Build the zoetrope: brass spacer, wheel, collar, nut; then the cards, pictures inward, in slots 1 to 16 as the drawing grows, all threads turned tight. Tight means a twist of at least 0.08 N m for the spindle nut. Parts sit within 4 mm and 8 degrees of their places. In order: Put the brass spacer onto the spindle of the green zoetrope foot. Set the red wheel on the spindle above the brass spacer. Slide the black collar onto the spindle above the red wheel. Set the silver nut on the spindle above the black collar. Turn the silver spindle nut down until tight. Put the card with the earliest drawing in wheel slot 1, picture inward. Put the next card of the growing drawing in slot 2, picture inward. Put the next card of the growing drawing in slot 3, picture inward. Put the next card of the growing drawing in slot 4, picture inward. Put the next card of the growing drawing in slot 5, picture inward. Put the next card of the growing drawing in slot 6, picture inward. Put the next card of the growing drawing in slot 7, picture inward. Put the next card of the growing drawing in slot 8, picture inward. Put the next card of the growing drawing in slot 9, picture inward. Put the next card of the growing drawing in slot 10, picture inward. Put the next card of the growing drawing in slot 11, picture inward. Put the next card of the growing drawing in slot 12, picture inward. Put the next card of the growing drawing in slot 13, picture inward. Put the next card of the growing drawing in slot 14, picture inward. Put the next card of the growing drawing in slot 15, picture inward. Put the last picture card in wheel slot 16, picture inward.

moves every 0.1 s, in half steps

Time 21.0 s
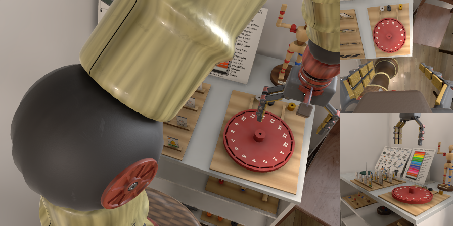C556 R570670351499600499593500463132e518520308

R497496498
B502505500
B508517500
B515531500
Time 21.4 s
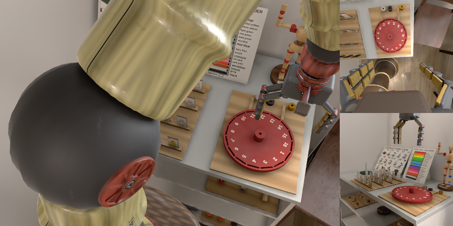C556 R569670352499600500593501463132e516520310

B519540499
B519540499
B515532500
B508517500
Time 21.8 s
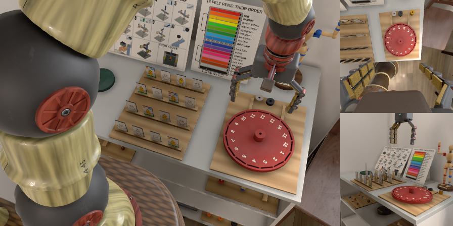C556 R554670367500600499593500463132e505520322

hold
hold
R506498495
hold
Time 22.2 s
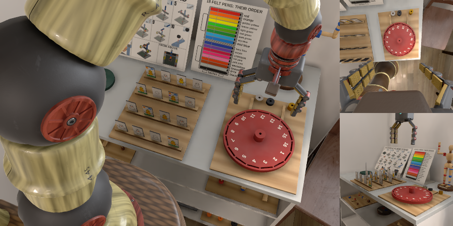C556 R557670364499600500593501462132e504520322

hold
hold
hold
hold
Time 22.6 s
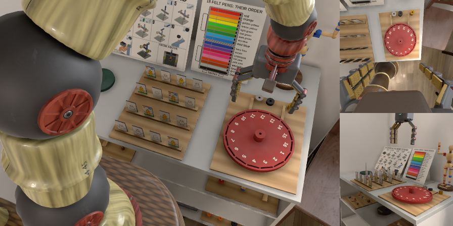C556 R556670366499600499593500463132e504520323

R506506505500506500460
R517516517500516500460
R535536537500530500460
R551550552501544498500
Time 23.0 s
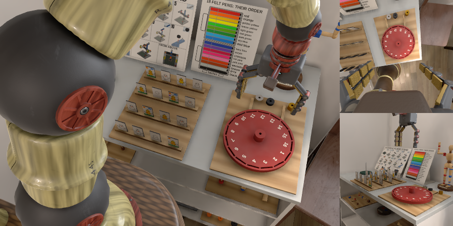C556 R561675371499600499586501449132e508524327

R562562562501552498500
R567564565501554498500
R567564565504556498460
R565566564504558498460
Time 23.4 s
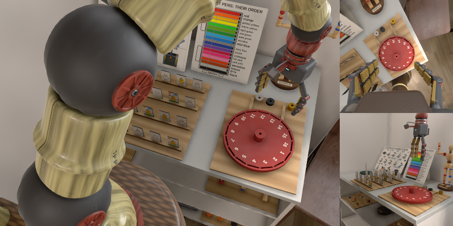C556 R575689384498600499560500420105e521539338

R565566564502558497460
R565566567502556497460
R567566568502556497460
R567566568502558497460
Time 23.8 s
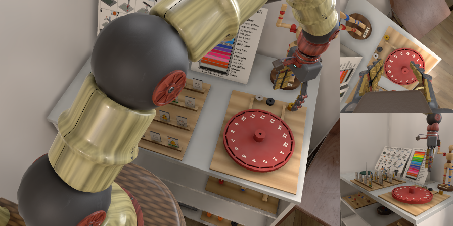C556 R590704398499600499523500403080e531559347

R568566566501558498460
R567566565502556497500
R558566559502550497500
R547564548502542497500
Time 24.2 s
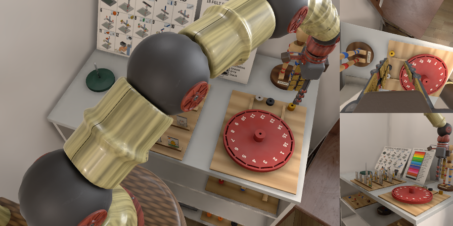C556 R602717409499600499489499401049e539582355

R528554530502528497500
R512540514
R500518503504504498500
hold
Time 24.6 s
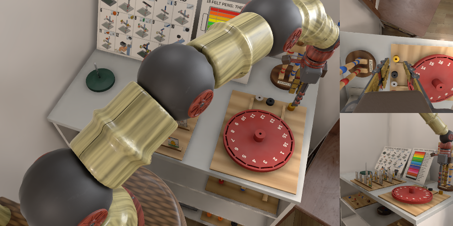C556 R606726414499600500476499403044e541595357

R498494499501500498500
hold
hold
hold
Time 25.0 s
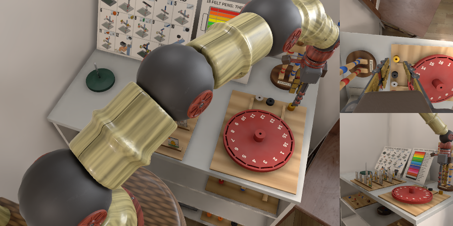C556 R606726414500600500476500403044e541595357

hold
hold
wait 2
R495492496
hold
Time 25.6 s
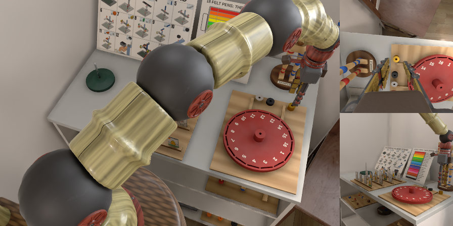C556 R606726414500600500476500403044e541595357

R495492496
hold
hold
hold
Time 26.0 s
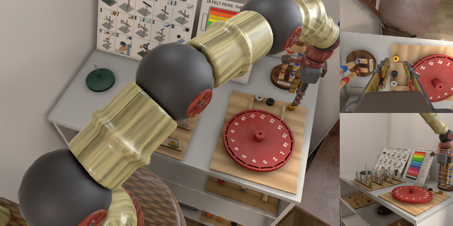C556 R606726413500600500476500403044e540594357

R498508499
R498524499
R498546499
R500556500
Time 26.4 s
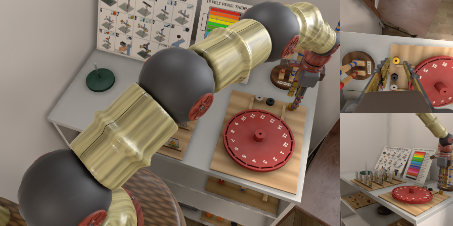C556 R606732414500600500476500403044e541599357

R498552499
R497536498501500498472
R498512499
R497500498
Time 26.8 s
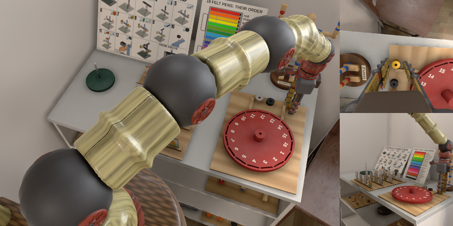C556 R606740414500600500476500403044e541607358

hold
R497496498
hold
hold
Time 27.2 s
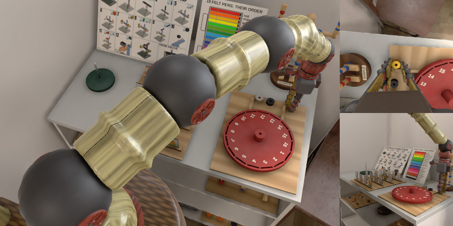C556 R606740413500600500476500403025e541607358

hold
hold
hold
R497492498
R497478498
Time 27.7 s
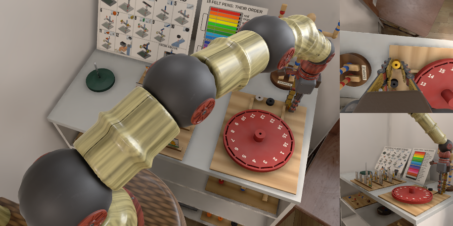C556 R606739413500600500476500403024e541607358

R498456499
R498422499
R495394496
R497376498
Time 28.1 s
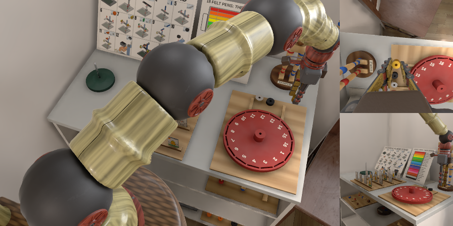C556 R606723413501600501476501403024e541594357

R491376499
R468392504499494502500
R437416512499486502500
R406452518499480502500
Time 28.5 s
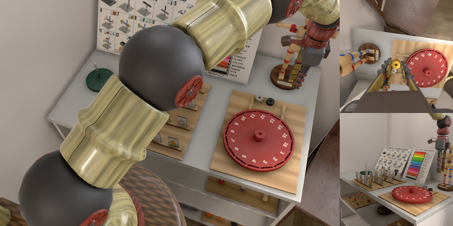C556 R598704415501600501482501402024e535575355

R388480523499476502500
R378498523499474502500
R379498524499474502500
R380498522500474500500
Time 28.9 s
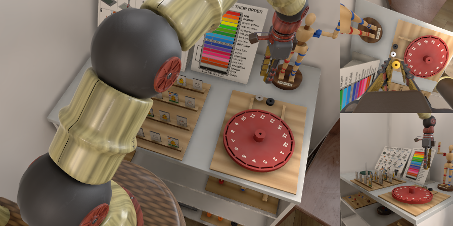C556 R574704420500600500501500400024e524565359

R379496521500474500500
R376496522499474502500
R378496523499474502500
R379500524499474502500
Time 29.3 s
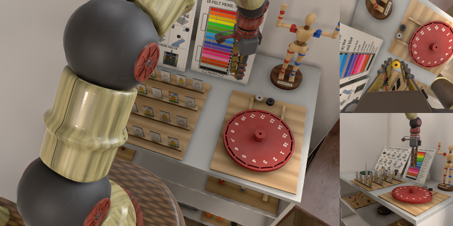C556 R550704425501600500519500402024e511558364

R379500524502474501500
R380498522502474501500
R379498521500474503500
R380498522499474502500
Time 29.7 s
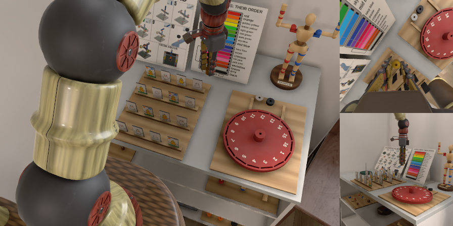C556 R528704430501600500535500406024e498554368

R380500522499474502500
R382498524502474501500
R382496524502474501500
R382498521502474501500
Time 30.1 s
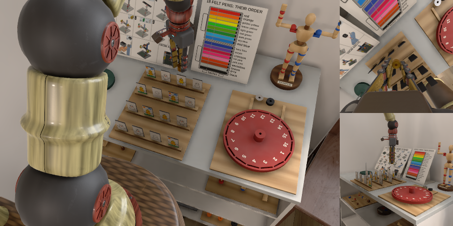C556 R500705436501600500554500416024e484553371

R382498521499474502500
R382498521499476502500
R383498522500476503500
R382498521502474501500
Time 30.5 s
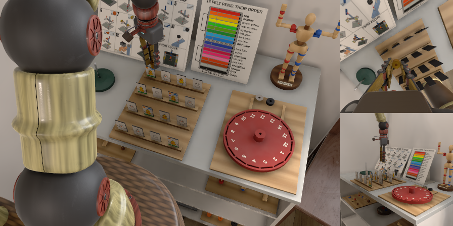C556 R476705441501600500568499426024e470553375

R382498521502474501500
R382496521502474501500
R383498522500474503500
R383498522500474503500
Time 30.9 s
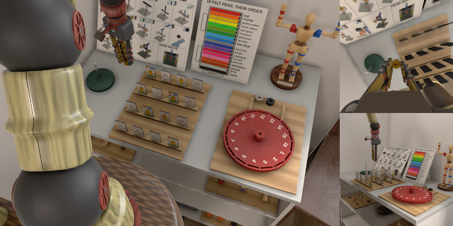C556 R451706446501600500580500441024e456555377

R383498522499474502500
R383498522500474500500
R384498520502474501500
R396504519502478501500
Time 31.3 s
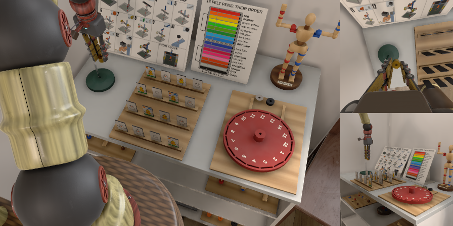C556 R427706451501600500590499456024e442560379

R415510515500482503500
R450520508500488503500
R479524502
R497518498
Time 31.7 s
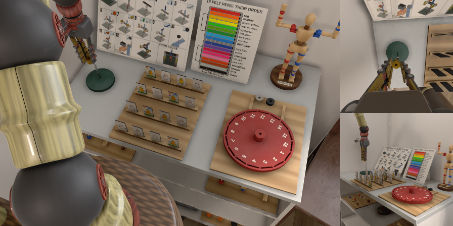C556 R418711453500600500593500463024e435566380

R501504498502500501500
hold
hold
hold
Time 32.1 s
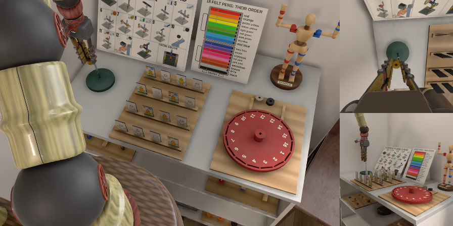C556 R418712453500600500593500463024e435567381

hold
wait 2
R502494497
R505496496
R505496496
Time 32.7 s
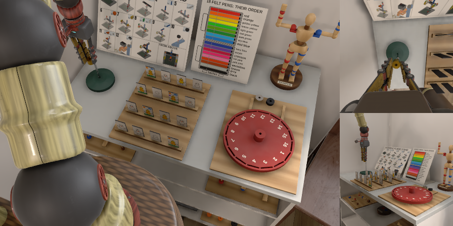C556 R418712453500600500593500463024e435567381

hold
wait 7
R504496498
R509496501
R511498505
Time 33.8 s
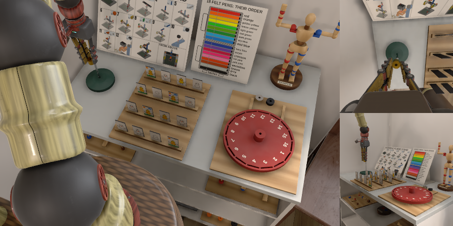C556 R419712454500600500593500463024e436567381

R511498505
R509500501
R506502499
R504502498
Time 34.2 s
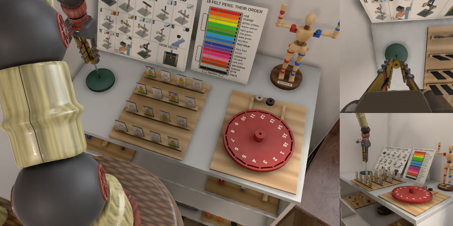C556 R420713455500600500593500463024e437568382

R502504497
R501506498
R501508496
R501508496
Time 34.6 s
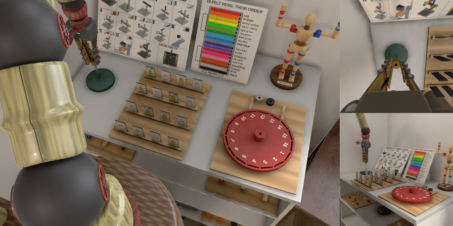C556 R421715455500600500593500463024e436569382

R501506496
R502506497
R502506497
R501506496
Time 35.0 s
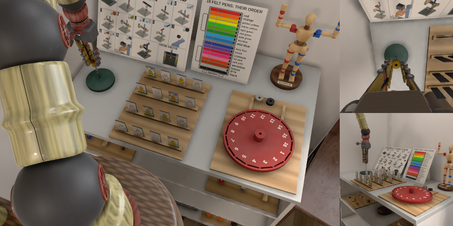C556 R421716455500600500593500463024e436571383

R501496498
hold
hold
R501496496
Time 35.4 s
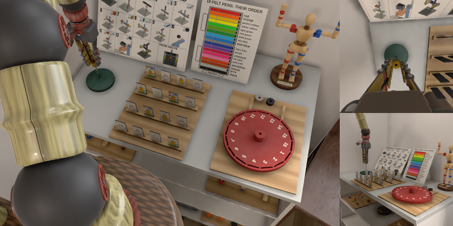C556 R421717455500600500593500463024e436571383

hold
hold
hold
R502496497497500500500
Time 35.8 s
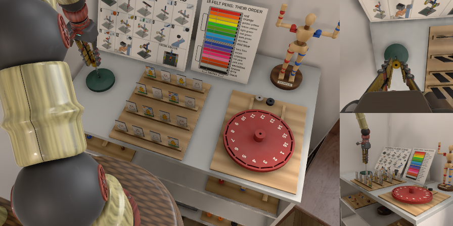C556 R420717455500600500593500463024e436571383

R501498498493500503500
R501500498494500498500
R500502497501500491500
R497500493509500491500
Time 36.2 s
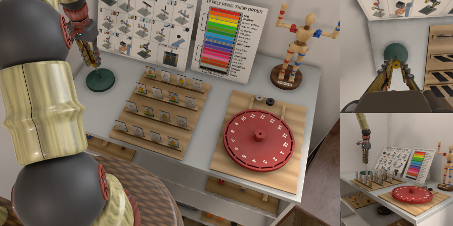C556 R421717455501600497593498463024e435573384

R499500492514500501500
R502498494509500509500
R505500496499500514500
R504500498490500510500
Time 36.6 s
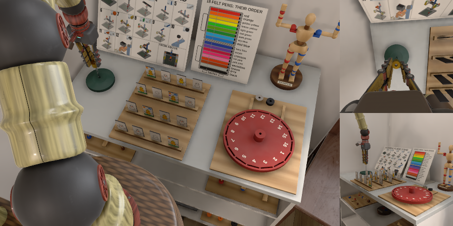C556 R420718455500600504593501463024e437571382

R501502498487500501500
R500500497
R499500494504500495500
hold
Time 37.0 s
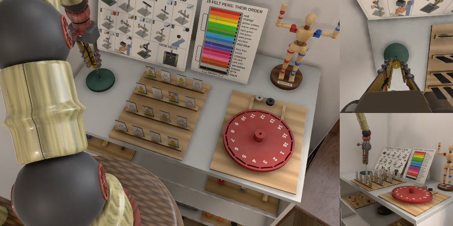C556 R421719455499600498593500463024e437573384

R501494496504500498500
R501496496500500500500
hold
hold
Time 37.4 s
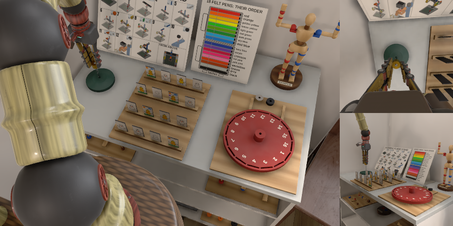C556 R420719455500600500593500463024e436573383

R501506496
R501520496
R502538497
R502552497
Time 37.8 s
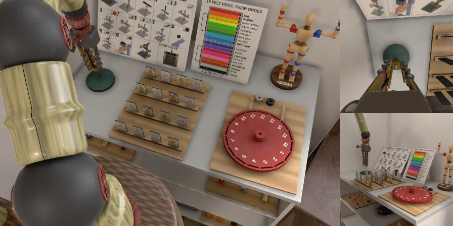C556 R421725455500600500593500463024e436576384

R502556497
R501550498
R501536498
R501522498
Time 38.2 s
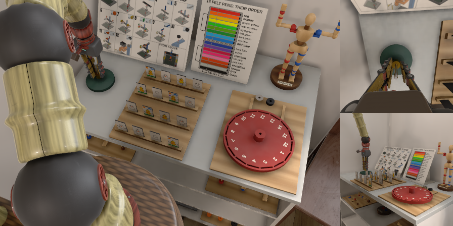C556 R420734455500600499593500463024e435585387

R501508498
hold
hold
R508496496
R516496492
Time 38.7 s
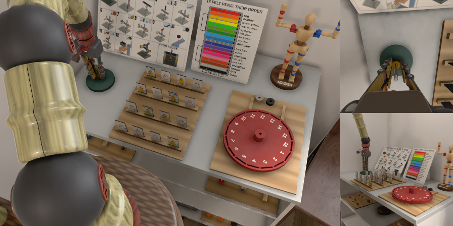C556 R421736455500600500593500463024e435586387

R525496489
R534498483
R541498480
R544498477
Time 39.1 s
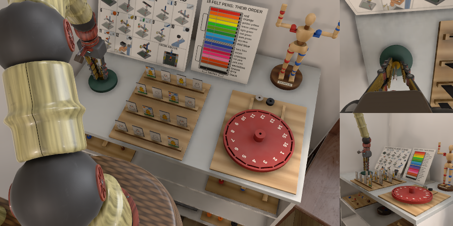C556 R424736454499600501593501463024e438584387

R538500478
R530498482498500496518
R521500485
hold
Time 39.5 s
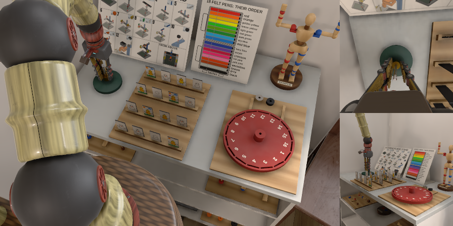C556 R429735452499600501593501463024e441583386

hold
hold
hold
hold
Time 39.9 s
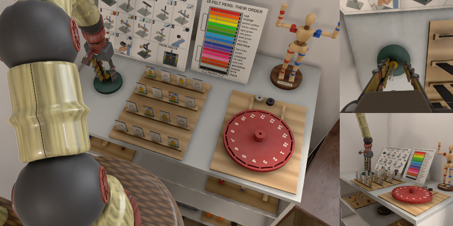C556 R431736451500600500593500463042e441583387

R498496499500500500500
hold
hold
hold
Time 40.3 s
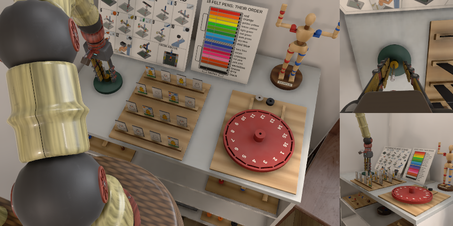C556 R430736451500600500593500463042e441583387

R501478496500500500514
R500458497
R500426500
R502402497
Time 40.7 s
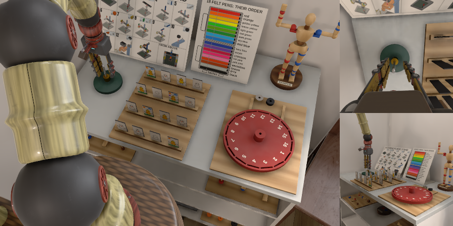C556 R430729451500600500593500463044e441577385

R510386493
R523390485500502500500
R554426470500506500500
R586464456497510500500
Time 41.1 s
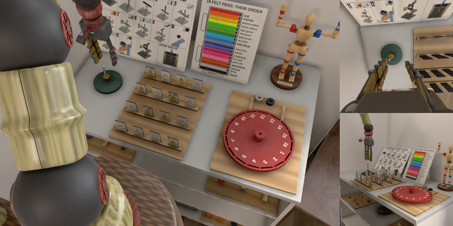C556 R435709449500600502592500461056e445560378

R604494444497510500500
R607500447498510499500
R605502443498512499500
R605500443500512500500
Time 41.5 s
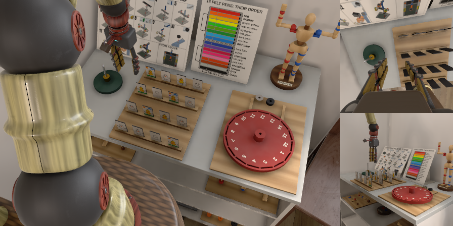C556 R456709438500600500589500454056e457554375

R605500443500512500500
R607500444500510497500
R606500445500510497500
R604502444498512499500
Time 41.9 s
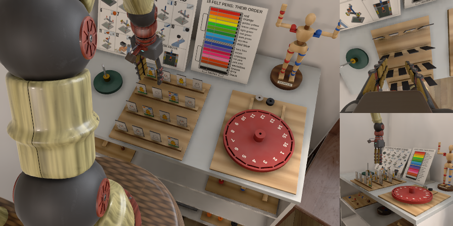C556 R477709427500600501585501448056e470551371

R606502445498512499500
R605502443498512499500
R606500445501510498500
R605500443501510498500
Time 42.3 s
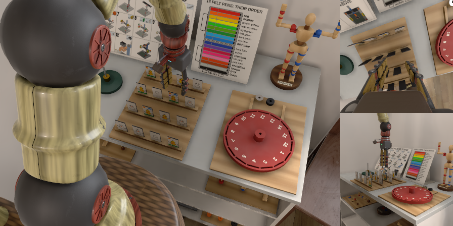C556 R498710416499600500580501441056e483549366

R605500443500512497500
R606500445498512499500
R606502445498512499500
R606502445498510499500
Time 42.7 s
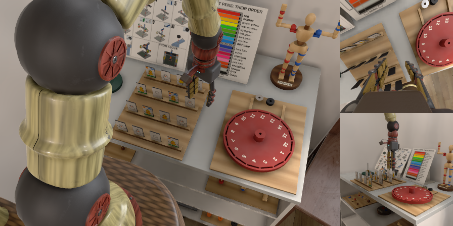C556 R523711403499600500575501434056e497549360

R604500444500510497500
R604500444500512497500
R606500445500512497500
R606500445498512499500
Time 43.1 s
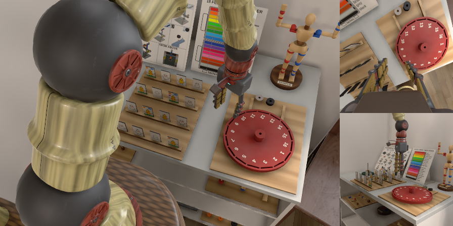C556 R544712392500600500569501428056e510550353

R606500445498510499500
R603502446500510497500
R597508451500510497500
R583516456500510497500
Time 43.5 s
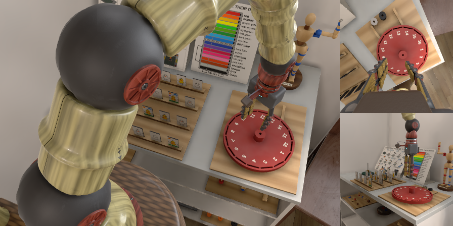C556 R562713382499600500564501423056e523554345

R553526471
R522530486
R501520496
R497504500
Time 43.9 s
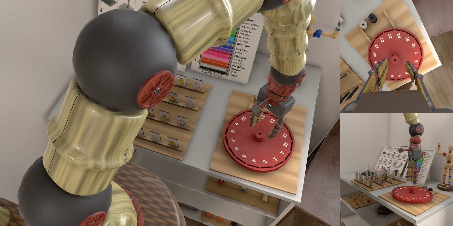C556 R570719378500600500562500422056e528559344

hold
R498496499500502500500
hold
hold
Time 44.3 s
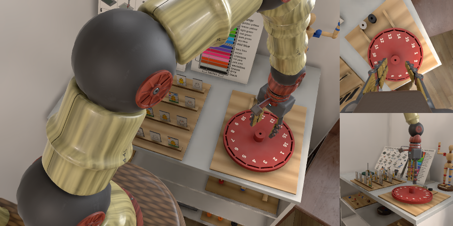C556 R570719378500600500562500421056e528559344

hold
hold
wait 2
R493496500
hold
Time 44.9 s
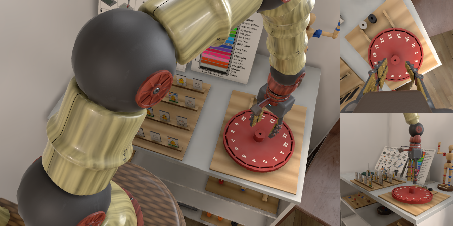C556 R570719378500600500562500421056e528559344

hold
hold
R497512500
R496530502
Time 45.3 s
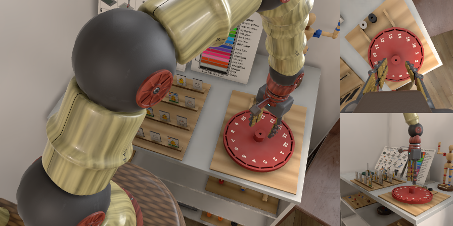C556 R569721379500600500562500421056e528560344

R495552504500498500500
R495560504
R496556502
R498540499
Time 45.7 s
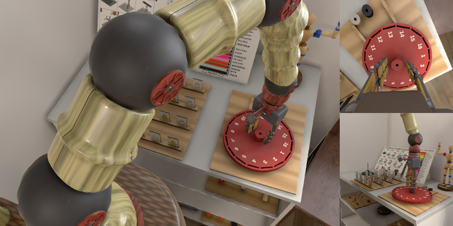C556 R569733380500600500562500422056e531569348

R498518499
hold
hold
R498494499501500498460
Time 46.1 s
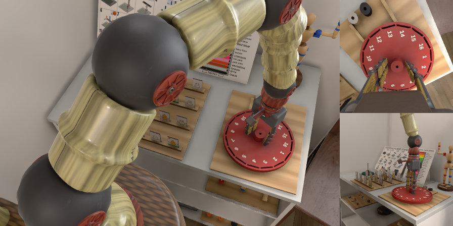C556 R569735379500600500562500422056e532572348

R498496499500500500460
R498496499500500500460
hold
hold
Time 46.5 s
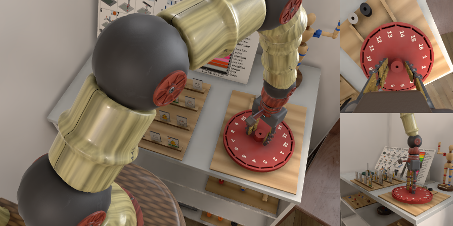C556 R569735379500600500562500422053e532572348

R498496499500500500460
R498496499500500500460
R497496500500500500462
hold
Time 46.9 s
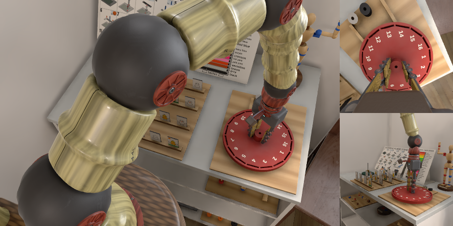C556 R569735379500600500562500422034e532572348

hold
R498494499
R498480499
R498458499
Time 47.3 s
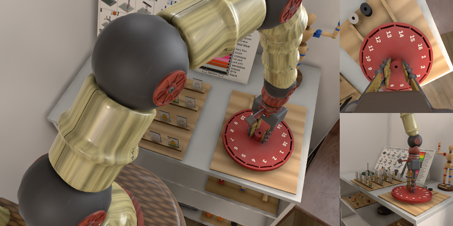C556 R569733379500600500562500422033e532571348

R498424499
R497398498
R498384499
R494386501
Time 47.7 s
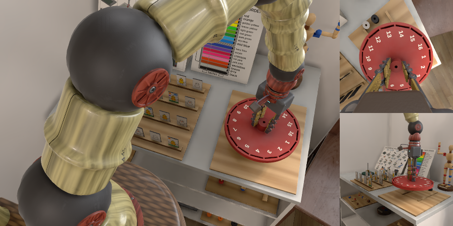C556 R569716379500600500562500422033e527557344

R479400509500496500500
R458416521500490500500
R431448534500484500500
R411478545500480500500
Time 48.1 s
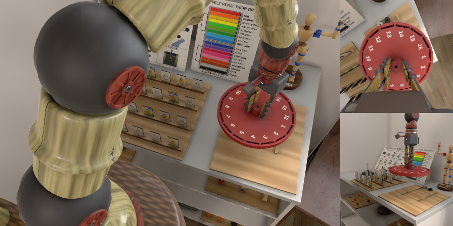C556 R559700384501600500569500427033e517544342

R402498548499478502500
R402498548499478502500
R402496548502478501500
R402496548502478501500
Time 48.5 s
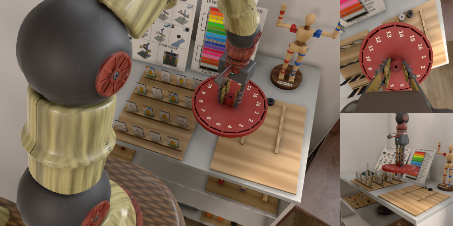C556 R539701395501600500579500439033e507542349

R402496548502478501500
R403496546502478501500
R403498546502478501500
R403496549500478500500
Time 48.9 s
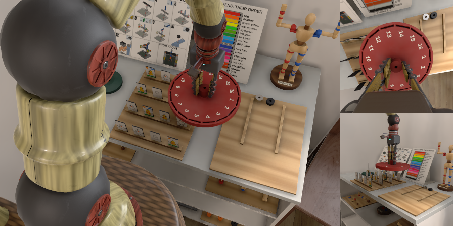C556 R520701405501600500588500452033e496542355

R403498549499478502500
R403496549500478503500
R403498546502478501500
R405496547502478501500
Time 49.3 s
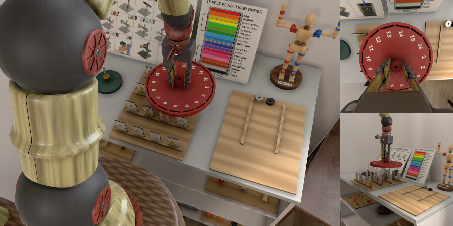C556 R502702414501600500593499464033e484543361

R406496546502478501500
R406496548502478501500
R407496547502478501500
R406496548502478501500
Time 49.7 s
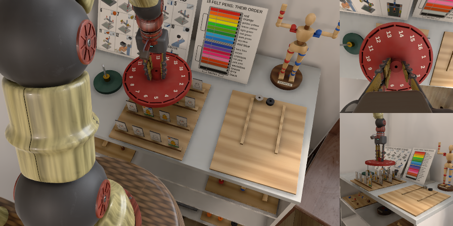C556 R480702425501600500598499482033e472545366

R407496547502478501500
R406496546502478501500
R406496546500478503500
R405494547500478503500
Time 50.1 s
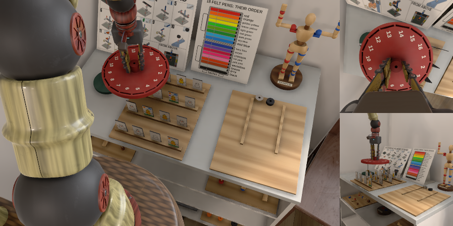C556 R461702436500600500600500497033e461549371

R406496548502478501500
R406496548502478501500
R406496546502478501500
R407496544502480501500
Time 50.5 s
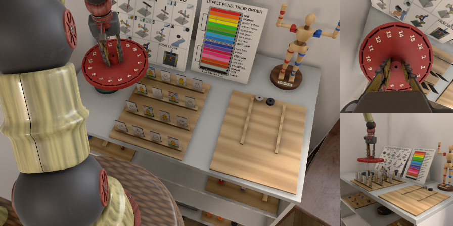C556 R441703446500600500599500513033e450554375

R415500543502482501500
R428508535502484501500
R455518522502488501500
R480524508
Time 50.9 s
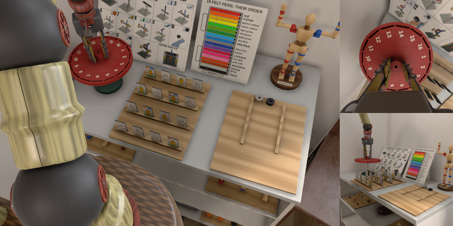C556 R428707453501600500597499523033e441561379

R497516500
R502502497502500501500
hold
hold
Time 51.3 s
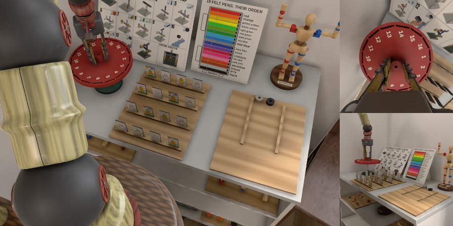C556 R428709453500600500597500523033e441563379

hold
R501494498
hold
hold
hold
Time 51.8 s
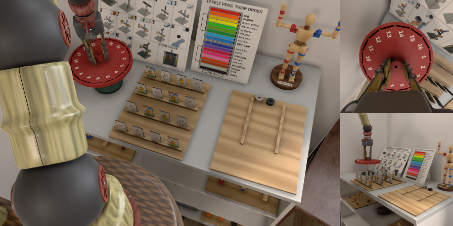C556 R428709453500600500597500523033e441563380

hold
R502492497
R505492496
hold
hold
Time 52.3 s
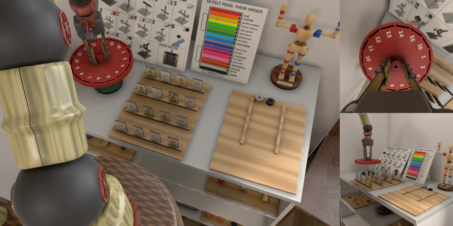C556 R429709453500600500597500523033e441563379

hold
R501494496
R501496496
R501498496
R501498496
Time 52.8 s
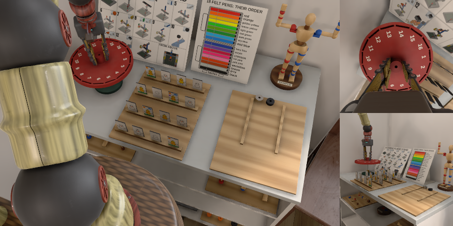C556 R429709452500600500597500523033e441563380

R501500496
R501504496
R501506498
R501506498
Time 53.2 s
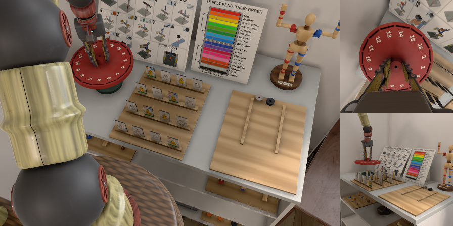C556 R429711452500600500597500523033e441564380

R500506497
R500504497
R500504497
R500504497
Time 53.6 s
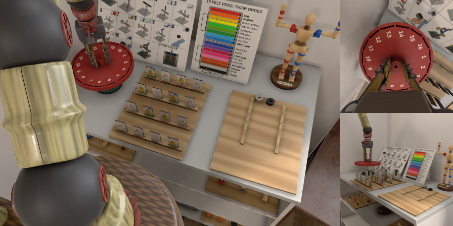C556 R429713452500600500597500523033e441566381

R500504497
hold
R500494497
hold
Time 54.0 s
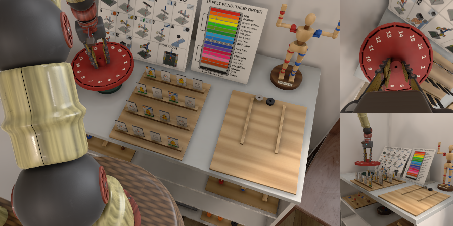C556 R429713452500600500597499523033e441567381

hold
hold
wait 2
R501494498499500502500
R503496500495498504500
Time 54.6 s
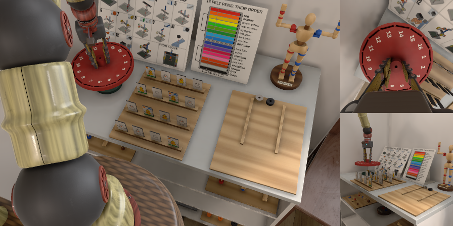C556 R429713452500600500597500523033e441566381

R503496500494500501500
R500496497499500494500
R496496495507500490500
R497494493512500497500
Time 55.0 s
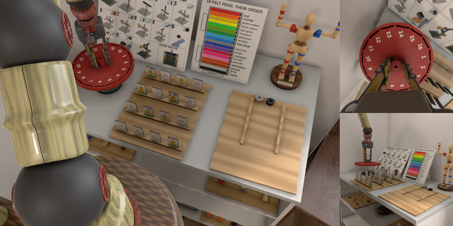C556 R429714452503600499597497524033e440567381

R502494494513500507500
R506496495502500514500
R507498500493500513500
R503500502488500503500
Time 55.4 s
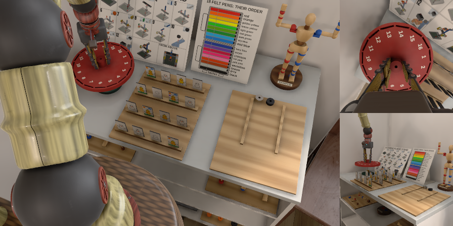C556 R429714452498600503597502523033e442566381

R499498502491500496500
R498496499500500493500
R499494494508500496500
hold
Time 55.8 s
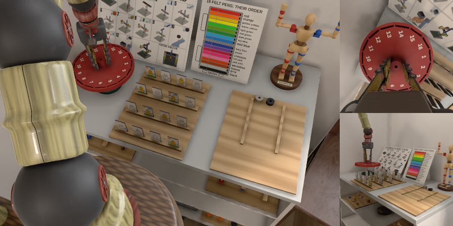C556 R429715452500600499597500523033e441568381

hold
R501496498
hold
R501502498
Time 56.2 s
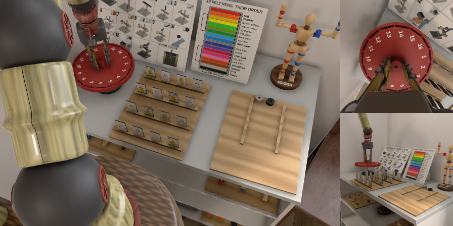C556 R429716452500600500597500523033e441568381

R500516497
R501534498
R501546498
R501546498
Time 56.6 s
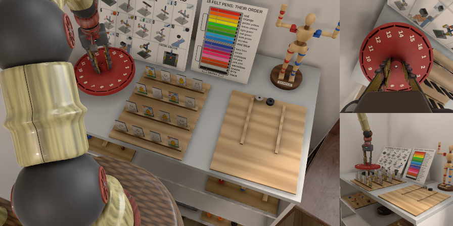C556 R429723452500600500597500523033e441573383

R501532498
R500516497503500500520
hold
hold
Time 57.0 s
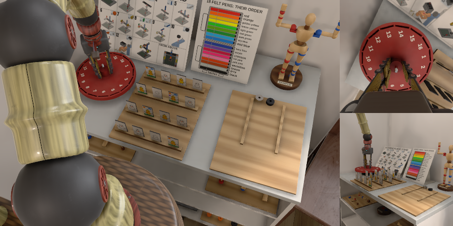C556 R429728452500600501597500523033e440577385

hold
hold
hold
hold
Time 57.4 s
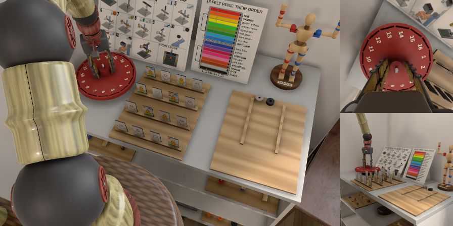C556 R429728452500600501597500523054e440577385

hold
R502488497500500500493
R502472497
R502444497
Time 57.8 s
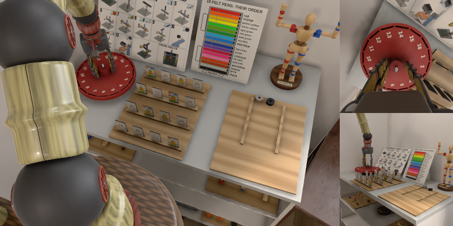C556 R429727452500600501597499523054e440576384

R505410496
R525402493499510502500
R565428485497524500500
R602468478497536500500
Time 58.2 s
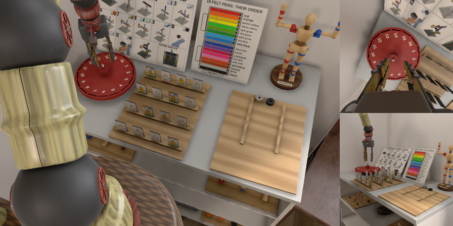C556 R434710451500600501599500516047e445563379

R621494476498542499500
R624504475500546500500
R622508474500546500500
R620506473500544500500
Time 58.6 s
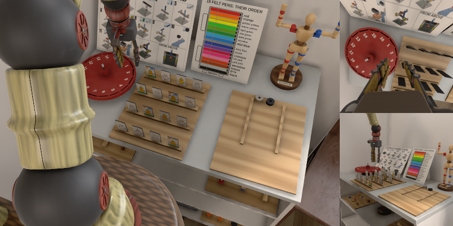C556 R459711446500600501599500485047e459560378

R619506475498544499500
R622506474498544499500
R622508474500544500500
R622506474501544498500
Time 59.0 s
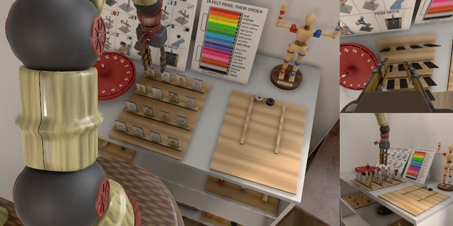C556 R483713442499600500589501455047e473560377

R622506474501544498500
R621506476500544497500
R621506476498544499500
R621506476500544500500
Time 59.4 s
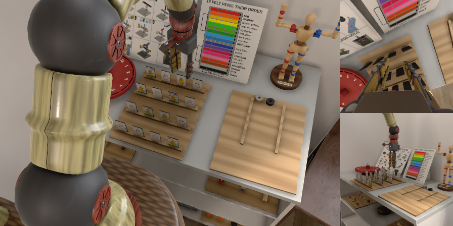C556 R505714437500600500574500432047e488562375

R620508473501544498500
R620506473501544498500
R621506476501544498500
R622508474500544500500
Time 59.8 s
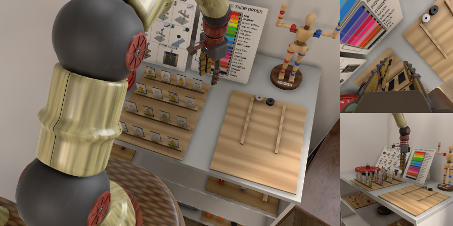C556 R530717432499600500549501413047e502566371

R621508476498544499500
R619510475500544497500
R619512475501544498500
R619512475501544498500
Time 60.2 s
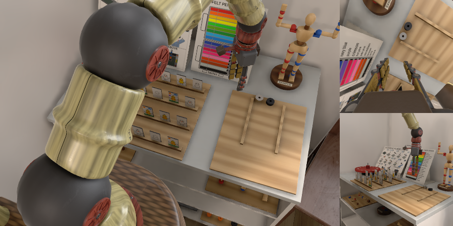C556 R557720427499600500515500401047e516573367

R619510475501544498500
R615512477500542497500
R607520478500540497500
R582528482501532498500
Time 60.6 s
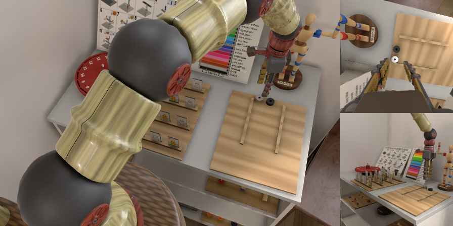C556 R579723422499600500488500401047e529584363

R545534488501518498500
R515528496
hold
R496500502501500498500
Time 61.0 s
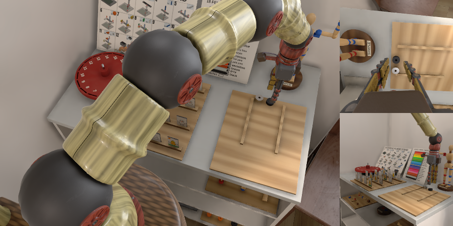C556 R588730421500600500477500403047e532591362

hold
hold
R497496498
hold
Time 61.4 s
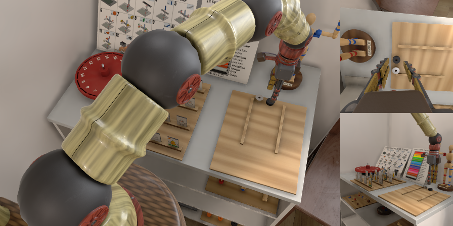C556 R588730421500600500476500403047e532591362

hold
hold
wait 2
R496496499
R494496501
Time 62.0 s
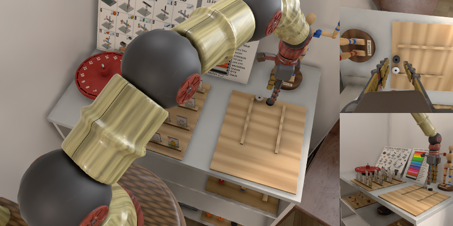C556 R588730421500600500476500403047e532591362

hold
hold
hold
R497504498
R498516499
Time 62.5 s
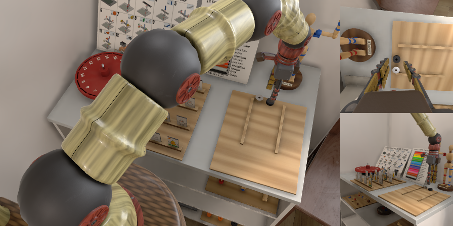C556 R587730421500600500476500403047e532591363

R500534497498500499500
R500544497
R498540499
R498526499
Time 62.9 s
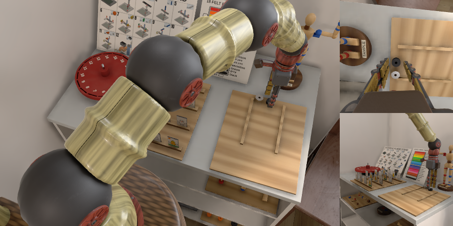C556 R588738421500600499476499403047e533599364

R498510499
R497500498
hold
R498494499501500498474
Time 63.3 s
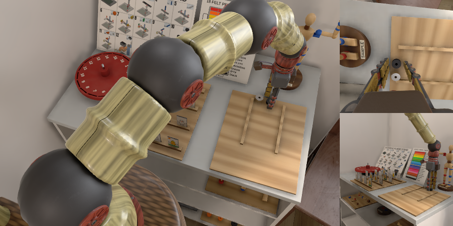C556 R588740421500600500476500403047e533601364

hold
hold
R496496499
hold
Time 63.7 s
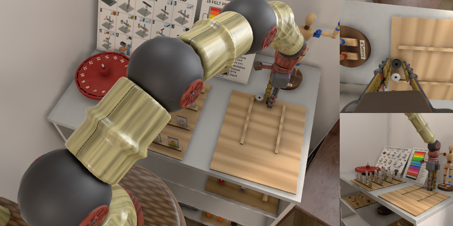C556 R588740421501600500476500403032e533600364

hold
hold
hold
R498494499
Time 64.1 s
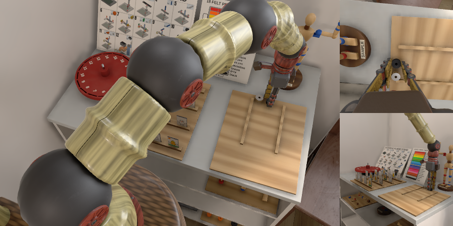C556 R588741421501600500476500403029e533600364

R498480499
R498458499
R498424499
R497398498
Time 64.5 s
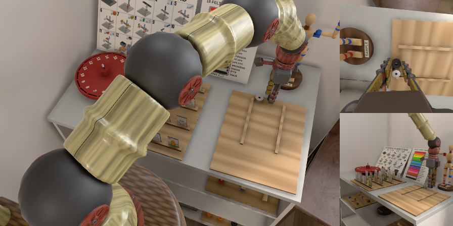C556 R588736421501600500476500403029e532594363

R497382498
R492380497
R472394502499494502500
R444412509499486502500
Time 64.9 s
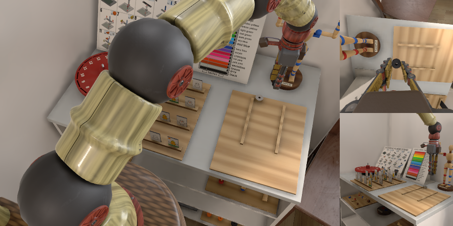C556 R586711421501600501478501403029e529575360

R412450516499478502500
R390480519497472500500
R379500521497470500500
R380498522499470502500
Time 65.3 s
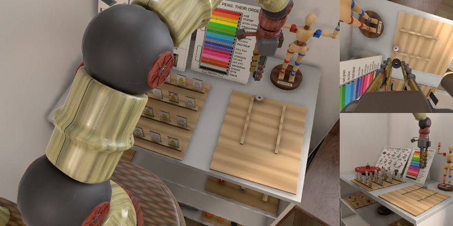C556 R566705425501600500496500400029e517564363

R382498521500470503500
R383498519502470501500
R383498519500470500500
R382498521499470502500
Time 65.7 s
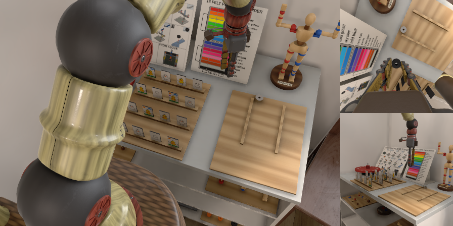C556 R545705429501600500514500401029e505559366

R382500521499470502500
R382500521502470501500
R383500519502470501500
R383498519500470503500
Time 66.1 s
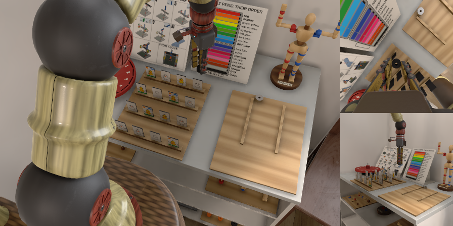C556 R518706435501600500538500407029e492556370

R384498520499470502500
R386500519499470502500
R386500519502470501500
R384498520502470501500
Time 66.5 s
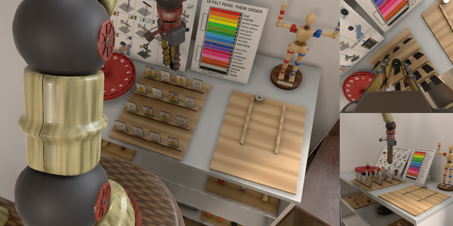C556 R494706440501600500557499418029e478555373

R384498518500470503500
R384498520500470503500
R386498519500470503500
R386498519500470500500
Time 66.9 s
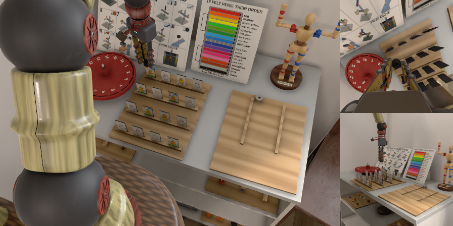C556 R470707444501600500573500432029e465556376

R386498519500470500500
R384498520502470501500
R384498520500470503500
R388500518500472503500
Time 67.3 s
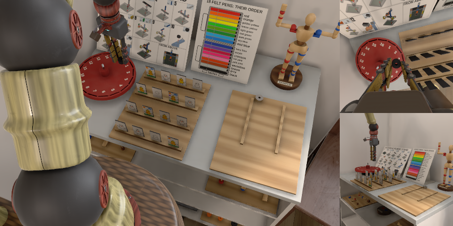C556 R446707449501600500586499449029e451559378

R400504516500474503500
R419512513502478501500
R451522507
R479526502502494501500
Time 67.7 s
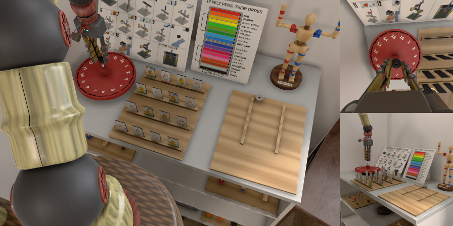C556 R429710453501600500593499462029e441564380

R497518498
hold
hold
hold
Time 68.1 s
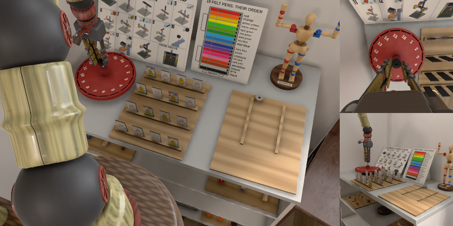C556 R428713453500600500593500463029e441566380

hold
hold
hold
hold
hold
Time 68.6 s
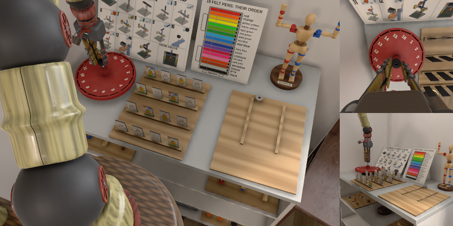C556 R428713453500600500593500463029e441566381

hold
R505496496
hold
hold
hold
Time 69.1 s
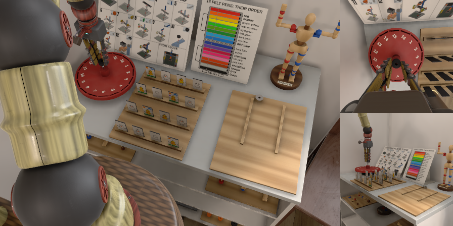C556 R429713452500600500593500463029e441566381

hold
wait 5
R502498494499502502500
R500500493
R499502494
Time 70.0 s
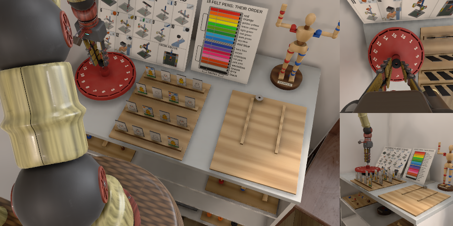C556 R429713452500600500593500463029e441566381

R500502497
R502504497
R502508497
R501510496
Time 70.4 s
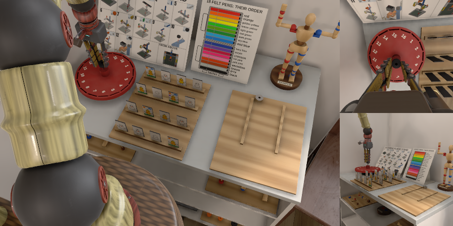C556 R429715452499600500593501463029e441567381

R501510496
R501508496
R502508497
R502508497
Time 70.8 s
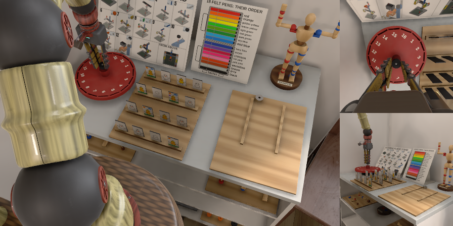C556 R429717452500600500593500463029e441569382

R502496497
hold
hold
hold
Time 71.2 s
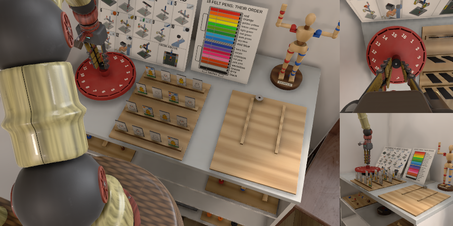C556 R429717452499600500593500463029e441569382

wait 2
R502496497498500499500
R501498498494500501500
R501500498492500501500
R500500497498500496500
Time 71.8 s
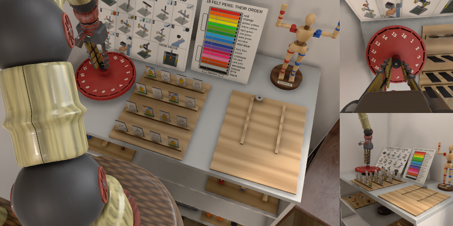C556 R429717452499600496593500463029e441571383

R498502496504500491500
R499500494512500494500
R502500494512500504500
R505496496506500512500
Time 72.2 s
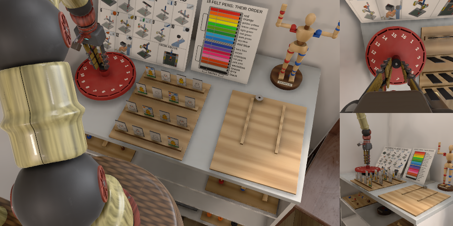C556 R428718452502600502593499462028e440569381

R505496496496500512500
R503500500489498505500
R501502498487500498500
R500502497496500495500
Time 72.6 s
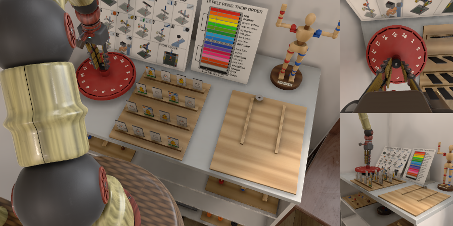C556 R429718452498600497593501463028e442571383

R499500494506500495500
hold
hold
hold
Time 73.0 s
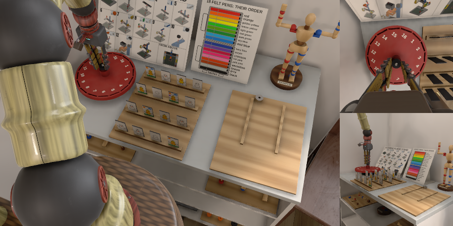C556 R429719452500600500593500463028e441570382

R502498497
R501504498
R501508498500500500517
R500506500
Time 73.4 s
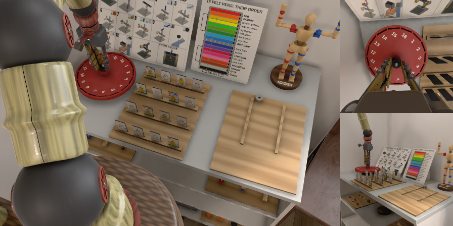C556 R429720452500600499593500463028e441572383

hold
hold
R500496497
hold
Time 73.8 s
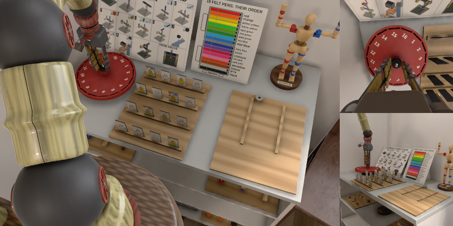C556 R428721452500600499593500463035e441572383

hold
hold
R502492497
R502478497
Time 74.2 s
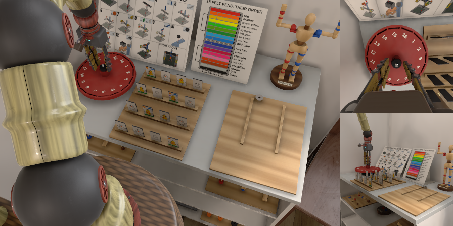C556 R428720452500600499593500463046e441572383

R505462496
R525442493502506501500
R551434487500514500500
R583454483500524500500
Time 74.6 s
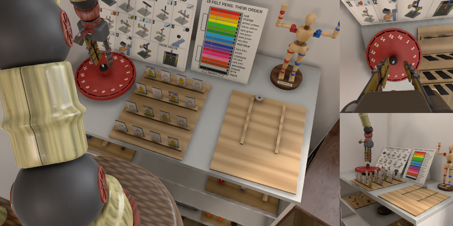C556 R431713452500600500592500460046e444563380

R608486479500530500500
R621508476499532502500
R620508478500532500500
R618508476498532499500
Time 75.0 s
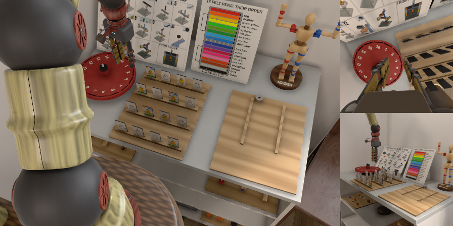C556 R456710447499600500580501440046e457560378

R616506475500532497500
R618504476501532498500
R618506476501532498500
R618506476500532500500
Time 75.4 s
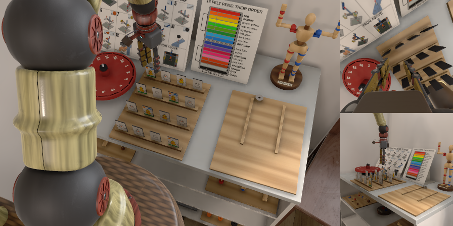C556 R480712443499600500564501423046e471560377

R618506476498532499500
R618506476498532499500
R618506476501532498500
R618506476501532498500
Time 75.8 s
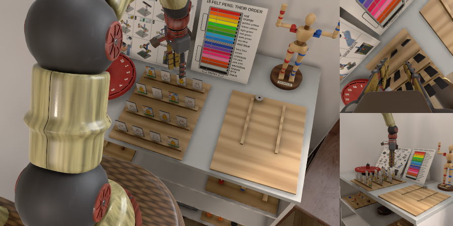C556 R501714439499600500547500412046e485562375

R618506476501532498500
R618506476500532497500
R618506476500532497500
R618508476500532500500
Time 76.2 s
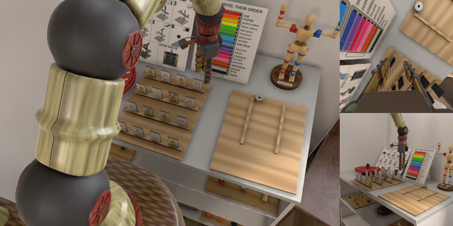C556 R528716434500600500523500403046e499565372

R616510475500532500500
R616512475501532498500
R615512477500532497500
R615512477500530497500
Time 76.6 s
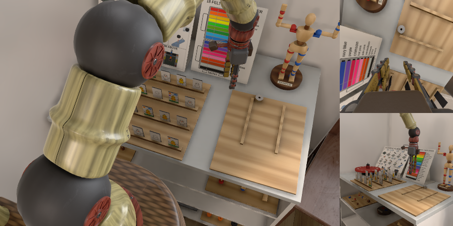C556 R552719429499600500500500400046e513572369

R614514478501530498500
R607522478501530498500
R594526482501526498500
R558532488500516497500
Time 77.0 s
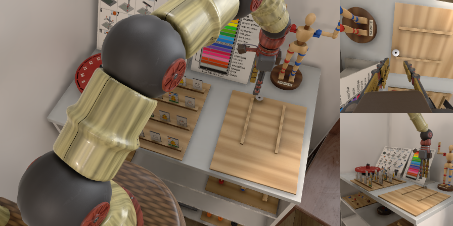C556 R574724425499600500480500402046e525582365

R523532495500508497500
R500520500
R496504499501500498500
hold
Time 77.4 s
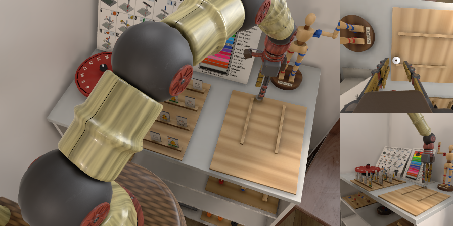C556 R578729424500600500476500403046e527587365

hold
hold
hold
hold
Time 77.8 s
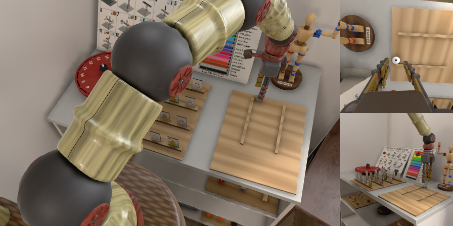C556 R578729424500600500476500403046e527587365

hold
hold
R496496499
R493496500
hold
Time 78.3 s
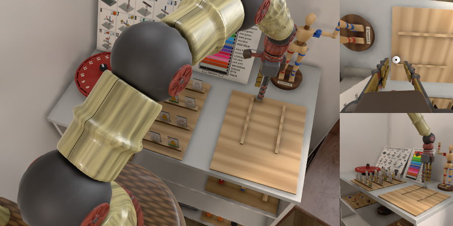C556 R577729424500600500476500403046e527587365

hold
hold
R498506499
R500518500
R498536499
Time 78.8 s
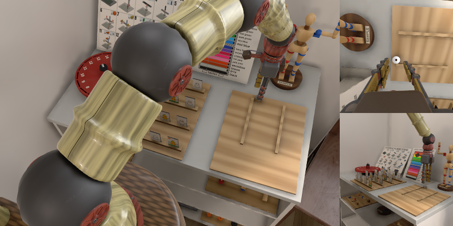C556 R577731424500600500476500403046e527589366

R500544500
R498540499
R498528499501500498474
hold
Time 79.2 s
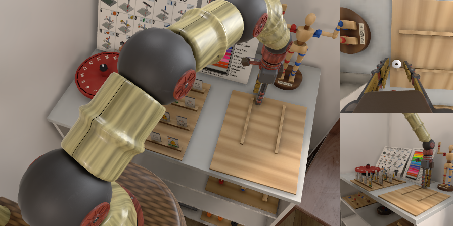C556 R578739425500600500476500403046e528596367

R497500498
hold
hold
hold
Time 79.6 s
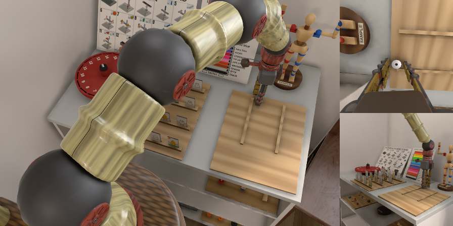C556 R577740424500600500476500403039e528597367

hold
R497496498
hold
hold
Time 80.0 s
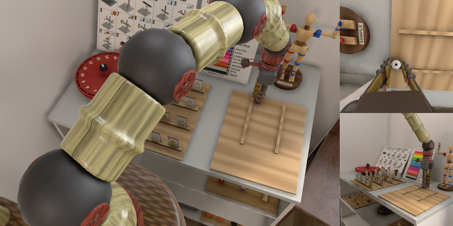C556 R577740424500600500476500403028e528597367

R497494498
R497478498
R498456499
R499420502
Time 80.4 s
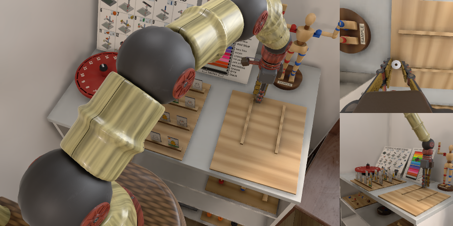C556 R577738424500600500476500403028e527593366

R498394499
R498376499
R492378497499496502500
R470394503499474502500
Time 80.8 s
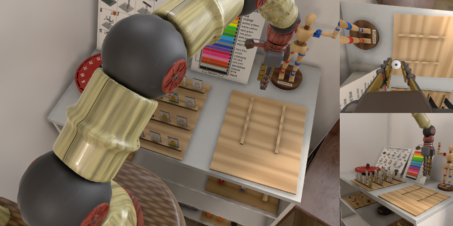C556 R577718424501600501476501403028e525575363

R443418511497448500500
R410454516497420500500
R388482518498400499500
R377498520498390499500
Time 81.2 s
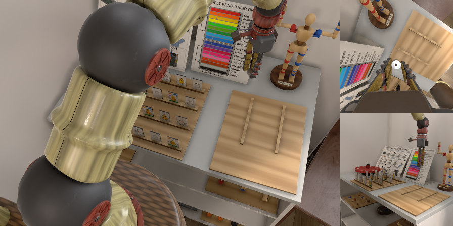C556 R561704427500600500528500404028e515563364

R377498520500386500500
R377498520499386502500
R378500518499386502500
R380498520500388500500
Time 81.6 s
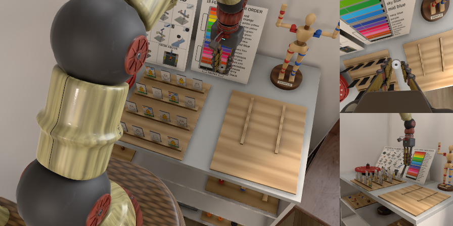C556 R536705432500600500589500454028e502558368

R380500520500388500500
R380498520500388500500
R380498520500386500500
R380498520500386500500
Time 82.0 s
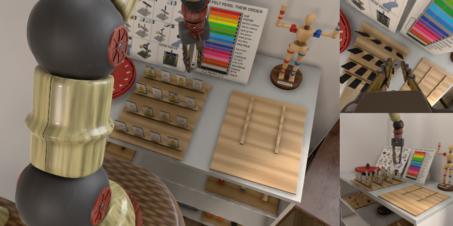C556 R512705437501600500595499532028e488556371

R380500520499386502500
R380500520499388502500
R383498519500388500500
R381498518500386500500
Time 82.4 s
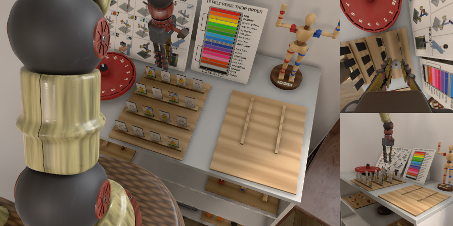C556 R490706441501600500552500586028e474556374

R381498518500386500500
R381498518499386502500
R381498518500388503500
R382498521500388503500
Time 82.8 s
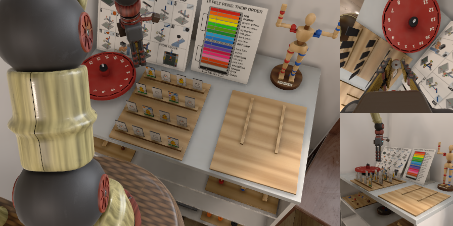C556 R462706446501600499464501593028e460557377

R383498519502388501500
R383498519502388501500
R388498518502392501500
R406504514500410500500
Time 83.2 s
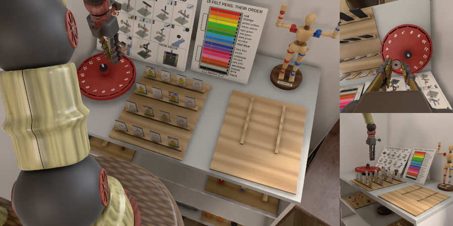C556 R438707451501600500409501541028e447560378

R429512510500430500500
R459520505500458503500
R484524501500480503500
R500518497
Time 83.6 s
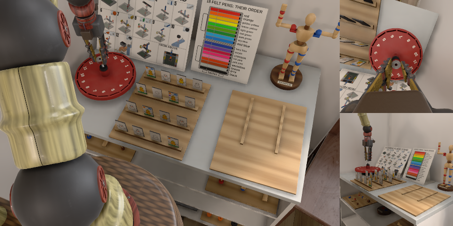C556 R428711453500600500400500507028e441565380

hold
hold
R500494497
hold
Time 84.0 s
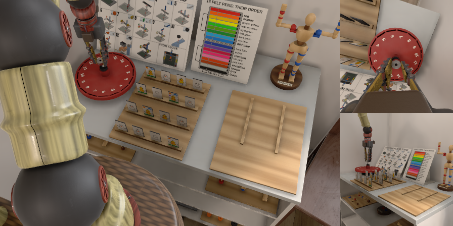C556 R428712453500600500400500507028e441566381

hold
hold
hold
hold
R504496495
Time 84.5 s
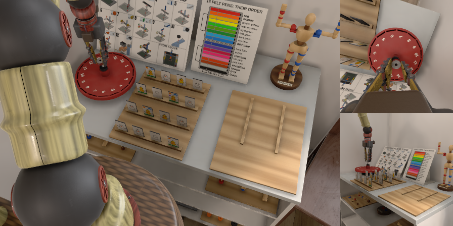C556 R428712453500600500400500507028e441566381

R506496495
hold
hold
hold
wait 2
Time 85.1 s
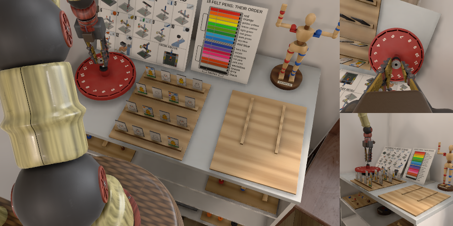C556 R429713453500600500400500507028e441566381

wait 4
R501498498
R503500500
R503502500
R501502498503500500500
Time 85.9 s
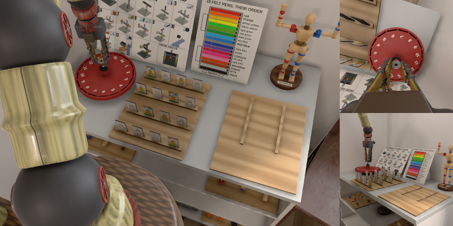C556 R429713453500600500400500507028e441567381

R501504496
R501506496
R501506498
R501506498
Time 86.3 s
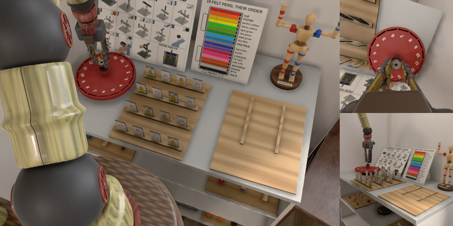C556 R429715453500600501400500507028e441568381

hold
R502496497
hold
hold
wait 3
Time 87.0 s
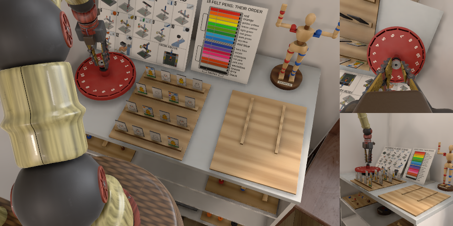C556 R429716453500600501400500507028e441568381

R501496498500546500500
R501496498499592502500
R502496497499616502500
R502496497502616501500
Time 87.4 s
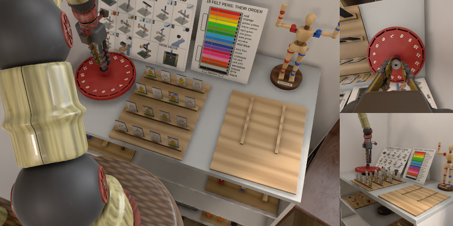C556 R429716453500600500416500555028e441569381

R502496497502618501500
R502496497502618501500
R504496495500616503500
R504496495500616503500
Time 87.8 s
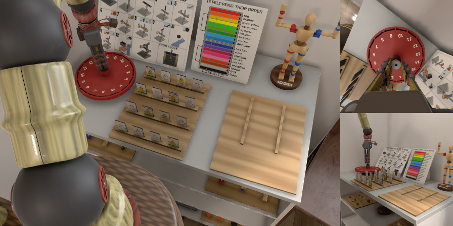C556 R429716453501600500484500599028e441569381

R502496494500616503500
R502496494500616500500
R502496494500616500500
R500496493499618502500
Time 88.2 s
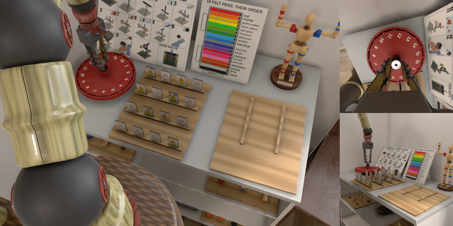C556 R429716453501600500561500579028e441568381

R499496494500618503500
R499496494500616503500
R499496494499616502500
R499496494499616502500
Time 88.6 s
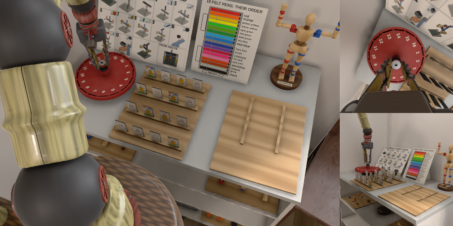C556 R429716452501600500600499508028e441568381

R499496494500618503500
R498496496500618503500
R498496496500616503500
R498496496500616503500
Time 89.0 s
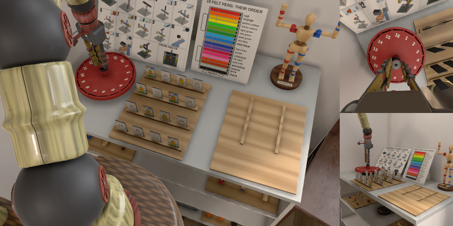C556 R429716452501600500573499432028e441568381

R498496496500616503500
R498496496500618503500
R498496499500618503500
R498496499500616503500
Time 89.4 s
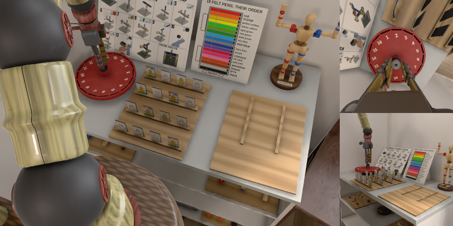C556 R428716452500600500510500401028e441569381

R498496499502616501500
R498496499502616501500
R498496499502618501500
R500496500502610501500
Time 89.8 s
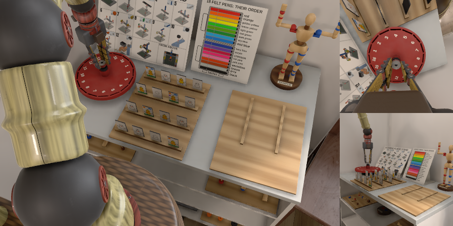C556 R428716453500600500426500432028e441569381

R501496498502572501500
hold
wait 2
R500496497500500500510
R500496497500500500508
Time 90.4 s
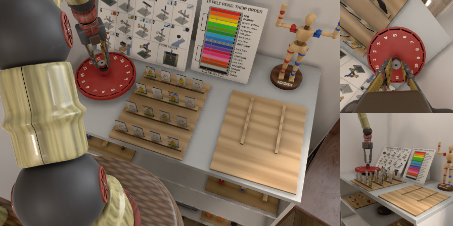C556 R428716453500600500409500459028e441569381

hold
hold
hold
hold
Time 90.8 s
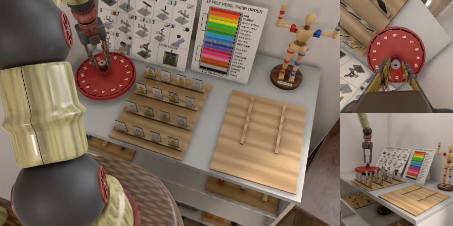C556 R428716453500600500409500459036e441569381

R501496498500474500500
R502496497500426500500
R501496496500390500500
R501494496500376500500
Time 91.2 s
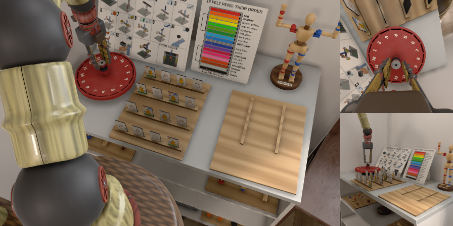C556 R428716453500600500435500424036e441569381

R501494496501374498500
R501496496501374498500
R502496494500376500500
R504496495500376500500
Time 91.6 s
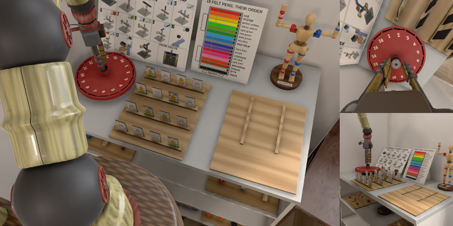C556 R428716452500600500529500404036e441568381

R504496498500374500500
R502498497500374497500
R502496497500374497500
R502496497500374500500
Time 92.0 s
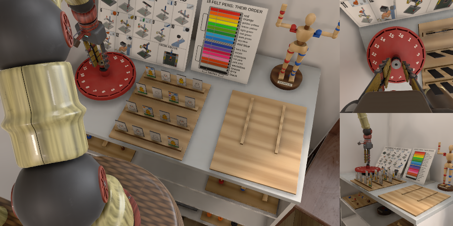C556 R428716452500600500593500462036e441569381

R503494500500374500500
R503496500501376498500
R501496498501376498500
R500496497500374500500
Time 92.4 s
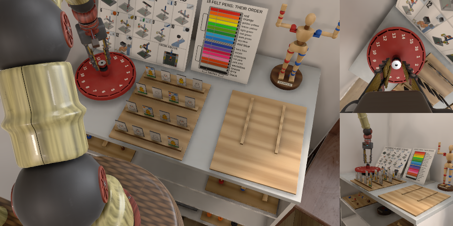C556 R429716452500600500588500548036e441569381

R501496498500374500500
R501496498501374498500
R501496498501374498500
R500496497501374498500
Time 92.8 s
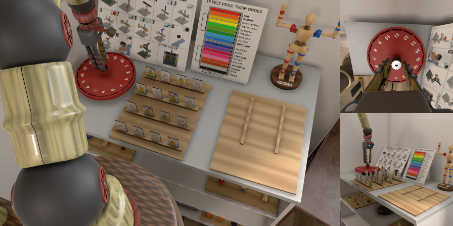C556 R429716453500600500518500598036e441569381

R501496498500376500500
R500496497500376500500
R501496498501374498500
R500496497501374498500
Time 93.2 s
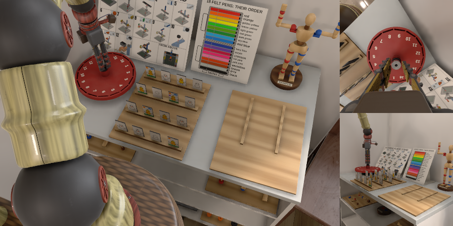C556 R429716453500600500444500583036e441569381

R501496496501374498500
R501496496500374500500
R501496496500402500486
R501496498500448500500
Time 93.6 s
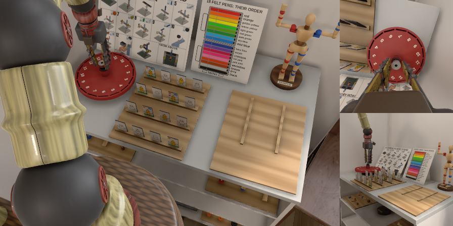C556 R428716452500600500401500510036e441569381

hold
hold
hold
R501494496
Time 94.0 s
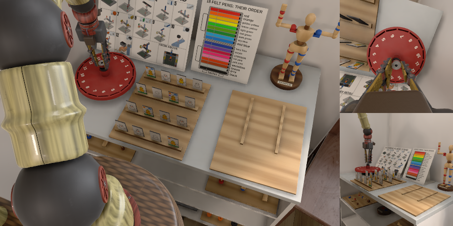C556 R429716453500600500400500508028e441569381

hold
hold
R500494497500526500492
R501494498500574500500
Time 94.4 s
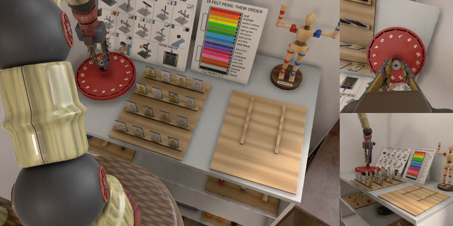C556 R429716453500600500402500520028e441569381

R501494498502610501500
R501494498502624501500
R501494498500626503500
R502494497500626503500
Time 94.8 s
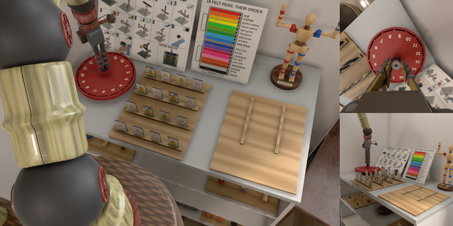C556 R429716453501600500443500582027e441569381

R502494497500626503500
R502494497500626500500
R501494496500626500500
R501494496499626502500
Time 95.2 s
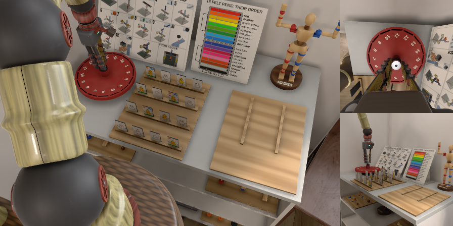C556 R429716453501600500538500592027e441569381

R501494496500626503500
R501494496500624503500
R501494496500624503500
R501494496499626502500
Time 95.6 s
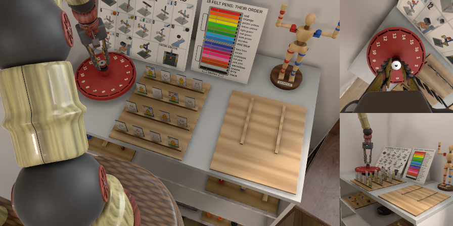C556 R429716453500600500592500540027e441569381

R501496496499626502500
R501496496500626503500
R499496494500626503500
R499496494500626503500
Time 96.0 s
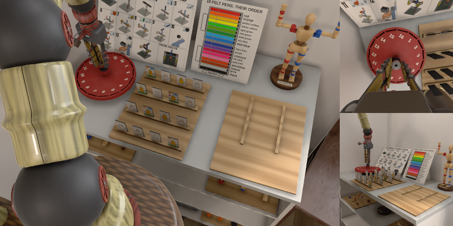C556 R429716453501600500588499453027e441569381

R499494494500626503500
R499494494500626503500
R498494496500626503500
R498496496502626501500
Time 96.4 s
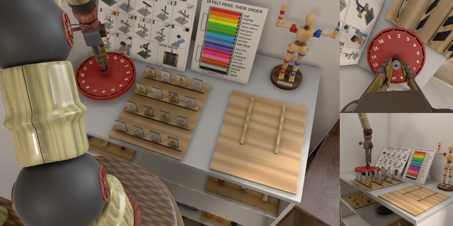C556 R429716452500600500508499400027e441569381

R500496497502626501500
R500496497502626501500
R500494497502626501500
R500494497502624501500
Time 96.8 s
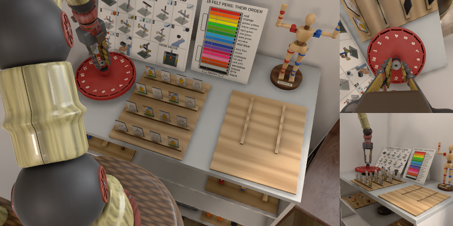C556 R429716452500600500428500431027e441569381

R500494497502598501500
R500494497502552501500
hold
hold
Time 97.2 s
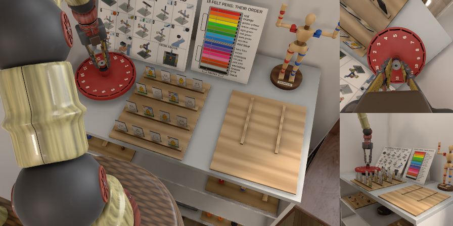C556 R429716452500600500409500459027e441569381

hold
R500494497500500500510
R500494497500500500509
hold
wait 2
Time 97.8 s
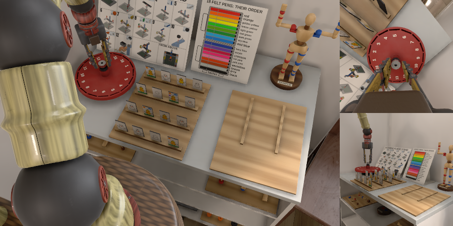C556 R428716452500600500409501459037e441569381

R502498497
R504498498500474500500
R502496497500426500500
R502496497500390500500
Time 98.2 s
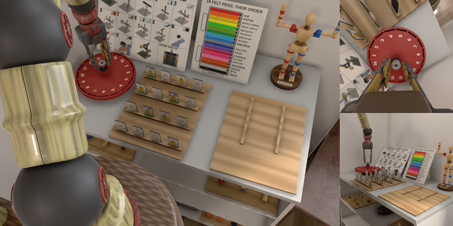C556 R428716452500600500427500431037e441569381

R501496496500376500500
R501496496500374500500
R501496498500374500500
R501496498501374498500
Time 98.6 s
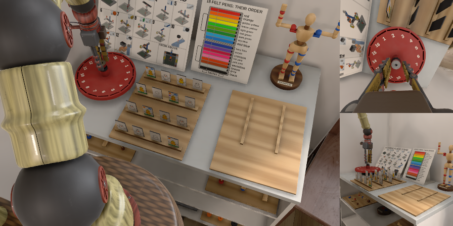C556 R429716452500600500507500400037e441569381

R502496497501374498500
R502496497500374500500
R502496497500376500500
R501496498500376500500
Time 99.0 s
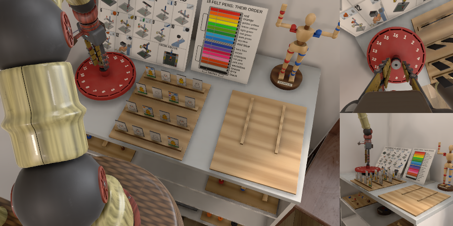C556 R429716452500600500582500442037e441569381

R501496498501374498500
R501496498501374498500
R500496497501374498500
R501494498501374498500
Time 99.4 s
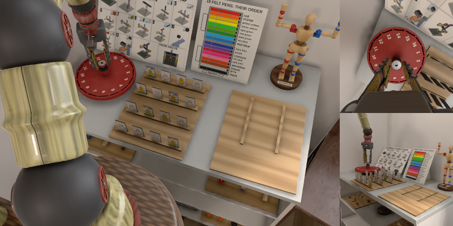C556 R429716453500600500596500528037e441569381

R501496498501374498500
R501496498500376497500
R500496497500376497500
R500496497500374500500
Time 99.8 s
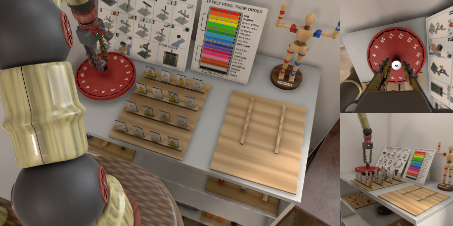C556 R428716453501600500539500592037e441569381

R502496497500374500500
R502496497500374500500
R500496497501374498500
R500496497501376498500
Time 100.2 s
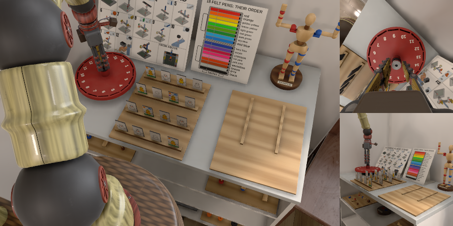C556 R429716453500600500463500593037e441569381

R500496497501376498500
R502494497500374500500
R502496497500374500500
R502496497500402500486
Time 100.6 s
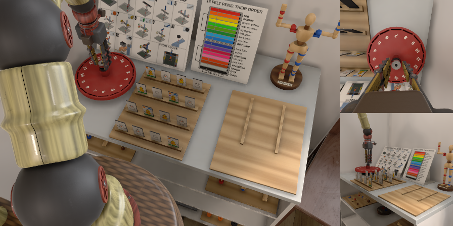C556 R429716453500600500405500530037e441569381

R500496497500448500500
R500496497
hold
hold
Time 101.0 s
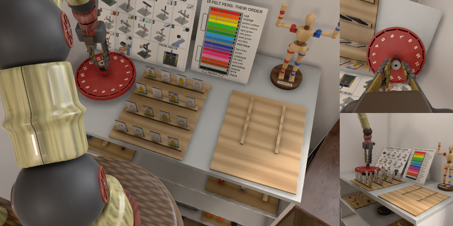C556 R429716453500600500400500508029e441569381

hold
hold
hold
R500494497500526500492
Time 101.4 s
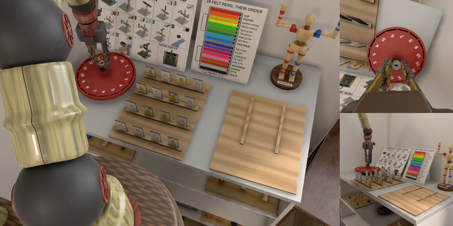C556 R429716453500600500400500509028e441569381

R500494497500574500500
R500496497502610501500
R500496497502624501500
R501496498502626501500
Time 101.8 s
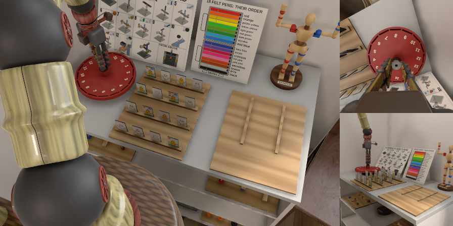C556 R429716452501600500433500575027e441569381

R501496498500628503504
R501496498500628503500
R501496498500626503500
R501496498500626503500
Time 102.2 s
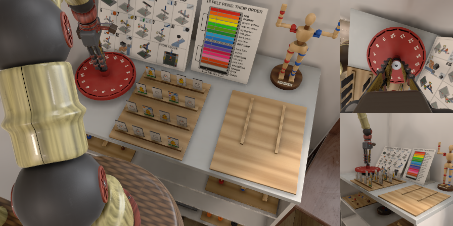C556 R429716453501600500517500599027e441569382

R502496497502626501500
R502496497502626501500
R501496496502624501500
R501496496500624503500
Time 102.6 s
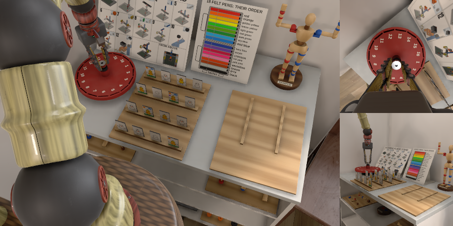C556 R429716453501600500587499549027e441569381

R501496496500626503500
R501496496499626502500
R501496496499626502500
R501496496500626503500
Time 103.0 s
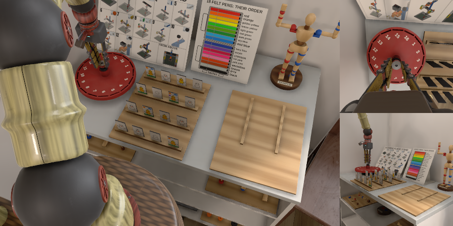C556 R429716453500600500593500463027e441569382

R501496496500626503500
R501496496500626503500
R501496496500626503500
R499496494500626503500
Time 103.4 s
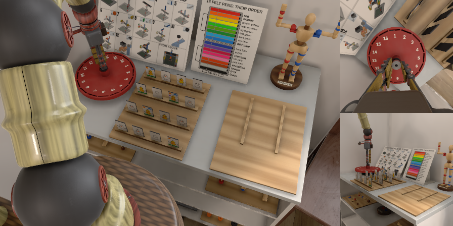C556 R429717453500600500530500405027e441569381

R499496494500626503500
R498496496499624502500
R498496496499624502500
R498496496500626500500
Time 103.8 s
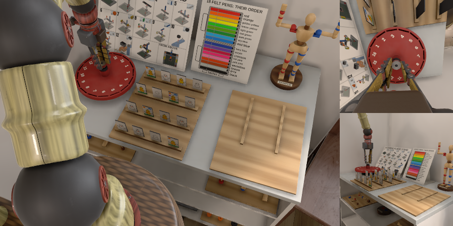C556 R429717453500600500445500416027e441569381

R498496496500626503500
R500496497500600503500
R500496497502552501500
hold
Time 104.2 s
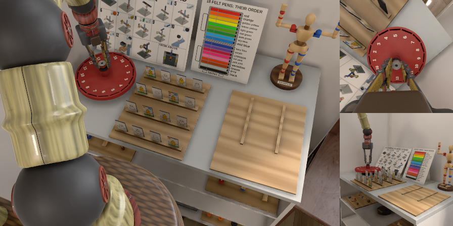C556 R429717452500600501409501459027e441569381

hold
hold
R500494497499500502510
R500494497499500502509
hold
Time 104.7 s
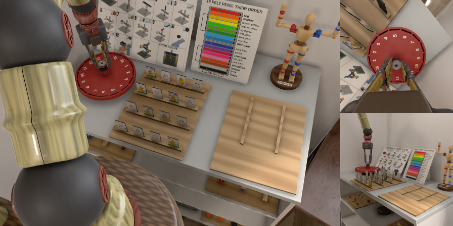C556 R429717453500600500409500459028e441569381

hold
hold
hold
R502498497500472500500
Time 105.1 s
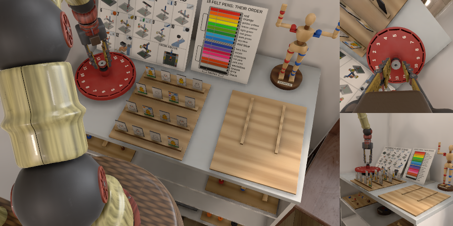C556 R428716452500600500409500459036e441569381

R501498498501426498500
R500496497501390498500
R500494497501376498500
R502494497500374500500
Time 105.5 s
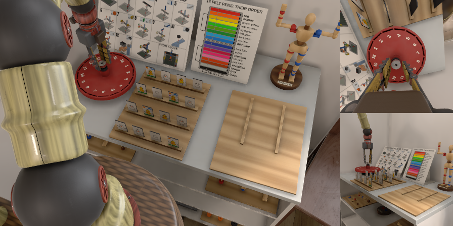C556 R428716453500600500453500412036e441569381

R502496497500374500500
R502498497500374500500
R502496497501374498500
R502496497501376498500
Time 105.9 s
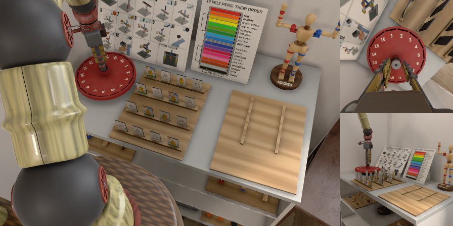C556 R429717452500600500540500408036e441569381

R501494498501376498500
R501496496498374499500
R501496498500374497500
R501498498501374498500
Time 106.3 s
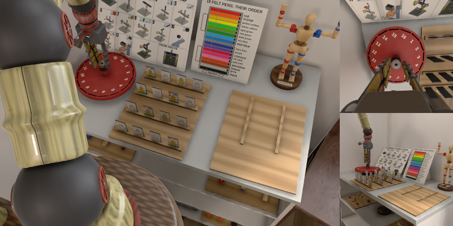C556 R429716452500600500596500473036e441569382

R501496498500374500500
R501494498500374500500
R501494498501376498500
R501496498501376498500
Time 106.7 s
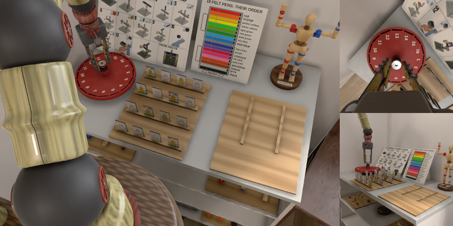C556 R429716453500600500588500548036e441569382

R500496497501374498500
R500496497500374500500
R500496497500374500500
R502496497501374498500
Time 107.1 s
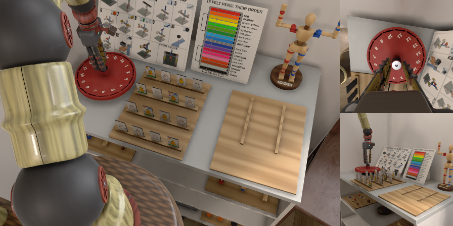C556 R428716453500600500507500600036e441569382

R501496498501374498500
R500496497501376498500
R501496496501376498500
R501496496501374498500
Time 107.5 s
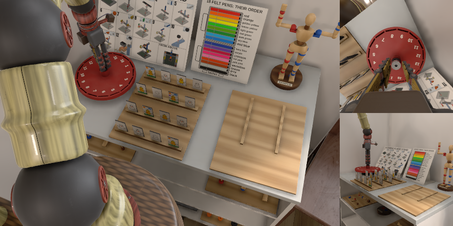C556 R428717453500600501427500569036e441569381

R502496497498374499500
R501498496498400499486
R501496498500448500500
hold
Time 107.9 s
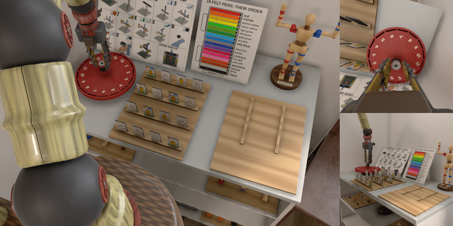C556 R428717452500600500400500510036e441569382

hold
hold
hold
hold
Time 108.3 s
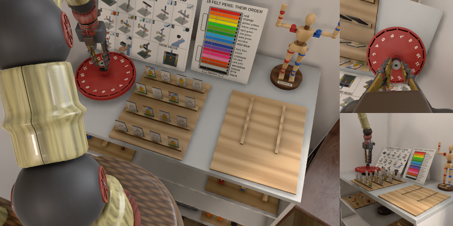C556 R429716453500600500400500508028e441569381

hold
R501496496500526500492
R501496496500574500500
R501496498500610500500
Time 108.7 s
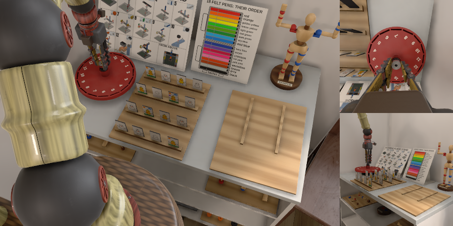C556 R429716453500600500408500540028e441569381

R502496497502624501500
R502496497502626501500
R501496496500626503500
R501496496500624503500
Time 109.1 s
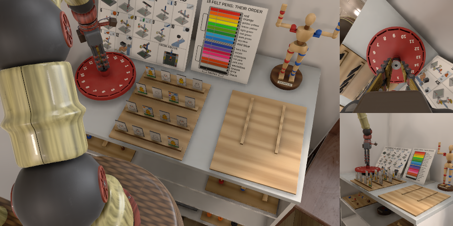C556 R429716453501600500463500593028e441569381

R501496496500624503500
R501496496500626503500
R501496496500626503500
R501496496500626503500
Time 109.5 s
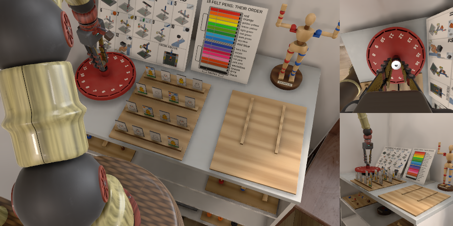C556 R429717453501600500557500582028e441569381

R501496496499626502500
R501496496499626502500
R501496496499626502500
R501496496500626503500
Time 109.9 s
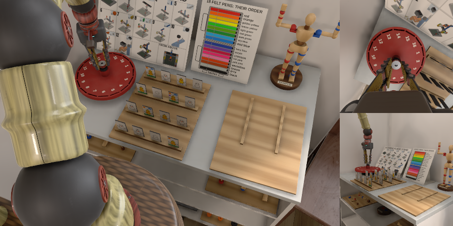C556 R429717453501600500600499507028e441569382

R501496496500626503500
R500496497500626503500
R500496497500626503500
R500496497500626503500
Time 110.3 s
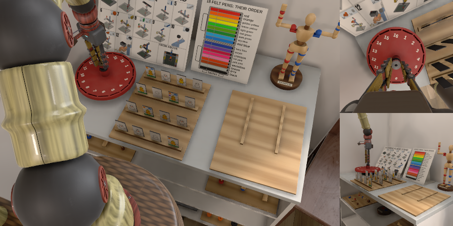C556 R429717452500600500576500435028e441569382

R500496497500626503500
R500496497500626503500
R500496497502624501500
R500496497502624501500
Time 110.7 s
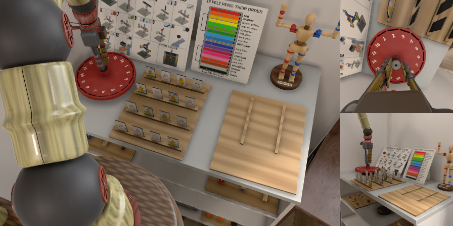C556 R429717452500600500487500401028e441569382

R500496497502626501500
R500496497502626501500
R500496497502626501500
R500496497502598501500
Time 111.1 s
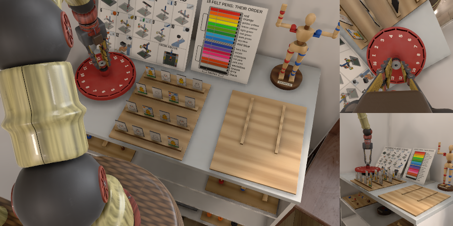C556 R429717453500600500415500447028e441569381

R500496497502552501500
hold
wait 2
R501496496500500500510
R501496496500500500508
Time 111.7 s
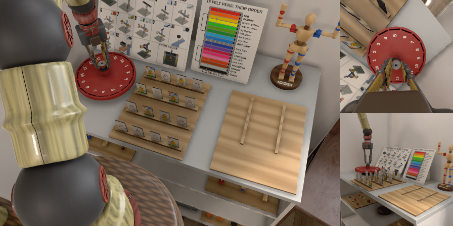C556 R428717453500600500409500459027e441569381

hold
hold
hold
hold
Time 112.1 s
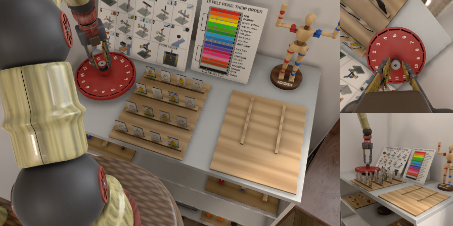C556 R428717452500600500409500459036e441569381

R503496500500474500500
R501496498500432500500
R502496497500400500500
R502496497500388500500
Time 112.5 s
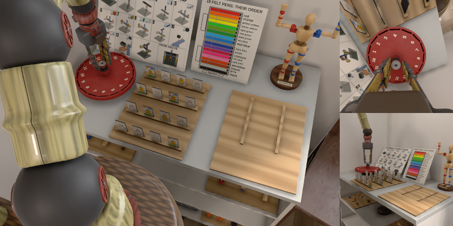C556 R428717452500600500432500427036e441569381

R502496497500386500500
R501496498501384498500
R501496498501384498500
R500494497500386500500
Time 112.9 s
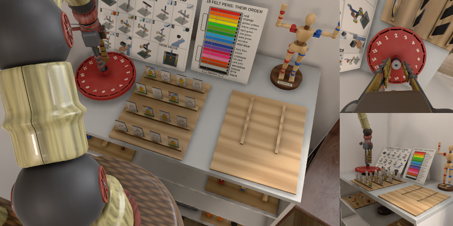C556 R429717452500600500517500401036e441569382

R501496496500386500500
R502496497500386500500
R502496497501386498500
R501496498501386498500
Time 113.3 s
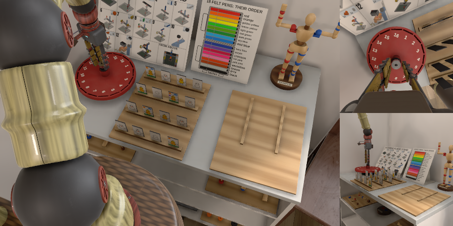C556 R429717452500600500583500444036e441569382

R501496498501386498500
R501496498498386499500
R501496498500386500500
R501496498500386500500
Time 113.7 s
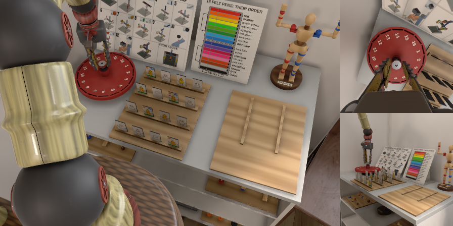C556 R429717452500600500598500521036e441570382

R502496497501386498500
R501494498501384498500
R500496497501384498500
R500496497500386500500
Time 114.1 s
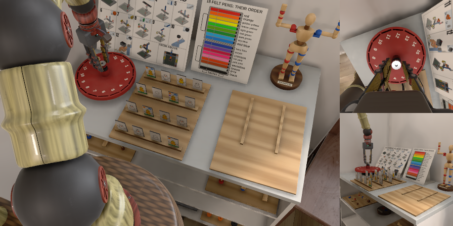C556 R429717453501600500551500586036e441569382

R500496497500386500500
R501496498501386498500
R501496498501410498486
R501496496500454500500
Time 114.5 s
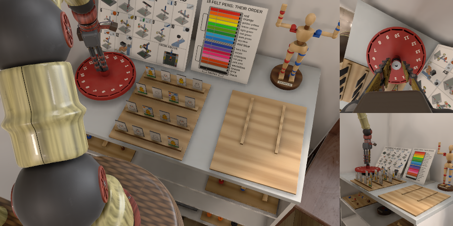C556 R429717453501600500485500599036e441569382

R502494497500486500500
hold
R501496498
hold
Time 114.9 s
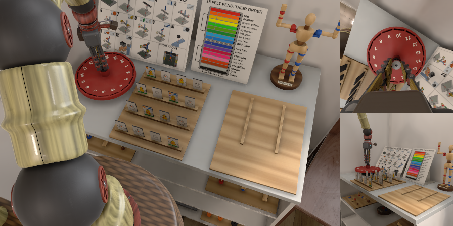C556 R429717453501600500482500598028e441569382

hold
R500498497500500500493
R500498497500522500500
R500498497502560501500
R500498497502588501504
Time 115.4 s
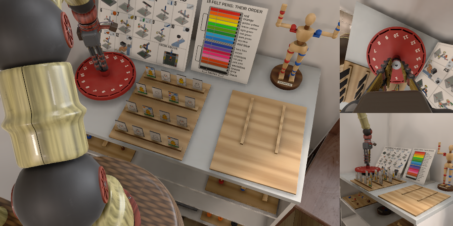C556 R429717453501600500500500600027e441569382

R500498497500598503500
R501498498500598503500
R502498497500600503500
R502498497500586500500
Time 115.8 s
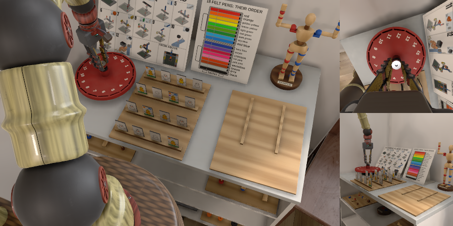C556 R429717453500600500564500577027e441569382

R500498497500562500500
R500498497500542500500
R501498496500536503500
R502498497500534503500
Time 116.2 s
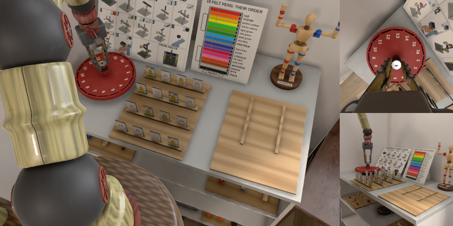C556 R429717453501600500588500548027e441569382

R502498497500534500500
R501498496500534500500
R501498496500534500500
R501498496500534500500
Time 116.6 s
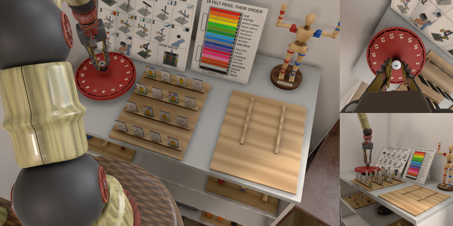C556 R429717453500600500597500525027e441569382

R501496496500534500500
R501498496499534502500
R501498496499532502500
R501498496500532500500
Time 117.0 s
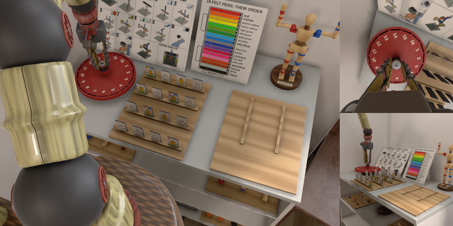C556 R429717453500600500600500502027e441569382

R501498496502534501500
R501498496502536501500
R501496496500534500500
R501496496499530502500
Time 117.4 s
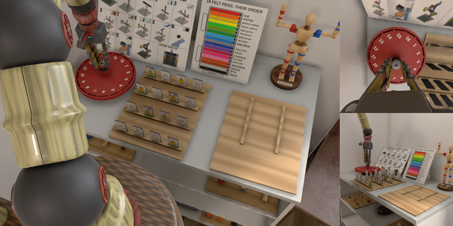C556 R429717453500600500597500478027e441569381

R501496496499522502500
R501496496500514500500
R501496496500512500500
R501496496500512500500
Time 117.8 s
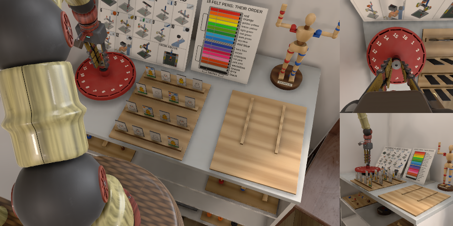C556 R429717453500600500594500466027e441569381

R501496496500512500500
R501496496500512500500
R501496496499512502500
R501496496499512502500
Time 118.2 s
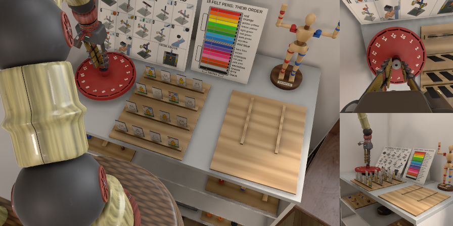C556 R429717452500600500591500459028e441569381

R501496498500496500500
hold
hold
hold
hold
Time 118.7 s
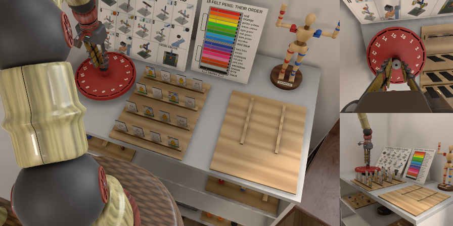C556 R429717452500600500592500460027e441569382

R502496497500508500500
R502496497500514500500
R502496497500514500500
R501496498500494500500
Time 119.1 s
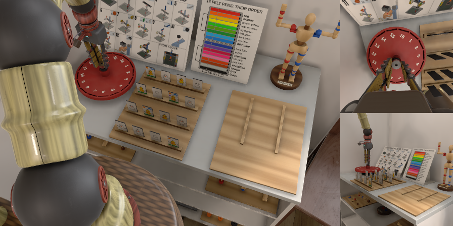C556 R429717452500600500589500455028e441569382

hold
hold
hold
hold
R501496496500508500500
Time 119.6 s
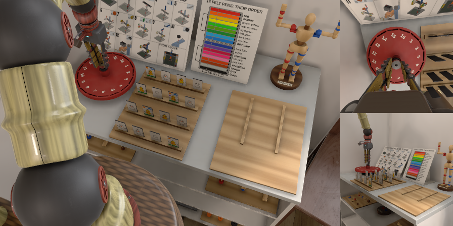C556 R429717453500600499591500459027e441570382

R501496496500516500500
R502496497500500500500
R501496498
hold
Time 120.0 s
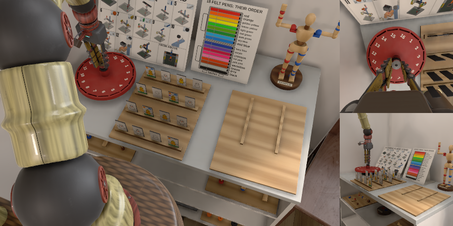C556 R429717453500600499591500458028e441570382

hold
hold
R502496497500508500500
R502496497500514500500
R502496497500500500500
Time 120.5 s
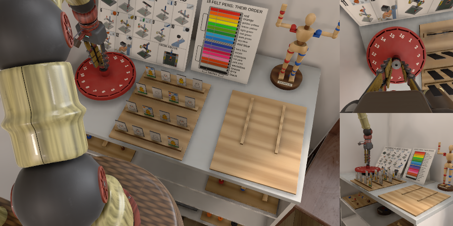C556 R429717452500600499589499454028e441570382

hold
hold
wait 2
R501496496500508500500
R501496496500514500500
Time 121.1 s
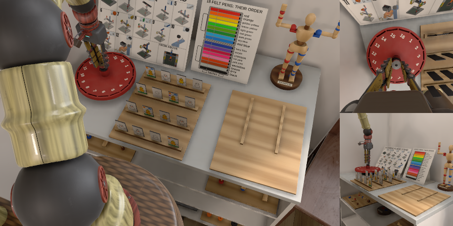C556 R429717453500600499590500456028e441569382

R502496497500500500500
hold
hold
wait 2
R502496497500502500500
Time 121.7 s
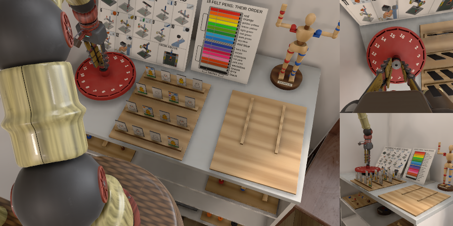C556 R429717453500600499590500456028e441570382

R502496497500514500500
R502496497500524500500
R501496498500494500500
R501496498500484500490
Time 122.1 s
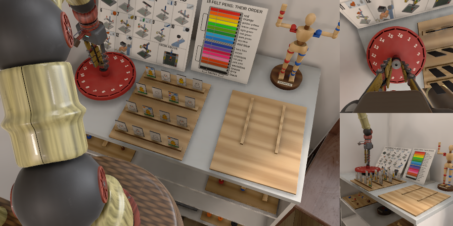C556 R429717452500600499588500452028e441570382

hold
hold
hold
R501496496500508500500
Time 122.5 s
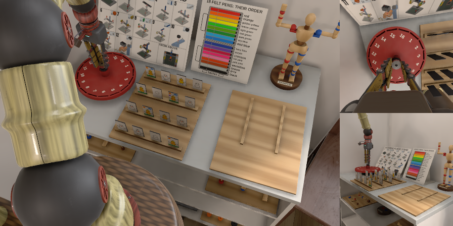C556 R429717453500600499590500456028e441570382

R501496496500514500500
R502496497500500500500
R501496498
hold
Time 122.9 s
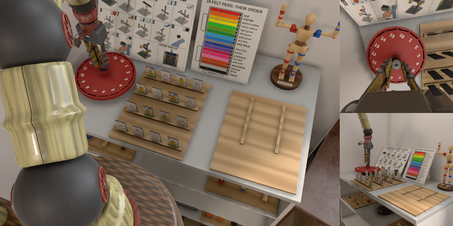C556 R429717453500600499589500455028e441570382

hold
hold
R501496498500508500500
R501496498500514500500
R501496498500500500500
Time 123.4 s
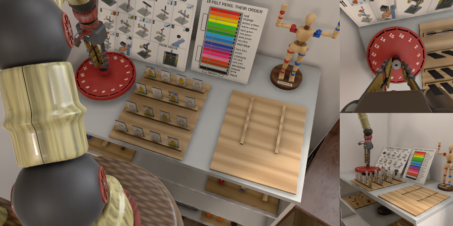C556 R429717453500600498588499452028e441570382

R501496496
hold
R501496496
hold
hold
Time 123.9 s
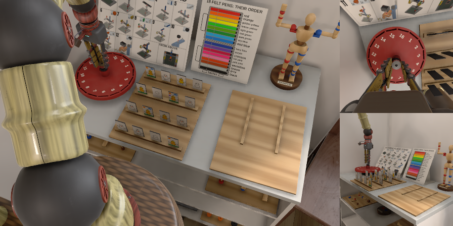C556 R429717453500600499589499454028e441570382

R501496496500506500500
R501496496500512500500
R502496497500500500500
hold
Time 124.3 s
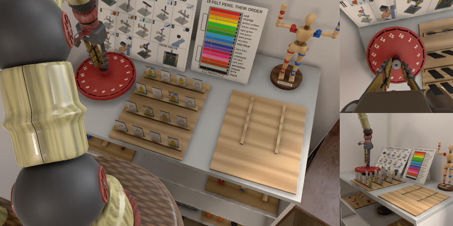C556 R429717453500600499588499453028e441570382

R501496498
hold
hold
R501496498500508500500
R501496498500514500500
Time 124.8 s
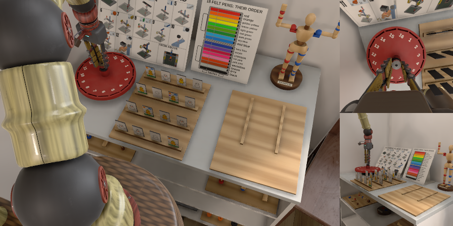C556 R429717453500600498588499453028e441570382

R501496498500500500500
hold
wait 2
R501496496
hold
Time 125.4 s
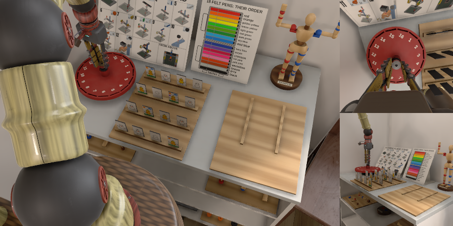C556 R429717453500600498588499453028e441570382

R501496496500510500500
R501496496500522500500
R501496496500500500500
R501496496500488500500
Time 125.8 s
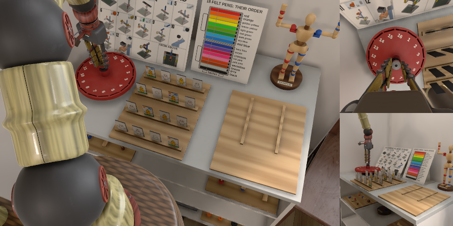C556 R429717453500600499587499451027e441570382

hold
R501496496500498500504
hold
R501496496500500500519
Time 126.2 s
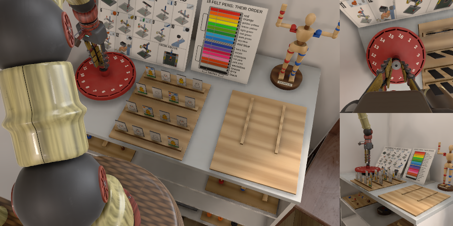C556 R429717453500600499587499452027e441570382

hold
hold
hold
hold
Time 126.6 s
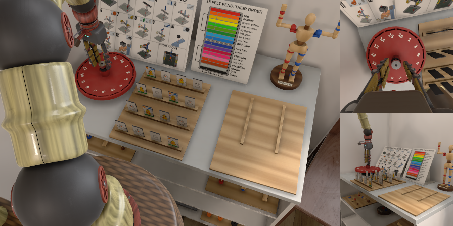C556 R429717453500600498587499451046e441570382

R501488498
R500478497
R500462497502500501500
R501448496
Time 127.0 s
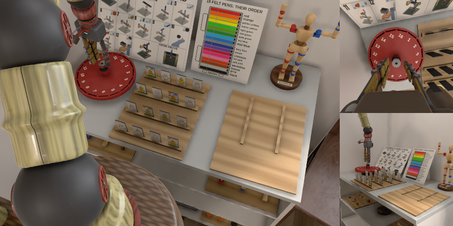C556 R429712453500600499587500451046e441567381

R502446497502500501500
R501458498
R501478498
hold
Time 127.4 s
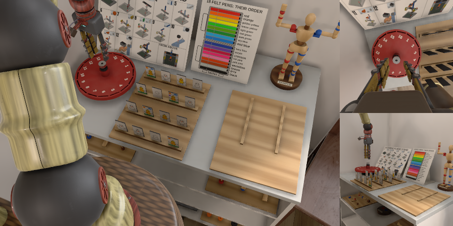C556 R429705453500600500587500451046e442561378

hold
hold
hold
R502494497
hold
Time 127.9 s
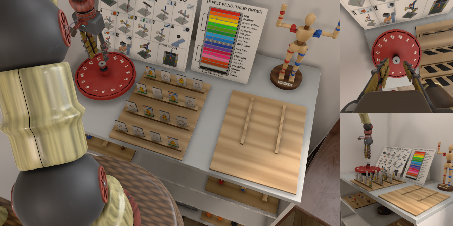C556 R429706453500600499587500451046e442561379

Re499514502
Re499516502
R501496496e498518499
Re500516497
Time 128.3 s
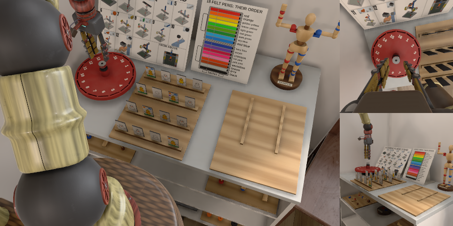C556 R429705453500600499587500451046e442562378

Re499522494
Re501522496
Re502522497
R501492498e500520497
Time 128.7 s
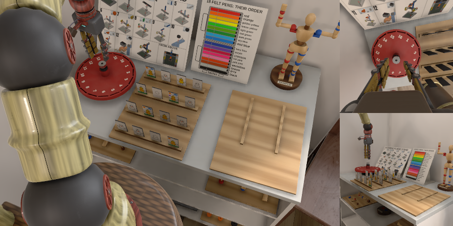C556 R429705453500600500587500452046e442564375

Re500522497
Re500522497
Re500522497
Re498522499
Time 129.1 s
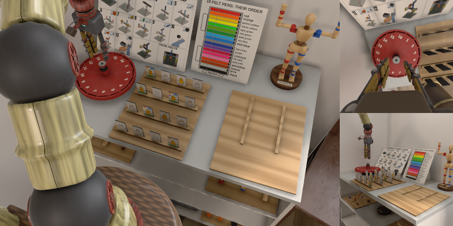C556 R429705453500600500587500452046e443567373

Re498520499
Re498520499
Re500520500
Re499520502
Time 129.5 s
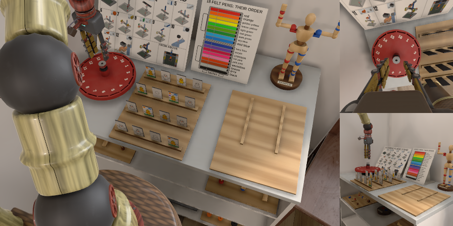C556 R429705453500600500587500452046e443569372

Re499518502
Re499518502
Re499518502
Re499518502
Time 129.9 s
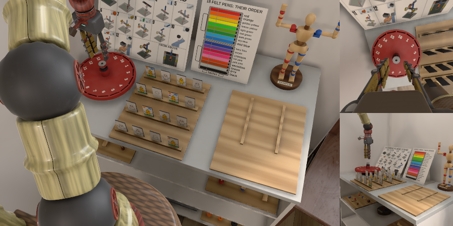C556 R429705453500600500587500451046e443570371

Re499518502
Re499518502
Re499518502
Re499518502
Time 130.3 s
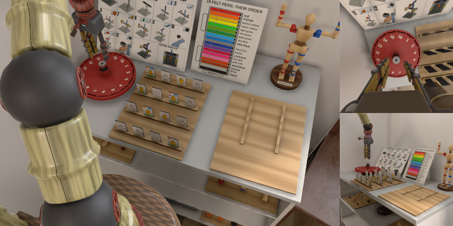C556 R429705453500600499587500451046e443572369

Re499518502
Re499518502
Re499518502
Re498518503
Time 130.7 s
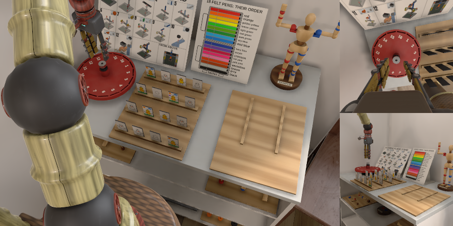C556 R429705453500600500587500451046e444573368

Re498516503
Re499514504
Re499514504
Re499514504
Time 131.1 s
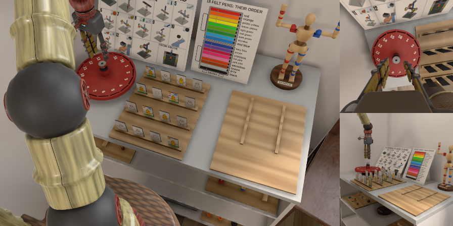C556 R429705453500600499587500451046e444575367

Re499514504
Re499514504
Re499514504
R501498496e498514503
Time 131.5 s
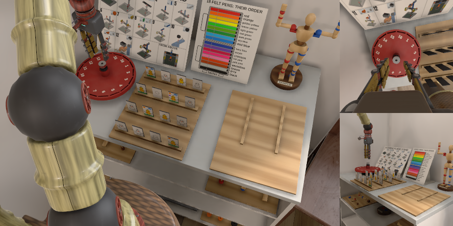C556 R429705453500600499587500451046e444575367

Re498514503
Re499516504
Re499516504
Re499516504
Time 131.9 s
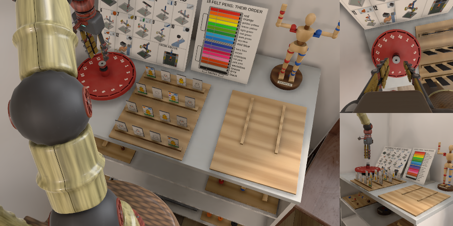C556 R429705453500600499587500452046e444577366

Re499514504
Re498514506
Re498512506
Re498512506
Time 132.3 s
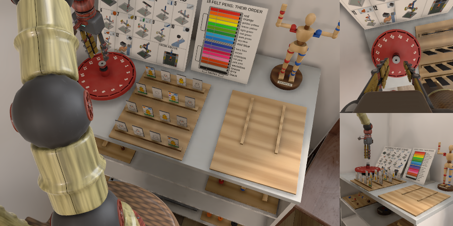C556 R429705453500600499587500451046e444578365

Re498512506
Re498514506
Re498514506
Re498514506
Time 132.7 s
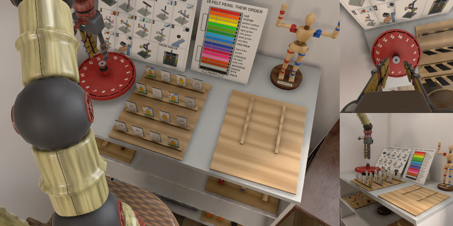C556 R429705453500600499587500451046e444578365

Re498512506
Re498512506
Re498512506
Re498514506
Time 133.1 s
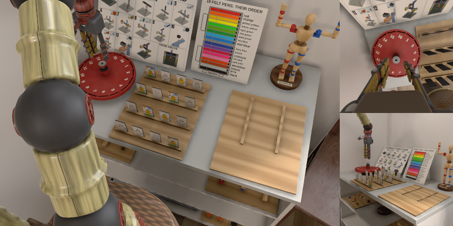C556 R429705453500600500587500451046e444579365

Re498514506
Re498514506
Re498512506
Re498512506
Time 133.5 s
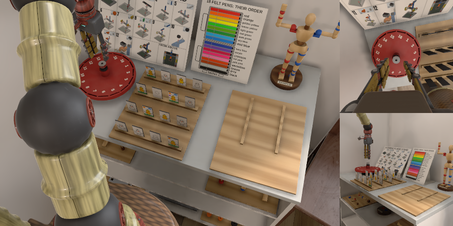C556 R429705453500600499587500451046e444580364

Re498512506
Re498512506
Re498512506
Re498512506
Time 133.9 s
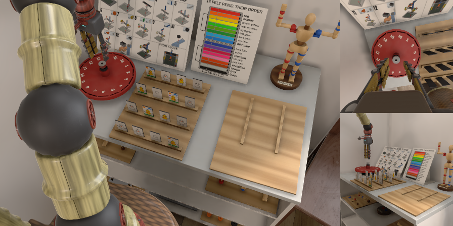C556 R429705453500600499587500451046e444580364

R501498498e498512506
Re500512507
Re500512507
Re498512506
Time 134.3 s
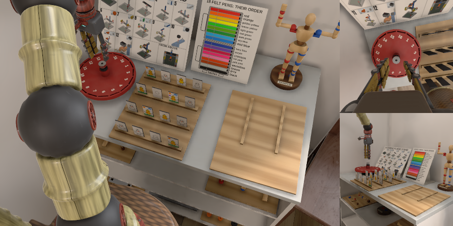C556 R429705453500600499587500451046e444581364

hold
Re500510507
Re500510507
hold
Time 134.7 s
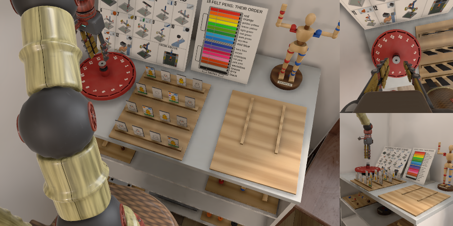C556 R429705453500600499587500451046e444581363

Re500510507
Re500510507
hold
Re500510507
hold
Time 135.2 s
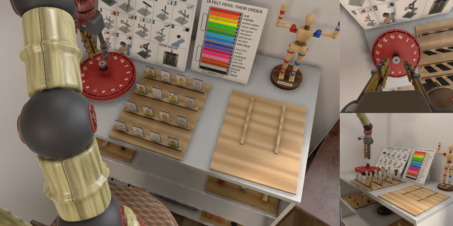C556 R429705453500600499587500451046e445582363

Re500510507
Re500510507
hold
Re500510507
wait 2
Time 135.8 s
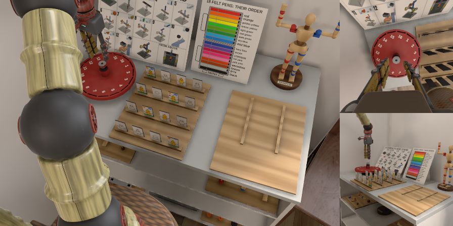C556 R429705453500600499587500451046e445582363

R509496484503498500540
R519498467503498500540
R534498438504496498540
R547498418505496496540
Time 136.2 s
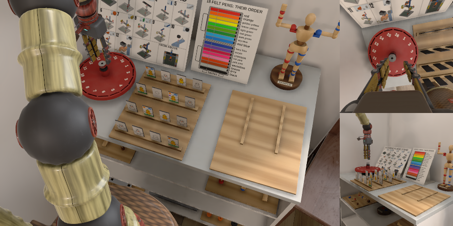C556 R432706447500600501588500453048e446578358

R554498404507496497540
R557498400507494497540
R558500399505494496540
R558502399506494495540
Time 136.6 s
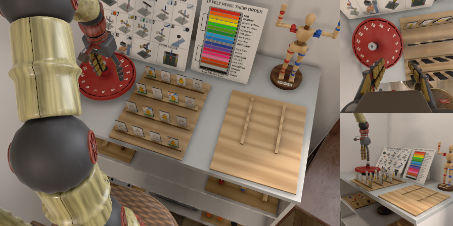C556 R443706427502600507590501456079e451568343

R557502400506496495540
R557500400505494496540
R558500399505494496536
R558500399505494496500
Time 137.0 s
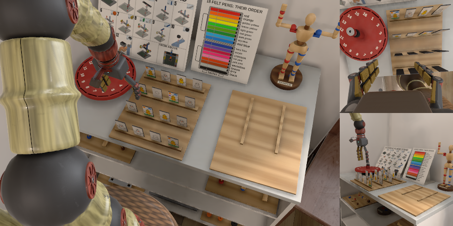C556 R453707409504599511592501460110e456561327

R558500399505496496500
R557500400505496496500
R556502402505496496500
R551504411504496495500
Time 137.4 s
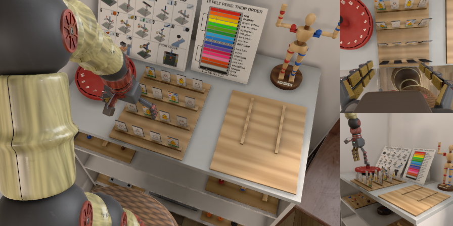C556 R466708386505598517593501463132e460556311

R537514438502496497500
R519520470
R507516490
hold
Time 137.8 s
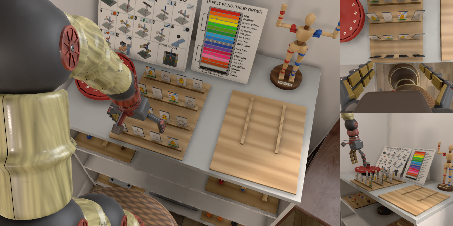C556 R471711378506598518594501465132e461556308

hold
hold
hold
R501498498
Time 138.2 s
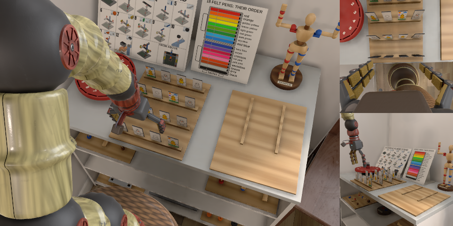C556 R471711378506598518594500465132e461556307

hold
hold
hold
hold
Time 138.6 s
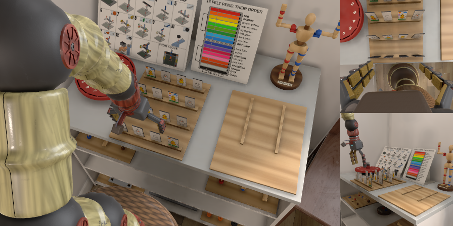C556 R471711378506598518594500465132e461556307

R504498508500492500460
R506498522498480499460
R510500544496462499460
R512504563493444500500
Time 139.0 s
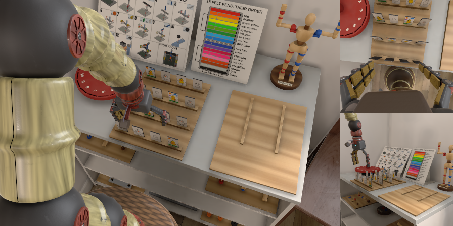C556 R472712384503599517599500484125e462557312

R518506582490426500460
R520506593491416499460
R521504601491408496460
R521504604491406496460
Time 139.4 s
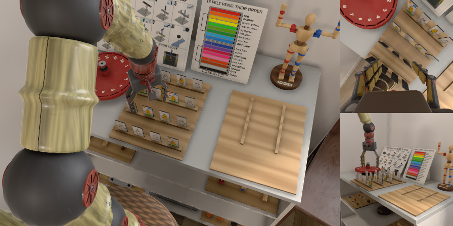C556 R475713401497599510594500535095e466562330

R523504605490404493460
R521506604494406491460
R519510590497418490460
R515516572499432492460
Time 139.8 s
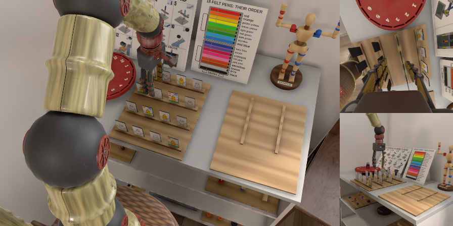C556 R480716425498600500548501588054e469572348

R510522544501458496460
R504528518501480498467
R503518502
R502506497
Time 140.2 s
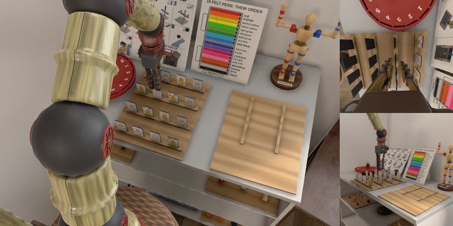C556 R481721429499600500535500594018e470577355

hold
hold
hold
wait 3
R500514497501500498500
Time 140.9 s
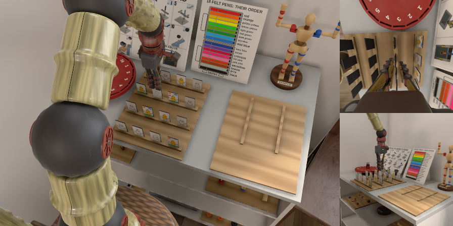C556 R481721429500600500535500594016e470577355

R500534497
R501546496
R501540498500502500484
R500524497
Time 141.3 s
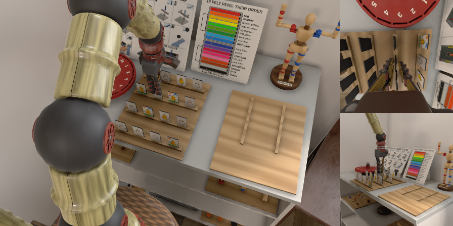C556 R481730429500600500536500593016e470582359

R500506497
hold
hold
hold
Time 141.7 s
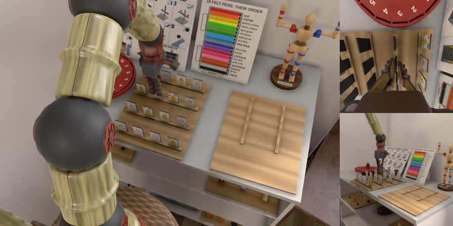C556 R481731429500600500536500593005e470583359

hold
hold
hold
hold
R501494498
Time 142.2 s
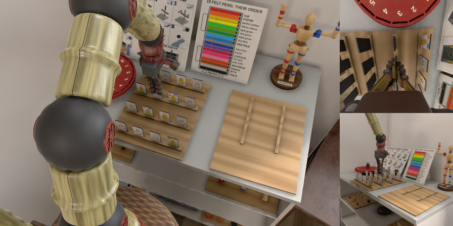C556 R481731429500600500536500593002e470583359

R501482498
R501464498
R502434497
R500412497
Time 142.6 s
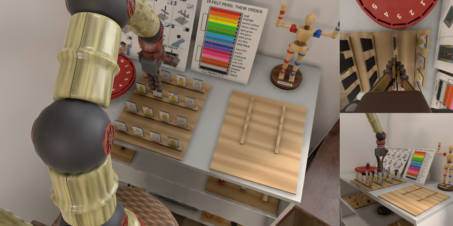C556 R481724429500600500536499593002e469579356

R496394502500504500500
R486394512500510503500
R468414541501528506500
R447442568503546510500
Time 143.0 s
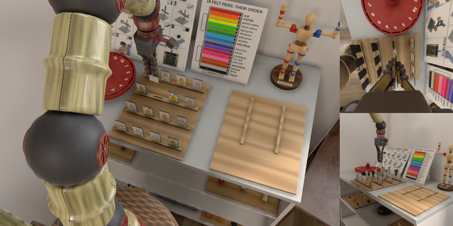C556 R478704432499600502544499590002e467570349

R432462584505556511500
R429468589509560511500
R430470587512560511500
R433476583512558511500
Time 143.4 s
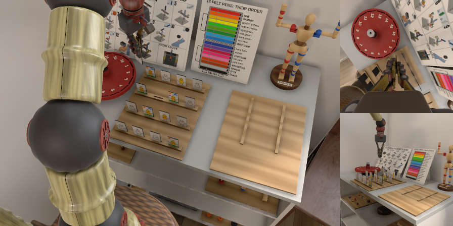C556 R464698451495600508577499564002e462573355

R445506566510548510500
R459542550508534506500
R481572526505518504500
R493580510
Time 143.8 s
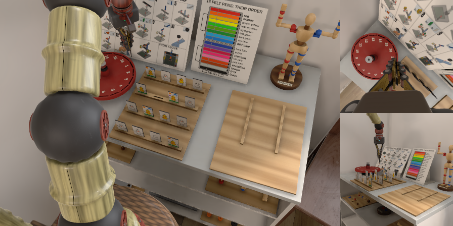C556 R455705462494599513590500543002e459580363

R501570498
R502548497503500500500
R502520497
R501506496
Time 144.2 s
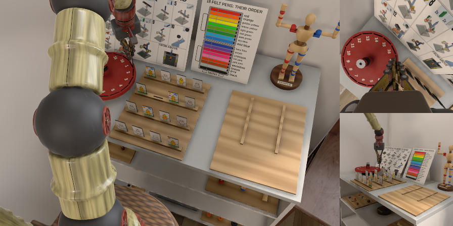C556 R455716462493599514591500542002e459585366

hold
hold
hold
hold
R500498497
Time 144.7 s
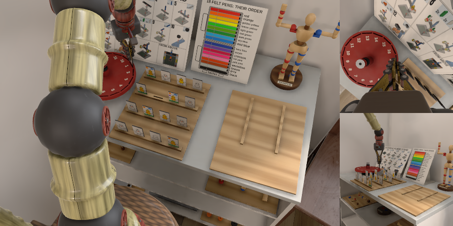C556 R455716462493599514591500542002e459586366

R500502497500502500500
R501504496
R501504496
R501502496
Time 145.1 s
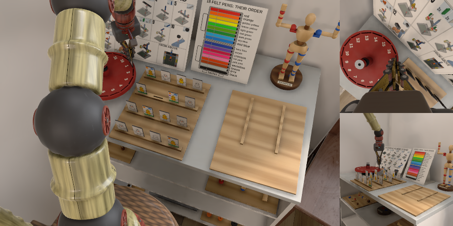C556 R455718462494599514591500541002e459586367

R501502496
hold
R504500495
R502500497496500499500
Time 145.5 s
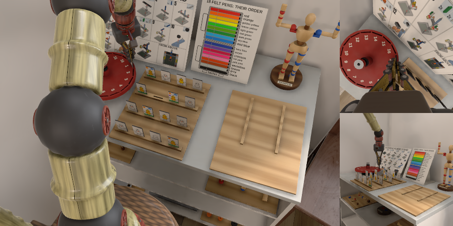C556 R455718462494599514591500542002e459587367

R500504500491500496500
R496504505487500493500
R496506505487500493500
R498504506487500493500
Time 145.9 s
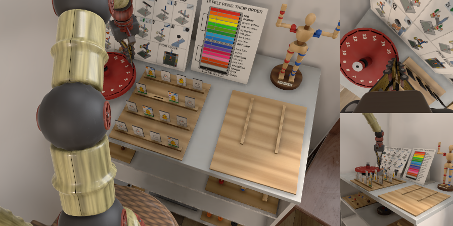C556 R455720463498600505591500541002e457591371

R499502504487500493500
R499500502
hold
hold
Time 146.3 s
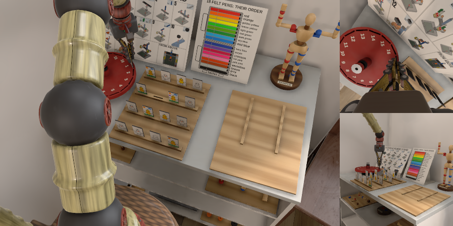C556 R454721464500600500591500541002e456594374

R502494497500500500500
R501496498
hold
hold
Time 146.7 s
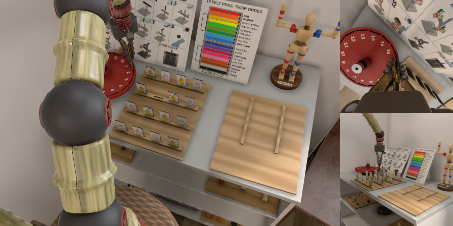C556 R454721464500600500591500541002e456594375

hold
hold
R500498497
hold
hold
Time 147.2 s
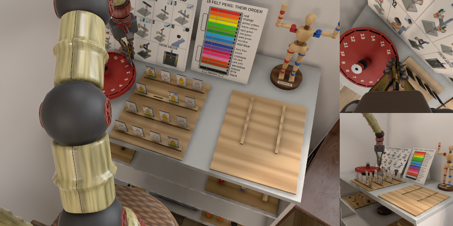C556 R454721464500600500591500541002e456594375

hold
R494494508500488500500
R489494519500476500500
R483496527500466500500
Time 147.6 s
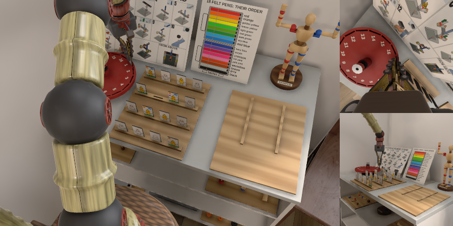C556 R453721467500600500586500551002e455596376

R481496526500462500500
R481496523502464501500
R482494519502470501500
R485496514503478500500
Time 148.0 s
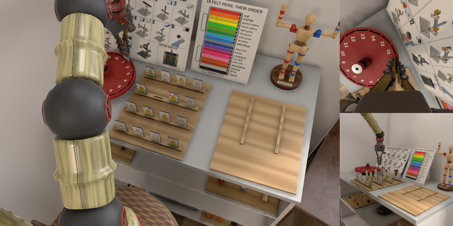C556 R449721472500600500571500570002e454600379

R490496507503486500500
R494498501500492500500
hold
R502496497
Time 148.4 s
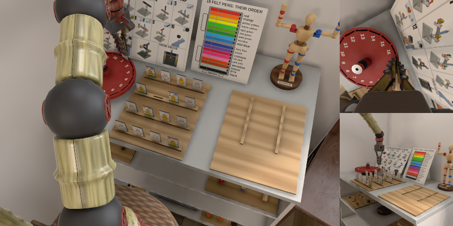C556 R447721473500600500568500574002e453601380

R502494497
hold
hold
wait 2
R502494497
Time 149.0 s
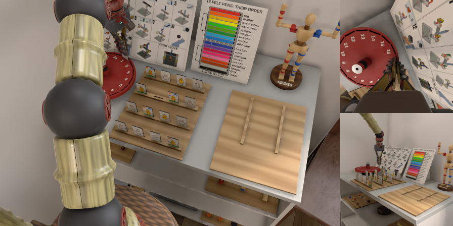C556 R447721473500600500568500574002e453601380

hold
hold
hold
R500496497500500500510
hold
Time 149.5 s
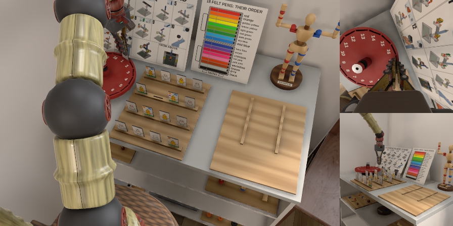C556 R448721473500600500568500574002e453601380

hold
hold
hold
hold
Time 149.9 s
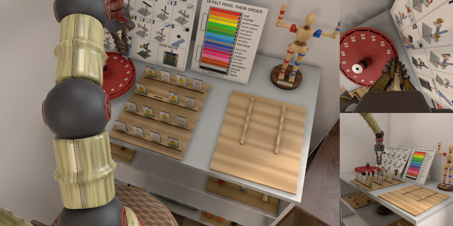C556 R447721473500600500568500574012e453601380

hold
hold
R502486497
R502470497
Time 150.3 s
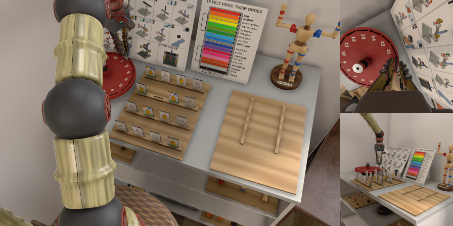C556 R448720473500600500568500574016e453601379

R505446489
R510426473500498500500
R521430444500494500500
R533460410500490500500
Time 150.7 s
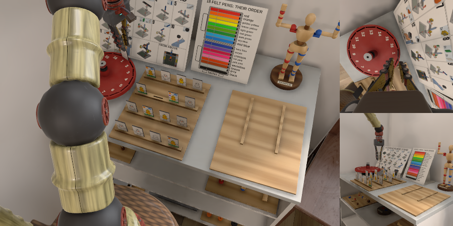C556 R449708468500600501566500575016e454590373

R539492388500486500500
R541500384500486500500
R543500386498486499500
R543502386498486499500
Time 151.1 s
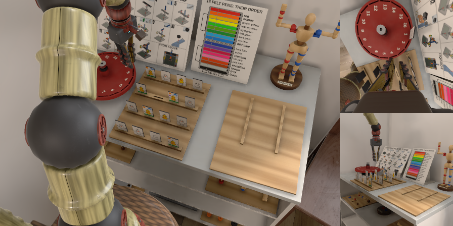C556 R457707445500600501559499581016e458576358

R543502386497486500500
R544500384497486500500
R543500386498486499500
R541500384498488499500
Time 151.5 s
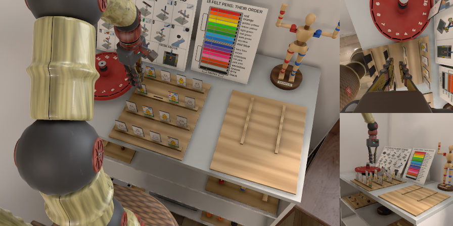C556 R466708422500600501551499586016e462567344

R541500384498488499500
R543500386498486499500
R544502384498486499500
R543504386498486499500
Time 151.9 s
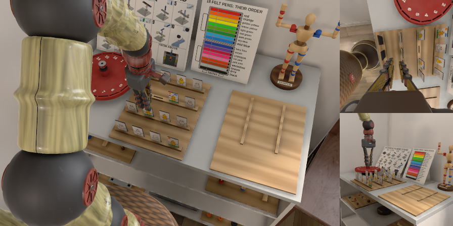C556 R474709398500600501542499591016e465561329

R539516398498488499500
R530538421498490499500
R519552450
R509550477
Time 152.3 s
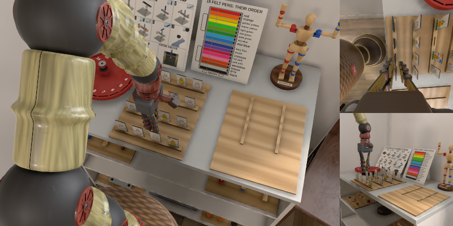C556 R480718381500600501536499593016e467560324

R504532495498498499500
R501514498
hold
hold
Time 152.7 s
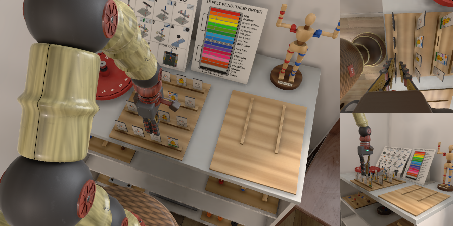C556 R480721381500600500535500594016e468562327

hold
hold
hold
hold
hold
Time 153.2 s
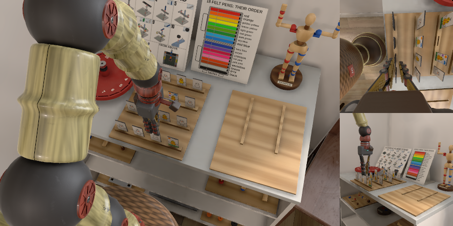C556 R480721381500600500535500594016e468562327

hold
hold
R502498497
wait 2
R500498497
hold
R500502497
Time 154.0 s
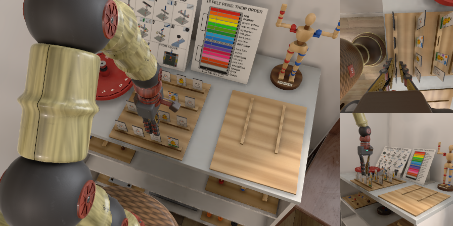C556 R480721381500600500535500594016e468563327

R501516498
R501534498500502500500
R500544497
R500544497
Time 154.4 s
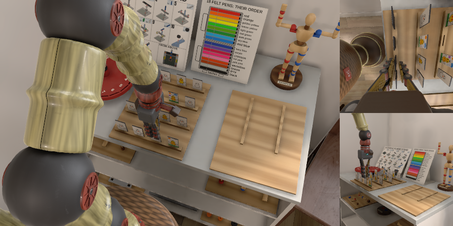C556 R480727381500600500536500593016e469566332

R500526497
hold
hold
R501496496500500500484
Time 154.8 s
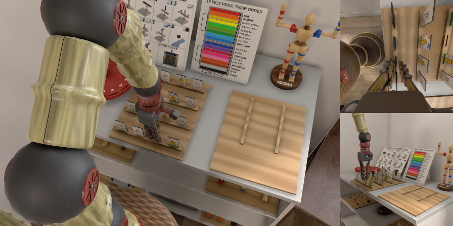C556 R480731381500600500536500593016e470568334

hold
hold
hold
hold
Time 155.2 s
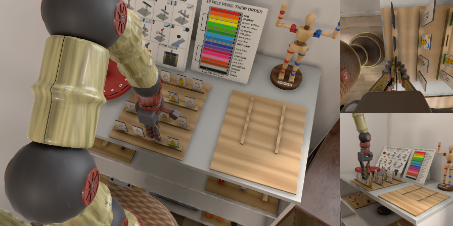C556 R480731381500600500536500593006e470568335

hold
hold
hold
R501494498
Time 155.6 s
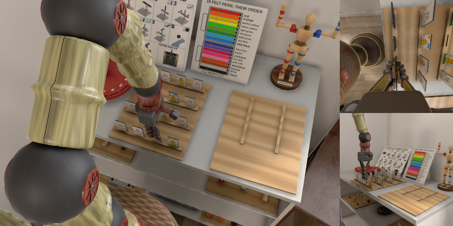C556 R480731381500600500536500593002e470568334

R501482498
R501462498
R502432497
R500408500
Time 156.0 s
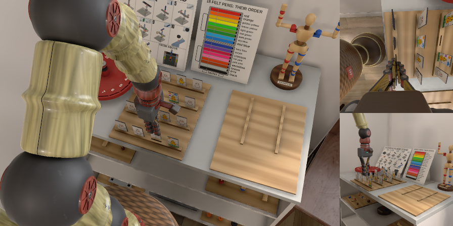C556 R480724381500600500536500593002e468564329

R496394509499504502500
R490396527500508503500
R481424565501518506500
R470458597501526506500
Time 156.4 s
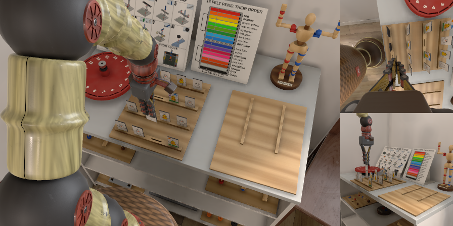C556 R477704389498600501544500590002e466556319

R464482615501530506500
R463486614504532508500
R462482611507532507500
R463480609508532506500
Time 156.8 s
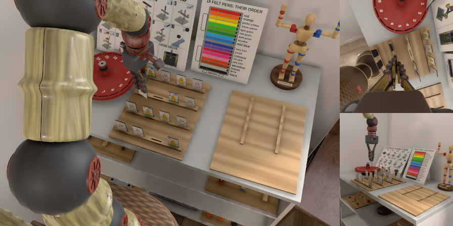C556 R471702411496600503561501580002e464561332

R464480612508532506500
R463482614507532507500
R464482615506532505500
R466482613506530505500
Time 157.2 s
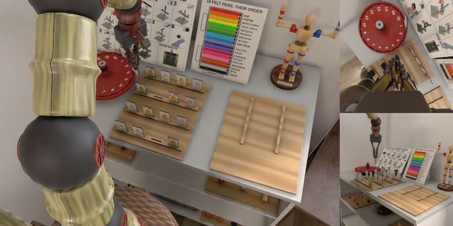C556 R463699437494600508579500562002e462566345

R464482612508530506500
R463486609509530504500
R470508594508526503500
R477536572506522502500
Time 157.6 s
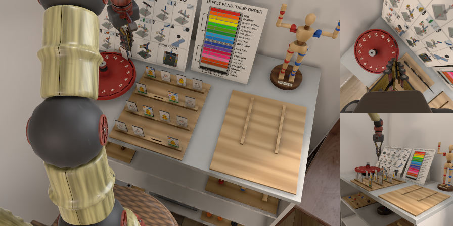C556 R456699458494599512589500546002e459574357

R488568541
R496580516504504501500
R500572500
R501550496
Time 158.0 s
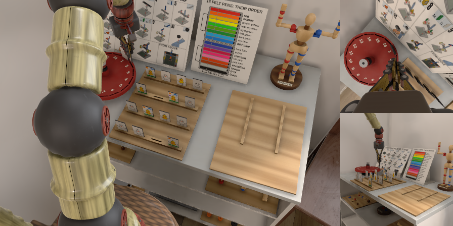C556 R455713463494599514591500542002e459583366

R501524496502500501500
hold
hold
R502496497
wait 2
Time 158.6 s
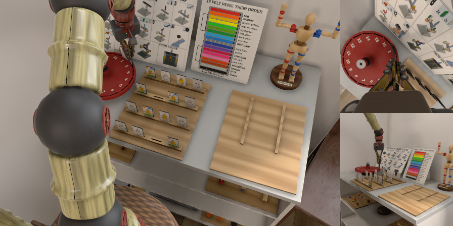C556 R455716462493599515591500542002e459585367

hold
R502500497
R504502495
R504504495500502500500
R502504497
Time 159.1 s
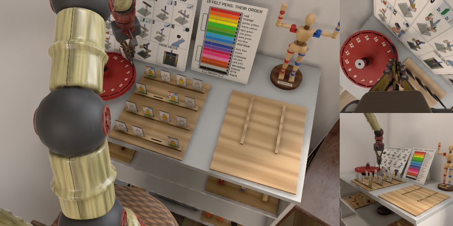C556 R455717462493599514591500541002e459586367

R502504497
hold
R501498496
R502498494498500499500
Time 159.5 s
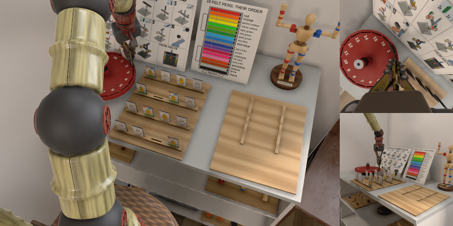C556 R455718462493599514591500541002e459586367

R501502496494500498500
R499504502491500496500
R496506505489500495500
R498506506487500493500
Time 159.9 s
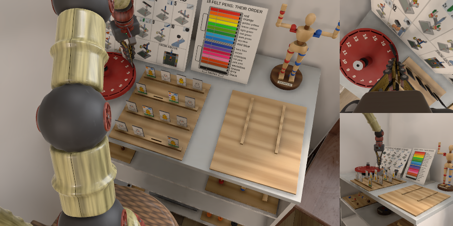C556 R455719463497600507591500541002e458589370

R499506504487500493500
R499508504487500493500
hold
hold
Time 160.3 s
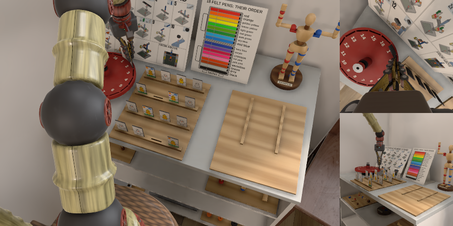C556 R454720464500600500591500541002e456594375

hold
R503500492506500502500
R504494491509498504500
R504488491514498505500
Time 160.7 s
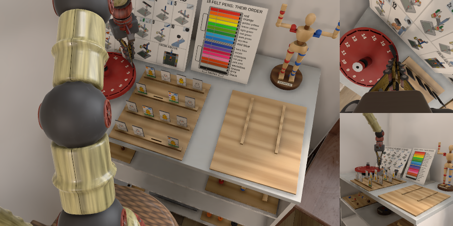C556 R455720463498600504591500542002e457592373

R503478492515500506500
R503476490515500506500
R503480492513500507500
R502488494
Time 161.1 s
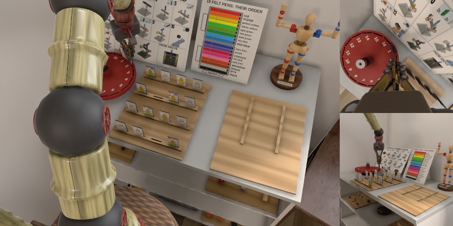C556 R455716462494599514591500542002e459586367

hold
R501496498
hold
hold
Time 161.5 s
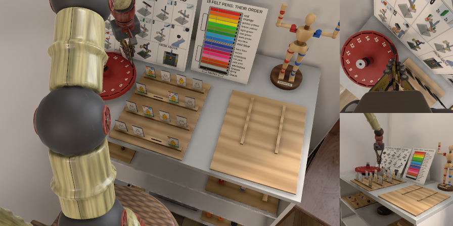C556 R455716462494599514591500542002e459585367

R502494497502500501500
hold
hold
hold
R500498497
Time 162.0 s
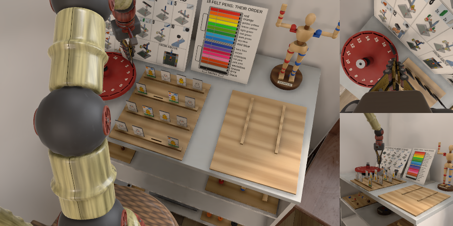C556 R455716462493599514591500542002e459585367

R500500497
R502502497
R502504497
R502504497
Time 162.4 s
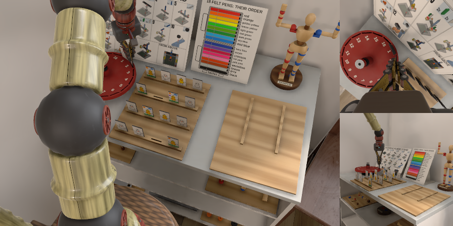C556 R455717462493599514591500542002e459586367

hold
R501500496501500498500
R502498494
R502500494497500498500
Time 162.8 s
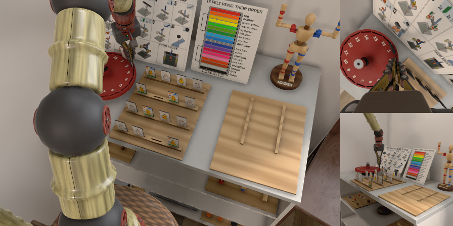C556 R455718462494599514591499542002e459586367

R500502500492500497500
R498506503489500495500
R498506506487500493500
R498506506487500493500
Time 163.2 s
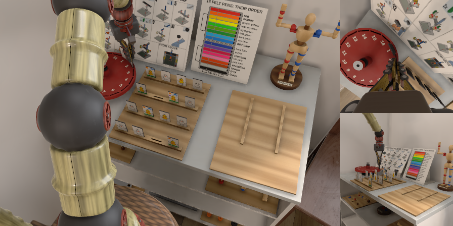C556 R455719463498600506591500542002e457589371

R499508504487500493500
R499508502491500496500
R500508500
R501508496500500500500
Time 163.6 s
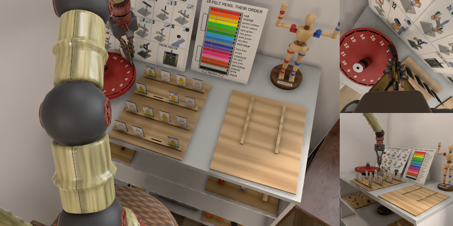C556 R454719464500600500591500542002e456593375

R502508494
hold
R502506494
R503500492506500502500
R504494491511500505500
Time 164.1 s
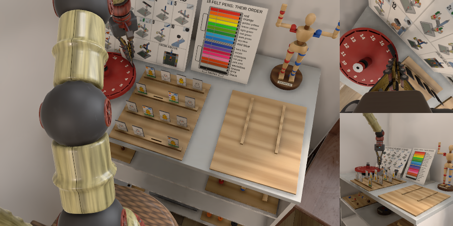C556 R454719464500600501591500542002e456593374

R504486488516500509500
R504480488517500507500
R504476491515500506500
R503480492511500505500
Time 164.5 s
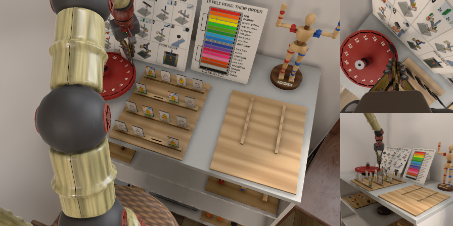C556 R455717463495599512591499542002e458586368

R502490497
hold
hold
hold
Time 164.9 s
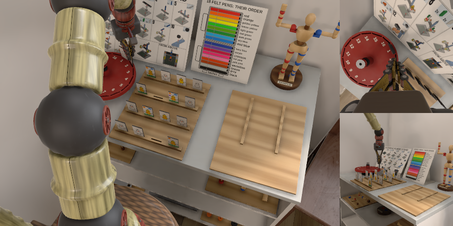C556 R455716463494599514591500542002e459585367

hold
hold
hold
hold
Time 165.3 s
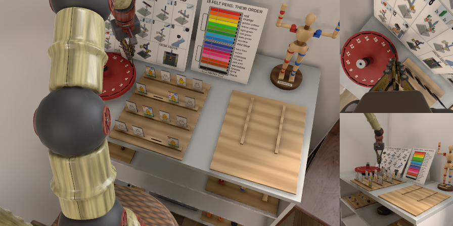C556 R455716462494599514591500542002e459585367

R501500498500496500500
R501502498500494500500
R501504498
R501504498502498501500
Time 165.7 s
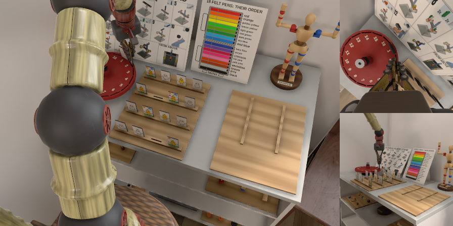C556 R455717463493599514590500544002e459586367

R500504497
R501502496
R501500496
R502500494
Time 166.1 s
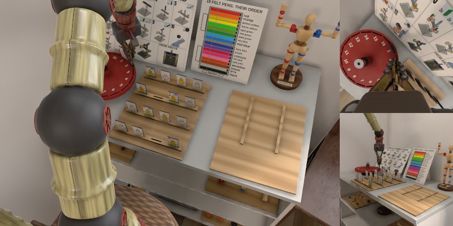C556 R455718463493599514590500544002e459586367

R501502496497500498500
R500502500491500496500
R498504503487500493500
R498506506487500493500
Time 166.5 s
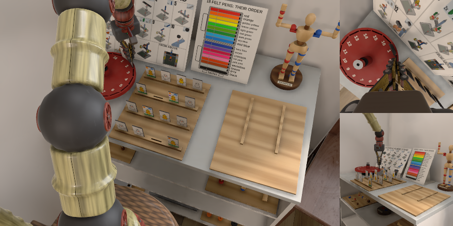C556 R455719463496600508590500544002e458589370

R498506506487500493500
R499506504487500493500
R499506502492500494500
hold
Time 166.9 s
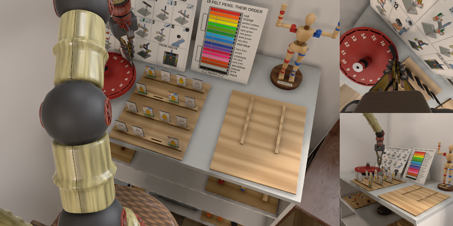C556 R454720465500600500590500544002e456594375

hold
hold
R502500494506500502500
R503494492509500504500
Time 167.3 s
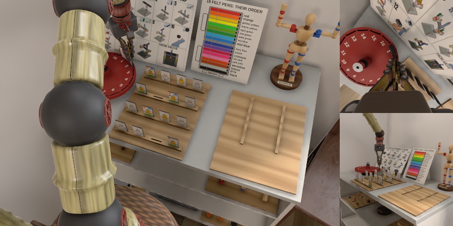C556 R454720464499600502590500544002e456593374

R504486491514500508500
R504480491516500509500
R504476491515500506500
R501480491511500505500
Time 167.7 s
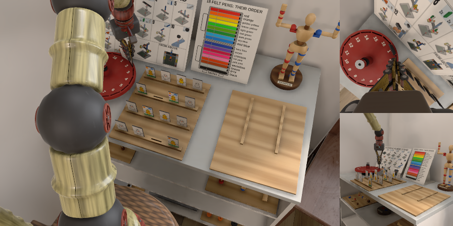C556 R455717463495599512590499544002e458587369

R502486494508500503500
hold
hold
hold
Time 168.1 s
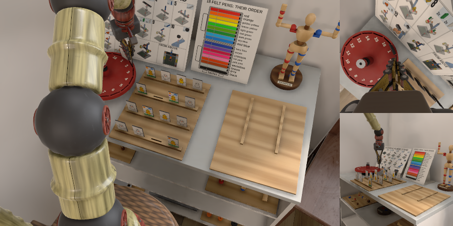C556 R455716463494599515590499544002e459585367

hold
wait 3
R500500497
R501504496499500502500
R501506496
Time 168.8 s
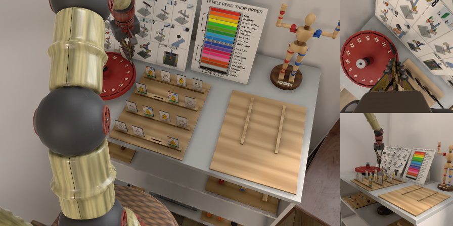C556 R455717463493599514590500544002e459586367

R501504496
R500504497
R501502496
R502500497
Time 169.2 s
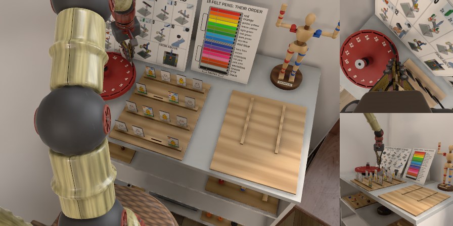C556 R455718462493599514590500544002e459586368

R504500495
R502500494497500500500
R500502497492500497500
R498504503489500495500
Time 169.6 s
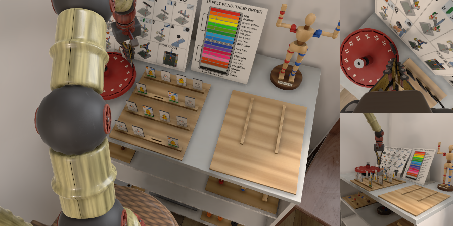C556 R455719462493599512590501544002e459587369

R495506506487500493500
R496506505487500493500
R498504503487500493500
R499504502489500495500
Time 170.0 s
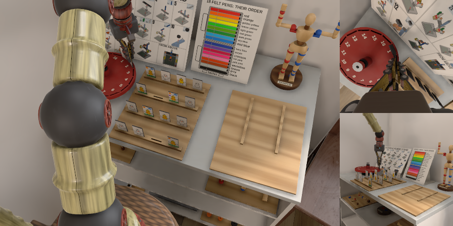C556 R454720464498600502590500544002e457592374

hold
hold
R501496496
hold
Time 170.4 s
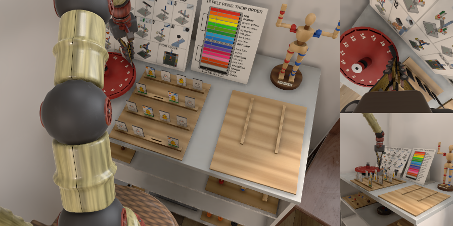C556 R454721464500600500590500544002e456594375

hold
R495498506500488500500
R488498516500476500500
R484498523500468500500
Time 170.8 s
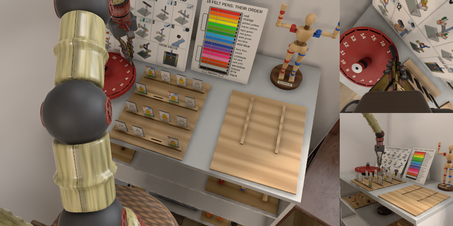C556 R453721466500600500586500550002e455596376

R480496525500466500500
R481496523500466500500
R483496517500470500500
R487496511502478501500
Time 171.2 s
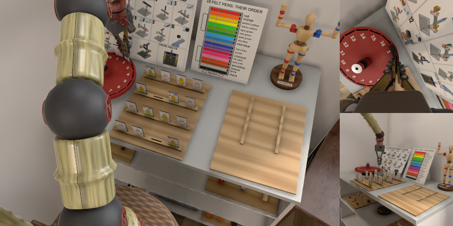C556 R449721471500600499573500569002e453600379

R491496506502486501510
hold
hold
hold
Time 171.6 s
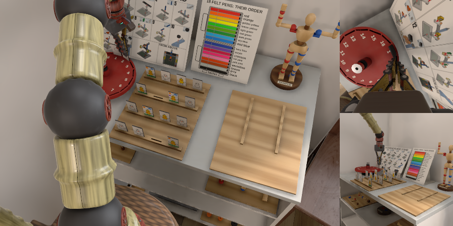C556 R448721473500600500568500573002e453600380

hold
hold
hold
hold
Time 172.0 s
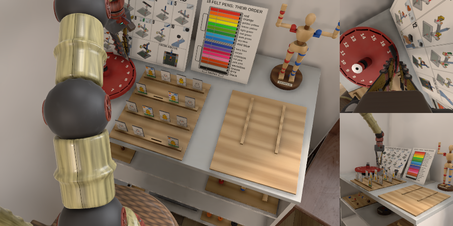C556 R448721473500600500569500573016e453600380

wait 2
R500480497
R502460497500498500500
R513430492
R530420482500496500500
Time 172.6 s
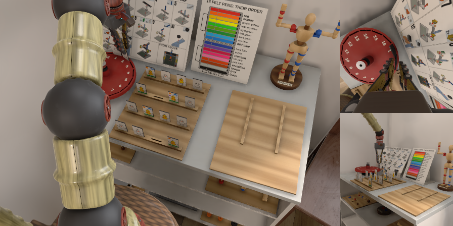C556 R449715472500600500568500573016e453596378

R561440470500490500500
R590476454500486500500
R606500448498484499500
R608500449500484500500
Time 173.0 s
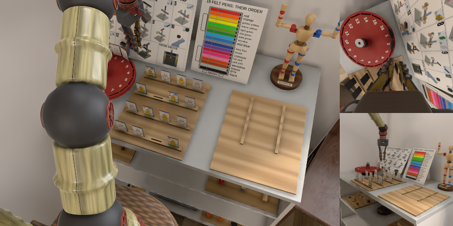C556 R464707465500600501561500579016e461587371

R606500448498484499500
R606500448500484500500
R606500448498484499500
R606500448500484497500
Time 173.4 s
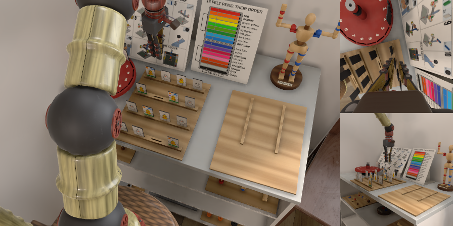C556 R483708456499600500553500585016e472583365

R606500448500484497500
R606500448501484498500
R606504448500484500500
R602510450498484499500
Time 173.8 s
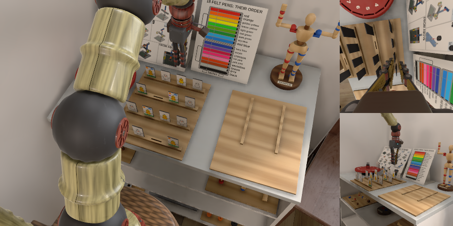C556 R507709444499600501542500591016e482580360

R580530461500488497500
R553550474500492497500
R525554486
R509542494
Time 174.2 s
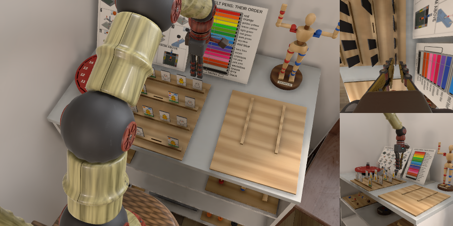C556 R520718438500600500536500593016e489584360

R501520498
hold
hold
hold
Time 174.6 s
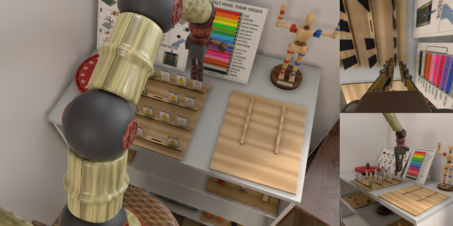C556 R520721438500600500536500593016e489586361

hold
hold
hold
R500514497
R500532497
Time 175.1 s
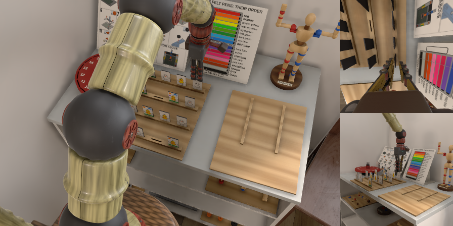C556 R520723438500600500536500593016e489586362

R501546496
R501542498502500501500
R501526496
hold
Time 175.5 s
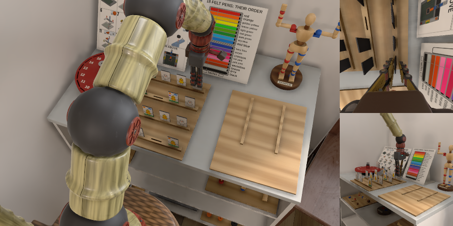C556 R520731438500600500536500593016e490591364

hold
R500496497500500500484
hold
hold
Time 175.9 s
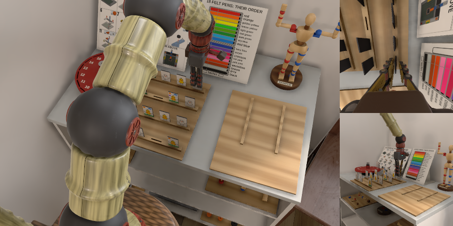C556 R520731438500600500536500593016e490591364

hold
hold
hold
hold
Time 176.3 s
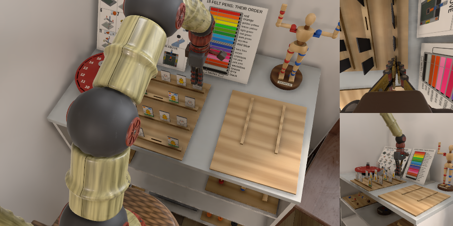C556 R520731438500600500536500593003e490591364

hold
hold
hold
R501494498
R500480497
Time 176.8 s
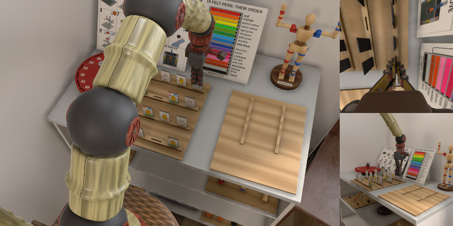C556 R520731438500600500536500593002e490591364

R500462497
R500434497
R500410497
R492394501499502502500
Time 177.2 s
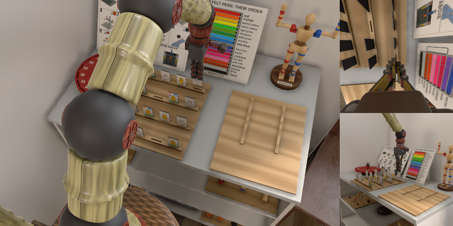C556 R519719438500600501536499593002e488584360

R477396505500508503500
R443422518502520504500
R410454529503530507500
R392476538501536508500
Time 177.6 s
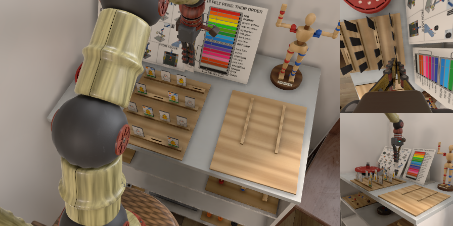C556 R509703442498600502547499588002e482577356

R389480538504538508500
R390480537504538508500
R391478535507538507500
R391478535507538507500
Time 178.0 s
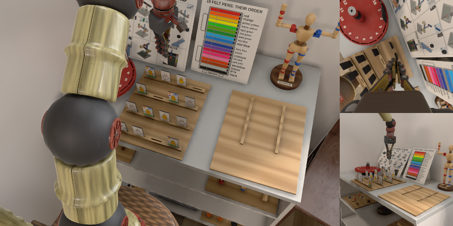C556 R486700450495600506569499572002e472575358

R391480535507538507500
R392480538507538507500
R394484537507538507500
R412510530506530505500
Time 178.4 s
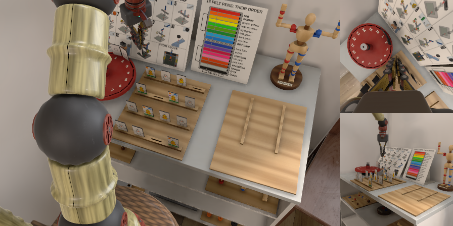C556 R467697457494599511584499554002e463575359

R435538522505522504500
R467568511503512502500
R489580505
R503572500
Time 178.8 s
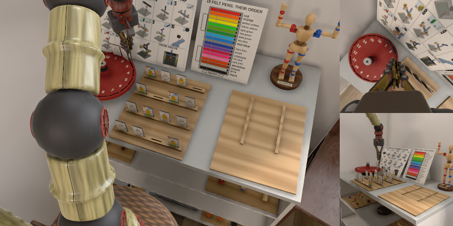C556 R455709462494599514591500541002e459581364

R504548498502500501500
R502520497
hold
hold
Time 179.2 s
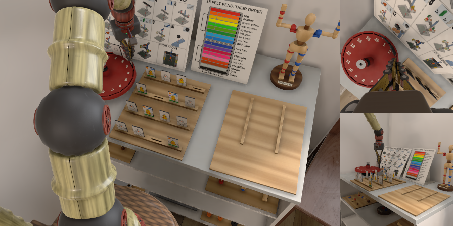C556 R455716462494599515591500541002e459585367

hold
hold
hold
R504500495500502500500
R505502494
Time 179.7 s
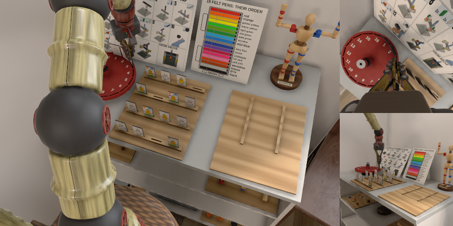C556 R455716462494599514591500541002e459585367

R505504494500502500500
R502502497
R500502497
R500502497
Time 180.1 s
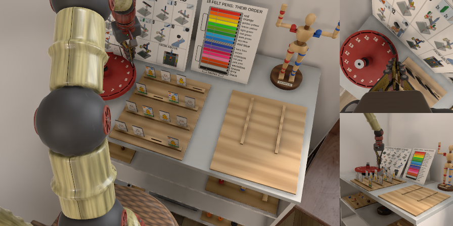C556 R455717462494599514592500540002e459585367

R502500494
R503500492
R502500497496500499500
R499504502491500496500
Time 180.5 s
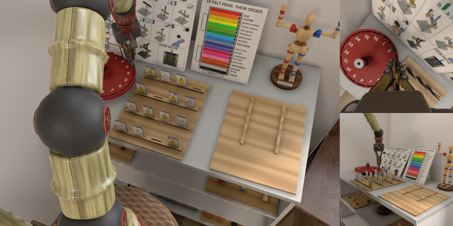C556 R456718461494599513592500540002e459586367

R498506506487500493500
R498508506487500493500
R499508504487500493500
R499510504487500493500
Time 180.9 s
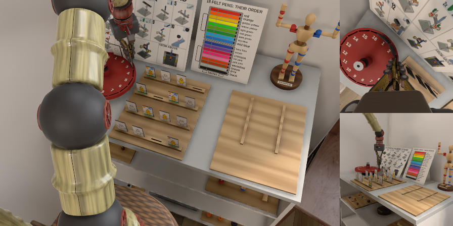C556 R455719463498600504592500540002e457591372

hold
hold
hold
R503502492506500502500
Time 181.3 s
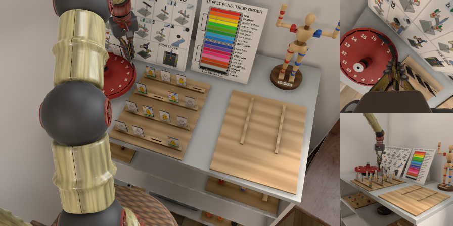C556 R455719464500600500592500540002e456593374

R503496492509500504500
R503490490514500505500
R503482490515498506500
R503476490515498506500
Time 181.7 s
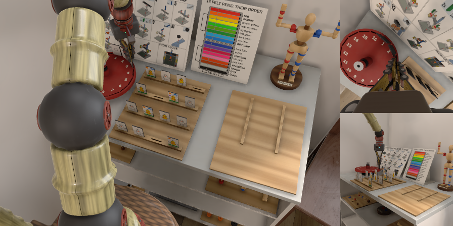C556 R455718463496600509592500540002e458588370

R504478491514500505500
hold
R502492497
hold
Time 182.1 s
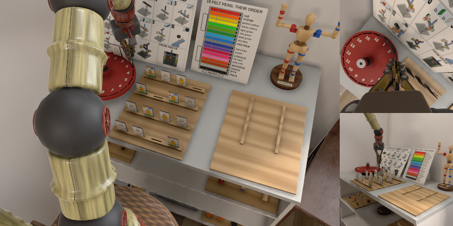C556 R455715462494599515592499540002e459584366

hold
hold
hold
hold
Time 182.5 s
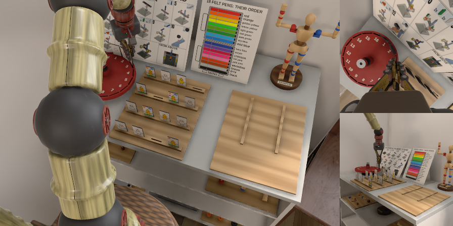C556 R455715462494599514592499540002e459584366

hold
R500500497
R500504497500500503500
R500506497
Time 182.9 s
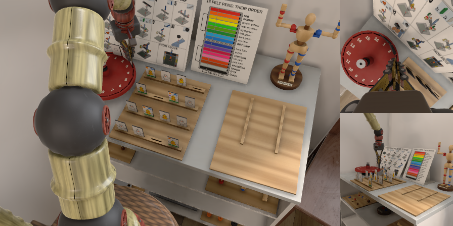C556 R455716462494599514592500540002e459585367

R502504497
R502502497
R501502498
R502500497
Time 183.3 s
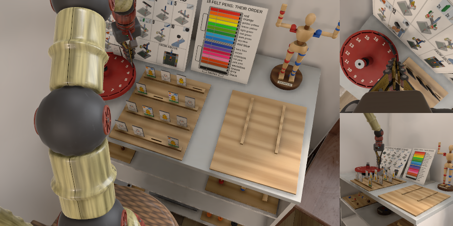C556 R455718462493599514592501540002e459585367

R502498494
R502500494498500499500
R500502500492500497500
R498506503489500495500
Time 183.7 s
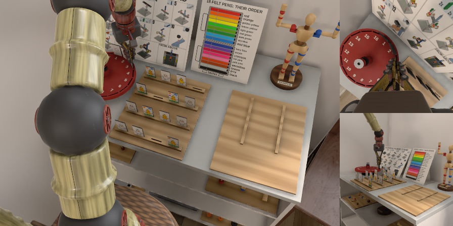C556 R455719462494599511592501540002e459586368

R497506508487500493500
R498504506487500493500
R498502503487500493500
R499502502489500495500
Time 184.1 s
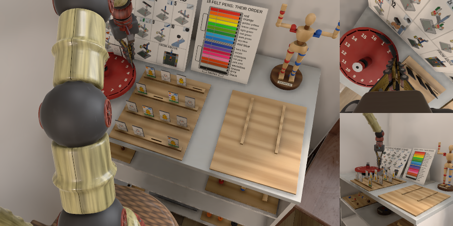C556 R454720463499600502592500540002e457591373

hold
hold
hold
R496496509502488501500
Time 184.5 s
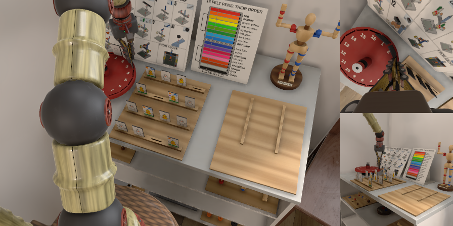C556 R454721463500600500591500540002e456593374

R489496519500474500500
R482498529500464500500
R479498529501462498500
R480496525501464498500
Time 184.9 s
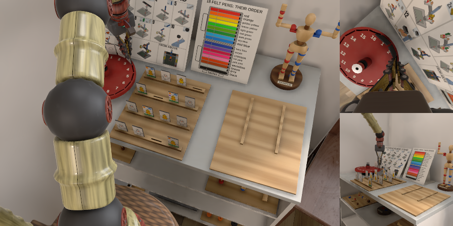C556 R451721469500600500581500559002e455597378

R480494520502468501500
R485494514502476501500
R490496507502486501510
R496496502500494500500
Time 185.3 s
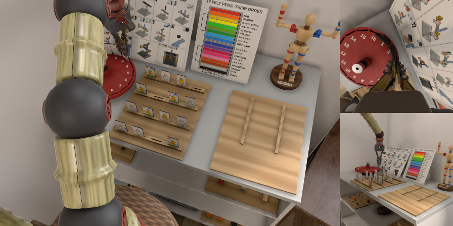C556 R448721473500600500569500573002e453600380

hold
hold
hold
hold
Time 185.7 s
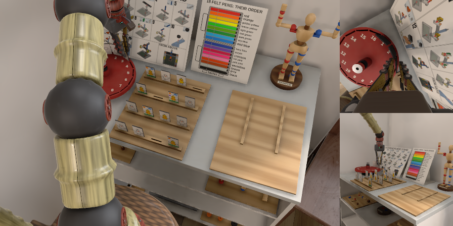C556 R448721473500600500568500573016e453600380

hold
hold
R502480497
R502458494
R504430481500496500500
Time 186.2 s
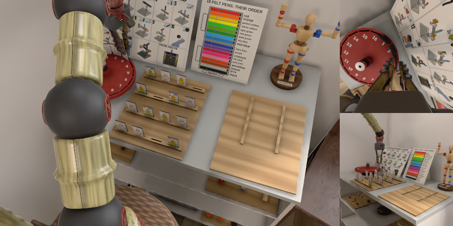C556 R448716473500600500568500573016e453598379

R506422457500492500500
R513444423500486500500
R519478395500480500500
R523502379500478500500
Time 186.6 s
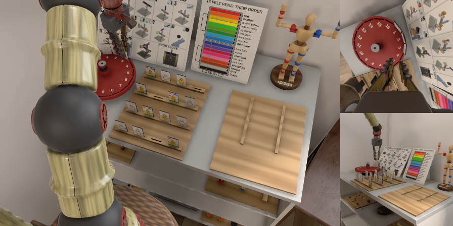C556 R451707456500600501560500580016e454584367

R520504379500478500500
R520504379498478499500
R522504380498478499500
R522504380498478499500
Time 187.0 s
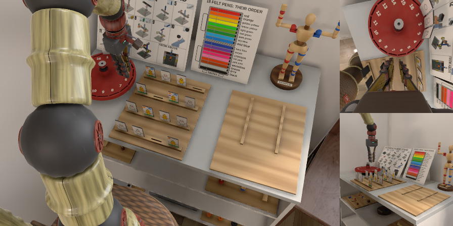C556 R455709432500600501547499588016e456572352

R521510385498478499500
R516528406498482499500
R512548432497488500500
R507554466497494500500
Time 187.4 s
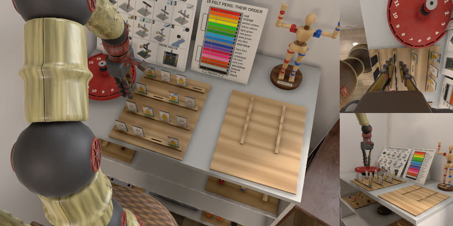C556 R457716414500600501536499593016e458567344

R504544488
R501522496
R501506496
hold
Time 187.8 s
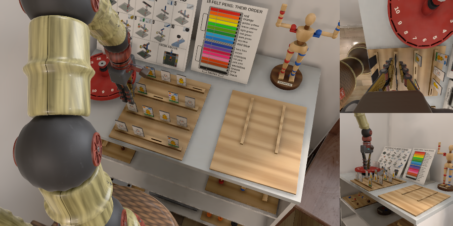C556 R457721414500600500536500593016e458570347

hold
hold
hold
hold
R500496497500498500500
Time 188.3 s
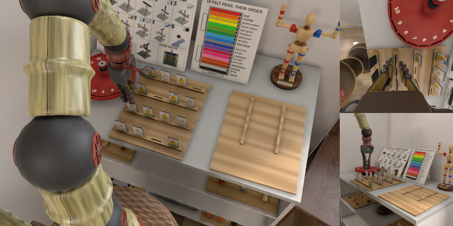C556 R457721414500600500536500593016e458570347

hold
hold
R502516497
R502534497
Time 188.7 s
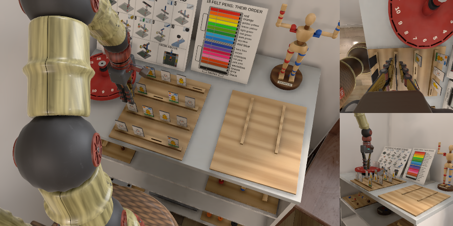C556 R457722414500600501535500594016e458571347

R504546495
R501540498500500500484
R502524497
hold
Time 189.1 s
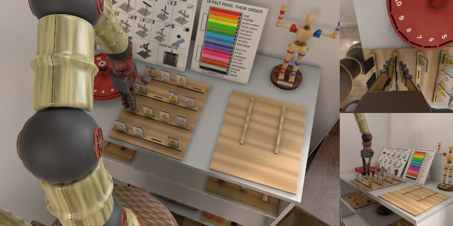C556 R458731414500600500535501594016e458576352

hold
R501496496
hold
hold
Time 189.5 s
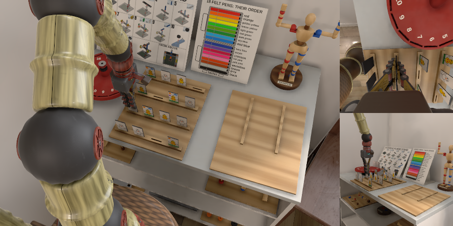C556 R458730413500600500535500594003e458575352

hold
R501496498
R501482498
R501460498
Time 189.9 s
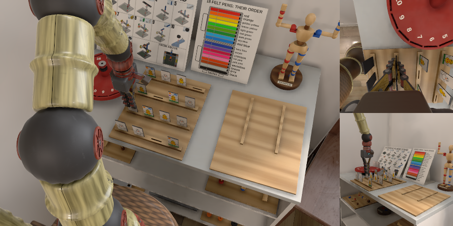C556 R458730413500600500535500594002e458575352

R500428497
R501402498
R500386510500506500500
R500388527500514503500
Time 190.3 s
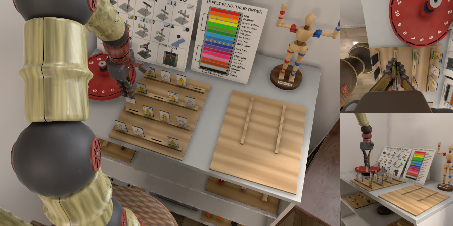C556 R458715414500600501535499593002e458566342

R496410564501530506500
R496436595503544510500
R495462617505554511500
R494476621509558509500
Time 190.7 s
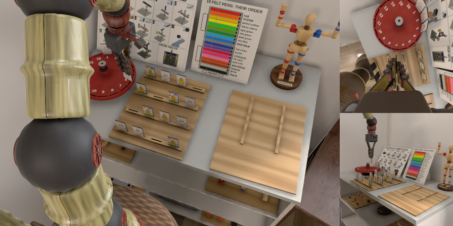C556 R457699428496600502557500582002e459566346

R492482620511558508500
R493484616511556508500
R495504600511550508500
R496534581511540505500
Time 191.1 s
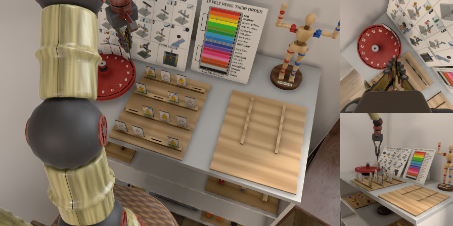C556 R456697456493599511586501550002e459574357

R496566546508522503500
R497582518504508501500
R500574500
R501552496
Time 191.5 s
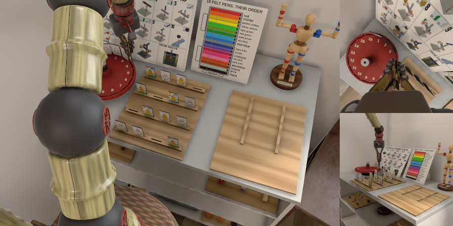C556 R455712462493599514591500541002e459583365

R501524496
hold
hold
hold
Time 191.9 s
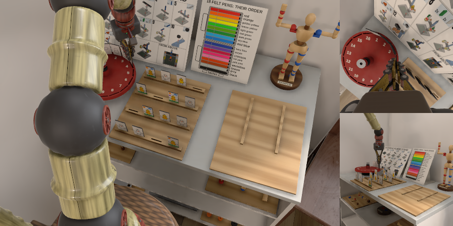C556 R455716462493599515591500541002e459584367

hold
R501498498
R502502497500502500500
R502506497
R502506497
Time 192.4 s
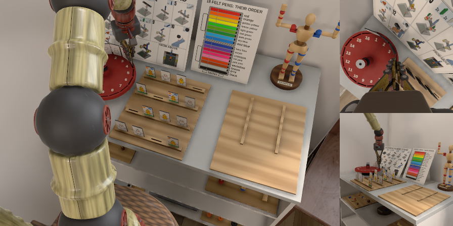C556 R455716462494599514591500541002e459585367

R502504497
R501502496
R501502496
R501500496
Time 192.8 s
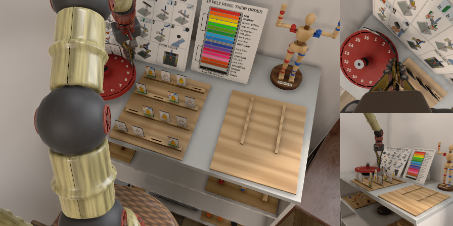C556 R455718462494599514591500541002e459585367

R502500494
R502502497495500496500
R500504500491500496500
R498506506487500493500
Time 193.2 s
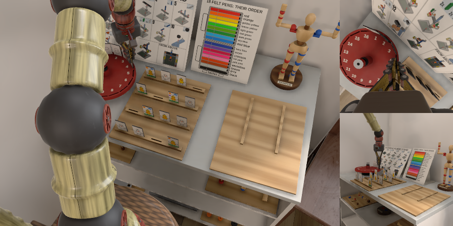C556 R455719462495599511591500541002e458587369

R498504506487500493500
R498504506487500493500
R499502504487500493500
R499500502
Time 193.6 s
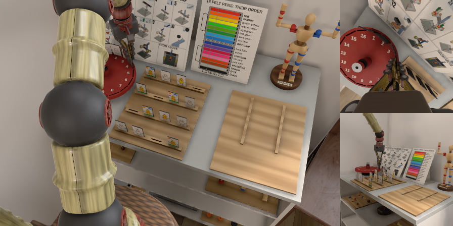C556 R455721463499600501591500540002e457593374

hold
hold
hold
R496496509500488500500
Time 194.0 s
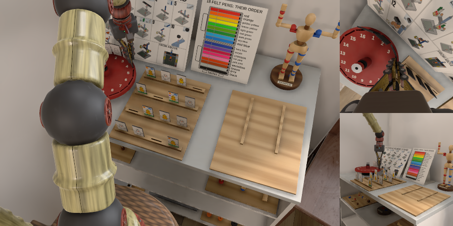C556 R454721463500600500591500541002e456593375

R489498519500476500500
R482498529500466500500
R480496528500462500500
R480494525501464498500
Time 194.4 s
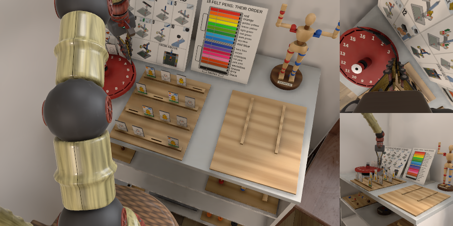C556 R451721469500600500581500559002e455597378

R480496520503470500500
R485496514502478501500
R491496506500484500510
R496496502500492500500
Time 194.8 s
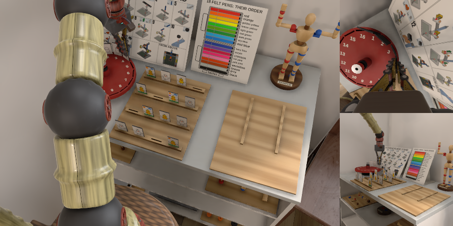C556 R448721472500600500570500571002e453600380

hold
hold
hold
hold
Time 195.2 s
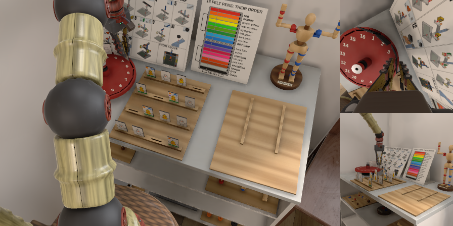C556 R448721473500600500569500573016e453600380

hold
hold
R502478497
R504458495
R515430486500498500500
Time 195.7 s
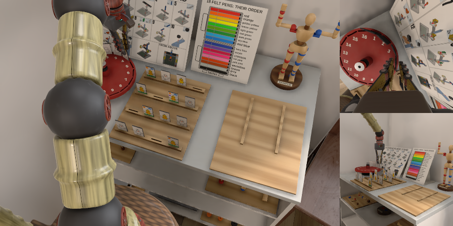C556 R448718473500600500569500573016e453598379

R528420471500494500500
R556442449500490500500
R580476430500486500500
R594500420500484500500
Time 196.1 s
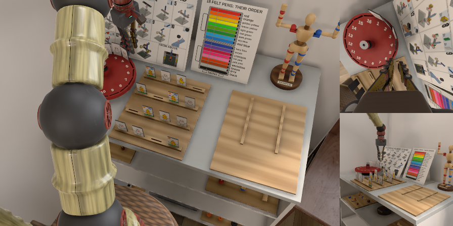C556 R461707462500600501563499578016e458586370

R593502422500484500500
R592502421498484499500
R592502421498484499500
R592500421498484499500
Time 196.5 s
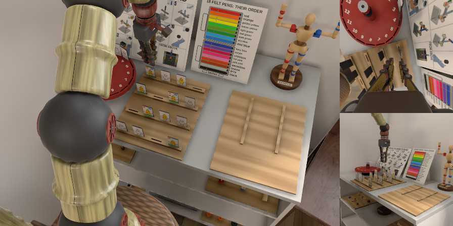C556 R479708446500600501553499585016e467578361

R593500419498484499500
R593500419498484499500
R593500419498484499500
R593502419498484499500
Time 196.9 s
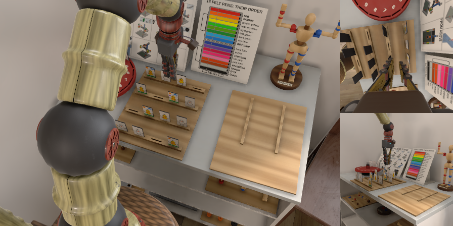C556 R498709429499600501543500590016e476572352

R589508424498484499500
R573528437498486499500
R552546456500490497500
R528554475
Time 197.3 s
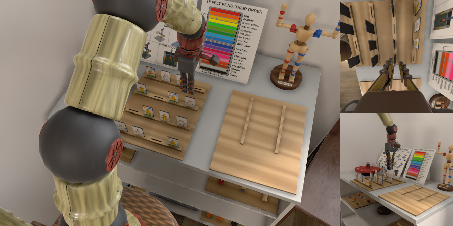C556 R510715418499600501535500594016e483572348

R511542491
R502522497
R500506497500500500500
hold
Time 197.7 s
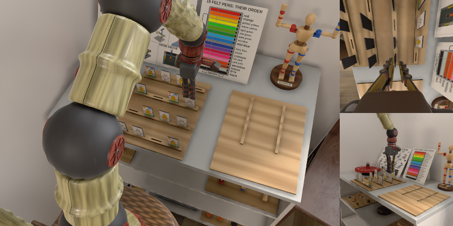C556 R512721417500600500535500594016e485575350

hold
hold
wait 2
R500516497
R499534494
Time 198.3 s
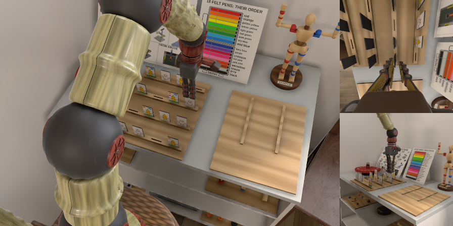C556 R512722418500600500535500594016e485576350

R499546494500502500500
R500540497
R501526496
hold
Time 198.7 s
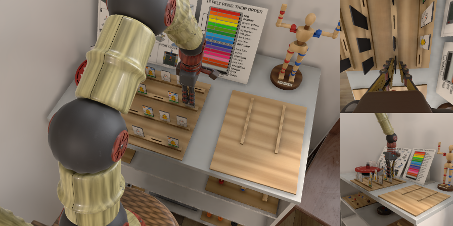C556 R512731417500600500536500593016e486580354

hold
R500496497500500500484
hold
hold
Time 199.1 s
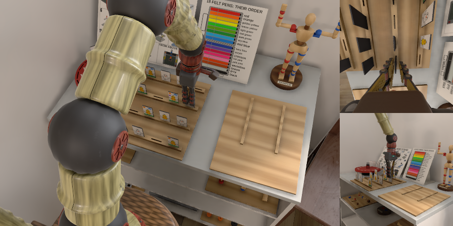C556 R512730417500600500536500593016e486580354

hold
hold
hold
hold
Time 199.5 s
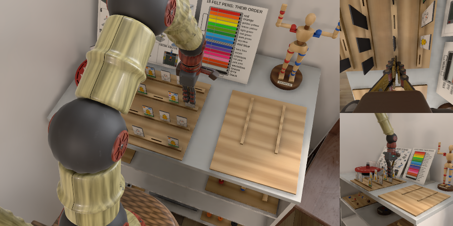C556 R512731417500600500536500593003e486580354

hold
R500494497
R500482497
R501462496
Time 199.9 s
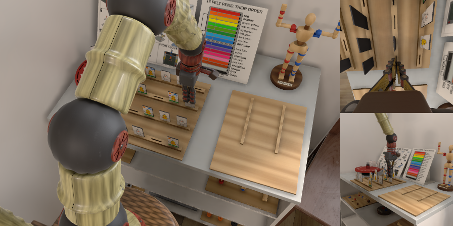C556 R511730417500600500536500593002e486580354

R502432497
R500406500
R490392507500504500500
R476396517500510503500
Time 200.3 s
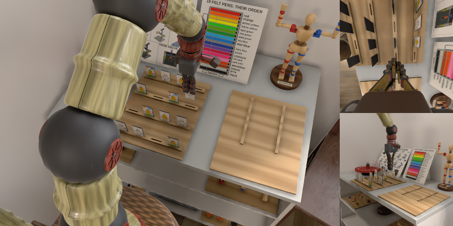C556 R511713417500600501537499593002e483571346

R448424539501522506500
R422456560503532507500
R407480571503536507500
R403482573504536508500
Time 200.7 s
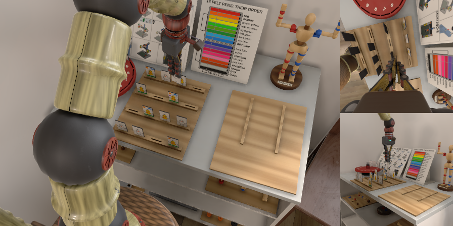C556 R497702428498600502554500584002e476568347

R404480572506536509500
R405478570509538509500
R405478570509538509500
R405480570507538507500
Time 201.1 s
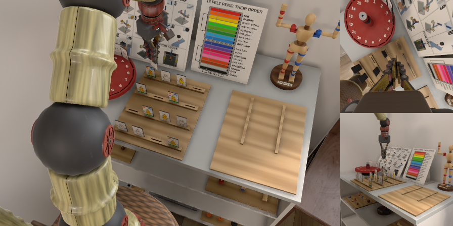C556 R478699443494600507574500567002e468570352

R406480573507538507500
R407486571508536506500
R422508560508530506500
R440536546506524505500
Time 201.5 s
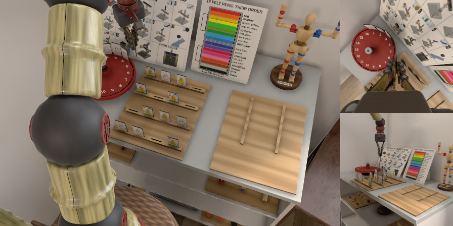C556 R459698458494599512588500547002e461574359

R467568525505514504500
R489582509
R502572501
R504548498
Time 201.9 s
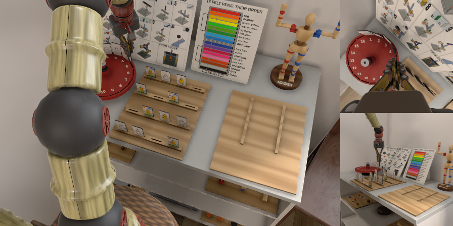C556 R455711462493599514591500541002e459582366

R502524497
hold
hold
hold
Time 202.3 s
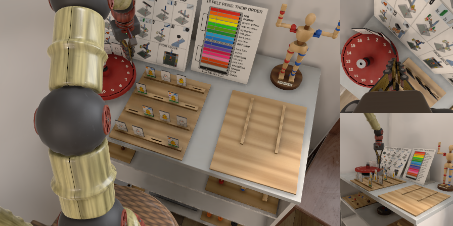C556 R455716462493599515591500541002e459584367

hold
R502498497
R502500497498502499500
R501504496
R500504497
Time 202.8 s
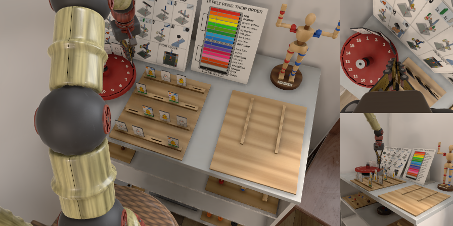C556 R455717462494599514591500541002e459585367

R501504496
R502502497
R504502495
R502500494
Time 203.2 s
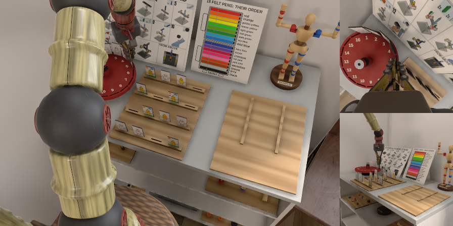C556 R455718462494599514591500541002e459585368

R501500496497500500500
R498502499494500498500
R498504503489500495500
R498504506487500493500
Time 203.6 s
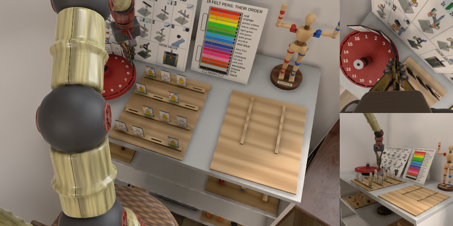C556 R455719462496599510591500541002e458587370

R498504506487500493500
R498504503487500493500
R498502503489500495500
hold
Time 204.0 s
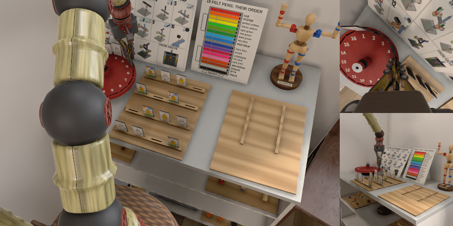C556 R454721463500600500591500541002e456593374

hold
hold
hold
hold
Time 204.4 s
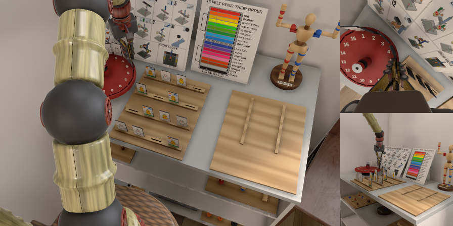C556 R454721464500600500591500541002e456593375

R496496509500488500500
R489496519500476500500
R483496527500466500500
R480498528500462500500
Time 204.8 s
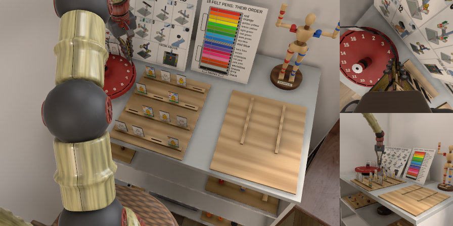C556 R453721466500600499586500550002e455596377

R480496525502464501500
R482496519502468501500
R486496512503476500500
R490496507501484498510
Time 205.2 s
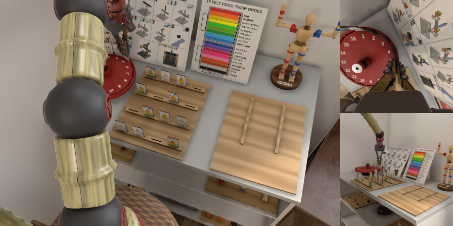C556 R449721472500600500571500571002e453599380

hold
hold
R502496497
hold
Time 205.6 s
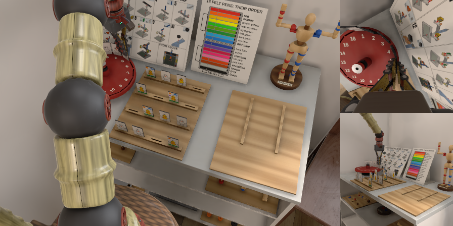C556 R448721473501600500568499573005e453600380

hold
hold
hold
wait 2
R500480497
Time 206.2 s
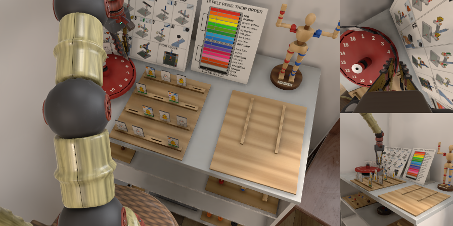C556 R448721473501600500568500573016e453600380

R501460496
R502432484502498501500
R502422462500496500500
R504442429500490500500
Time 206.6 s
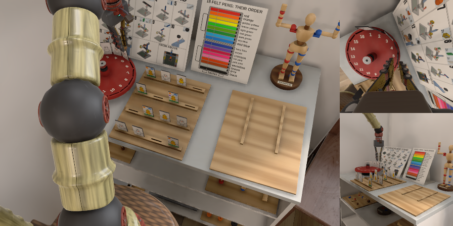C556 R448710470501600501567499574016e453592375

R504476399499486502500
R505498383499484502500
R504500385500484500500
R502502384498484499500
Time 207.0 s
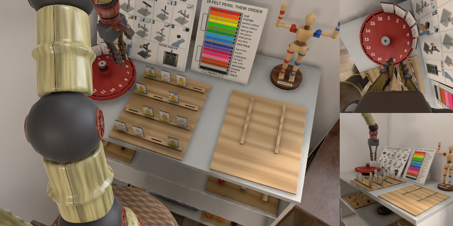C556 R448708445500600501558499581016e454577361

R504502382498484499500
R504500382497484500500
R505500383497484500500
R505502383497484500500
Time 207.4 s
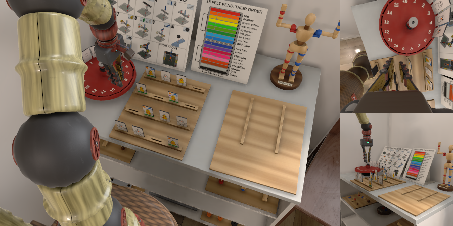C556 R449709422500600501548499588016e454567346

R504502382498484499500
R502504384498484499500
R503510389500484500500
R504530412499488502500
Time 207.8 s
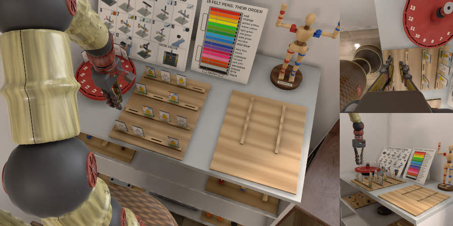C556 R449711399500600502538498592016e455561332

R503546438497492500500
R502552467
R501540488
R501520496
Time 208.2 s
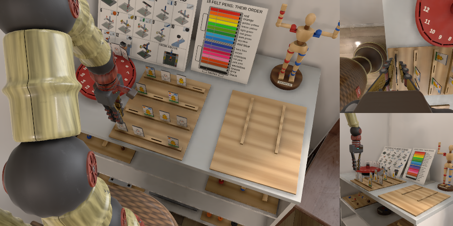C556 R449721393500600500536500593016e454563334

R501504498
hold
hold
hold
R501496498
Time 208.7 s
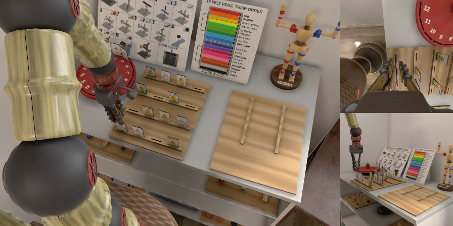C556 R449721393500600500536500593016e454564335

hold
hold
R501516498
R501534498
R502548497500498500500
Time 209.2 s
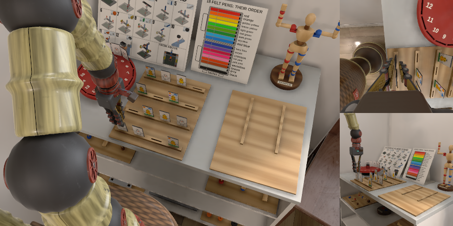C556 R449726393500600500536500593016e454566338

R502542497
R504526495
hold
hold
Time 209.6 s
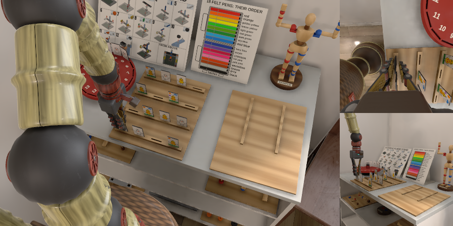C556 R450731393500600500535500594016e454570342

R500496497502500501484
hold
R501496498500500500500
R501496498
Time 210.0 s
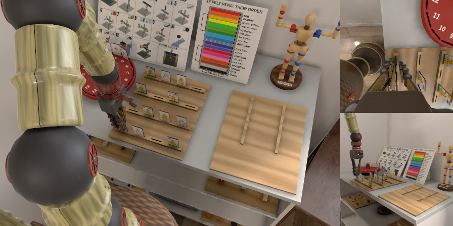C556 R450731393500600500535500594014e454569342

hold
hold
hold
hold
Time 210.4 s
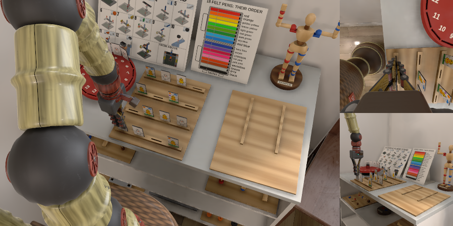C556 R450731393500600500535500594002e454569342

R501494498
R501482498
R501462498
R501434498
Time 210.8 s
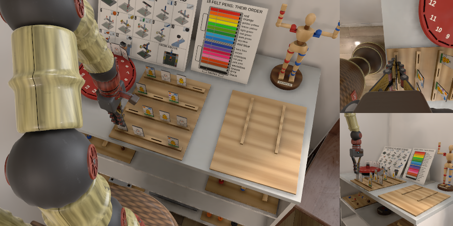C556 R450728393500600500535500594002e454568340

R501410498
R501394506500504500500
R502394521499508502500
R505418558499520504500
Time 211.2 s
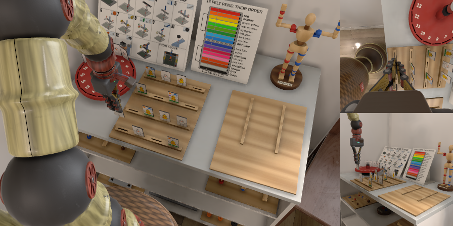C556 R450708395500600501538499593002e455558327

R508448595501530506500
R510470616503536507500
R509476617504538508500
R510476613507540507500
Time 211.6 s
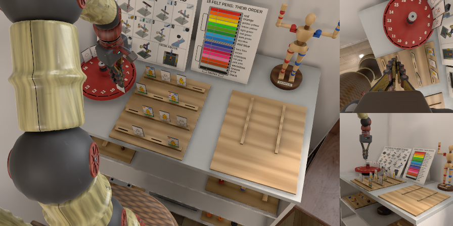C556 R452700419495600503561501579002e457561336

R511476611508540506500
R511480611508538506500
R509484615508538506500
R508486616509538504500
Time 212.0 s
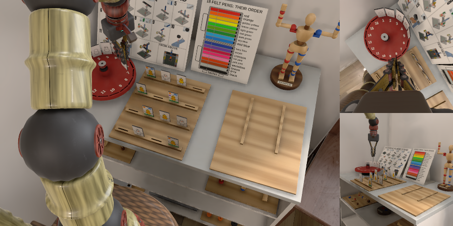C556 R454697443493599508580501559002e458567349

R508490612509538504500
R510512593508532503500
R507542569506524502500
R503570537
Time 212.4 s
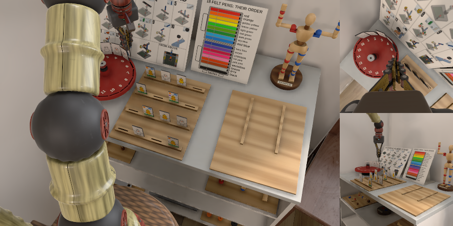C556 R455702462494599513591500542002e459576361

R501580513504504501500
R500570497
R501548496
R501522496
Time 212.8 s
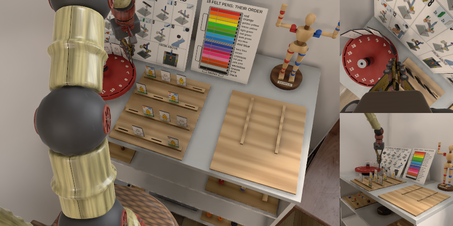C556 R455716462493599514591500541002e459584367

R501506496
hold
hold
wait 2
R501500496
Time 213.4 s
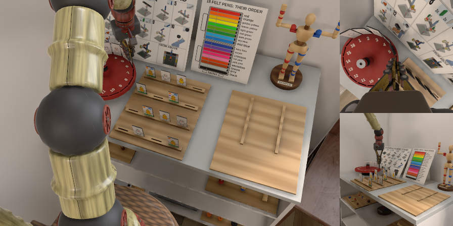C556 R455716462493599515591500541002e459584367

R501504496500502500500
R501508496
R501506496
R501504496
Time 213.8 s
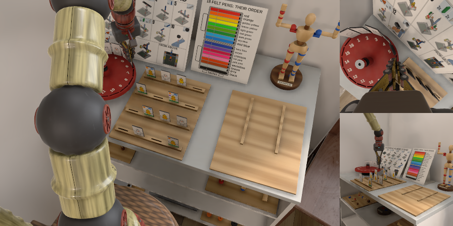C556 R455718462494599514591500541002e459585367

hold
R502500497
R504500495
R501502496497500498500
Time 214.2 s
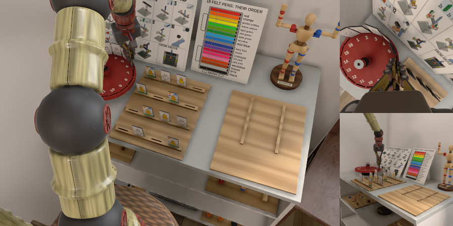C556 R455719461494599514591500541002e459585368

R498502499491500496500
R498504503487500493500
R498506506486500495500
R496506505486500495500
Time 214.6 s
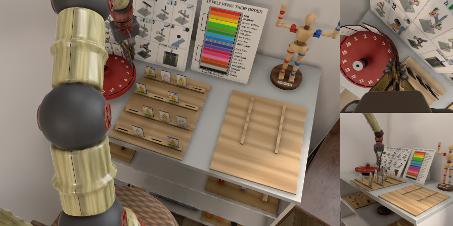C556 R455720462497600507591500540002e457589371

R498504503487500493500
R499500502492500494500
R500498500497500498500
hold
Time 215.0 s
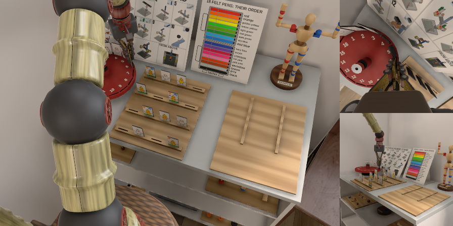C556 R454721464501600500591500541002e456593375

hold
R495496506500488500500
R489496519500476500500
R483496527500466500500
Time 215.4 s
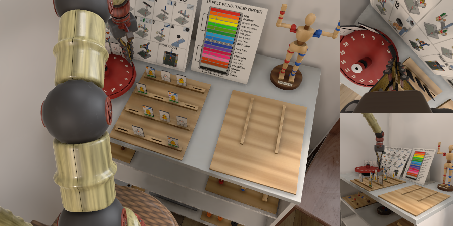C556 R453721465500600500588500548002e455595376

R480496528502462501500
R480496525502464501500
R480496520500468500500
R485496514500476500500
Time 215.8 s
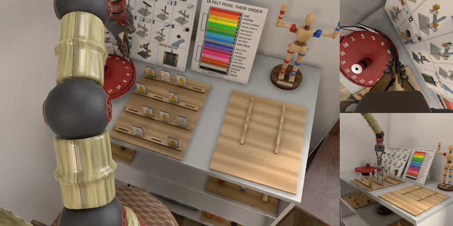C556 R450721471500600500575500566002e453599379

R490496507502484501510
hold
R500496497
R501496496500500500500
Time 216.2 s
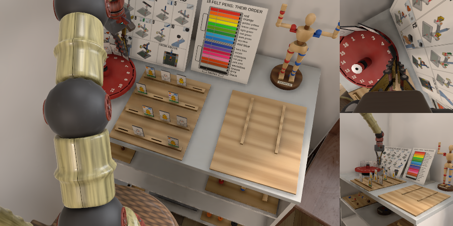C556 R448721473500600500568500573002e453600380

hold
hold
R501496498
hold
hold
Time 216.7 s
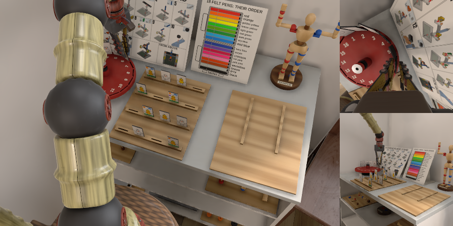C556 R448721473500600500568500573016e453600380

hold
R502480497
R504458495
R515430489500496500500
R534420477500490500500
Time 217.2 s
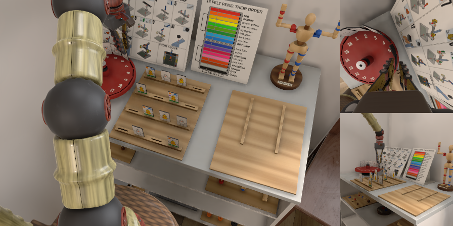C556 R448717472500600500568500573016e453596378

R566444463500482500500
R593480449500476500500
R608504442500472500500
R608504442500472500500
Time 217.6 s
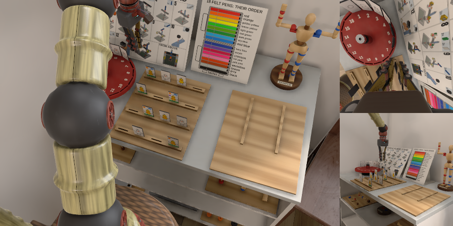C556 R465708463500600501555500583016e462586370

R606506441498472499500
R602510443500474497500
R583528454500478497500
R558546468501484498500
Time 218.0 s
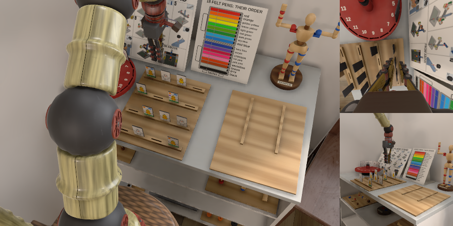C556 R485711452500600501539499592016e471582365

R530554482498492499500
R512544494
R504522498
hold
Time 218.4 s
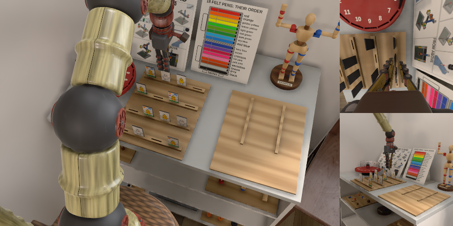C556 R489721450500600500536500593016e474587368

hold
R501496496
hold
hold
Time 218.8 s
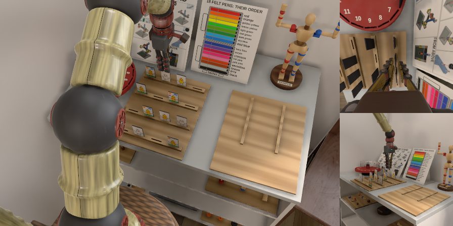C556 R489721450500600500536500593016e474587368

hold
hold
R500514497
R500532497502498501500
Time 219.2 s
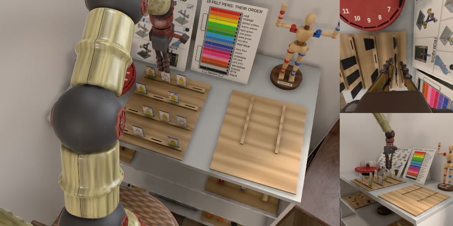C556 R489723450500600500536500593016e474587368

R500546497
R501538498500500500484
R501522498500500500500
hold
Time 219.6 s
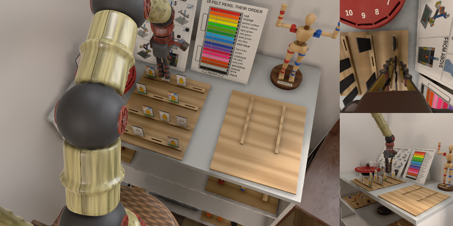C556 R489731450500600500535500594016e474592371

hold
R501494496
hold
hold
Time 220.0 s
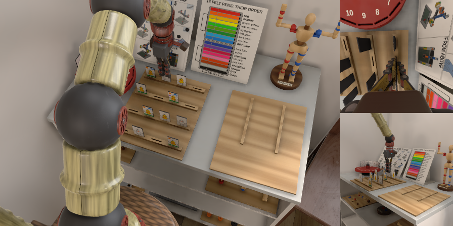C556 R489730450500600500535500594002e474592371

hold
R501494498
R501480498
R501460498
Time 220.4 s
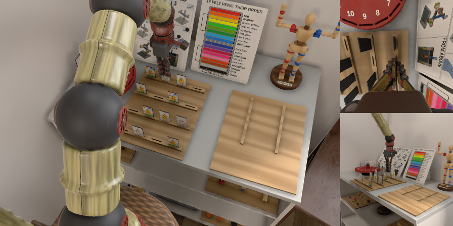C556 R489729450500600500535500594002e474591371

R500428497
R498404496500502500500
R487388501500510503500
R470392508502520504500
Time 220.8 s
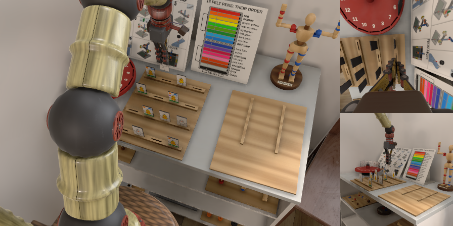C556 R488712450499600501538499593002e473582364

R434418519504542508500
R403448529506562512500
R387466534508574513500
R388472535511574513500
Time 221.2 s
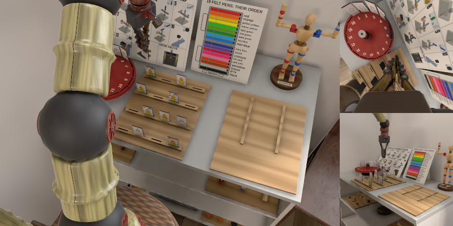C556 R468699457495600508575499566002e466577361

R405492530510564510500
R426522524509550509500
R458558514505528506500
R487580505
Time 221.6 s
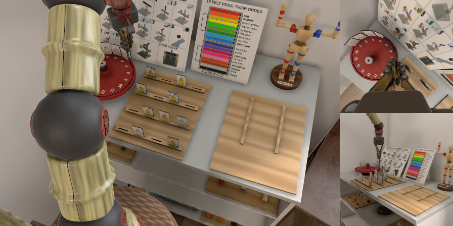C556 R455704462494599514591500542002e459579363

R501576498
R504552498
R502522497503500500500
R501506496
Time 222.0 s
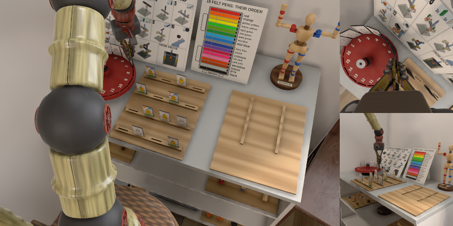C556 R455716462494599515591500541002e459584367

hold
hold
hold
R501498498
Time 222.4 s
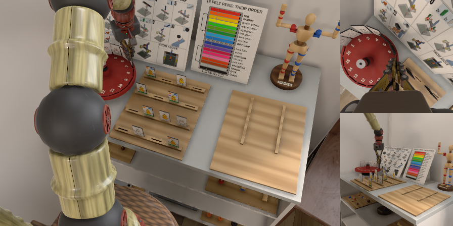C556 R455716462494599515591500542002e459584367

R501500496500502500500
R501502496499504502500
R501504496
R501504498500500500500
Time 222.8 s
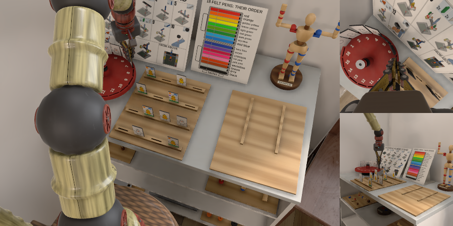C556 R455717462493599514592500540002e459585367

hold
R501500496
R502500494
R502500494498500499500
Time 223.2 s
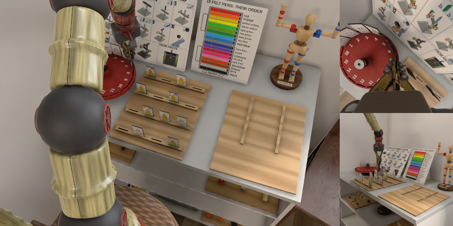C556 R455719461494599514592500540002e459585368

R500502500492500497500
R498504503489500495500
R496506505486500495500
R496504505486500495500
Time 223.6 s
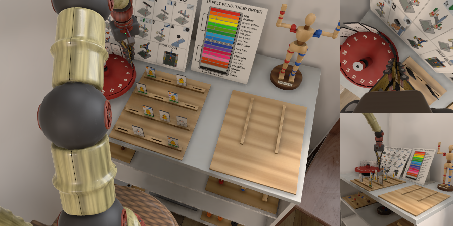C556 R455720463497600506592500540002e457589371

R496502505487500493500
R498502503491500496500
R500498500495500496500
hold
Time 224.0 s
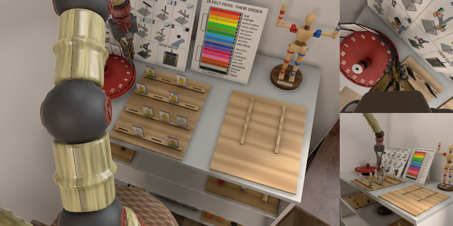C556 R454721464500600500592500540002e456593375

hold
hold
R494498508499488502500
R489498519499476502500
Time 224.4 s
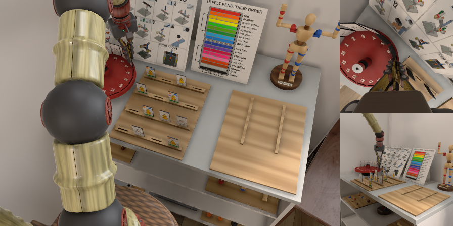C556 R454721465500600500589500545002e456594375

R483498527500466500500
R477496528503462500500
R477496525503462500500
R479496519500468500500
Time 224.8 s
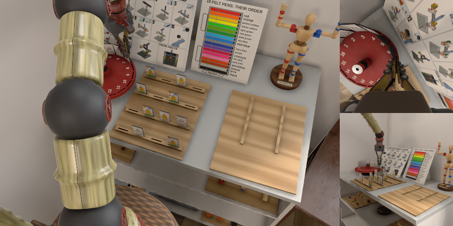C556 R449721471501600500575499566002e454598379

R486496512499476502500
R491496506500486500510
R497496500502494501500
hold
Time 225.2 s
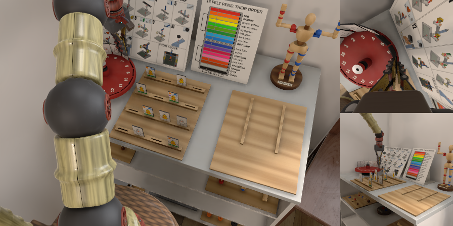C556 R447721473500600500569500573002e452600380

hold
hold
hold
hold
R500496497
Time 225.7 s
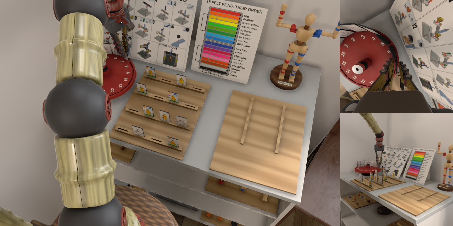C556 R447721473500600500569500573016e453600380

hold
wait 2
R502480497
R504460495500498500500
R511432485
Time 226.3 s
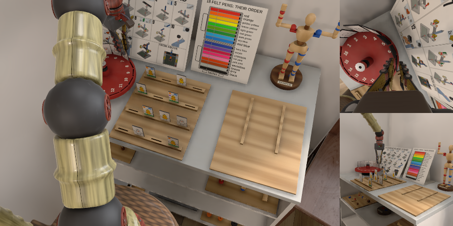C556 R448716473500600500568500573016e453598379

R523422468500496500500
R545442441500492500500
R562476417500488500500
R572500404500486500500
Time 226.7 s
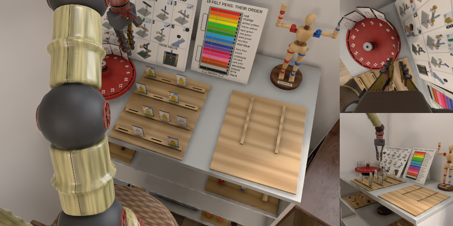C556 R455708462500600501565500576016e457585370

R572500404500486500500
R572500404498486499500
R572500404498486499500
R572500404498486499500
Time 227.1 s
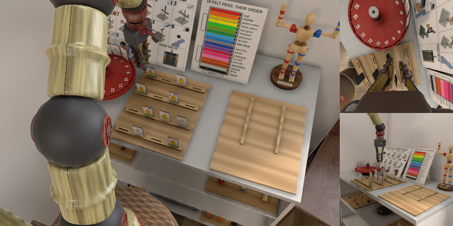C556 R472709440500600501556499583016e464575358

R573500402498486499500
R572500404498486499500
R572500404498486499500
R572500404498486499500
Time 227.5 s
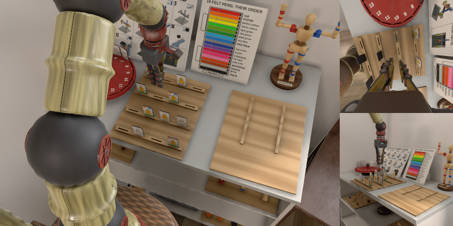C556 R486709420500600501547499588016e470568346

R573500405498486499500
R573502405498486499500
R571508408498486499500
R556528425498490499500
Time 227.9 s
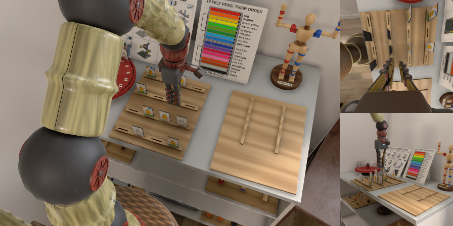C556 R500711401499600501538499593016e476563336

R541546446498492499500
R523550472
R509542487
R501522496
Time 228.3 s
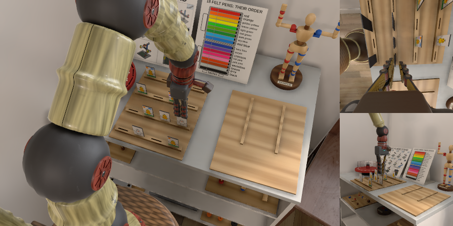C556 R504720396499600500536500593016e480566338

hold
R500496497
hold
hold
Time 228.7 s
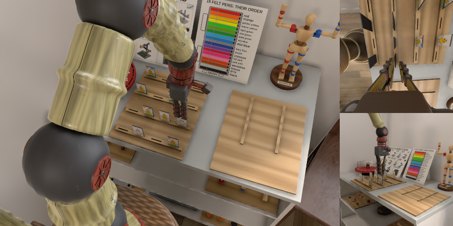C556 R504721396500600500536500593016e480567338

hold
hold
hold
R500516497
R500534497
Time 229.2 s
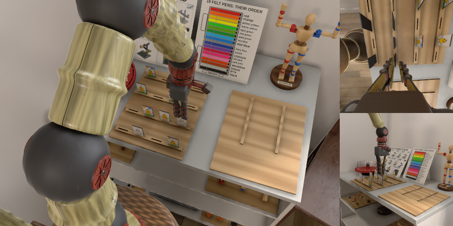C556 R504721396500600500536500593016e481568339

R500546497
R501540498501500498500
R500526497
hold
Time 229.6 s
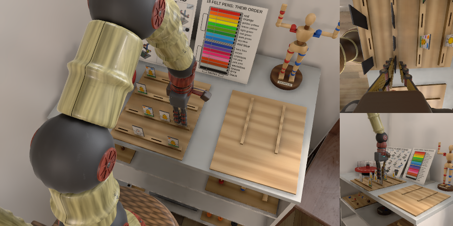C556 R504731396500600500536500593016e482572344

hold
R502496497500500500484
hold
hold
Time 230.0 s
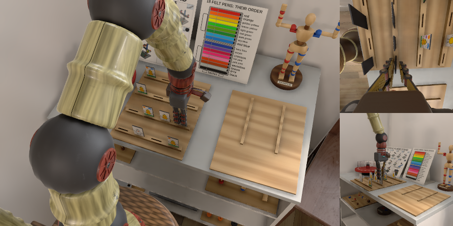C556 R504731396500600500536500593016e482573344

hold
R500496497
hold
hold
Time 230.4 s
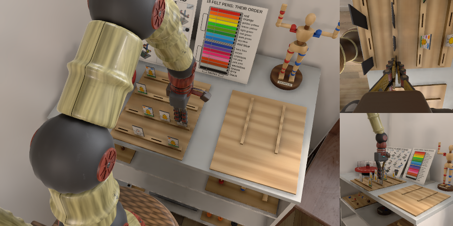C556 R504731396500600500536500593003e482572344

hold
R501494498
R501482498
R501464498
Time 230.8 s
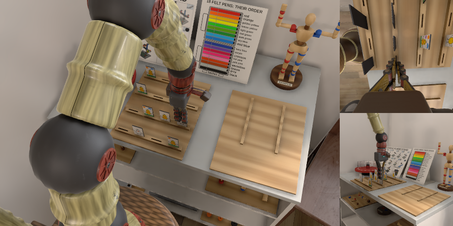C556 R504730396500600500536500593002e482572343

R501434498
R500410497500502500500
R494394505500504500500
R484396518499508502500
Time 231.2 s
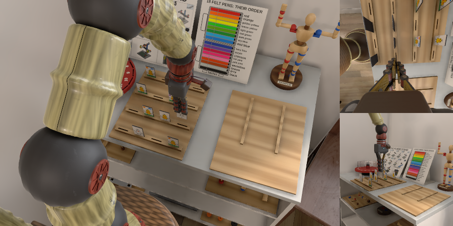C556 R503714396501600501537499593002e478563334

R462424549499516504500
R442458577503526507500
R429480592503530507500
R428484593504532508500
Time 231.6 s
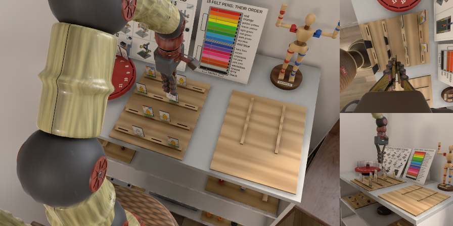C556 R495703408499600501549500587002e473562336

R427484591506532509500
R429482589507532507500
R429482592507532507500
R428482593507534507500
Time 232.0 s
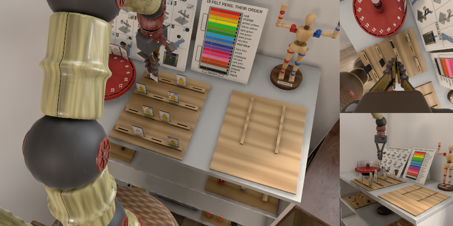C556 R479700430495600505569500572002e468565344

R428484593507534507500
R429484592508532506500
R429484592506532505500
R431486589506532505500
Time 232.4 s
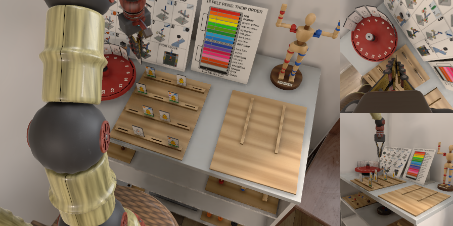C556 R466698447494599510582500557002e463570354

R442512574506526505500
R458542556508520503500
R478572531
R492580511503504502500
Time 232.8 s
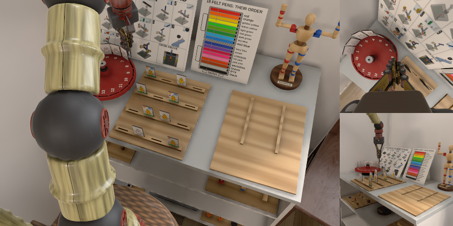C556 R455704462494599514591499542002e459578363

R501572498
R502550497
R501522498
hold
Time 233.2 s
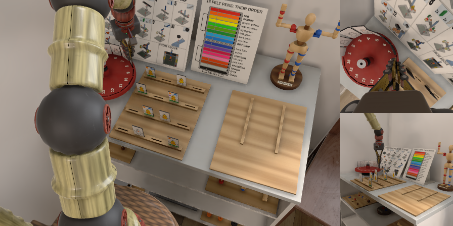C556 R455716462493599515591500541002e459584367

hold
hold
R502498497
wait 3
R500498497
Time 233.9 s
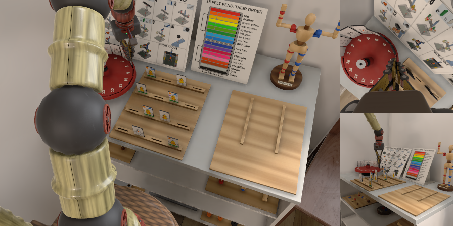C556 R455716462493599515591500541002e459584367

R501502496
R501506496498500499500
R502506497
R501504498
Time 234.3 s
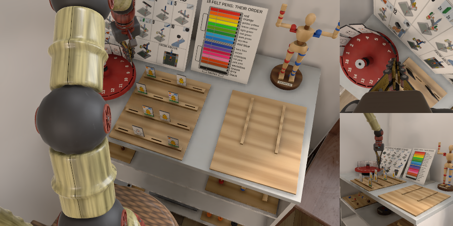C556 R455718462494599514591500541002e459585368

R502502497
hold
R502498494
R501500496498500499500
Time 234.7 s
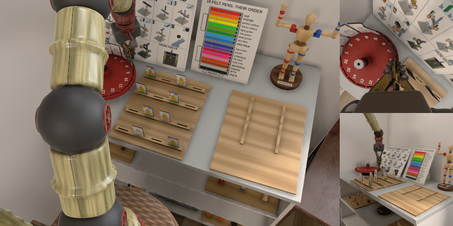C556 R455719462494599514591500541002e459585368

R500502500494500498500
R498504503489500495500
R496506505487502493500
R496506505487502493500
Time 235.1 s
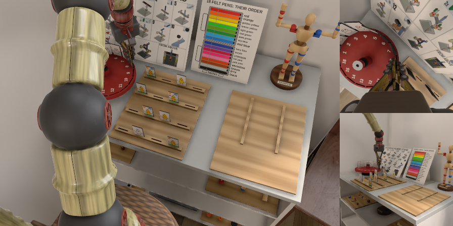C556 R455720462496600508591500541002e457589371

R498502503487500493500
R499500502489500495500
hold
R501498498
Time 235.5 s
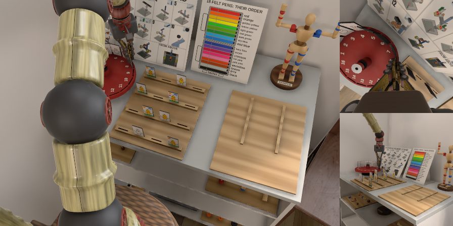C556 R454721464501600500591500541002e456593375

hold
hold
R494496508500488500500
R489498519500476500500
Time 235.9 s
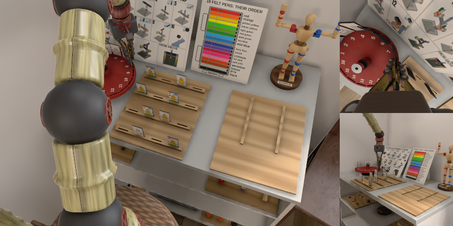C556 R454721464500600500590500543002e456594375

R483498527500466500500
R480498528500462500500
R481496523500464500500
R482496519502470501500
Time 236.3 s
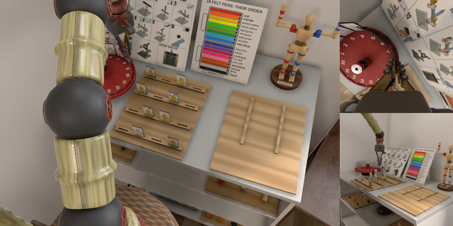C556 R450722470501600499577500564002e454598379

R486494512502478501500
R490494507502484501510
R496496502
hold
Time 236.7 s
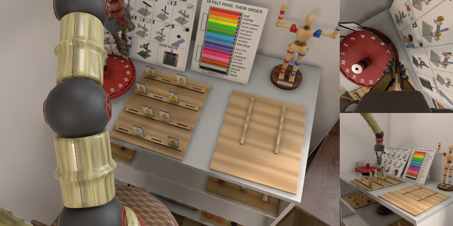C556 R448721473500600500568500573002e453600380

R502496497500500500500
hold
hold
hold
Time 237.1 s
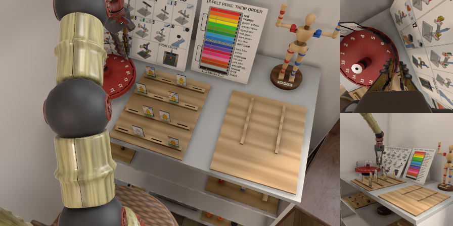C556 R448721473500600500568500573016e453600380

hold
R500478497
R502458494
R505430479500498500500
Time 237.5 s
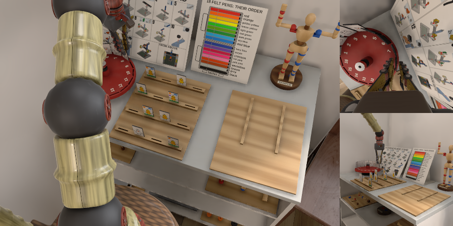C556 R448718473500600500568500573016e453598379

R510422455500494500500
R516442423500490500500
R523478393500486500500
R526500378500486500500
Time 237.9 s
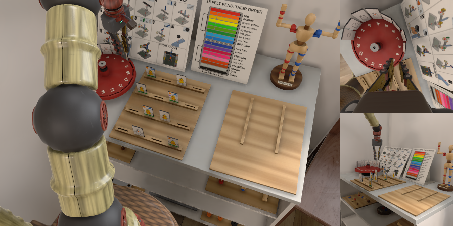C556 R451708459500600501564499577016e455583368

R526500378500484500500
R526500378498484499500
R526502378498484499500
R526502378497484500500
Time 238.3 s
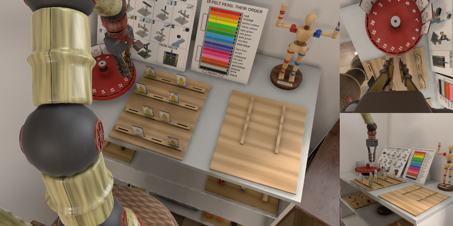C556 R456709431500600502553499585016e457571352

R526502378497484500500
R526500378497484500500
R526500378498486499500
R526502378498486499500
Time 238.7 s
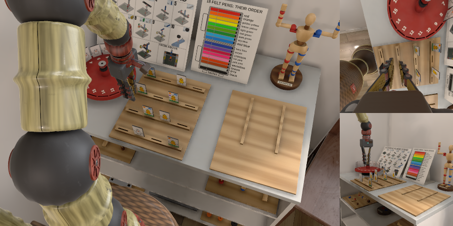C556 R460709409500600501545499589016e459562337

R524508381498484499500
R521526402497486500500
R515546427497490500500
R509554460
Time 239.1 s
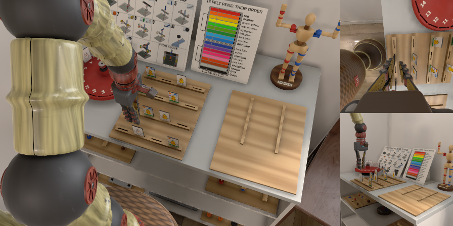C556 R464715389499600501536499593016e461560329

R504544484
R501524496
hold
hold
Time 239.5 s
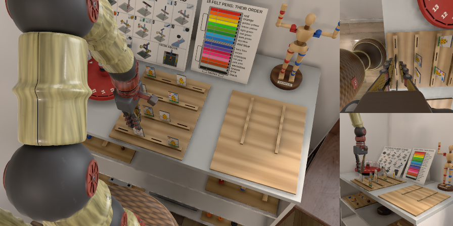C556 R464721387500600500536500593016e461562332

R502494497
hold
hold
hold
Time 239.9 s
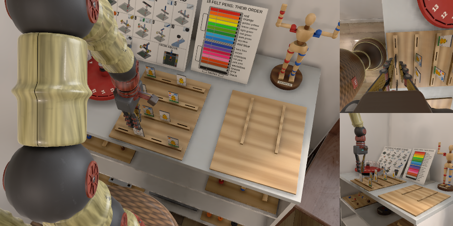C556 R465721387500600500536500593016e461562332

hold
R502516497
R502536497
R502548497
R502542497501500498500
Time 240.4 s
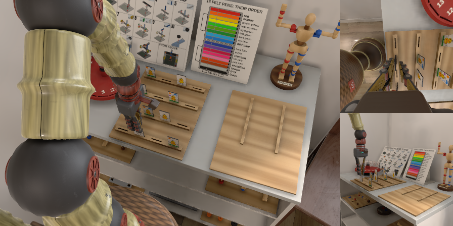C556 R465726387500600500536500593016e462566337

R502524497
hold
R501496498
R501496498500500500484
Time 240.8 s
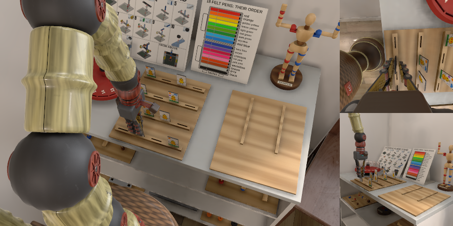C556 R465731387500600500536499593016e462568339

R501498498
hold
hold
hold
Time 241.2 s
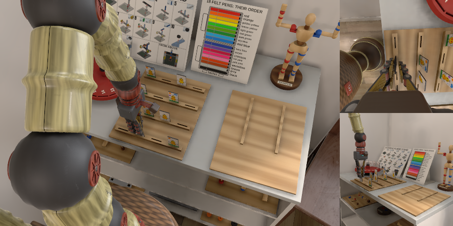C556 R465731387501600500536500593014e462568340

hold
hold
hold
R501494498
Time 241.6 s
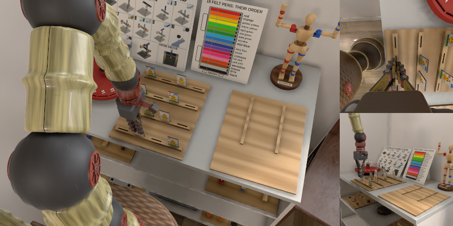C556 R465731387500600500536500593002e462568340

R501482498
R501464498
R501438498
R501416498
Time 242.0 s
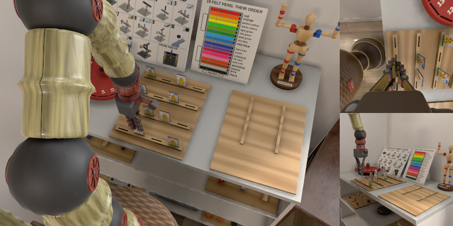C556 R465725387501600500536499593002e462564335

R500400503500502500500
R498396513499506502500
R492420549499516504500
R488448585501526506500
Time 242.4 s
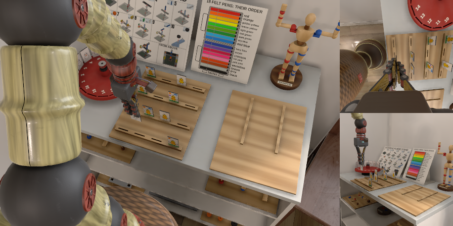C556 R464706391500600501541499591002e461556323

R486472608503530507500
R485480613504532508500
R485480607505534506500
R484478604505534506500
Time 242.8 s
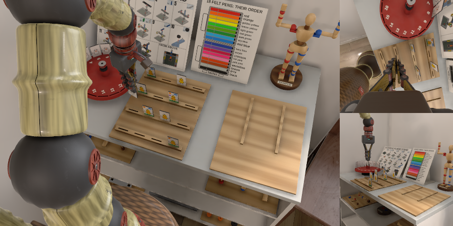C556 R462702414496600503560500580002e461560335

R483478606508534506500
R485482610508534506500
R485484610508534506500
R485484610508532506500
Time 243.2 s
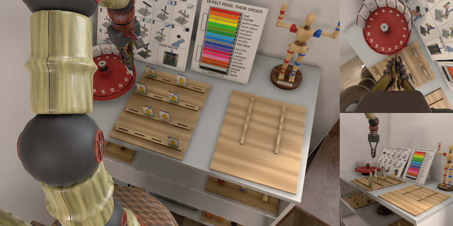C556 R458698437494600508578500563002e460566347

R486484608506532505500
R487488604508532503500
R489516583508526503500
R491548557506518502500
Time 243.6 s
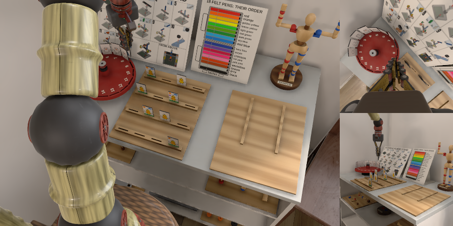C556 R456698458494599512589500545002e459574359

R496574526504510501500
R499578509
R500566497
R501544496
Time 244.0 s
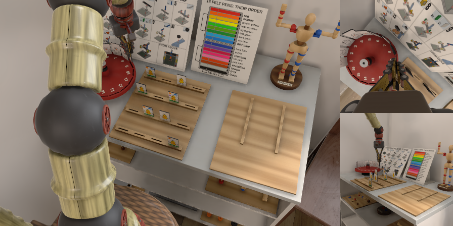C556 R455713462494599514591500541002e459583366

R502520497502500501500
hold
hold
hold
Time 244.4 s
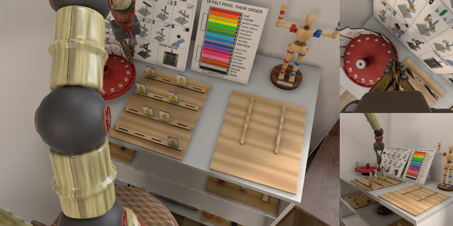C556 R455716462494599515591500541002e459584367

hold
R501498496
R501502496
R502506494
R501508496
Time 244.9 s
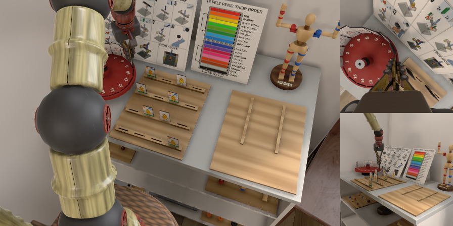C556 R455718462494599514591500541002e459585367

R501504496
R501502496
R501500496
R502500494
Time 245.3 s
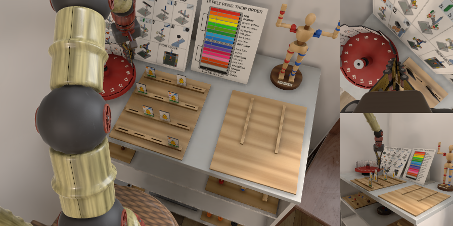C556 R455719462494599515591500541002e459585368

R502500494498500499500
R501502498494500498500
R499504502488500496500
R498504506486500495500
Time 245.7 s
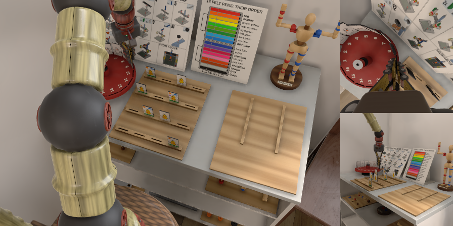C556 R455720462495599510591500541002e458587370

R496506505487500493500
R496506505487500493500
R498502503489500495500
hold
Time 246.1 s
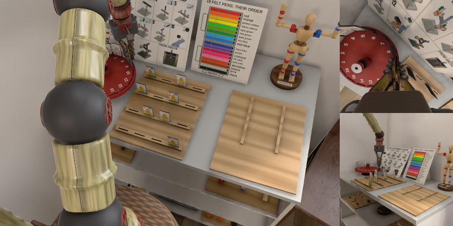C556 R454722463500600500591500541002e456593375

R501496498498500499500
hold
hold
hold
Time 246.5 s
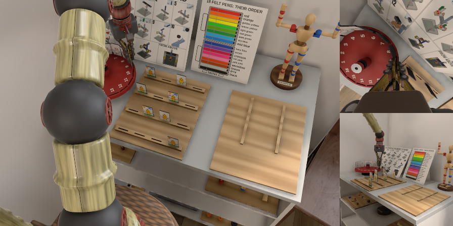C556 R454721463500600500591500541002e456593375

R500496500500498500500
R494498508500488500500
R490498517500476500500
R484498526500466500500
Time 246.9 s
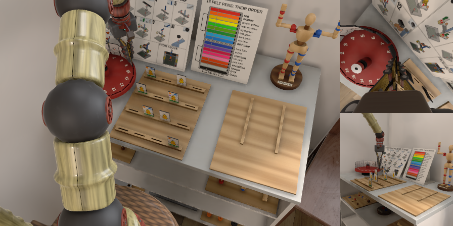C556 R453722466500600500588500548002e456595377

R480496528502462501500
R480496525503464500500
R482496519503470500500
R486496512500478500500
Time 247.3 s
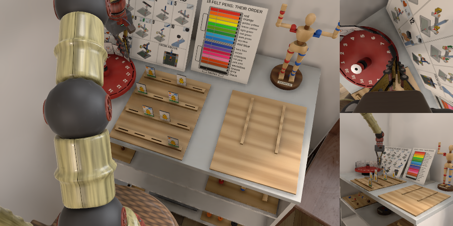C556 R449722471500600500573500568002e453599379

R490496507500484500510
hold
hold
hold
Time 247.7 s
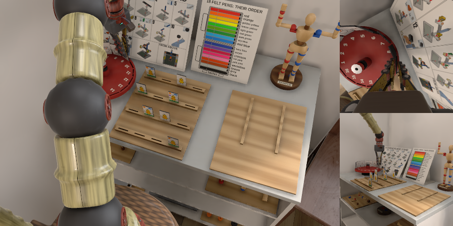C556 R448722473500600500568500573010e453600380

hold
hold
hold
hold
R501480498
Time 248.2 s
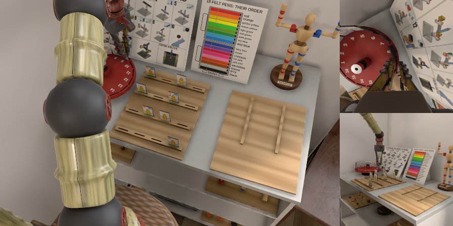C556 R448722473500600500568500573016e453600380

R502462497
R509434494500498500500
R523420485500496500500
R554436472500490500500
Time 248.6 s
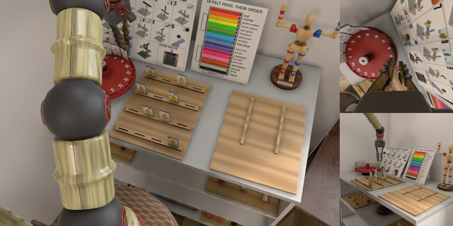C556 R451709471500600501567499574016e454594377

R583472456500484500500
R601498449500480500500
R602500450500480500500
R601500449498480499500
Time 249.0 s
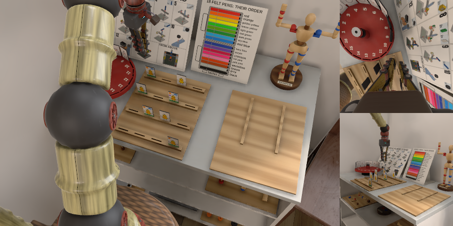C556 R471708462500600501556500583016e463586370

R600500446498482499500
R600502446500482500500
R601502449500480500500
R601506449500480497500
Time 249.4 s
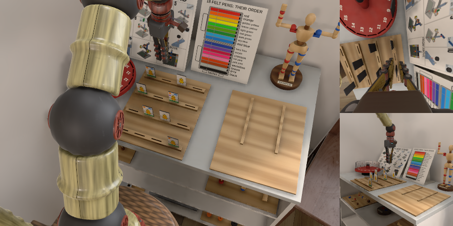C556 R491709451499600501544500590016e473582365

R594512452500482497500
R571530463500486497500
R547548475500490500500
R524552488
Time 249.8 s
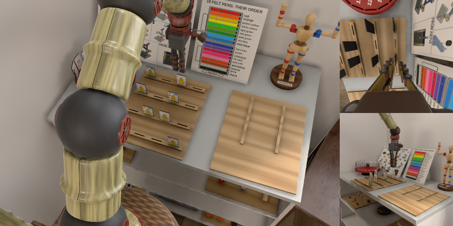C556 R504717444499600501536500593016e481583363

R511538495
R502518497
hold
hold
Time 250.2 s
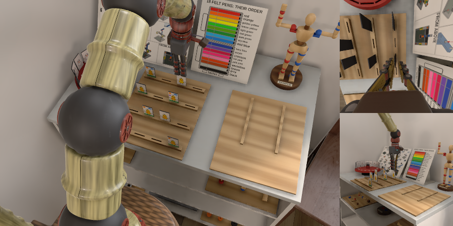C556 R505721444500600501536500593016e482585365

hold
hold
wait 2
R500514497
R500532497498500499500
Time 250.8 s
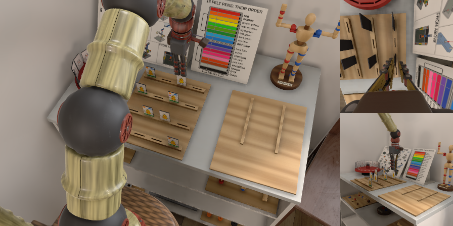C556 R505722444500600501536499593016e482586365

R499546494
R500540497500500500484
R501524496
hold
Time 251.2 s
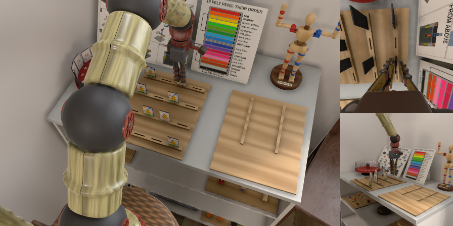C556 R504731444500600499535501593016e482591368

hold
hold
hold
hold
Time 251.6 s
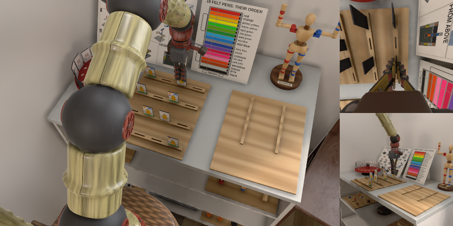C556 R504730444500600500536500593003e482590368

hold
R501496498
R501484498
R500464497
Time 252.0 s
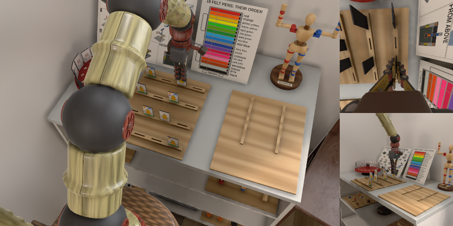C556 R504730444500600500536500593002e482590368

R500436497
R500414497
R496398499500504500500
R483394503499508502500
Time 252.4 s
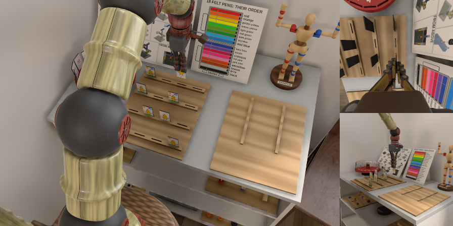C556 R504717444500600500536500593002e480582362

R451418514501522506500
R417448527503536507500
R397472534504546508500
R393474536506548509500
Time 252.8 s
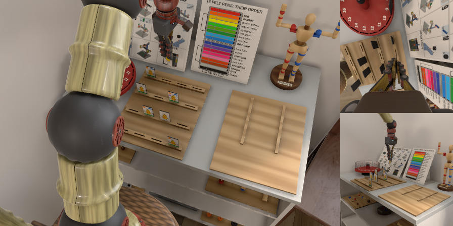C556 R490702449497600502556499583002e473576360

R394476535507548510500
R395474533509548511500
R394476535510548510500
R398480535510546507500
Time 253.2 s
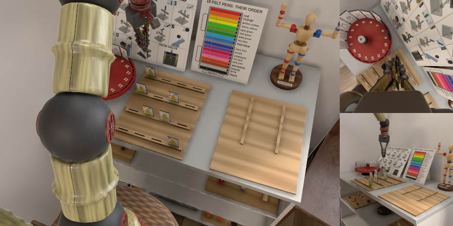C556 R468698457494599510581500559002e465575360

R419510528508538506500
R444544519506526505500
R474574509502512504500
R493580503
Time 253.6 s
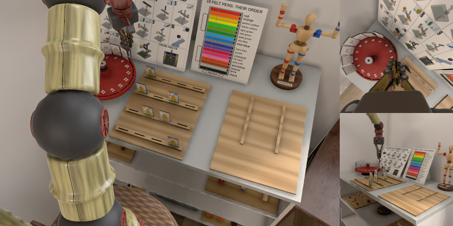C556 R455705462494599514591500542002e459579363

R502568497
R502546497
R501518498
R501504496
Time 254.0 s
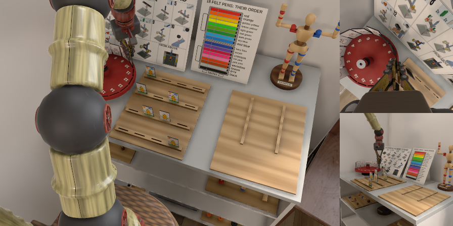C556 R455716462493599514591500542002e459584367

hold
hold
hold
R502498497500502500500
R501500496500504500500
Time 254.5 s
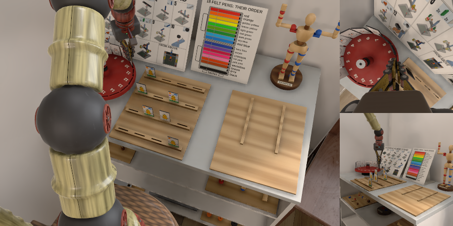C556 R455717462493599514591500541002e459584367

R501502496
R501502496
R502504497
R502502497
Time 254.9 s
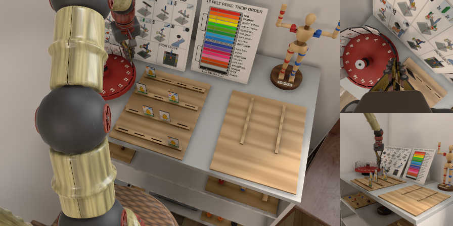C556 R455718462494599514592500540002e459585368

R501502496
R502498494
R501500496498500499500
R500502500492500497500
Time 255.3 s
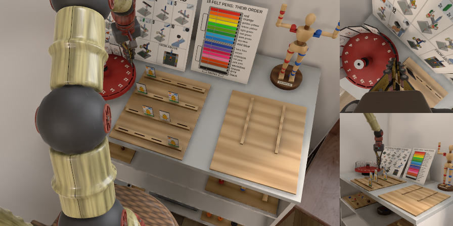C556 R455719461494599514592500540002e459585368

R498504503489500495500
R496504505487500493500
R496504505487500493500
R498504503487500493500
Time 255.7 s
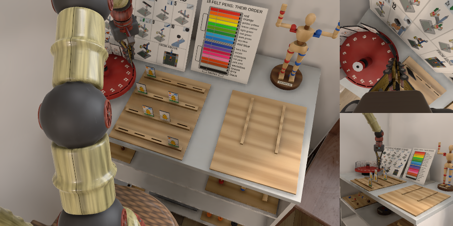C556 R454720463498600505592500540002e457590372

R499502504491500496500
R499498502494500498500
hold
hold
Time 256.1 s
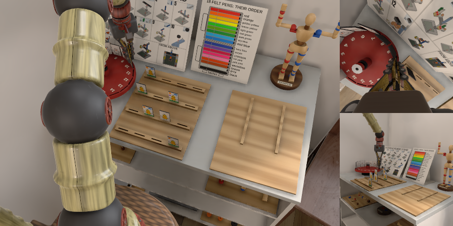C556 R454721464500600500592500540002e456593375

R502496497
R500496500502496501500
R495496511500484500500
R488496521500474500500
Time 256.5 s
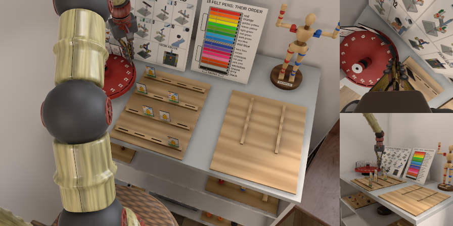C556 R454721465500600500590500544002e456594376

R482498529500466500500
R477498528502462501500
R477496525503460500500
R476494522503462500500
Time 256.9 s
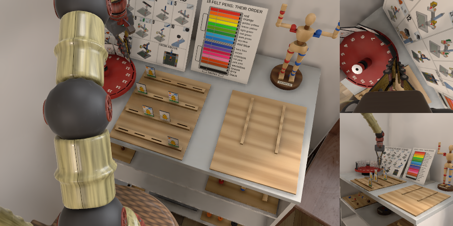C556 R450721470500600500578500563002e454598379

R477496518500466500500
R479498515500474500500
R486498509500480500500
R492496504500488500510
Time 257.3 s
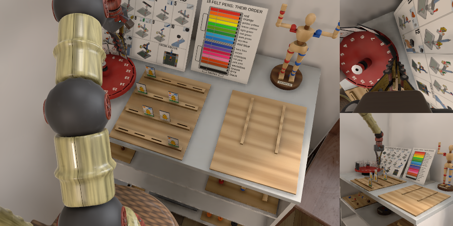C556 R446721475501600500562499579002e451601381

hold
R500496497
R500496497502500501500
hold
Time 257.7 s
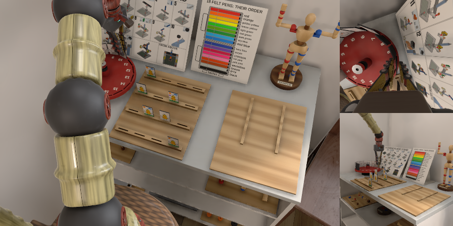C556 R445721475501600500559500581015e451602381

hold
hold
hold
R502478497
R504458495
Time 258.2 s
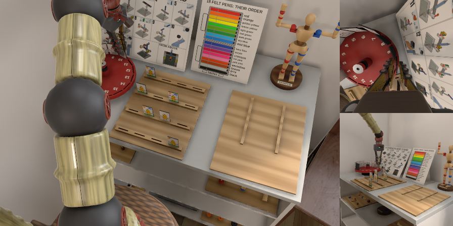C556 R445720475500600500559500581016e451601381

R510430483500498500500
R521422464500496500500
R541442433500494500500
R557478408500492500500
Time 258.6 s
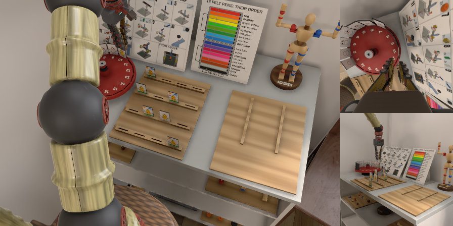C556 R450707466500600501556499583016e454589373

R565500396499490502500
R564500398497488500500
R562500397498488499500
R563502395498490499500
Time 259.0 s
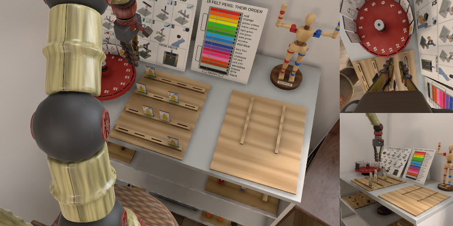C556 R463708445500600501549499587016e460577361

R564502393498490499500
R566500395498490499500
R563500395498488499500
R563500395498488499500
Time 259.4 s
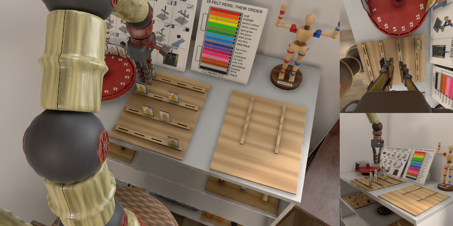C556 R476709423500600501543499591016e466568348

R563502395498490499500
R562508400498490499500
R551528419498492499500
R536546442498494499500
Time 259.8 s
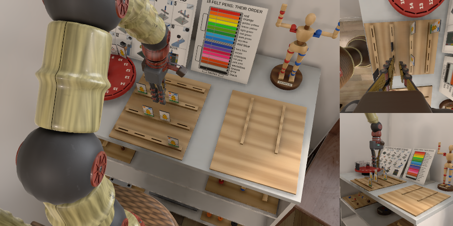C556 R487713405500600501537499593016e471563338

R521552468
R509544487498498499500
R502522497
hold
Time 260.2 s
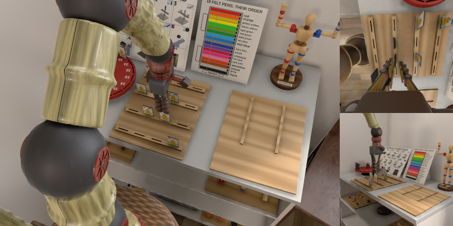C556 R488721403500600500536500593016e473567341

R501496496
hold
hold
hold
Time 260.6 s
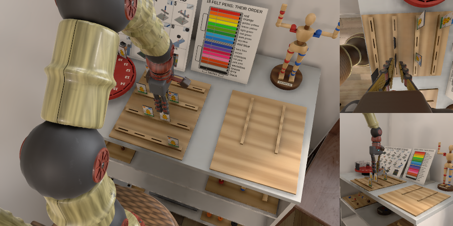C556 R488721402500600500536500593016e473567341

hold
hold
R500516497
R500534497
R501548496
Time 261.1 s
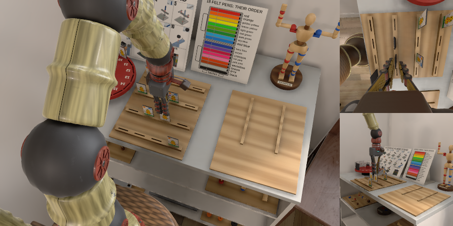C556 R488723402500600500536500593016e473569344

R501542498
R502526497
hold
hold
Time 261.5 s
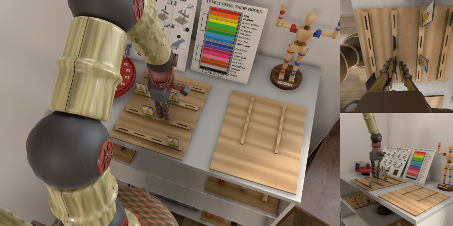C556 R488731402500600500536500593016e474573347

R500496497500500500484
hold
hold
hold
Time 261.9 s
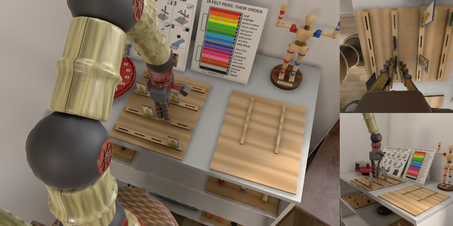C556 R488731402500600500536500593012e474573347

hold
hold
hold
hold
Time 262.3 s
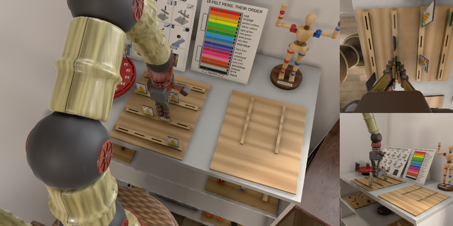C556 R488731402500600500536500593002e474573347

R501494498
R501480498
R501462498
R501432496
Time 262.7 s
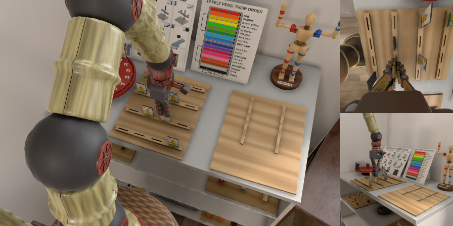C556 R488728402500600500536500593002e474571345

R500408497
R494392508502504501500
R484396526500510503500
R468424558499518504500
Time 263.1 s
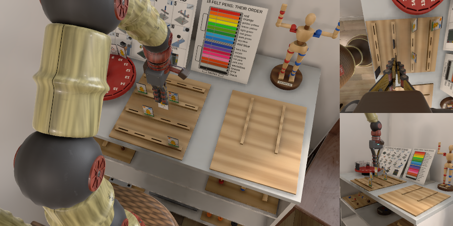C556 R487708404500600501539499592002e470561334

R451456588500524507500
R443478604501530508500
R440482604506532509500
R440480600507530507500
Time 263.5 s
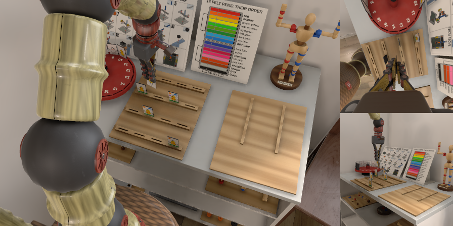C556 R478702421496600501554501584002e467564343

R442478598507530507500
R442478601507532507500
R441480603508532506500
R441480606508530506500
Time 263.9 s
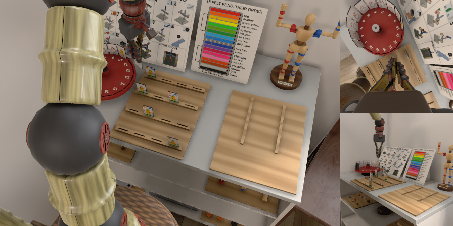C556 R464698445493600507573500569002e463570353

R442486601508530506500
R451510585508526506500
R463538565506520505500
R480566535505512504500
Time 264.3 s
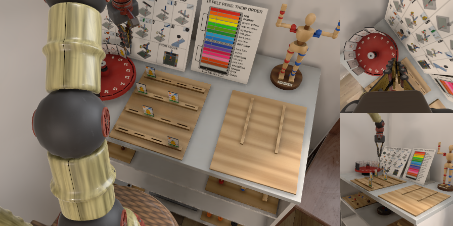C556 R455699462492599511583500556002e459578364

R493580513
R501572498
R502552497
R502524497
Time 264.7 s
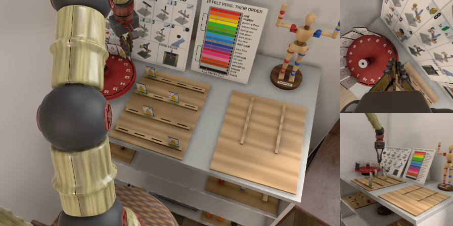C556 R453715466492599513585500553002e459586369

hold
hold
hold
hold
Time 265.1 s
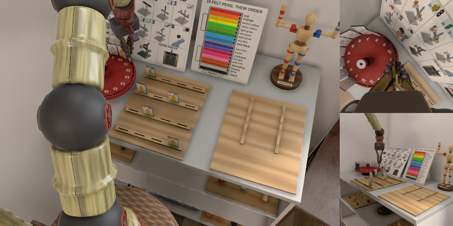C556 R453716466492599513585500553002e459586370

R501498498
R501500496
R502504494
R502504494
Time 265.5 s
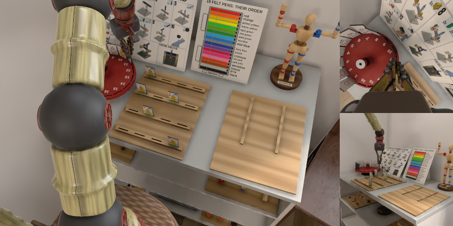C556 R453717465492599513585500553002e459587370

R502504497
R501502498
R501502498
R501500496
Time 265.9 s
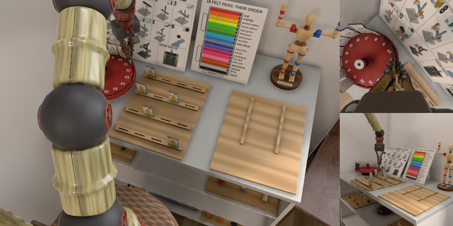C556 R453718465492599513585500553002e459587370

R502500494
R501500496497500498500
R500504500492500494500
R496506505489500492500
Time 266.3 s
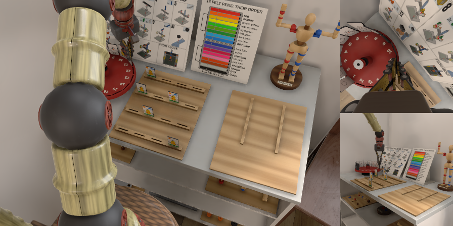C556 R453720465494599510585500553002e458589371

R496506505487500491500
R495504504487500493500
R495504504487500493500
hold
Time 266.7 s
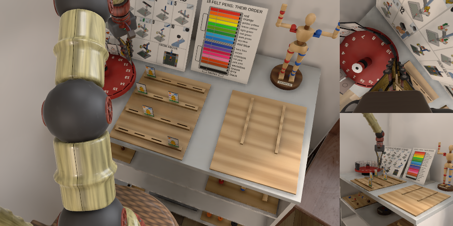C556 R453721467499600501585500552002e456594376

R500498500497500498500
hold
hold
R494496505500488500500
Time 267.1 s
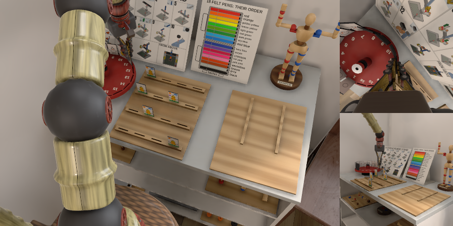C556 R452721467500600500585500553002e455595377

R487496515500476500500
R479496522500466500500
R475496524502462501500
R472496525503460500500
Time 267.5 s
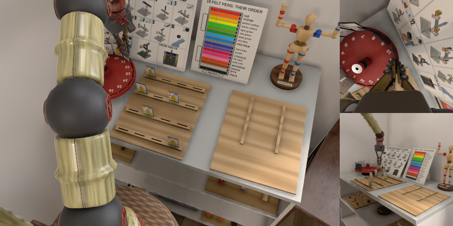C556 R449721472500600500572500569002e453599380

R472496522501462498500
R473496517500466500500
R476496512500470500500
R483496507502478501500
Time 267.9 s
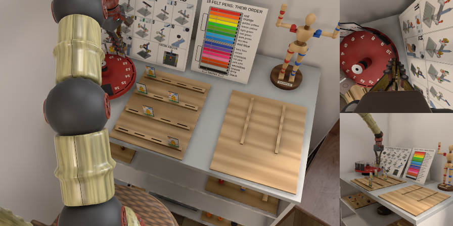C556 R443721476501600500551500586002e450603382

R489496502502486501510
R496496499
hold
hold
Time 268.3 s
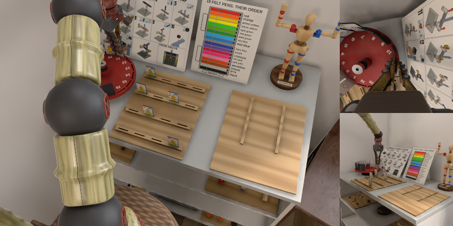C556 R442721477500600500547500588013e450603382

R501494498500500500500
hold
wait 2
R502480497
R503458492
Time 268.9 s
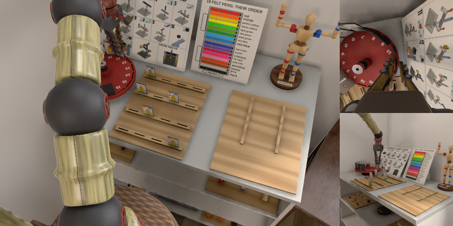C556 R442721477500600500547500588016e450603382

R511430481500498500500
R520420462500496500500
R539442432500494500500
R555478406500492500500
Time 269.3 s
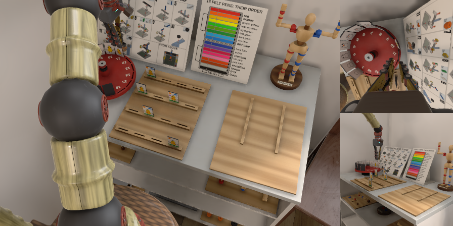C556 R445707470500600501545499589016e452590374

R563504392497492500500
R563506392500492500500
R561508394498490499500
R560510396498490499500
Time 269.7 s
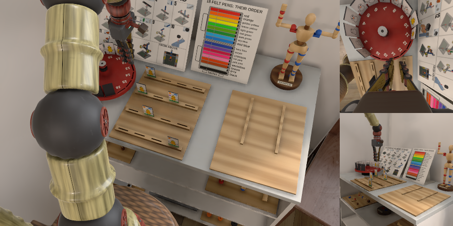C556 R458709448500600501540499592016e458577361

R548528416497492500500
R535548441
R519556470498498499500
R508546489
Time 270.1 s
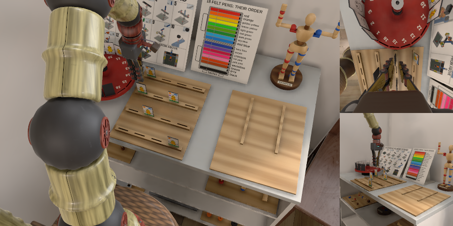C556 R466718435500600501536500593016e462576358

R501522496
hold
R501496496
hold
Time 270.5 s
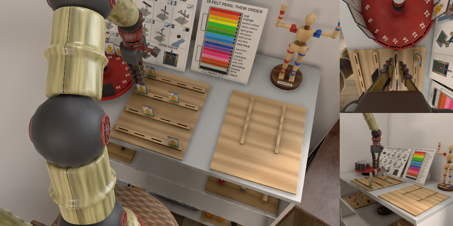C556 R466721435500600500536500593016e462578359

hold
hold
hold
hold
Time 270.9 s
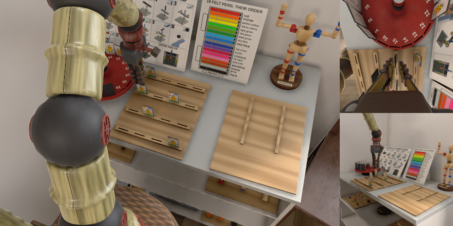C556 R466721435500600500536500593016e462578359

R501514496
R502532497
R502546497
R503540500500500500484
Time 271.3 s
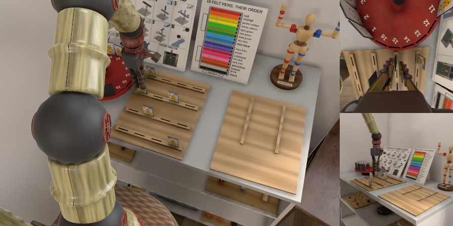C556 R466727435500600500536500593016e462581362

R501524496
R501506496
hold
hold
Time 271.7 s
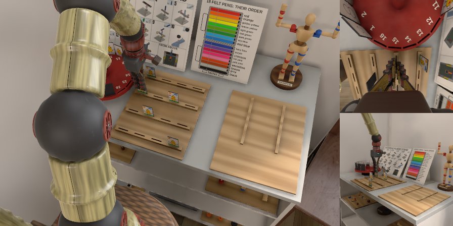C556 R466731435500600500536500593003e462583364

hold
hold
hold
R501494498
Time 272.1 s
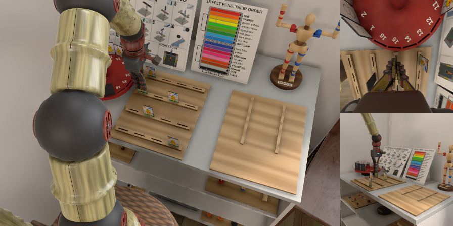C556 R466731435500600500536500593002e462583364

R501480498
R501460496
R501430496
R500408497
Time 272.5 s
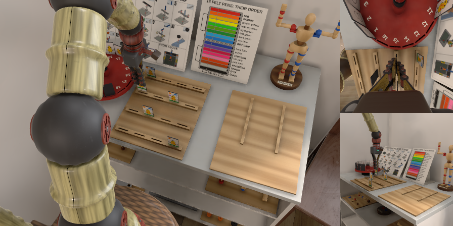C556 R466724434500600500536500593002e462579360

R499390502
R499390504499502502500
R493410517500508503500
R484436536501516506500
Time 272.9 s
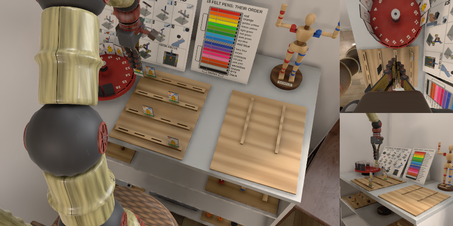C556 R465702437499600501539499592002e462569352

R473462565503530510500
R462474591506540512500
R455480603508546513500
R455484603511548513500
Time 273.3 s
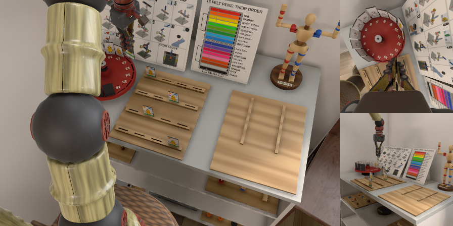C556 R458698453493600504560501580002e460574359

R463506589512542511500
R471536568510532507500
R483566537506518505500
R493582513
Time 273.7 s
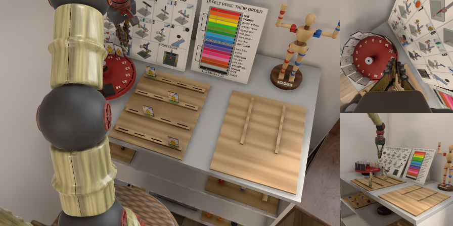C556 R451706469490599511577501564002e458583368

R501574498
R502550497
R502522497
hold
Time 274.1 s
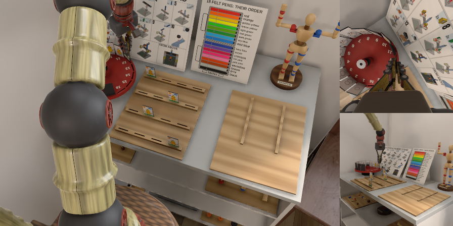C556 R451716469490599512577500564002e458589372

hold
hold
hold
R502500497
R504504495500502500500
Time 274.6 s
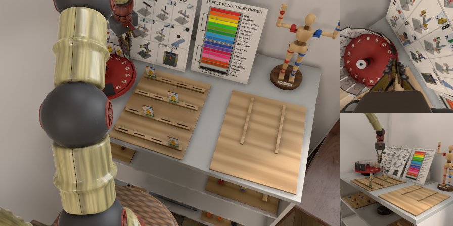C556 R451716469490599512577500564002e458589372

R502506494
R501504496
R500502497
R502502497
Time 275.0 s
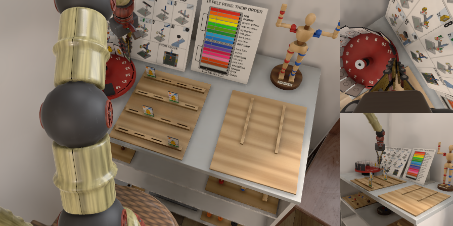C556 R452718468490599512578500563002e458590372

R502502497
R505500494
R502500494498500499500
R498500499495500494500
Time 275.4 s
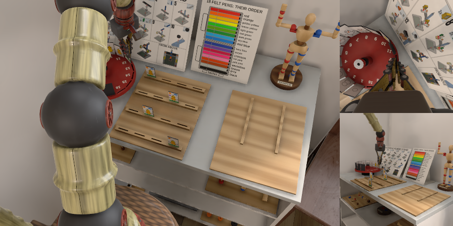C556 R452719468490599512578500563002e458590372

R496504502491500491500
R494506505490500490500
R495506504489500492500
R495502504490500490500
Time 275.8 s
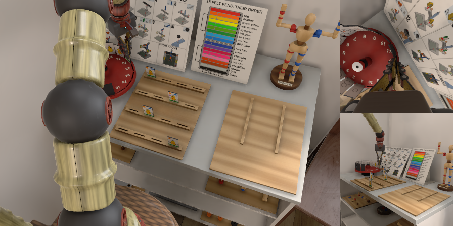C556 R451721469497600504578500563002e456595376

R498500503491500491500
hold
hold
hold
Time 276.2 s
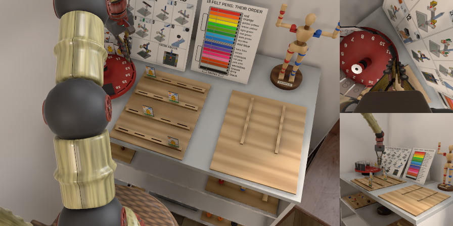C556 R450721470500600500578500563002e454597378

hold
R494496505500488500500
R484498516500476500500
R475498521500466500500
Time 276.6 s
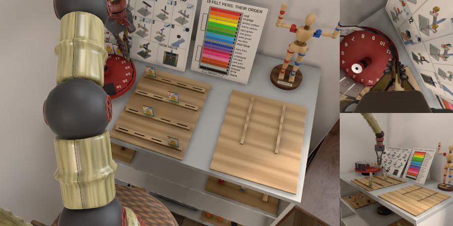C556 R449721472500600500572500569002e453599380

R472498522500462500500
R470494521502462501500
R471494516502462501500
R472496512503466500500
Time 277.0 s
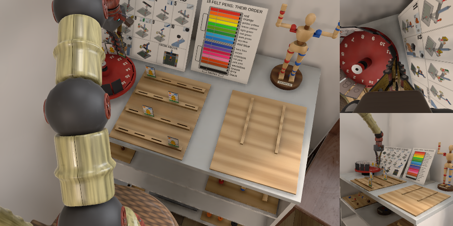C556 R443721477500600500552500586002e450603382

R476496510501470498500
R481496506500478500500
R488496503499486502510
R496496499500492500500
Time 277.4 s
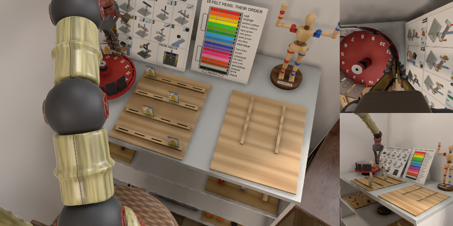C556 R439721479500600500537500593002e448605383

R500496497
hold
hold
hold
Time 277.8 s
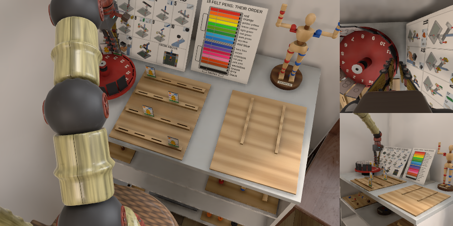C556 R438721479501600500535500594016e448605383

hold
hold
R502478497
R502458494
R508430486
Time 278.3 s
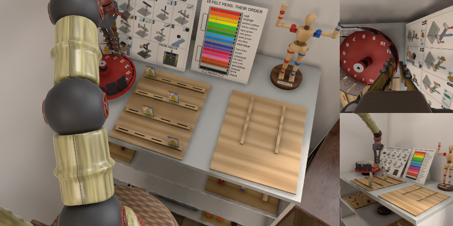C556 R439719479501600500535500594016e448603382

R516420467
R536440437
R553474410
R560498396
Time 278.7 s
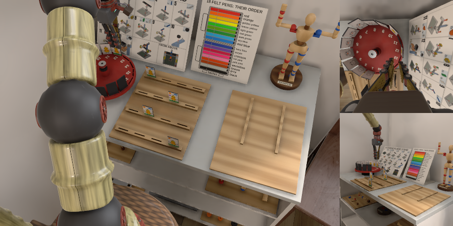C556 R443707470501600501535499594016e452589373

R559500397
R557500396
R559500394
R560500396
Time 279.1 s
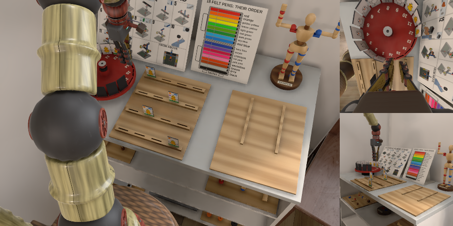C556 R457708446500600501535499594016e457576360

R560500396
R560498396
R559500394
R557500396
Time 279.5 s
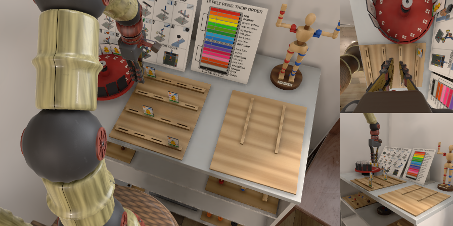C556 R468708425500600501535499594016e463567347

R559500397
R559498397
R560500396
R560500396
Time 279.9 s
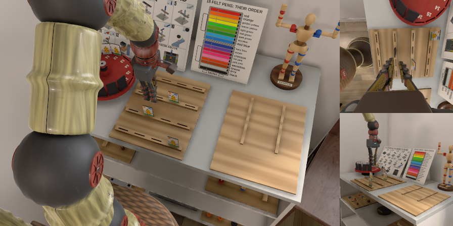C556 R480709404500600501535499594016e468561334

R560500396
R559502397
R557510400
R547530421
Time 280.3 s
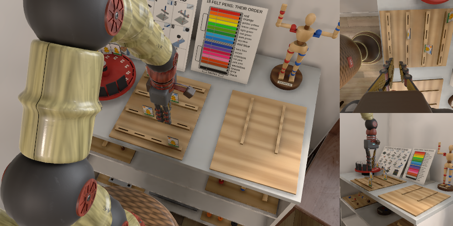C556 R492710383500600501535499594016e472557322

R532548445
R518552471
R508542489
R502522497
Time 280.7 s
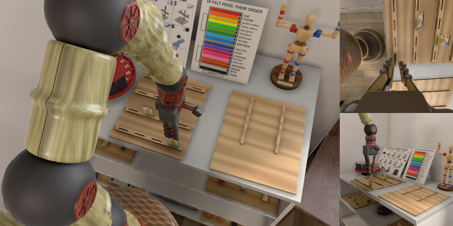C556 R496720375500600500535500594016e476561326

hold
hold
hold
hold
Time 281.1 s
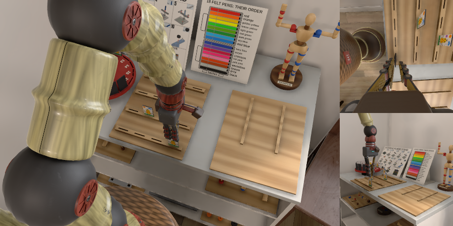C556 R496721375500600500535500594016e476561326

hold
hold
hold
R500516497500502500500
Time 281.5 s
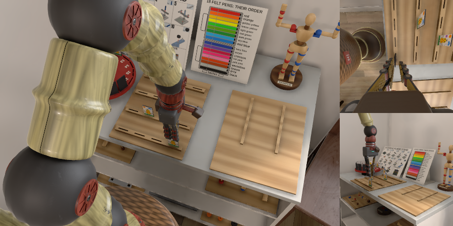C556 R496721375500600500535500594016e476561326

R498536499
R497548498
R498542499
R498524496
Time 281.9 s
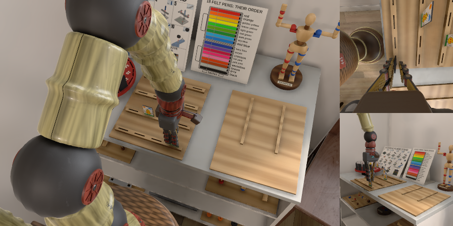C556 R495731375500600500536500593016e478566333

hold
Re509498514
R501496498502500501484
hold
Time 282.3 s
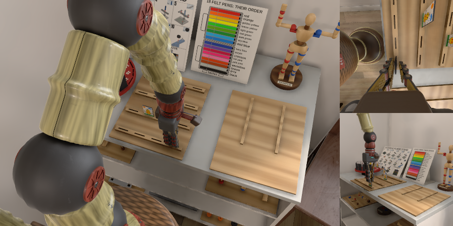C556 R495731375500600500536500593016e479566334

hold
hold
hold
hold
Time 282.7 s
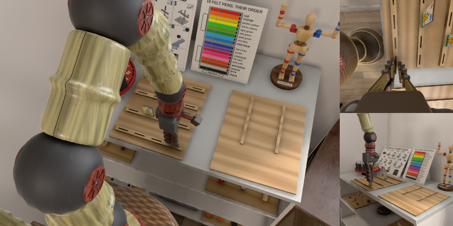C556 R495731375500600500536500593004e479566334

hold
hold
hold
hold
R501494498
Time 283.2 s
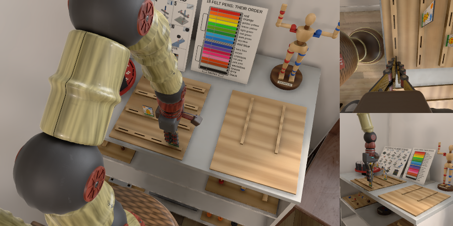C556 R495731375500600500536500593002e479566334

R501482498
R501464498
R500434497
R500410497500502500500
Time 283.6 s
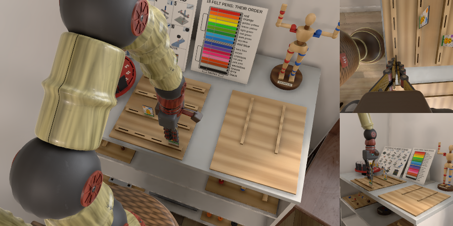C556 R495726375500600501536500593002e477562329

R495396506
R488398523499502502500
R472426556499506504500
R457460587501510506500
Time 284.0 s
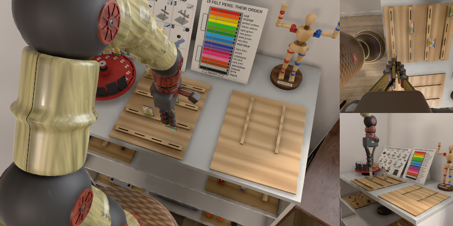C556 R493705381500600501538499592002e471554319

R450482604501512506500
R447486607503512507500
R447486605504512508500
R446486602505512506500
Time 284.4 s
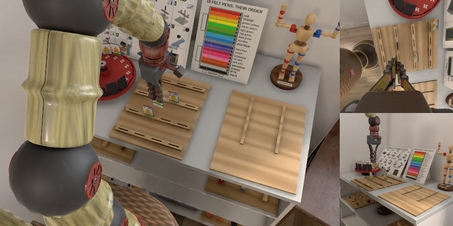C556 R483702402496600501546500589002e469558330

R447486605505514506500
R447486607504514505500
R449486606504512505500
R449486606505512506500
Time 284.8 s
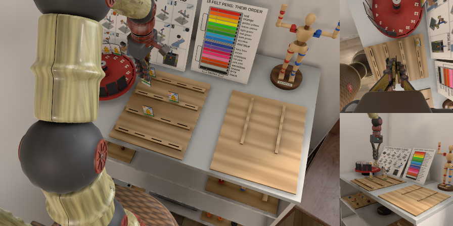C556 R472700424494600503554500584002e466563342

R448486603505512506500
R448486603505512506500
R447486605505512506500
R447486605506514505500
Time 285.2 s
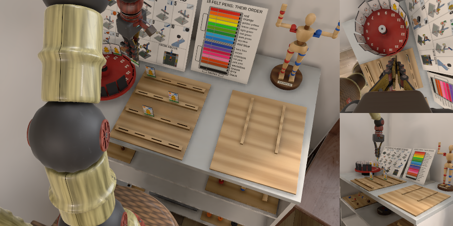C556 R461698446491599507560500580002e462570354

R447486605506514505500
R449490601506512505500
R459514584504510505500
R470544562502508504500
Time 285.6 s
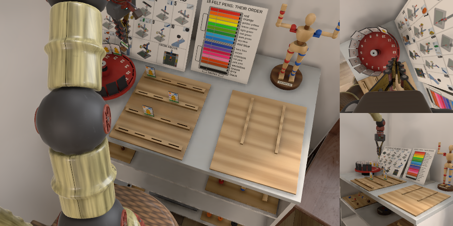C556 R451697467489599510567500574002e459580366

R484572533503504502500
R495582511
R500572497
R501550496
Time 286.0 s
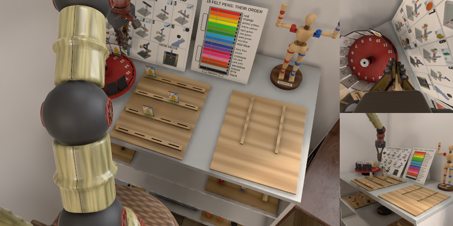C556 R449713472489599510568500573002e458589373

R501522498
hold
R501498498
hold
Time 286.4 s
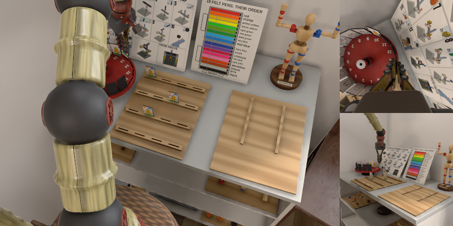C556 R449716472489599511568500573002e458591374

hold
R502498497
R502502494500502500500
R502506494
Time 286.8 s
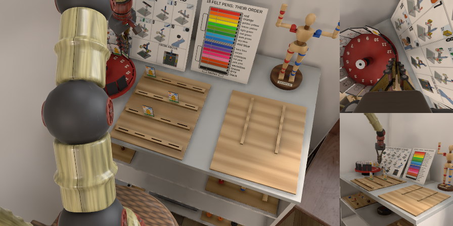C556 R449717471489599511569500573002e458591374

R501506496
R502504497
R502502497
R502500497
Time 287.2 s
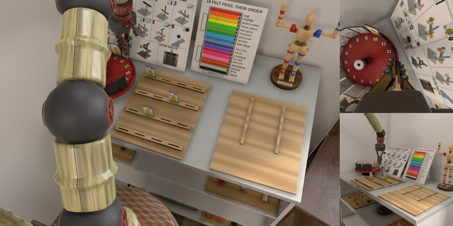C556 R449719471489599511569500572002e458592375

R504500495
R504500495498500499500
R500502497495500496500
R497504500493500493500
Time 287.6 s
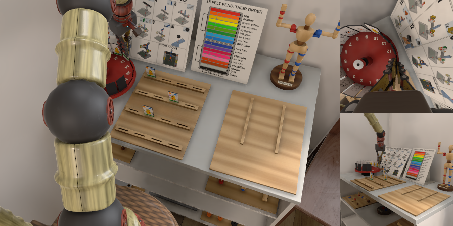C556 R450719471490599509569500572002e457593375

R493506503491500489500
R493504503491500489500
R493504503491500489500
R496502502491500491500
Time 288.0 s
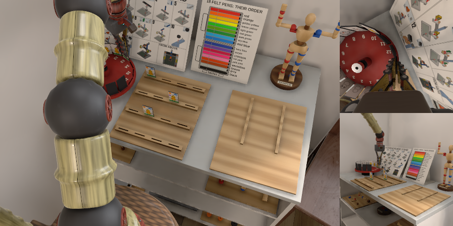C556 R448721472498600502569500572002e454597379

R500500500495500494500
R501496498
hold
hold
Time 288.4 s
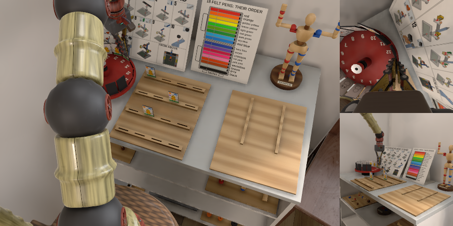C556 R448721473500600500569500572002e453599380

R491496506500488500500
R481498513500476500500
R473498517500466500500
R470496518500462500500
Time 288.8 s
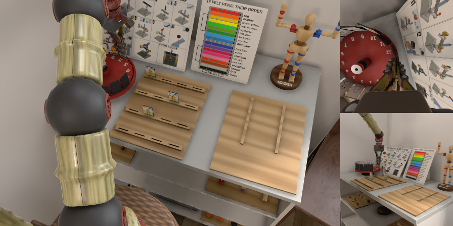C556 R445722475500600500558500581002e451602382

R468494517500460500500
R466496513502462501500
R469496509502466501500
R475496507503470500500
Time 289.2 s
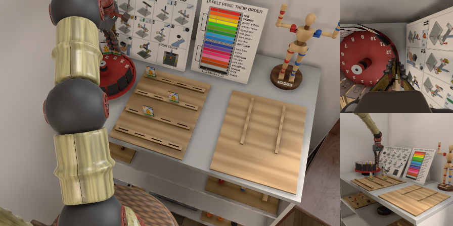C556 R437722479500600500532500595002e448605384

R482496504500478500500
R487496501500486500510
R494496498500492500500
hold
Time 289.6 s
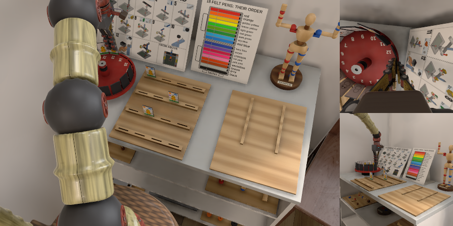C556 R435722480500600500523500597002e446607384

hold
hold
hold
hold
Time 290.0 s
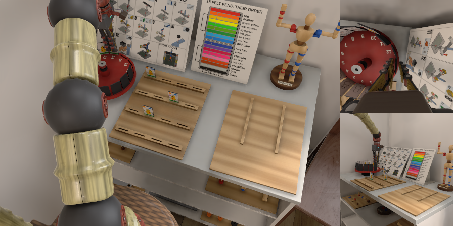C556 R435722480500600500523500597016e446607384

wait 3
R500480497
R504460495
R513430489502502501500
R530418479500504500500
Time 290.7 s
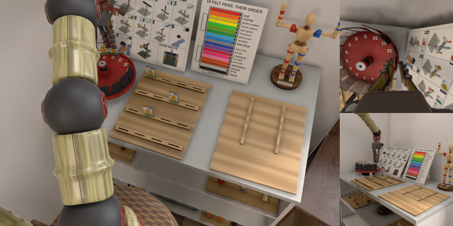C556 R436715479500600500523500597016e447602382

R558440463500506500500
R586478446500508500500
R603504436500510500500
R603504439500510500500
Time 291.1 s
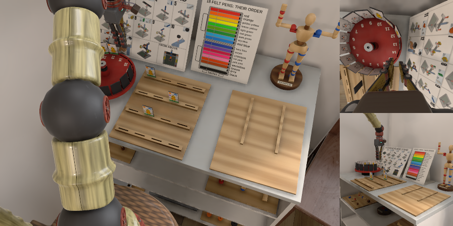C556 R451708470500600501528499596016e455590375

R602506438498510499500
R596510441498510499500
R577530452500508500500
R553548467500506500500
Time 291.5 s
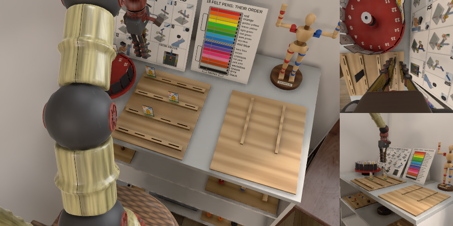C556 R470712459500600501535499594016e464585369

R527554480
R510540493
R502520497
hold
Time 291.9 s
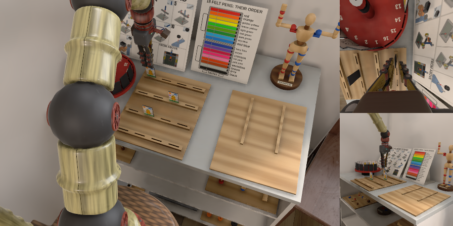C556 R473721456500600500536500593016e466588371

R502494497
hold
hold
hold
hold
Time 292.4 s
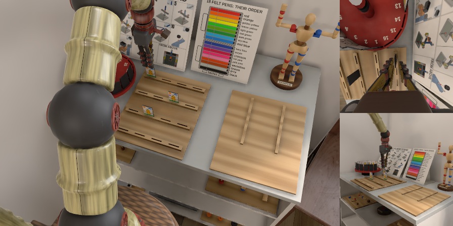C556 R474721456500600500536500593016e466588371

R500514497
R501532496
R504546495
R504540498500500500500
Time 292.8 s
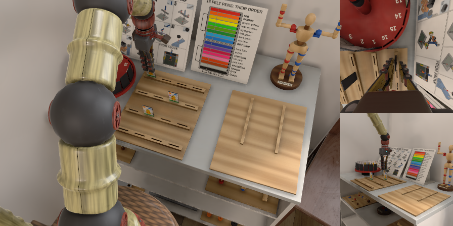C556 R474728456500600500536500593016e466592373

R502524497
hold
hold
R501496496500500500484
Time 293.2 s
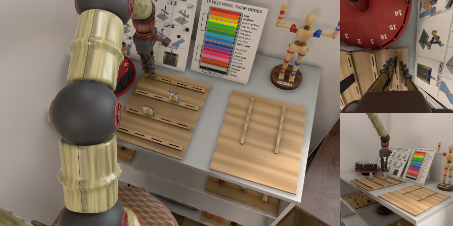C556 R474730456500600500536500593016e466593374

hold
hold
hold
hold
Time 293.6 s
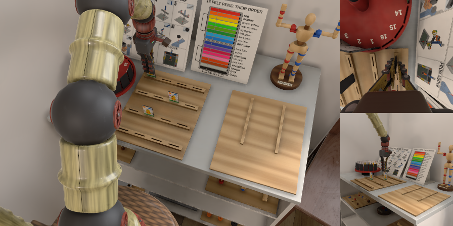C556 R474731456500600500536500593004e466594375

hold
R501494498
R501482498
R501464498
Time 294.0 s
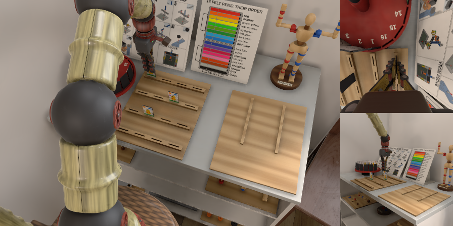C556 R474729456500600500536500593002e466593374

R501436496
R501412496
R497394500
R493392503499502502500
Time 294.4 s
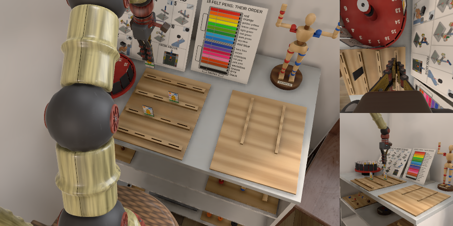C556 R473711456500600501536500593002e466584369

R480414510499506504500
R466438520501508506500
R445460535504514508500
R427466546506520512500
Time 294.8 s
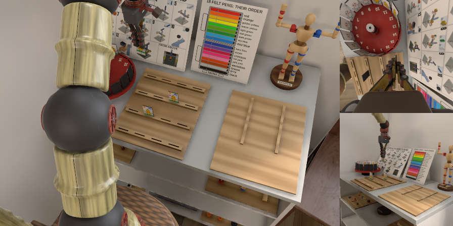C556 R465700462496600502543500590002e463580366

R414472554508524513500
R411480555509524514500
R427510546508520513500
R449544533506514509500
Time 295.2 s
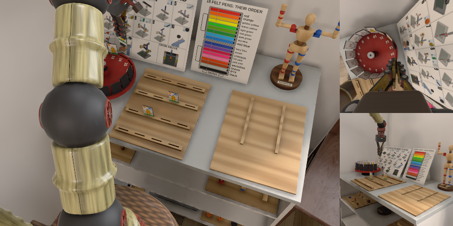C556 R449699473489599508557500582002e458584370

R475574514
R492580504503502502500
R500568497
R502544497
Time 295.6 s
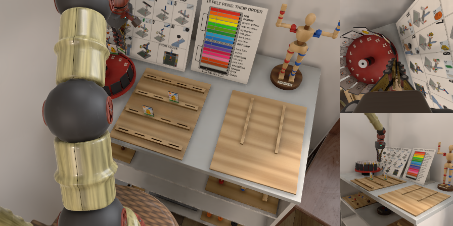C556 R446715474487599509558500581002e457592376

R501520496
hold
hold
hold
hold
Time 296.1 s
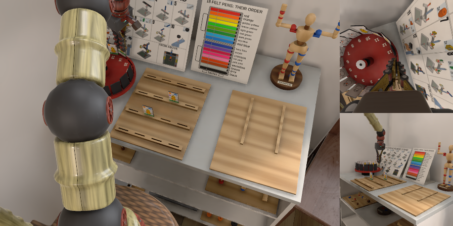C556 R446716474487599510558500581002e457594376

hold
R504500495
R505502494499502502500
R504504495
R502502497
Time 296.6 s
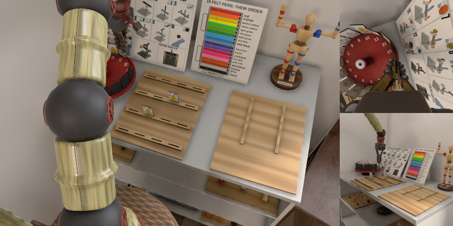C556 R447717474487599509559500581002e457594377

R500502497
R501502496
R504500495
R505500494
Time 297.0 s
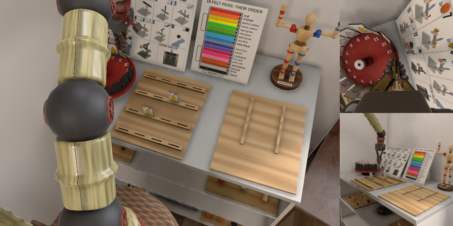C556 R447718474487599509559500581002e457594377

R502502497496500495500
R497504500494500491500
R493504503492500487500
R493504503492500487500
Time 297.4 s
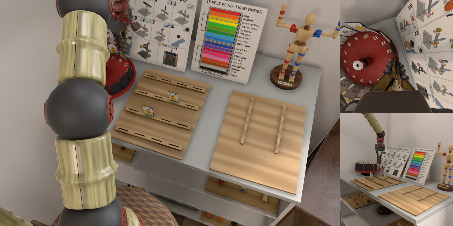C556 R447720474491599506559500581002e455597379

R494504501491500489500
R494502501493500490500
R497500500496500492500
hold
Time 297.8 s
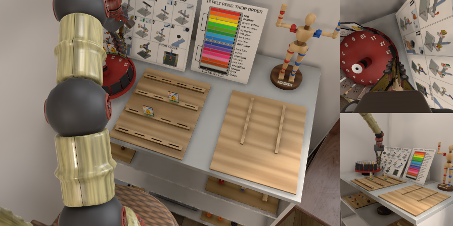C556 R445721475500600500559500581002e452601381

hold
hold
hold
R490496503500488500500
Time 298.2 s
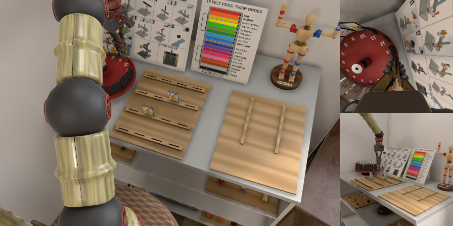C556 R445721475500600500559500581002e452601381

R480498510500476500500
R470498515500466500500
R465496514500462500500
R465496512500460500500
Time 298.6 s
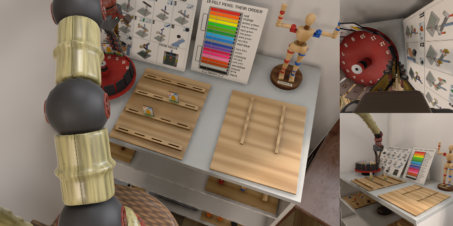C556 R440721478500600499540500591002e449605383

R467496508502462501500
R469496505502466501500
R473494503500470500500
R480496500500478500500
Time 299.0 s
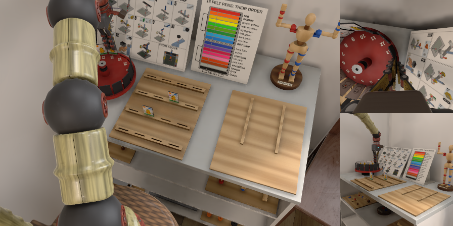C556 R433721480500600500517500599002e445607384

R486498499500486500510
hold
hold
R502494497502500501500
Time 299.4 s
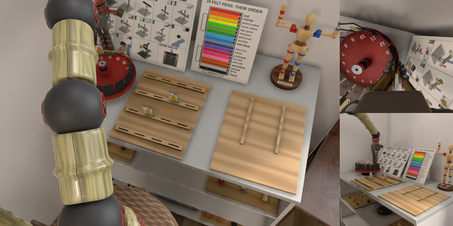C556 R431721481500600499510501599008e444608385

hold
hold
hold
hold
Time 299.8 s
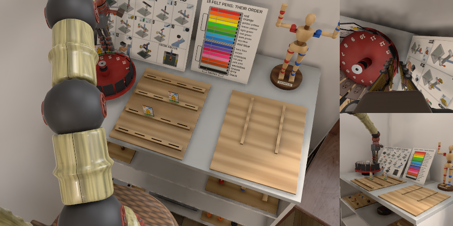C556 R431721481500600500510500599016e444608384

R500480497
R502460494
R509430484
R520420465500502500500
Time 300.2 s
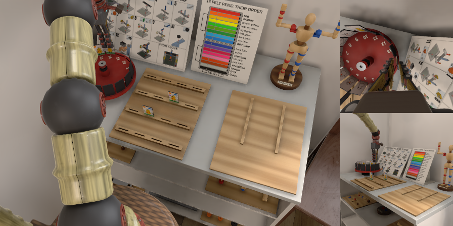C556 R432715480500600500510500599016e445603382

R538438436500506500500
R554476408500510500500
R563500395500512500500
R561502394498510499500
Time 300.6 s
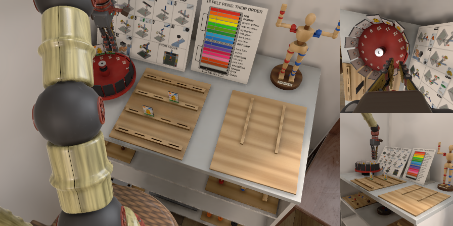C556 R440708466500600501515499599016e450586371

R560500396498510499500
R560500396497510500500
R562500397497512500500
R563500395498512499500
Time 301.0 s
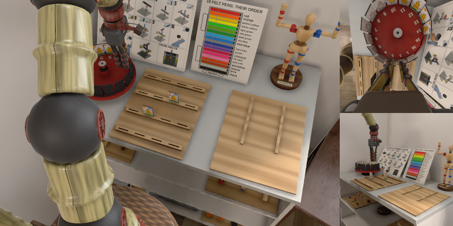C556 R453709442500600501524499597016e456574358

R563500395498510499500
R560502396498510499500
R562504397498510499500
R560508400498510499500
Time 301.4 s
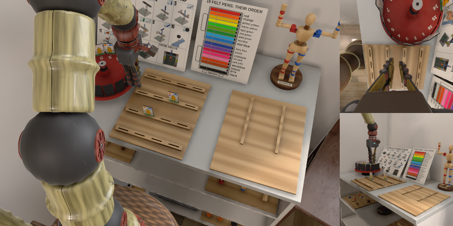C556 R466710421500600501531499595016e462566345

R550526417500508500500
R535546441500506500500
R518552468498504499500
R507544487
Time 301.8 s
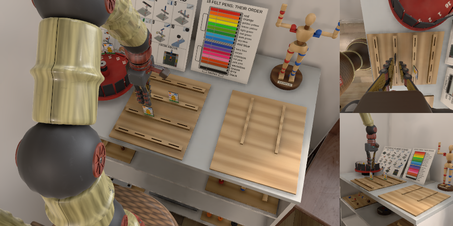C556 R473716408500600501535499594016e465566343

R502522497
Re504504522
hold
hold
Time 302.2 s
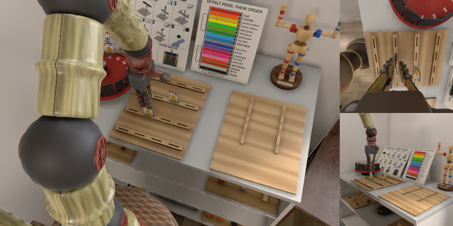C556 R473721408500600501535499594016e466567345

hold
hold
hold
R501516498
R500534497499500502500
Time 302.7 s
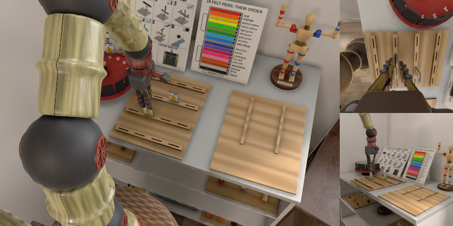C556 R473722408500600501535499594016e466568346

R500548497
R500542500500502500484
R500524497
R500504497
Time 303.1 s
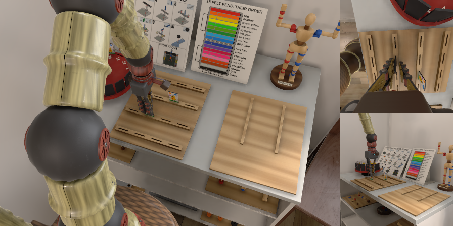C556 R473731408500600500536500593016e466573351

R501496496
hold
hold
hold
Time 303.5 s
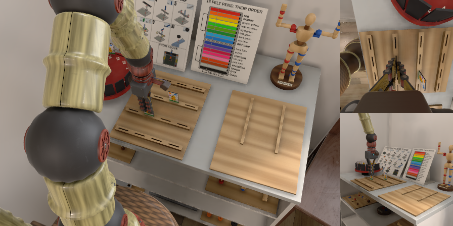C556 R473731408500600500536500593003e466573351

hold
hold
hold
R501494498
R501480498
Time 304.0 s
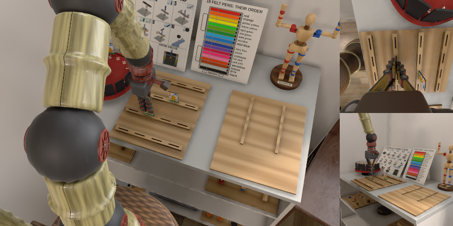C556 R473731408500600500536500593002e466573351

R501460498
R500430497
R498406499
R495390511499500502500
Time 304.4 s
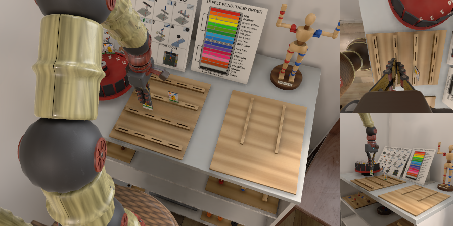C556 R473716408500600501536499593002e465566343

R487394528
R473420565499502504500
R461452592503506507500
R453472609503506507500
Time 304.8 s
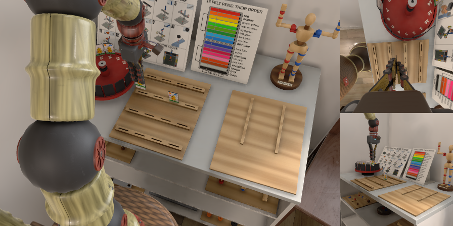C556 R468702420498600501538500593002e463562342

R451476610504506508500
R449476609506506509500
R450480607506506509500
R452484608507506507500
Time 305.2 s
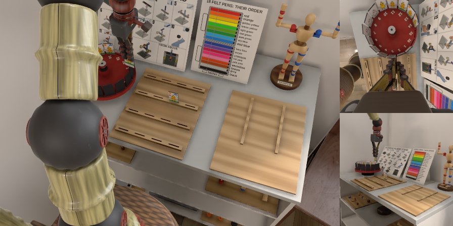C556 R457698446492600503542501591002e460569354

R452486611507506507500
R452486611507506507500
R453490607504506508500
R459512591505504506500
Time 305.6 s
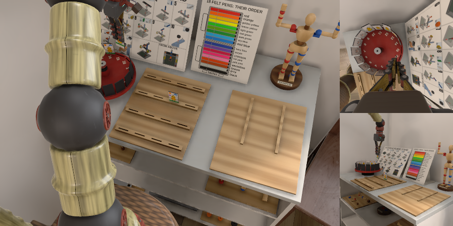C556 R447697469488599505546501589002e457580367

R466540572505504506500
R479568539
R492580514
R501574498
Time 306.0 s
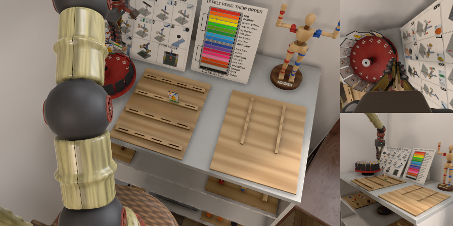C556 R443711477486599507547500588002e456593377

R504552495
R502524497
hold
hold
hold
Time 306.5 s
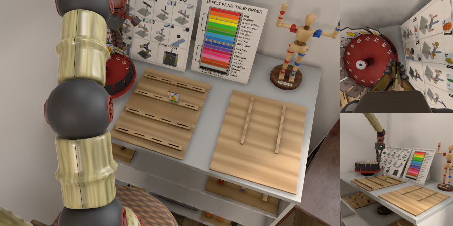C556 R443716477486599508547500588002e455596378

hold
R502500497
R504502495
R504506495
R502504497
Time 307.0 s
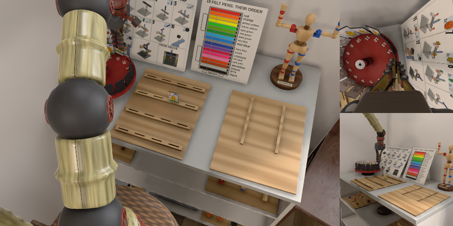C556 R444717476486599508547500588002e456596378

R501504496
R501502496
R502500497
R505498496
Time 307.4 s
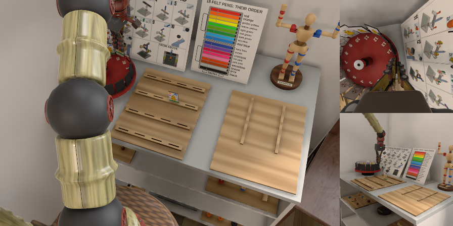C556 R444719476486599508547500588002e456597379

R504500495498500496500
R500502497496500492500
R494504501495500489500
R493504503494500488500
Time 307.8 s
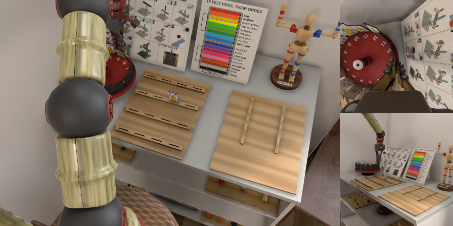C556 R444720476491599505547500588002e454599380

R493504500494500488500
R493502500495500487500
R496502499495500489500
R497498500497500493500
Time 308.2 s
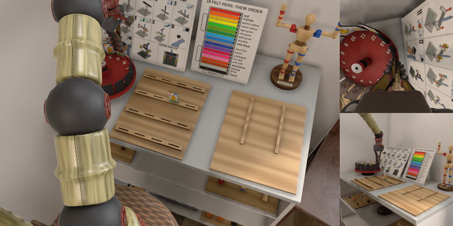C556 R442721477499600501547500588002e450603382

hold
hold
hold
hold
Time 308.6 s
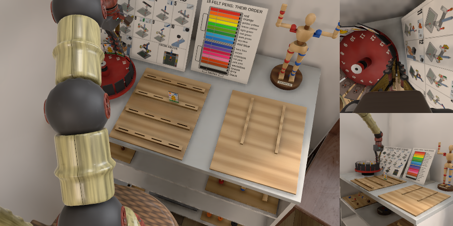C556 R442721477500600500547500588002e450603383

R489496502500488500500
R478498506500476500500
R469498509500466500500
R467496508500464500500
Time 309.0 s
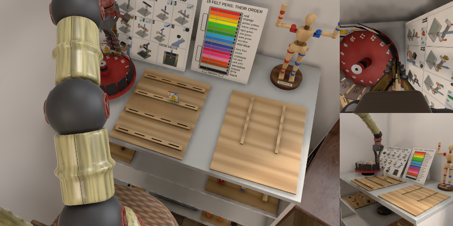C556 R438722479500600500534500594002e448605384

R464496506500462500500
R465496504500462500500
R468498499500466500500
R474496499502470501500
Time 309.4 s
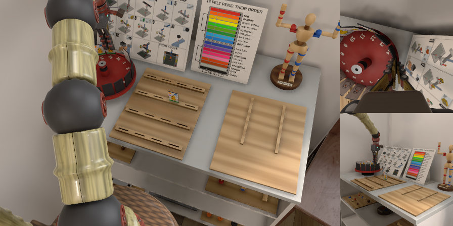C556 R431722480501600500509500600002e444608385

R480496498502478501500
R487496498500486500510
R494496498500494500500
hold
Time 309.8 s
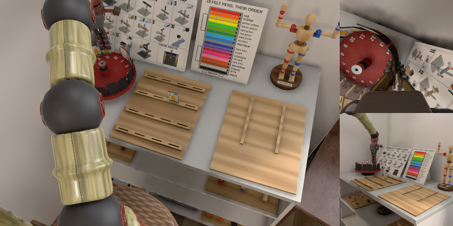C556 R428722481500600500497500600002e442609385

hold
hold
hold
hold
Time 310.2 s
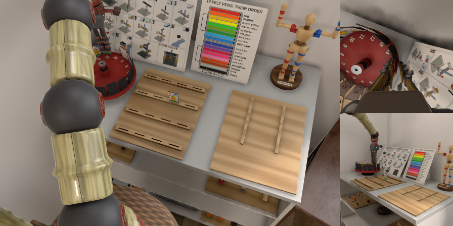C556 R428722481500600500497500600016e442608385

hold
R501478496
R502458494
R510428490500512500500
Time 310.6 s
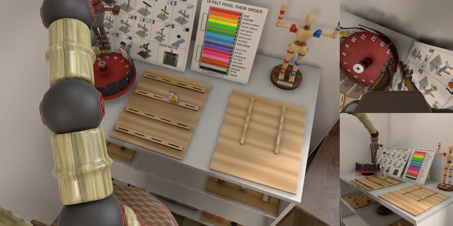C556 R428720481500600500497500600016e443606384

R521418481500528500500
R544440463500562500500
R565476443499594502500
R577500434499612502500
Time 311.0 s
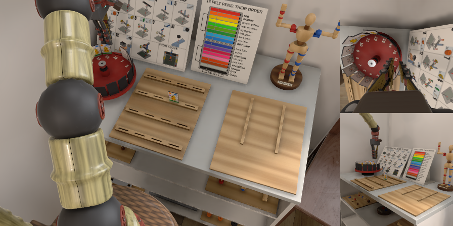C556 R436708474500600500537500593016e447594377

R581500435499616502500
R578500433499616502500
R578498433499616502500
R577498434500614500500
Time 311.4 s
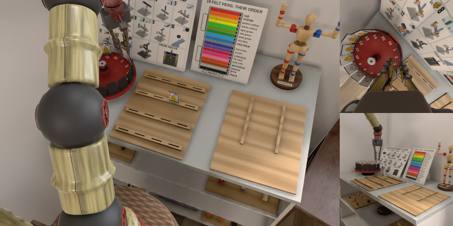C556 R452708461499600501593500536016e455584369

R578500436500614500500
R579500434499616502500
R579500434499616502500
R579500434497616500500
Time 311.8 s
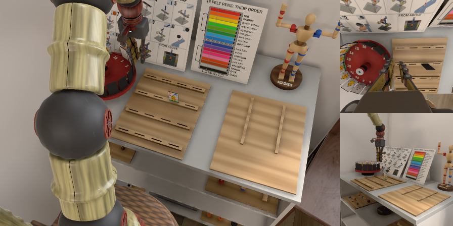C556 R467709447499600501590501457016e463577361

R578500436497616500500
R577500434499616502500
R577498434500614500500
R577500434500612500500
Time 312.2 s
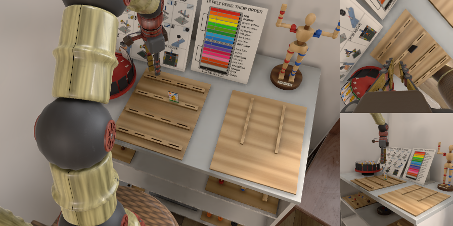C556 R483709434499600501530501405016e470572354

R574504438498606499500
R559526452497586500500
R539546466500560500500
R518554481500532500500
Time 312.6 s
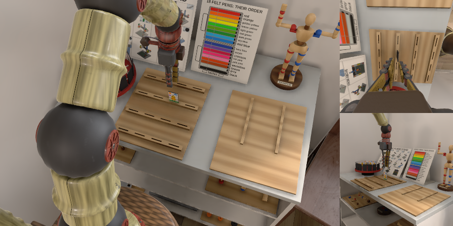C556 R495715424499600500469500405016e476572351

R507540493
R502522497
hold
hold
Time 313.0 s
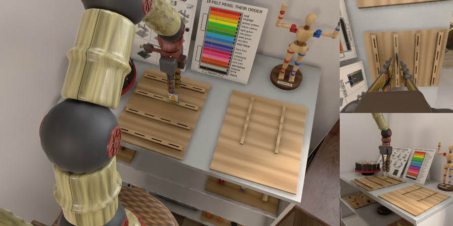C556 R496721423500600500464500407016e477575354

hold
hold
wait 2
R500516497
R500534497
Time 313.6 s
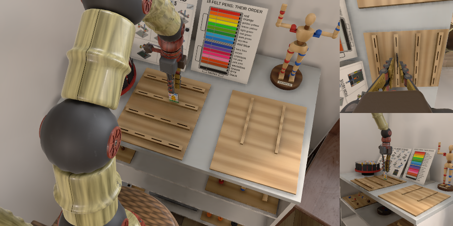C556 R496722424500600501465501406016e477575354

R498546496498500499500
R498540499
R500524497
R501506496
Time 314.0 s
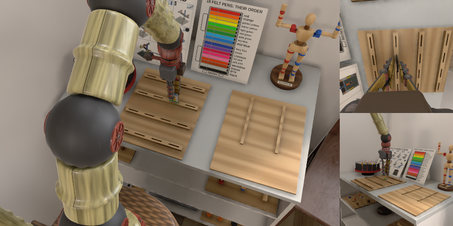C556 R496731424500600500465500406016e478580358

hold
R501496496500502500484
hold
hold
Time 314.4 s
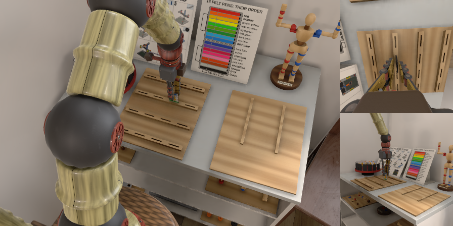C556 R496730423501600500464500407016e478580358

hold
hold
hold
hold
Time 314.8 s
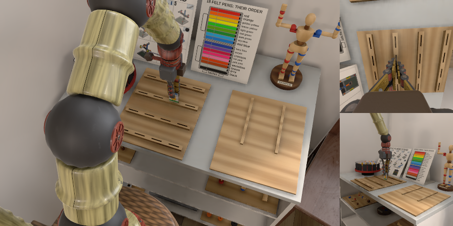C556 R496730423501600500464500407003e478580358

hold
R501494498
R501482498
R501466498
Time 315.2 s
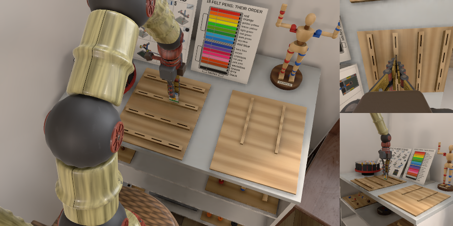C556 R496730423501600500464500407002e478579358

R500438497
R500416497
R496396502
R487396511
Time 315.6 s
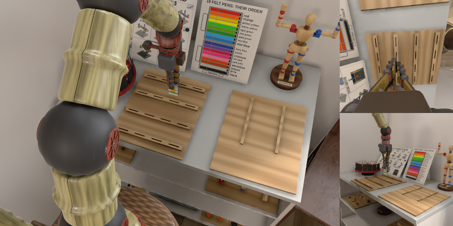C556 R495714424501600500464500407002e476571351

R463420535500498503500
R438450559
R422472574499500504500
R417478578501500506500
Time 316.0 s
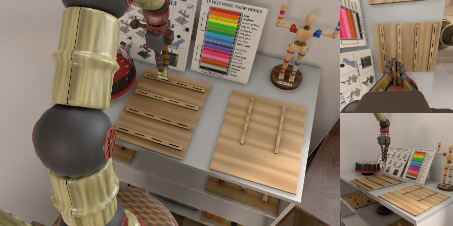C556 R487703432500600500465500406002e470569352

R419480575
R420480573504500505500
R420482573
R419484575504500505500
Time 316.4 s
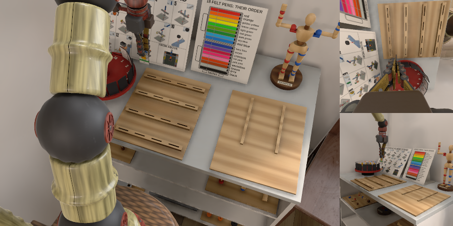C556 R470700448497600500464499407002e464575360

R419486575
R419484575504500505500
R419484575
R422488574504500505500
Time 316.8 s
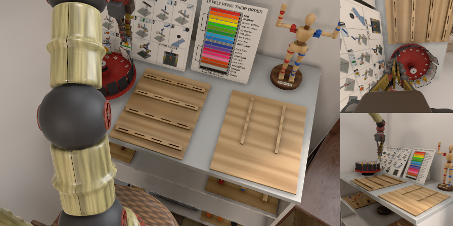C556 R451697467495600501464500407002e457583369

R428506566
R441528554
R463556530503500502500
R486570512
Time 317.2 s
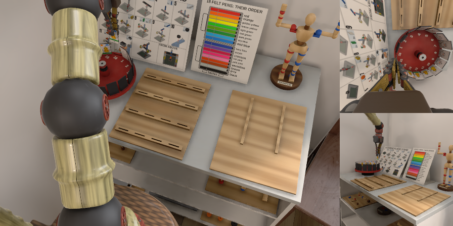C556 R439703479494600502465500406002e451595378

R500564497
R504542495
R502518497
hold
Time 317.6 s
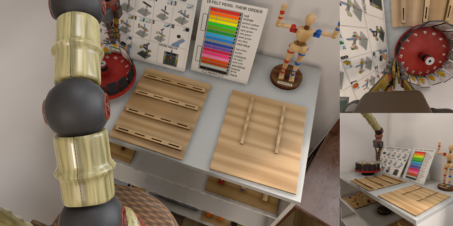C556 R438713479493600503465500406002e451599380

hold
hold
hold
R502500497
R504504495499498502500
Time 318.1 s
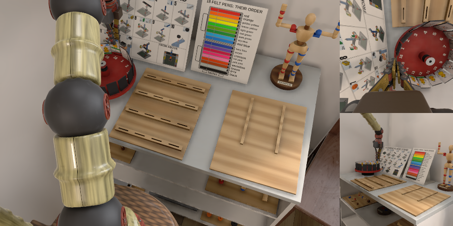C556 R438714479493600503465500406002e451599381

R504506495
R502506497
R501506498
R501506498
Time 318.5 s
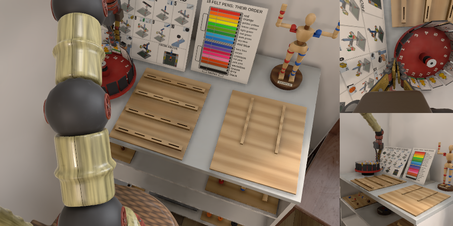C556 R439716479492600502465500406002e451601381

R501506498
R502504497
R501504496
R501504496
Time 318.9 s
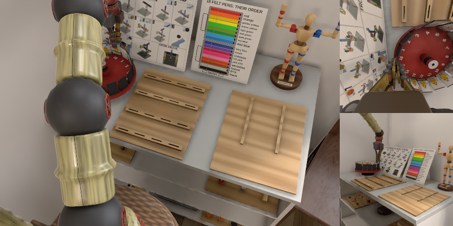C556 R439718479492600503465500406002e451602382

R500502497
R501502498
R502500497
R505500496
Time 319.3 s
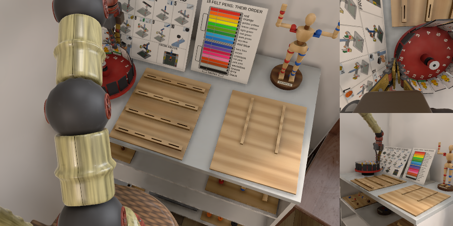C556 R439719479492600503465500406002e451602382

R505498496500500497500
R502502497499500494500
R497506498497500493500
R496508499499500492500
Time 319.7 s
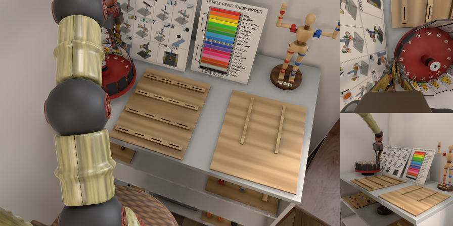C556 R439720479495600502465500406002e450604383

R496508499497500490500
R497502498499500492500
hold
hold
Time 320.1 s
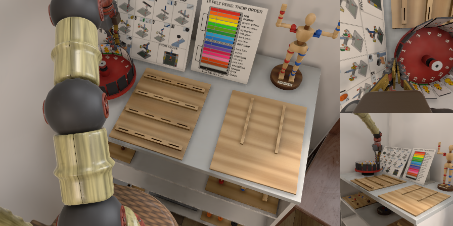C556 R438721479501600500465500406002e448606384

hold
R490496500499490502500
R480496503500478500500
R470498503500468500500
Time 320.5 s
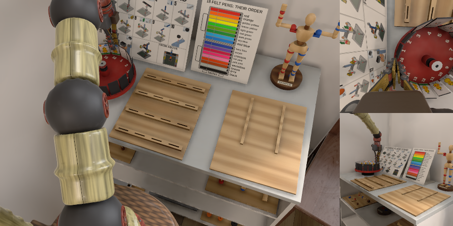C556 R436721480500600500475500403002e447607384

R469496502500466500500
R470498501500468500500
R474496499502474501500
R482496497502480501500
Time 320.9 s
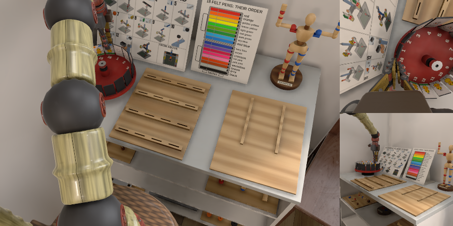C556 R429722481500600500495500400002e444608385

R488496496502486501510
hold
hold
hold
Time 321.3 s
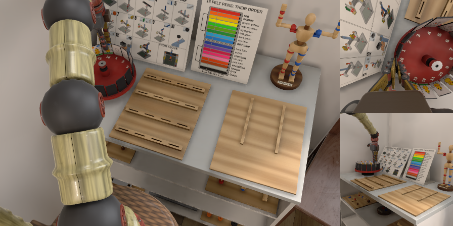C556 R428722481500600500500500400009e443608384

hold
hold
hold
hold
hold
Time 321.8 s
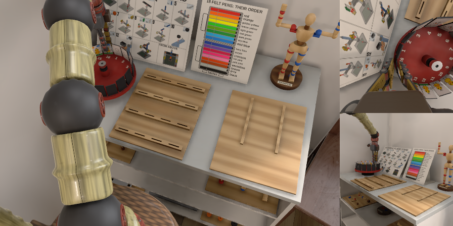C556 R428722481500600500500500400016e443608384

R501482498
R500462497
R501430496500500500500
R502410487500500500534
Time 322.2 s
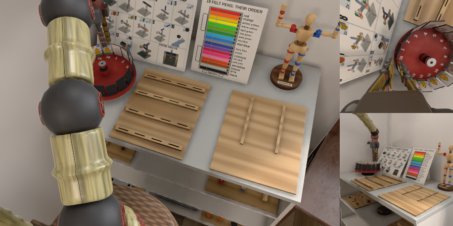C556 R428715481500600500500500400016e443605383

R507398470
R509400450
R512406439
R510416438497500500500
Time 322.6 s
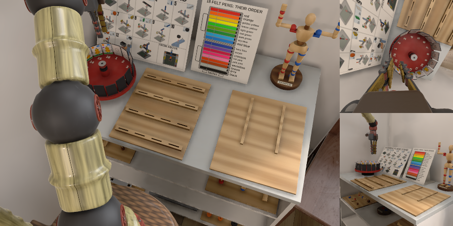C556 R430694471500600501500501400023e445588373

R509438453
R505460469
R503482485
hold
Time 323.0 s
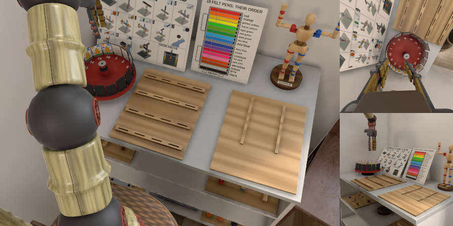C556 R431687466500600500500500400050e446581367

hold
hold
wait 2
R501494496
R501494496
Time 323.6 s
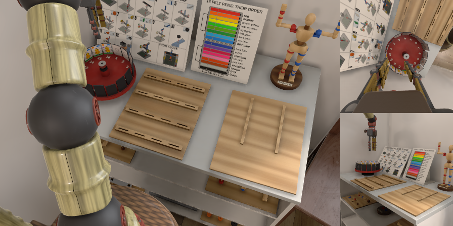C556 R431687466500600500500500400050e446581367

hold
hold
hold
hold
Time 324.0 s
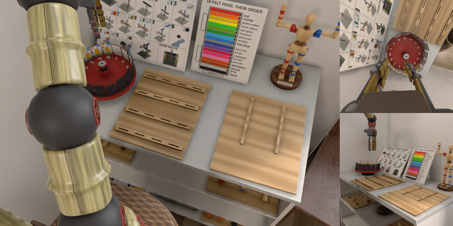C556 R431686466500600500500500400050e446581367

hold
hold
hold
hold
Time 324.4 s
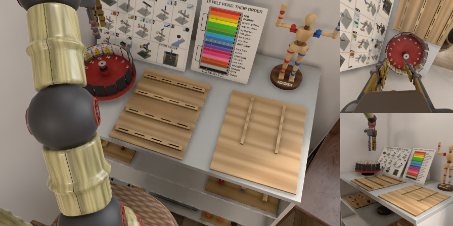C556 R431686466500600500500500400050e446581367

done
